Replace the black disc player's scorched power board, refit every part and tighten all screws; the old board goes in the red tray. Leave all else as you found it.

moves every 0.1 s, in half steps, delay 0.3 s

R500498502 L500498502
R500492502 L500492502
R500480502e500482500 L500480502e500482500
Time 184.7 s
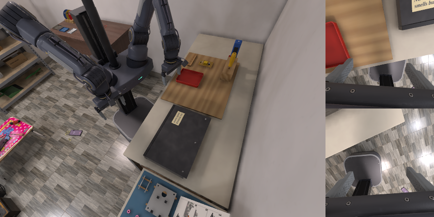C555 R424655358500600500429500429110e366553390 L500660414500600500429500429110e484557476

R498462502e500464500 L498462502e500464500
R498454502e502454498 L498454502e500456498
R498460502e503456496 L498460502e503458496
R500472502e504468497 L500472502e503468496
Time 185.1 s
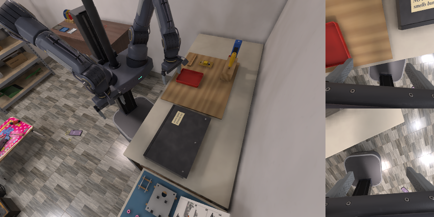C555 R424652358500600500429500429110e366552390 L500657414500600500429500429110e484555477

Re503484496
hold
hold
hold
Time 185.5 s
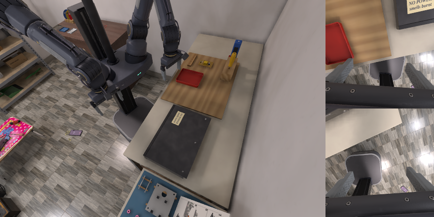C555 R424645358500600500429500429110e366543390 L500650414500600500429500429110e484547477

R502494500498498498500 L512486514499492496500
R504494499497498496500 L527476526495484491500
R506492499495496495500 L541464540494478485500
R506492497495494495500 L552458547494472483500
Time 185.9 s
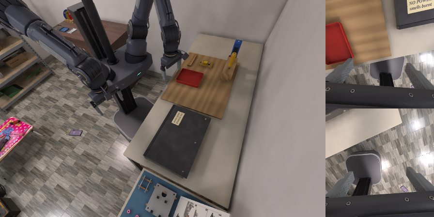C555 R424645357500600500429500429110e366543389 L500650414500600500430500429110e484546476

R509490495495494493500 L558454552492468481500
R511488493493494491500 L559452554492468481500
R511486493491492491500 L557450554492468481500
R511486493491492491500 L559450554492468481500
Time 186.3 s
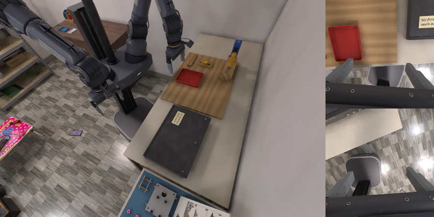C555 R425644357504600497432500427110e365543390 L509642422511599497444504417110e480543486

R513488492491492489500 L557452554494468481500
R511488491491492489500 L557452554494468481500
R509488493493492491500 L557452554493468479500
R509488493493492493500 L557452554493468479500
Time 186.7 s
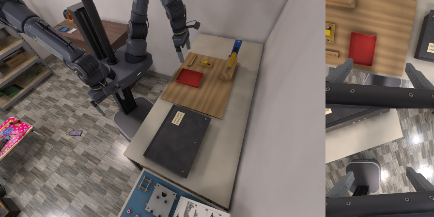C555 R428641355511599491436500423110e363543392 L522632433526597495465505406110e475541498

R509490495493494493500 L555452554494468481500
R507492495495496493500 L554454552494470483500
R504492497497496496500 L543462542494476485500
R502494498497498496500 L530472530496482487500
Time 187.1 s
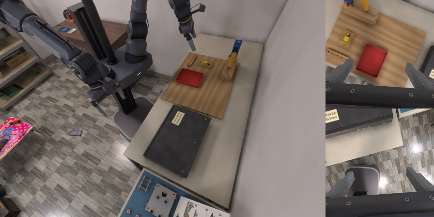C555 R430639353518598487441500419110e361542394 L534622444540592498489503401110e471541506

L514484516
hold
L498500502
L498500502500500500500
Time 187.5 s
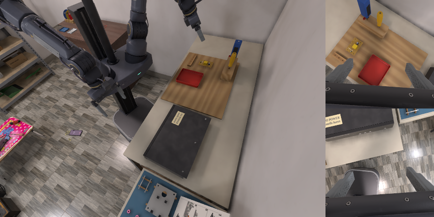C555 R432638352522596485442500418110e360542395 L543615452548587502505499400110e469542511

hold
hold
R498498502
R497498504 L496498501
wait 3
L491500493502508502500
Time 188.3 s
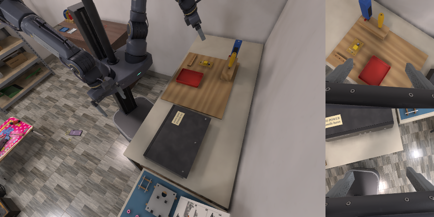C555 R432638352522596485442500418110e360542395 L543615452549587502505500400110e469542511

L482502483501518504500
L473504472501528506500
L468506466503534506500
R498498500500498500500 L467508461503538506500
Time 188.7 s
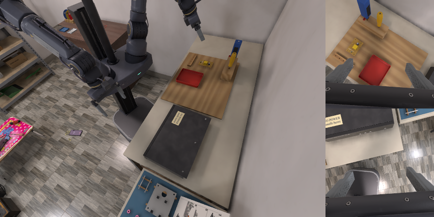C555 R432638352522596485442500418110e360542396 L542615451548588501501500400110e469542511

L467508461503538508500
R498500502 L465508463503538510500
R498500502 L465508463503538508500
L465508461503538508500
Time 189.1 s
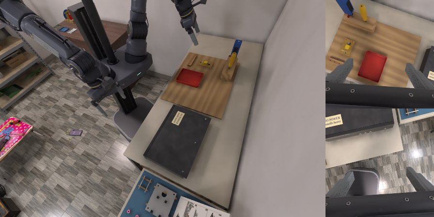C555 R432638352522596485443500418110e360542395 L536617444542590491476502403110e469542511

L465508463503538508500
L466508465503536508500
L466506467503534508500
R498500502 L471504472501530506500
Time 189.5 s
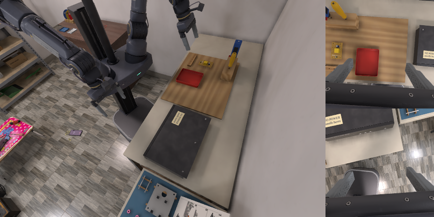C555 R431638352522596485443500418110e360542395 L529619435533593483450502413110e470542509

R498500502502500502500 L478504481501522504500
L489502490
R500498502500500500500 L496500497500504502500
hold
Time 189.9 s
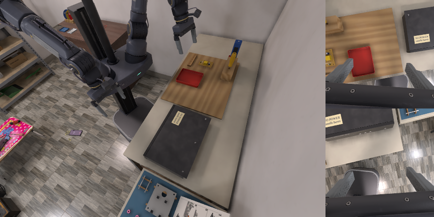C555 R431638352521597485443500418110e360542395 L523620429523595479431501427110e471541506

hold
B500500501
B502501510
B506503525
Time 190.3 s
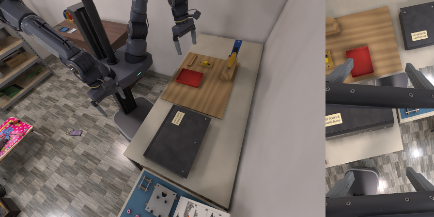C555 R431638352521597486443500418110e360542395 L522620428522595478429500430110e472541505

B511506543
L502500502 B514508556
B516510565
B516510566
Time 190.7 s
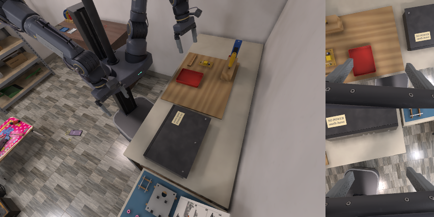C555 R438638353522597487447500415110e364542394 L525620433523595479432500426110e471541507

B515509563
B512507552
B508505537
B504503520
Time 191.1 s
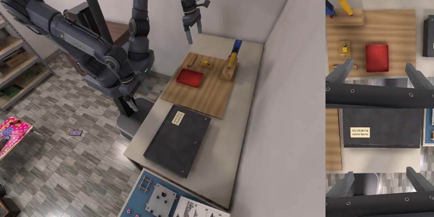C555 R466638360524597491463500407110e384542386 L537620455526595484447500415110e470541517

hold
hold
hold
hold
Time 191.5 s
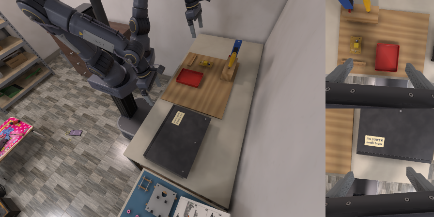C555 R479638366524597493472500404110e398542384 L541620467527595486455500410110e468541524

hold
hold
L519506507500500500462
L545514512
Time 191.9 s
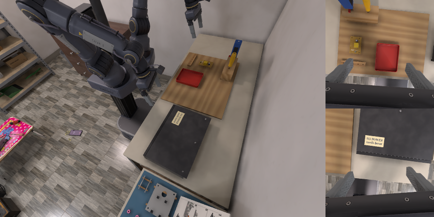C555 R479638366524597493472500404110e398542384 L541620466527595486455500411110e468541524

L572524518
L586530520
L594532523
L598532523
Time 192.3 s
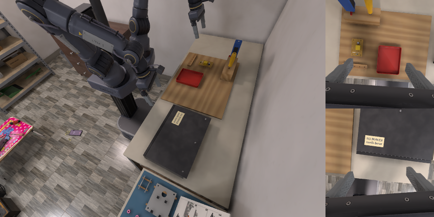C555 R479638366524597493472500404110e398542384 L547623468527595486455500411110e471541522

L598532523
L598534523
L598532523
L596530523
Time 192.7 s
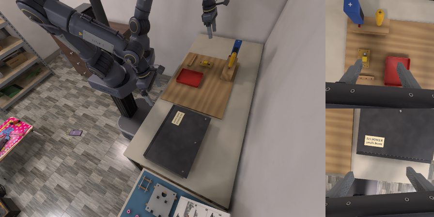C555 R479638366524597493472500404110e398542384 L567630472527595486455500411072e484544514

L592530522
L590530522
L572524518
L551516511
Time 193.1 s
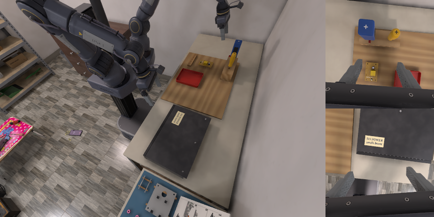C555 R479638366524597493472500404110e398542384 L588637477527595486455500411072e500553508

L524506505
L506500503
L498498502500500498500
hold
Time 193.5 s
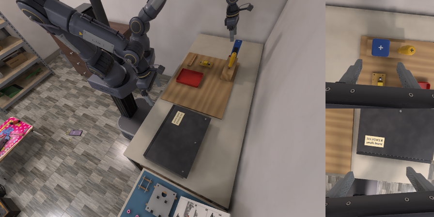C555 R479638366524597493472500404110e398542384 L602642480527595486455500411072e512564505

hold
L505512495
L509528491
L514540488
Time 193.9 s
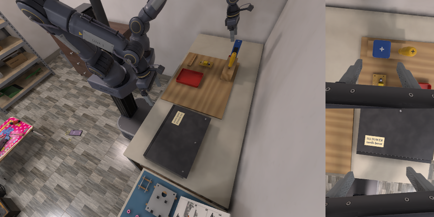C555 R479638366524597493472500404110e398542384 L602642480528595486455500411072e513564505

L518546488
L520548488
L522548489
L520544488
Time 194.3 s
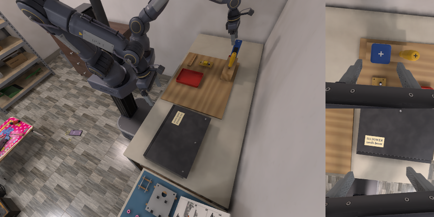C555 R479638366524597493472500404110e398542384 L605648478527595486455500411072e515568504

L517540490
L515532492
L511522495
L504510497
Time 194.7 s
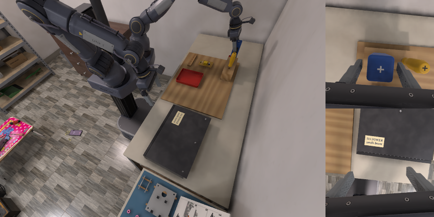C555 R479638366524597493472500404110e398542384 L610659476527595486455500411072e521575501

hold
hold
L498498500500500498460
L498498502500500500460
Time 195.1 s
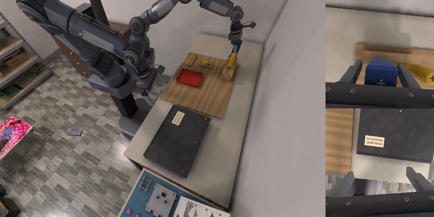C555 R479638366524597493472500404110e398542384 L612663475528595486455500411072e524580500

L498498502500500500460
L498498500500500500460
L498498500500500500460
L498498500500500500490
L496498499500500500490
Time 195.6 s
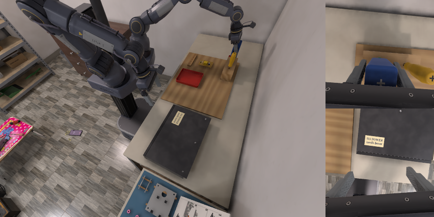C555 R479638366524597493472500404110e398542384 L612663475528595486455500411048e524580500

L496498499500500500490
hold
hold
L498498502
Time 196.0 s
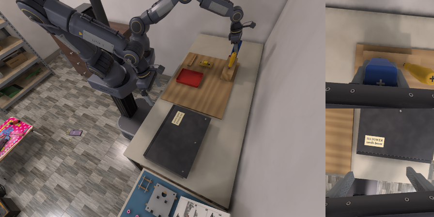C555 R479638366524597493472500404110e398542384 L612663475528595487455500411042e524580500

hold
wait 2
L498480500
L498460500
L498442500
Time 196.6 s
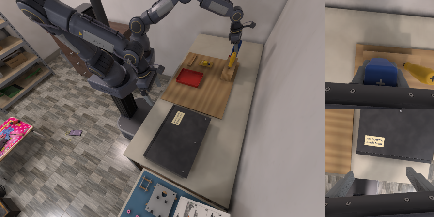C555 R479638366524597493472500404110e398542384 L612663475528595486455500411042e524580500

L496434501
L496432501
L498434502
L498444500
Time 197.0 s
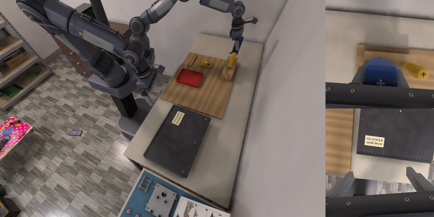C555 R479638366524597493472500404110e398542384 L612655475528595487455500411042e522578500

L498456500
L498474500
hold
hold
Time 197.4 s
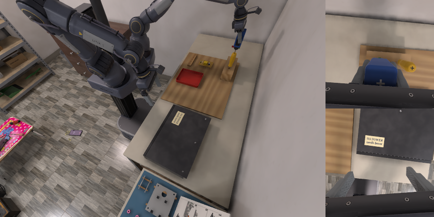C555 R479638366524597493472500404110e398542384 L612643475528595486455500411042e520574500

hold
R505498511506500499460 L474492511
R513498524512502500460 L449488519
R522498535518502500460 L421482518496500501500
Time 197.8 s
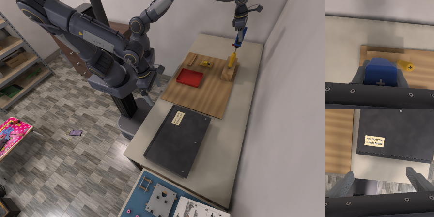C555 R479638366524597493472500404110e398542384 L612641475528595486455500411042e520574500

R530498544522502499500 L403484501492500503500
R536500551527502497460 L399488468487500506500
R537498555529504498460 L403492439485500510500
R537498553528504500460 L413496424483500510500
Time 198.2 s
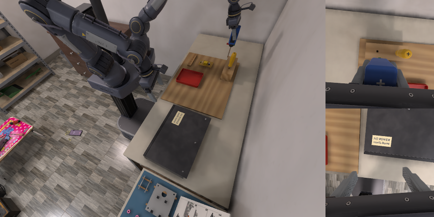C555 R483638371524597502471509405087e400542383 L601640478527595485455498411042e513565504

R537498553528502500460 L418496420481500510500
R537496555529502498462 L416496418481500510500
R537496555529504498500 L416496420481500510500
R537496553529504498500 L416496420481500510500
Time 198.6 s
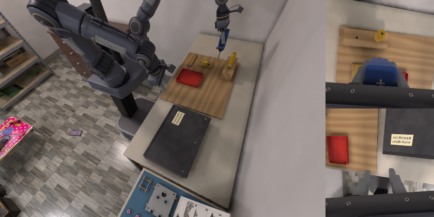C555 R491638383525595521469528409030e407544380 L581639465522594474456486411042e502555508

R539496556529502498500 L414496418480500512500
R537496553529502498500 L416496422481500510500
R535496553526504499500 L416496422481500510500
R535504553524504499500 L414496420481500510500
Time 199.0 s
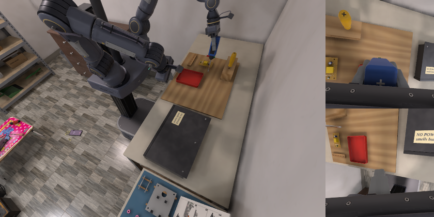C555 R500637394527588539467547418000e415546376 L564639448516591461458470414042e496551509

R532514551518502498500 L418494420481500510500
R524524544512500498500 L418494420481502510500
R517528537506500499500 L419494425481502510500
R512528528 L437496443485500508500
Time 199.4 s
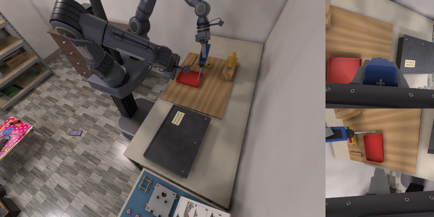C555 R508638405528579554466561428000e423550372 L546639431510585449461456419042e493549508

R509524521 L453496459489500505500
R502512512 L474496480494500503500
hold
R498498502
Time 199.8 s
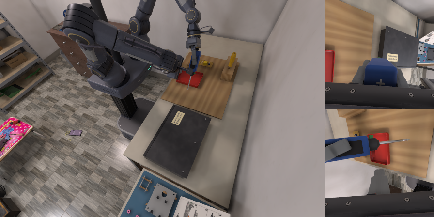C555 R512644412528577557466564431000e431553370 L532638417505579439463444425042e492548507

L500498502
hold
hold
R505510509
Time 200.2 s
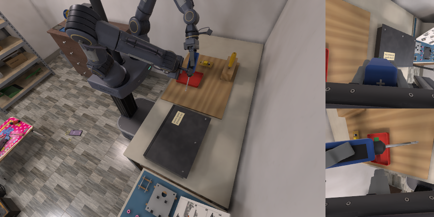C555 R512645413528577557466564431000e432554370 L530638415504578437464442427042e493548507

R510522515
R512522516
R511514510
R512508504
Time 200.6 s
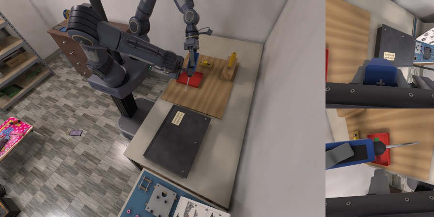C555 R513646414528577557466564431000e433554370 L530638415504578437464442427042e493548506

R514504498
R517500494
R517498490
R507498495
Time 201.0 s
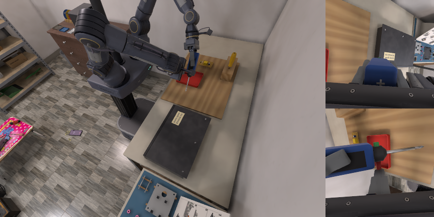C555 R516650415528577557466564431000e437557369 L530638415504578437464442427042e493548506

R494500501
R483498506 L496496501
R479496507
R479490503
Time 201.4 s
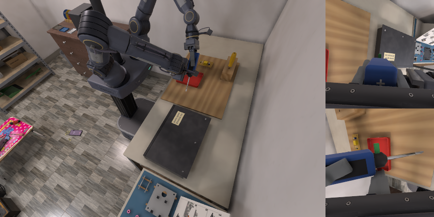C555 R518650414528577557466564431000e439558369 L530638415504578437464443427042e493548506

R484486496
R483476488
R482468481502500500500
R479462477
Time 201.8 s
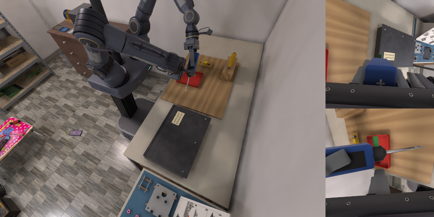C555 R515649415529577557466564431000e437556369 L530638415504578437464442427042e493548506

R479464477
R486476486
R495490495
R498498500
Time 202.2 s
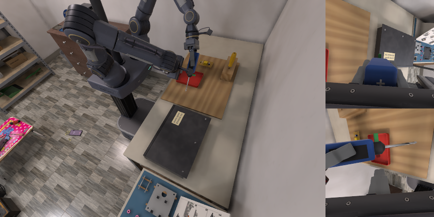C555 R511642411529576558466564432000e431554369 L530638415504578437464442427042e493548506

hold
hold
B500494500
B500484500
B500471500
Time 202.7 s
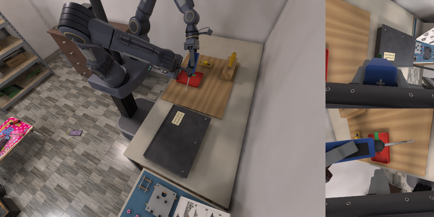C555 R510640409528576558466564432000e428552370 L530638415504578437464443427042e493548506

B500460500
B499450500
B499443501
B499437501
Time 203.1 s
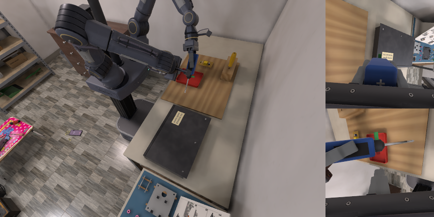C555 R508640405528577558466564431000e425552364 L528638410504578437464442427042e490548501

B500434500
B500431500
B500433500
B499437500
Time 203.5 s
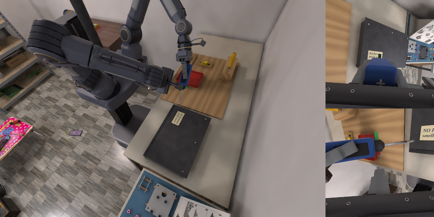C555 R497640384528577558466564431000e415552344 L517638389504578437464442427042e479548481

B499443500
B499450500
B500460500
B500470500
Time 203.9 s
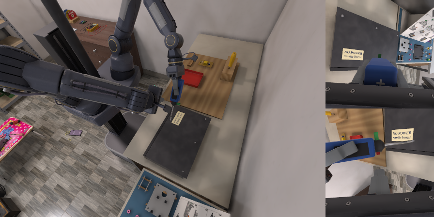C555 R484640358528576558466565432000e402552319 L504638363504578437464443426042e467548455

B500481500
hold
hold
hold
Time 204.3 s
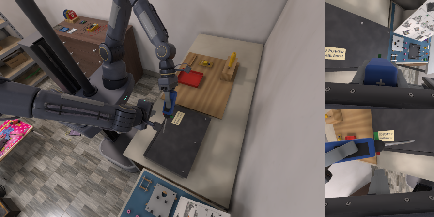C555 R476640342528576558466565432000e394552303 L496638348504578437464443426042e459548440

hold
hold
R482506481492500499500 L501500480504506497500
R467516461484498500500 L508504457509512491500
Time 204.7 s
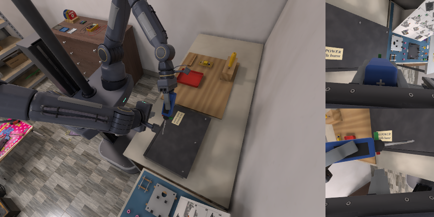C555 R476640341528577558466564431000e393552301 L496638347504578437464442427042e458548438

R450526437476498501500 L511506431516518486500
R438532423469498502500 L515508415519522482500
R431532414466496501500 L516508407521524481500
R431532414466496501500 L516508407521524481500
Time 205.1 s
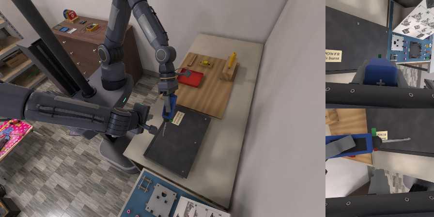C555 R472642337528580554467561428000e391551302 L496639342503580440459446426042e459549433

R433534414466496501500 L517506405521524481500
R431534412466496501500 L519508406521524481500
R433532414466496501500 L520508408519524480500
R433530414466496501500 L520506408519526480500
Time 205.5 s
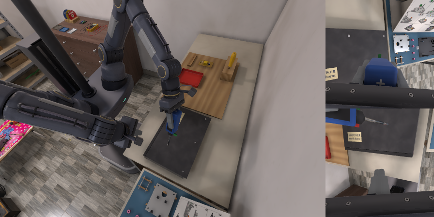C555 R459649320526590535468542415000e382548305 L500641323505587452441464428042e461554412

R436528419466498499500 L520504410519524482500
R441526426470498500500 L519504418517522482500
R450522439474498501500 L515502431512518485500
R462516455480498501500 L513500449510512489500
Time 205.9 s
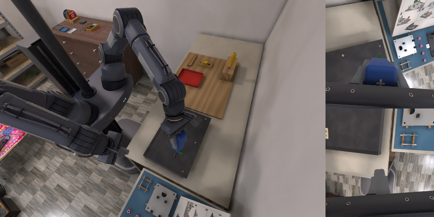C555 R445656301525596513470520407000e375545307 L504644303510593465425484436042e461567389

R477508475488498502500 L508496471505508493500
hold
hold
hold
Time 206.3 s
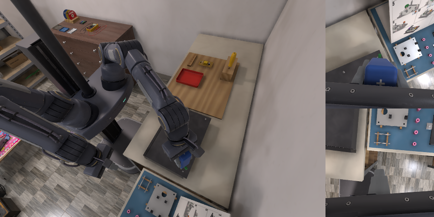C555 R435661287525597495472503404000e372545309 L507646288515595474416498446042e460586372

hold
hold
hold
R499498504 L499496506
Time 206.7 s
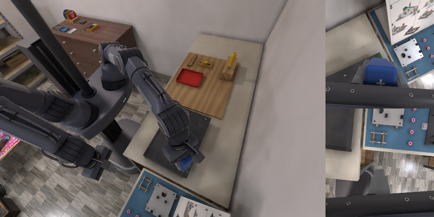C555 R434662286524597493472500404000e372545309 L508646286516595474415500447042e459590370

hold
hold
hold
L499508504
L499522506
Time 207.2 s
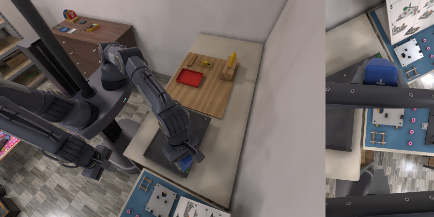C555 R434662286524597493472500404000e372545309 L508646287516595474415500447042e459589370

L499524506
L499516504
L497510504
L497510504
L497512504
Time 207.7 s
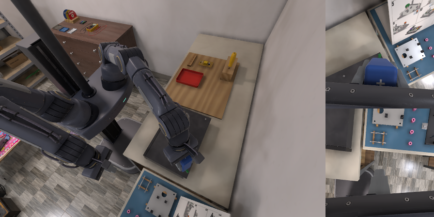C555 R434662286524597493472500404000e372545309 L508650287516595474415500447042e460589370

L499518504
hold
L500518502
hold
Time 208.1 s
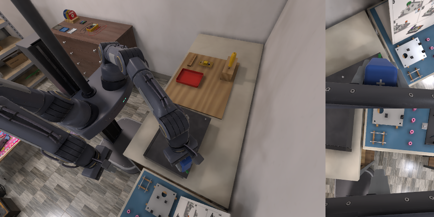C555 R434661286524597493472500404000e372545309 L508652287516595474415500447042e460590370

hold
hold
hold
hold
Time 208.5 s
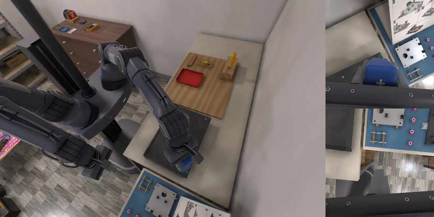C555 R434662286524597493472500404000e372545309 L508652287516595474415500447042e460590370

hold
hold
hold
hold
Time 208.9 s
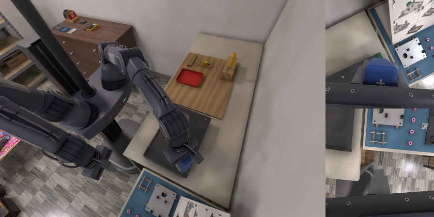C555 R434662286524597493472500404000e373545309 L508651287516595474415500447042e460590370

hold
hold
hold
hold
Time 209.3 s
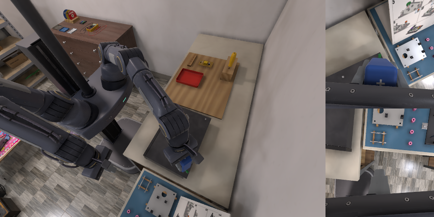C555 R434662286524597493472500404000e373545309 L508651287516595474415500447042e460590370

hold
hold
hold
hold
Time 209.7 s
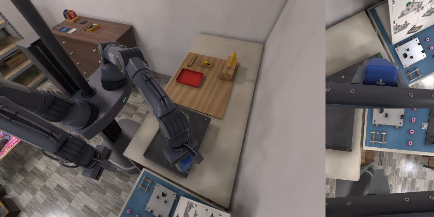C555 R434662286524597493472500404000e372545309 L508651287516595474415500447042e460590370

hold
hold
hold
hold
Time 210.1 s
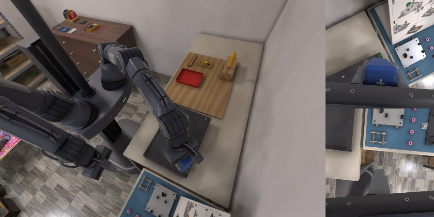C555 R434662286524597493472500404000e372545309 L508651287516595474415500447042e460590370

hold
hold
hold
hold
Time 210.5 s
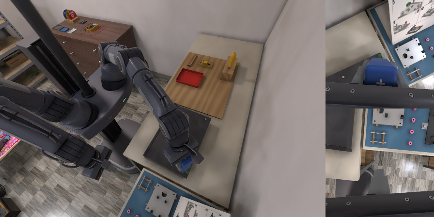C555 R434662286524597493472500404000e372545309 L508651287516595474415500447042e460590370

hold
hold
hold
hold
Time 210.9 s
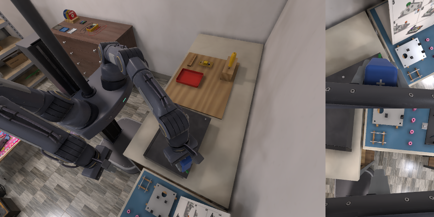C555 R434662286524597493472500404000e372545309 L508651287516595474415500447042e460590370

L497504504
L499486504
L501470508
L504458515500498500500
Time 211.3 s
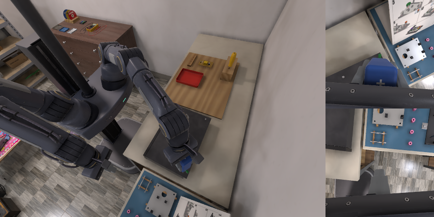C555 R434662286524597493472500404000e372545309 L508651287516595474415500447042e460590370

L510464528500494500500
L519476541498492500500
L530486561498490500500
L538492578500486500500
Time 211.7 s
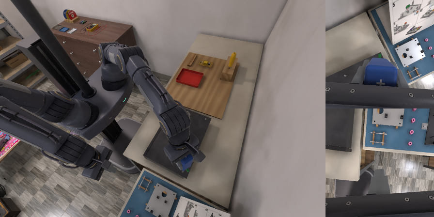C555 R434662286524597493472500404000e372545309 L508647288516595475415500447042e460588371

L546496593502484500500
L548496597500482500500
L546496591500484500500
L540498580500486500500
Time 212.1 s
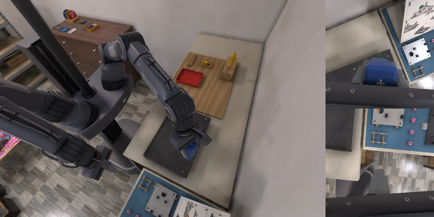C555 R434661286524597493472500404000e372545309 L515644299518595475420500440042e462578380

L527504558500490500500
L520510543500492498500
L509508523
hold
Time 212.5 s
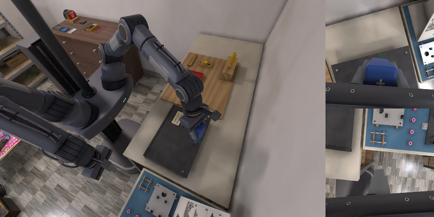C555 R434661286524597493472500404000e372545309 L524644317520595478427500432042e465569391

L498496502
hold
L498498502
L498510502
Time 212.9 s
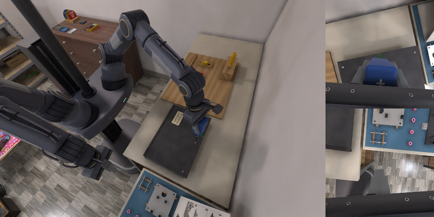C555 R434662286524597493472500404000e372545309 L527646323522595479429500429042e466568394

L498520500
L498522500
L498516502
L497512504
L499510504
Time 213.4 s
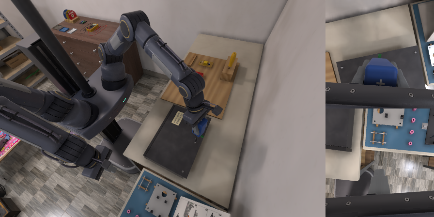C555 R434662286524597493472500404000e372545309 L527648322522595479429500429042e467569393

L500512502
L500516502
L500518502
hold
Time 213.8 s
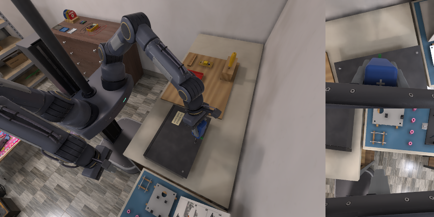C555 R434662286524597493472500404000e372545309 L527652322522595479429500429042e467570392

hold
hold
hold
hold
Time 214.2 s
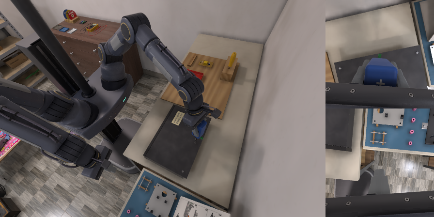C555 R434662286524597493472500404000e373545309 L527652322522595479429501429042e467570392

hold
hold
hold
hold
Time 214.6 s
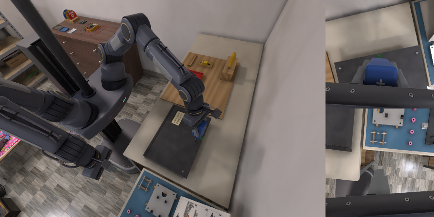C555 R434662286524597493472500404000e373545308 L527652322522595479429501429042e467570392

hold
hold
hold
hold
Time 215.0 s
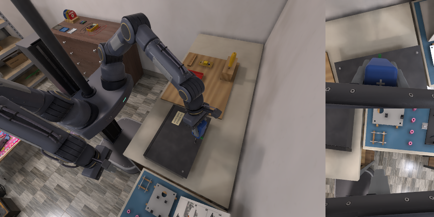C555 R434662286524597493472500404000e373545309 L527651322522595479429501429042e467570392

hold
hold
hold
hold
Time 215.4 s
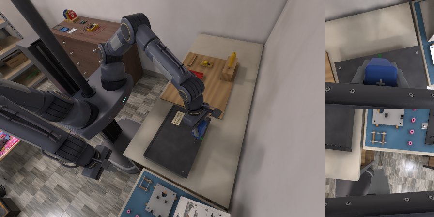C555 R434662286524597493472500404000e372545309 L527651322522595479429501429042e467570392

hold
hold
hold
hold
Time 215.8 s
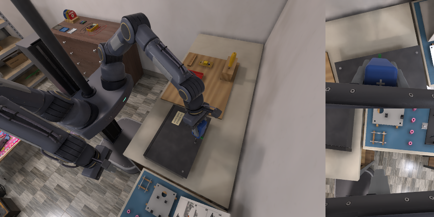C555 R434662286524597493472500404000e373545309 L527651322522595479429501429042e467570392

hold
hold
L498506502
L499488504
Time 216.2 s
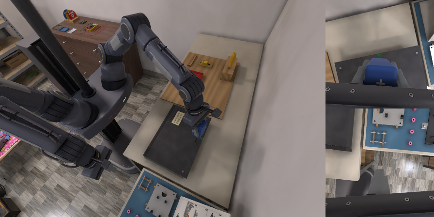C555 R434662286524597493472500404000e372545309 L527651322522595479429501429042e467570392

L501472506500498500500
L504458515
R497498504 L509462525500496500500
L519476541500492500500
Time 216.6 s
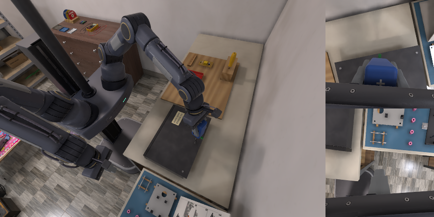C555 R434662286524597493472500404000e372545309 L527651322522595479429501429042e467570392

L529488558500488500500
L539494574500486500500
L547496589500482500500
L550496597500480500500
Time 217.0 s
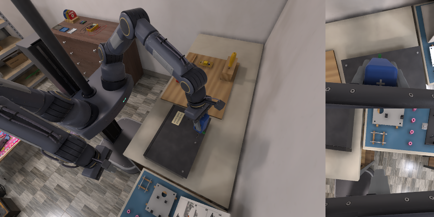C555 R434662286524597493472500404000e372545309 L530644327522595480432501427042e467567396

L544496591500482500500
L538498578500484500500
L529506558500488500500
L520512543500490500500
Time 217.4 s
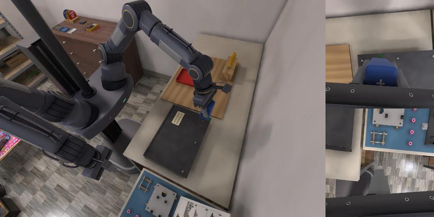C555 R434662286524597493472500404000e372545309 L539644344525595483441501419042e469564404

L511508526
hold
hold
hold
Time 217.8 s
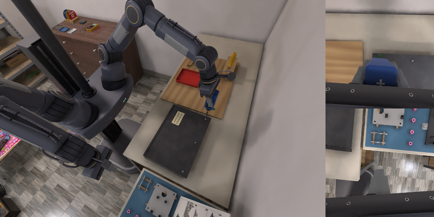C555 R434662286524597493472500404000e372545309 L546645357526595485449500414042e471563410

hold
L498510500
L498522498
L498526500
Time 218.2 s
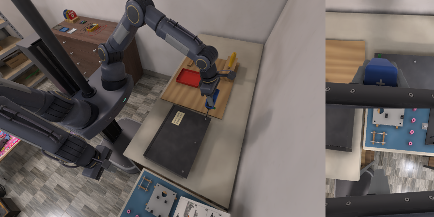C555 R434662286524597493472500404000e372545309 L547646358526595485450500413042e471563410

L498518502
L498512502
L498510502
L500512502
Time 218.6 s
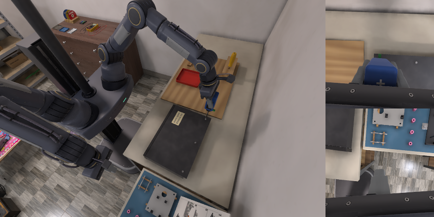C555 R434662286524597493472500404000e372545309 L547650358526595485450500413042e472564409

L498518502498500500500
L500520502
hold
hold
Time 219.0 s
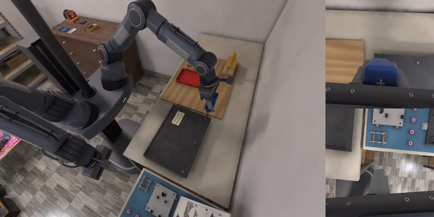C555 R434662286524597493472500404000e372545309 L547652358526595486450501413042e473565409

hold
hold
L498522502
hold
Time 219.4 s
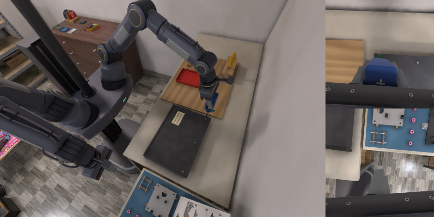C555 R434662286524597493472500404000e373545308 L547652358526596486450501413042e473566409

hold
hold
hold
hold
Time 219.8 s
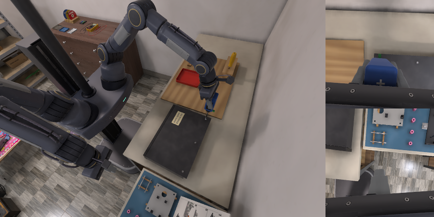C555 R434662286524597493472500404000e373545308 L547651358526595486450501413042e473565409

hold
hold
hold
hold
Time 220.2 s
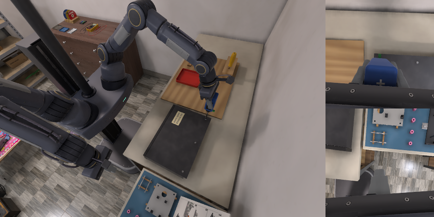C555 R434662286524597493472500404000e373545308 L547651358526595486450501413042e473565409

hold
hold
hold
hold
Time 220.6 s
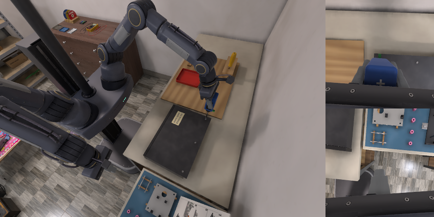C555 R434662286524597493472500404000e373545308 L547651358526595486450501413042e473565409

hold
hold
hold
hold
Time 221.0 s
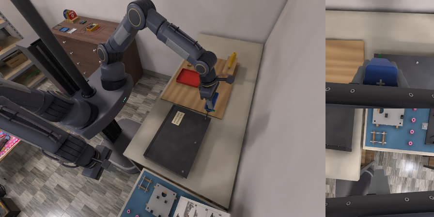C555 R434662286524597493472500404000e373545308 L547651358527595486450501413042e473565409

hold
R522506503500502500521 L500508502
R548514504 L500490502
R574522504498502500500 L497474504
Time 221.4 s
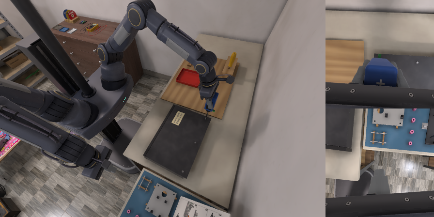C555 R434662286524597493472500404000e373545308 L547651358526595486450501413042e473565409

R586524505498504498500 L492460511
R592526506500504498500 L483456522
R596530505500504500500 L477460537
R598530505500504500500 L464460556500498500500
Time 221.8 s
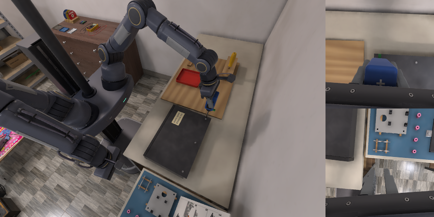C555 R445665286524597492471500404021e381547306 L547648358526595485450500413042e472564409

R600530507498504498500 L453460577500496500500
R596528507498504498500 L446472588
R598530505498504498500 L441488595500496500500
R598530505500504498500 L441496595
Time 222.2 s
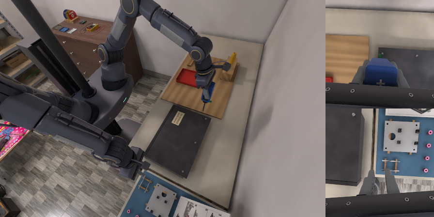C555 R466672287524597492468500405021e400554303 L541640367527595485451500413042e467557416

R596530505500504500500 L441498595500496502500
R596530505500504500500 L441496597500496502500
R592528504498504498500 L443498593500496500500
R574522502498504498500 L452498574
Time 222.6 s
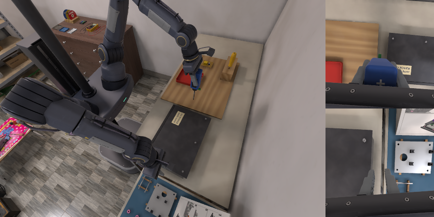C555 R487678288524597491465500406021e417563304 L530638386527595485453500412042e456547431

R552514501 L463498554500498500500
R524506501 L480496526
R506502501 L493496509
hold
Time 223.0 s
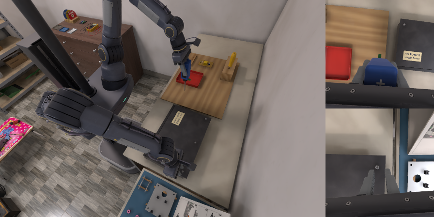C555 R505684289524597490462499407021e430576306 L519638404528595485455499411042e445543445

hold
hold
hold
R496498499 L498498498
R496498497 L496498497
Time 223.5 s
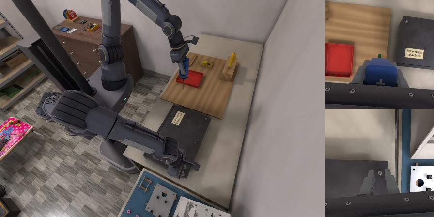C555 R507684289524596490462499407021e433578307 L518638406527595486455499410042e442542448

R496498497 L496496497
hold
hold
hold
R502512500
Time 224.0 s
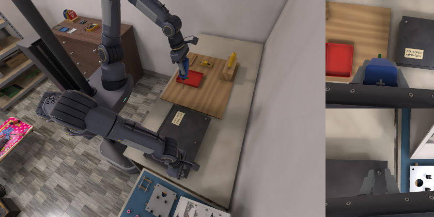C555 R507684289524596489462499407021e432578306 L518638406527595486455499410042e443542448

R504524501
R504528501
R500520500
R498508500
hold
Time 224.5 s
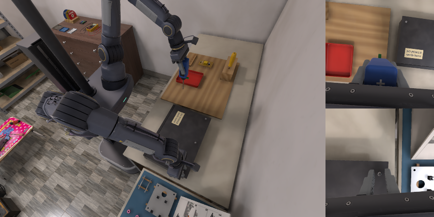C555 R507687289524596490462499407021e434580306 L518638406527595486455499411042e443542448

hold
R498500500
R498498500
R498496500
hold
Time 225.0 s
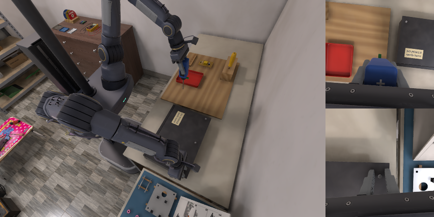C555 R508689289525596490462500407021e435581306 L518638406527595486455499411042e443542448

hold
hold
R498498502500500500479
hold
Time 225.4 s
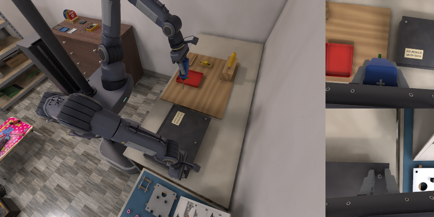C555 R508689289524596490462499407021e434581306 L518638406527595486455499411042e443542448

hold
hold
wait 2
R498494500
R498486500
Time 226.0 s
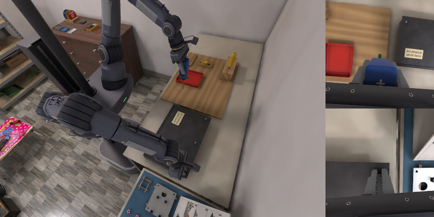C555 R508689289524596490462499407008e434581306 L518638406527595486455499411042e443542448

R498480500
R498476502
R498480502
hold
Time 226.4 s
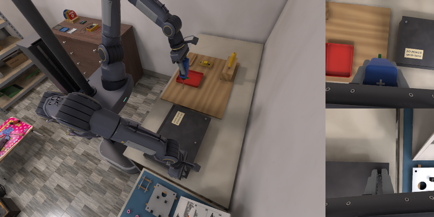C555 R508687289524596490462499407008e434581306 L518638406527595486455499411042e443542448

R498498500
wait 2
R485494518
R471490538500498500500
R456486559500496500500
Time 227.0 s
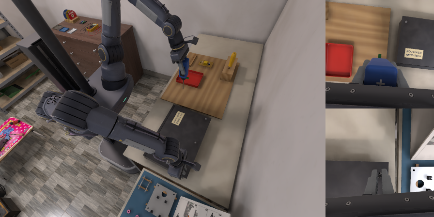C555 R508684289524597490462499407008e433579307 L518638406527595486455499411042e443542448

R446484573502496500500
R441482583502496500500
R441482581500496500500
R441482581500496500500
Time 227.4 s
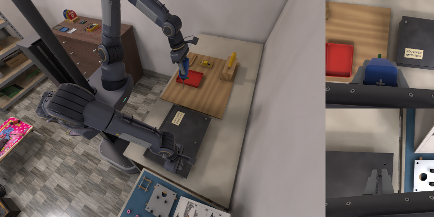C555 R503683296524596490464499407008e431573310 L518638406527595486455499411042e443542448

R439482583500496500500
R441482581500494502500
R441482581502494502500
R441482581502496500500
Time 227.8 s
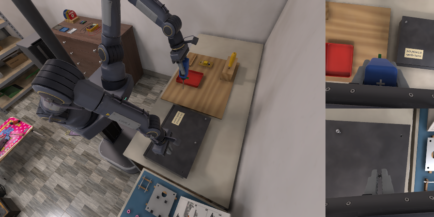C555 R491679313525596491466500406008e426562320 L518638406527595486455499411042e443542448

R444484575500496500500
R455486563500496500500
R466490544
R481496522
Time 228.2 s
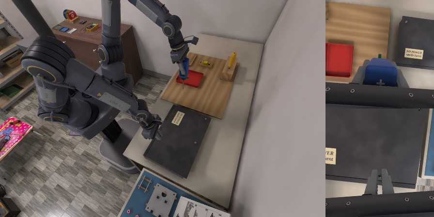C555 R479676330525597492470500405008e420554332 L518638406527595486455499411042e443542447

hold
R498498500
hold
B500501500
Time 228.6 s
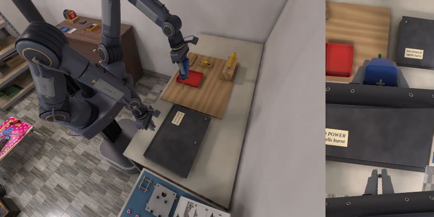C555 R472674340525597493471500404008e416550339 L518638406527595486455499411042e443542447

B500505500
B500514500
B500524500
B500535499
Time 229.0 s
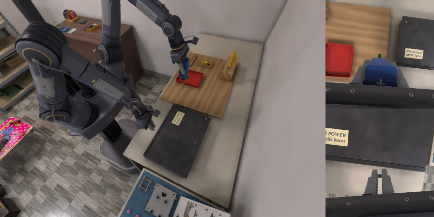C555 R472674340525597493471500404008e416550339 L518638406527595486455499411042e443542448

B500543499
L499498504 B501551499
B501557500
B501564499
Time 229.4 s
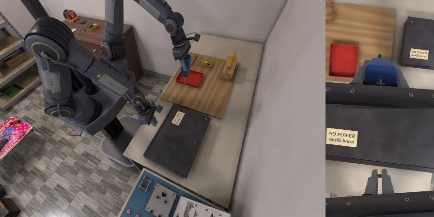C555 R476674348525597493471501404008e420550347 L522638413528595486455500411042e447542456

B500567499
B500570499
B500570499
B501569499
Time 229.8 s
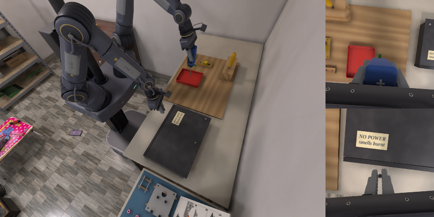C555 R486674369525597493471500404008e431550368 L533638434527595486455500411042e458542476

B501567499
B500564499
B500559499
B500552500
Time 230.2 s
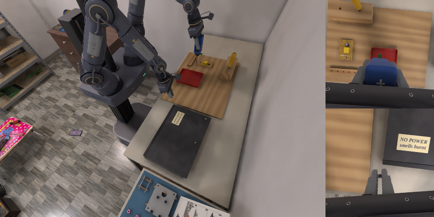C555 R499674395525597493471500404008e444550395 L546638460527595485455499411042e471542503

B501546500
B500536499
B500526499
B500515500
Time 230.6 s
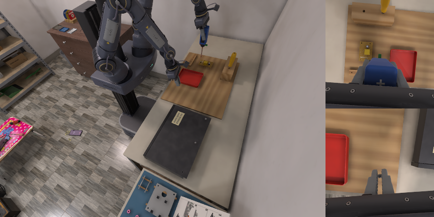C555 R511674417525597493470500404008e455550417 L557638482527595485455499411042e483542525

hold
hold
hold
hold
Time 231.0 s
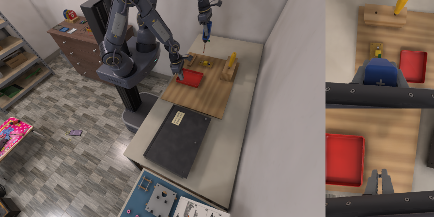C555 R516674428525597492470500404008e460550427 L563638493527595485454499411042e488542535

hold
hold
hold
R499500504500498500500
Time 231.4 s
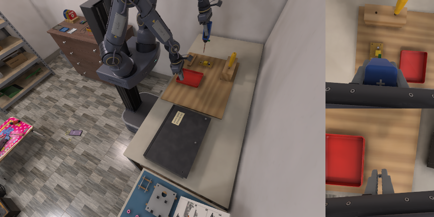C555 R516674428525597493470500404008e461550427 L563638493527595485454499411042e488542535

R505506525500492500500
R513512550500484500500
R522520576500476500500
R530526595500468500500
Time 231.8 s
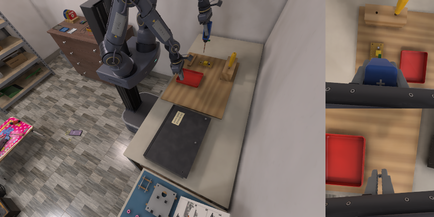C555 R516674428525597493471500404008e461550428 L563638493527595485455499411042e488542535

R532530605500464498500
R532528605500464498500
R530528605500466500500
R530526605502466500500
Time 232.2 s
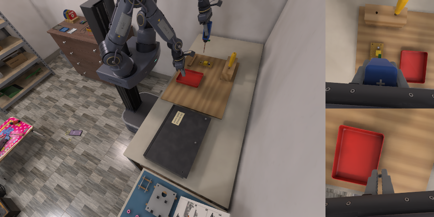C555 R521678443525597497487500401008e467554434 L563638493527595485455499411042e488542535

R531526603502466500500
R530528605500466498500
R530528605500466498500
R529526599500466498500
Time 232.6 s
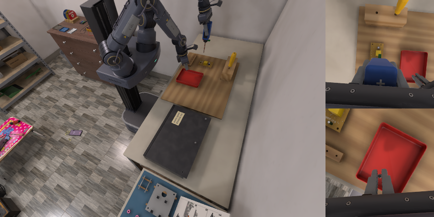C555 R528684465525597503512500401008e475562443 L563638493527595485455499411042e488542535

R524520578502472500500
R517514557502480500500
R508506529
R501502510
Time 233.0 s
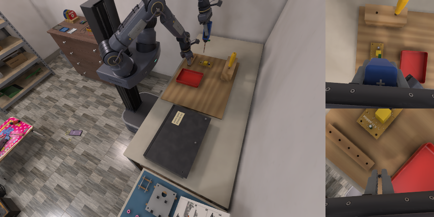C555 R535690487524597509537500407008e482573451 L563638493527595485455499411042e488542535

hold
hold
hold
R496506497
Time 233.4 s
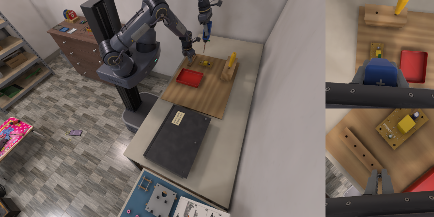C555 R538693495523597512545500411008e485578453 L563638493527595485455499411042e488542535

R497514496
R496514497
R498510498
R498508500
R498506498
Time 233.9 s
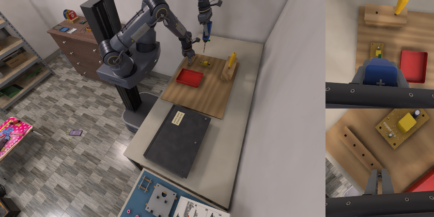C555 R538694495523597512545500410008e485579453 L563638493527595485455499411042e488542535

hold
hold
R496498499
hold
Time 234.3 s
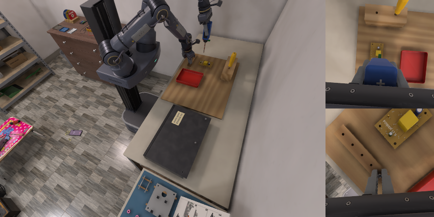C555 R538697494523597512545500410008e486580453 L563638493527595485455499411042e488542535

hold
R498502500
R498504500500500500513
R498504500
hold
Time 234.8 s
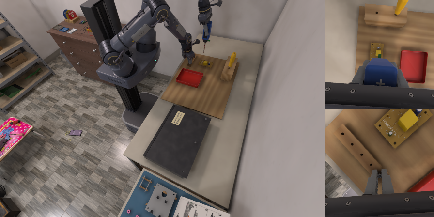C555 R538697494523597512545500410008e486580453 L563638493527595485455499411042e488542535

hold
hold
hold
hold
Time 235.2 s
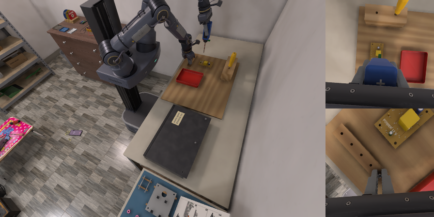C555 R538698494523597512544500410008e486581454 L563638493527595485455499411042e488542535

hold
R497482496 L517498492
R495466491 L542498485
R490458481500504500500 L568500477
R482460467500508500500 L583500471
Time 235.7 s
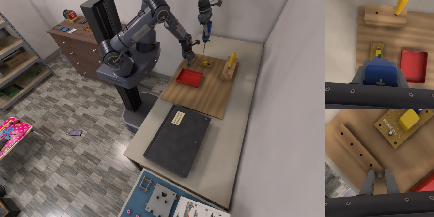C555 R538697494523597512545500410021e486581454 L563638493527595485455499411042e488542535

R474452450500510500500 L591500470500498498500
R469440433500514500500 L593500470500498498500
R466430423500516500500 L593500468
R464428421500518500500 L591502466
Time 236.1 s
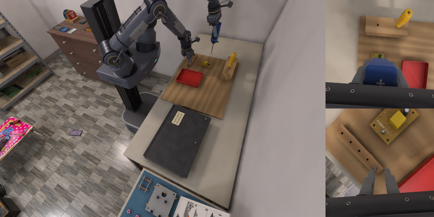C555 R536689489523597511541500409021e483574450 L579639488527595486455499411042e498546528

R462430418498518500500 L590504464
R461434416498518500500e442446438 L583506465
R459444412500518500500e442454436 L565502468
R456450403500520500500e437460439 L546500476
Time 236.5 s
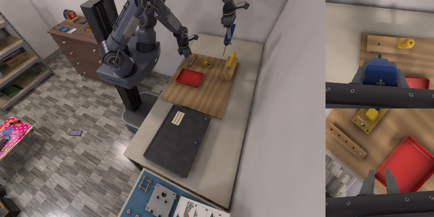C555 R529675473525596508530500405021e473560441 L599640481527595486455500411042e513555518

R454462403500522502500 L522498487
R453470399500522502500
R453484397498522500500
R451492395498522500500
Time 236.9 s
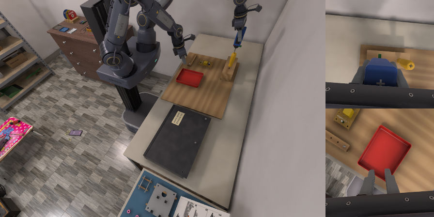C555 R520664455526596505517500401021e460550428 L612642475527595486455500411042e524566511

R451496397500522500500
R452498393500524500500
R453500397500524500500
R453500397500522500500
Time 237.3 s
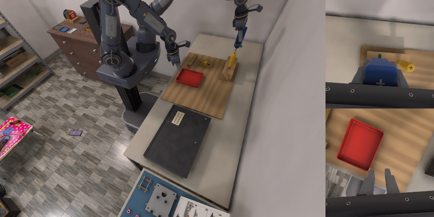C555 R511660433526596500501500400021e448545418 L612642475528595486455500411042e524567510

R453498399498522500500
R456498405498522502500
R466498425500516500500
R473500444500512500500
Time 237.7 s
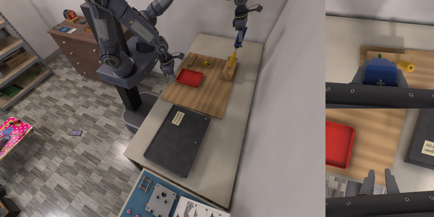C555 R501661411526596496484501401021e437543409 L612642475528595486455500411042e524567510

R482502465498508500500
R488504480
R493504491500502500500
hold
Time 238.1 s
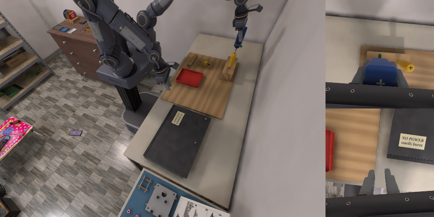C555 R495661396525596493473500404021e430543405 L612642475528595486455500411042e524567510

hold
hold
hold
L498510500
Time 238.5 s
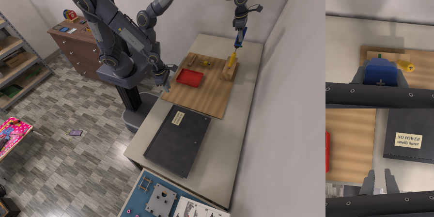C555 R494661394525596493471500404021e430543404 L612642475528595486455500411042e524567510

L498526500
L496530499
L496522501
L496514501
L498514502
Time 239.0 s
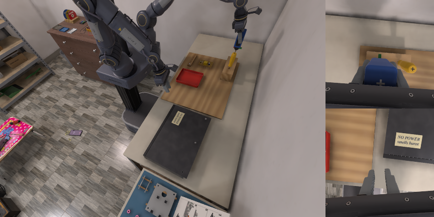C555 R494661394525596493471500404021e430543404 L612646475528595486455500411042e525568510

L498520500
L498530502
L498540502
L498542502
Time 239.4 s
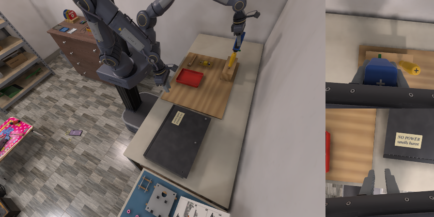C555 R494661394525596493471500404021e430543404 L612650475528595486455500411042e526569510

L496534499
L496522499
L498514502
L498512502
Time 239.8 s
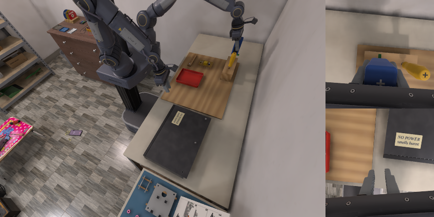C555 R494661394525596493471500404021e430543404 L612659475528595486455500411042e528572509

hold
hold
hold
L498498502500500500526
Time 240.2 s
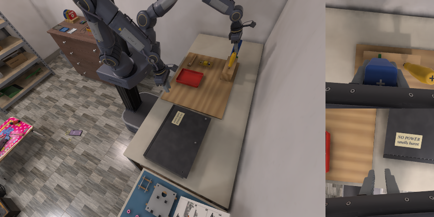C555 R494661394525596493471500404021e430543404 L612663475528595486455500411042e529574509

hold
hold
hold
hold
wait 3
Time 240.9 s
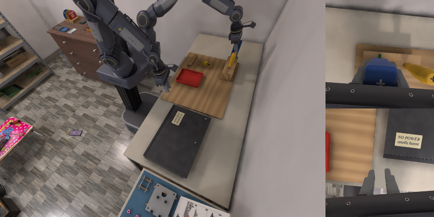C555 R494661394525596493471500404021e430543404 L612663475527595486455500411042e529574509

hold
hold
hold
hold
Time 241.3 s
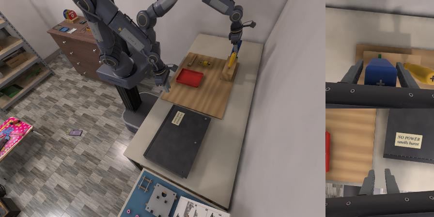C555 R494661394525596493471500404021e430543404 L612663475528595486455500411068e529574509

L481488508
L461474517
L442458527
L428452529
L415464515502500502500
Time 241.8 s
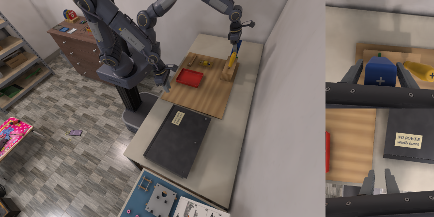C555 R494661394525597493471500404021e430543404 L610662476528595486455500411068e528573510

L408482496
L407504471502500502500
L415520456501500504500
L416528448503500504500
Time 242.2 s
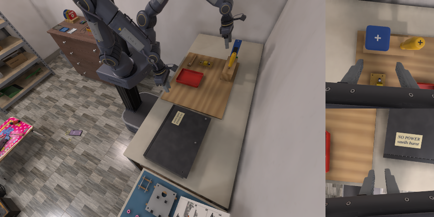C555 R494661394525596493471500404021e430543404 L594654480527595486455500411068e518560515

L416530448
L418528449501500504500
L423526453
L440520464
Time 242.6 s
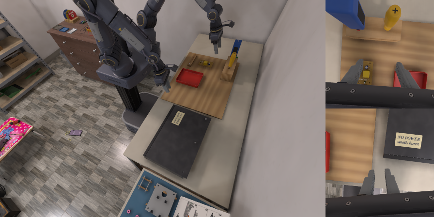C555 R494661394525597493471500404021e430543404 L577658471525596488455501411068e510554511

L455514474502500502500
L476506485
hold
hold
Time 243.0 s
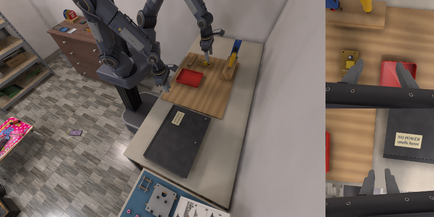C555 R494661394525596493471500404021e430543404 L563663462524596488455500411068e505552504

hold
hold
hold
B500495500
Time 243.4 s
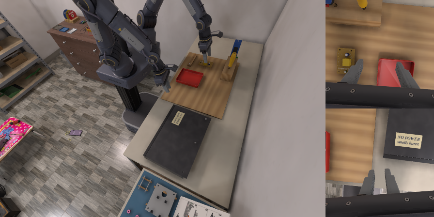C555 R494661394525596493471500404021e430543404 L561664460523597489455501411068e504552502

B500486500
B500475500
R497500496500500500500 B500465500
B500456500
B500447500
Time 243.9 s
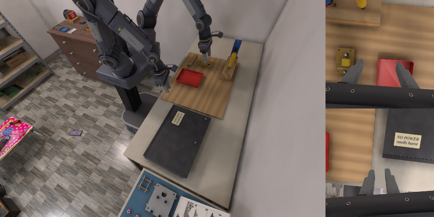C555 R493661393525596492471500404021e429543402 L560664459523597489455500411068e503552500

B499441500
B499436500
B500432500
B500430501
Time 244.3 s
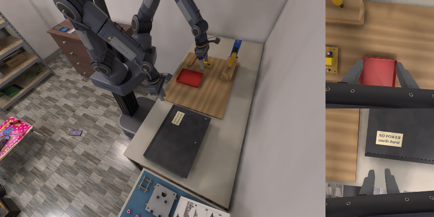C555 R485661377525597492471500404021e421543386 L552664443523597489455500411068e495552485

B500429501
B499430500
B499433500
B500436500
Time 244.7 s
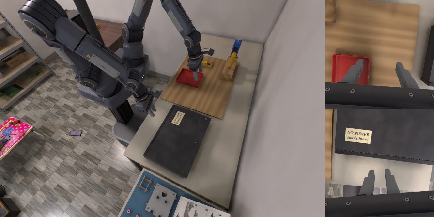C555 R472661352525597492472500404021e409543362 L539664418523597489455500411068e482552460

B500442500
L500500502 B500449500
B500457500
B500465500
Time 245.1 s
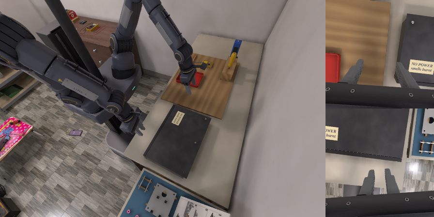C555 R459661326525596493472500404021e395543336 L526664393523597489455501410068e469552434

B499475500
B499486500
hold
hold
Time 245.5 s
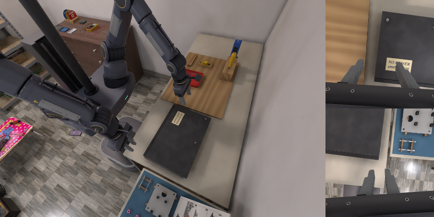C555 R451661309525597493472500404021e387543319 L517664376523597489455501410068e461552418

hold
hold
hold
hold
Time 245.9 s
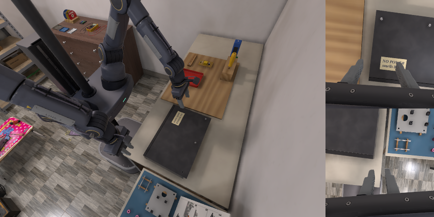C555 R449661307525597493472500404021e385543316 L516664373523597489455500410068e459552415

hold
L503508480500504500460
L508518457500508500460
L513528433500512500460
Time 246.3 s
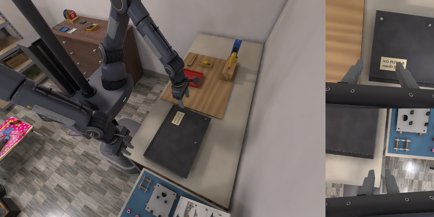C555 R449661307525597493472500404021e385543316 L516664373523597489455500411068e459552414

L517532418498516500500
L518536410498518500466
L518536410500518500500
L516538407500518498500
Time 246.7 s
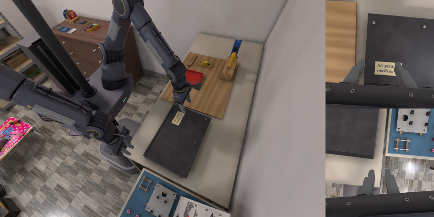C555 R449661307525597493472500404021e385543316 L517668365522597488451501413055e462556409

L516538407498518498500
L518536410498518500500
L517534416498518500500
L513528431498514500500
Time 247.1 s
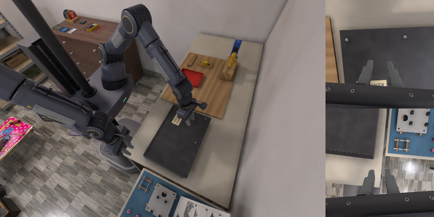C555 R449661307525597493472500404021e385543316 L521676345520597486440501420024e468568397

L508520453498510500500
L505508476
hold
hold
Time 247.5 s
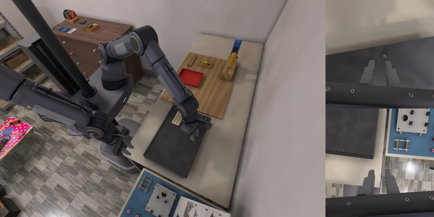C555 R449661306525597493472500404021e385543316 L525683327518597483431500428021e473582388

hold
hold
hold
L500498502
hold
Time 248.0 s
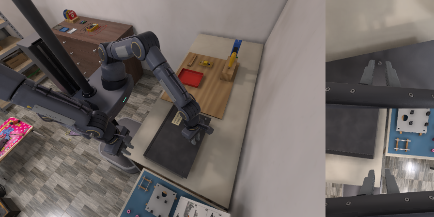C555 R449661306525597493472500404021e385543316 L526684324518597481429500429021e474585386

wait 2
L500510500
L503522496
L503524496
L500518498
L500508502
hold
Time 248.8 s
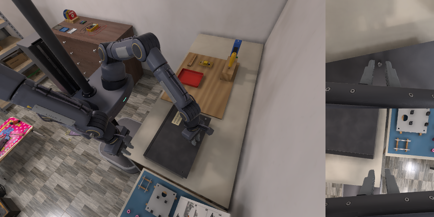C555 R449661307525597493472500404021e385543316 L526687324518597482429500429021e474587385

hold
L500500502
L500496502
hold
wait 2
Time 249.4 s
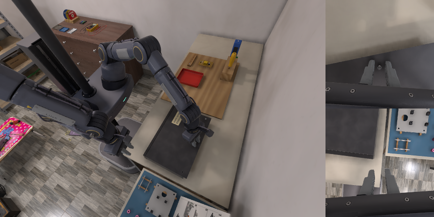C555 R449661306525597493472500404021e385543316 L526689323518597481429500429021e475588385

L498498502500500498479
hold
hold
hold
hold
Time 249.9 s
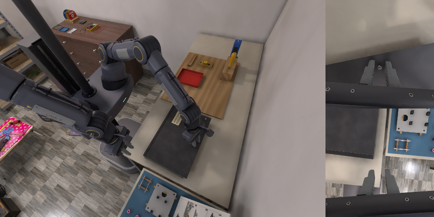C555 R449661307525597493472500404021e385543316 L527689323518597482429500429021e474588385

hold
L498494502
L498486502
L500478502
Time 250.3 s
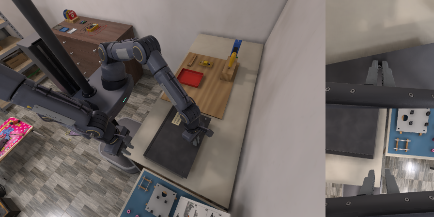C555 R449661306525597493472500404021e385543316 L526689323519597482429500429008e474588384

L499476504
L500480502
L498490502
hold
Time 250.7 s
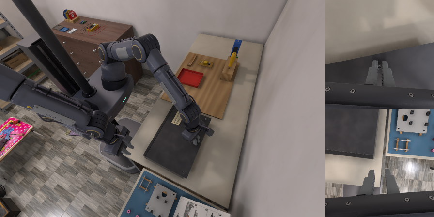C555 R449661306525597493472500404021e385543316 L527686323519597482429500429008e474587385

hold
hold
L502498529500496500500
L505498557500490500500
L508498588500482500500
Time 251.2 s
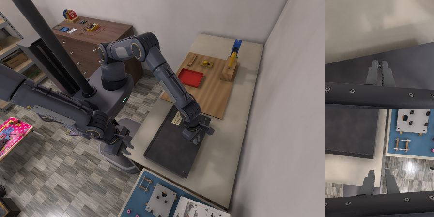C555 R449661306525597493472500404021e385543316 L526684323519597482429500429008e473585386

L506498604500478502500
L509498614500478502500
L510498618500476500500
L509498614500476500500
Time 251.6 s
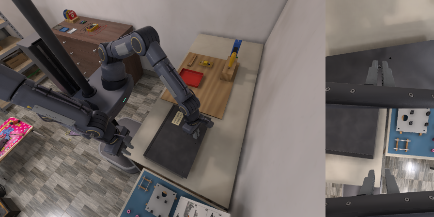C555 R449661306525597493472500404021e385543316 L528684334520597483434500424008e474580390

L509498616500476500500
L507498614500478500500
L507498614502476500500
L509498616502476500500
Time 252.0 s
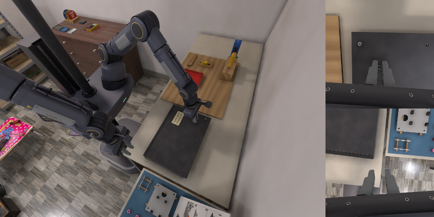C555 R449661307525597493472500404021e385543316 L530684358522597486448500414008e475571401

L509498614500476500500
L508500618500476500500
L508500618500476500500
L509498612500478500500
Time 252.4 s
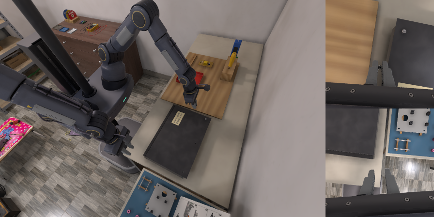C555 R449661307525597493472500404021e385543316 L532684381524597491463500407008e475566412

L509498612500478500500
L507498612502476500500
L507498612502476500500
L507498616500476500500
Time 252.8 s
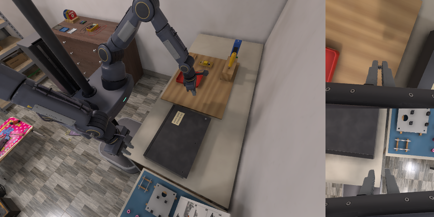C555 R449661307525597493472500404021e385543316 L534684406525597494480500402008e476563424

L507498614500478500500
L507498616500478500500
L509498616500476500500
L509498614500476500500
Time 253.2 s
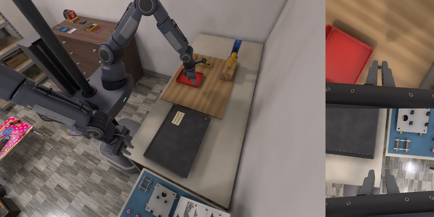C555 R449661307525597493472500404021e385543316 L536684429526597499497500400008e476563436

L507498612502476500500
L507498614502476498500
L507498616500476498500
L507500612500478500500
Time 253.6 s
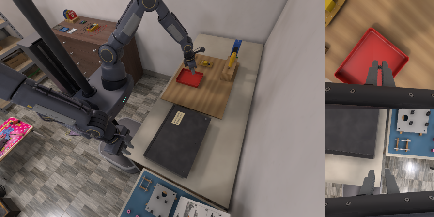C555 R449661307525597493472500404021e385543316 L538684454525597503514500401008e477564448

L508506610500478500500
L506520608500478500500
L503534597500480500500
L502538575500484498500
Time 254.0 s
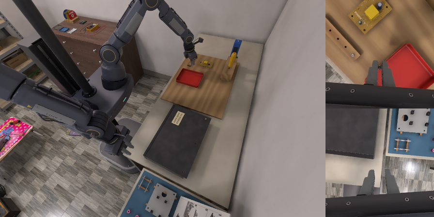C555 R449661307525597493472500404021e385543316 L540684478524597508531500405008e477568458

L501534551500488498500
L501518526
hold
hold
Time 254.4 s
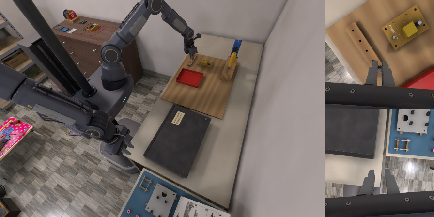C555 R449661307525597492472500404021e385543316 L542691498523597511544500410008e480577467

hold
hold
hold
hold
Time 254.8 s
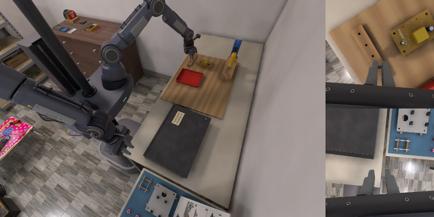C555 R449661307525597492472500404021e385543316 L542693502523597512546500411008e481580469

L496496497
L497496496
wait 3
L496506499
L494514499
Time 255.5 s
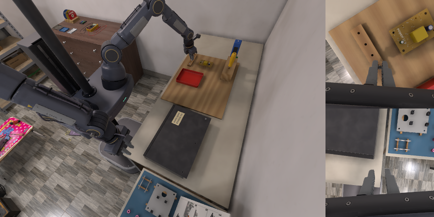C555 R449661307525597492472500404021e385543316 L542693501523597512546500411008e481579469

L494514499
L496508499
L496506499
L498506500
hold
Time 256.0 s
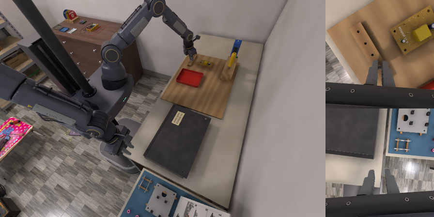C555 R449661307525597492472500404021e385543316 L541695501523597512546500411008e481581469

hold
hold
L496500499
L496504499500500500513
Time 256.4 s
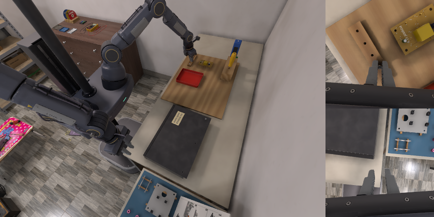C555 R449661307525597492472500404021e385543316 L541697501523597512546500411008e482582469

hold
hold
hold
hold
hold
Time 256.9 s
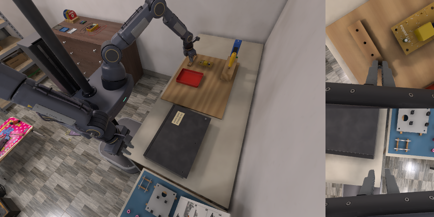C555 R449661307525597492472500404021e385543316 L541698501523597511546500411008e482582470

L498498498
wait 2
L498498500
hold
L498494500
L498480498
L497466492500502500500
L499460478500504500500
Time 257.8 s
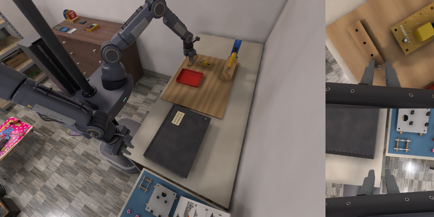C555 R449661307525597492472500404021e385543316 L541698501523597512546500411021e482582469

L499460462500508500500
L500458437500512500500
L501458415502518500500
L502470395500522500500
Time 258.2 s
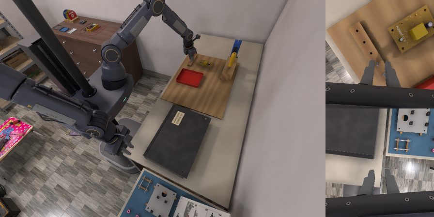C555 R449661307525597492472500404021e385543316 L541692499523597511545500411021e480578468

L501486385500524500500
L501496383500524500500
L501498383500524500500
L501498387500522500500
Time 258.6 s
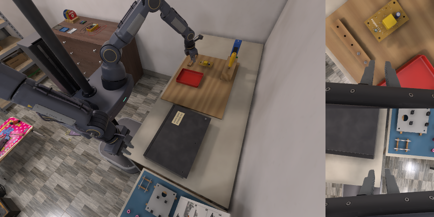C555 R449661307525597492472500404021e385543316 L542685483524597509534500406021e478570460

L501498383500524500500
L501498383500524500500
L501498385500524500500
L501500383500524500500
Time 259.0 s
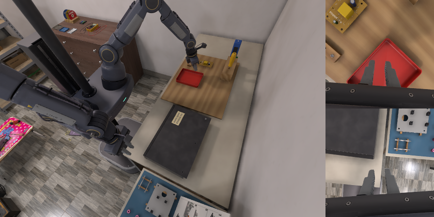C555 R449661307525597492472500404021e385543316 L542685458525597505518500402021e479567449

L501498385500524500500
L501498387498524500500
L501498387498524500500
L501498385500524500500
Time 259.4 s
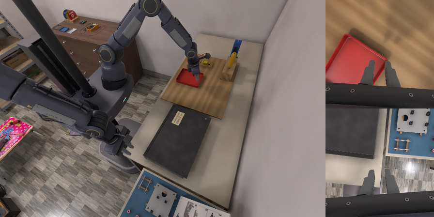C555 R449661307525597492472500404021e385543316 L543685434526597501500501400021e480566437

L503498385500524500500
L501498385500522500500
L501498385500524500500
L501498383500524500500
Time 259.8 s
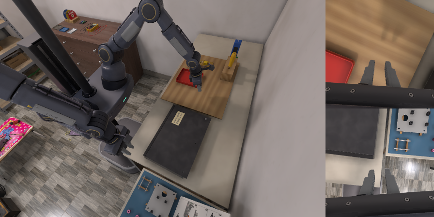C555 R449661307525597492472500404021e385543316 L544685410525597496483500402021e480568426

L501500385498524500500
L501498387498524498500
L500498395500522498500
L500498411500518500500
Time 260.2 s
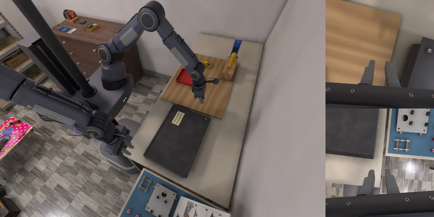C555 R449661307525597492472500404021e385543316 L544685386524597492466501406021e481572415

L500498437500512500500
L500498470498506500500
hold
hold
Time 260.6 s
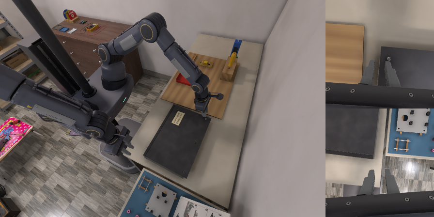C555 R449661306525597493472500404021e385543316 L545685363522597488452501412021e481578405

hold
hold
L498498500
L500502498
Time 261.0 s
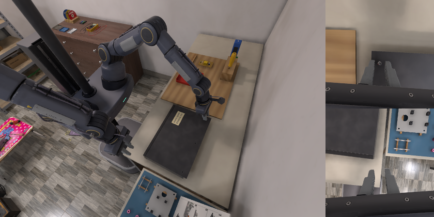C555 R449661307525597493472500404021e385543316 L545685359522597487450500414021e481579403

L504512497
L504518499
L502518498
L500510500
hold
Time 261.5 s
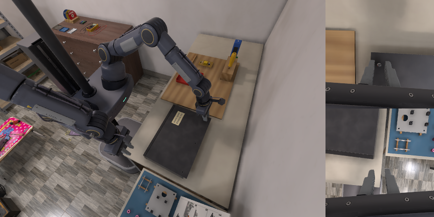C555 R449661307525597493472500404021e385543316 L545687359522597487450500414021e482581403

hold
hold
hold
L499500504
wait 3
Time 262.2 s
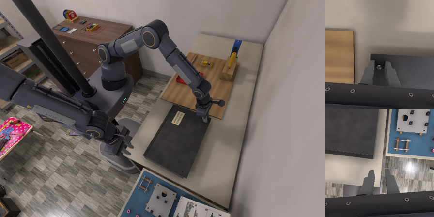C555 R449661307525597493472500404021e385543316 L546689358522597487450500414021e483583402

L498498502500502500479
hold
L498498502500500500500
hold
hold
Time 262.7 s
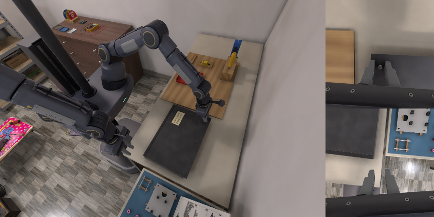C555 R449661307525597493472500404021e385543316 L546689359522597487449500414021e483583402

hold
L500494502
L500486502
L498478502
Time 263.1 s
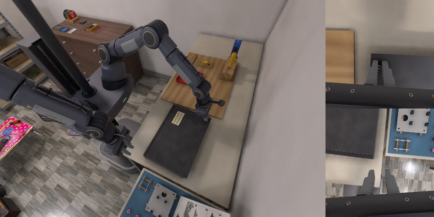C555 R449661307525597493472500404021e385543316 L546689359522597487449500414008e483583402

L498476502
L498482500
L498490500
hold
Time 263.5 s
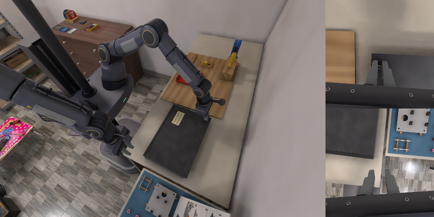C555 R449661307525597493472500404021e385543316 L546687359522597487449500414008e482581403

hold
hold
L499498526500494500500
L499498554500490500500
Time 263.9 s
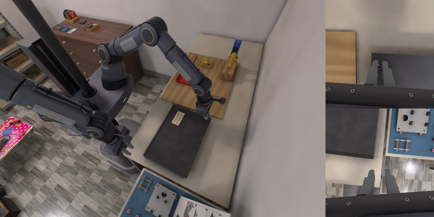C555 R449661307525597493472500404021e385543316 L546684359522597487449500414008e482580403

L499498587500484500500
L499498601500480500500
L498498609500478500500
L499498613500478500500
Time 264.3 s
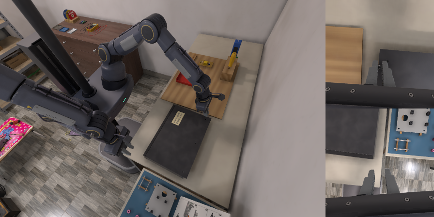C555 R449661307525597493472500404021e385543316 L546684366523597488453500412008e482578406

L497498613500478500500
L497498611500478500500
L497498611500476500500
L498498609502478500500
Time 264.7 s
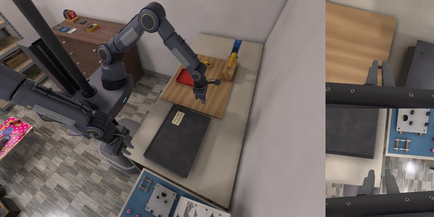C555 R449661307525597493472500404021e385543316 L546684389524597492468500405008e481572416

L497498613502478500500
L497498613500478500500
L497498611500476500500
L497498611500478500500
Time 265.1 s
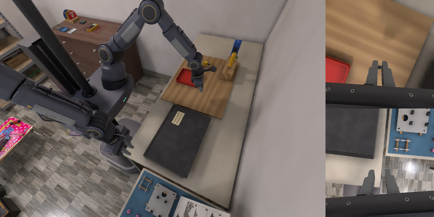C555 R449661307525597493472500404021e385543316 L545684412525597496484500401008e481568426

L497498611500478500500
L497498611500478498500
L495498610500478498500
L495498612500476500500
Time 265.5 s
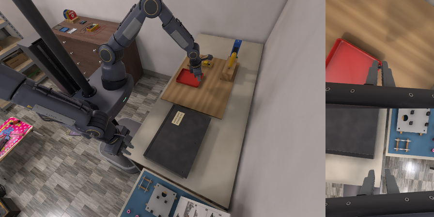C555 R449661307525597493472500404021e385543316 L545684436525597500501500400008e480567438

L498498609500478500500
L498498609502478500500
L497498613502478500500
L495498610500478500500
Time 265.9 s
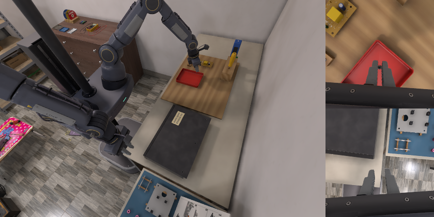C555 R449661307525597493472500404021e385543316 L545684459525597504517500401008e479568449

L495500612500476498500
L495504610500478498500
L496520604500478500500
L498536594500480500500
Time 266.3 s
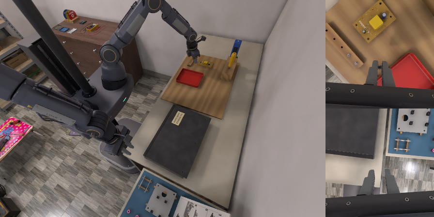C555 R449661307525597493472500404021e385543316 L545684482524597508533500405008e479571458

L497538570502486498500
L496530548500492498500
L497516524500496500500
L499504508500498500500
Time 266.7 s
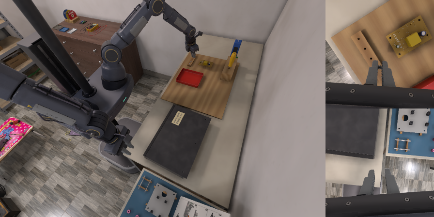C555 R449661307525597492472500404021e385543316 L545690503523597512547500412008e480578468

hold
hold
hold
hold
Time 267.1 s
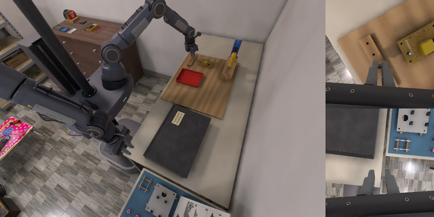C555 R449661307525597492472500404021e385543316 L545693508523597513549500413008e482583471

L496496497
L497496496
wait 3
L498506500
L498514500
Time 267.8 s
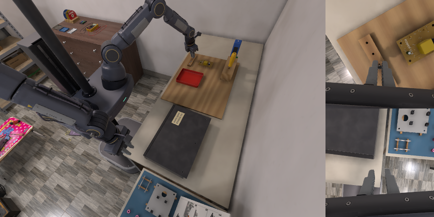C555 R449661307525597492472500404021e385543316 L544693508523597513549500413008e482583471

L498516500
L498510500
L498506500
L496504497
hold
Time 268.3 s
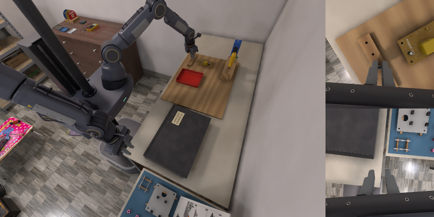C555 R449661307525597492472500404021e385543316 L544695508522597513549500413008e482584471

hold
hold
L498500500
L498504500500500500513
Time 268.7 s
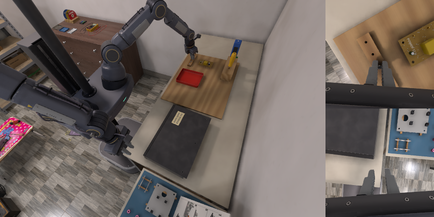C555 R449661307525597492472500404021e385543316 L544697508523597513549500413008e483585471

hold
hold
hold
hold
hold
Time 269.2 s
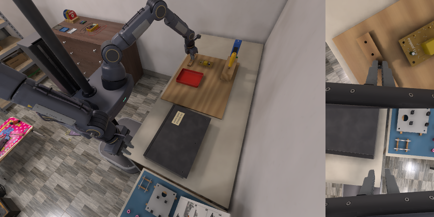C555 R449661307525597492472500404021e385543316 L544698508522597513549500413008e483586472

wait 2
R500502500502498498540 L498482498500500500540
R504506499502498498540 L497466494500502500540
R508508499503498496540 L494458481498506498540
R510510499504496497540 L490462466496510497540
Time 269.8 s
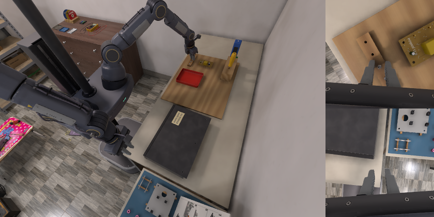C555 R449661307525597492472500404021e385543316 L544698508522597513549500413021e483586472

R512512500505494495540 L486458442496518497540
R514514500505494495540 L480458423494526499540
R516516500507494495540 L476468404492532497540
R518518500507492495540 L476484394490536497500
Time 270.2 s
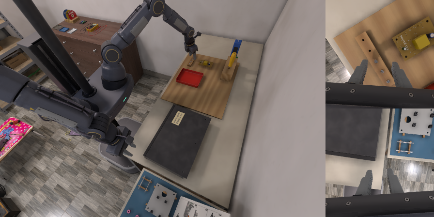C555 R451663307527596495474503404037e387545314 L544691504524597510546498411058e480580471

R518518500507492493540 L474496390490536497500
R520518501507492493528 L474498392490536497500
R520518501507492493500 L472498391490536497500
R520518501509492493500 L472498389488536498500
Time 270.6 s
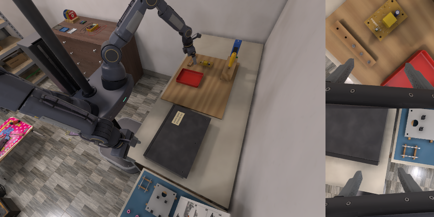C555 R455667307530595501479508403082e391547310 L539685485527596500525493403110e474570469

R520520501509492493500 L472498389488536496500
R520520503507492493500 L472498393490536497500
R520518503507492493500 L470498393490536497500
R520518501507492493500 L472498393490534497500
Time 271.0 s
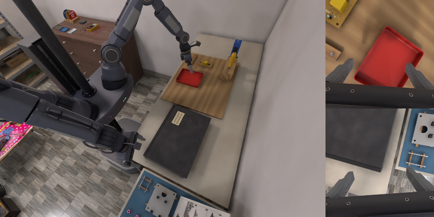C555 R460671307535593508485514402110e393552303 L534685462527595486499486401110e471566468

R520518501507492493500 L470498389488536496500
R520518503507492493500 L470498389488536496500
R520518503507492493500 L470498393490536497500
R520520503509492493500 L470498391490536497500
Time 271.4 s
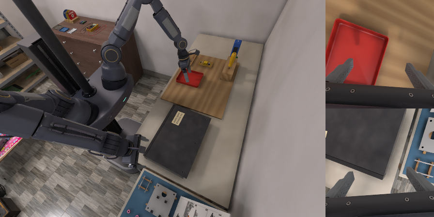C555 R464675308538591515491520402110e395559295 L528685439524593473473480406110e470566467

R520518501509492493500 L470498393490536497500
R518516500507492495500 L468498391490536497500
R516514500505494495500 L468498391490536497500
R514512502505494495500 L470498393490536497500
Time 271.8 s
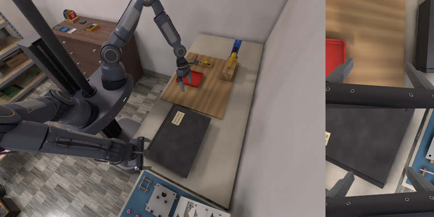C555 R469679308542588522498525403110e396566287 L522685416517590461449474418110e474568465

R512510502505494495500 L471498397490534497500
R510508501504496497500 L471498401490534497500
R506506501 L475498418490528499500
R504504503502498498500 L482498441494520499500
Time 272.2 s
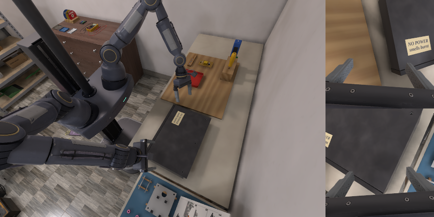C555 R473683308544585528504530405110e396574281 L516685394508587452429471436110e480572460

L492498473496510497500
R500500500 L495498491
L498498502
hold
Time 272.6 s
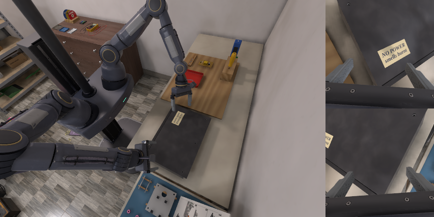C555 R475684308544584531507532405110e396577278 L511685376498584446417468453110e485577454

hold
hold
L499500504
hold
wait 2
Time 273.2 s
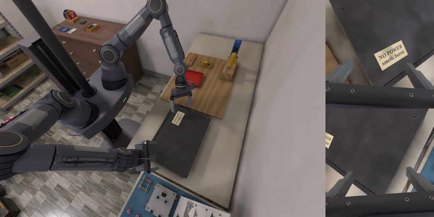C555 R475684308545584532507532406110e396578278 L511684375498584445417469455110e485578453

R499514506 L496514497
R501528510 L495528495500500502500
R503532510 L495532493
R503524508 L495524495
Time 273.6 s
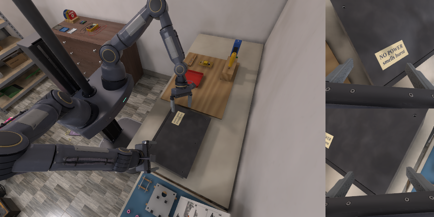C555 R475684308544584532507532406110e396578278 L511685375498584445417469455110e486578454

R499518508 L495516495
R499510506 L495510495
R501506508 L495506493
R505502511 L493502493
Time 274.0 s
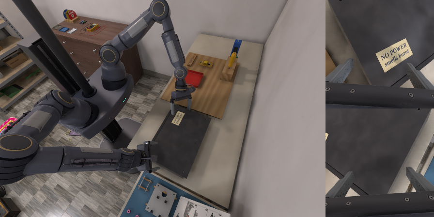C555 R476690310544584532507532406110e400582277 L510691374497584445417468455110e488582452

R504500513 L493500491
R506498515 L491498489
R506498515500498498500 L492498487
R504498515
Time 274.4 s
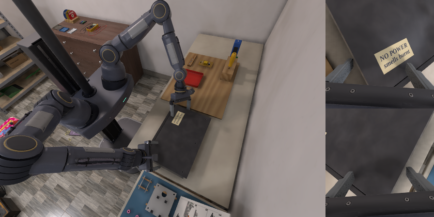C555 R476692311545584532507532406110e402583277 L510692373498584445417468455110e489583451

hold
hold
R506498519 L486498484
R507498525 L482496481
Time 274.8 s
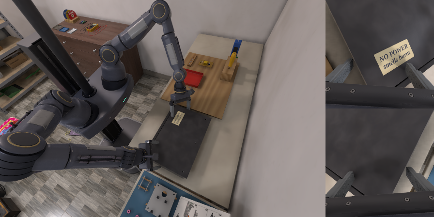C555 R477693312545584530505531405110e404582279 L510693372499584446418469452110e489582449

R500496528 L476496483
R494496531 L469496488
R487496535 L463496491
R479498538 L454496496
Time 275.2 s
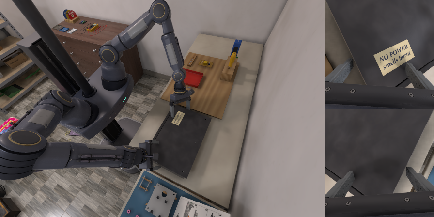C555 R477693312545585528504530405110e405581280 L510693372500585447418470451110e489582448

R477496539 L452496498
R479496538 L454496496
R483496536 L458496494496510503500
R483498536 L458498494
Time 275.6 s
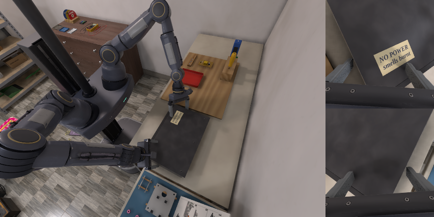C555 R474693313545585528503530405110e404579280 L507693373501585447418470451110e488580449

R490498533
L472498486
hold
hold
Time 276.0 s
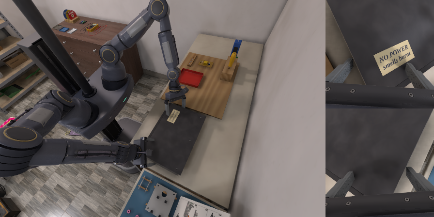C555 R470693316545585528503530405110e403578281 L503693376501585447418470451110e487579451

R503496523 L480498485
R502496518 L483498488
R502496516 L485498490
R502498512 L487496490
L489496490
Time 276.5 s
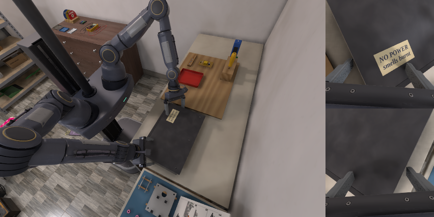C555 R469693316545585528503530405110e402578281 L502693376501585447418470451110e487579451

hold
hold
R504486513 L489486490
R504476513 L489476489
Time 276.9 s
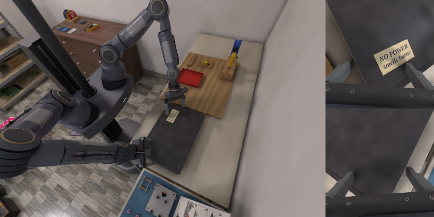C555 R469693316545584529505530405110e402579280 L502693376500585447418470452110e487580452

R504472513 L489470489
R504472513 L489472489
R504462513 L489462489
R504452513 L491452489
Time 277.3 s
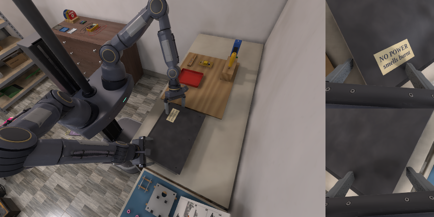C555 R469690316545584530505531405110e400577280 L502690376499585447418469452110e486578452

R509452511 L494452487
R515462510 L500462486
R526476503 L513476480
R538486499 L526488475
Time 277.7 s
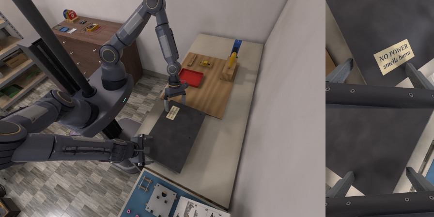C555 R469683316545584530505531405110e397573282 L502683376499585447418469452110e483573453

R560494490 L547494466
R581494483 L566494458
R596494474 L581496450
R600494473 L587496449
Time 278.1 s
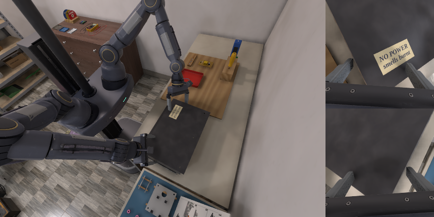C555 R475679314544584530505531405110e397571283 L508679374499585447418469452110e481571452

R605494472 L592496448
R605494472 L592494448
R602494473 L588494447
R596492476 L584494449
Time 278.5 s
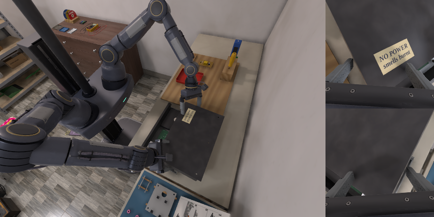C555 R493679306544584530505531405110e406578282 L527679366498585447418469453110e487578446

R579492484 L566496458
R560494492 L545496466
R540502499 L526504473
R528514504 L515514476
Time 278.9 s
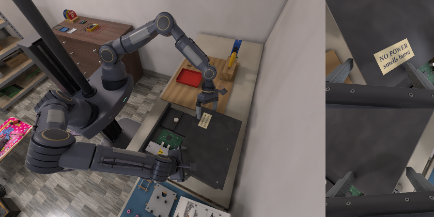C555 R513679297544585530505531405110e418589284 L546679358498585447418469453110e494590435

R517528508 L504528482
R511538511 L496538485
R504544513 L489544489
R502542514 L489544489
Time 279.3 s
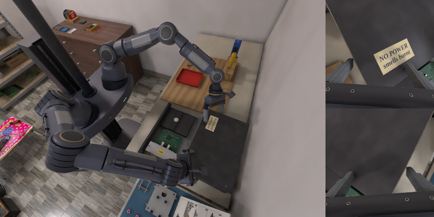C555 R520682295544585530505531405110e424596286 L554682355498585447418469453110e496598429

R502532514 L489532489
R504518515 L489520489
R504514515 L489514489
R504514515 L489516489
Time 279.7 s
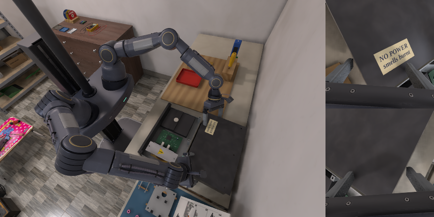C555 R521692294544584530505531405110e426602285 L554692355499585447418469453110e498605428

R504508513
R502500514 L489500489
R502498514
hold
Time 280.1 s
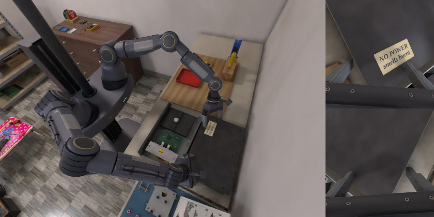C555 R521696294545584530505531405110e427605285 L554696355499585447418469453110e498608428

R502498512
R499496506 L494498497
R494496499 L497496504
R493492495 L501494508
R491490491 L503490510
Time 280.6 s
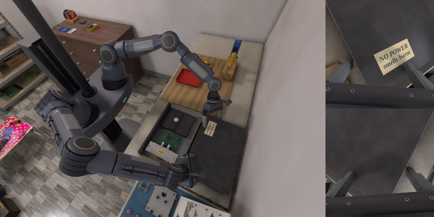C555 R521696294545584530505530405110e427606285 L554696355499585447417470453110e499608428

R493486493 L501484508
R496482497 L499474504
R496466499 L498460502
R494450499 L498446502500500500460
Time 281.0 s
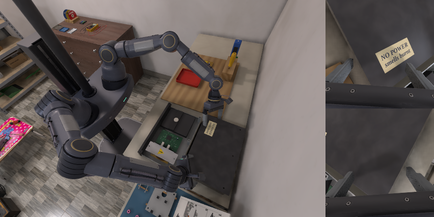C555 R520694293545584531507532405110e426606284 L554695356498584446417468455110e499609429

R478448495498502502500 L492448499502498500460
R463456493496504503500 L485458494504494499460
R441468490493506505500 L470472486506492499500
R425478488493508507500 L457482478510490499466
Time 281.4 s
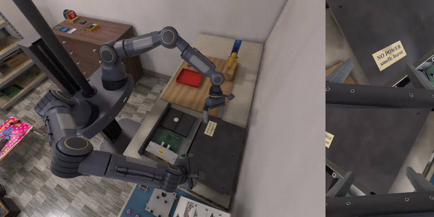C555 R519687292545584531507531405110e424601283 L555686357498584446417468454110e498604430

R409484484493510507500 L441492470512488500500
R397482482491510509500 L425496460514486500500
R393482482489512509500 L411498454514486502500
R391480482489512511500 L402500449516484502500
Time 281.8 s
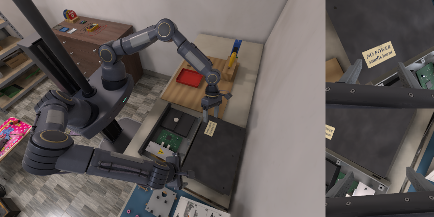C555 R506681290543587525501527404110e416589283 L548681353501587451420471447068e495594428

R390480481489512511500 L402500449518482500500
R393480482490510511500 L404500449518482500500
R393482484490512511500 L404500449516482500500
R391482483489512511500 L402500451516482502500
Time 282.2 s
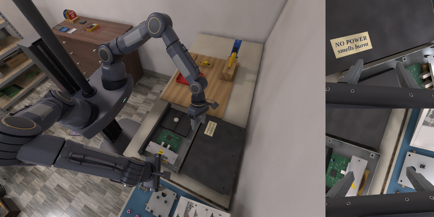C555 R484677286539591514491519402110e404573285 L529681343506592461427477436068e488581417

R391480483489512509500 L402500451516482502500
R391480482489512509500 L400500448518482502500
R393480482490512511500 L402500451518482500500
R399480485490510511500 L404500451516484500500
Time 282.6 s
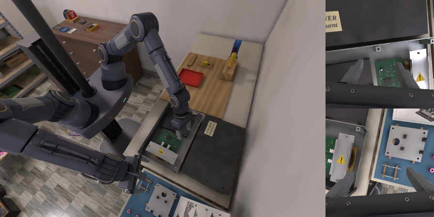C555 R461674282533594504482511402110e392561291 L509681332510596473436485425068e474572399

R417484489491508509500 L415498456514486500500
R443490492493506505500 L430498464512488502500
R470494498 L445508474510490501500
R490496501 L460514483506492501500
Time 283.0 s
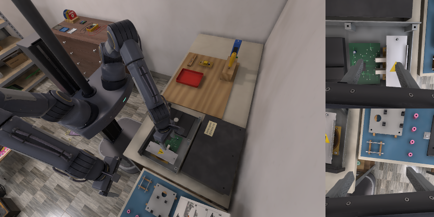C555 R439670278527596495473503404110e380552299 L489682321512598486446495416068e456570382

L479510491
hold
hold
L499498504500500500500
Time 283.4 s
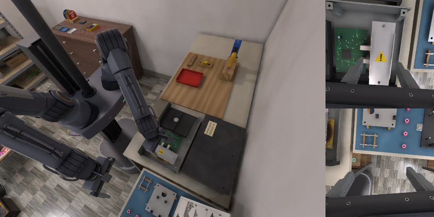C555 R434669277526596493472500404110e376549302 L478684316512599494452500412068e446573373

hold
hold
hold
R499498504
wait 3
L502512498
L506526497
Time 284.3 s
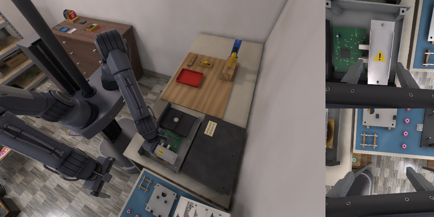C555 R434669278525596493472500404110e376549302 L478684316512599494452500412068e446573373

L508534497
L508530497
L506526499
L504518501
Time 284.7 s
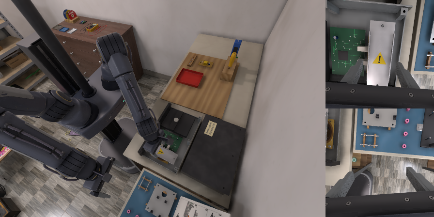C555 R434669278525596493472500404110e376549302 L479687315512599494452500412068e447576371

L502510500
hold
hold
L499498504498500500494
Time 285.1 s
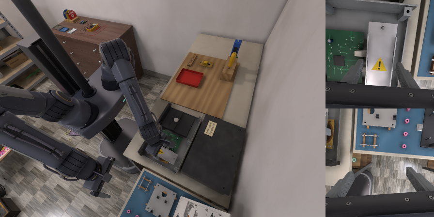C555 R434669278525596493472500404110e376549302 L480693314512599494452500412068e448580369

hold
hold
hold
hold
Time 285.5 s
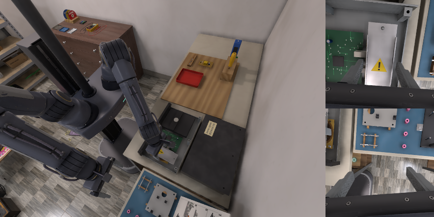C555 R434669278525596493472500404110e376549302 L481693314512599493452500412068e448580369

L498498502500500500494
hold
L500498502500500500494
hold
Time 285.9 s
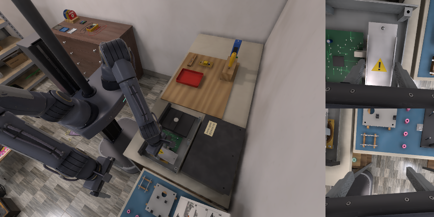C555 R434669278525596493472500404110e376549302 L481693314512599493452500412056e449580369

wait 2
L500492502
L500484502
L500480502
L500480502
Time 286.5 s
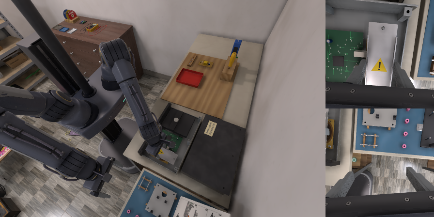C555 R434669278525596493472500404110e376549302 L481693314512599493452500412055e448580369

hold
hold
hold
L507482521
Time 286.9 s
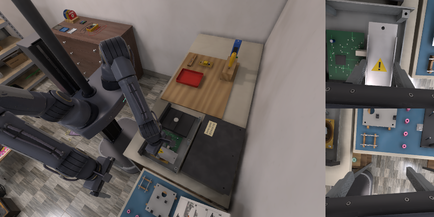C555 R434669278525596493472500404110e376549302 L481690314512599493452500412055e448578370

L517468543
R499498504 L527468570500498500500
L535478589
L539488600
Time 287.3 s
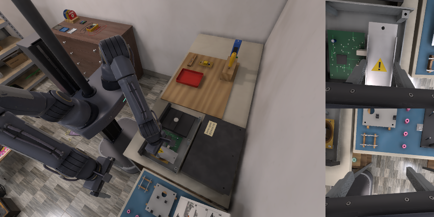C555 R434669277525596493472500404110e376549302 L481688316512599493452500412055e448577371

L543494603
L543498605500498500500
L543498603
L543498605
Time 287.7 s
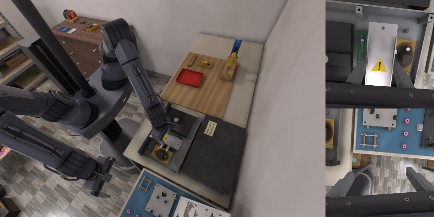C555 R434669278525596493472500404110e376549302 L488683332512599493452500412055e453568382

L541498602
L543498605
L543498603502498500500
L543498603
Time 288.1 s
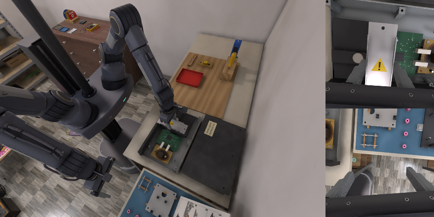C555 R434669278525596493472500404110e376549302 L497683353512599493453499412055e460563394

L543500603500498500500
L541504602
L541510600
L540524596
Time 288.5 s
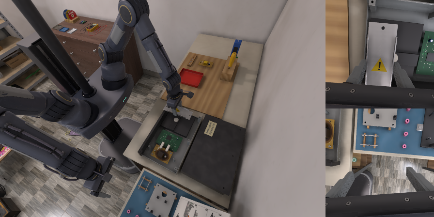C555 R434669278525596493472500404110e376549302 L507683375512599494454500411055e467560408

L538538594500498498500
L534548581
L527552568
L519546551
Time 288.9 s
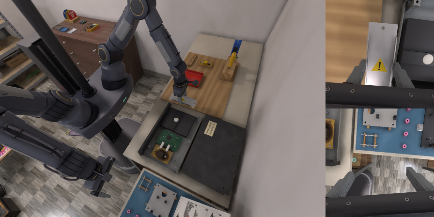C555 R434669278525596493472500404110e376549302 L516686396512599493454499411055e474561423

L514534532
L506526517
L501522508
L498512502
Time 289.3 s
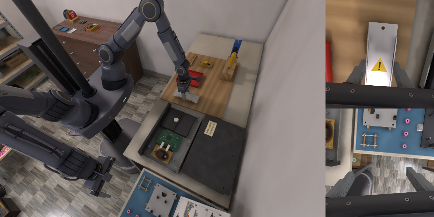C555 R434669278525596493472500404110e376549302 L522696410512599493455500411055e482569430

hold
hold
hold
hold
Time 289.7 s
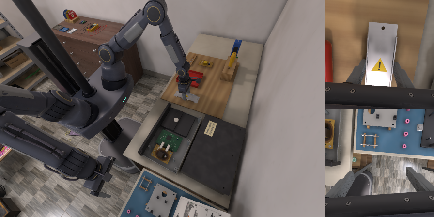C555 R434669278525596493472500404110e376549302 L523701413513599493455500411055e484573431

L500500502500500500513
hold
hold
L498498500
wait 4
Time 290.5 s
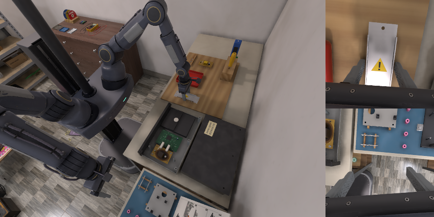C555 R434669278525596493472500404110e376549302 L523701413512599493455500411068e484573431

R514506514500502502460 L500476502
R533514529501504506460 L498454500500500500460
R554522546503506508460 L498446498500500500460
R566526553503508508500 L495454491500502502460
R571528558503508508460e588522508 L489462478497504504500
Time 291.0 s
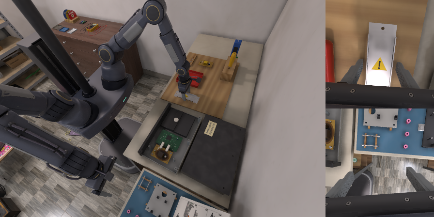C555 R436670280524597493471500404110e378549302 L523698413513599494455500411068e484572431

R571528560505508509460 L483474463495506507500
R572530562505508509464 L475484446491508509460
R573530560505508509500 L469494431489510511460
R574530562503508508500 L459498414488514513471
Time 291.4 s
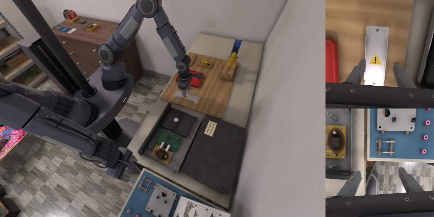C555 R450676291517598494465500406071e394552303 L522689409511599492453498412050e478565433

R574530562503510508500 L453500399486516516500
R573530560505510509500 L451498395486518516500
R571530560505508509500 L449498394484518516500
R571530560505506509500 L448496390484518516500
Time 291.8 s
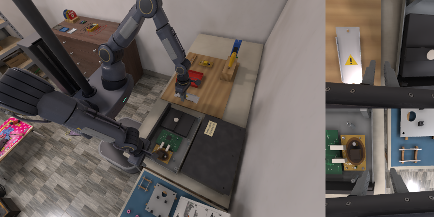C555 R466682303510599496460500409042e412559307 L515688393501599484447487416010e479565432

R567528557503508508500 L451496395484516516500
R555522544503506506500 L456498403486516514500
R538514533503504504500 L459500416488514513500
R518506517 L467508433490510511500
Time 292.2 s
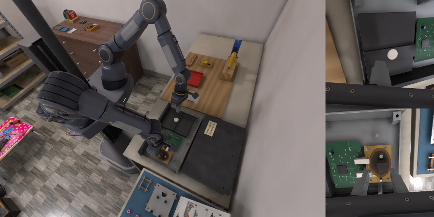C555 R481689316503600499454500411042e428568314 L505688371487596474439472426000e482570427

L476514452493508507500
L487512478496504503500
L495502493
hold
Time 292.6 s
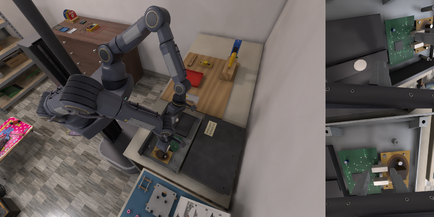C555 R489692321499600500452500413042e435575318 L497689355476592469436461434000e486577421

hold
hold
hold
R498498498
hold
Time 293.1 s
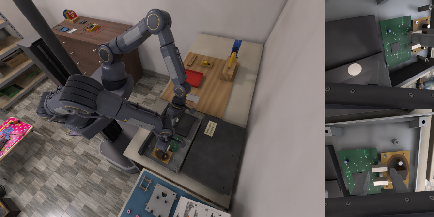C555 R488692321500600500452500412042e435575318 L496690353475591468435459436000e487579419

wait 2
R500512500 L498510500
R500526502498500500500 L496520497
R500530500 L496522499
R500522500500500500460 L498514500
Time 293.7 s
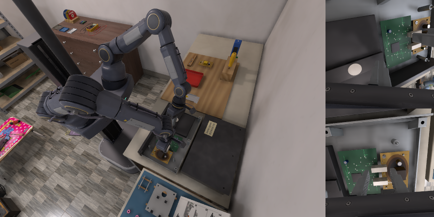C555 R489692321500600500452500412042e435575318 L496690353475591468435459436000e487579419

R498512500500500500460 L498514500
R500504500500500500460 L498520500
L498522500
R500500498500500500490
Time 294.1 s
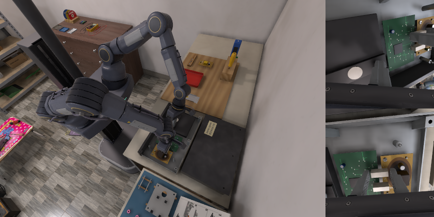C555 R489697321500600500452499412042e438579318 L496694353475591468435459436000e488581418

R500500500500500500490
R500500500500500500490
hold
hold
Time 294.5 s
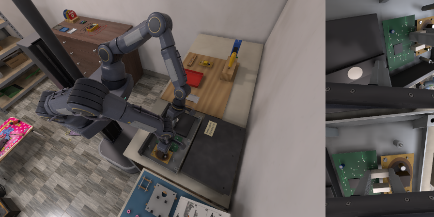C555 R489698321500600500452499412035e438579318 L496694353474591468436459436000e488582418

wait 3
R500488498
R500478498
R500470498
R500468500
R498472502
R498470500
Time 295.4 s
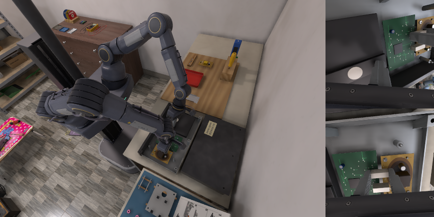C555 R489697321499600500452499412035e438579318 L496694353474591468436459435000e488582418

R498480500
hold
hold
R500498500
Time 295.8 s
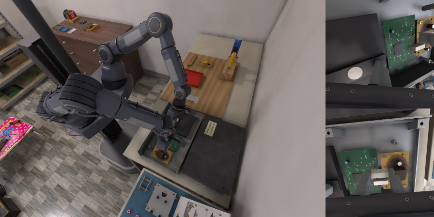C555 R489690321500600499452499412035e435575318 L496694353474591468436459436000e488582418

R498496502
R484484512
R469472524
R450466540
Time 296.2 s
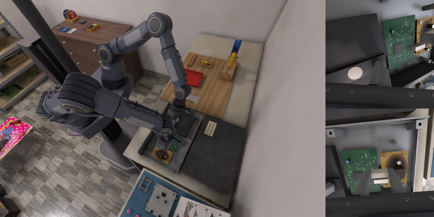C555 R489689321499600500452499412035e435574318 L496694353474591468436459436000e488582418

R432468554
R421480562
R419492566
R423500562
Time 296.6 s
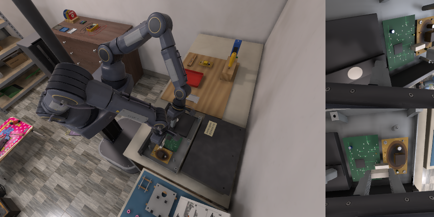C555 R481684327500600499452499412035e431568321 L496694353474591468436459436000e488582418

R432502556
R443518547
R455536538
R473558521
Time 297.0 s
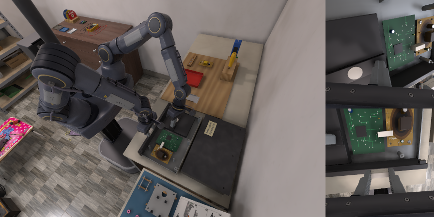C555 R465682341500600499452499412035e424559328 L496694353474591468436459436000e488582418

R489570509
R498566500
R500552498
R498538500
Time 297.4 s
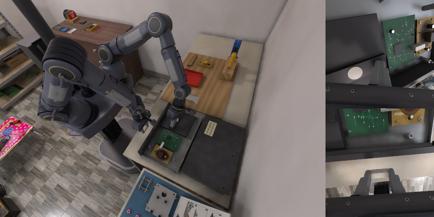C555 R457692347499600499452499412035e427560336 L496694353474591468436459436000e488582418

R498524500
R500512500
hold
hold
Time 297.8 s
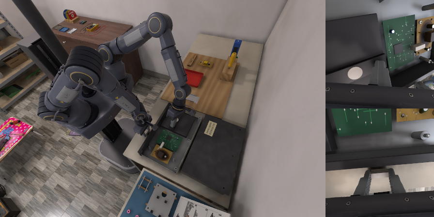C555 R457702347499600500452499412035e435568338 L496694353474591468436459436000e488582418

hold
hold
R500502498
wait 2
R500502498500500498511
hold
R500502500500500500500
hold
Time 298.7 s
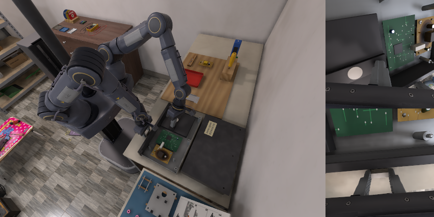C555 R457703347499600500452499412035e436569339 L496694353474591468436459436000e488582418

hold
hold
hold
hold
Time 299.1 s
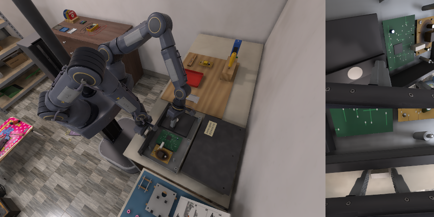C555 R457703347500600499452499412046e436569339 L496694353474591468436459436000e488582418

R498478498
R498456498500500500497
R500438500e458456478
R500434500
R507440491
R516454484
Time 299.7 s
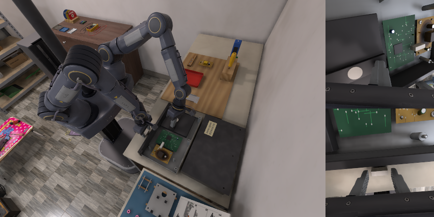C555 R457699347500600500452499413046e434566338 L496694353474591468436459436000e488582418

R530470472
R539488463
R553498449
R562504442
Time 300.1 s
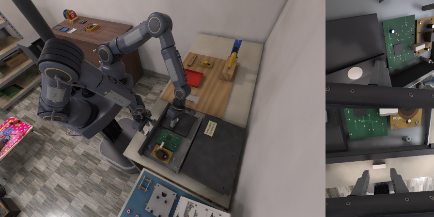C555 R459686346500600500452499413043e425559333 L496694353474591468436459436000e488582418

R565514438500500498500
R560526441
R547530454
R532526470
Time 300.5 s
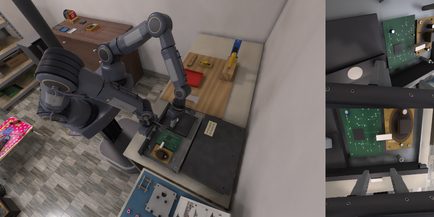C555 R470685336499600500452499412043e427562326 L496694353474591468436459436000e488582418

R514516488
R503506496
hold
hold
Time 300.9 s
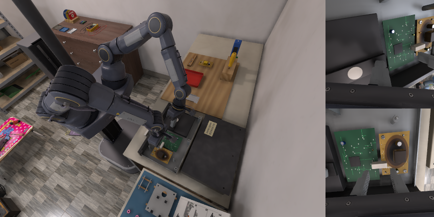C555 R480691326500600500452500412043e432570320 L496694353474591468436459435000e488582418

R502512500
R504526501502498500500
R502530500
R502524500
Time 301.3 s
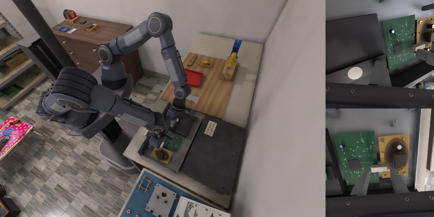C555 R480692325500600500452500412043e433571320 L496694353474591468436459436000e488582418

R502514500
hold
hold
R498498500500500500460
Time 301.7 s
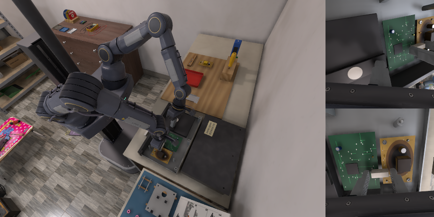C555 R481697325500600501452501412043e436575319 L496694353474591468436459436000e488582418

R498500500500500500460
R498500500500500500460
hold
R500498500500500500490
R500498500500500500490
R500498500500500500490
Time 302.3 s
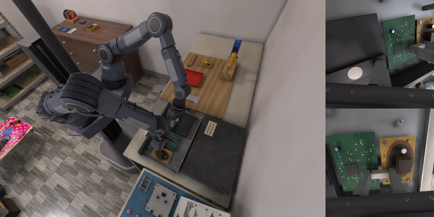C555 R481698325500600500452500412035e436575319 L496694353474591468436459436000e488582418

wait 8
R500496500
hold
hold
R500486500
R500474500
R500468502
R498478502
R498476500
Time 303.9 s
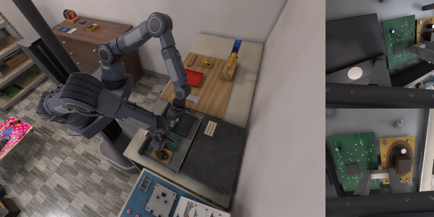C555 R481696325500600500452500412035e436575319 L496694353474591468436459436000e488582418

R498472500
R500480500
hold
R498500500
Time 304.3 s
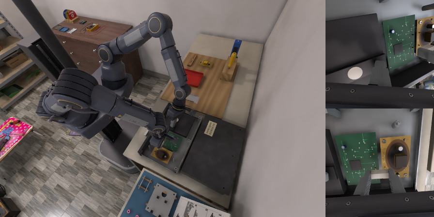C555 R481690325500600500452500412035e433571319 L496694353474591468436459436000e488582418

hold
R496496499 L498518500
R479484503 L498502500
R459472509 L498484502
R431466517 L499462508501498496500
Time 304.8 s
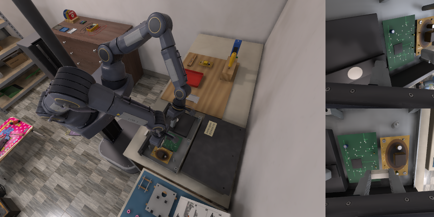C555 R481689326500600500452500412035e432570319 L496694353474591468436459436000e488582418

R410472522 L500448518503496494500
R402484525 L505444537505492491500
R404496524 L509444554506488485500
R419514519 L513438566509486481500
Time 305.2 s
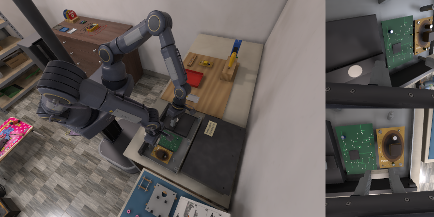C555 R474684327500600500452500412035e426563320 L496691353475591468436460435000e487579419

R433534515 L514430575511484479500
R460558509 L516428579511482479500
R483570504 L515428581511482479500
R496570501 L515426581513482480500
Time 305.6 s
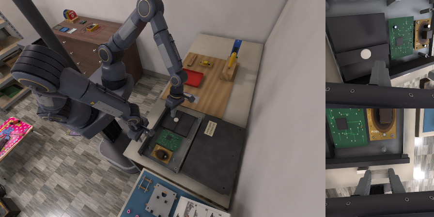C555 R455683332500600500452500412035e418556323 L498678363487595471437469428000e478565425

R498558500 L513426580513482480500
R498540500 L512426580513482480500
R498524500 L512432574511482481500
R498512500 L510444560508486485500
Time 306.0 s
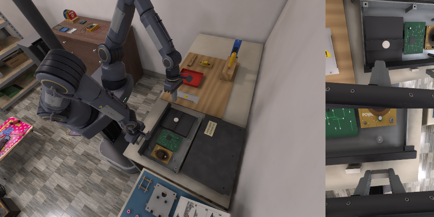C555 R450696333500600501452500412035e428563326 L502663380505597478444484419000e462551434

L508460545508490489500
L503480523
hold
L500498500
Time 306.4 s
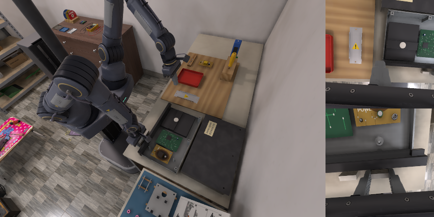C555 R450703333500600500452500412035e433568328 L505649395520597486453497412000e447543444

hold
R500500502500500500511
hold
hold
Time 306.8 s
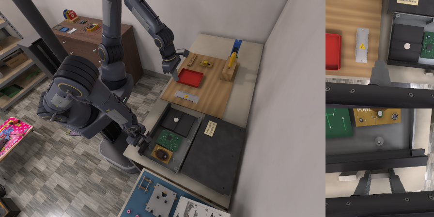C555 R450703333500600500452500412035e433568327 L506646398522597488455500411000e444543445

R498500500
hold
hold
R498500500
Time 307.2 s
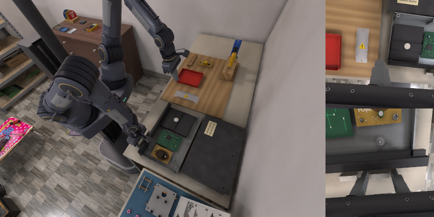C555 R450703333500600500452500412046e433568328 L506646398522597488455500411000e444543445

hold
R496502499
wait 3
R498476500
R498452498500500498500
R496430487499498496500e439446476
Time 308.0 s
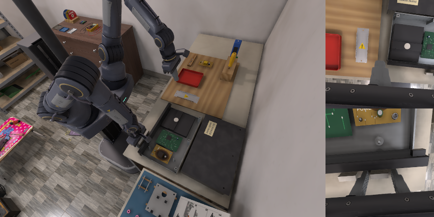C555 R449703333500600500452500412046e433568328 L506646398522597488455500411000e444543445

R494416473497496496500
R493408465497496494500
R493406463497494492500
R489410460497494492500
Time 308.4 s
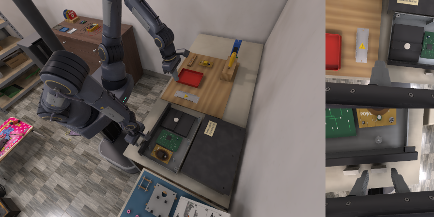C555 R449695332501600500453501412046e426561325 L506646398522597488455500411000e444543445

R490412454495492491500
R488422440495490489500
R485438427494488487500
R485460413492486483500
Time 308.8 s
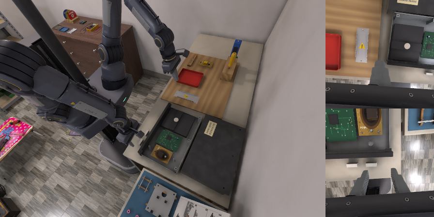C555 R448675324507600498457501410046e405549319 L506646398522597488455500411000e444543445

R486478411492486483500
R487492428494488487500
R491496446493492489500
R496498473
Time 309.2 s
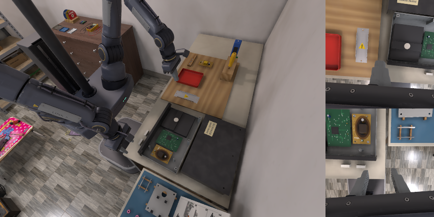C555 R446662310517598495465501406046e385544314 L506646398522597488455500411000e444543445

R497500492498498498500
hold
R498498502
R498498502
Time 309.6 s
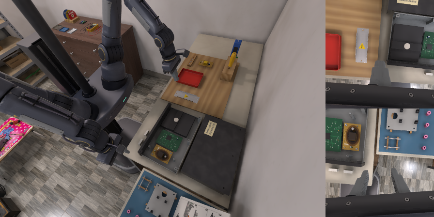C555 R444661298525597492470500404046e380544312 L506646398522597488455500411000e444543445

B500506500
B500517500
L499500504 B500529500
B500540501
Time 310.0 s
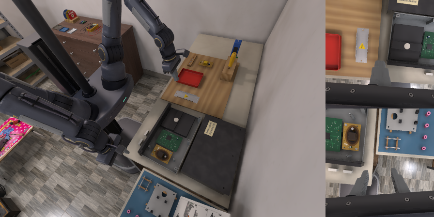C555 R444661298525597492471500404046e379544312 L506646398522597488455500411000e444543445

B500550501
B500558501
B500562500
B500566501
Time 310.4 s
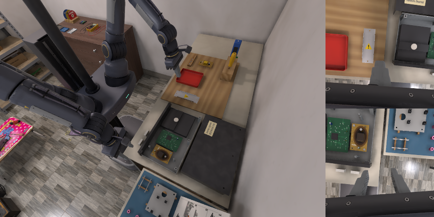C555 R449661307525597493471500404046e384544321 L510646407522597489455500411000e449543455

B500568501
B500567501
B500563501
B500556501
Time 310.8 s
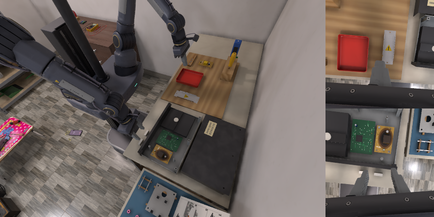C555 R460661330525597493471500404046e396544344 L522646431522597488455500411000e461543478

L496498497500500498500 B500547500
B500538500
B500527501
B500516501
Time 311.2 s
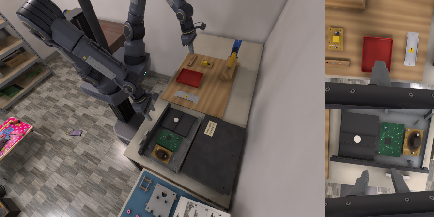C555 R473661355525597492472500404046e408544368 L534647456522597488455499411000e472543502

hold
hold
hold
hold
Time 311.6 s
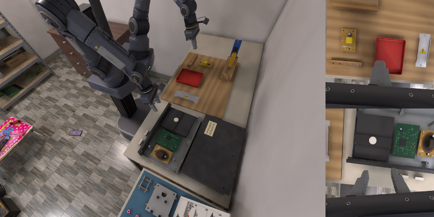C555 R478661366525597492472500404046e414544379 L540647467523597488455500411000e478543513

hold
L521498507500500500540
L545494512500500498540
L570494517498500498540
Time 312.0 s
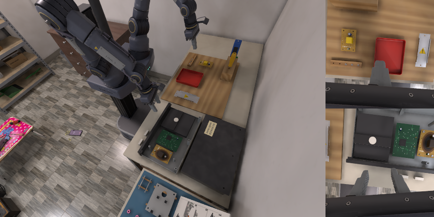C555 R478661366525597493472500404046e414544379 L539646466523597489455500411000e478543513

L588492522498500498540
L596492523498500498540
L600490523498500498540
L600492525498500498540
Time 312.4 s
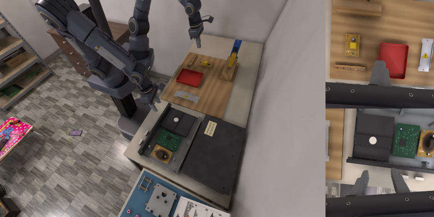C555 R478661366525597493472500404046e414544379 L548646468524596488455500411001e482544512

L598492525501500496527
L598490523501500496500
L598490523499500496500
L596490523
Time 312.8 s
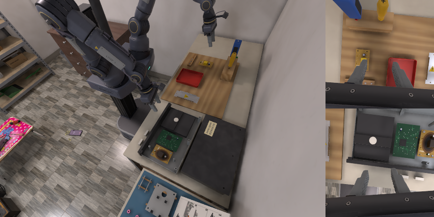C555 R478661366525597493472500404046e414544379 L569644473524596487455499411059e493549509

L590492522499498496500
L572492518
L553494513
L526494505
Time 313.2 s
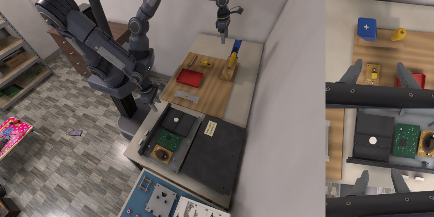C555 R478661366525597493472500404046e414544379 L590643478526596487455500411072e505558507

hold
hold
hold
hold
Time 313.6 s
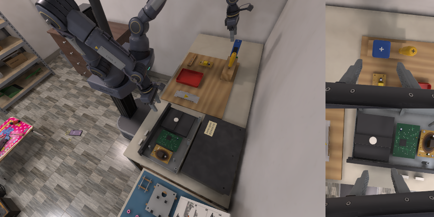C555 R478661366525597493472500404046e414544379 L602642480527595487456500410072e512565505

hold
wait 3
L501514496
L507530491
L513544490
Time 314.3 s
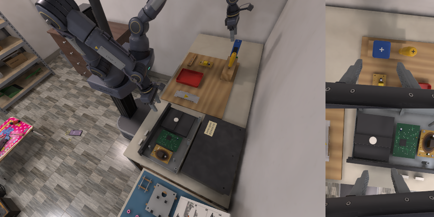C555 R478661366525597493472500404046e414544379 L602642480528595487456500410072e512565505

L518546488498498500500
L520548488
L521546491
L519544490
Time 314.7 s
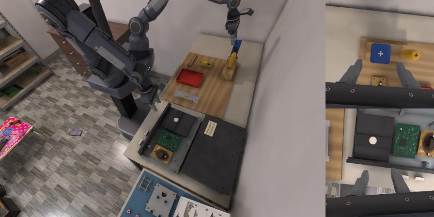C555 R478661366525597493472500404046e414544379 L604649479527595487456500410072e515568504

L517538490
L513532492
L511524495
L504512499
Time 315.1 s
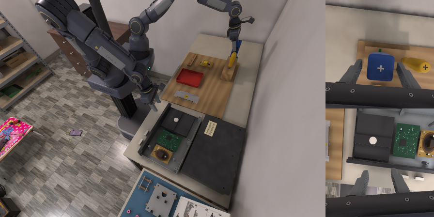C555 R478661366525597493472500404046e414544379 L609658476527595486457499410072e520576502

hold
hold
L498498500500500498460
L498498500500500498460
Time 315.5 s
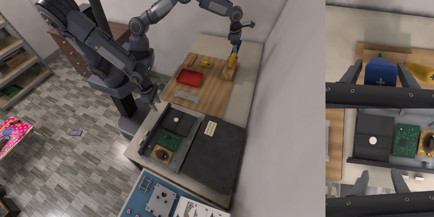C555 R478661366525597493472500404046e414544379 L611663475528595486457499410072e523580500

L498498500500500500460
L498498502500500500460
L498498502500500500460
L498498502500500500490
L498498502500500500490
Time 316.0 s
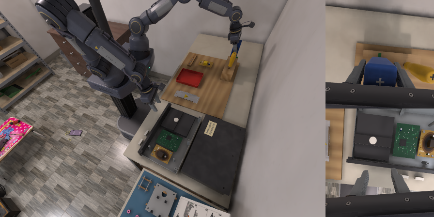C555 R478661366525597493472500404046e414544379 L611663475528595486457500410049e523580500

L498498502500500500490
hold
hold
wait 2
L498480500
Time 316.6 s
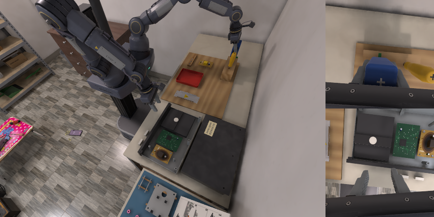C555 R478661366525597493472500404046e414544379 L611663475528595486457499410042e523580501

L498462500
L498442500
L496432499
L496432499
L498434500
L498446500
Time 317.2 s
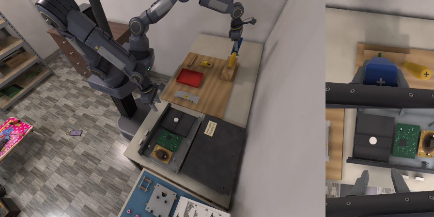C555 R478661366525597493472500404046e414544379 L611657475528595486457499410042e521578501

L498456500
L498474500
hold
hold
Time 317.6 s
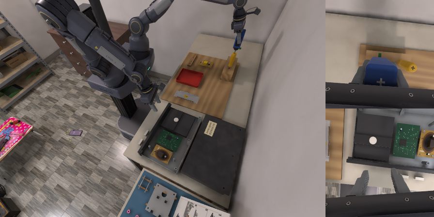C555 R478661366525597493472500404046e414544379 L611644475528595486457499410042e519575500

hold
hold
R494498497 L472490512
R491498493 L447486521
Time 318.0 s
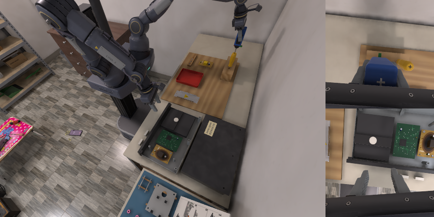C555 R478661366525597493472500404046e414544379 L611641475528595486457499410042e519574500

R487498488 L418480513
R486500486 L400482491
R484500484 L403486457
R482500481 L414494430
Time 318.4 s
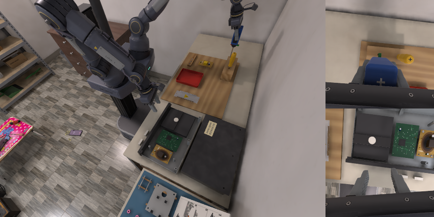C555 R477661365525597493472500404046e413544379 L605640478528595486457500410042e515568503

R481500479 L421498413502502502500
R481500477 L423498411
R479498475 L423496411
R477498475 L425496413
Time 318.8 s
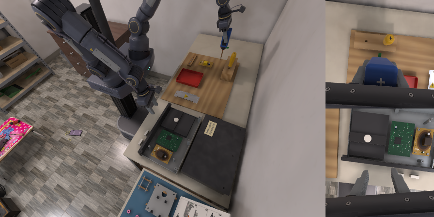C555 R474661361525597493472500404046e411544378 L586639468528595486457500410042e502556504

R477498477 L425496413
R479498479 L423498411
R482498481 L425498413
R484500484 L425498411
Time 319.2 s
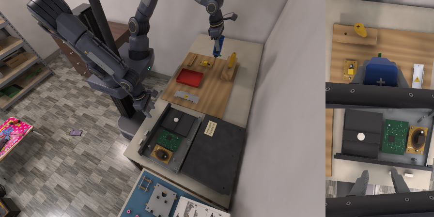C555 R470661356525597493472500404046e408545378 L570639449528595487456500410042e495551498

R486500486 L427498416
R489498489 L426498418500502500500
R491498491 L440498434
R493498495 L456498452
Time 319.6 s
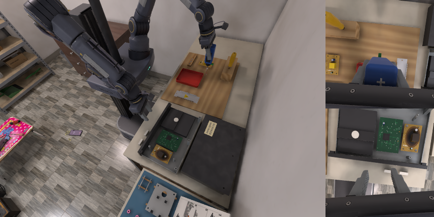C555 R467661352525597493472500404046e406545377 L554639430528595487456500410042e489548490

L479498477
R498498502
hold
L499496504
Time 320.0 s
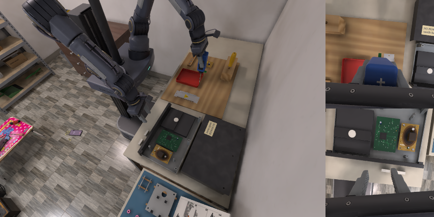C555 R465661350525597493472500404046e405545377 L543639417528595487455500410042e485548482

hold
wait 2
R499498504 L499496504
hold
hold
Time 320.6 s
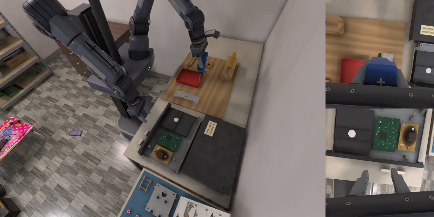C555 R465661350525597493472500404046e405545377 L543639417528595486455500411042e485548481

hold
B500499500
B500493500
B500483500
B500470500
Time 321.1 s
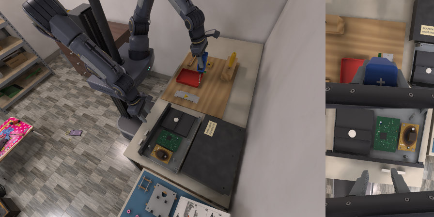C555 R465661350525597493472500404046e405545377 L543639417528595486455500411042e485548481

B500458499
B500448499
B500440500
B500437500
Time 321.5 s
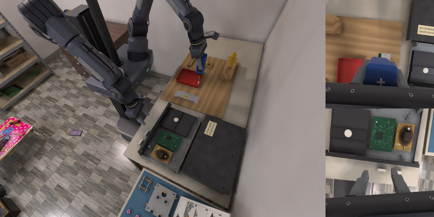C555 R463661345525597492472500404046e402545371 L541639412527595486455500411042e482548476

B500434499
B500435499
B500438500
B500442500
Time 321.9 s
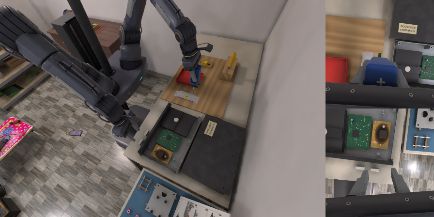C555 R451661322525597493471500404046e391545350 L530639389527595486455500411042e471548454

B500451499
B500461499
L499498506 B500474500
B500486500
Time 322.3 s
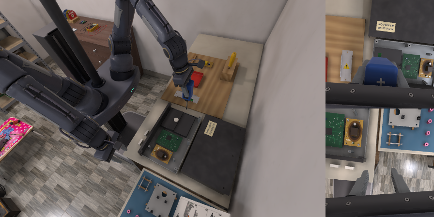C555 R439661299525597493471500404046e379545326 L518639365528595487455500411042e460548430

hold
L499496504
hold
hold
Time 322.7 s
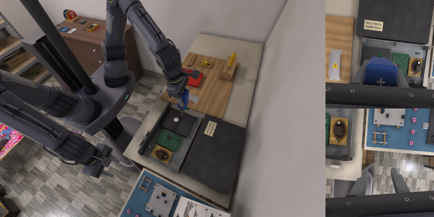C555 R434661287525597493471500404046e374545315 L512639354528595487455500411042e454548419

hold
hold
hold
L480504483500510500500
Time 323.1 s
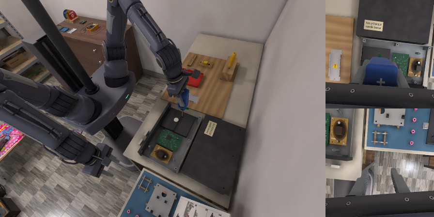C555 R434661288525597493471500404046e374545315 L512639355527595486455500411042e454548419

L459512462500520500500
L435520441500530500500
L424524431500534500500
L418526422500538500500
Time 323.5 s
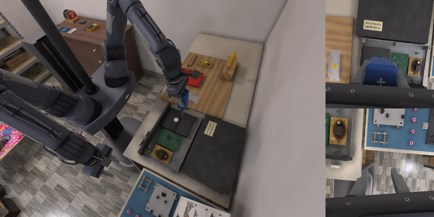C555 R434661288525597493471500404046e374545315 L511639353527595486453500412042e454548419

L418526422500540502500
L418526420500540502500
L419526425500538502500
L417528424500540500500
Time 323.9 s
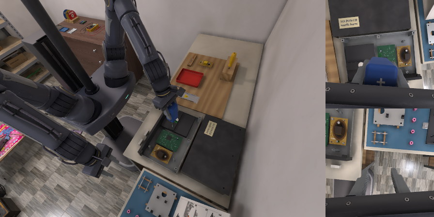C555 R434661288525597493471500404046e374545315 L496645339523595480433501426042e453550412

L421526429500538500500
L435520443500530500500
L453512459500522502500
L476504481
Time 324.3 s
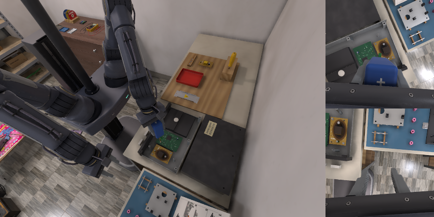C555 R434661288525597493471500404046e374545315 L479651322515596475415500448042e453555402

L493500495500504500500
hold
L499496504
hold
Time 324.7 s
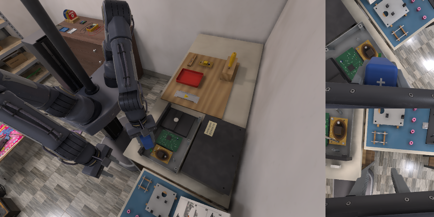C555 R434661288525597493471500404046e374545315 L469655312510596473407500463042e452559395

hold
L499496504
hold
L499496504
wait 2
L498510502
L496522501
L496524501
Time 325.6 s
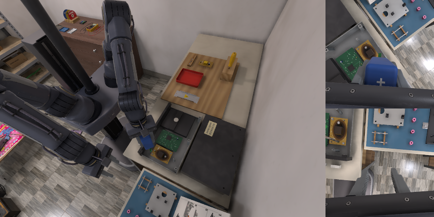C555 R434661288525597493471500404046e374545315 L469655312511596473407500463042e452559395

L498516500
L500510502
L500508502
L499512504
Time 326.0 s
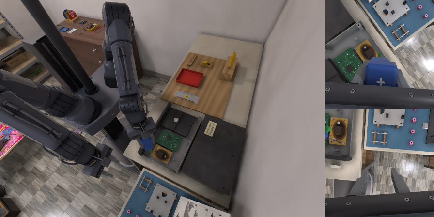C555 R434661288525597493471500404046e374545315 L469659312511596473407500463042e452560393

L499518504
hold
hold
hold
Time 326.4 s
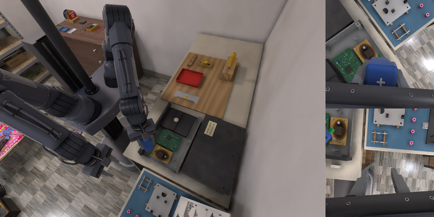C555 R434661288525597493471500404046e374545315 L468661312510596474407500463042e452561392

hold
hold
hold
L499520504
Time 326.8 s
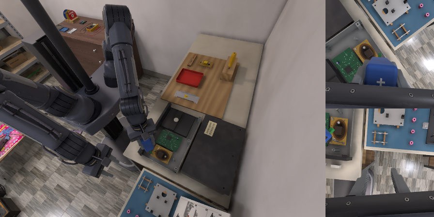C555 R434661288525597493471500404046e374545315 L468661312510596474407500464042e452562392

hold
hold
hold
hold
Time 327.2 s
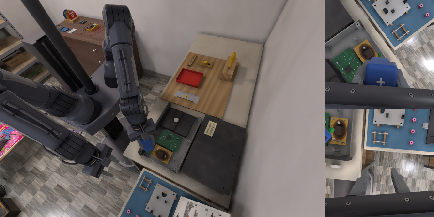C555 R434661288525597493471500404046e374545315 L468661312510596474407500464042e452562392

hold
hold
hold
hold
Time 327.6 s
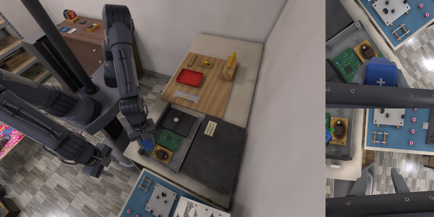C555 R434661288525597492471500404046e374545315 L468661312511596474407500464042e452562392

hold
hold
L499520504
hold
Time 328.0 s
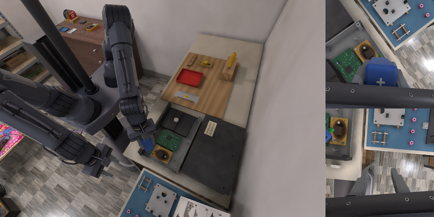C555 R434661288525597493471500404046e374545315 L469661312511596473407500463042e452562392

hold
hold
hold
hold
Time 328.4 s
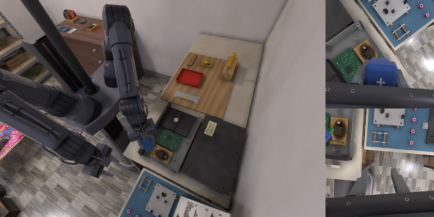C555 R434661288525597493471500404046e374545315 L469661312511596473407500464042e452562392

hold
hold
hold
hold
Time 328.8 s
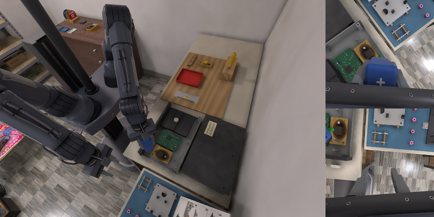C555 R434661288525597493471500404046e374545315 L469661312511596473407500463042e452562392

hold
hold
L499506504
L499490504
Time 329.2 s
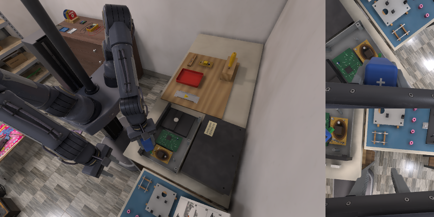C555 R434661288525597493471500404046e374545315 L469661312511596473407500463042e452562392

L501474504
L506462503498498500500
L514462504
L528468504500494500500
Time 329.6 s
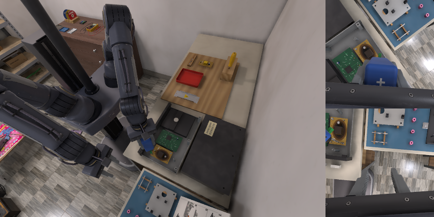C555 R434662288525597493471500404046e374545315 L469661312510596474407500463042e452561392

L552472505500490500500
L572474506498486500500
L584488507498486500500
L584504505500486500500
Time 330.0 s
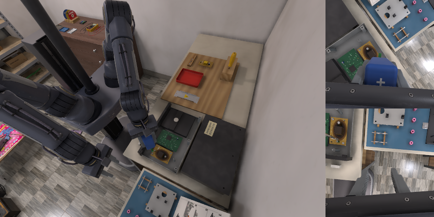C555 R434661288525597493471500404046e374545315 L472654312511596473408500462042e453559395

L568518505500488500500
L544520504498490500500
L520512505
L506502503
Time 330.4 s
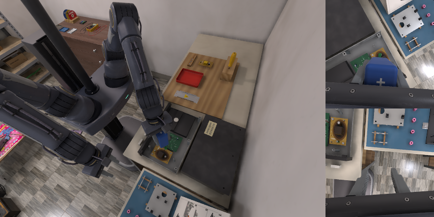C555 R434661288525597493471500404046e374545315 L488652312513596474412500452042e459563396

L500496502500500498500
hold
hold
L497510504
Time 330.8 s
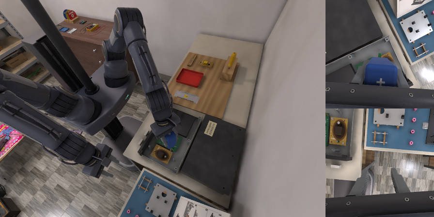C555 R434661288525597493471500404046e374545315 L495655313515596474414499449042e461565394

L496524503
L496526501
L498520502
L499512504
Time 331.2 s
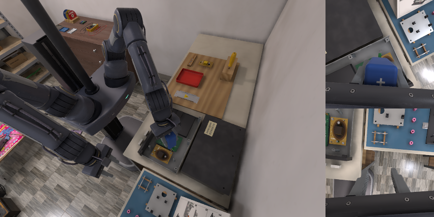C555 R434661288525597493471500404046e374545315 L495656313515595475414500449042e461566394

L499510504
L497514504
L498518502
L498520502
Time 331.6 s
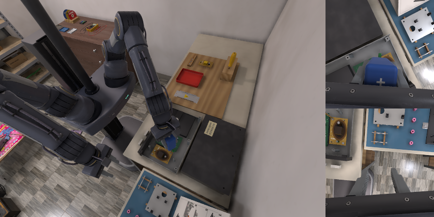C555 R434661288525597493471500404046e374545315 L494661312515596475414500449042e462567392

hold
hold
hold
hold
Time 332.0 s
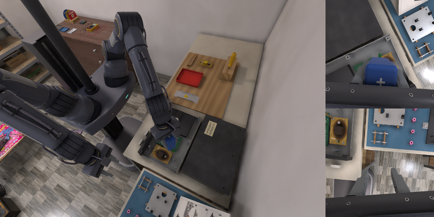C555 R434661288525597492471500404046e374545315 L494661313515596475414501449042e462568392

hold
hold
hold
hold
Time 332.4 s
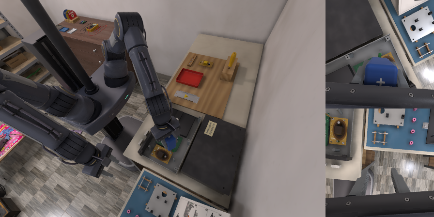C555 R434661288525597493471500404046e374545315 L494661312515596475414500449042e462568392

hold
hold
hold
hold
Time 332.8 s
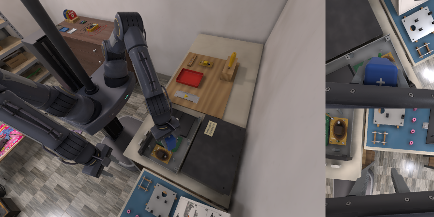C555 R434661288525597492471500404046e374545315 L494661312515596475414500449042e462568392

hold
hold
hold
hold
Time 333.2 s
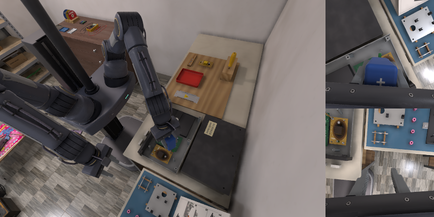C555 R434661288525597492471500404046e374545315 L494661312515596475414500449042e462568392

hold
hold
hold
hold
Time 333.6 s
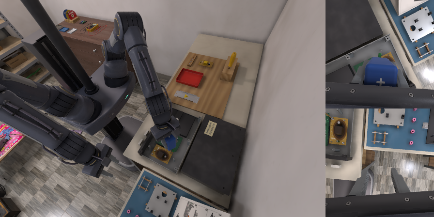C555 R434661288525597492471500404046e374545315 L494661312515596475414500449042e461568392

hold
hold
L499526504
hold
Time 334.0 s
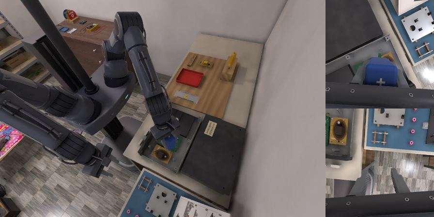C555 R434661288525597492471500404046e374545315 L494661312515596475414500449042e462568392

hold
L499508504
R504502503500500500475 L499492504
R521510511500502500500 L499480504
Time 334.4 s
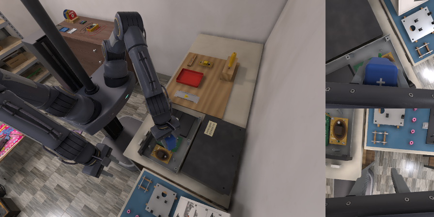C555 R434661288525597492471500404046e374545315 L494661312515596475414500449042e462568392

R543522524500504500500 L499472506
R566534535500508500500 L498474514500498500500
R583544541498510500500 L501484524500496500500
R593550545498510500500 L502486543500494500500
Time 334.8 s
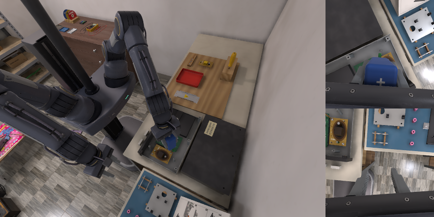C555 R436662288525597493471500404046e376545314 L495659313515596475414500449042e461567393

R593550545500508500500 L506484561500492500500
R593550547500510498500 L509480584500488500500
R595550547500510498500 L511478600500484500500
R595550547500510500500 L510476608500482500500
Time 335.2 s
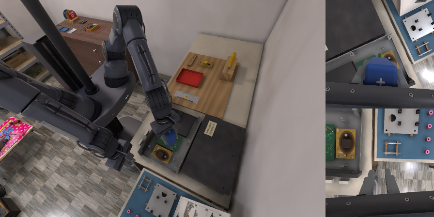C555 R452671296524597491465500406021e396549313 L495656317516596475416500446042e461563397

R591550542500508500500 L510476606500484500500
R591550542500510498500 L512476609500484500500
R585546542500510498500 L512478609500484500500
R570538536 L510476608500482500500
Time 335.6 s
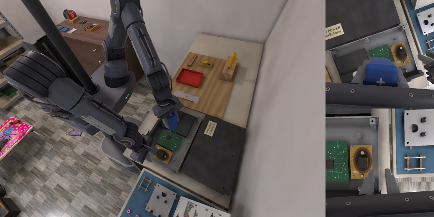C555 R472682305523597489458500409021e419558320 L497652336518595476422500438042e458554410

R553528525500504500500 L510476608500482500500
R527512512 L510476606502484500500
R507504505 L510476606502484500500
L510476606500484500500
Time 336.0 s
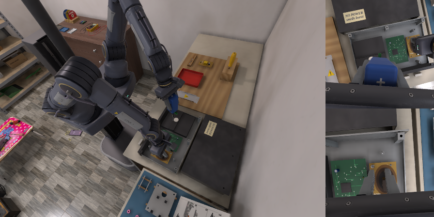C555 R490692313522597488453500412021e435569328 L500648359521595478430499429042e454546427

L510478608500482498500
L510478604500482498500
L510476606500482500500
L510476606500484500500
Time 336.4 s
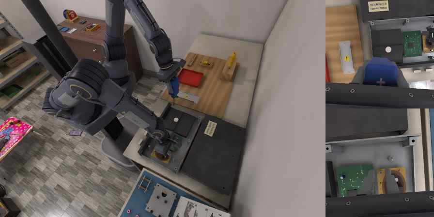C555 R494694315522597488452500412021e438572329 L502643381523595481439499421042e448542443

R498498500 L509478602502486500500
L508482580502488500500
L505486557500490500500
L500492530
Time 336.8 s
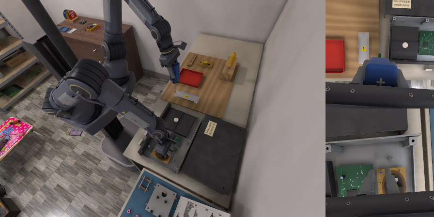C555 R494694315522597488452500412021e438572329 L505639403526595484449499414042e440541457

hold
hold
L498496498
hold
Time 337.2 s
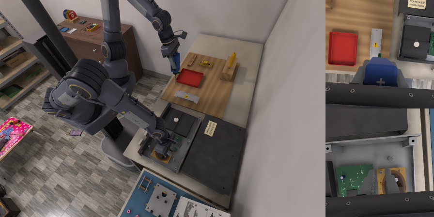C555 R494694315522597488452500412021e438572329 L507636416527595486455499411042e434542464

hold
L496496497
R498498498 L497498496
L497498496
hold
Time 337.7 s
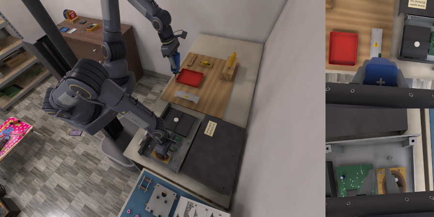C555 R494694315522597488452500412021e438572329 L507636416527595486455500411042e434542464

hold
R498508498
R501518496
R501522496
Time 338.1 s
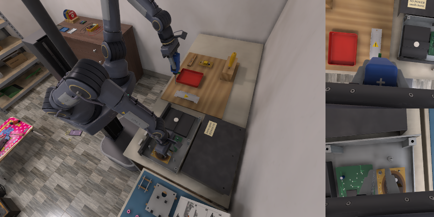C555 R494694315522597488452500412021e438572329 L506636416527595486455500411042e435542464

R500516500
R498508502
hold
hold
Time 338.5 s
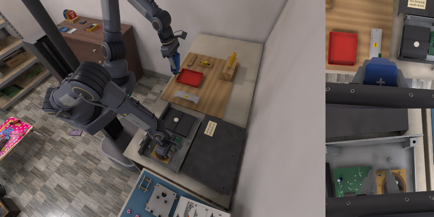C555 R494697314522597488452500412021e440574328 L506636416527595486455499411042e435542464

R498498500500500500479
hold
hold
hold
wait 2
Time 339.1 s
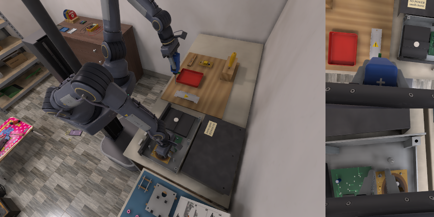C555 R494698314522597488452500412021e440575329 L506636416527595486455499411042e435542464

R498494500
R498486500
R498480500
R496478499
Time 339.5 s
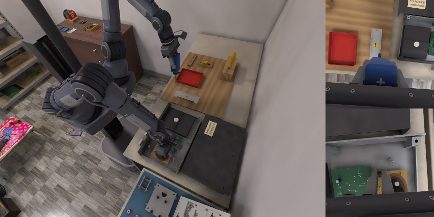C555 R494698314522597488452500412008e440575329 L506636416527595486455499411042e435542464

R496482499
hold
hold
hold
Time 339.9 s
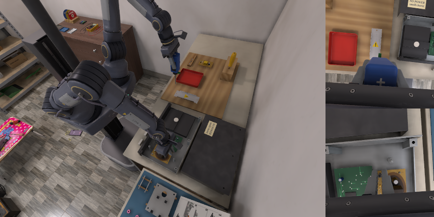C555 R494695314522597488452500412008e438573329 L506636416527595486455499411042e435542464

R513484508500494498500
R532468518498488498500
R555458529498480500500
R569458540500472500500
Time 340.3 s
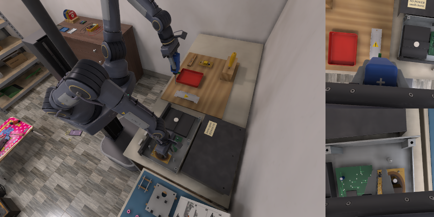C555 R494694314522597488452500412008e438572329 L506636416527595486455499411042e435542464

R579470543500468500500
R579482543500468498500
R564492535500476498500
R547494526500482498500
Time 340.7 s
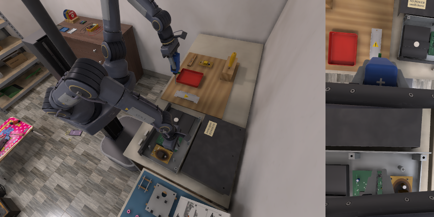C555 R504687320524597490464500407008e438572329 L506636416527595486455499411042e435542464

R522496515500490498500
hold
L496496499
R498498498500500500500
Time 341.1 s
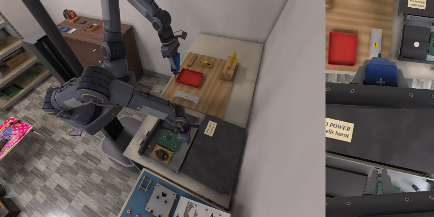C555 R519684327526597495482500402008e442578329 L507636416527595486455499411042e435542464

hold
hold
hold
R496508501
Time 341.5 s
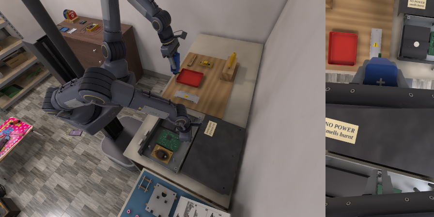C555 R520684328526596496484500401008e443579329 L506636416527595486455499411042e435542464

R494516503
R494516503
R496510501
R496508499
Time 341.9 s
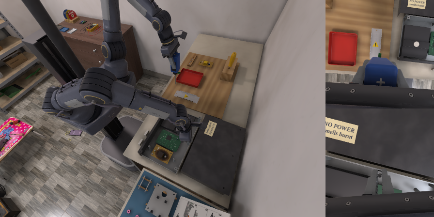C555 R519686328526596496484500401008e443579329 L506636416527595486455499411042e435542464

R498508500
R498504500
hold
hold
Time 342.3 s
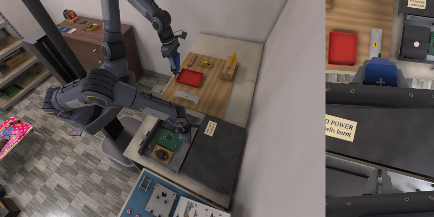C555 R519688328526596496484500401008e444580329 L506636416527595486455499411042e435542464

R498498500500500500513
hold
hold
hold
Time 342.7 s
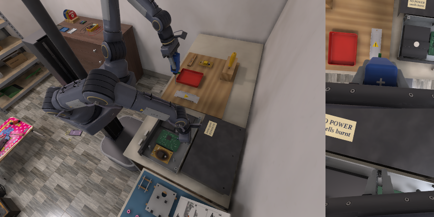C555 R519689328526596495484500401008e444581329 L506636416527595486455499411042e435542464

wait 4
R496484499
R494472499500502500500
R488474498500506500500
R482488496500512500500
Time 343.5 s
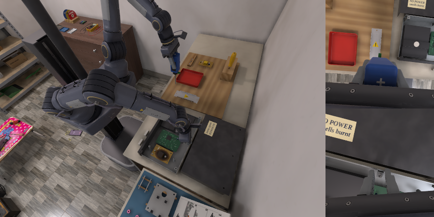C555 R519689328526596495484500401021e444581329 L506636416527595486455499411042e435542464

R473496492500520500500
R463498489500526500500
R455498486500532500500
R450498485500536500500
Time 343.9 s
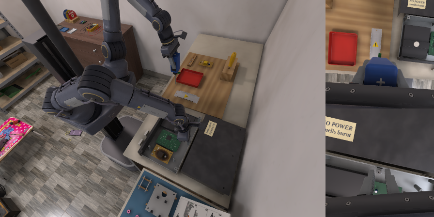C555 R517685328526596494480500402021e442577330 L506636416527595486455499411042e435542464

R448500485500538500500
R448500485500540500500
R448500485500538500500
R448498485500538500500
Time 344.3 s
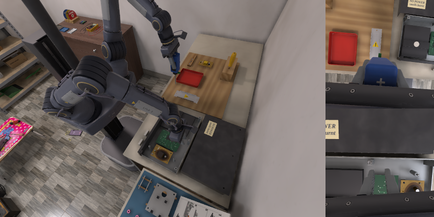C555 R509685325524596489459500409021e440572334 L506636416527595486455499411042e435542464

R448498485500538500500
R447500487500536500500
R445500487500538500500
R448500485500538500500
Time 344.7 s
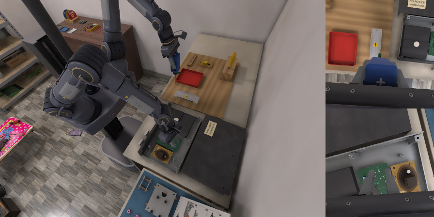C555 R498685322520596483435500424021e437567341 L506636416527595486455499411042e435542464

R447500487500538500500
R447502487500538500500
R447510487500538500500
R447520487502538500500
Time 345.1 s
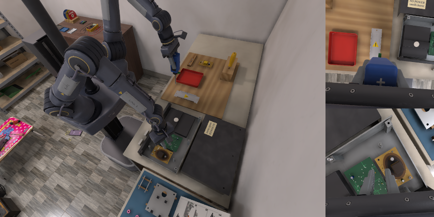C555 R488685319515596478416500445021e435564346 L506636416527595486455499411042e435542464

R447530487502536502500
R449534487500536502500
R459532489500530500500
R469522492500520500500
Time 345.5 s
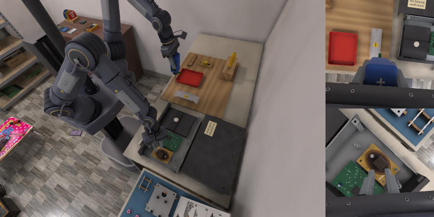C555 R477687317508597475405501470021e435564350 L506636416527595486455499411042e435542464

R480510495500510500500
R492502499
hold
hold
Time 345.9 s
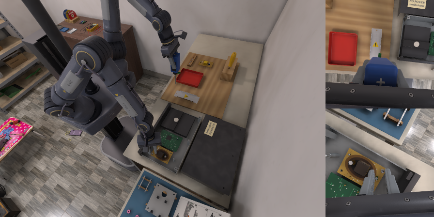C555 R469694314502597474400500491021e438567352 L506636416527595486455499411042e435542464

R499510494
R499520490
R499520492
R498516498
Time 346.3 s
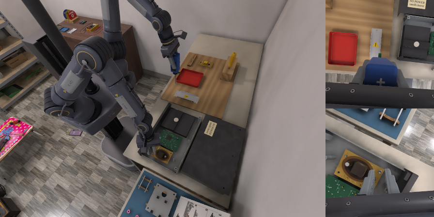C555 R468694314502597474400500493021e438568352 L506636416527595486455499411042e435542464

hold
hold
hold
R498500500500500500479
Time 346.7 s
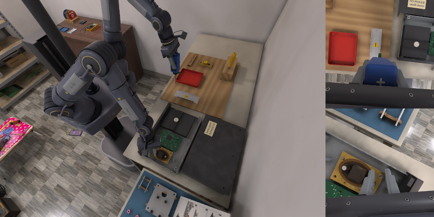C555 R468698313502597474400500493021e441571350 L506636416527595486455499411042e435542464

hold
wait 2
R498498500
hold
R498494500
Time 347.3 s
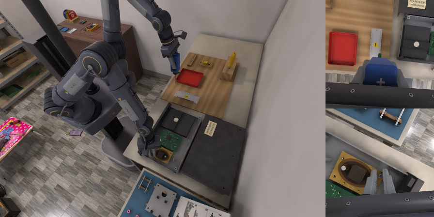C555 R468699313502597474400500493008e441571351 L506636416527595486455499411042e435542464

R498486500
R498480500
R498478500
R498480500
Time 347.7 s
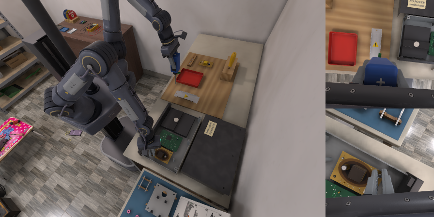C555 R468698313502597474400500493008e441571351 L506636416527595486455499411042e435542464

hold
hold
hold
R507490493500492500500
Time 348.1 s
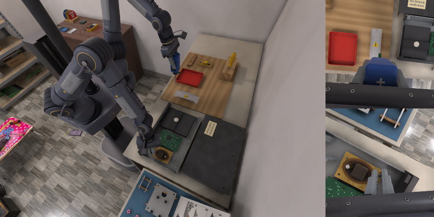C555 R468694313502597474400500492008e439568351 L506636416527595486455499411042e435542464

R516482486500484500500
R527472481500474500500
R531468478500468498500
R536466474500464498500
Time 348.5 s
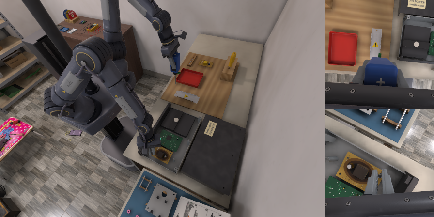C555 R469693312503597474401500489008e438567350 L506636416527595486455499411042e435542464

R538472473500462500500
R538480473500462500500
R536490474500464500500
R536496474500464498500
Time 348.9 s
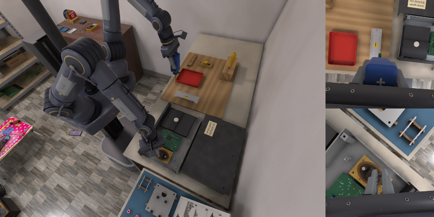C555 R476687307509597476406500466008e435564344 L506636416527595486455499411042e435542464

R535498476500464498500
R538496475500464498500
R537498477500464500500
R537498477500462500500
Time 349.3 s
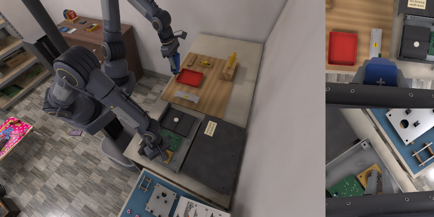C555 R484685302515597479418500442008e433564334 L506636416527595486455499411042e435542464

R535498476500462500500
R533498476500466498500
R531498478500468498500
R524498483500474500500
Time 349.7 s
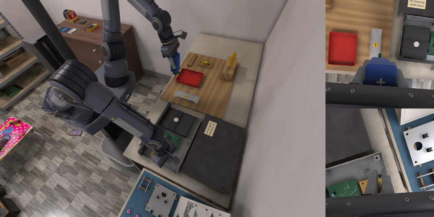C555 R493685297520597484437500422008e432568323 L506636416527595486455499411042e435542464

R518498486498480500500
R509498493498488500500
R502498498
hold
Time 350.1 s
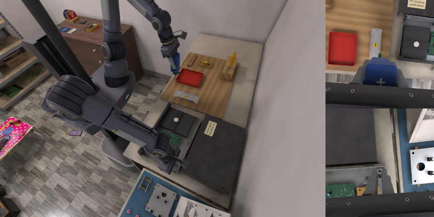C555 R499685293523597489455500411008e431572314 L506636416527595486455500411042e435542464

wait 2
R497508504
R497516506
R497516504
R498510502
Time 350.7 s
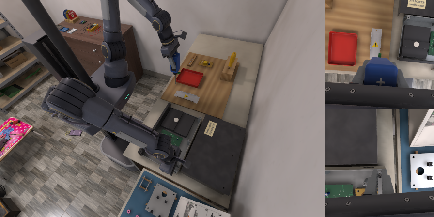C555 R500684292524597489458500409008e431573313 L506636416527595486455500411042e435542464

R496508499
R496506499
R498504500
hold
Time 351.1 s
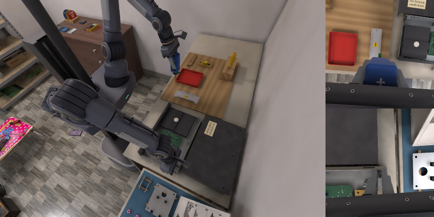C555 R500688293524597489458500409008e433575313 L506636416527595486455500411042e435542464

R498498502
hold
R498496502502500500513
hold
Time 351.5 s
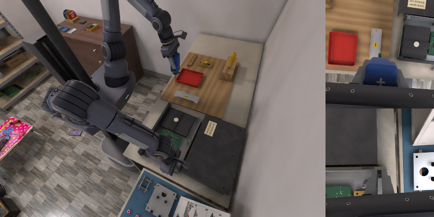C555 R500689293523597489458500409008e433576313 L506636416527595486455500411042e435542464

hold
hold
hold
hold
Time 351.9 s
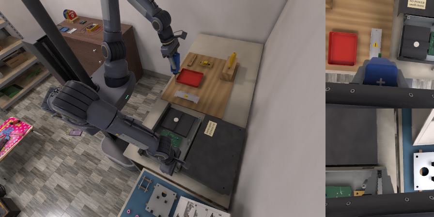C555 R500689293523597489458500409008e433576312 L506636416527595486455500411042e435542464

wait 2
R498486500
R498476502500500500517
R493472505
R489478511502500502500
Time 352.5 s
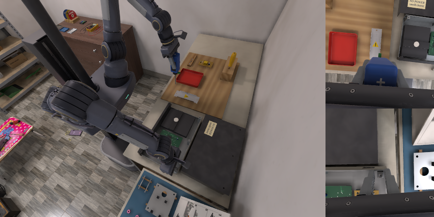C555 R500689293523597489458500409021e433575312 L506636416527595486455500411042e435542464

R482486516501502504500
R475492523503502508500
R459496535506504513500e491488505
R445500549508506517500e491484507
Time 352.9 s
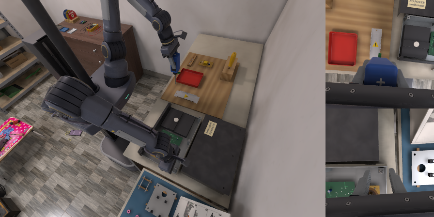C555 R499684294522597490458500409038e431572313 L506636416527595486455500411042e435542464

R431510563509506521500e496486514
R430520567511506522500e502492516
R440528555510506517500
R457528539506504513500
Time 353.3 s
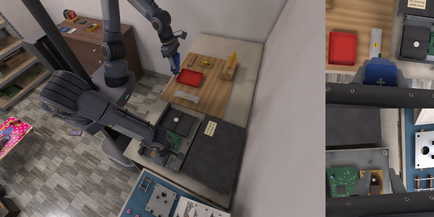C555 R490683303512599494455500411038e429569315 L506636416527595486455500411042e435542464

R477518519
R493506507502500502500
hold
R498498500
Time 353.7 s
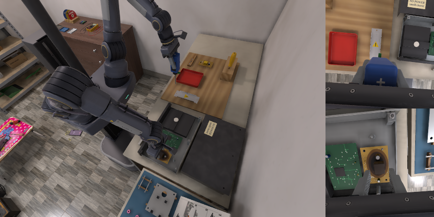C555 R479689313501600499452499412038e430568318 L506636416527595486455500411042e435542464

R498502500
R500518498502500500500
R501536496
R501538496
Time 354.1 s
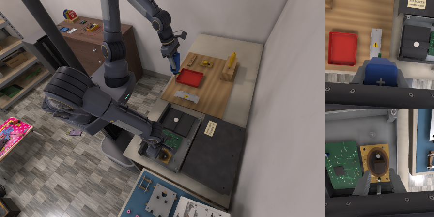C555 R479689313500600499452500412038e430569318 L506636416527595486455500411042e435542464

R500530498
R500516500
hold
hold
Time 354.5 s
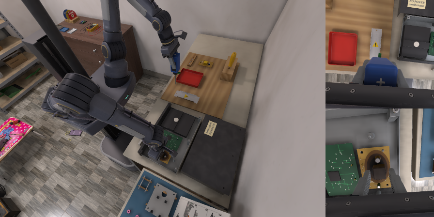C555 R479696313500600500452500412038e433573317 L506636416527595486455500411042e435542464

R500498500500500500462
hold
hold
hold
hold
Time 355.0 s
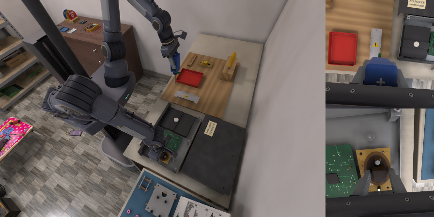C555 R479698313500600500452500412038e434575316 L506636416527595486455500411042e435542464

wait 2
R498490500
R498484500
R498480500
R496482499
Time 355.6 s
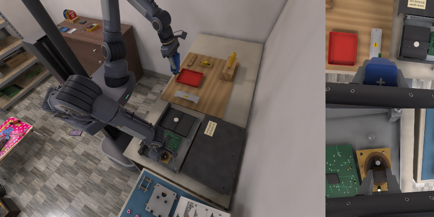C555 R479698313500600500452500412025e434575316 L506636416527595486455500411042e435542464

R498488500
R498494502
hold
R498498500
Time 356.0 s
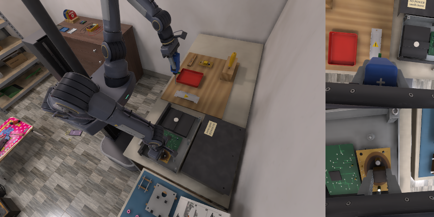C555 R479694312500600500452500412025e433572317 L506636416527595486455500411042e435542464

R498494500
R497474510
R495448524
R490426541500498500500
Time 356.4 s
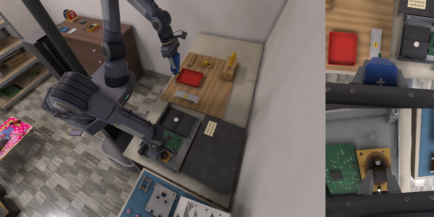C555 R479694313500600500452500412025e433572317 L506636416527595486455500411042e435542464

R490416559
R487432583500496500500
R485460595500496500500
R487480585500496500500
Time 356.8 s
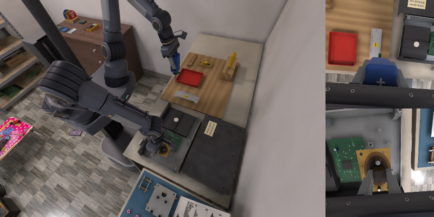C555 R478682319500600500452500412025e428565320 L506636416527595486455500411042e435542464

R490490563
R492496533
R494498511
hold
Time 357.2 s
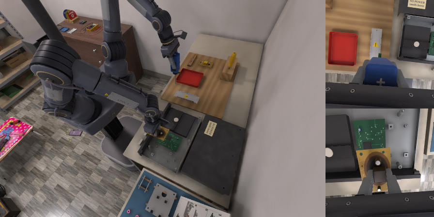C555 R476674336500600500455500411025e424557330 L506636416527595486455499411042e435542464

hold
hold
B500505500
B500513500
B500523500
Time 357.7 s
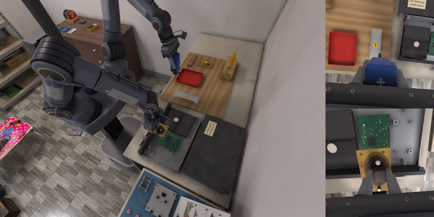C555 R476674339500600500455500411025e424557332 L506636416527595486455500411042e435542464

B500532500
B500541499
B500548499
B501556500
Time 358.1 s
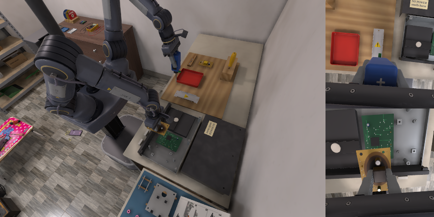C555 R478674343500600501455501411025e426557336 L508636419527595486455500411042e437542468

B501560500
B500566500
B500568499
B500570499
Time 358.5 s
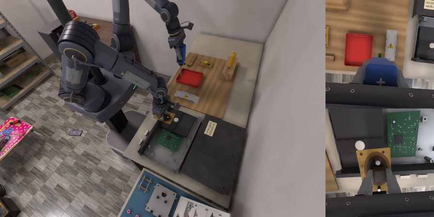C555 R486674361500600500455500411025e435557353 L517636437527595486455500411042e446542485

B500573499
B500571500
B501568500
B501565500
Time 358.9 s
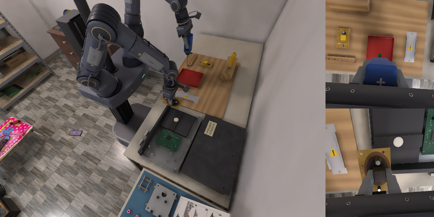C555 R499674386500600500454500411025e448557379 L530636462527595486455500411042e459542511

B500562500
B500556500
B500549499
B500541499
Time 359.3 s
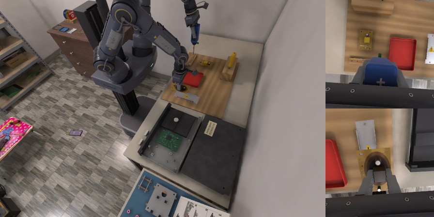C555 R513674412500600500454500411025e461557405 L544636489527595486455499411042e472542537

B500533500
B500524500
B500515500
hold
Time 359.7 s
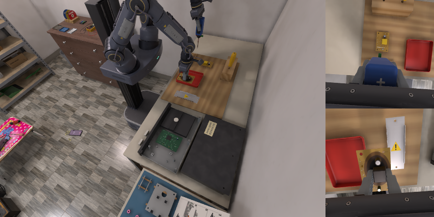C555 R522674431500600500454500411025e470557424 L554637508527595485454499411042e482542556

hold
hold
hold
hold
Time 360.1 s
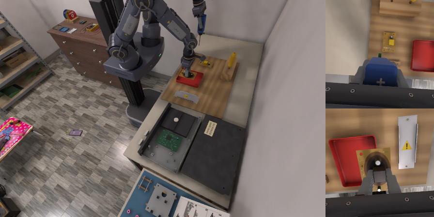C555 R526674438500600500454500411025e474557430 L557636514527595485454499411042e485542562

hold
hold
R498500502
R503514510
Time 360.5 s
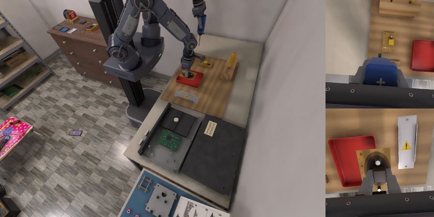C555 R526674437500600500454500411025e474557430 L557636514527595486454500411042e485542562

R507532523
R513550538500498500500
R516562549
R517566551
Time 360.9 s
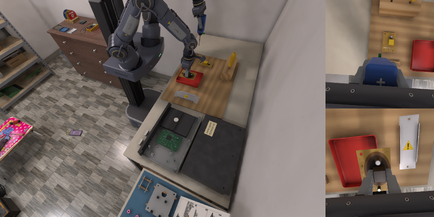C555 R526676439500600500454500411025e475557431 L557636514527595486454500411042e485542562

R516562547
R512550534
R507540525502498500500
R502530512
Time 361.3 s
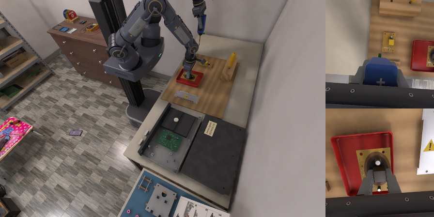C555 R530689448500600500455500411025e485565437 L557636514527595486454499411042e485542562

R499524504
R498514500
hold
hold
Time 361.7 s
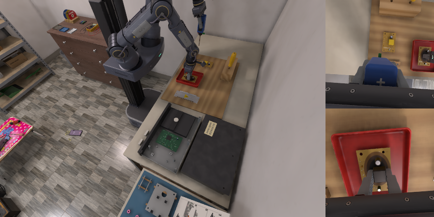C555 R532698453499600501456500410025e491572441 L557636514527595486454499411042e485542562

R496500499500500500515
hold
hold
hold
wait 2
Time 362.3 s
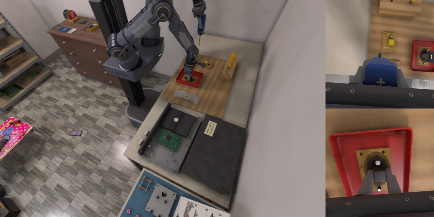C555 R532699453499600501456500410025e492573442 L557636514527595486454499411042e485542562

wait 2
R498480498
R500460500
R501454504
R507460511
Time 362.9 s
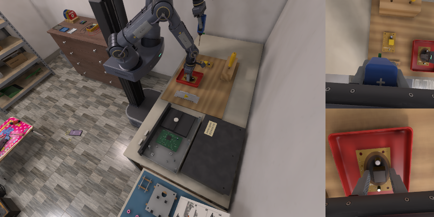C555 R531699453499600501456500410040e492574442 L557636514527595486454499411042e485542562

R515470520
R526480532
R537490543
R547496555
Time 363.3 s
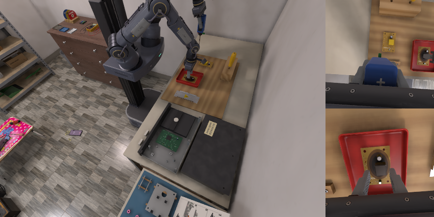C555 R532691454499600501456500410040e488569441 L557636514527595486454499411042e485542562

R558500566
R565500575498500498500
R566500577
R566500577
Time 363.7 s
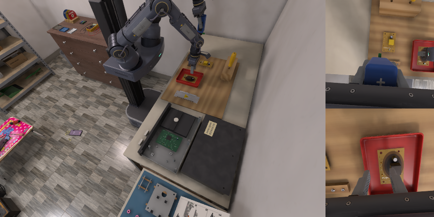C555 R540689462499600501456500410040e491571447 L557636514527595486454500411042e485542562

R565500575
R563500573500502498500
R549500557
R535500541
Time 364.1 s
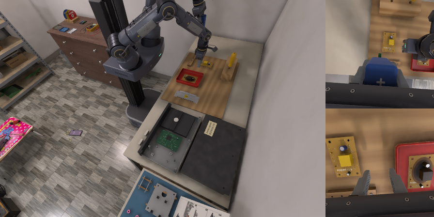C555 R554689479500600500456499410040e497581458 L557636514527595486454499411042e485542562

R518498519
hold
hold
R498498500
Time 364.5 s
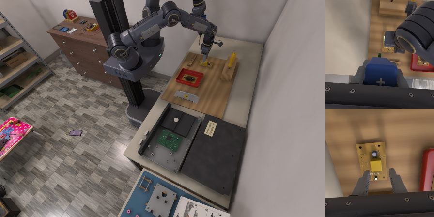C555 R565689491500600499455499411040e501593466 L557636514527595486454499411042e485542562

hold
R498502500
R500518498
R503536494502500500500
R503542494
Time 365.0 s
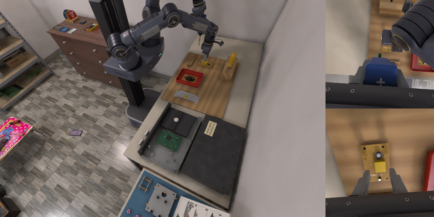C555 R566689492500600500455500411040e501594467 L557636514527595486454499411042e485542562

R503532496
R498518498
hold
hold
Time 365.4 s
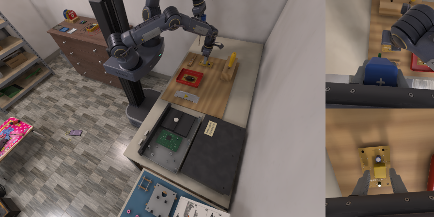C555 R567695491500600500455500411040e503599467 L557636514527595486454499411042e485542562

R498496500500498500460
hold
R498498500
hold
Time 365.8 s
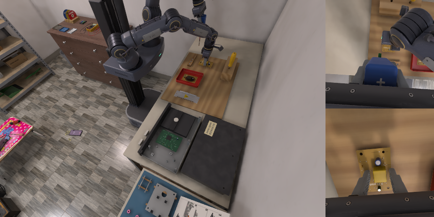C555 R567698491500600500455500411040e503601467 L557636514527595486454499411042e485542562

hold
hold
hold
R496492499
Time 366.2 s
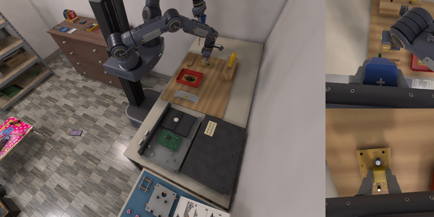C555 R568698491500600500456500410025e503601467 L557636514527595486454499411042e485542562

R496484499
R498478500
R498480500
R498486500
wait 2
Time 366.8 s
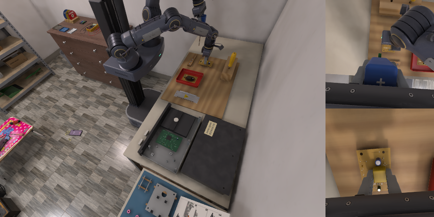C555 R567696491500600500456500410025e503599467 L557636514527595486454499411042e485542562

hold
R487494478
R472488456
R457478432
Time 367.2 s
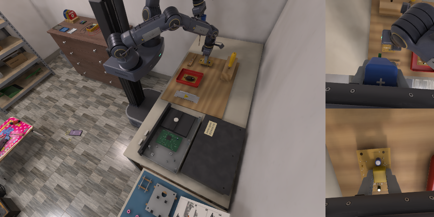C555 R568694491500600500456500410025e503598467 L557636514527595486454499411042e485542562

R448476420500502500500
R443474410
R443474410
R441474409
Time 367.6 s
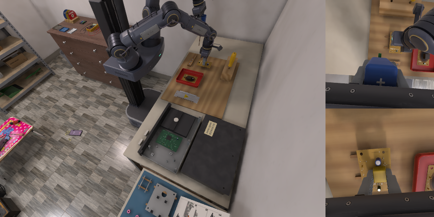C555 R561691481500600501456501410025e501590461 L557636514527595486454499411042e485542562

R441474411
R443474412
R444474408
R443476410
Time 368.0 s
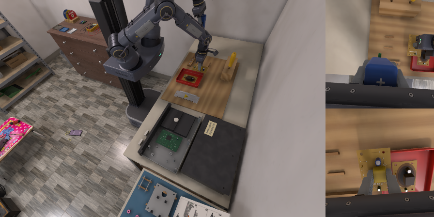C555 R550687463500600501455501411025e494576449 L557636514527595486454499411042e485542562

R443476412
R443474412e453468441
R443474410498502500500e449470441
R443476412e451474445
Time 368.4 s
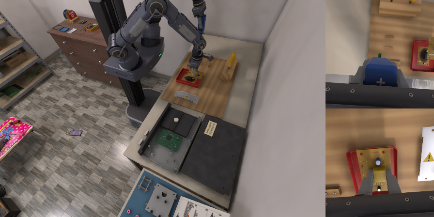C555 R538682444500600501455501411025e486566437 L557636514527595486454499411042e485542562

R448478418e454478453
R456482434e462484465
R468486451e471490476
R483492476e485496490
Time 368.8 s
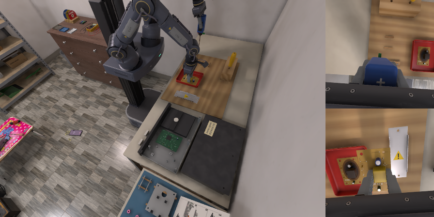C555 R527677425501600500454500411025e475560425 L557636514527595486454499411042e485542562

Re496498497
hold
hold
hold
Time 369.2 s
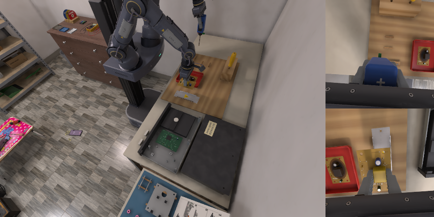C555 R522674417500600500454500411025e469557419 L557636514527595486454500411042e485542562

R498498500
B500498500
B500492500
B500483500
B500473500
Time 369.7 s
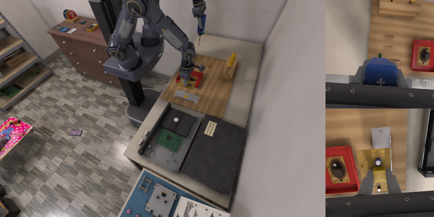C555 R522674417500600500454500411025e469557420 L557636514527595486454500411042e485542562

B500463500
B500455500
B500448500
B500442500
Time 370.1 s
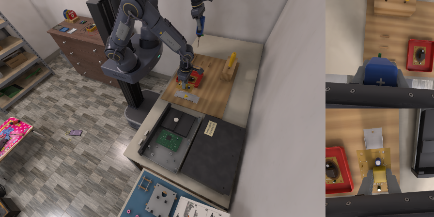C555 R518674410500600500454500411025e466557414 L553636506527595485454499411042e482542556

B500437499
B500433499
B500430499
B500429500
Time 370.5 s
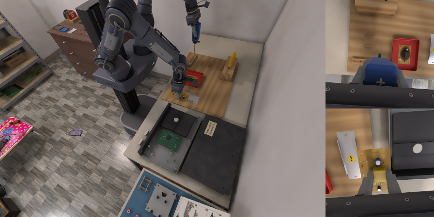C555 R508674390500600500454500411025e456557395 L543637486527595486454499411042e473542537

B500428500
B500430500
B500432500
B500436500
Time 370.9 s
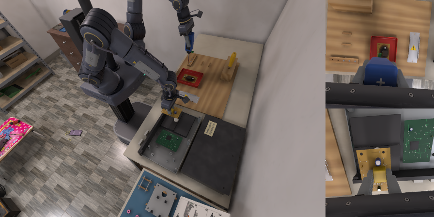C555 R494674363500600500454500411025e443557369 L529636459527595486454500411042e459542511

B500440499
B500445499
B500452500
B500460500
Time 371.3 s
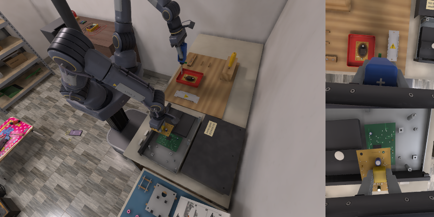C555 R481674337500600500454500411025e430557343 L516636434527595486454500411042e446542486

B500468500
B500478500
B500488500
hold
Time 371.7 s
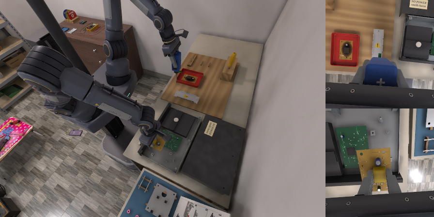C555 R472674320500600500454500411025e420557325 L507636416527595486454500411042e437542467

hold
hold
hold
hold
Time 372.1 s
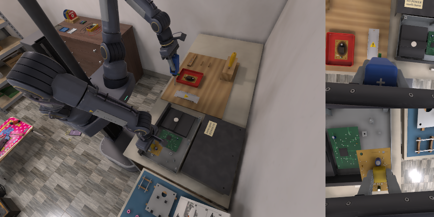C555 R470674316500600500454500411025e417557319 L505636413527595486454500411042e434542461

R513506494
R530516488500502500500
R532530486
R526544487
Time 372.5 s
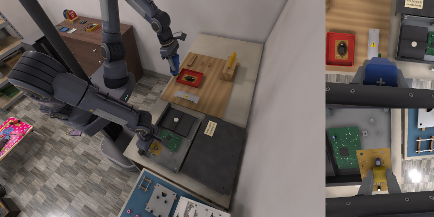C555 R470674316500600500454500411025e418557319 L505636413527595486454500411042e434542461

R519560490
R515566494
R511560495
R509542495500502500500
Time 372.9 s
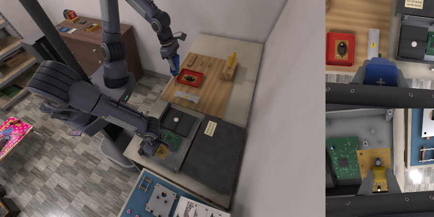C555 R477682313500600500453500412025e424563318 L506636413527595486454500411042e434542461

R503522496
R500506500
hold
hold
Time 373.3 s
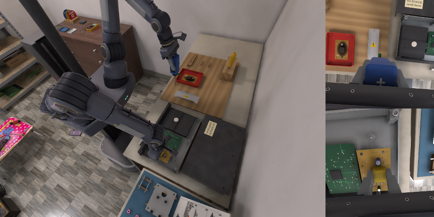C555 R480694312499600500452500412025e432572316 L506636413527595486454500411042e434542461

R498502502
R497508504
R498510502
R498508502
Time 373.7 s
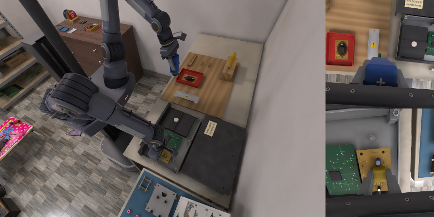C555 R480694312500600500452500412025e433573316 L505636413527595486454499411042e434542461

R498508500
R498510502
R498506500
hold
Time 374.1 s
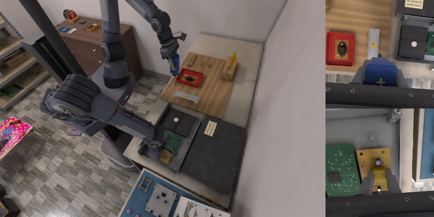C555 R480696313500600500452500412025e434574317 L506636413527595486454500411042e434542461

hold
R498502500500500500513
hold
hold
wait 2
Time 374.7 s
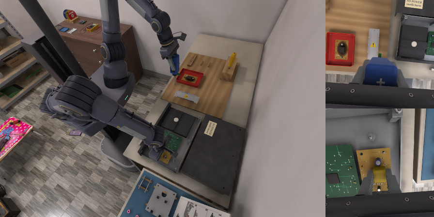C555 R480697313500600500452500412025e434575316 L505636413527595486454500411042e434542461

hold
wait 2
R498476502
R498454500500498498483
R503444496
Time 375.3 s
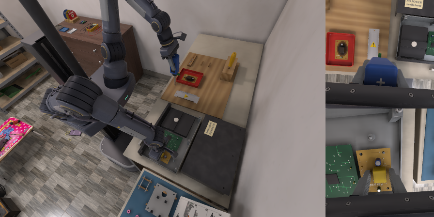C555 R480698313500600500452500412038e434575316 L506636413527595486454500411042e434542461

R507448491499498496500
R514460484497498494500
R522472475497498492500
R531486466495498489500
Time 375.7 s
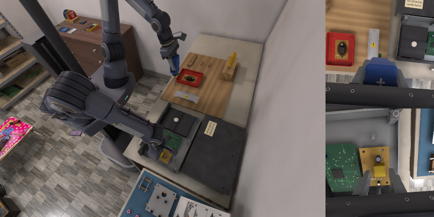C555 R480691312501600500453500412038e431570316 L505636413527595486454499411042e434542461

R540494459492496485500
R552498446490494481500
R559498437489492478500
R552500444490494481500
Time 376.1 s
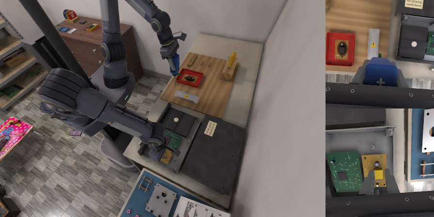C555 R485684308506600498454501411021e428568315 L506636413527595486454500411042e434542461

R537498463494496485500
R519498480495496491500
R505498493
hold
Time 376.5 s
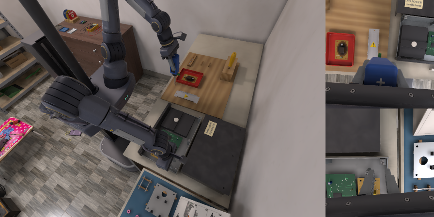C555 R496684296520598491459500409021e429572312 L506636413527595486454500411042e434542461

hold
R502508498
R504518497
R503522496
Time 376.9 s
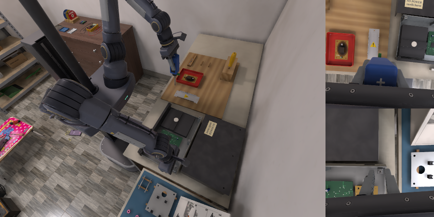C555 R499684293524597490460500408021e430573311 L505636413527595486454500411042e434542461

R500516498
hold
hold
hold
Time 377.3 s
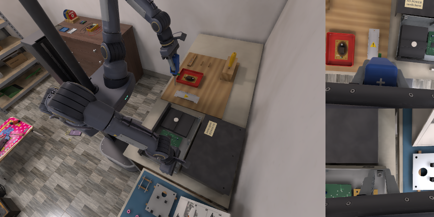C555 R500688293524597490460500408021e431575311 L506636413527595486454500411042e434542461

R498498502500500498479
hold
hold
hold
hold
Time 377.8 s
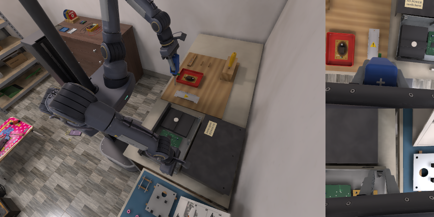C555 R500689293524597490460500408021e432576311 L506636413527595486454500411042e434542461

hold
R498494500
R498488500
R498480500
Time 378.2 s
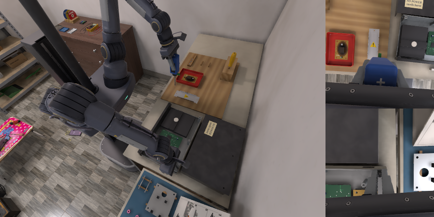C555 R500689293524596490460500408008e432576311 L506636413527595486454500411042e434542461

R500474500500500500500
R500478498
R498492500
R498498500
hold
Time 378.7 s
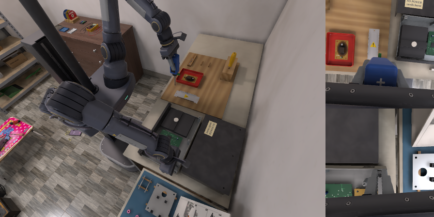C555 R500686293524596490460500408008e430574311 L505636413527595486454500411042e434542462

hold
R489498505500510500500
R480498512500518500500
R471498520500528500500
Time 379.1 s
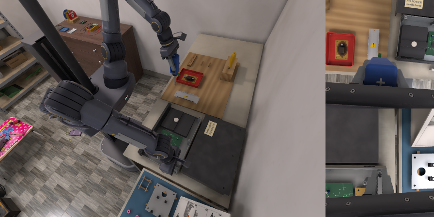C555 R500685293524597490460500408008e430574311 L506636413527595486454500411042e434542461

R465498524500534500500
R460498525500536500500
R458498525500536500500
R461498523500536502500
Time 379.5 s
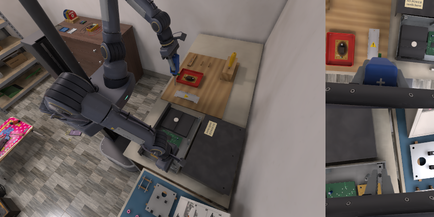C555 R496685295522597487447501415008e430571315 L506636413527595486454500411042e434542461

R461498523500538502500
R458498525500538500500
R458498525500536500500
R458500525500538500500
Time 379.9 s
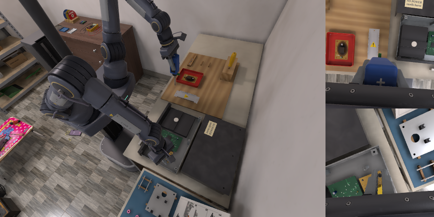C555 R488685301517597481426500432008e431566326 L505636413527595486454500411042e434542461

R460504525500538500500
R460514525500536502500
R460522525500536502500
R460528525500536500500
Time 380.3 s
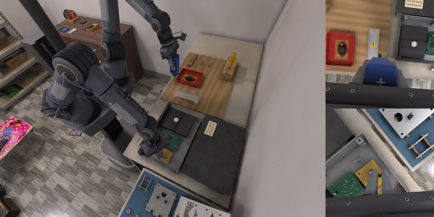C555 R479685306512597477410500455008e432563336 L506636413527595486454500411042e434542461

R463530523500536500500
R467528518500528500500
R476520515500520500500
R485510508500512500500
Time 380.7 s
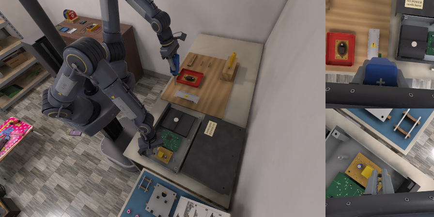C555 R472690311505597475402500480008e434565346 L506636413527595486454500411042e434542461

hold
R496500499500500500500
hold
hold
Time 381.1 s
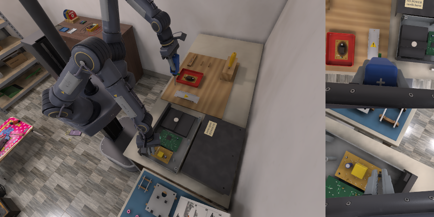C555 R468693314501597474400500493008e437568351 L506636413527595486454499411042e434542461

R500508498
R500518498
R498518498
R500512500
R498508500
R498508500
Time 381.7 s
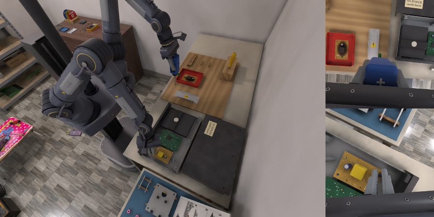C555 R468695313501597474400499493008e438569351 L506636413527595486454499411042e434542461

hold
hold
hold
R498498500500500500513
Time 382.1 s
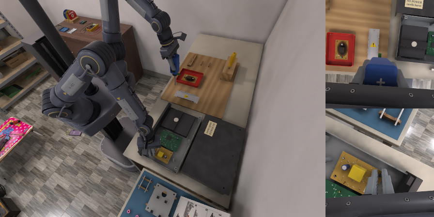C555 R468698313502597474400500493008e440571351 L506636413527595486454499411042e434542461

hold
hold
hold
hold
hold
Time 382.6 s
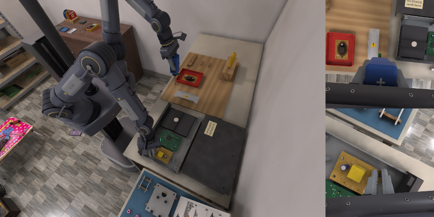C555 R468698313501597474400500493009e440571351 L506636413527595486454499411042e434542461

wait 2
R500482500500498500500
R504466501500496500500
R512464504500490498500
R521470507500482498500
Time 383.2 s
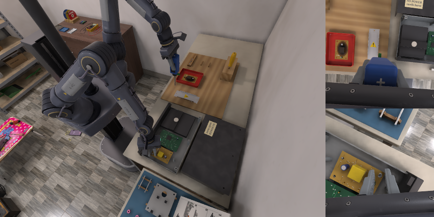C555 R468698313501597474400499493021e440571351 L506636413527595486454499411042e434542461

R533470508500472500500
R541466510500468500500
R545468512500464500500
R545476514500464500500
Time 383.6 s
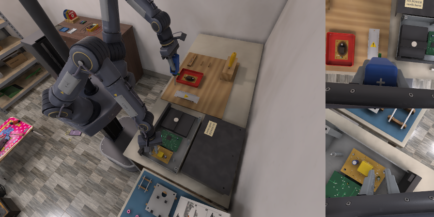C555 R472691314504597475401500483021e436567350 L506636413527595486454499411042e434542461

R545486514500464500500
R545492512500464500500
R545496512500464498500
R545498514500464498500
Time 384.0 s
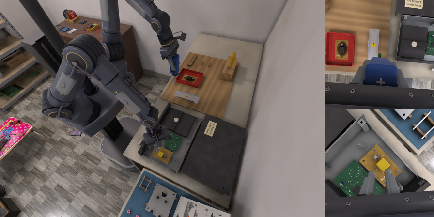C555 R481685317510597476409500458021e434564348 L506636413527595486454499411042e434542461

R545498514500462498500e508512467
R545498514500462500500e508514467
R545498514500464500500e508516469
R545498514500464500500
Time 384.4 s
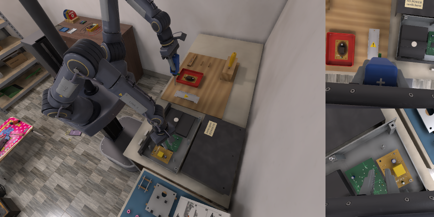C555 R491685320517597480423500436021e435565344 L506636413527595486454499411042e434542461

R545496514500464498500
R543496514500464498500
R544498516500462500500
R543498514500464500500
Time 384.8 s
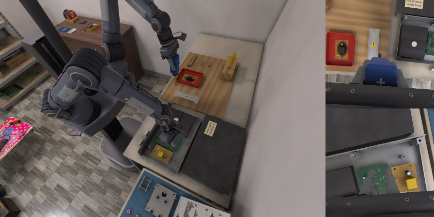C555 R501685323521597485443500418021e437569337 L506636413527595486454499411042e434542461

R543498514500466498500
R541496513500466498500
R533498512500472500500
R523498507500480500500
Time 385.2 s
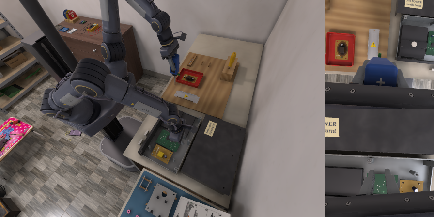C555 R511684326525597491467500406021e439573331 L506636413527595485454499411042e434542461

R512498504500488500500
R502498500
hold
hold
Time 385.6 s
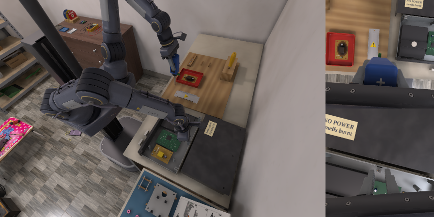C555 R518684328526597496485500401021e441578328 L506636413527595486454499411042e434542461

R502508500
R506520503
R504522503
R500516500
R498506498
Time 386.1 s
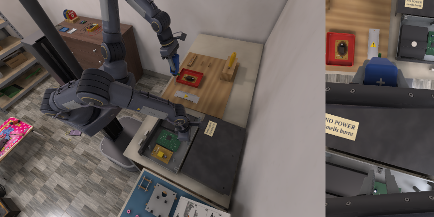C555 R518685328526597496486500401021e442579327 L505636413527595486454499411042e434542461

R498502500
hold
hold
R498498500500500500479
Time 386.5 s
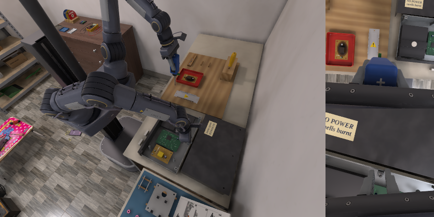C555 R519689328526597496486500401021e443582327 L506636413527595486454499411042e434542461

hold
hold
hold
hold
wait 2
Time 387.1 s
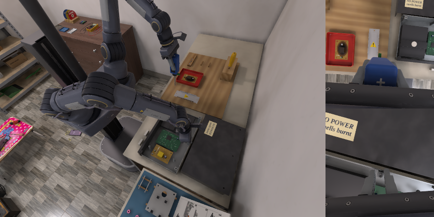C555 R519689328526597496486499401010e443582328 L506636413527595486454499411042e434542461

R498492502
R498484502
R498476502
R498472502
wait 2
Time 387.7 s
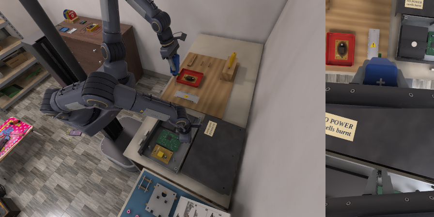C555 R519688328525597496486499401008e443582328 L506637413527595486454499411042e434542461

hold
hold
R477498489500508500500
R457498476502516498500
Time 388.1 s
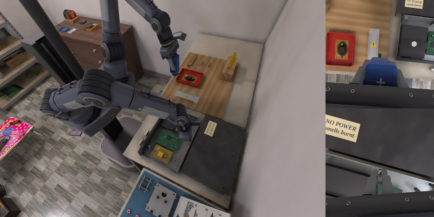C555 R519685329526597496486500401008e442580328 L505636413527595486454499411042e434542461

R436498463502526498500
R423506455500532500500
R419522455500534502500
R425536458500530502500
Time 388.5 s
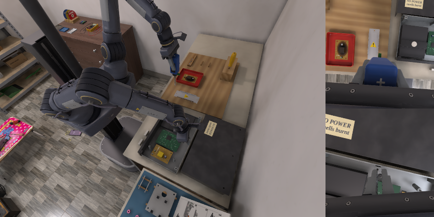C555 R515685326526596495480500402008e440577327 L506636413527595486454499411042e434542461

R442536466500524500500
R459528476500516500500
R477516489500508500500
hold
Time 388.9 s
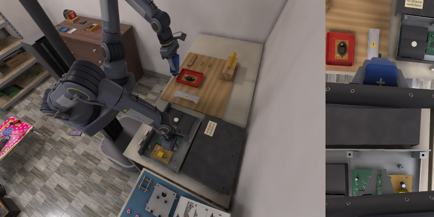C555 R499689317524597490458500409008e436571327 L505636413527595486454499411042e434542461

hold
hold
hold
R498508502
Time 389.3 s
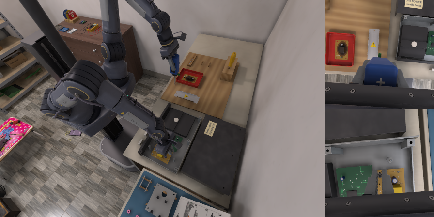C555 R494693314523597488452500413008e437572328 L506636413527595486454499411042e434542461

R498518502
R498518500
R498512500
R498508500
R498506500
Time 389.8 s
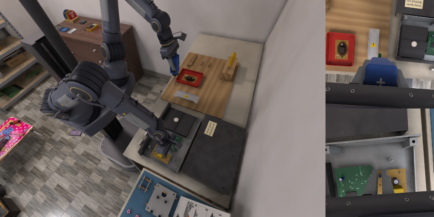C555 R494696314523597488452500412008e438573328 L506636413527595486454499411042e434542461

R498504500
hold
hold
hold
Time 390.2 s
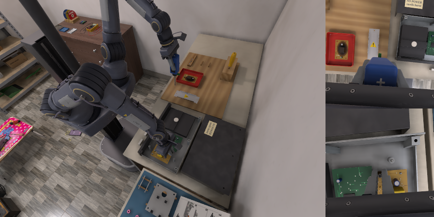C555 R494698314523597488452500412008e439575328 L506636413527595486454499411042e434542461

hold
hold
R498496500500500500513
hold
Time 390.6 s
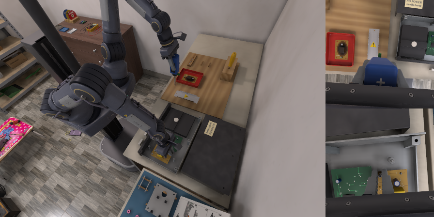C555 R494698314523597488452500413008e439575328 L506636413527595486454500411042e434542461

hold
hold
R498500502
hold
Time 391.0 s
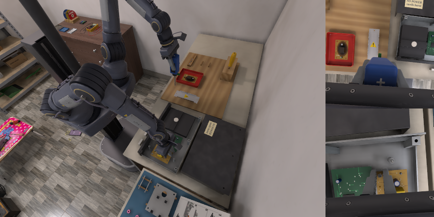C555 R494698314523597488452500413020e439575328 L506636413527595486454499411042e434542461

hold
hold
R498476502504500499479 L494498483496500501500
R499450504508498499500 L491498462491500505500
R500424512519496496500 L488498438485500508500
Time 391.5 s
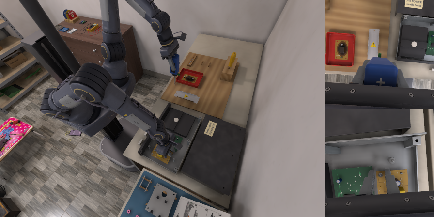C555 R494698315523597488452500413021e439575328 L506636413527595486454499411042e434542461

R501412520529496496500 L486498423481500510500
R505402525535494495500 L485500413479500509500
R506398527537494495500 L484500411479500509500
R504396527537492495500 L484500409478500511500
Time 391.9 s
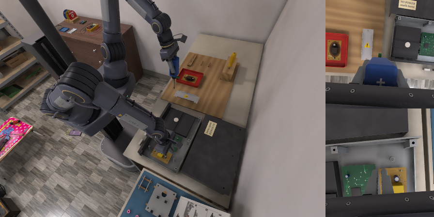C555 R495689316524597495453507412000e433570323 L504637406524595480454492411042e437542459

R504398527537492495500 L486498411476500511500
R506394527539494495500 L486498411476500511500
R506398527539494495500 L486498411477500509500
R505406525535494495500 L486498411476500511500
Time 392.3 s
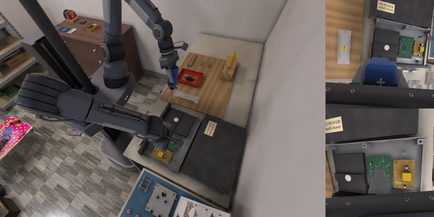C555 R496669321527594520457530415000e418564308 L502638387516593466456476414042e442542453

R503422525529494496500 L485498413478500511500
R508448531525496497500 L487498418479500509500
R515478540521496497500 L486498423481500510500
R517510539512498498500 L490496442483500508500
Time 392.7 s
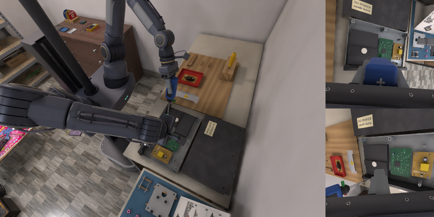C555 R497648326529584545462553424000e410563301 L499638368509587451458458419042e450544446

R514524532 L493496461487500504500
R506520519 L496496481
hold
R498500502
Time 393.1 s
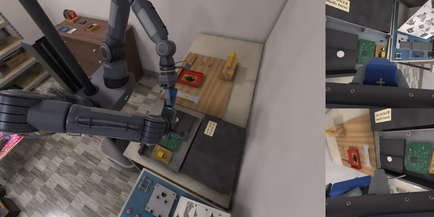C555 R500642333529576557466564432000e411566299 L497638352503580439462445426042e457547440

hold
L498498502500500502500
hold
hold
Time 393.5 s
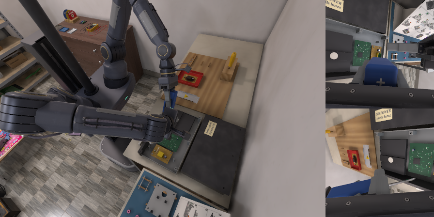C555 R501645336530576557465565432000e412567299 L496638349503578437462443427042e458547439

R498498502
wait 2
R502510512 L498496502
R505522521
R503522523
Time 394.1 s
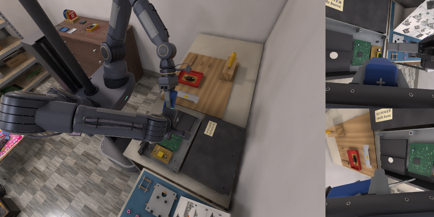C555 R501645336530576557465565432000e412567299 L496638349502578437463443427042e458547439

R500514516
R492508513
R486504512
R480500512
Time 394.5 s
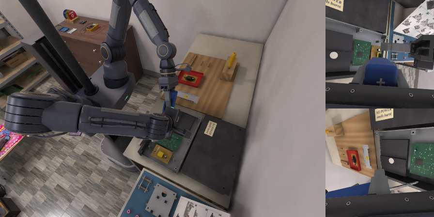C555 R502648339529576557465565432000e415568300 L496638350502578437463443427042e458547439

R478498511
R487498508
R502498498
R513498494
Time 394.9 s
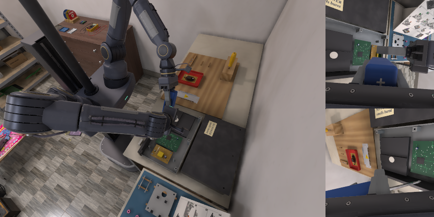C555 R500650341530576557465564432000e414568300 L496638350502578438463443427042e458547439

R513496490
R510490489
R502486486
R496476481
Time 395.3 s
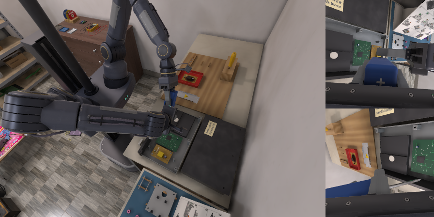C555 R500649341530576557465565432000e414568300 L496638350502578437463443427042e458547439

R491468475
R490462472
R490462472
R492474481
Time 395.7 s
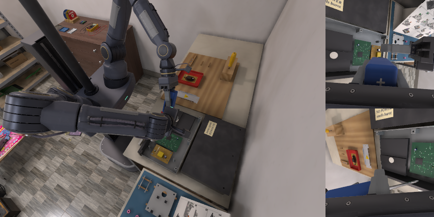C555 R502647338530576557465565432000e413567299 L496638350502578437463443427042e458547439

hold
hold
hold
R477506489494500501500 L489502490503506494500
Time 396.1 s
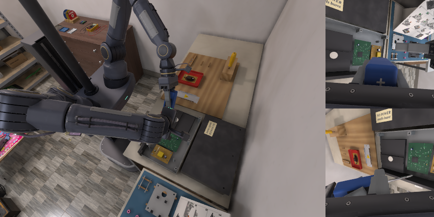C555 R500640333530576557465565432000e410565299 L496638349502578437463443427042e458547439

R453514472486498500500 L479508477507512491500
R428520452478498501500 L469514464512520487500
R415526442474498501500 L464516455514524484500
R409528439471498502500 L460518452517526482500
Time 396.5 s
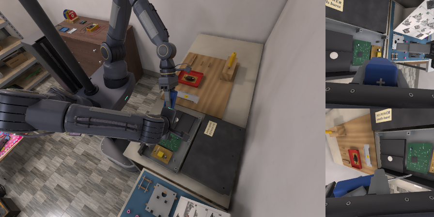C555 R499640332529577556465563431000e409564299 L496639349502578438461444427042e458547439

R407528439471496502500 L460520452517526482500
R407528437471496502500 L462520451517528482500
R405530437469496502500 L460520450517528482500
R407528439471498502500 L462518453516526484500
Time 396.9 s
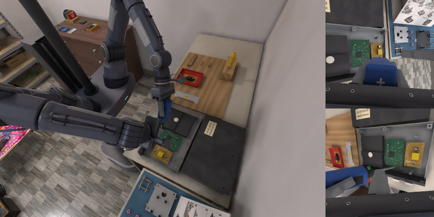C555 R482646320528586542466550420000e397557301 L489643340502584446444457430042e457548428

R405526437471498502500 L460518452516526484500
R407526437469496502500 L462518453517528482500
R409526439469496502500 L462518453517528482500
R409526439471498502500 L464518453515526482500
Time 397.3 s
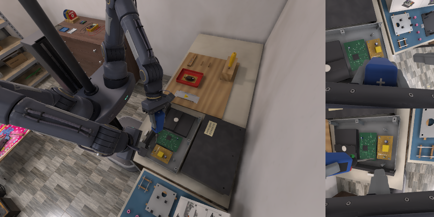C555 R462652307526593524468532411000e384551305 L481647329503590457426473439042e453549413

R413524442474498501500 L466516455514524484500
R427518454478498501500 L471512464512520487500
R448512467484498502500 L479508475509516491500
R474506484490500501500 L491502491
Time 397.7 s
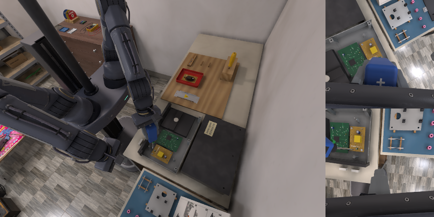C555 R443658293525597504469512406000e375547309 L473652318508594467412491453042e447553399

L496498499500502498500
hold
hold
hold
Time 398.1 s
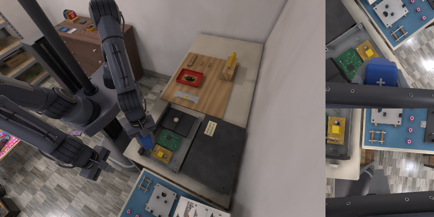C555 R432661285525597493470500404000e370546312 L469655312511596473407500463042e444556392

hold
L501496504
L501496506
L501496506
hold
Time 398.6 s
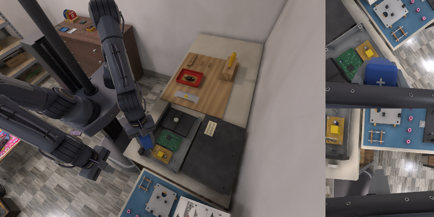C555 R432661286525597492470500405000e370546312 L468655312511596473407500462042e443556392

hold
hold
L498510502
L496522499
L496526499
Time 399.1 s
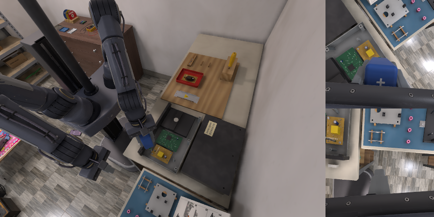C555 R432661286525597492470500405000e370546312 L469655313511596473407500462042e443556392

L498518502
L499512504
L499510504
L500514502
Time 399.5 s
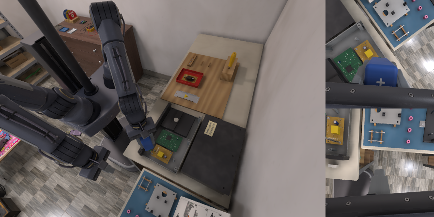C555 R432662286525597492470500405000e370546312 L468659312511596473407500462042e444558390

L500520502
L499522504
hold
R502498502
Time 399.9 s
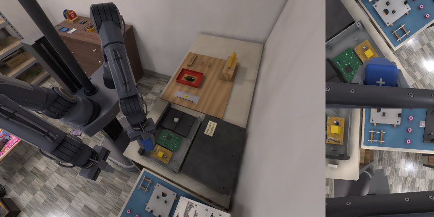C555 R432661286525597492470500405000e370546312 L469661312511596473407500462042e444559389

hold
hold
hold
hold
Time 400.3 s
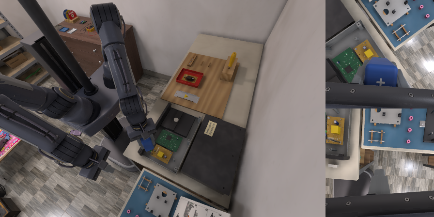C555 R432661286525597492470500405000e371546312 L469661312511596473407500462042e444559389

hold
hold
hold
hold
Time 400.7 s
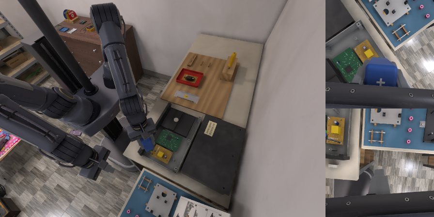C555 R432661286525597492470500405000e370546312 L469661312511596473407500462042e444559389

hold
hold
hold
hold
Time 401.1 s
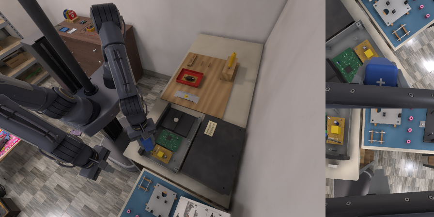C555 R432661286525597492470500405000e370546312 L469661312511596473407500462042e444559389

hold
hold
hold
hold
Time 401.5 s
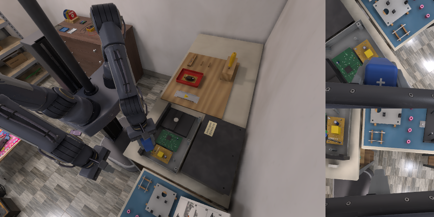C555 R432661286525597492470500405000e370546312 L469661312511596473407500462042e444559389

hold
hold
hold
L498514502500502500500
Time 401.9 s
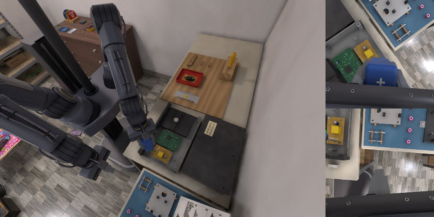C555 R432661286525597492470500405000e370546312 L469662312511596473407500462042e444559389

hold
hold
L499514504
hold
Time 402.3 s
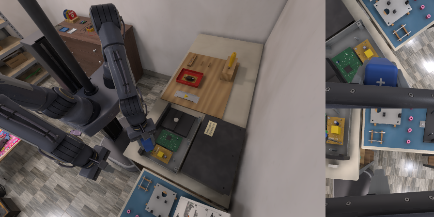C555 R432661286525597492470500405000e370546312 L469662312512596473408500461042e444559388

hold
hold
hold
hold
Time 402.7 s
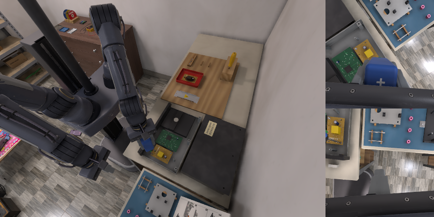C555 R432661286525597492470500405000e370546312 L469662312512596473408500461042e444559388

L499510504500500500500
L499506504500496500500
L499502504500494500500
L499496504500494500500
L499482504
L501468504
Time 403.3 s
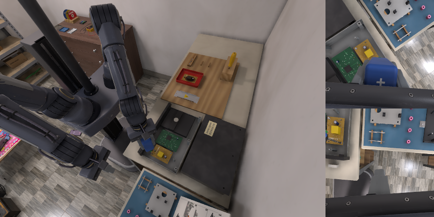C555 R432661286525597492470500405000e370546312 L469662312512596474408500460042e444559388

L512462504
L526466503500496500500
L550468503500492500500
L570468503498492500500
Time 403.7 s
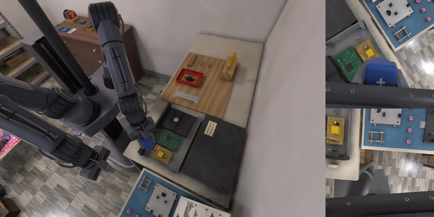C555 R432661286525597492470500405000e370546312 L469658312512596474409500458042e443558389

L584478505498490500500
L580494507500490500500
L566510505500492500500
L550516505500494500500
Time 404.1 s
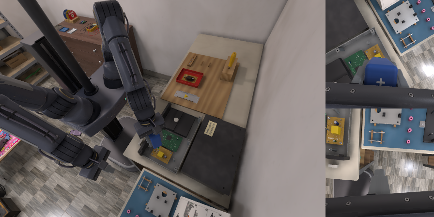C555 R432661286525597492470500405000e370546312 L481652312513596474412500453042e447558391

L526512503
hold
hold
hold
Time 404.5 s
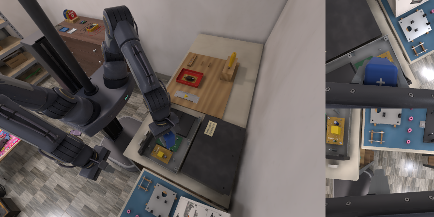C555 R432661286525597492470500405000e370546312 L494654313514596475414500449042e453562390

L500510502
L500524502
L500526502
L500516502
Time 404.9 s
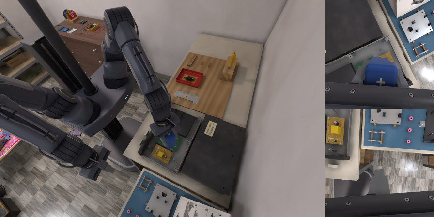C555 R432661286525597492470500405000e370546312 L494655313515596475414500449042e454563390

L500512502
L500512502
L500514502
L497520504
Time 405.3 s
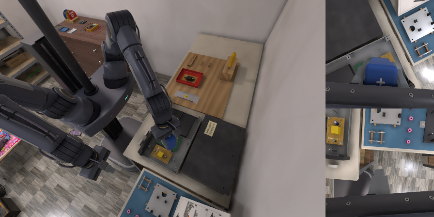C555 R432661286525597492470500405000e370546312 L494660312515596475414500449042e455565388

L499522504
hold
hold
L499522504
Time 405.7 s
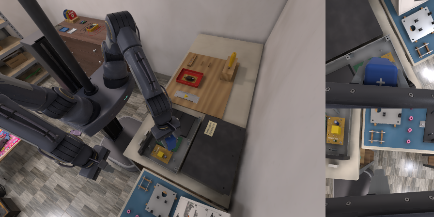C555 R432661286525597492470500405000e370546312 L494661312515596476414500449042e455566388

hold
hold
hold
hold
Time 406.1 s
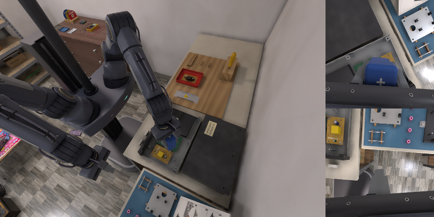C555 R432661286525597492470500405000e371546312 L494661312514596476414500449042e455566388

hold
hold
hold
hold
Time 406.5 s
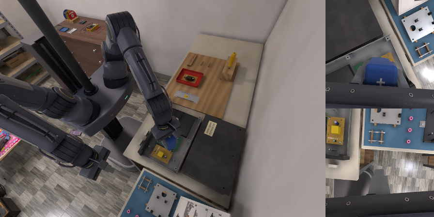C555 R432661286525597492470500405000e370546312 L494661312515596476414500449042e455566387

hold
hold
hold
hold
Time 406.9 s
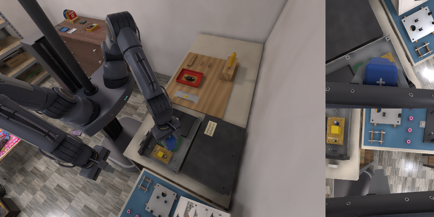C555 R432661286525597492470500405000e370546312 L494661312514596476414500449042e455566387

hold
hold
hold
hold
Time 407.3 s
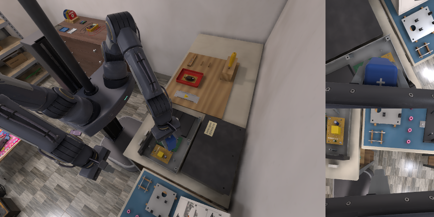C555 R432661286525597492470500405000e370546312 L494661312514596476414500449042e455566387

hold
hold
hold
hold
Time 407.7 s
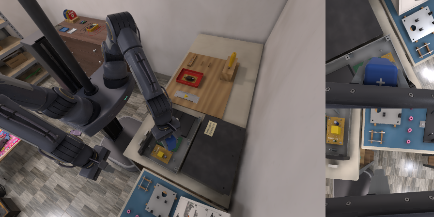C555 R432661286525597492470500405000e370546312 L495662312515596476414500448042e455566387

hold
L499514504498502500500
hold
hold
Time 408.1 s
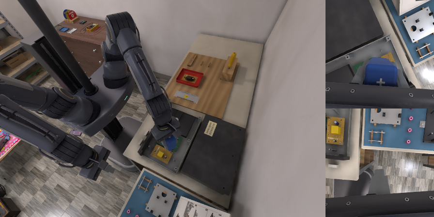C555 R432661286525597492470500405000e370546312 L494662312515596476415500447042e455566387

hold
hold
hold
R501498504 L499510504498500500500
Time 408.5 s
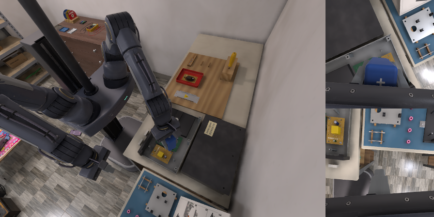C555 R432661286525597492470500405000e370546312 L494662312515596476415500447042e455566387

R503498508 L500506502500494500500
R504500513 L500500502
R506498513 L497494504498496498500
R508498515 L499480506
R510498517 L501464510498498500500
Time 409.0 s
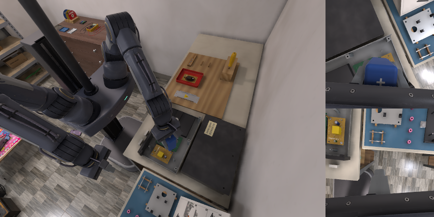C555 R433661287525597492470500405000e371546312 L495662312515596476417500445042e455566387

R512498520 L503458521500496500500
R511498522 L505458535500494500500
R513498522 L511450556500492500500
R515500524 L518436575500490500500e486452557
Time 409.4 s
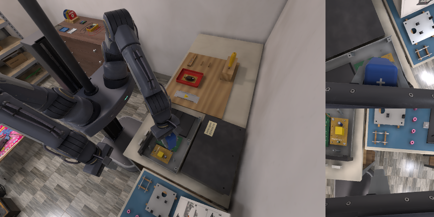C555 R435661289525597492470500405000e371546312 L495657313516596476417500444042e453564388

R515500526 L522432590500488500500
R515498526 L522436594500486500500
R515498524 L525448600500484498500
R515500524 L526462606500484498500
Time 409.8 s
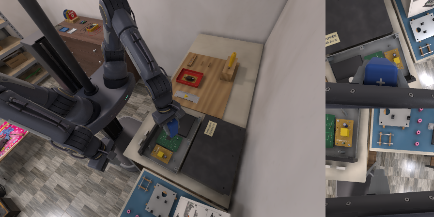C555 R438661294525597492470500405000e373545312 L498647326518596477421500438042e451556397

R515500526500498500500 L526478610500484500500
R517498526 L527488615500484500500
R517498524e511504495 L529496615500482500500
R515498524 L527498613500482500500
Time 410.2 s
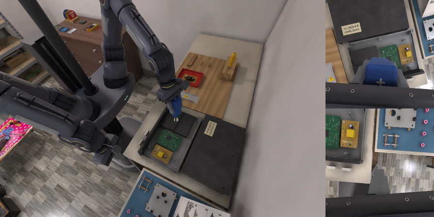C555 R441661298525597492470500405000e376545313 L503637347521595479429500430042e448547413

R513500522 L529498615500482500500
R513500522 L527496613500484498500
R512500520 L527498615500484498500
R510498517 L525498612500484500500
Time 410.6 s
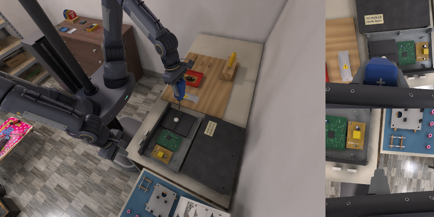C555 R445661303525597492471500404000e378546313 L510637370524595481438500422042e447543428

R508498515 L524496606500484500500
R508500515 L523496600500484500500
R506500513 L517498573500488498500
R507500511 L510498548500492500500
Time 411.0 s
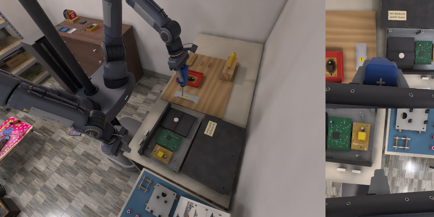C555 R447661307525597492471500404000e381546313 L516637394526595484448500415042e445542441

R505498507 L505500525
R503498506 L502502514500498500500
L499502506
hold
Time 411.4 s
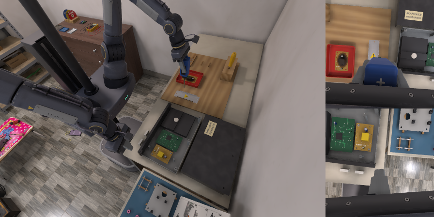C555 R449661310525597492471500404000e383546313 L519637408528595486454500411042e443541448

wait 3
R496500499
L496498499
hold
hold
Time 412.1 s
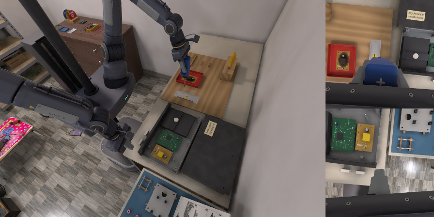C555 R450661310525597492471500404000e383546313 L520638409528595486455500411042e443542448

L498496500
hold
B500503500
B500511500
B500523500
B500536500
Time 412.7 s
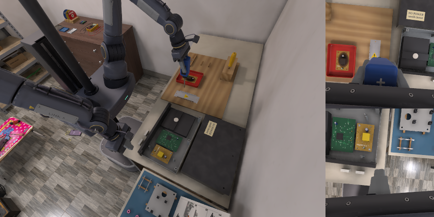C555 R449661310525597492471500404000e383546313 L520638408528595486455500411042e443542448

B499547500
B499556500
B499561499
B500566499
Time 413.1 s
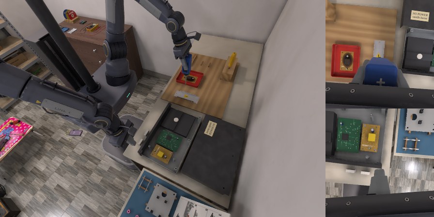C555 R453662317525597493471500404000e387546321 L523637415528595486455500411042e447542455

B499568500
R500498502 B499566500
B499561500
B500556500
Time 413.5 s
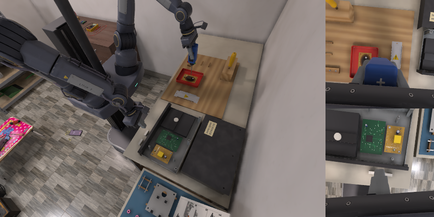C555 R464662340525597493471500404000e398546343 L534638438528595486455500411042e459542478

B500548500
B500538500
B499527500
B499514500
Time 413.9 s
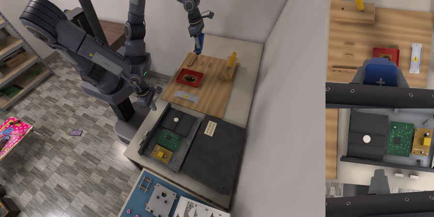C555 R476661364525597492471500404000e410546367 L546638462528595486455500411042e470542501

hold
hold
hold
hold
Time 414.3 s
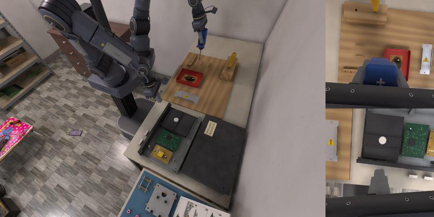C555 R482661375525597492471500404000e415546378 L552638473528595485455500411042e476542512

hold
hold
hold
L520496505
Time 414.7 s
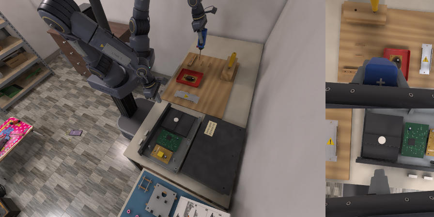C555 R481661374525597492471500404000e415546378 L552638472528595486455500411042e476542512

L543496508
L569498513
L585498515
L594498519500500500500
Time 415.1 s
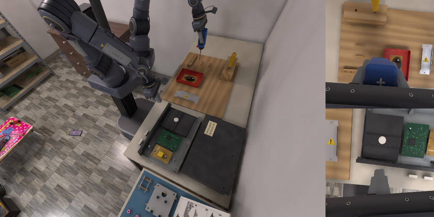C555 R481661374525597492471500404000e415546378 L553638473528595486455500411042e477542512

L594498519
L598498519500498500500
L599496517
L597498513
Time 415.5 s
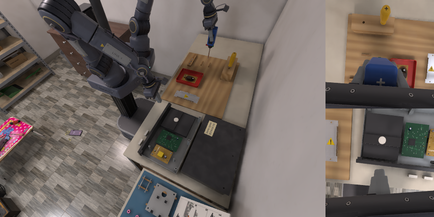C555 R481661374525597492471500404000e415546378 L570638476527595486455500411042e488546505

L598498509502500498500
L592502494
L587502481
L568504477
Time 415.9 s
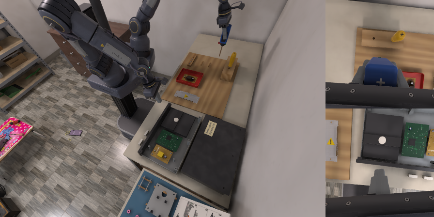C555 R481661374525597492471500404000e415546378 L591638479526595486455499411042e503556500

L545500480
L522496489
hold
hold
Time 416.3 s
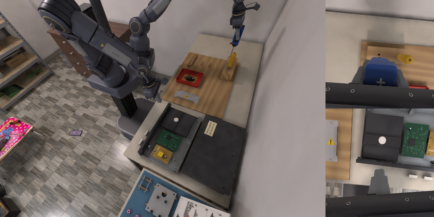C555 R481662374525597492471500404000e415546378 L609640476526596487455500411042e517571495

hold
hold
L496514499
L496532499
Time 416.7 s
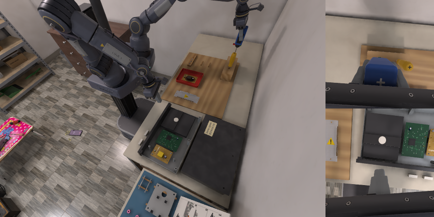C555 R481661374525597492471500404000e415546378 L612640475527595487455500411042e519574494

L496536499
L496526501
L496520501
L496516499
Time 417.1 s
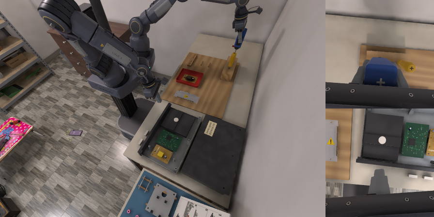C555 R481661374525597492471500404000e415546378 L612645474527596487455501411042e520575494

L498518500
L496524499
L498538500
L496546499
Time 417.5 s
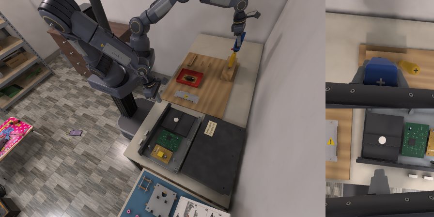C555 R481661374525597492471500404000e415546378 L612650474527595487455501411042e520576494

L498540500
L498524502498500500500
L498516502
L496512499
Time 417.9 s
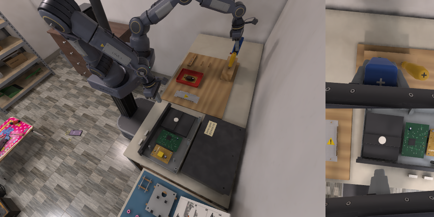C555 R481661374525597492471500404000e415546378 L612659474527596487455501411042e522578493

L496506499
hold
hold
L498498500500500500526
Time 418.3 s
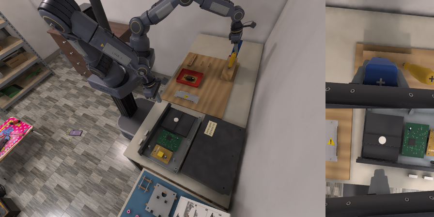C555 R481661374525597492471500404000e415546378 L612663475527595487455500411042e523580494

hold
hold
hold
hold
hold
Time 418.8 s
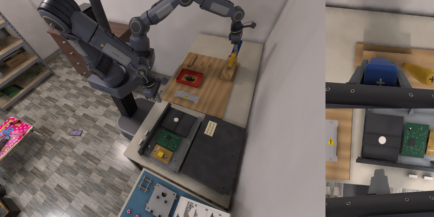C555 R481661374525597492471500404000e415546378 L612663474527595487455500411056e523580493

hold
hold
L476484511
L455468522
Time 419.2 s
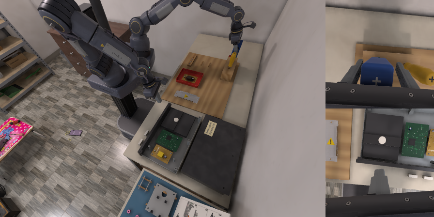C555 R481661374525597492471500404000e415546378 L612663474527595487455500411068e523580493

L431450531500500500500
L415448533
L401458513
L395476488502500502500
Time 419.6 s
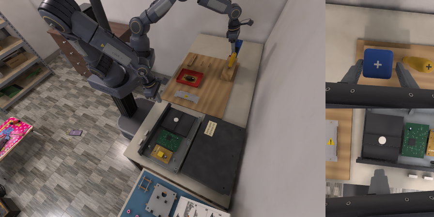C555 R481661374525597492471500404000e415546378 L606659477527595487455500411068e520575495

L394492466e437446488
L393500453501502504500
L396504450
L396504450501500504500
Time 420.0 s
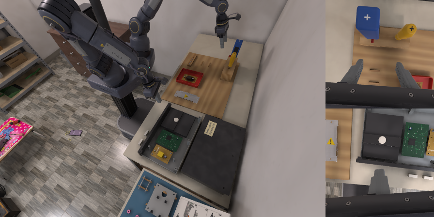C555 R481661374525597492471500404000e415546378 L586652478526596487455500411068e505558500

L396504450
L401504453501500504500
L416504461
L439502472
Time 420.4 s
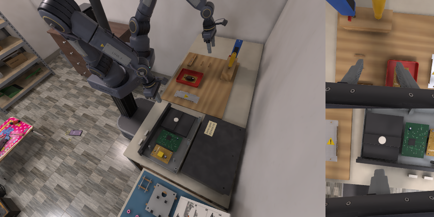C555 R481661374525597492471500404000e415546378 L564653468524596488455500411068e493549497

L468500486
hold
hold
L500500502500502500500
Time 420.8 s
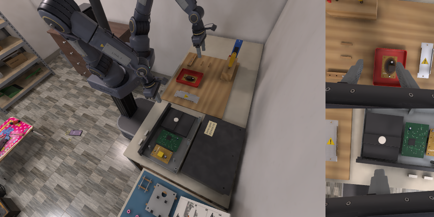C555 R481661374525597492471500404000e415546378 L549654460523597488455500411068e484545496

hold
hold
hold
B500494500
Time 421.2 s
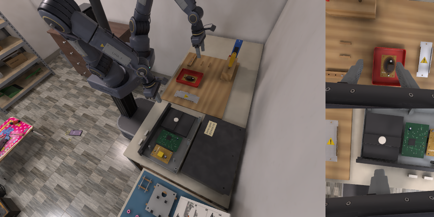C555 R481661374525597492471500404000e415546378 L549654460523597488454500411068e484545495

B500483500
B501470500
B501459500
B501450500
B501443500
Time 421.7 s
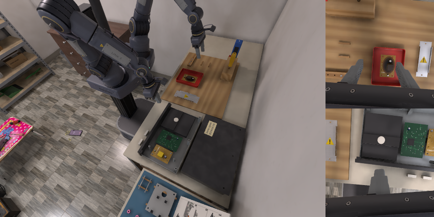C555 R480661372525597492471500404000e414546375 L548654459523597488454500411068e483545493

B501436500
B501433500
B501432500
B501435500
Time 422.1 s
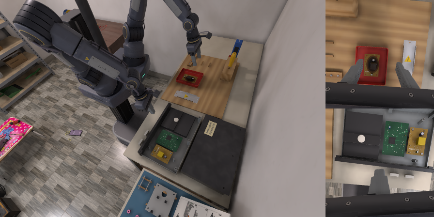C555 R471661354525597492471500404000e405546357 L539654440523597488454500411068e474545475

B501439500
B501445500
B500454500
B500464499
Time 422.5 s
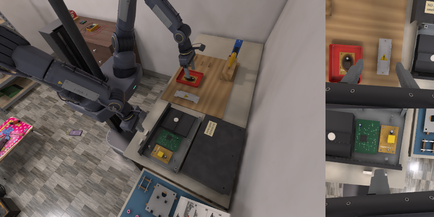C555 R459662328525597493471500404000e392546332 L526654414523597488454500411068e462545450

B500475500
B500488500
hold
hold
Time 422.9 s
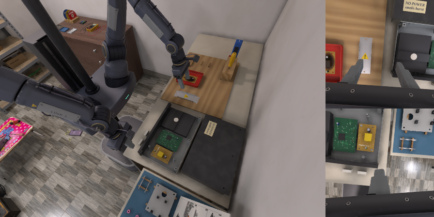C555 R450662310525597493471500404000e383546314 L517654396523597488454500411068e452545432

hold
hold
hold
hold
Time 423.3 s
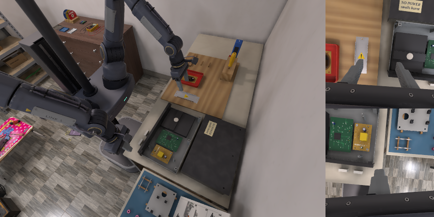C555 R448661308525597492471500404000e382546312 L516654394523597488454500411068e451545429

hold
R503500527501504504540
R509504554503508508540
R518512579506510513540
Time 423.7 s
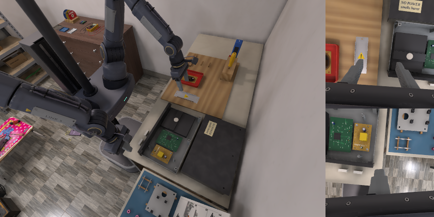C555 R448661308525597492471500404000e382546312 L516654394523597488454500411068e451545429

R520524593508512517540
R519542597508512517540
R516558591506512515540
R514574575504510513536
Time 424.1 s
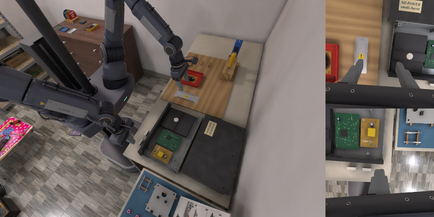C555 R451663320517598494465501406000e388546313 L516654394523597488454500411068e451545429

R512586564505508511500
R509592554505508509500
R508590545505508507500
R505572535503504504500
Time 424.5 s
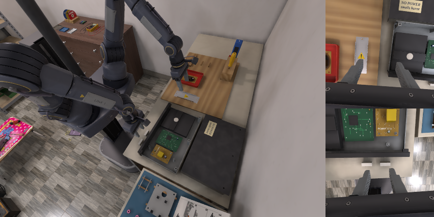C555 R455677337506600497458500409045e409552320 L516654394523597488454500411068e451545429

R503554527501502504500
R500526514
hold
hold
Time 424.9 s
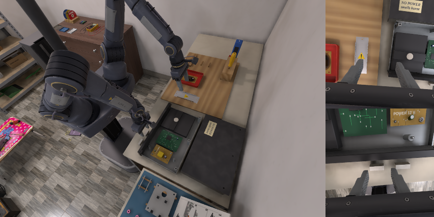C555 R457694346500600499454500411046e429563328 L516654394523597488454500411068e451545429

R498498500
R498502500
R500512500502504500500
R500524498
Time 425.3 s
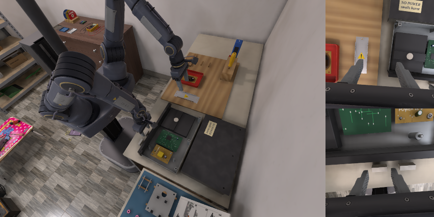C555 R457697347500600500453500411046e432566330 L516654394523597488454500411068e451545429

R500528498500504498500
R500524500
R500512500
hold
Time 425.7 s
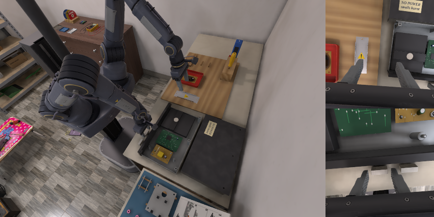C555 R457700347500600500452500412046e434568330 L516654394523597488454500411068e451545429

hold
R498498500500500500460
R498498502500500500460
R498498502500500500460
hold
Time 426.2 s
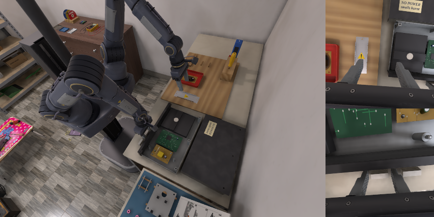C555 R457703347500600500451500413046e436570332 L516654394523597488454500411068e451545429

R498500500500500500460
hold
hold
hold
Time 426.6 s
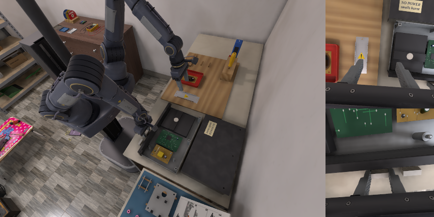C555 R457703347500600500451500413035e436570332 L516654394523597488454500411068e451545429

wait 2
R498492500
R498482500
R498466500
R498450500e466470471
R500436498e454464466
R503432494e452464467
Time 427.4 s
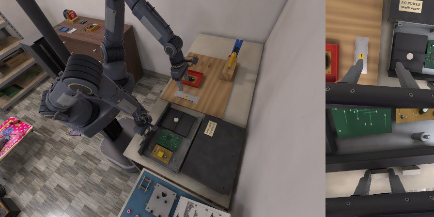C555 R457701347500600500451500413035e435569331 L516654394523597488454500411068e451545429

R518442484e462476467
R536460469e480494465
R554480455
R566496446
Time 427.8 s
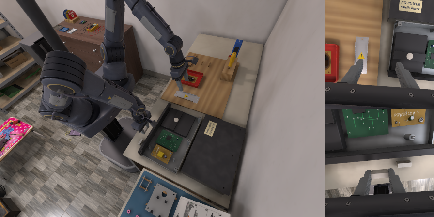C555 R458689347501600500451500413035e426562325 L516654394523597488454500411068e451545429

R575506437
R579514434
R575532437
R566544444
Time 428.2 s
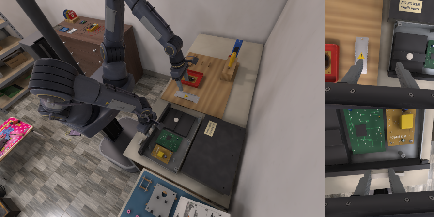C555 R468684338500600500451500413035e424563318 L516654394523597488454500411068e451545429

R550544456
R534534470
R516520486
R504506497
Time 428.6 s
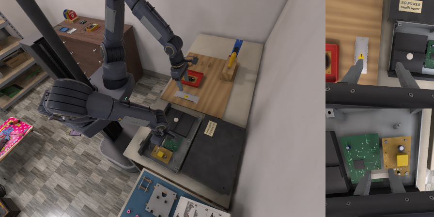C555 R484690325500600500451500413035e431574312 L516654394523597488454500411068e451544429

hold
hold
R498502500
R496506499500498500500
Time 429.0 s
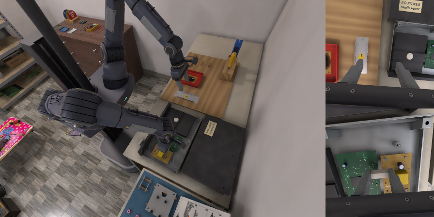C555 R489695321500600500451500413035e435580311 L516654394523597488454500411068e451544429

R496508501
R498506502
R500508502
R498508500
R498506500
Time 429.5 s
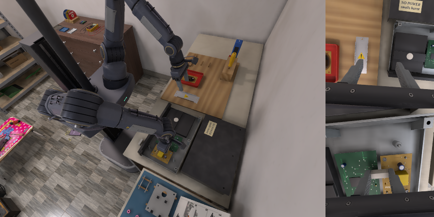C555 R489696321500600500452500412035e435581310 L516654394523597488454500411068e451544429

hold
hold
R498508500
R498514500
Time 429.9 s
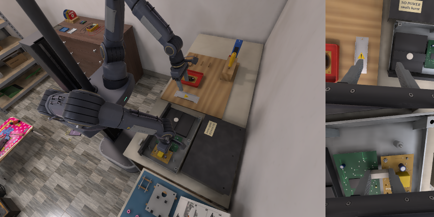C555 R489697321500600500452500412035e436582311 L516654394523597488454500411068e451544429

R498520500
R498526500
hold
R498526500
hold
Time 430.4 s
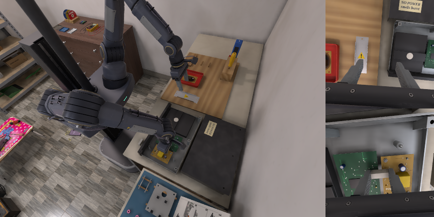C555 R489697321500600500452500412035e436582311 L515654394523597488454500411068e451544429

hold
R498516500
R498506500
R498500500
R498496500
R498494500
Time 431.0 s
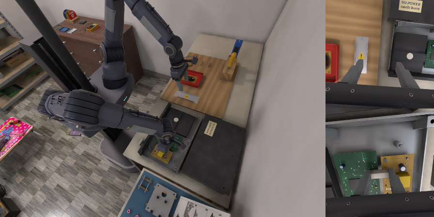C555 R489698321500600500452500412035e436582311 L516654394523597488454500411068e451545429

hold
hold
R498494500500500500510
R498494500500500500508
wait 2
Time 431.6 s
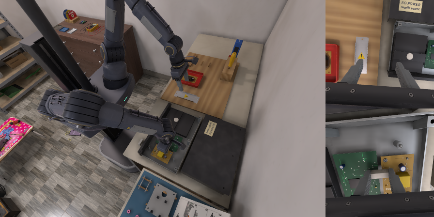C555 R489698321500600500452500412035e436582311 L516654394523597488454500411068e451545429

hold
hold
hold
hold
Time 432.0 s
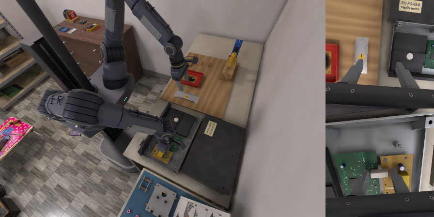C555 R489697321501600500452500412043e435581311 L516654394523597488454500411068e451544429

R498482502
R496464501500500500503
R487456504
R473460508
R450464515e464460495
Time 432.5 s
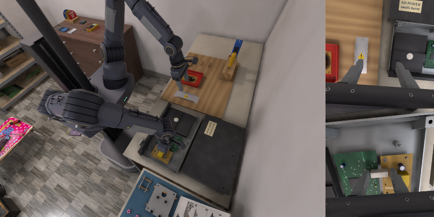C555 R489696321500600500452500412043e435581311 L516654394523597488454500411068e451544429

R431466521
R412478527
R401490531
R401498531
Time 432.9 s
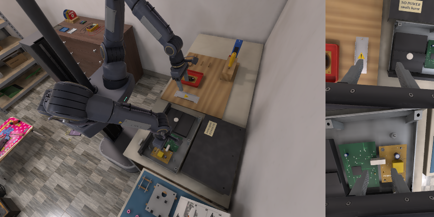C555 R483687323500600500452500412046e429573311 L516654394523597488454500411068e451545429

R403500529500498500500
R418504525
R435510520
R458528513
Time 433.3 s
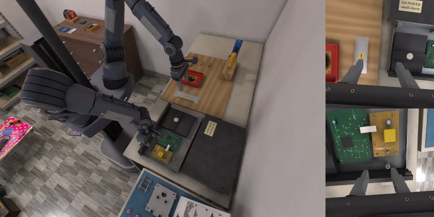C555 R464685329501600500452500412046e420563313 L516654394523597488454500411068e451545429

R475544509
R487550504
R494546501
R498528500
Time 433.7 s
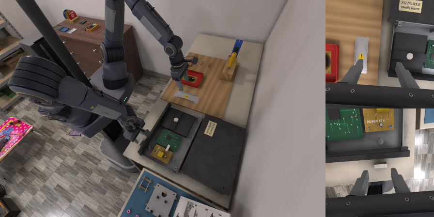C555 R451688333501600500453500412046e419559317 L516654394523597488454500411068e451545429

hold
R498500500
hold
R498502500
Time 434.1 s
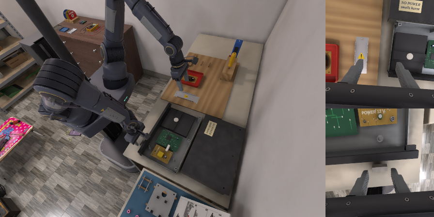C555 R449697334500600500453500412046e426564320 L516654394523597488454500411068e451545429

R500512500500500502500
R502524500
R502528500
R500524498
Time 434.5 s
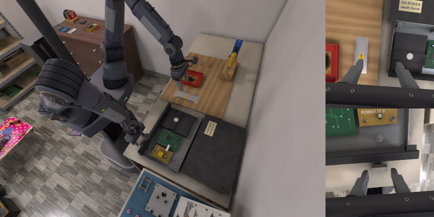C555 R449697333500600500453500412046e426564320 L516654394523597488454500411068e451545429

R498514500
hold
hold
R498498500500500500460
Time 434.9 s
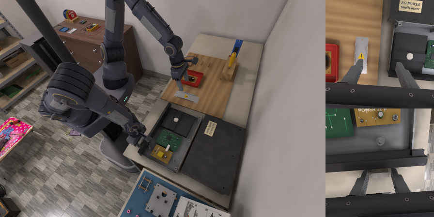C555 R450703333499600500453500412046e431568321 L516654394523597488454500411068e451545429

R498498500500500500460
R500498500500500500460
R498498500500500500460
R498500500
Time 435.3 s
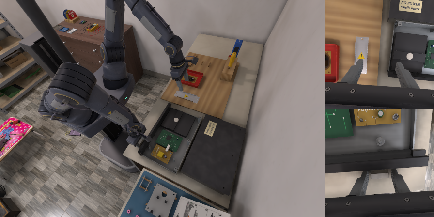C555 R450703333499600500453500412046e432569322 L516654394523597488454500411068e451545429

hold
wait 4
R498492502
R498482502
R498462500
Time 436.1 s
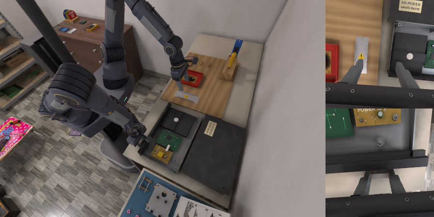C555 R450703333499600500453500412035e431569321 L516654394523597488454500411068e451545429

R498444500e453466474
R502430500e441460470
R508428499
R529444494
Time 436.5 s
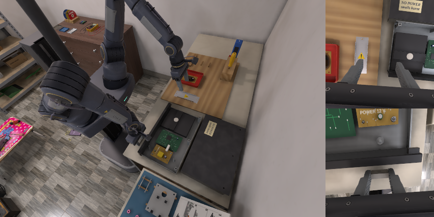C555 R450697333499600500453500412035e428566320 L516654394523597488454500411068e451545429

R552468487
R575490480
R590508478
R592530478
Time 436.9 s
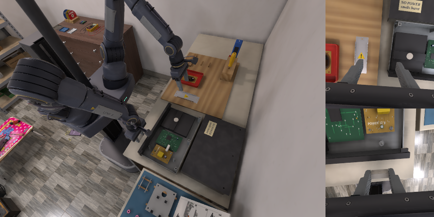C555 R454685332499600500453500412035e418559316 L516654394523597488454500411068e451545429

R587544479500502498500
R567546483
R546536488
R523520495
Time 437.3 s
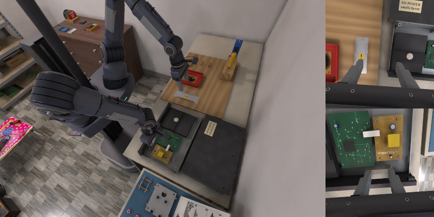C555 R473688328499600500453500412035e425567313 L516654394523597488454500411068e451545429

hold
hold
hold
R498504500
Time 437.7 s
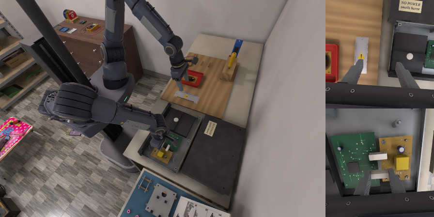C555 R481695325499600500452500412035e432576312 L516654394523597488454500411068e451545429

R498508500500498500500
R498508500
R498506500
R498508500
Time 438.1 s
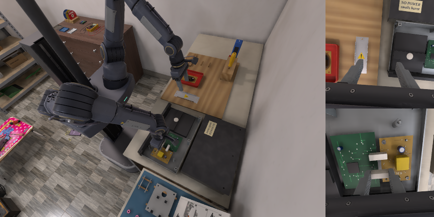C555 R481695325500600500452500412035e432576312 L516654394523597488454500411068e451545429

R498510500
hold
hold
R498508500
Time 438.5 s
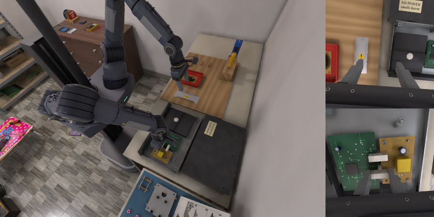C555 R481697325500600500453500412035e433577312 L516654394523597488454500411068e451545429

R498516500
R498522500
R498526500
R498526500
hold
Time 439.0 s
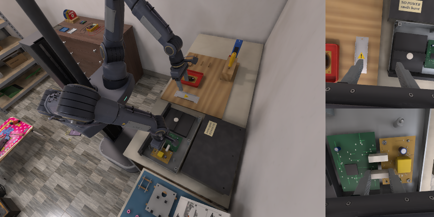C555 R481698325500600500453500412035e434578312 L516654394523597488454500411068e451545429

hold
R498516500
R498506500
R498500500e499502494
R498496500e497500494
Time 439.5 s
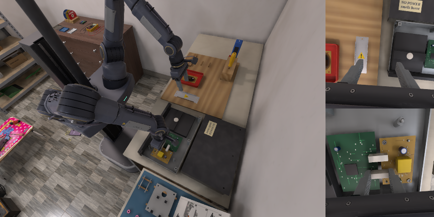C555 R481698325500600500453500412035e434578312 L516654394523597488454500411068e451545429

R498494500e499500496
Re498500498
hold
hold
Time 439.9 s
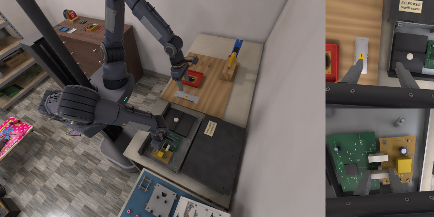C555 R481698325500600500453500412035e434578312 L516654394523597488454500411068e451545429

R498494500500500500510
R498494500500500500508
hold
hold
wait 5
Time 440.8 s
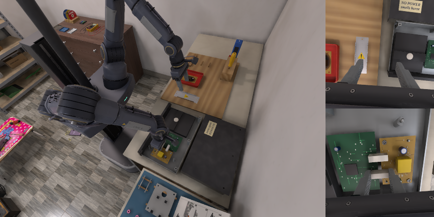C555 R481698325500600500453500412035e434578312 L516654394523597488454500411068e451545430

hold
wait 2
R498482500 L501518510500500502500
R496464499 L503542523502500502500
R491458493 L505568535503498504500
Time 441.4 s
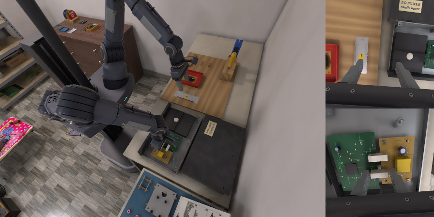C555 R481697325500600500453500412043e433578311 L516654394523597488454500411068e451545429

R482462485498498498500 L508582543503498506500
R470458470497496496500 L510588548503500508500
R459448460497496494500 L510588548503500506500
R446440450497494492500 L510588546503498506500
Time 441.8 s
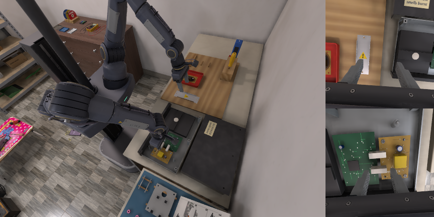C555 R480691325500600500453500412043e430574311 L517662398521597489454500411068e456547428

R441438446497494492500 L509582541503498506500
R435444439497492492500 L507568537503500504500
R434454437495492491500 L504546527502500502500
R428466432495492489500 L500524512
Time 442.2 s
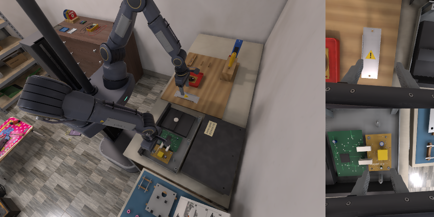C555 R473681317504600498456500410043e418564308 L519681408515598492455500411068e470557427

R425476429495492489500
R423486427495492489500 L498498500
R423492427495492491500
R423494427495492491500 L500498502
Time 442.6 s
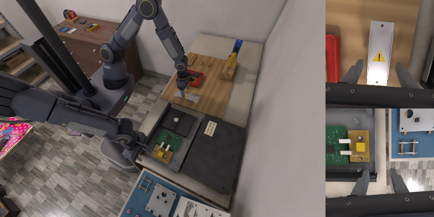C555 R459671303512599496461501408043e399555304 L521692414513599493455500411068e478565428

R428496432495492489500
R441496446495492491500
R457496460497494494500
R478496481
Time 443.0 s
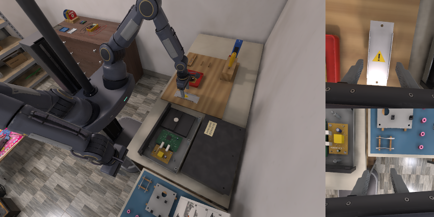C555 R443669288519598494466500406043e382552302 L521692414513599493455500411068e479565428

hold
hold
hold
hold
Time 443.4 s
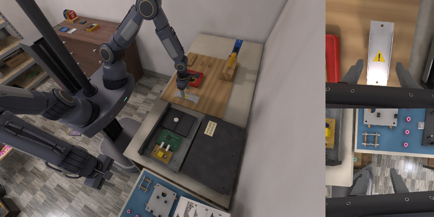C555 R434669279525597492470500405043e373551302 L521692414513599493455500411068e479565428

L502514500
L506528499502500502500
L508534499
L506530497
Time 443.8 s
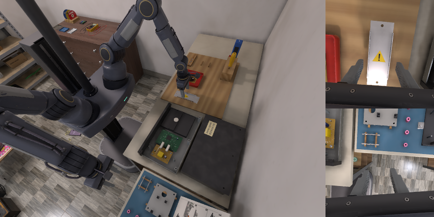C555 R434669279525597492470500405043e373551302 L521692414513599493455500411068e479565428

L504524499
L502520498
hold
hold
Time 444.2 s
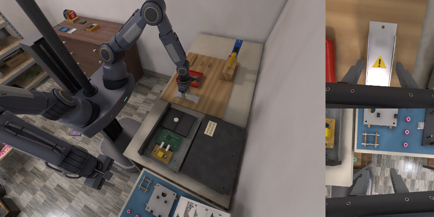C555 R434669279524597492470500405043e374551302 L522699413512599494455500411068e483570426

L500498502
L500498502500500500494
hold
L498500500
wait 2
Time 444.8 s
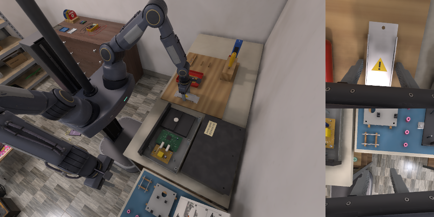C555 R434669279524597492470500405043e374551302 L523701413512599494455500411068e484572426

L498498502500500498494
hold
L500498502500500500494
hold
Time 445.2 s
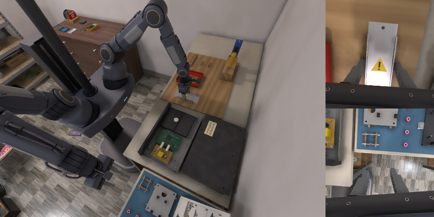C555 R434669279524597492470500405043e374551302 L523702413512599494455500411056e484572426

hold
L498494500
L498488500
L498482500
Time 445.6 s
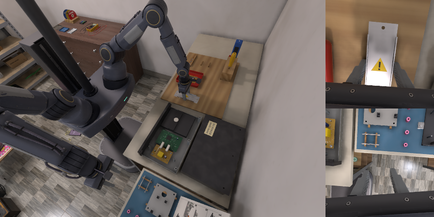C555 R434669279524597492470500405043e374551302 L523701413512599494455500411055e484572426

L498480502
L498484502
hold
hold
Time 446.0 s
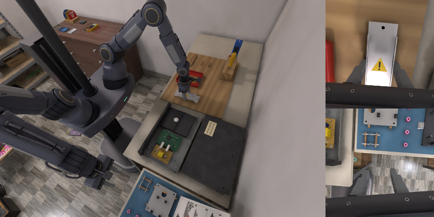C555 R434669279524597492470500405043e374551302 L523699413512599494455500411055e483571426

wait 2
L492484485
L484466466
L473452442
L465448427500502500500
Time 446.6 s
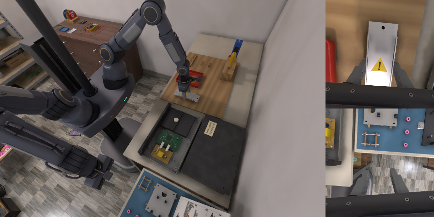C555 R434669279524597492470500405043e374551302 L523698413512599495455500411055e482569426

L461456414
L458472408
L456486403
L458494406
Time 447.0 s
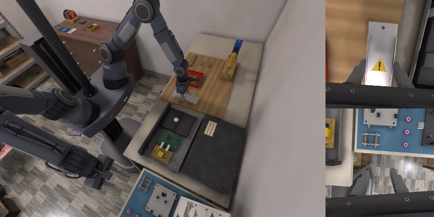C555 R434669279524597492470500405043e374551302 L518689402512599494455500411055e475563419

L456498405498502500500
L455500401
L456498403
L456498403500502500500
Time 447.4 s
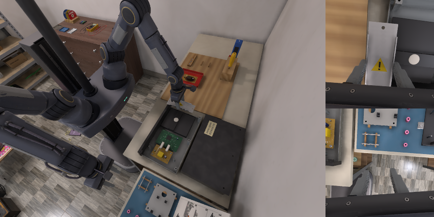C555 R434669279524597492470500405043e374551302 L510685382512599495455501411055e466561406

L456498403
L458500404
L456498403498502500500
L458498406
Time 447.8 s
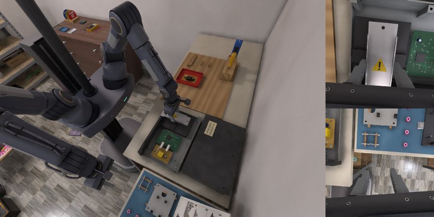C555 R434669279524597492470500405043e374551302 L500685361512599494454500411055e458563393

L456498403
L456498403500502500500
L458500408e460536450
L462506418
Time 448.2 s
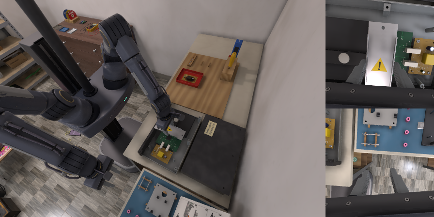C555 R434669279525597492470500405043e374551302 L491685341512599494453500412055e450567381

L470514436
L480520457
L491514479
hold
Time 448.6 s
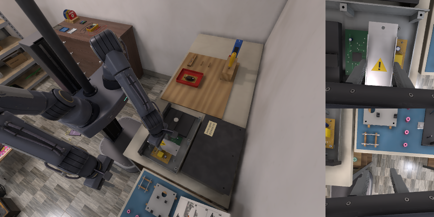C555 R434669279525597492470500405043e374551302 L483686321512599494452501412055e441575371

hold
hold
hold
hold
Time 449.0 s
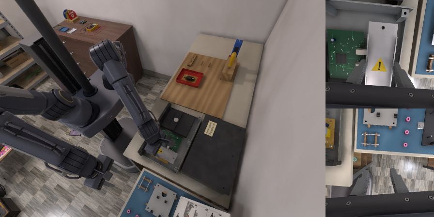C555 R434669279525597492470500405043e374551302 L480689314512599494452500412055e440579367

L501498504
L501498506
hold
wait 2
L498504500
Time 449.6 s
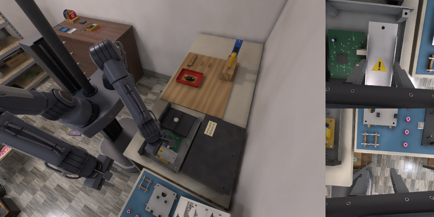C555 R434669279525597492470500405043e374551302 L480689315512599494452500412055e440579368

L498510498500502500500
L498512500
L500508502
L500508502
L500510502
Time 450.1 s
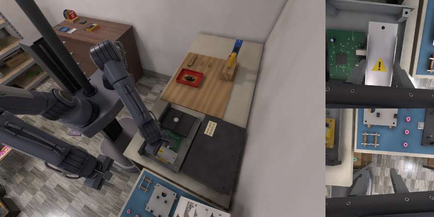C555 R434669279525597492470500405043e374551302 L480690315512599494451500413055e440580367

hold
hold
hold
L498500502500500500513
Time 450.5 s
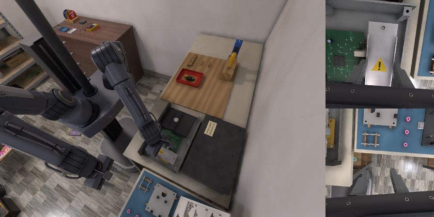C555 R434669279525597492470500405043e374551302 L480693314512599494451500413055e441582366

hold
hold
hold
L500498502
hold
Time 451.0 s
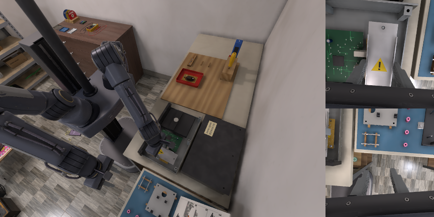C555 R434669279525597492470500405043e374551302 L480693314512599494451501413062e441582366

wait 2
R516502504500498498540 L501474504498500500540
R533506506503496496540 L503454504498500500540
R555512511505494495540e527526467 L507448507498502500540
R569514513507492495540 L513460512498502500540
R579516513509492493540 L522472515496504499540
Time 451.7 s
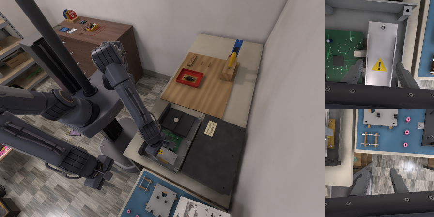C555 R435669279525597493471500404043e374551301 L480691314512599494451500413068e441581367

R583516515509490493540 L533486523494506499529
R583516515507490493534 L548494533492510501500
R583516515507490491500 L565496541488512500500
R585516515507490491500 L582498551484514500500
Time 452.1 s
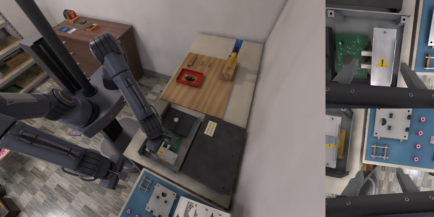C555 R449672281529596499476506403075e381557294 L483683316512599491450499414095e442575371

R583516515507492491500 L590498554482516500500
R581514515507492491500 L591498557482518498500
R581516513509490491500 L593498559482518498500
R583516513509490493500 L591496557484518500500
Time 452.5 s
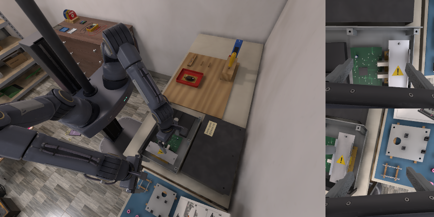C555 R467676284534594507484513402109e391566287 L497682324511598482442492419110e455572380

R583516515507490493500 L595496557482518500500
R583516515507490491500 L591498557482518500500
R583516515507492491500 L593496559482518498500
R583516513507492491500 L593496557482518498500
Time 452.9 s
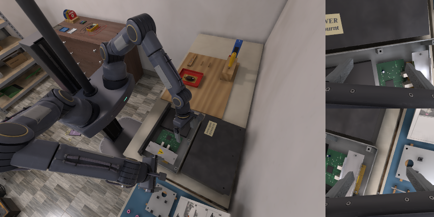C555 R484680286538591515491520403109e401577282 L516682335508595469432482428110e473573397

R581514515507490493500 L591498557482518500500
R575514512507490493500 L586508554484516500500
R571514511507492493500 L582518553484516500500
R555510509507494493500 L561524540488512498500
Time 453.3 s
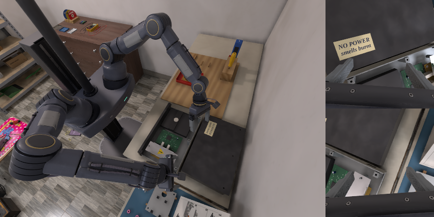C555 R502684289542588523499526403109e411590280 L536682347504590456424475441110e488581416

R535506507 L541526528492508499500
R516502502 L517516512
R504498503500500498500
R498498500 L498498500
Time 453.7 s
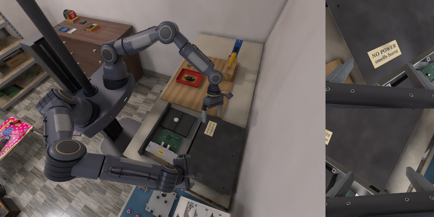C555 R517687291544585530506531405109e420603282 L553685357499585447418469453110e497596426

L498498500498500500500
hold
L498498502500500500500
R498500502 L496500499
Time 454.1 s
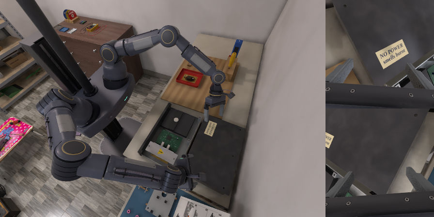C555 R519687291545584531507532405109e422605282 L556687359498584445417468455110e498600427

R499514506 L495514495
R501528508 L495528491
R503532508 L495532491
R501524506 L495524493
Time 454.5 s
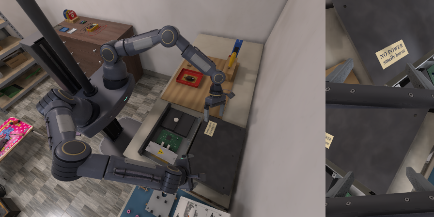C555 R519688291545584531507532405109e422605282 L556687359498583445417468455110e498600427

R499518508 L493518493
R501510506 L495510493
R503506508 L495504493
R503502510 L493502493502500498500
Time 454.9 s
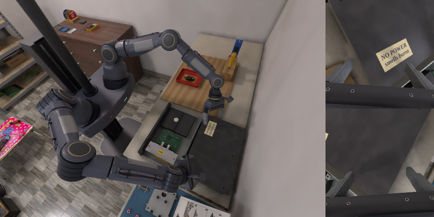C555 R520694293545584531507532405109e424609283 L555694357497584445417468455110e499604426

R502500512 L491500491
R504498515500498500500 L490498487
R504498517 L490498487498502502500
hold
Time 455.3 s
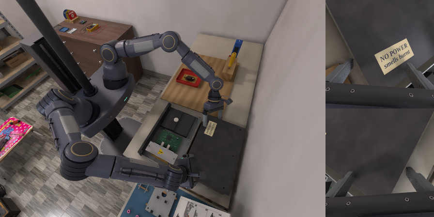C555 R521695294545584531507531405110e425610283 L554695355498584446417469455110e499605425

hold
hold
R504486517 L489488489
R504476517 L489478489
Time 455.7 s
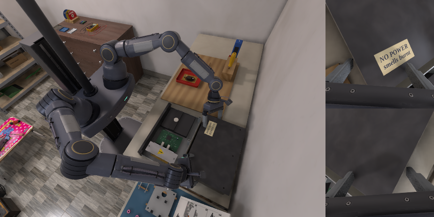C555 R521696294544585529506530405110e425609284 L554696355499585447417470453110e499605424

R504466515 L487466488
R502460514 L487458488
R502446514 L488446486
R502438516e492478499 L489438489
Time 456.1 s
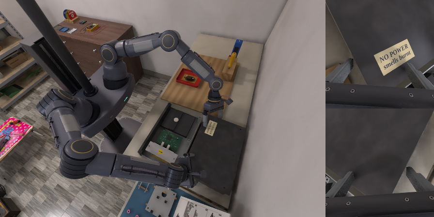C555 R521693294544585529505530405110e425608284 L554694355499585447417470453110e498604424

R500440518 L485442490
R495454520 L481454491
R485472522 L471472494
R472484527 L460482499
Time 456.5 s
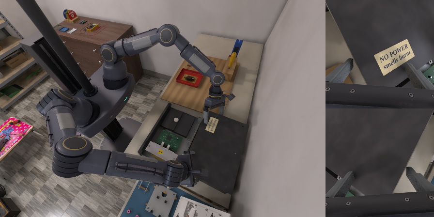C555 R521683295544585530505531405110e423602284 L554683355499585447417470453110e497597425

R453490536 L438490508e485460518
R434492544 L419492515e480450528
R417494549 L402494521e477448539
R406494552 L394494526
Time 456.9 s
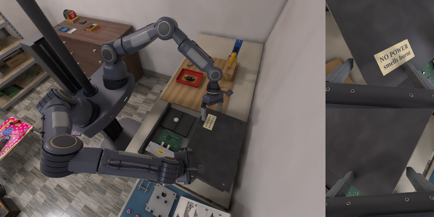C555 R516679296544585530505531405110e419597283 L549679357499585447417470453110e495590427

R404494554 L389494528
R402494556 L387494527
R406496554 L391494528
R406496554 L391496528
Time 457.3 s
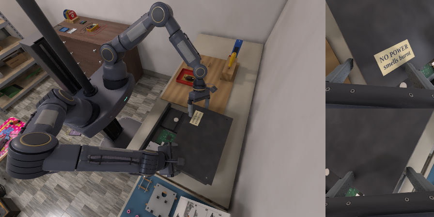C555 R498679304544585529505531405110e409586281 L531679364500585447417470452110e490579435

R419496548 L404496522
R436496542 L421496516
R459496533 L445496507
R481498524 L466498497
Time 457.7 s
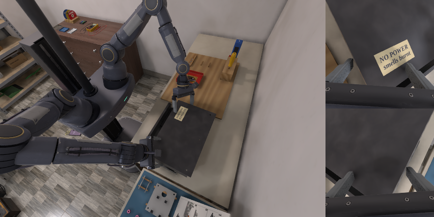C555 R478679312544585529505531405110e397576281 L512679372500585447418470452110e483570444

R494502517 L479502493
R498506516 L483506490
R500504516 L485504490
hold
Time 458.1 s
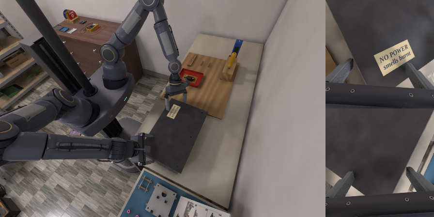C555 R470679315544585529504531405110e393572282 L504679375500585447418470452110e481567448

hold
hold
R504502517 L487502490
R504508517 L487506492
R504510517 L487510490
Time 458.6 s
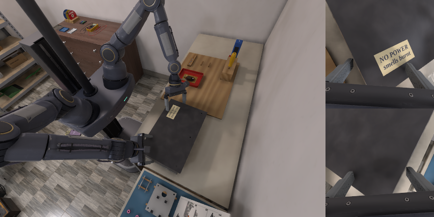C555 R470680315544585529504531405110e393573282 L503680375500585447418470452110e481568448

R504510515 L489512489
R504516515 L489516489
R504524515 L489524489
R504524515 L489524489
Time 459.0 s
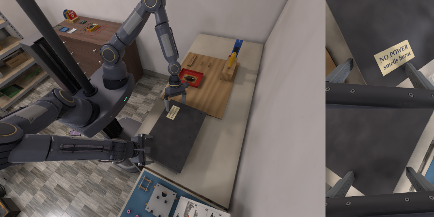C555 R470683315544585530505531405110e394574282 L503683376500585447418470452110e482569448

R504520515 L489520489
R502518514 L487516490
R502516514 L487514490
R502512514 L487512490
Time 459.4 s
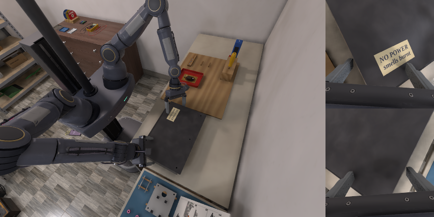C555 R470688315544585530505531405110e397577281 L503688376499585447418469452110e485573448

R502506516 L487508490
R500506516 L485506492
R500504516 L485504492
L487502490
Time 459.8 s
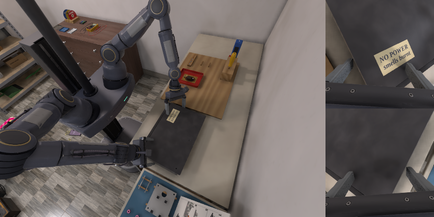C555 R469692315544585530505531405110e399580279 L503692376499585447418470452110e488576448

R502500514
hold
hold
R502496514504496499500 L489496489
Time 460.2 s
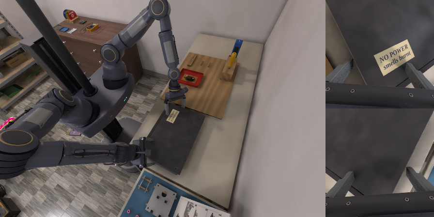C555 R469693316545585529505530405110e399580280 L502693376500585447417470452110e488578449

R502494514 L489494489
R502496516 L489496490
R504500517 L489500490
hold
R504500515
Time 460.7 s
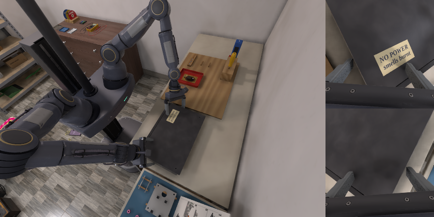C555 R469692316544585529504530405110e399580280 L502692376500585447417470452110e488578449

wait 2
R504496515 L489496489
R504494515 L491494489
R504496515 L491496491
R504500515 L489500490
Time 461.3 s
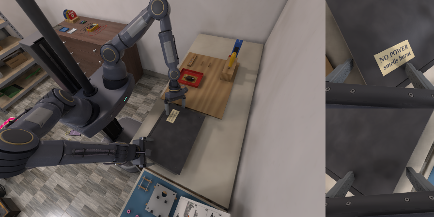C555 R469693316545585529504530405110e400580280 L502693376500585447417470452110e488578449

hold
hold
R499498506 L494498499
R494496499 L497496506
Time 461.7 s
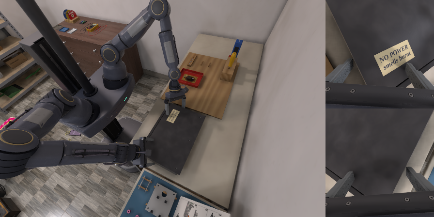C555 R469693316545585529504530405110e400580280 L503693376500585447417470452110e488578449

R493494495 L501494510
R493490493 L503490510
R495484495 L501484506
R496476497 L499476504
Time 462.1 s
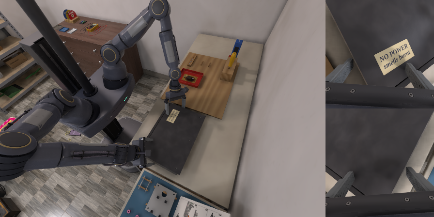C555 R469692315544584530506531405109e398581279 L503692377498584446417469454110e488578450

R494454497498502500500 L499460506
R490434497496504503500 L503448510500498500460
R475432493489510509500 L506454527502492500460
R459442489482518516500 L514472548506484501460
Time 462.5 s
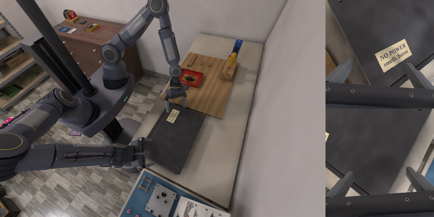C555 R468688314545584531507532405109e394580278 L503689378498584446416468455110e487576452

R451450485479524519500 L523488572508474503500
R450450485477526521500 L529496589508468503460
R448454485477526519500 L529500599510466503460
R452456483478526517500 L531502603510464503460
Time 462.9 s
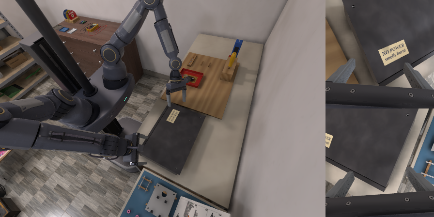C555 R462675312540590519495522403109e391564289 L506681385502585448421469447094e480568454

R457464486482520516500 L532502607512462504460
R469472490486514512500 L534502611512460504469
R483488494493508507500 L530500605512462502500
L530500607512462502500
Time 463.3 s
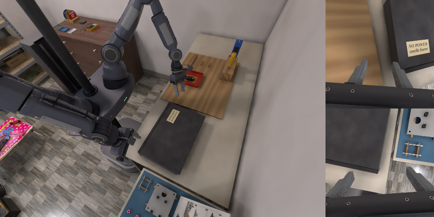C555 R452666309529596498475505403109e388548310 L512681406512589455438471427044e474564460

R498500500 L532500609512462504500
L530500607510462503500
L530500609510462503500
L528498609512462504500
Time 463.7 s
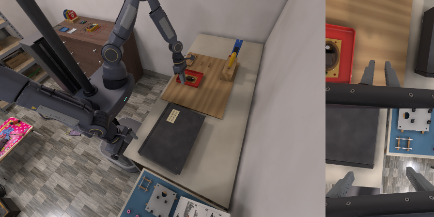C555 R449664308525597492470500405109e386545315 L520681429521592467461477411021e469561463

L528500607512462504500
L530500607512462502500
L530500611512460502500e520510487
Re497502494 L528500611512460504500
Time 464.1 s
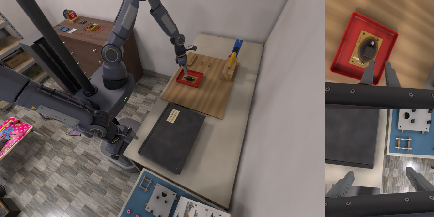C555 R449664308525597492470500404109e386545315 L526681452525595481488483402021e468560464

L528506609512462504500
L526516606512464504500
L526532604510464501500
L524548596510466501500
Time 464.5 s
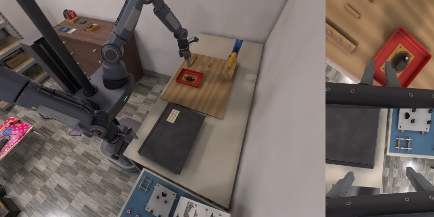C555 R449664308525597492470500404109e386545315 L533682475527596496517491402021e472562462

L516548577508474501500
L512538550506482501500
L504520527504490501500
L501506508
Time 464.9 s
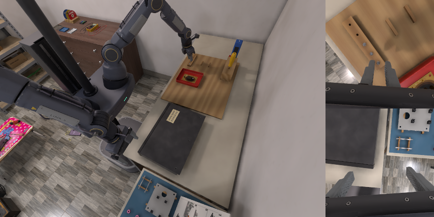C555 R449664308525597492470500404109e386545314 L538690496524597509541498409021e480572463

hold
hold
hold
hold
L497496496
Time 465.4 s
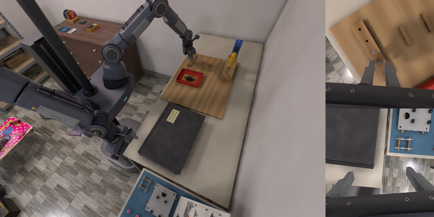C555 R449664308525597492470500404109e386545314 L540694501523597512546500411021e484578463

hold
hold
hold
L502508502
L507516505
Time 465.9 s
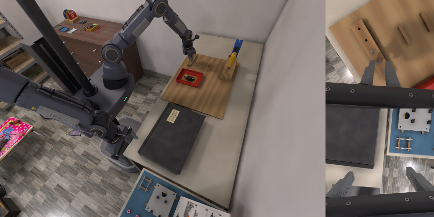C555 R449664308525597492470500404109e386545314 L540694500523597512546500411021e484578463

L506520503
L502516500
L498508500
hold
hold
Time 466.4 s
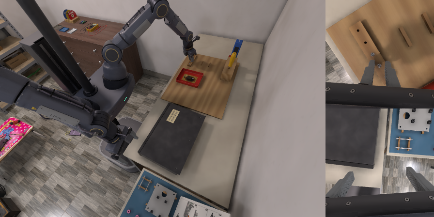C555 R449664308525597492470500404109e386545314 L541697501523597512546500411021e486581464

L498500500500500500479
hold
hold
hold
hold
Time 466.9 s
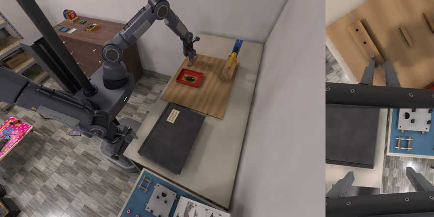C555 R449664308525597492470500404109e386545314 L541698501523597512546500411021e486581464

hold
L498494500
L498486500
L498480500
L496482499
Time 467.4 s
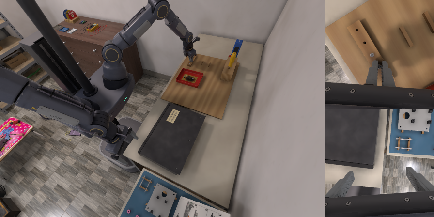C555 R449664308525597492470500404109e386545314 L541698501523597512546500411008e486581464

L498482500
L498482500
L498484500
hold
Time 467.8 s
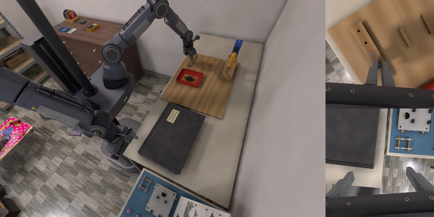C555 R449664308525597492470500404109e386545314 L541695501523597512546500411008e485579463

hold
hold
L495482479500504500500
L494464457500508500500
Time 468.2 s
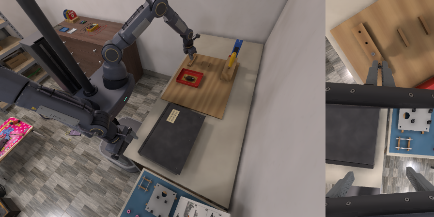C555 R449664308525597492470500404109e386545314 L541693501523597512546500411008e484578463

L491454428500514500500
L488458410500520500500
L486472395500524500500
L484486391500524500500
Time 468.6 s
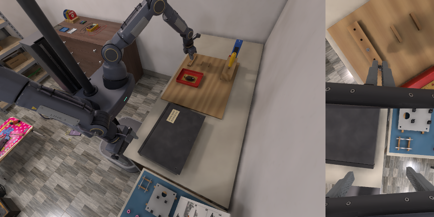C555 R449664308525597492470500404109e386545314 L540688495523597511543500410008e483574461

L485496387500524500500
L485496387500524500500
L485498389498524500500
L485498387498524500500
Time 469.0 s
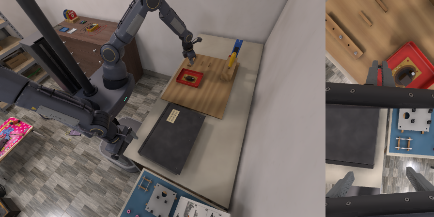C555 R449664308525597492470500404109e386545314 L538683473525597508527501404008e478566452

L485498389500524500500
L485498387500524500500
L485498387500524500500
L485498389498524500500
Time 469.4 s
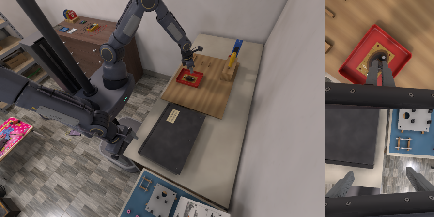C555 R449664308525597492470500404109e386545314 L535683450526597503510500400008e476562442

L485498387498524500500
L485498389500524500500
L484500391500524500500
L485498387500524500500
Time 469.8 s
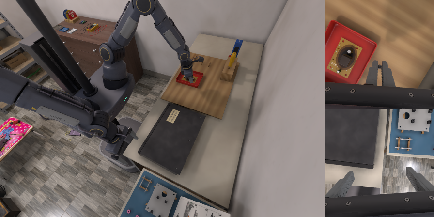C555 R449664308525597492470500404109e386545314 L532683426526597498492500400008e475560431

L485498387500524500500
L484498391500524500500
L485498389498524500500e488512442
L485498387498524500500
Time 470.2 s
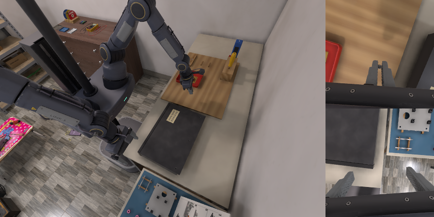C555 R449664308525597492470500404109e386545314 L529683402525597494475500403008e472561418

L484498391498524500500
L484498391500524500500
R498498502 L485498389500524500500
L485498387500526500500
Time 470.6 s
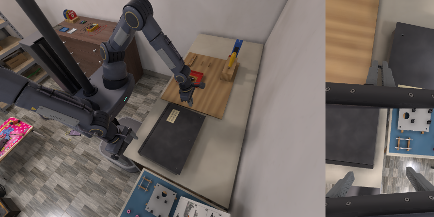C555 R449664308525597492470500404109e386545314 L526683379524597489458500409008e469563406

L484498393498524500500
L484498393498524500500
L484498391498524500500
L486498395500522500500
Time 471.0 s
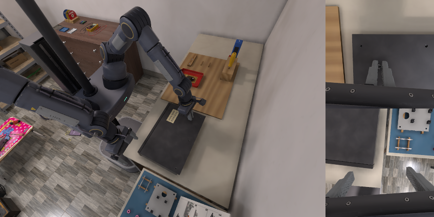C555 R449664308525597492470500404109e386545314 L523683355521597486443500418008e467568395

L489498418500518498500
L490498440498514498500
L494498471498508500500
L497498492
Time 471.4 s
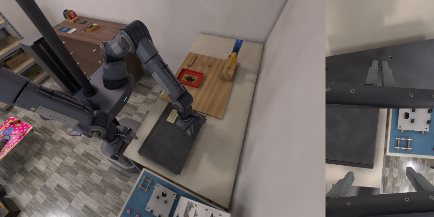C555 R449664308525597492470500404109e386545314 L520683333518597482430500429008e466575386

hold
hold
hold
hold
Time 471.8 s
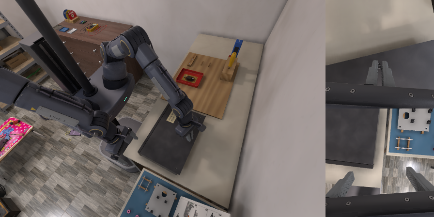C555 R449664308525597492470500404109e386545314 L519683327518597481427500432008e465578383

hold
L501498504
hold
L499498504
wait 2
L498510502
L498520502
L498520502
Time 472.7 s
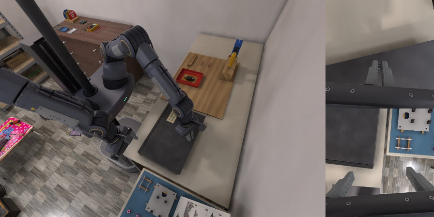C555 R449664308525597492470500404109e386545314 L519683328518597481427500432008e465578383

L498512502
L498508502
L500508502
L500504502
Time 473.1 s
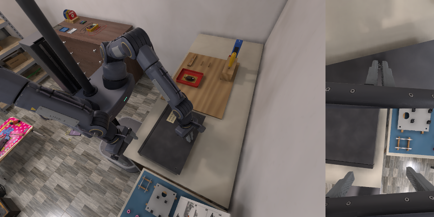C555 R449664308525597492470500404109e386545314 L519686327518597481427500432008e466580382

hold
hold
hold
L499498504500500500513
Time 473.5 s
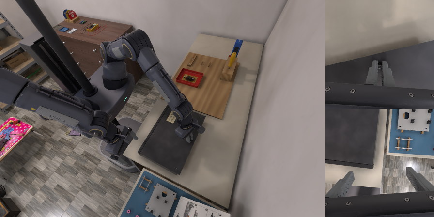C555 R449664308525597492470500404109e386545314 L519688327518597481427500432008e466581382

hold
hold
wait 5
L498498500
hold
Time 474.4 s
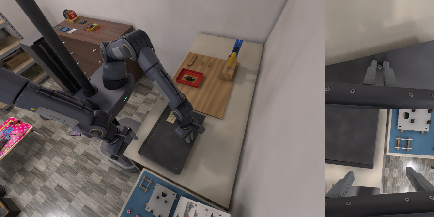C555 R449664308525597492470500404109e386545314 L519688328518597481426500432020e466581382

hold
hold
L499484504
L499472506
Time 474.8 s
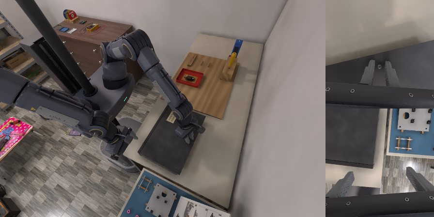C555 R449664308525597492470500404109e386545314 L519688327518597481427500432021e466581382

L500468512500498500500
L501476522500494500500
L503484535500492500500
L506492549500490500500
L510498574500484500500
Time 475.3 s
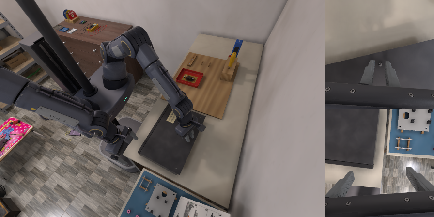C555 R449664308525597492470500404109e386545314 L519684328518597481427500432021e466578383

L513498599500480500500
L513498613500476500500
L515498617500476500500
L515500617500476500500
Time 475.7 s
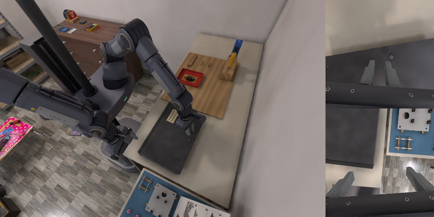C555 R449664308525597492470500404109e386545314 L520682338519597483433500426021e466573388

L515500617500476500500
L515498617500474500500
L515498617500474500500
L514498619500474500500
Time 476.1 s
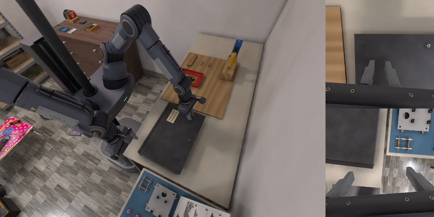C555 R449664308525597492470500404109e386545314 L524682362522597486446500416021e468566398

L515498615500476500500
L515498617500476500500
L513500615502476500500
L515500617502476500500
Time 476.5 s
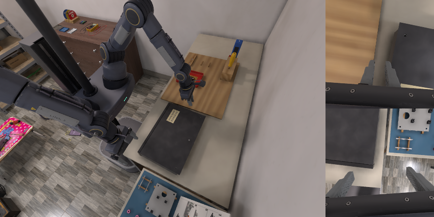C555 R449664308525597492470500404109e386545314 L527682387524597490463500407021e470562410

L515500617500476500500
L513498617500474500500e509500552
L513498615500474500500e508502547
L513498613500476500500
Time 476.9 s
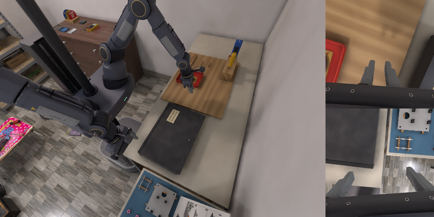C555 R449664308525597492470500404109e386545314 L530682411525597495480500402021e473560422

L515498617500476500500
L512500619500476500500
L512498619502476498500
L513498617502474498500
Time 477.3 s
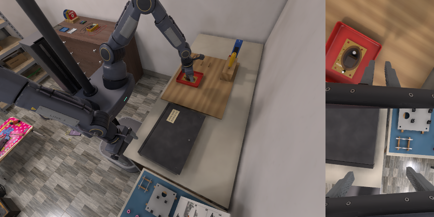C555 R449664308525597492470500404109e386545314 L534682435526597499498499400021e475560434

L513498613500474500500
L513500615500476500500
L513500615500476500500
L511506612500476500500
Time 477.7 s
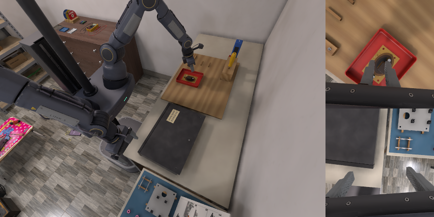C555 R449664308525597492470500404109e386545314 L537682460526596504516500401021e477562446

L511516612500476500500
L512534607500478500500
L510546592500480498500
L506546573502484498500
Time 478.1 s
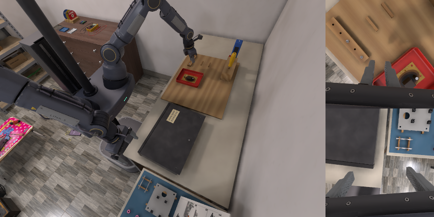C555 R449664308525597492470500404109e386545314 L540683484524597508533500406021e479568456

L503536551502488498500
L503518525
L499506510500498500500
hold
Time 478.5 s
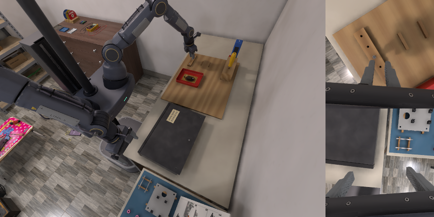C555 R449664308525597492470500404109e386545314 L542692504523597512547500412021e484579465

hold
hold
hold
L497496496
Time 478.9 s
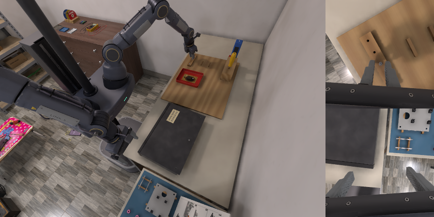C555 R449664308525597492470500404109e386545314 L543694508522597512549500413021e486582466

hold
L499496496
hold
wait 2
L502506502
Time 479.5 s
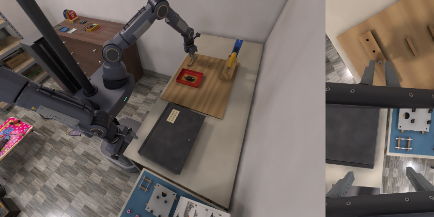C555 R449664308525597492470500404109e386545314 L543694507523597513549500413021e486582466

L506514503
L504518503
L502512502
L498506502
hold
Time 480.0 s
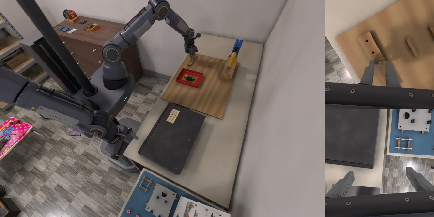C555 R449664308525597492470500404109e386545314 L544696507522597512549500413021e487584466

hold
hold
L498500500500500500479
hold
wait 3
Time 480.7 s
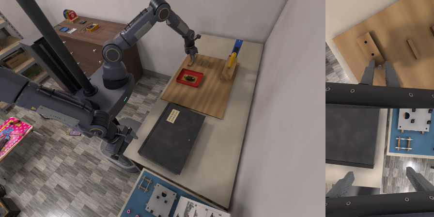C555 R449664308525597492470500404109e386545314 L544698508523597512549500413021e487585467

hold
L498498500
L498490500
L498484500
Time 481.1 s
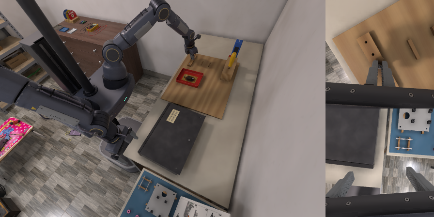C555 R449664308525597492470500404109e386545314 L544698508522597512549500413007e487585467

L498480500
L496482499
L496482497
L498480498
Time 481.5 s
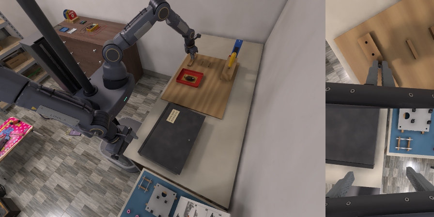C555 R449664308525597492470500404109e386545314 L544696508522597512549500413007e487584467

hold
hold
L498498500
hold
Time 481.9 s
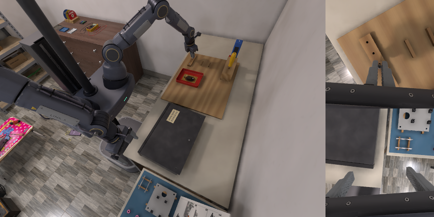C555 R449664308525597492470500404109e386545314 L544693508522597512549500413007e486582466

L499494496
L497480479500504500500
L496464455500510500500
L496456427500516498500
L495458402500520500500
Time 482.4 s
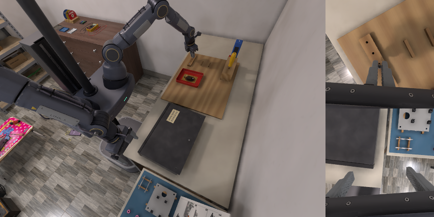C555 R449664308525597492470500404109e386545314 L544692507522597512549500413007e486582466

L495472388500522500500
L495486384500524500500
L494496382500526500500
L493498384500526500500
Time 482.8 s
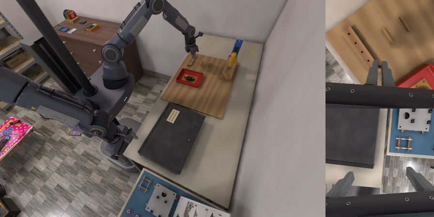C555 R449664308525597492470500404109e386545314 L544684491524597510538500407007e482573459

L493498384500524500500
L493498384500524500500e498488441
L494498380500524500500
L494498382500524500500
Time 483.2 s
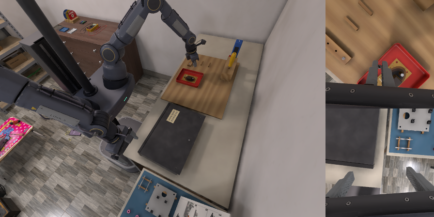C555 R449664308525597492470500404109e386545314 L543684466526596506520500402007e480567449

L495498384500524500500
L494498382498526500500
L493498386498524500500
L493498386500524500500
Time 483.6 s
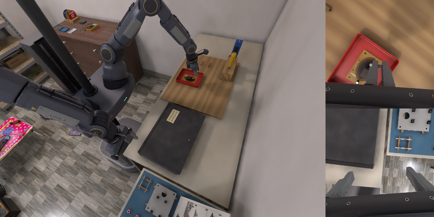C555 R449664308525597492470500404109e386545314 L542683441526596501503500400007e479564437

L495498384500524500500
L493498384500526500500
L494498382500526500500
L493498384500524500500
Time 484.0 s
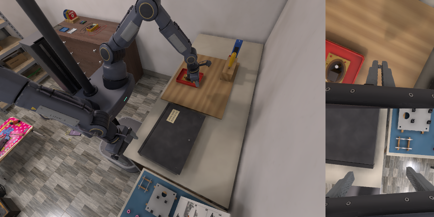C555 R449664308525597492470500404109e386545314 L541683417526597496485500401007e478564426

L495498382498524500500
L495498384498524500500
L493498386500524500500
L492498390500524500500
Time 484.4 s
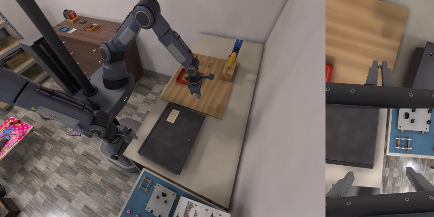C555 R449664308525597492470500404109e386545314 L540683392525597492467500405007e476566414

L495498413500520498500
L496498437498514498500
L497498465
hold
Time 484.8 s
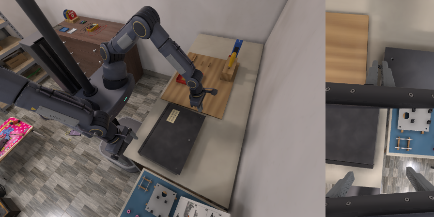C555 R449664308525597492470500404109e386545314 L539683369523597488452500412007e475571403

L500498502500500500500
hold
hold
hold
hold
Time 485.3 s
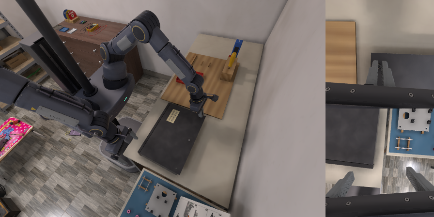C555 R449664308525597492470500404109e386545314 L538683362523596486448500415007e475573399

L499500504
L499500506
L499500504
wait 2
L496508499
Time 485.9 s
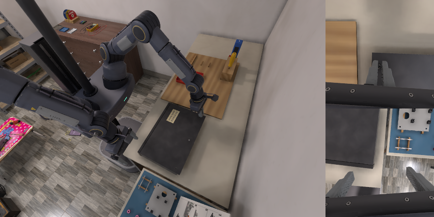C555 R449664308525597492470500404109e386545314 L538683363523596487448500415007e475573399

L496516499
L496516501
L498512502
L498510502
L500508500
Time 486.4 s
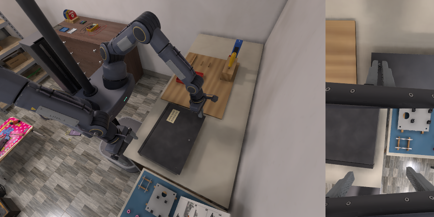C555 R449664308525597492470500404109e386545314 L538685363523596487448500415007e476574399

hold
L500500502
hold
hold
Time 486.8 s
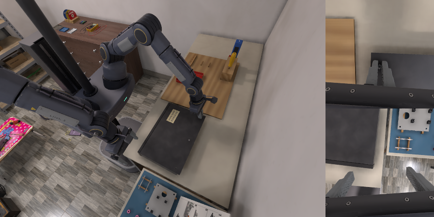C555 R449664308525597492470500404109e386545314 L538688363523596486448500415007e476576398

L500496502500500500514
hold
hold
hold
hold
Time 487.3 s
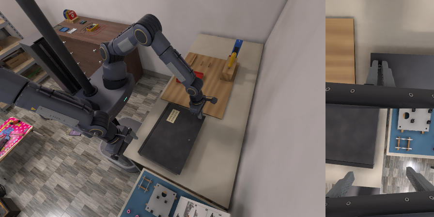C555 R449664308525597492470500404109e386545314 L538688363522597487448500415007e477576398

hold
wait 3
R501500506 L496484503
R502502512 L495466507
R506504517 L491458519
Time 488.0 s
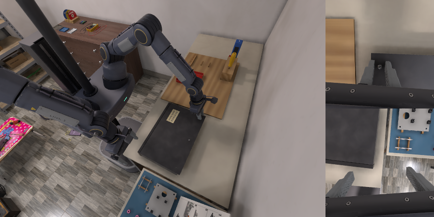C555 R449664308525597492470500404109e386545314 L538688363523597487448500415021e477576398

R507504521 L487458535
R509504523 L481450552500498500500
R511506526 L477438566500496500500
R514506530 L474430575e463438554
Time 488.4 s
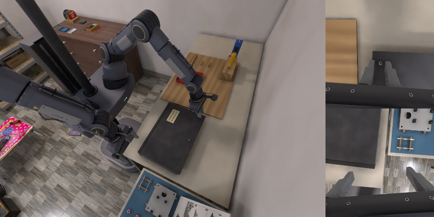C555 R450664310525597492471500404109e387545315 L537682364523596487448500415021e475572401

R516508534 L472428577500496502500
R516508534 L471426579
R514508532 L471426581500496500500
R512506528 L471426579
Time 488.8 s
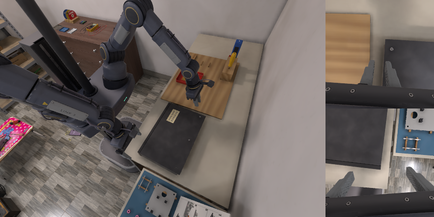C555 R452666315525597492470500404109e392545317 L533671377523596487449501414021e469560410

R511506526 L472428575500496500500
R509504521 L474430575502496502500
R508504519 L474432573502496502500
R504502515 L478444560
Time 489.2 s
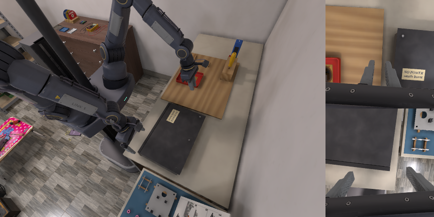C555 R456668321525597492470500404109e398546321 L527655393523596487451500413021e458548425

R503502510 L484458544500498500500
L491478521
L495492507
hold
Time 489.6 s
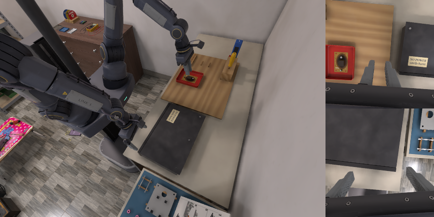C555 R458669325525597492470500404109e401546323 L523642408523597488454500411021e447543439

hold
hold
hold
L498498498
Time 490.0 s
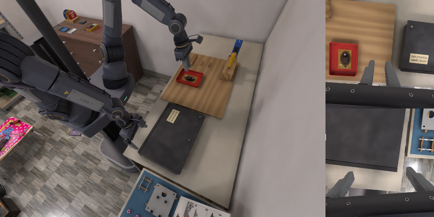C555 R458669326525597492470500404109e402546324 L522639411523597488454500411021e445542442

hold
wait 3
B500505500
B500515500
B500526500
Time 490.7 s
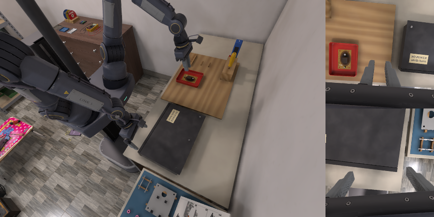C555 R458669326525597492470500404109e401546324 L522639411523597488454500411021e445542442

B499536500
B499545500
B499554500
B500560500
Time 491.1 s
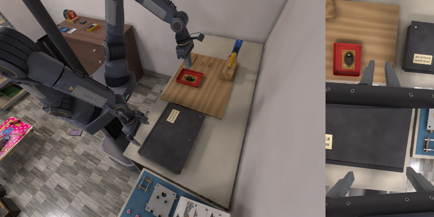C555 R461669332525597492470500404109e404546329 L525639417523597488454500411021e448542447

B500566500
B499568501
B499570501
B499568500
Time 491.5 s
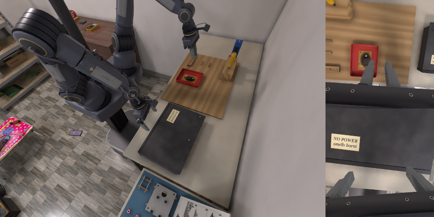C555 R471669353525597492470500404109e413546348 L535639438523597488454500411021e457542466

L496498499 B499567500
R498500498 B499565500
B499560500
B499553500
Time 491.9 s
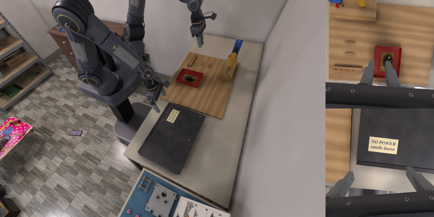C555 R485669379525597492471500404109e427546374 L548639464523597488454500411021e470542492

B499546501
B500537501
B500527500
B500516500
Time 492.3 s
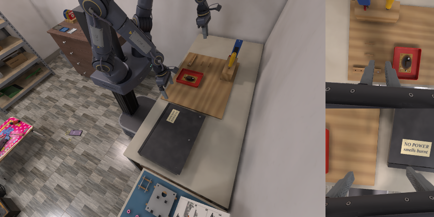C555 R496669401525597492471500404109e438546397 L559639486523597488454500411021e482542515

hold
hold
hold
hold
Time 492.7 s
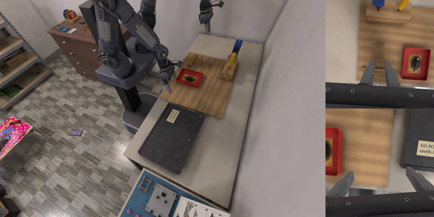C555 R500669411525597492471500404109e444546408 L564639496523597488454500411021e487542526

hold
hold
hold
R509500525500494500460
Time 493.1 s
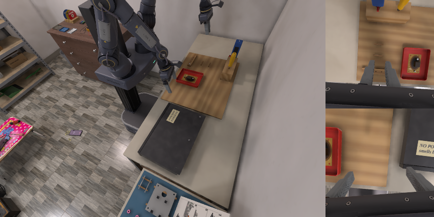C555 R500669410525597492471500404109e444546408 L563639495523597488454500411021e487542526

R521500553500486500460
R534500581500478500460
R539500598500474500500
R544502607500472500460
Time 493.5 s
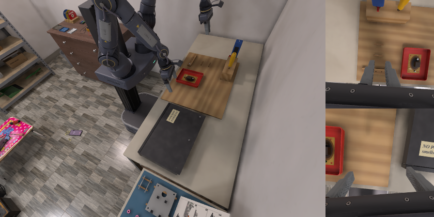C555 R502669413525597493474500404109e445546409 L563639495523597488454500411021e487542526

R544502611500472500460
R544502609500472500460
R544500609502472498460
R545504605502472498500
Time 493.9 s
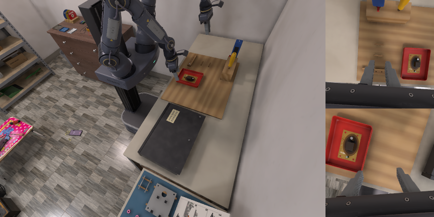C555 R511670434525597497492499400068e453548416 L563639495523597488454500411021e487542526

R544512609500472500500
R543524605500472500500
R539536598500474498500
R538550594502474498500
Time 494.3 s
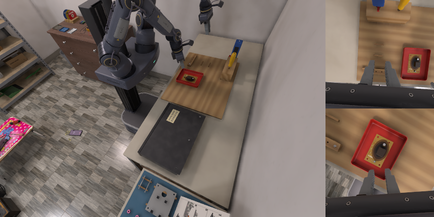C555 R520671456526597503512500401021e462553424 L563639495523597488454500411021e487542526

R537560588502476500500
R534566581500478500500e557576542
R530566577500480498500
R524558564500484498500
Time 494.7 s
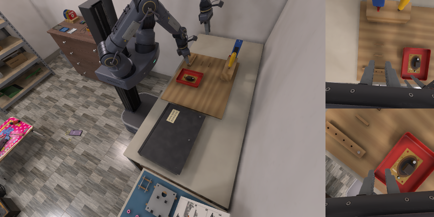C555 R529680477524597508531500405021e474563435 L563639495523597488454500411021e487542526

R518540545502488498500
R509520521
hold
hold
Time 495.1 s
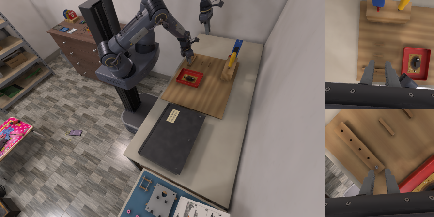C555 R536693492523597510543500410021e484579444 L564639495523597488454500411021e487542526

hold
hold
hold
hold
hold
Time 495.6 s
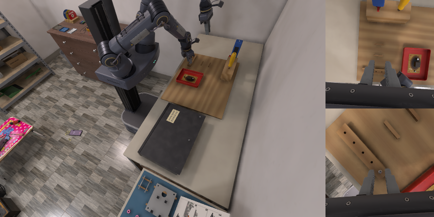C555 R536694494523597512545500411021e486582446 L563639495523597488454500411021e487542526

R498498498
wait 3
R500506502
R503514504
R504518503
R500514500
R498508498
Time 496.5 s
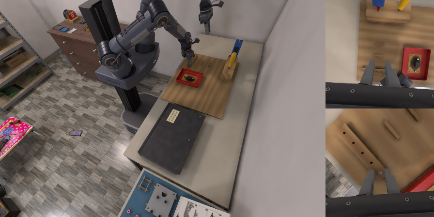C555 R537695494523597512545500411021e486582446 L563639495523597488454500411021e487542526

hold
hold
hold
R498498500500498500478
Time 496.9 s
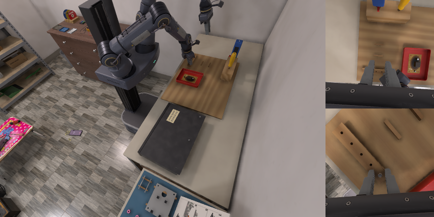C555 R538698494523597512545500411021e487585447 L563639495523597488454500411021e487542526

hold
hold
hold
hold
hold
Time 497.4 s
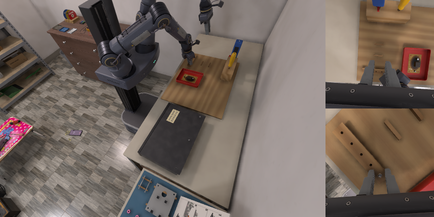C555 R538698494523597512545500411021e487585447 L563639495523597488454500411021e487542526

R496494499
R496486499
R498482500
R498484500
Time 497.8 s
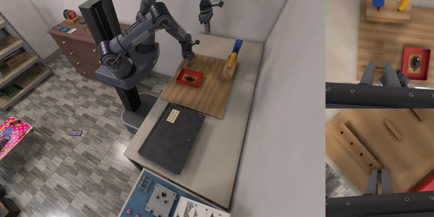C555 R538698494523597512545500411007e487585447 L563639495523597488454500411021e487542526

R498484500
R496482499
R496484499
hold
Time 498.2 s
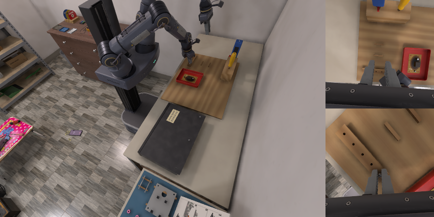C555 R538695495523597512545500411007e487583446 L563639495523597488454500411021e487542526

hold
hold
R491492477500506500500 L517500492500500500540
R482484451500514500500 L541502483500500498540
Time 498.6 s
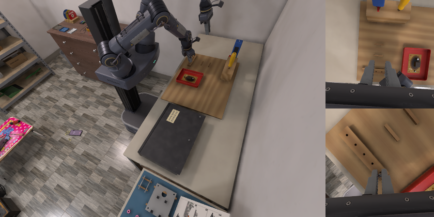C555 R537692495523597512545500411007e486581445 L563639495523597488454500411021e487542526

R474478426500520500500 L564502472498500498540
R465474413500524500500 L579502466499498496540
R462470404500526500500 L590504464499498496540
R461470402498526500500 L592504462499500496540
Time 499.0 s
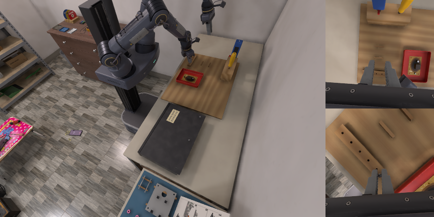C555 R536691490523597511541500409007e484578443 L568639494523597488454500411021e490543523

R461470400498526500500 L592504464499500496534
R461470400500526500500 L585504465499498496500
R461470402500526500500 L566502473499498496500
R461470402500528500500 L547500480499500496500
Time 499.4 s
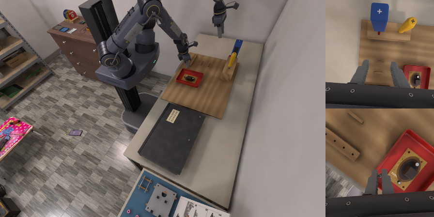C555 R529686471525597507524500403007e477567436 L586641486525596487455500411052e503550513

R460470404498528500500 L521498491
R462472404498526500500e458470448 L505498495
R461472402500526500500e457474444
R461472400500526500500
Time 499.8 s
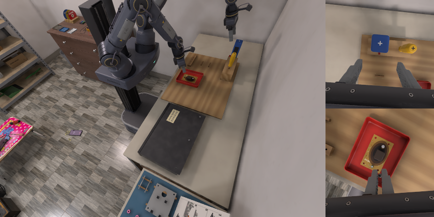C555 R521679450526596502505500400007e467557428 L601642481527595487456500410072e514559507

R462472404500526502500
R464472408500524502500
R469476427500520500500
R477484446498514500500
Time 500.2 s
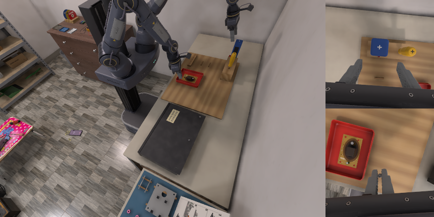C555 R513674429526596497486500401007e458551418 L602642480527595486455500411072e514559507

R488492472498508500500 L498498502
hold
hold
hold
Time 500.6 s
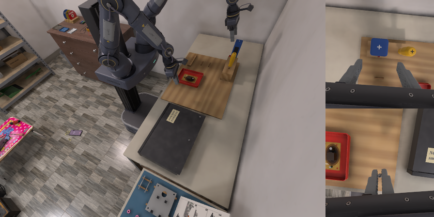C555 R507669414525597493471500404007e448548410 L602642480528595486455500411072e514559507

hold
hold
hold
R498500502
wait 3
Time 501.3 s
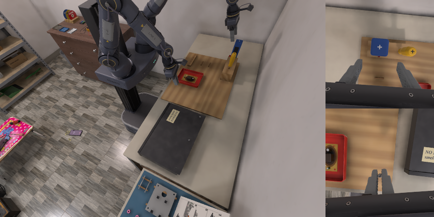C555 R507669413525596492470500405007e448547410 L602642480528595486455500411072e514559507

L506512497500494500500
L515528494500490500500
L519540490500490500500
L521544491
L521548491500496498500
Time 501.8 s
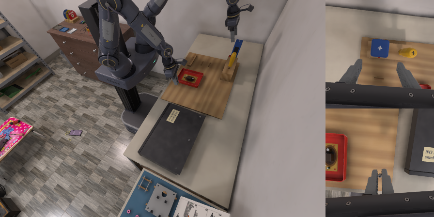C555 R507669413525596492470500405007e448547410 L603644480528595487458500409072e515560506

L523548491
L521546491
L519542490498500500500
L515534492
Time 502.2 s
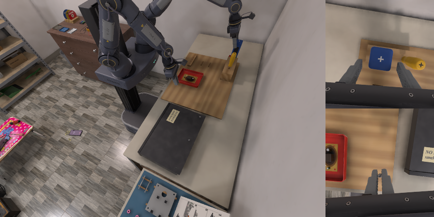C555 R507669413525596492470500405007e448547410 L608653478529595489462500408072e520566503

L509524495
L504510497
L500502500
hold
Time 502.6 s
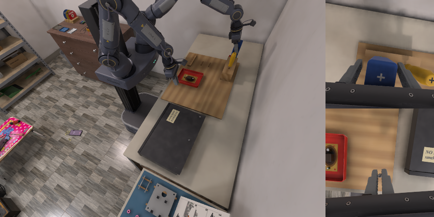C555 R507669413525596492470500405007e448547410 L612662476529595488462500408072e525574501

L498496502500500500460
L498498500500500500460
L498498500500500500460
hold
hold
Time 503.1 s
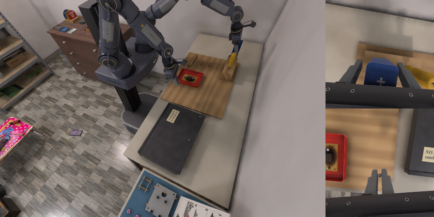C555 R507669413525596492470500405007e448547410 L613663476529595488462500408072e526575500

hold
hold
hold
L496498499500500500460
L496498499500500500460
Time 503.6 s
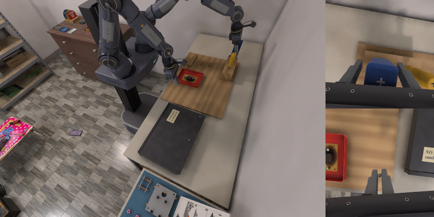C555 R507669413525596492470500405007e448547410 L613663476528595488462500408072e526575500

L497498504502500500460
L497498504502500500490
L497498504502500500490
L497498504502500500490
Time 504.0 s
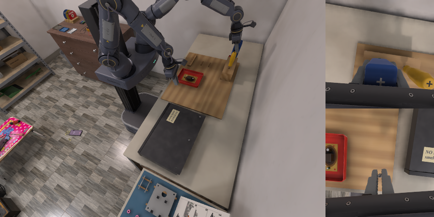C555 R507669413525596492470500405007e448547410 L613663475528595487462499408042e526575500

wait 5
L498480502
L498460502
R498498502 L498440502
L498434502500500498500
L498432502
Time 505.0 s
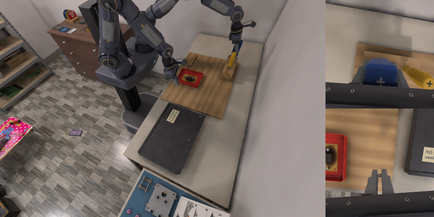C555 R507669413525596492470500405007e448547410 L613662475528595488462499408042e526575500

L498434500
L498446500
L496456497
L496476499
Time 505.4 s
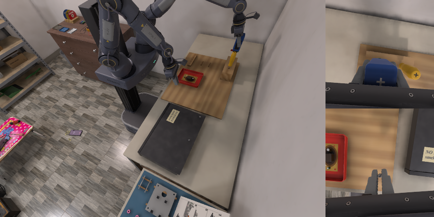C555 R507669413525596492470500405007e448547410 L613650476528595488462499408042e523570502

L498488500
hold
hold
L477492509e484484498
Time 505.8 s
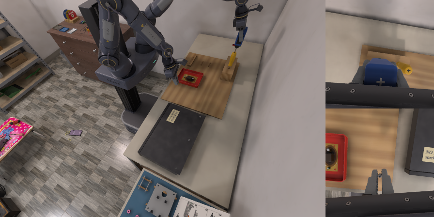C555 R507669413525596492470500405007e448547410 L613641475529595488462500408042e522568502

L453488518e467462508
L428482525e449442521
L412482527500502500500
L402484523500504500500
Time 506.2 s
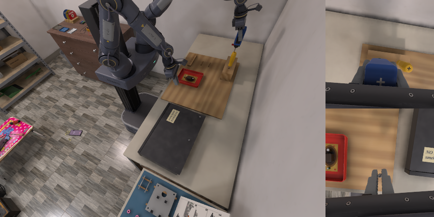C555 R507669413525597492470500405007e448548410 L610641477529595488462500408042e520567502

L399488519502504502500
L397490513502506502500
L398490511500506500500
L398490511500506500500
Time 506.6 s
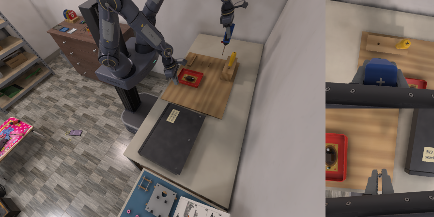C555 R507669413525597492470500405007e448548410 L592638482529595487460500408042e507553508

L402492509500506502500
L422494508500506502500
L445494505
L471494504
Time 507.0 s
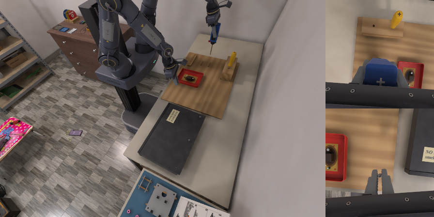C555 R507669413525597492470500405007e448548410 L571637484528595486456500410042e493544517

L488496500
hold
hold
hold
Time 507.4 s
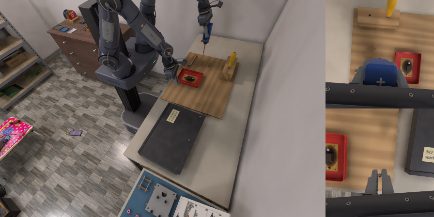C555 R507669413525596492470500405007e448548410 L562636485527595486454500411042e485541524

B500494500
B500485500
B500473500
B501463500
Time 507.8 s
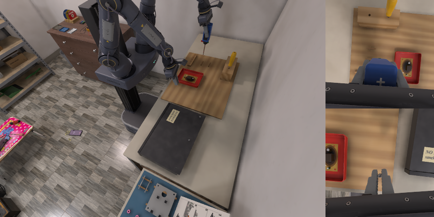C555 R507669413525596492470500405007e448548410 L562636485527595486454500411042e485541524

B501454501
B501446501
B500440501
B501434500
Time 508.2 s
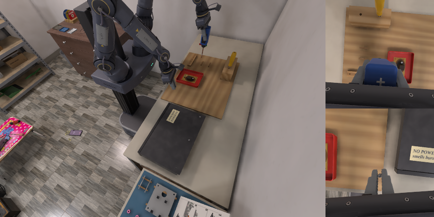C555 R501669402525596492470500405007e443548401 L556636474527595485454499411042e480541515

B501431500
B501429500
B501432501
B501435501
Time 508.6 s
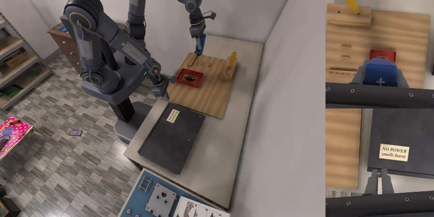C555 R490669379525596492470500404007e433548379 L545636451527595486455499411042e470541494

B501440501
B501445500
B500452500
B500462500
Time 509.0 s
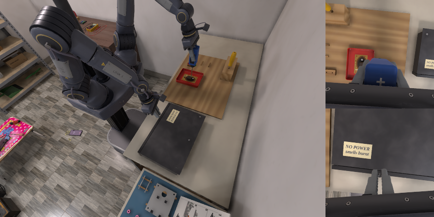C555 R478669353525596492471500404007e420548353 L532636426527595486455500411042e457541468

B500473501
B501484500
hold
hold
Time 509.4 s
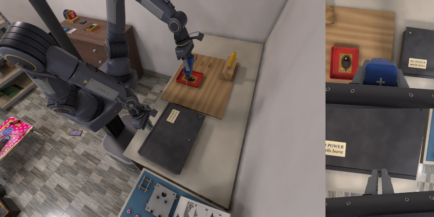C555 R469669336525596492471500404007e411548335 L524636409528595486455500411042e448541449

hold
hold
hold
hold
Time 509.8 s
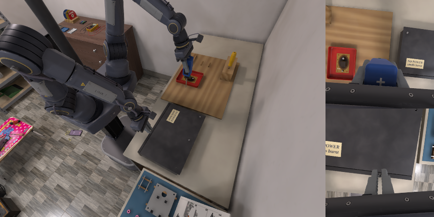C555 R469669335525596492471500404007e410548331 L523637407527595486455500411042e446541446

hold
R510504483500502500500
R525512463500504500500
R544520441500506500500
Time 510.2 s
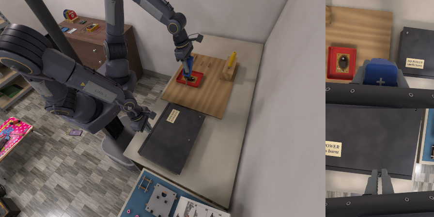C555 R468669334525596492471500404007e410548331 L523636407527595486455500411042e446541446

R554524428500506500500
R559526419500508500500
R557526421500508498500
R559526421500508498500
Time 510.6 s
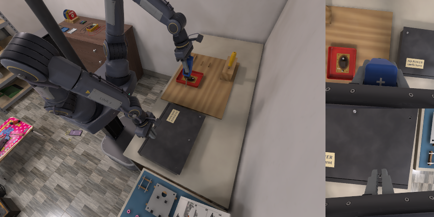C555 R475672326524597491468500405007e414551328 L523636407527595486455500411042e446541446

R559524421500508498500
R557524423500508500500
R554524425498508500500
R544520441498506498500
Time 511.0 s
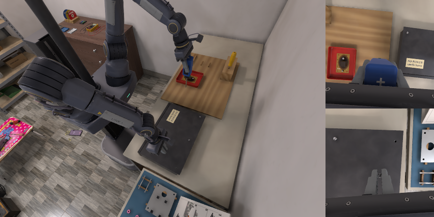C555 R488678309524597491462500407007e421561318 L523636407527595486455500411042e446541446

R530512460500504498500
R515506478
hold
R498498500
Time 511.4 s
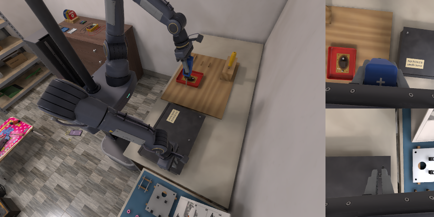C555 R499683295523597489458500409007e428571310 L523636407527595486455500411042e446541446

R498496502498502500500
hold
R498498502500500500500
hold
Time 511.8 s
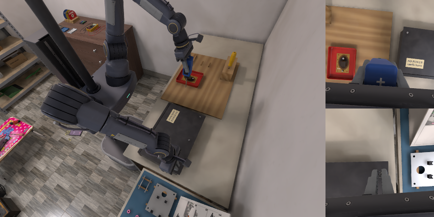C555 R500683293524597489457500410007e428574309 L523636407527595486455500411042e446541446

hold
R500508500
R500518498
R498518498
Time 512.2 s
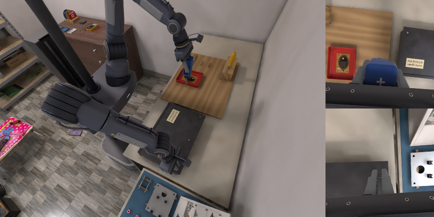C555 R500683293523597489457500410007e429573309 L523636407527595486455500411042e446541446

R498512500
R498510502
R498508502
hold
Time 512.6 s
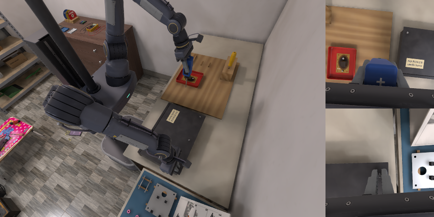C555 R500686293523597489457500410007e430575309 L523636407527595486455500411042e446541446

hold
hold
R498498500500500500514
hold
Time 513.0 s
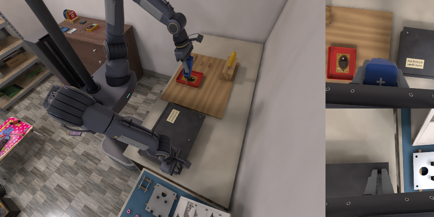C555 R500688293523597489457500410007e431576309 L523636407527595486455500411042e446541446

hold
hold
hold
hold
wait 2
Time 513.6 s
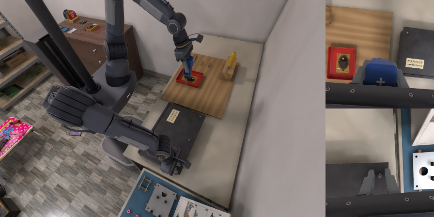C555 R500688293523597489457500410021e431576309 L523636407527595486455500411042e446541446

R496482501 L505502476500502500500
R490466501 L517508448500504500500
R480460501500498500500 L529516419500506498500
R464462501 L533520405500508498500
R443452501500496500500 L536522398498508498500
R425438500500494500500 L536522394498508498500
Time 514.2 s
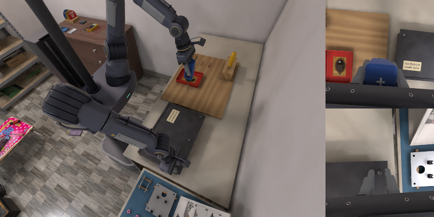C555 R499684293523597489457500410021e429574309 L526638400527595485453500412042e449542442

R415436503500494500500 L534520398498508498500
R407438504500494500500 L534520400498508498500
R399448503500494500500 L529516419498508498500
R393460502500494500500 L520510442500506500500
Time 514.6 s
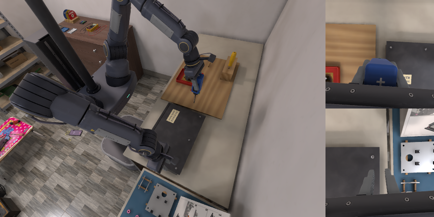C555 R487673293524597490460500408021e418564309 L534643378527595484448500414042e458548425

R390476506500492500500 L510502471
R388486505500492502500 L503498492
R387492503502492502500
R393494502502492500500
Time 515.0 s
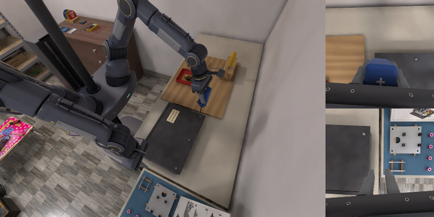C555 R466663293525596490464500407021e398552311 L539647362526595482444500417042e465556413

R415496503500494500500
R437496504
R467498504
hold
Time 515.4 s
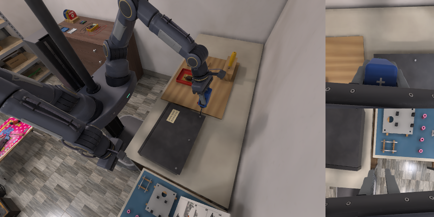C555 R443662294525596492470500405021e380547314 L539647362526595482444500417042e466557412

R498500502
hold
R498498502500498500500
hold
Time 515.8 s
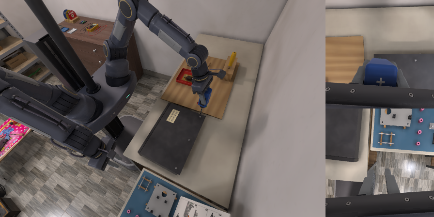C555 R437662294525596492471500404021e374545316 L539647362526595482444500417042e466557412

hold
L499494504
hold
L499496504
hold
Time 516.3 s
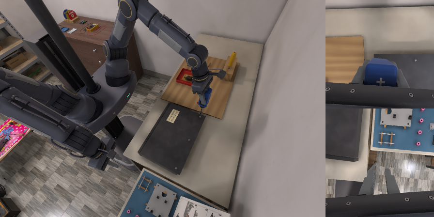C555 R437662294525596493471500404021e374545316 L539647362526595482444500417042e466557412

hold
L498508500
L496516497
L496518499
L498514502
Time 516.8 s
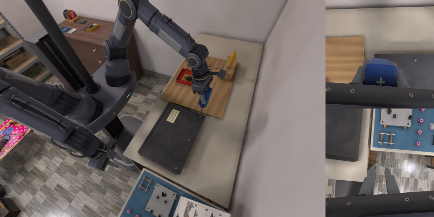C555 R437662294525596493471500404021e374545316 L540647362526595482444500417042e466557413

L500516502
L498520502
L498522502
hold
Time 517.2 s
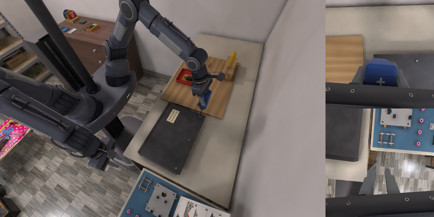C555 R437662294525596493471500404021e374545316 L539651362527595482444500417042e467558411

hold
hold
hold
hold
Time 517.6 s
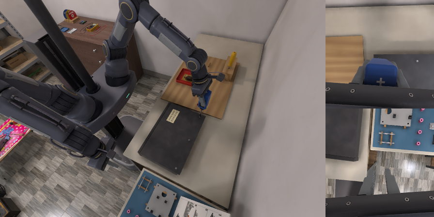C555 R437662294525596493471500404021e375545316 L539651362527595483444500417042e467559411

hold
hold
hold
hold
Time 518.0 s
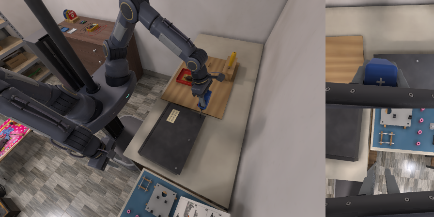C555 R437662294525596493471500404021e375545316 L539651362527595483444500417042e467559411

hold
hold
hold
hold
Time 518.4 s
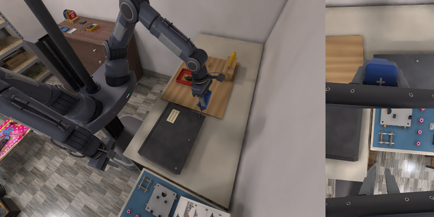C555 R437662294525596493471500404021e375545316 L539651362527595483444500417042e467559411

hold
hold
hold
hold
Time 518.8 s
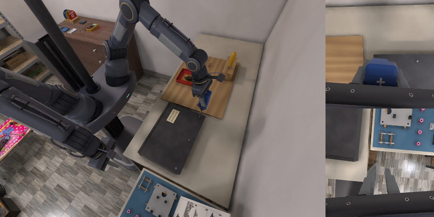C555 R437662294525596493471500404021e375545316 L540652362527595483444500417042e467559411

hold
hold
hold
L498516502498502500500
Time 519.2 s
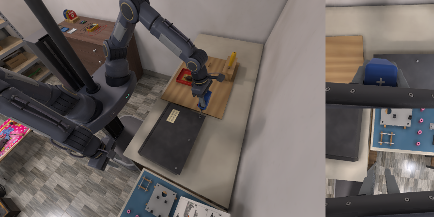C555 R437662294525596493471500404021e375545316 L540652362526595483444500417042e467559411

hold
hold
hold
hold
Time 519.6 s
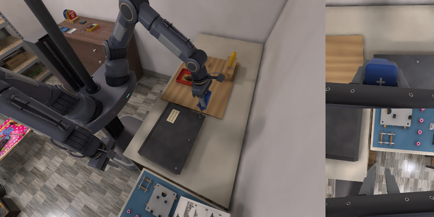C555 R437662294525596493471500404021e375545316 L539652362527595483446501416042e467559410

hold
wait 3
L498512502498498500500
L498506502498494500500
L498500502498494500500
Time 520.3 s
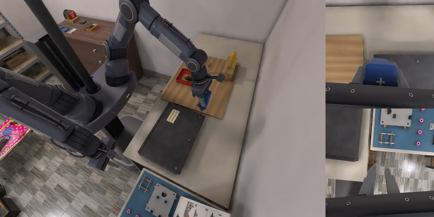C555 R437662294525596493471500404021e375545316 L540652362527595483445500416042e467559411

L498494502498496500500
L496478499
L495464495
L488462484500504500500
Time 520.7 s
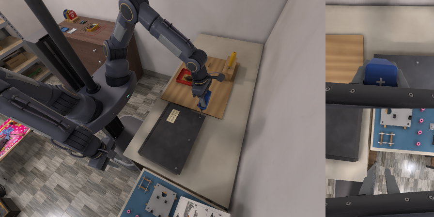C555 R437662294525597493471500404021e375545316 L540652362527595484448500415042e466559410

L480470469500510500500
L470482452500514500500
L462492436500516498500
L452496419500520498500
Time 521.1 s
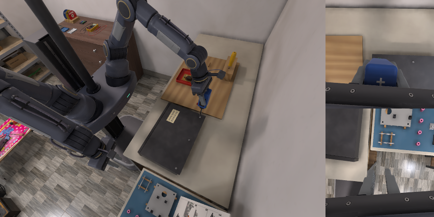C555 R437662294525596493471500404021e374545316 L538646359527595483447500415042e464557411

L446496406498524500500
L447498410498524500500
L454500423500522500500
L462506438500518500500e491520462
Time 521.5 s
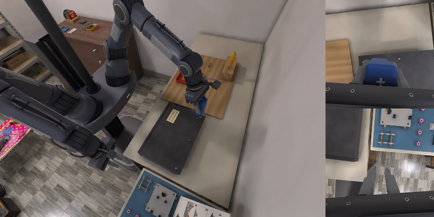C555 R437662294525596493471500404021e374545316 L530645344525595479436500423042e462558406

L473512458498512500500
L485510478498506500500
L495502495
hold
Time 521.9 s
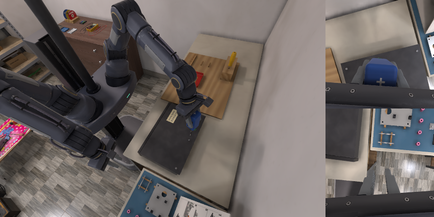C555 R437662294525596493471500404021e374545316 L521646328522595476425500433042e460561399

hold
hold
L500506502
L498514502
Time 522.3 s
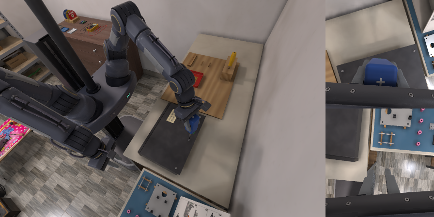C555 R437662294525596493471500404021e374545316 L520647326521594475424500435042e459563397

L498518502
L498514502
L499518504
L500522502
L499524504
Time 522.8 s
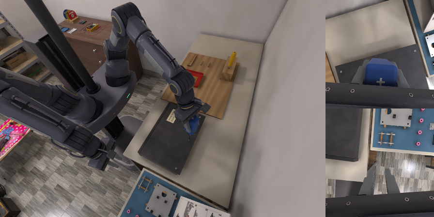C555 R437662294525596493471500404021e374545316 L520650326521594475424500435042e460564396

hold
hold
hold
hold
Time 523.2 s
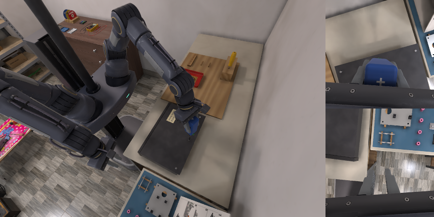C555 R437662294525596493471500404021e375545316 L519651326522594475424500435042e460564395

hold
hold
L500522502
hold
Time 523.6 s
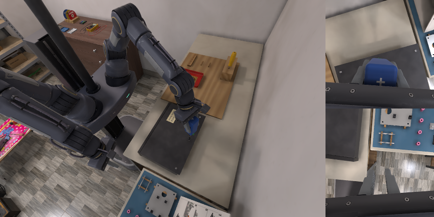C555 R437662294525596493471500404021e375545316 L520651326522594475424500435042e460564395

hold
hold
hold
hold
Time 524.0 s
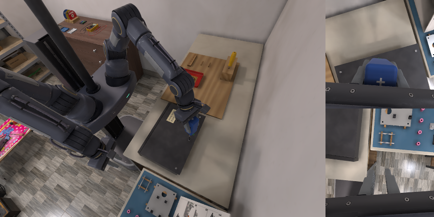C555 R437662294525596493471500404021e375545316 L520651326521595475424500435042e460564395

hold
hold
hold
hold
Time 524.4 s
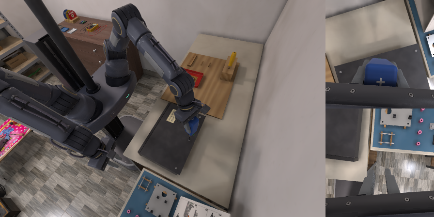C555 R437662294525596493471500404021e375545316 L520651326521595475424500435042e460564395

hold
hold
hold
hold
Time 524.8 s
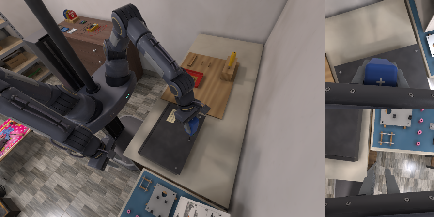C555 R437662294525596493471500404021e375545316 L520651326521595475424500435042e460565395

hold
hold
hold
hold
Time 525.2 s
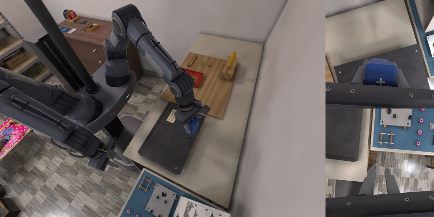C555 R437662294525596493471500404021e375545316 L520652326521595475425500434042e461565395

hold
hold
hold
hold
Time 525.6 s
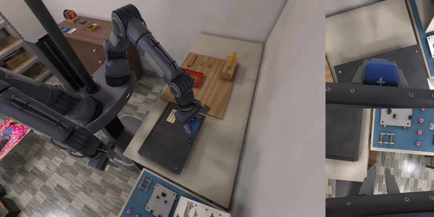C555 R437662294525596493471500404021e375545316 L520652326522594476425500434042e460565395

hold
hold
L497510504500500500500
L499506504500496500500
L499502504500494500500
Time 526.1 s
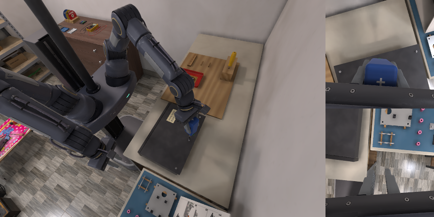C555 R437662294525596493471500404021e375545316 L520652326522594476425500433042e460565395

L499498504
L497486504
L496472501
L493464493
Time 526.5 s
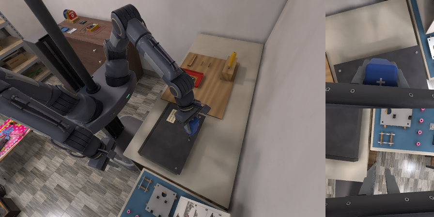C555 R437662294525596493471500404021e374545316 L520652326522595476427500431042e460565395

L488468484500504500500
L483478474500506500500
L477484461500510500500
L465492441500514500500
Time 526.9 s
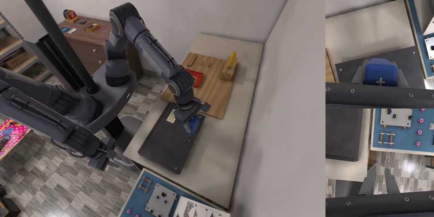C555 R437662294525596493471500404021e374545316 L519647325522595476427500431042e458563395

L457494428498516500500
L452498419498518500500
L451496417500520500500
L454498423500518500500
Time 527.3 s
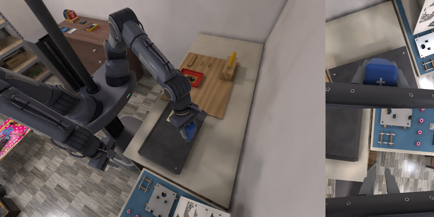C555 R437662294525596493471500404021e374545316 L513645315520595475422500438042e457566391

L460500434498516500500
L472506452498512500500
L480512467500508500500
L488508484500504500500
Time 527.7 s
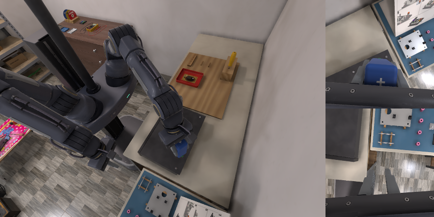C555 R437662294525596493471500404021e374545316 L504645298517595473414500448042e455575382

L494502497
hold
hold
hold
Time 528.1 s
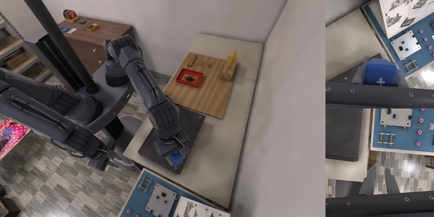C555 R437662294525596493471500404021e374545316 L500647291515595472412500453042e455582377

hold
L500506500
L498514500
L498518500
L498514502
L499516504
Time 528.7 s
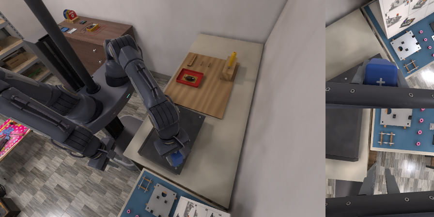C555 R437662294525596493471500404021e374545316 L500648291515595472412500453042e455582377

L499520504
L500522502
hold
hold
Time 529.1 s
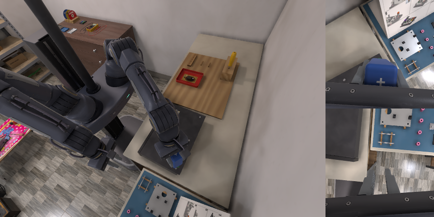C555 R437662294525596493471500404021e374545316 L500651290515595472412500453042e455583376

hold
hold
hold
hold
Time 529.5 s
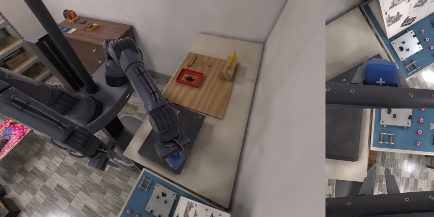C555 R437662294525596493471500404021e375545316 L500651290515595472412500453042e455584376

hold
hold
hold
hold
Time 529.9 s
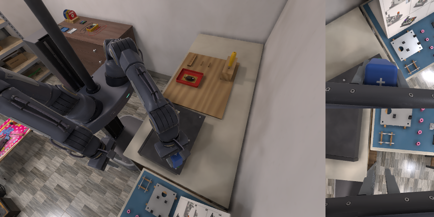C555 R437662294525596493471500404021e375545316 L500651290515595472412500453042e455584376

hold
hold
hold
hold
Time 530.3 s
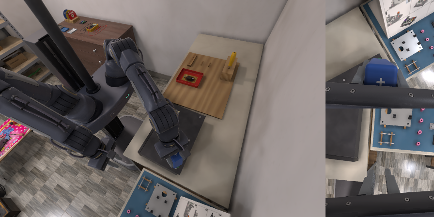C555 R437662294525596493471500404021e375545316 L500651290515595472412500453042e455584376

hold
hold
hold
hold
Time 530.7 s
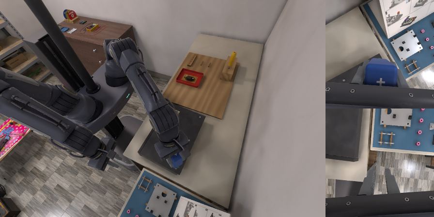C555 R437662294525596493471500404021e375545316 L500651290515595472412500453042e455584376

hold
hold
hold
hold
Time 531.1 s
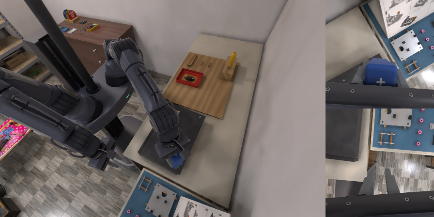C555 R437662294525596493471500404021e375545316 L500652290515595472412500453042e455584376

hold
hold
hold
hold
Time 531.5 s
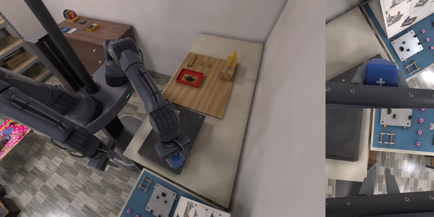C555 R437662294525596493471500404021e374545316 L500652290515595472412500452042e455584376

hold
hold
hold
hold
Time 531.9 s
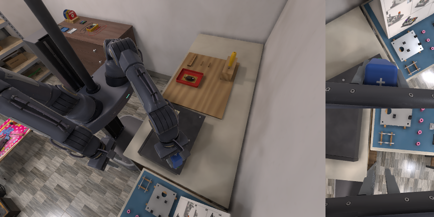C555 R437662294525596493471500404021e374545316 L500652290516595472413501451042e455584375

R501498504 L499510504498500500500
R503498506 L499504504498496500500
R505496509 L500500502500496500500
R505496511 L500494502500496500500
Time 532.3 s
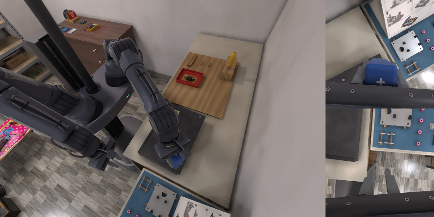C555 R437662294525596493471500404021e374545316 L500652290516595472413500451042e455584376

R506496513 L499480506
R506496515 L501464510
R508494515 L501458520500498500500
R510494515 L504460533500496500500
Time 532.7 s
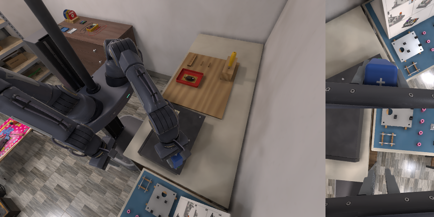C555 R438661295525597493471500404021e375545316 L500652290516595473414500449042e455584375

R512494518 L507452555500492500500
R510496517 L510442574500490500500
R512494520 L514442591500488500500
R512494520 L517452603500488500500
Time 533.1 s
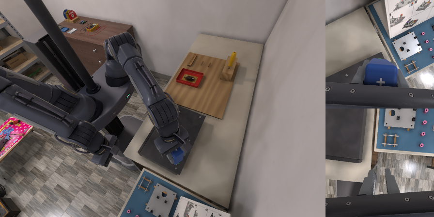C555 R440661297525596493471500404021e375545317 L501645294517595473415500447042e454578379

R513494520 L518470609500486500500
R513494520 L519486612502486500500e487446565
R513494522 L521494616502484500500
R513494522 L519496616500484500500
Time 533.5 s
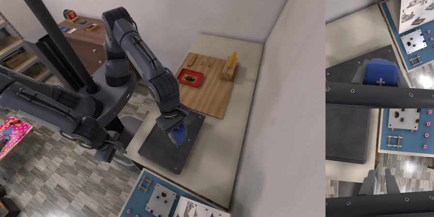C555 R443660301525596493471500404021e376545317 L504634311519595474419500441042e452562392

R513494522 L519496614500486500500
R513494520 L519498616502486500500
R513494520 L519498616502484502500
R512494518 L519498616500484502500
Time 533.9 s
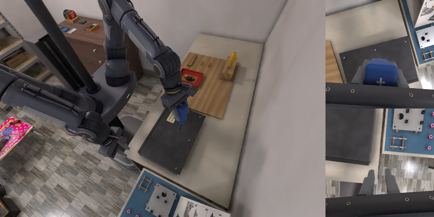C555 R446659305525597493471500404021e378545318 L508633335522595476427500432042e450551407

R510494517 L519496612500486500500
R510496515500502500500 L519496614502486500500
R510496515 L519498616502486500500
R508496513 L519498616500484500500
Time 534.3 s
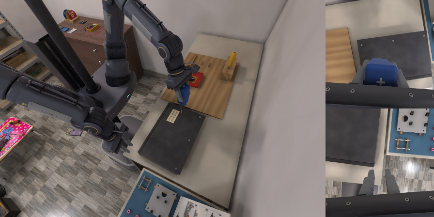C555 R449658308525597493471500404021e380544318 L513633359524595479434499425042e449545422

R507496511 L517498611500484500500
R505496511 L517498613500484500500
R505496509 L517502611502486500500
R505496509 L516506605502486500500
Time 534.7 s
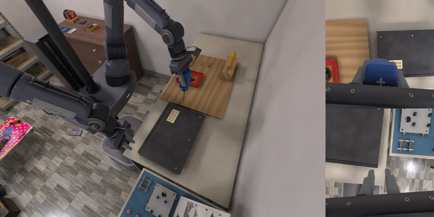C555 R451657311525597492470500404021e381544319 L517633382526595482443500418042e447542436

R503498506 L512516580500490500500
R501498506 L509522556500492500500
L504516529
L499504508
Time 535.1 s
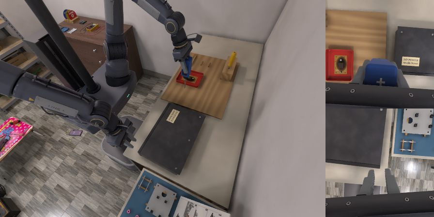C555 R452656313525597492470500404021e382544319 L521634405527595485452500412042e445541447

hold
hold
hold
hold
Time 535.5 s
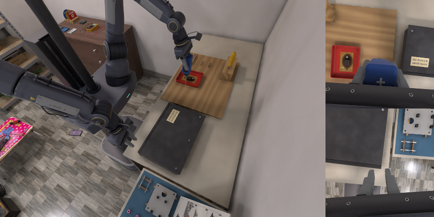C555 R453656314525597492471500404021e382544319 L523638413528595486455500411042e446541449

hold
L498498498
hold
L498496500
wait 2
B500503500
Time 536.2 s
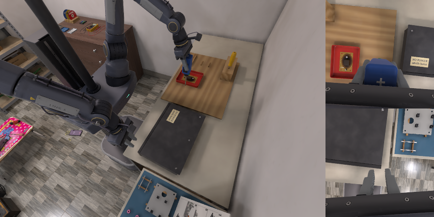C555 R453656314525597492471500404021e382544319 L523638412528595486455500411042e446541449

B500512500
B500524500
B499537500
B499548501
B499557501
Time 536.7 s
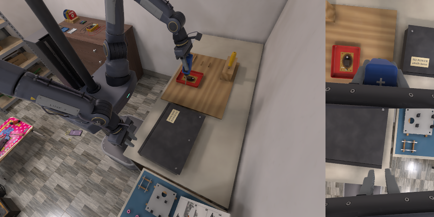C555 R453657315525597493471500404021e383544321 L523637413528595486455500411042e446541451

B500562501
B499565500
B499565500
B499564501
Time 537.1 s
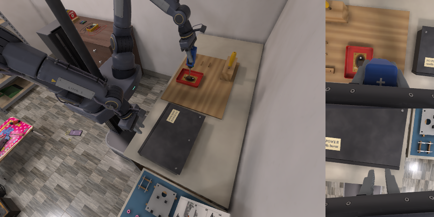C555 R462656333525597493471500404021e392544338 L532638431528595486455500411042e455541468

B499557501
B499551501
B500541500
B500529500
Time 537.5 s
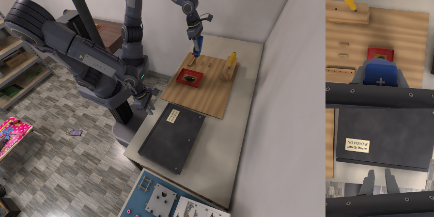C555 R474656358525597492471500404021e404544362 L544638456528595486455500411042e466541492

R497500496 B500516500
hold
hold
hold
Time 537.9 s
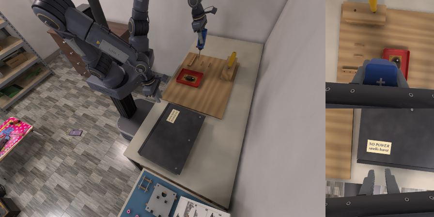C555 R482656374525597492471500404021e412544378 L552638473528595486455499411042e474541508

hold
hold
L520498505
L541500508
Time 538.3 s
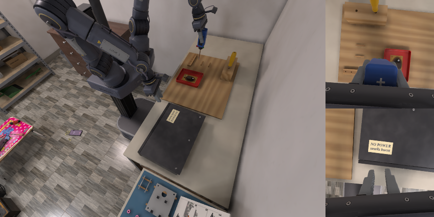C555 R482656374525597493471500404021e412544379 L552638473528595486455500411042e475541509

L567502513
L585502515
L595502517500500498500
L598502519
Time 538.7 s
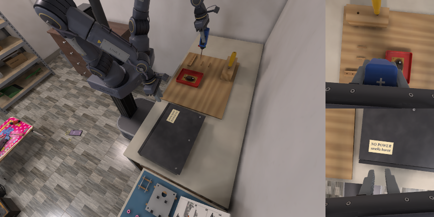C555 R483656375525597492471500404021e412544379 L557638474528595486455500411042e478542507

L596500519498500498500
L595500517498500498500
L597502513
L594504506
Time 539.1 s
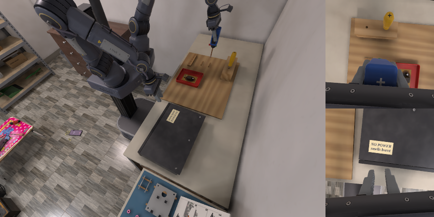C555 R483656374525597492471500404021e412544380 L576639477528595486455500411042e491548501

L594506494
L587506481
L568504477
L545500480
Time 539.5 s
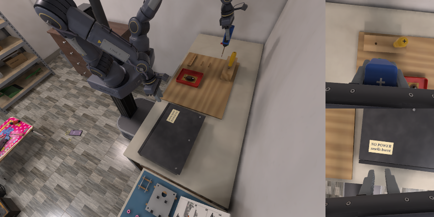C555 R483656375525597492471500404021e412544380 L597641480528595486455500411042e506559498

L520496488
hold
hold
hold
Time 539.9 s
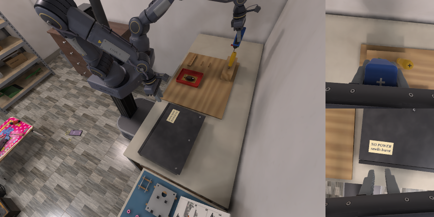C555 R483656374525597492471500404021e412544380 L612643476528595486455500411042e518573494

L498496500
L498504500
L500516500
L498524500
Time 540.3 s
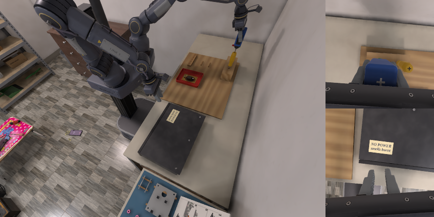C555 R483656375525597492471500404021e412544380 L612643475529595486455500411042e518574493

L498522500
L498516500
L498512500
L496518501
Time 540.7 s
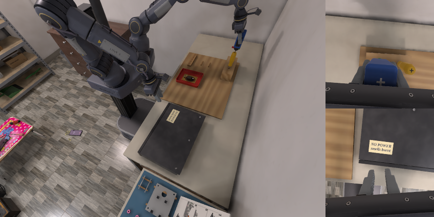C555 R483656375525597492471500404021e412544380 L613647475529595486455500411042e519575493

L498526502498500498500
L498536500
L500542500
L500538498
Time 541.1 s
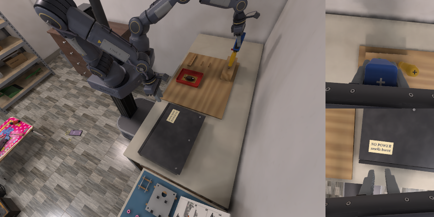C555 R483656375525597492471500404021e412544380 L613651475529595486455500411042e520576493

L498526500
L498514500
L498510500
L498508498
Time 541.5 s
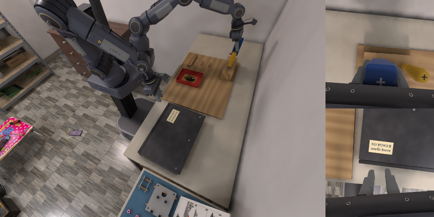C555 R483656375525597492471500404021e412544380 L613660475528595485455500411042e522579493

hold
L500498500
hold
hold
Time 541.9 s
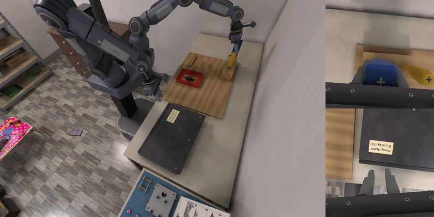C555 R483656375525597492471500404021e412544380 L613663475528595485455500411042e522580493

L500498500500500498526
hold
hold
hold
hold
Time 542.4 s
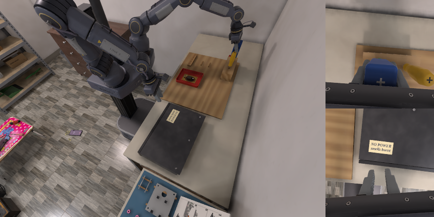C555 R483656375525597492471500404021e412544380 L613663475528595486455500411042e523581493

hold
hold
hold
hold
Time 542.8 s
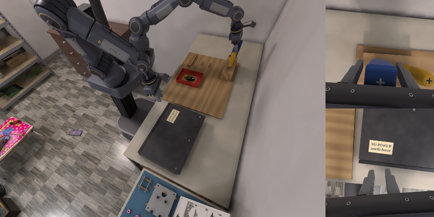C555 R483656374525597492471500404021e412544380 L613663475529595485455500411068e522581493

hold
L496498501
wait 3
L477486509
L455472520
L434454529
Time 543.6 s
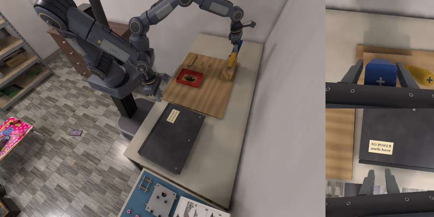C555 R483656374525597492471500404021e412544380 L613663475529595485455500411068e522580493

L419448534500500500540e439420520
L408450526500500502540
L397458517502500502540
L393466502503500504533
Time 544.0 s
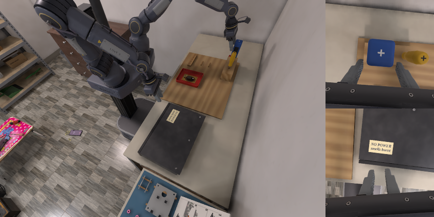C555 R483656375525597492471500404021e412544380 L603656479529594485455500411068e516570496

L392472492
L391476487501500506500
L389476487501500506500
L391476487503500504500
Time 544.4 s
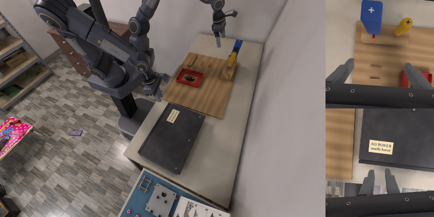C555 R483656375525597492471500404021e412544380 L582648482528595486455500411110e500554500

L397478488503500504500
L416482491
L438486494501500504500
L468492498
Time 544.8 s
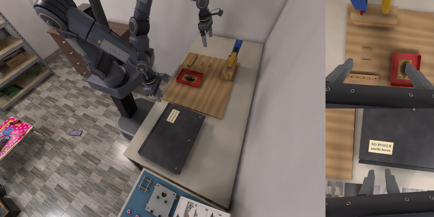C555 R483656374525597493471500404021e412544379 L559644479526596487455500411110e484544505

hold
hold
L498498500
hold
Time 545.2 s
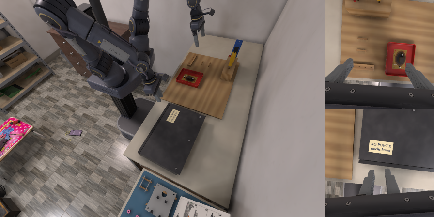C555 R483656374525597493471500404021e412544379 L548641478524596488455500411110e475541511

hold
hold
hold
hold
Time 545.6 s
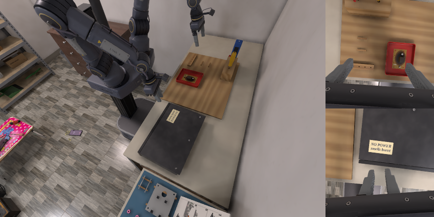C555 R483656374525597493471500404021e412544379 L548641478523597488455500411110e475541511

hold
hold
hold
hold
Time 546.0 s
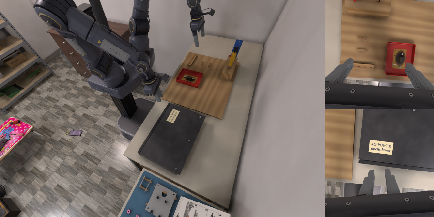C555 R483656374525597493471500404021e412544380 L548641478523597488455500411110e475541511

done
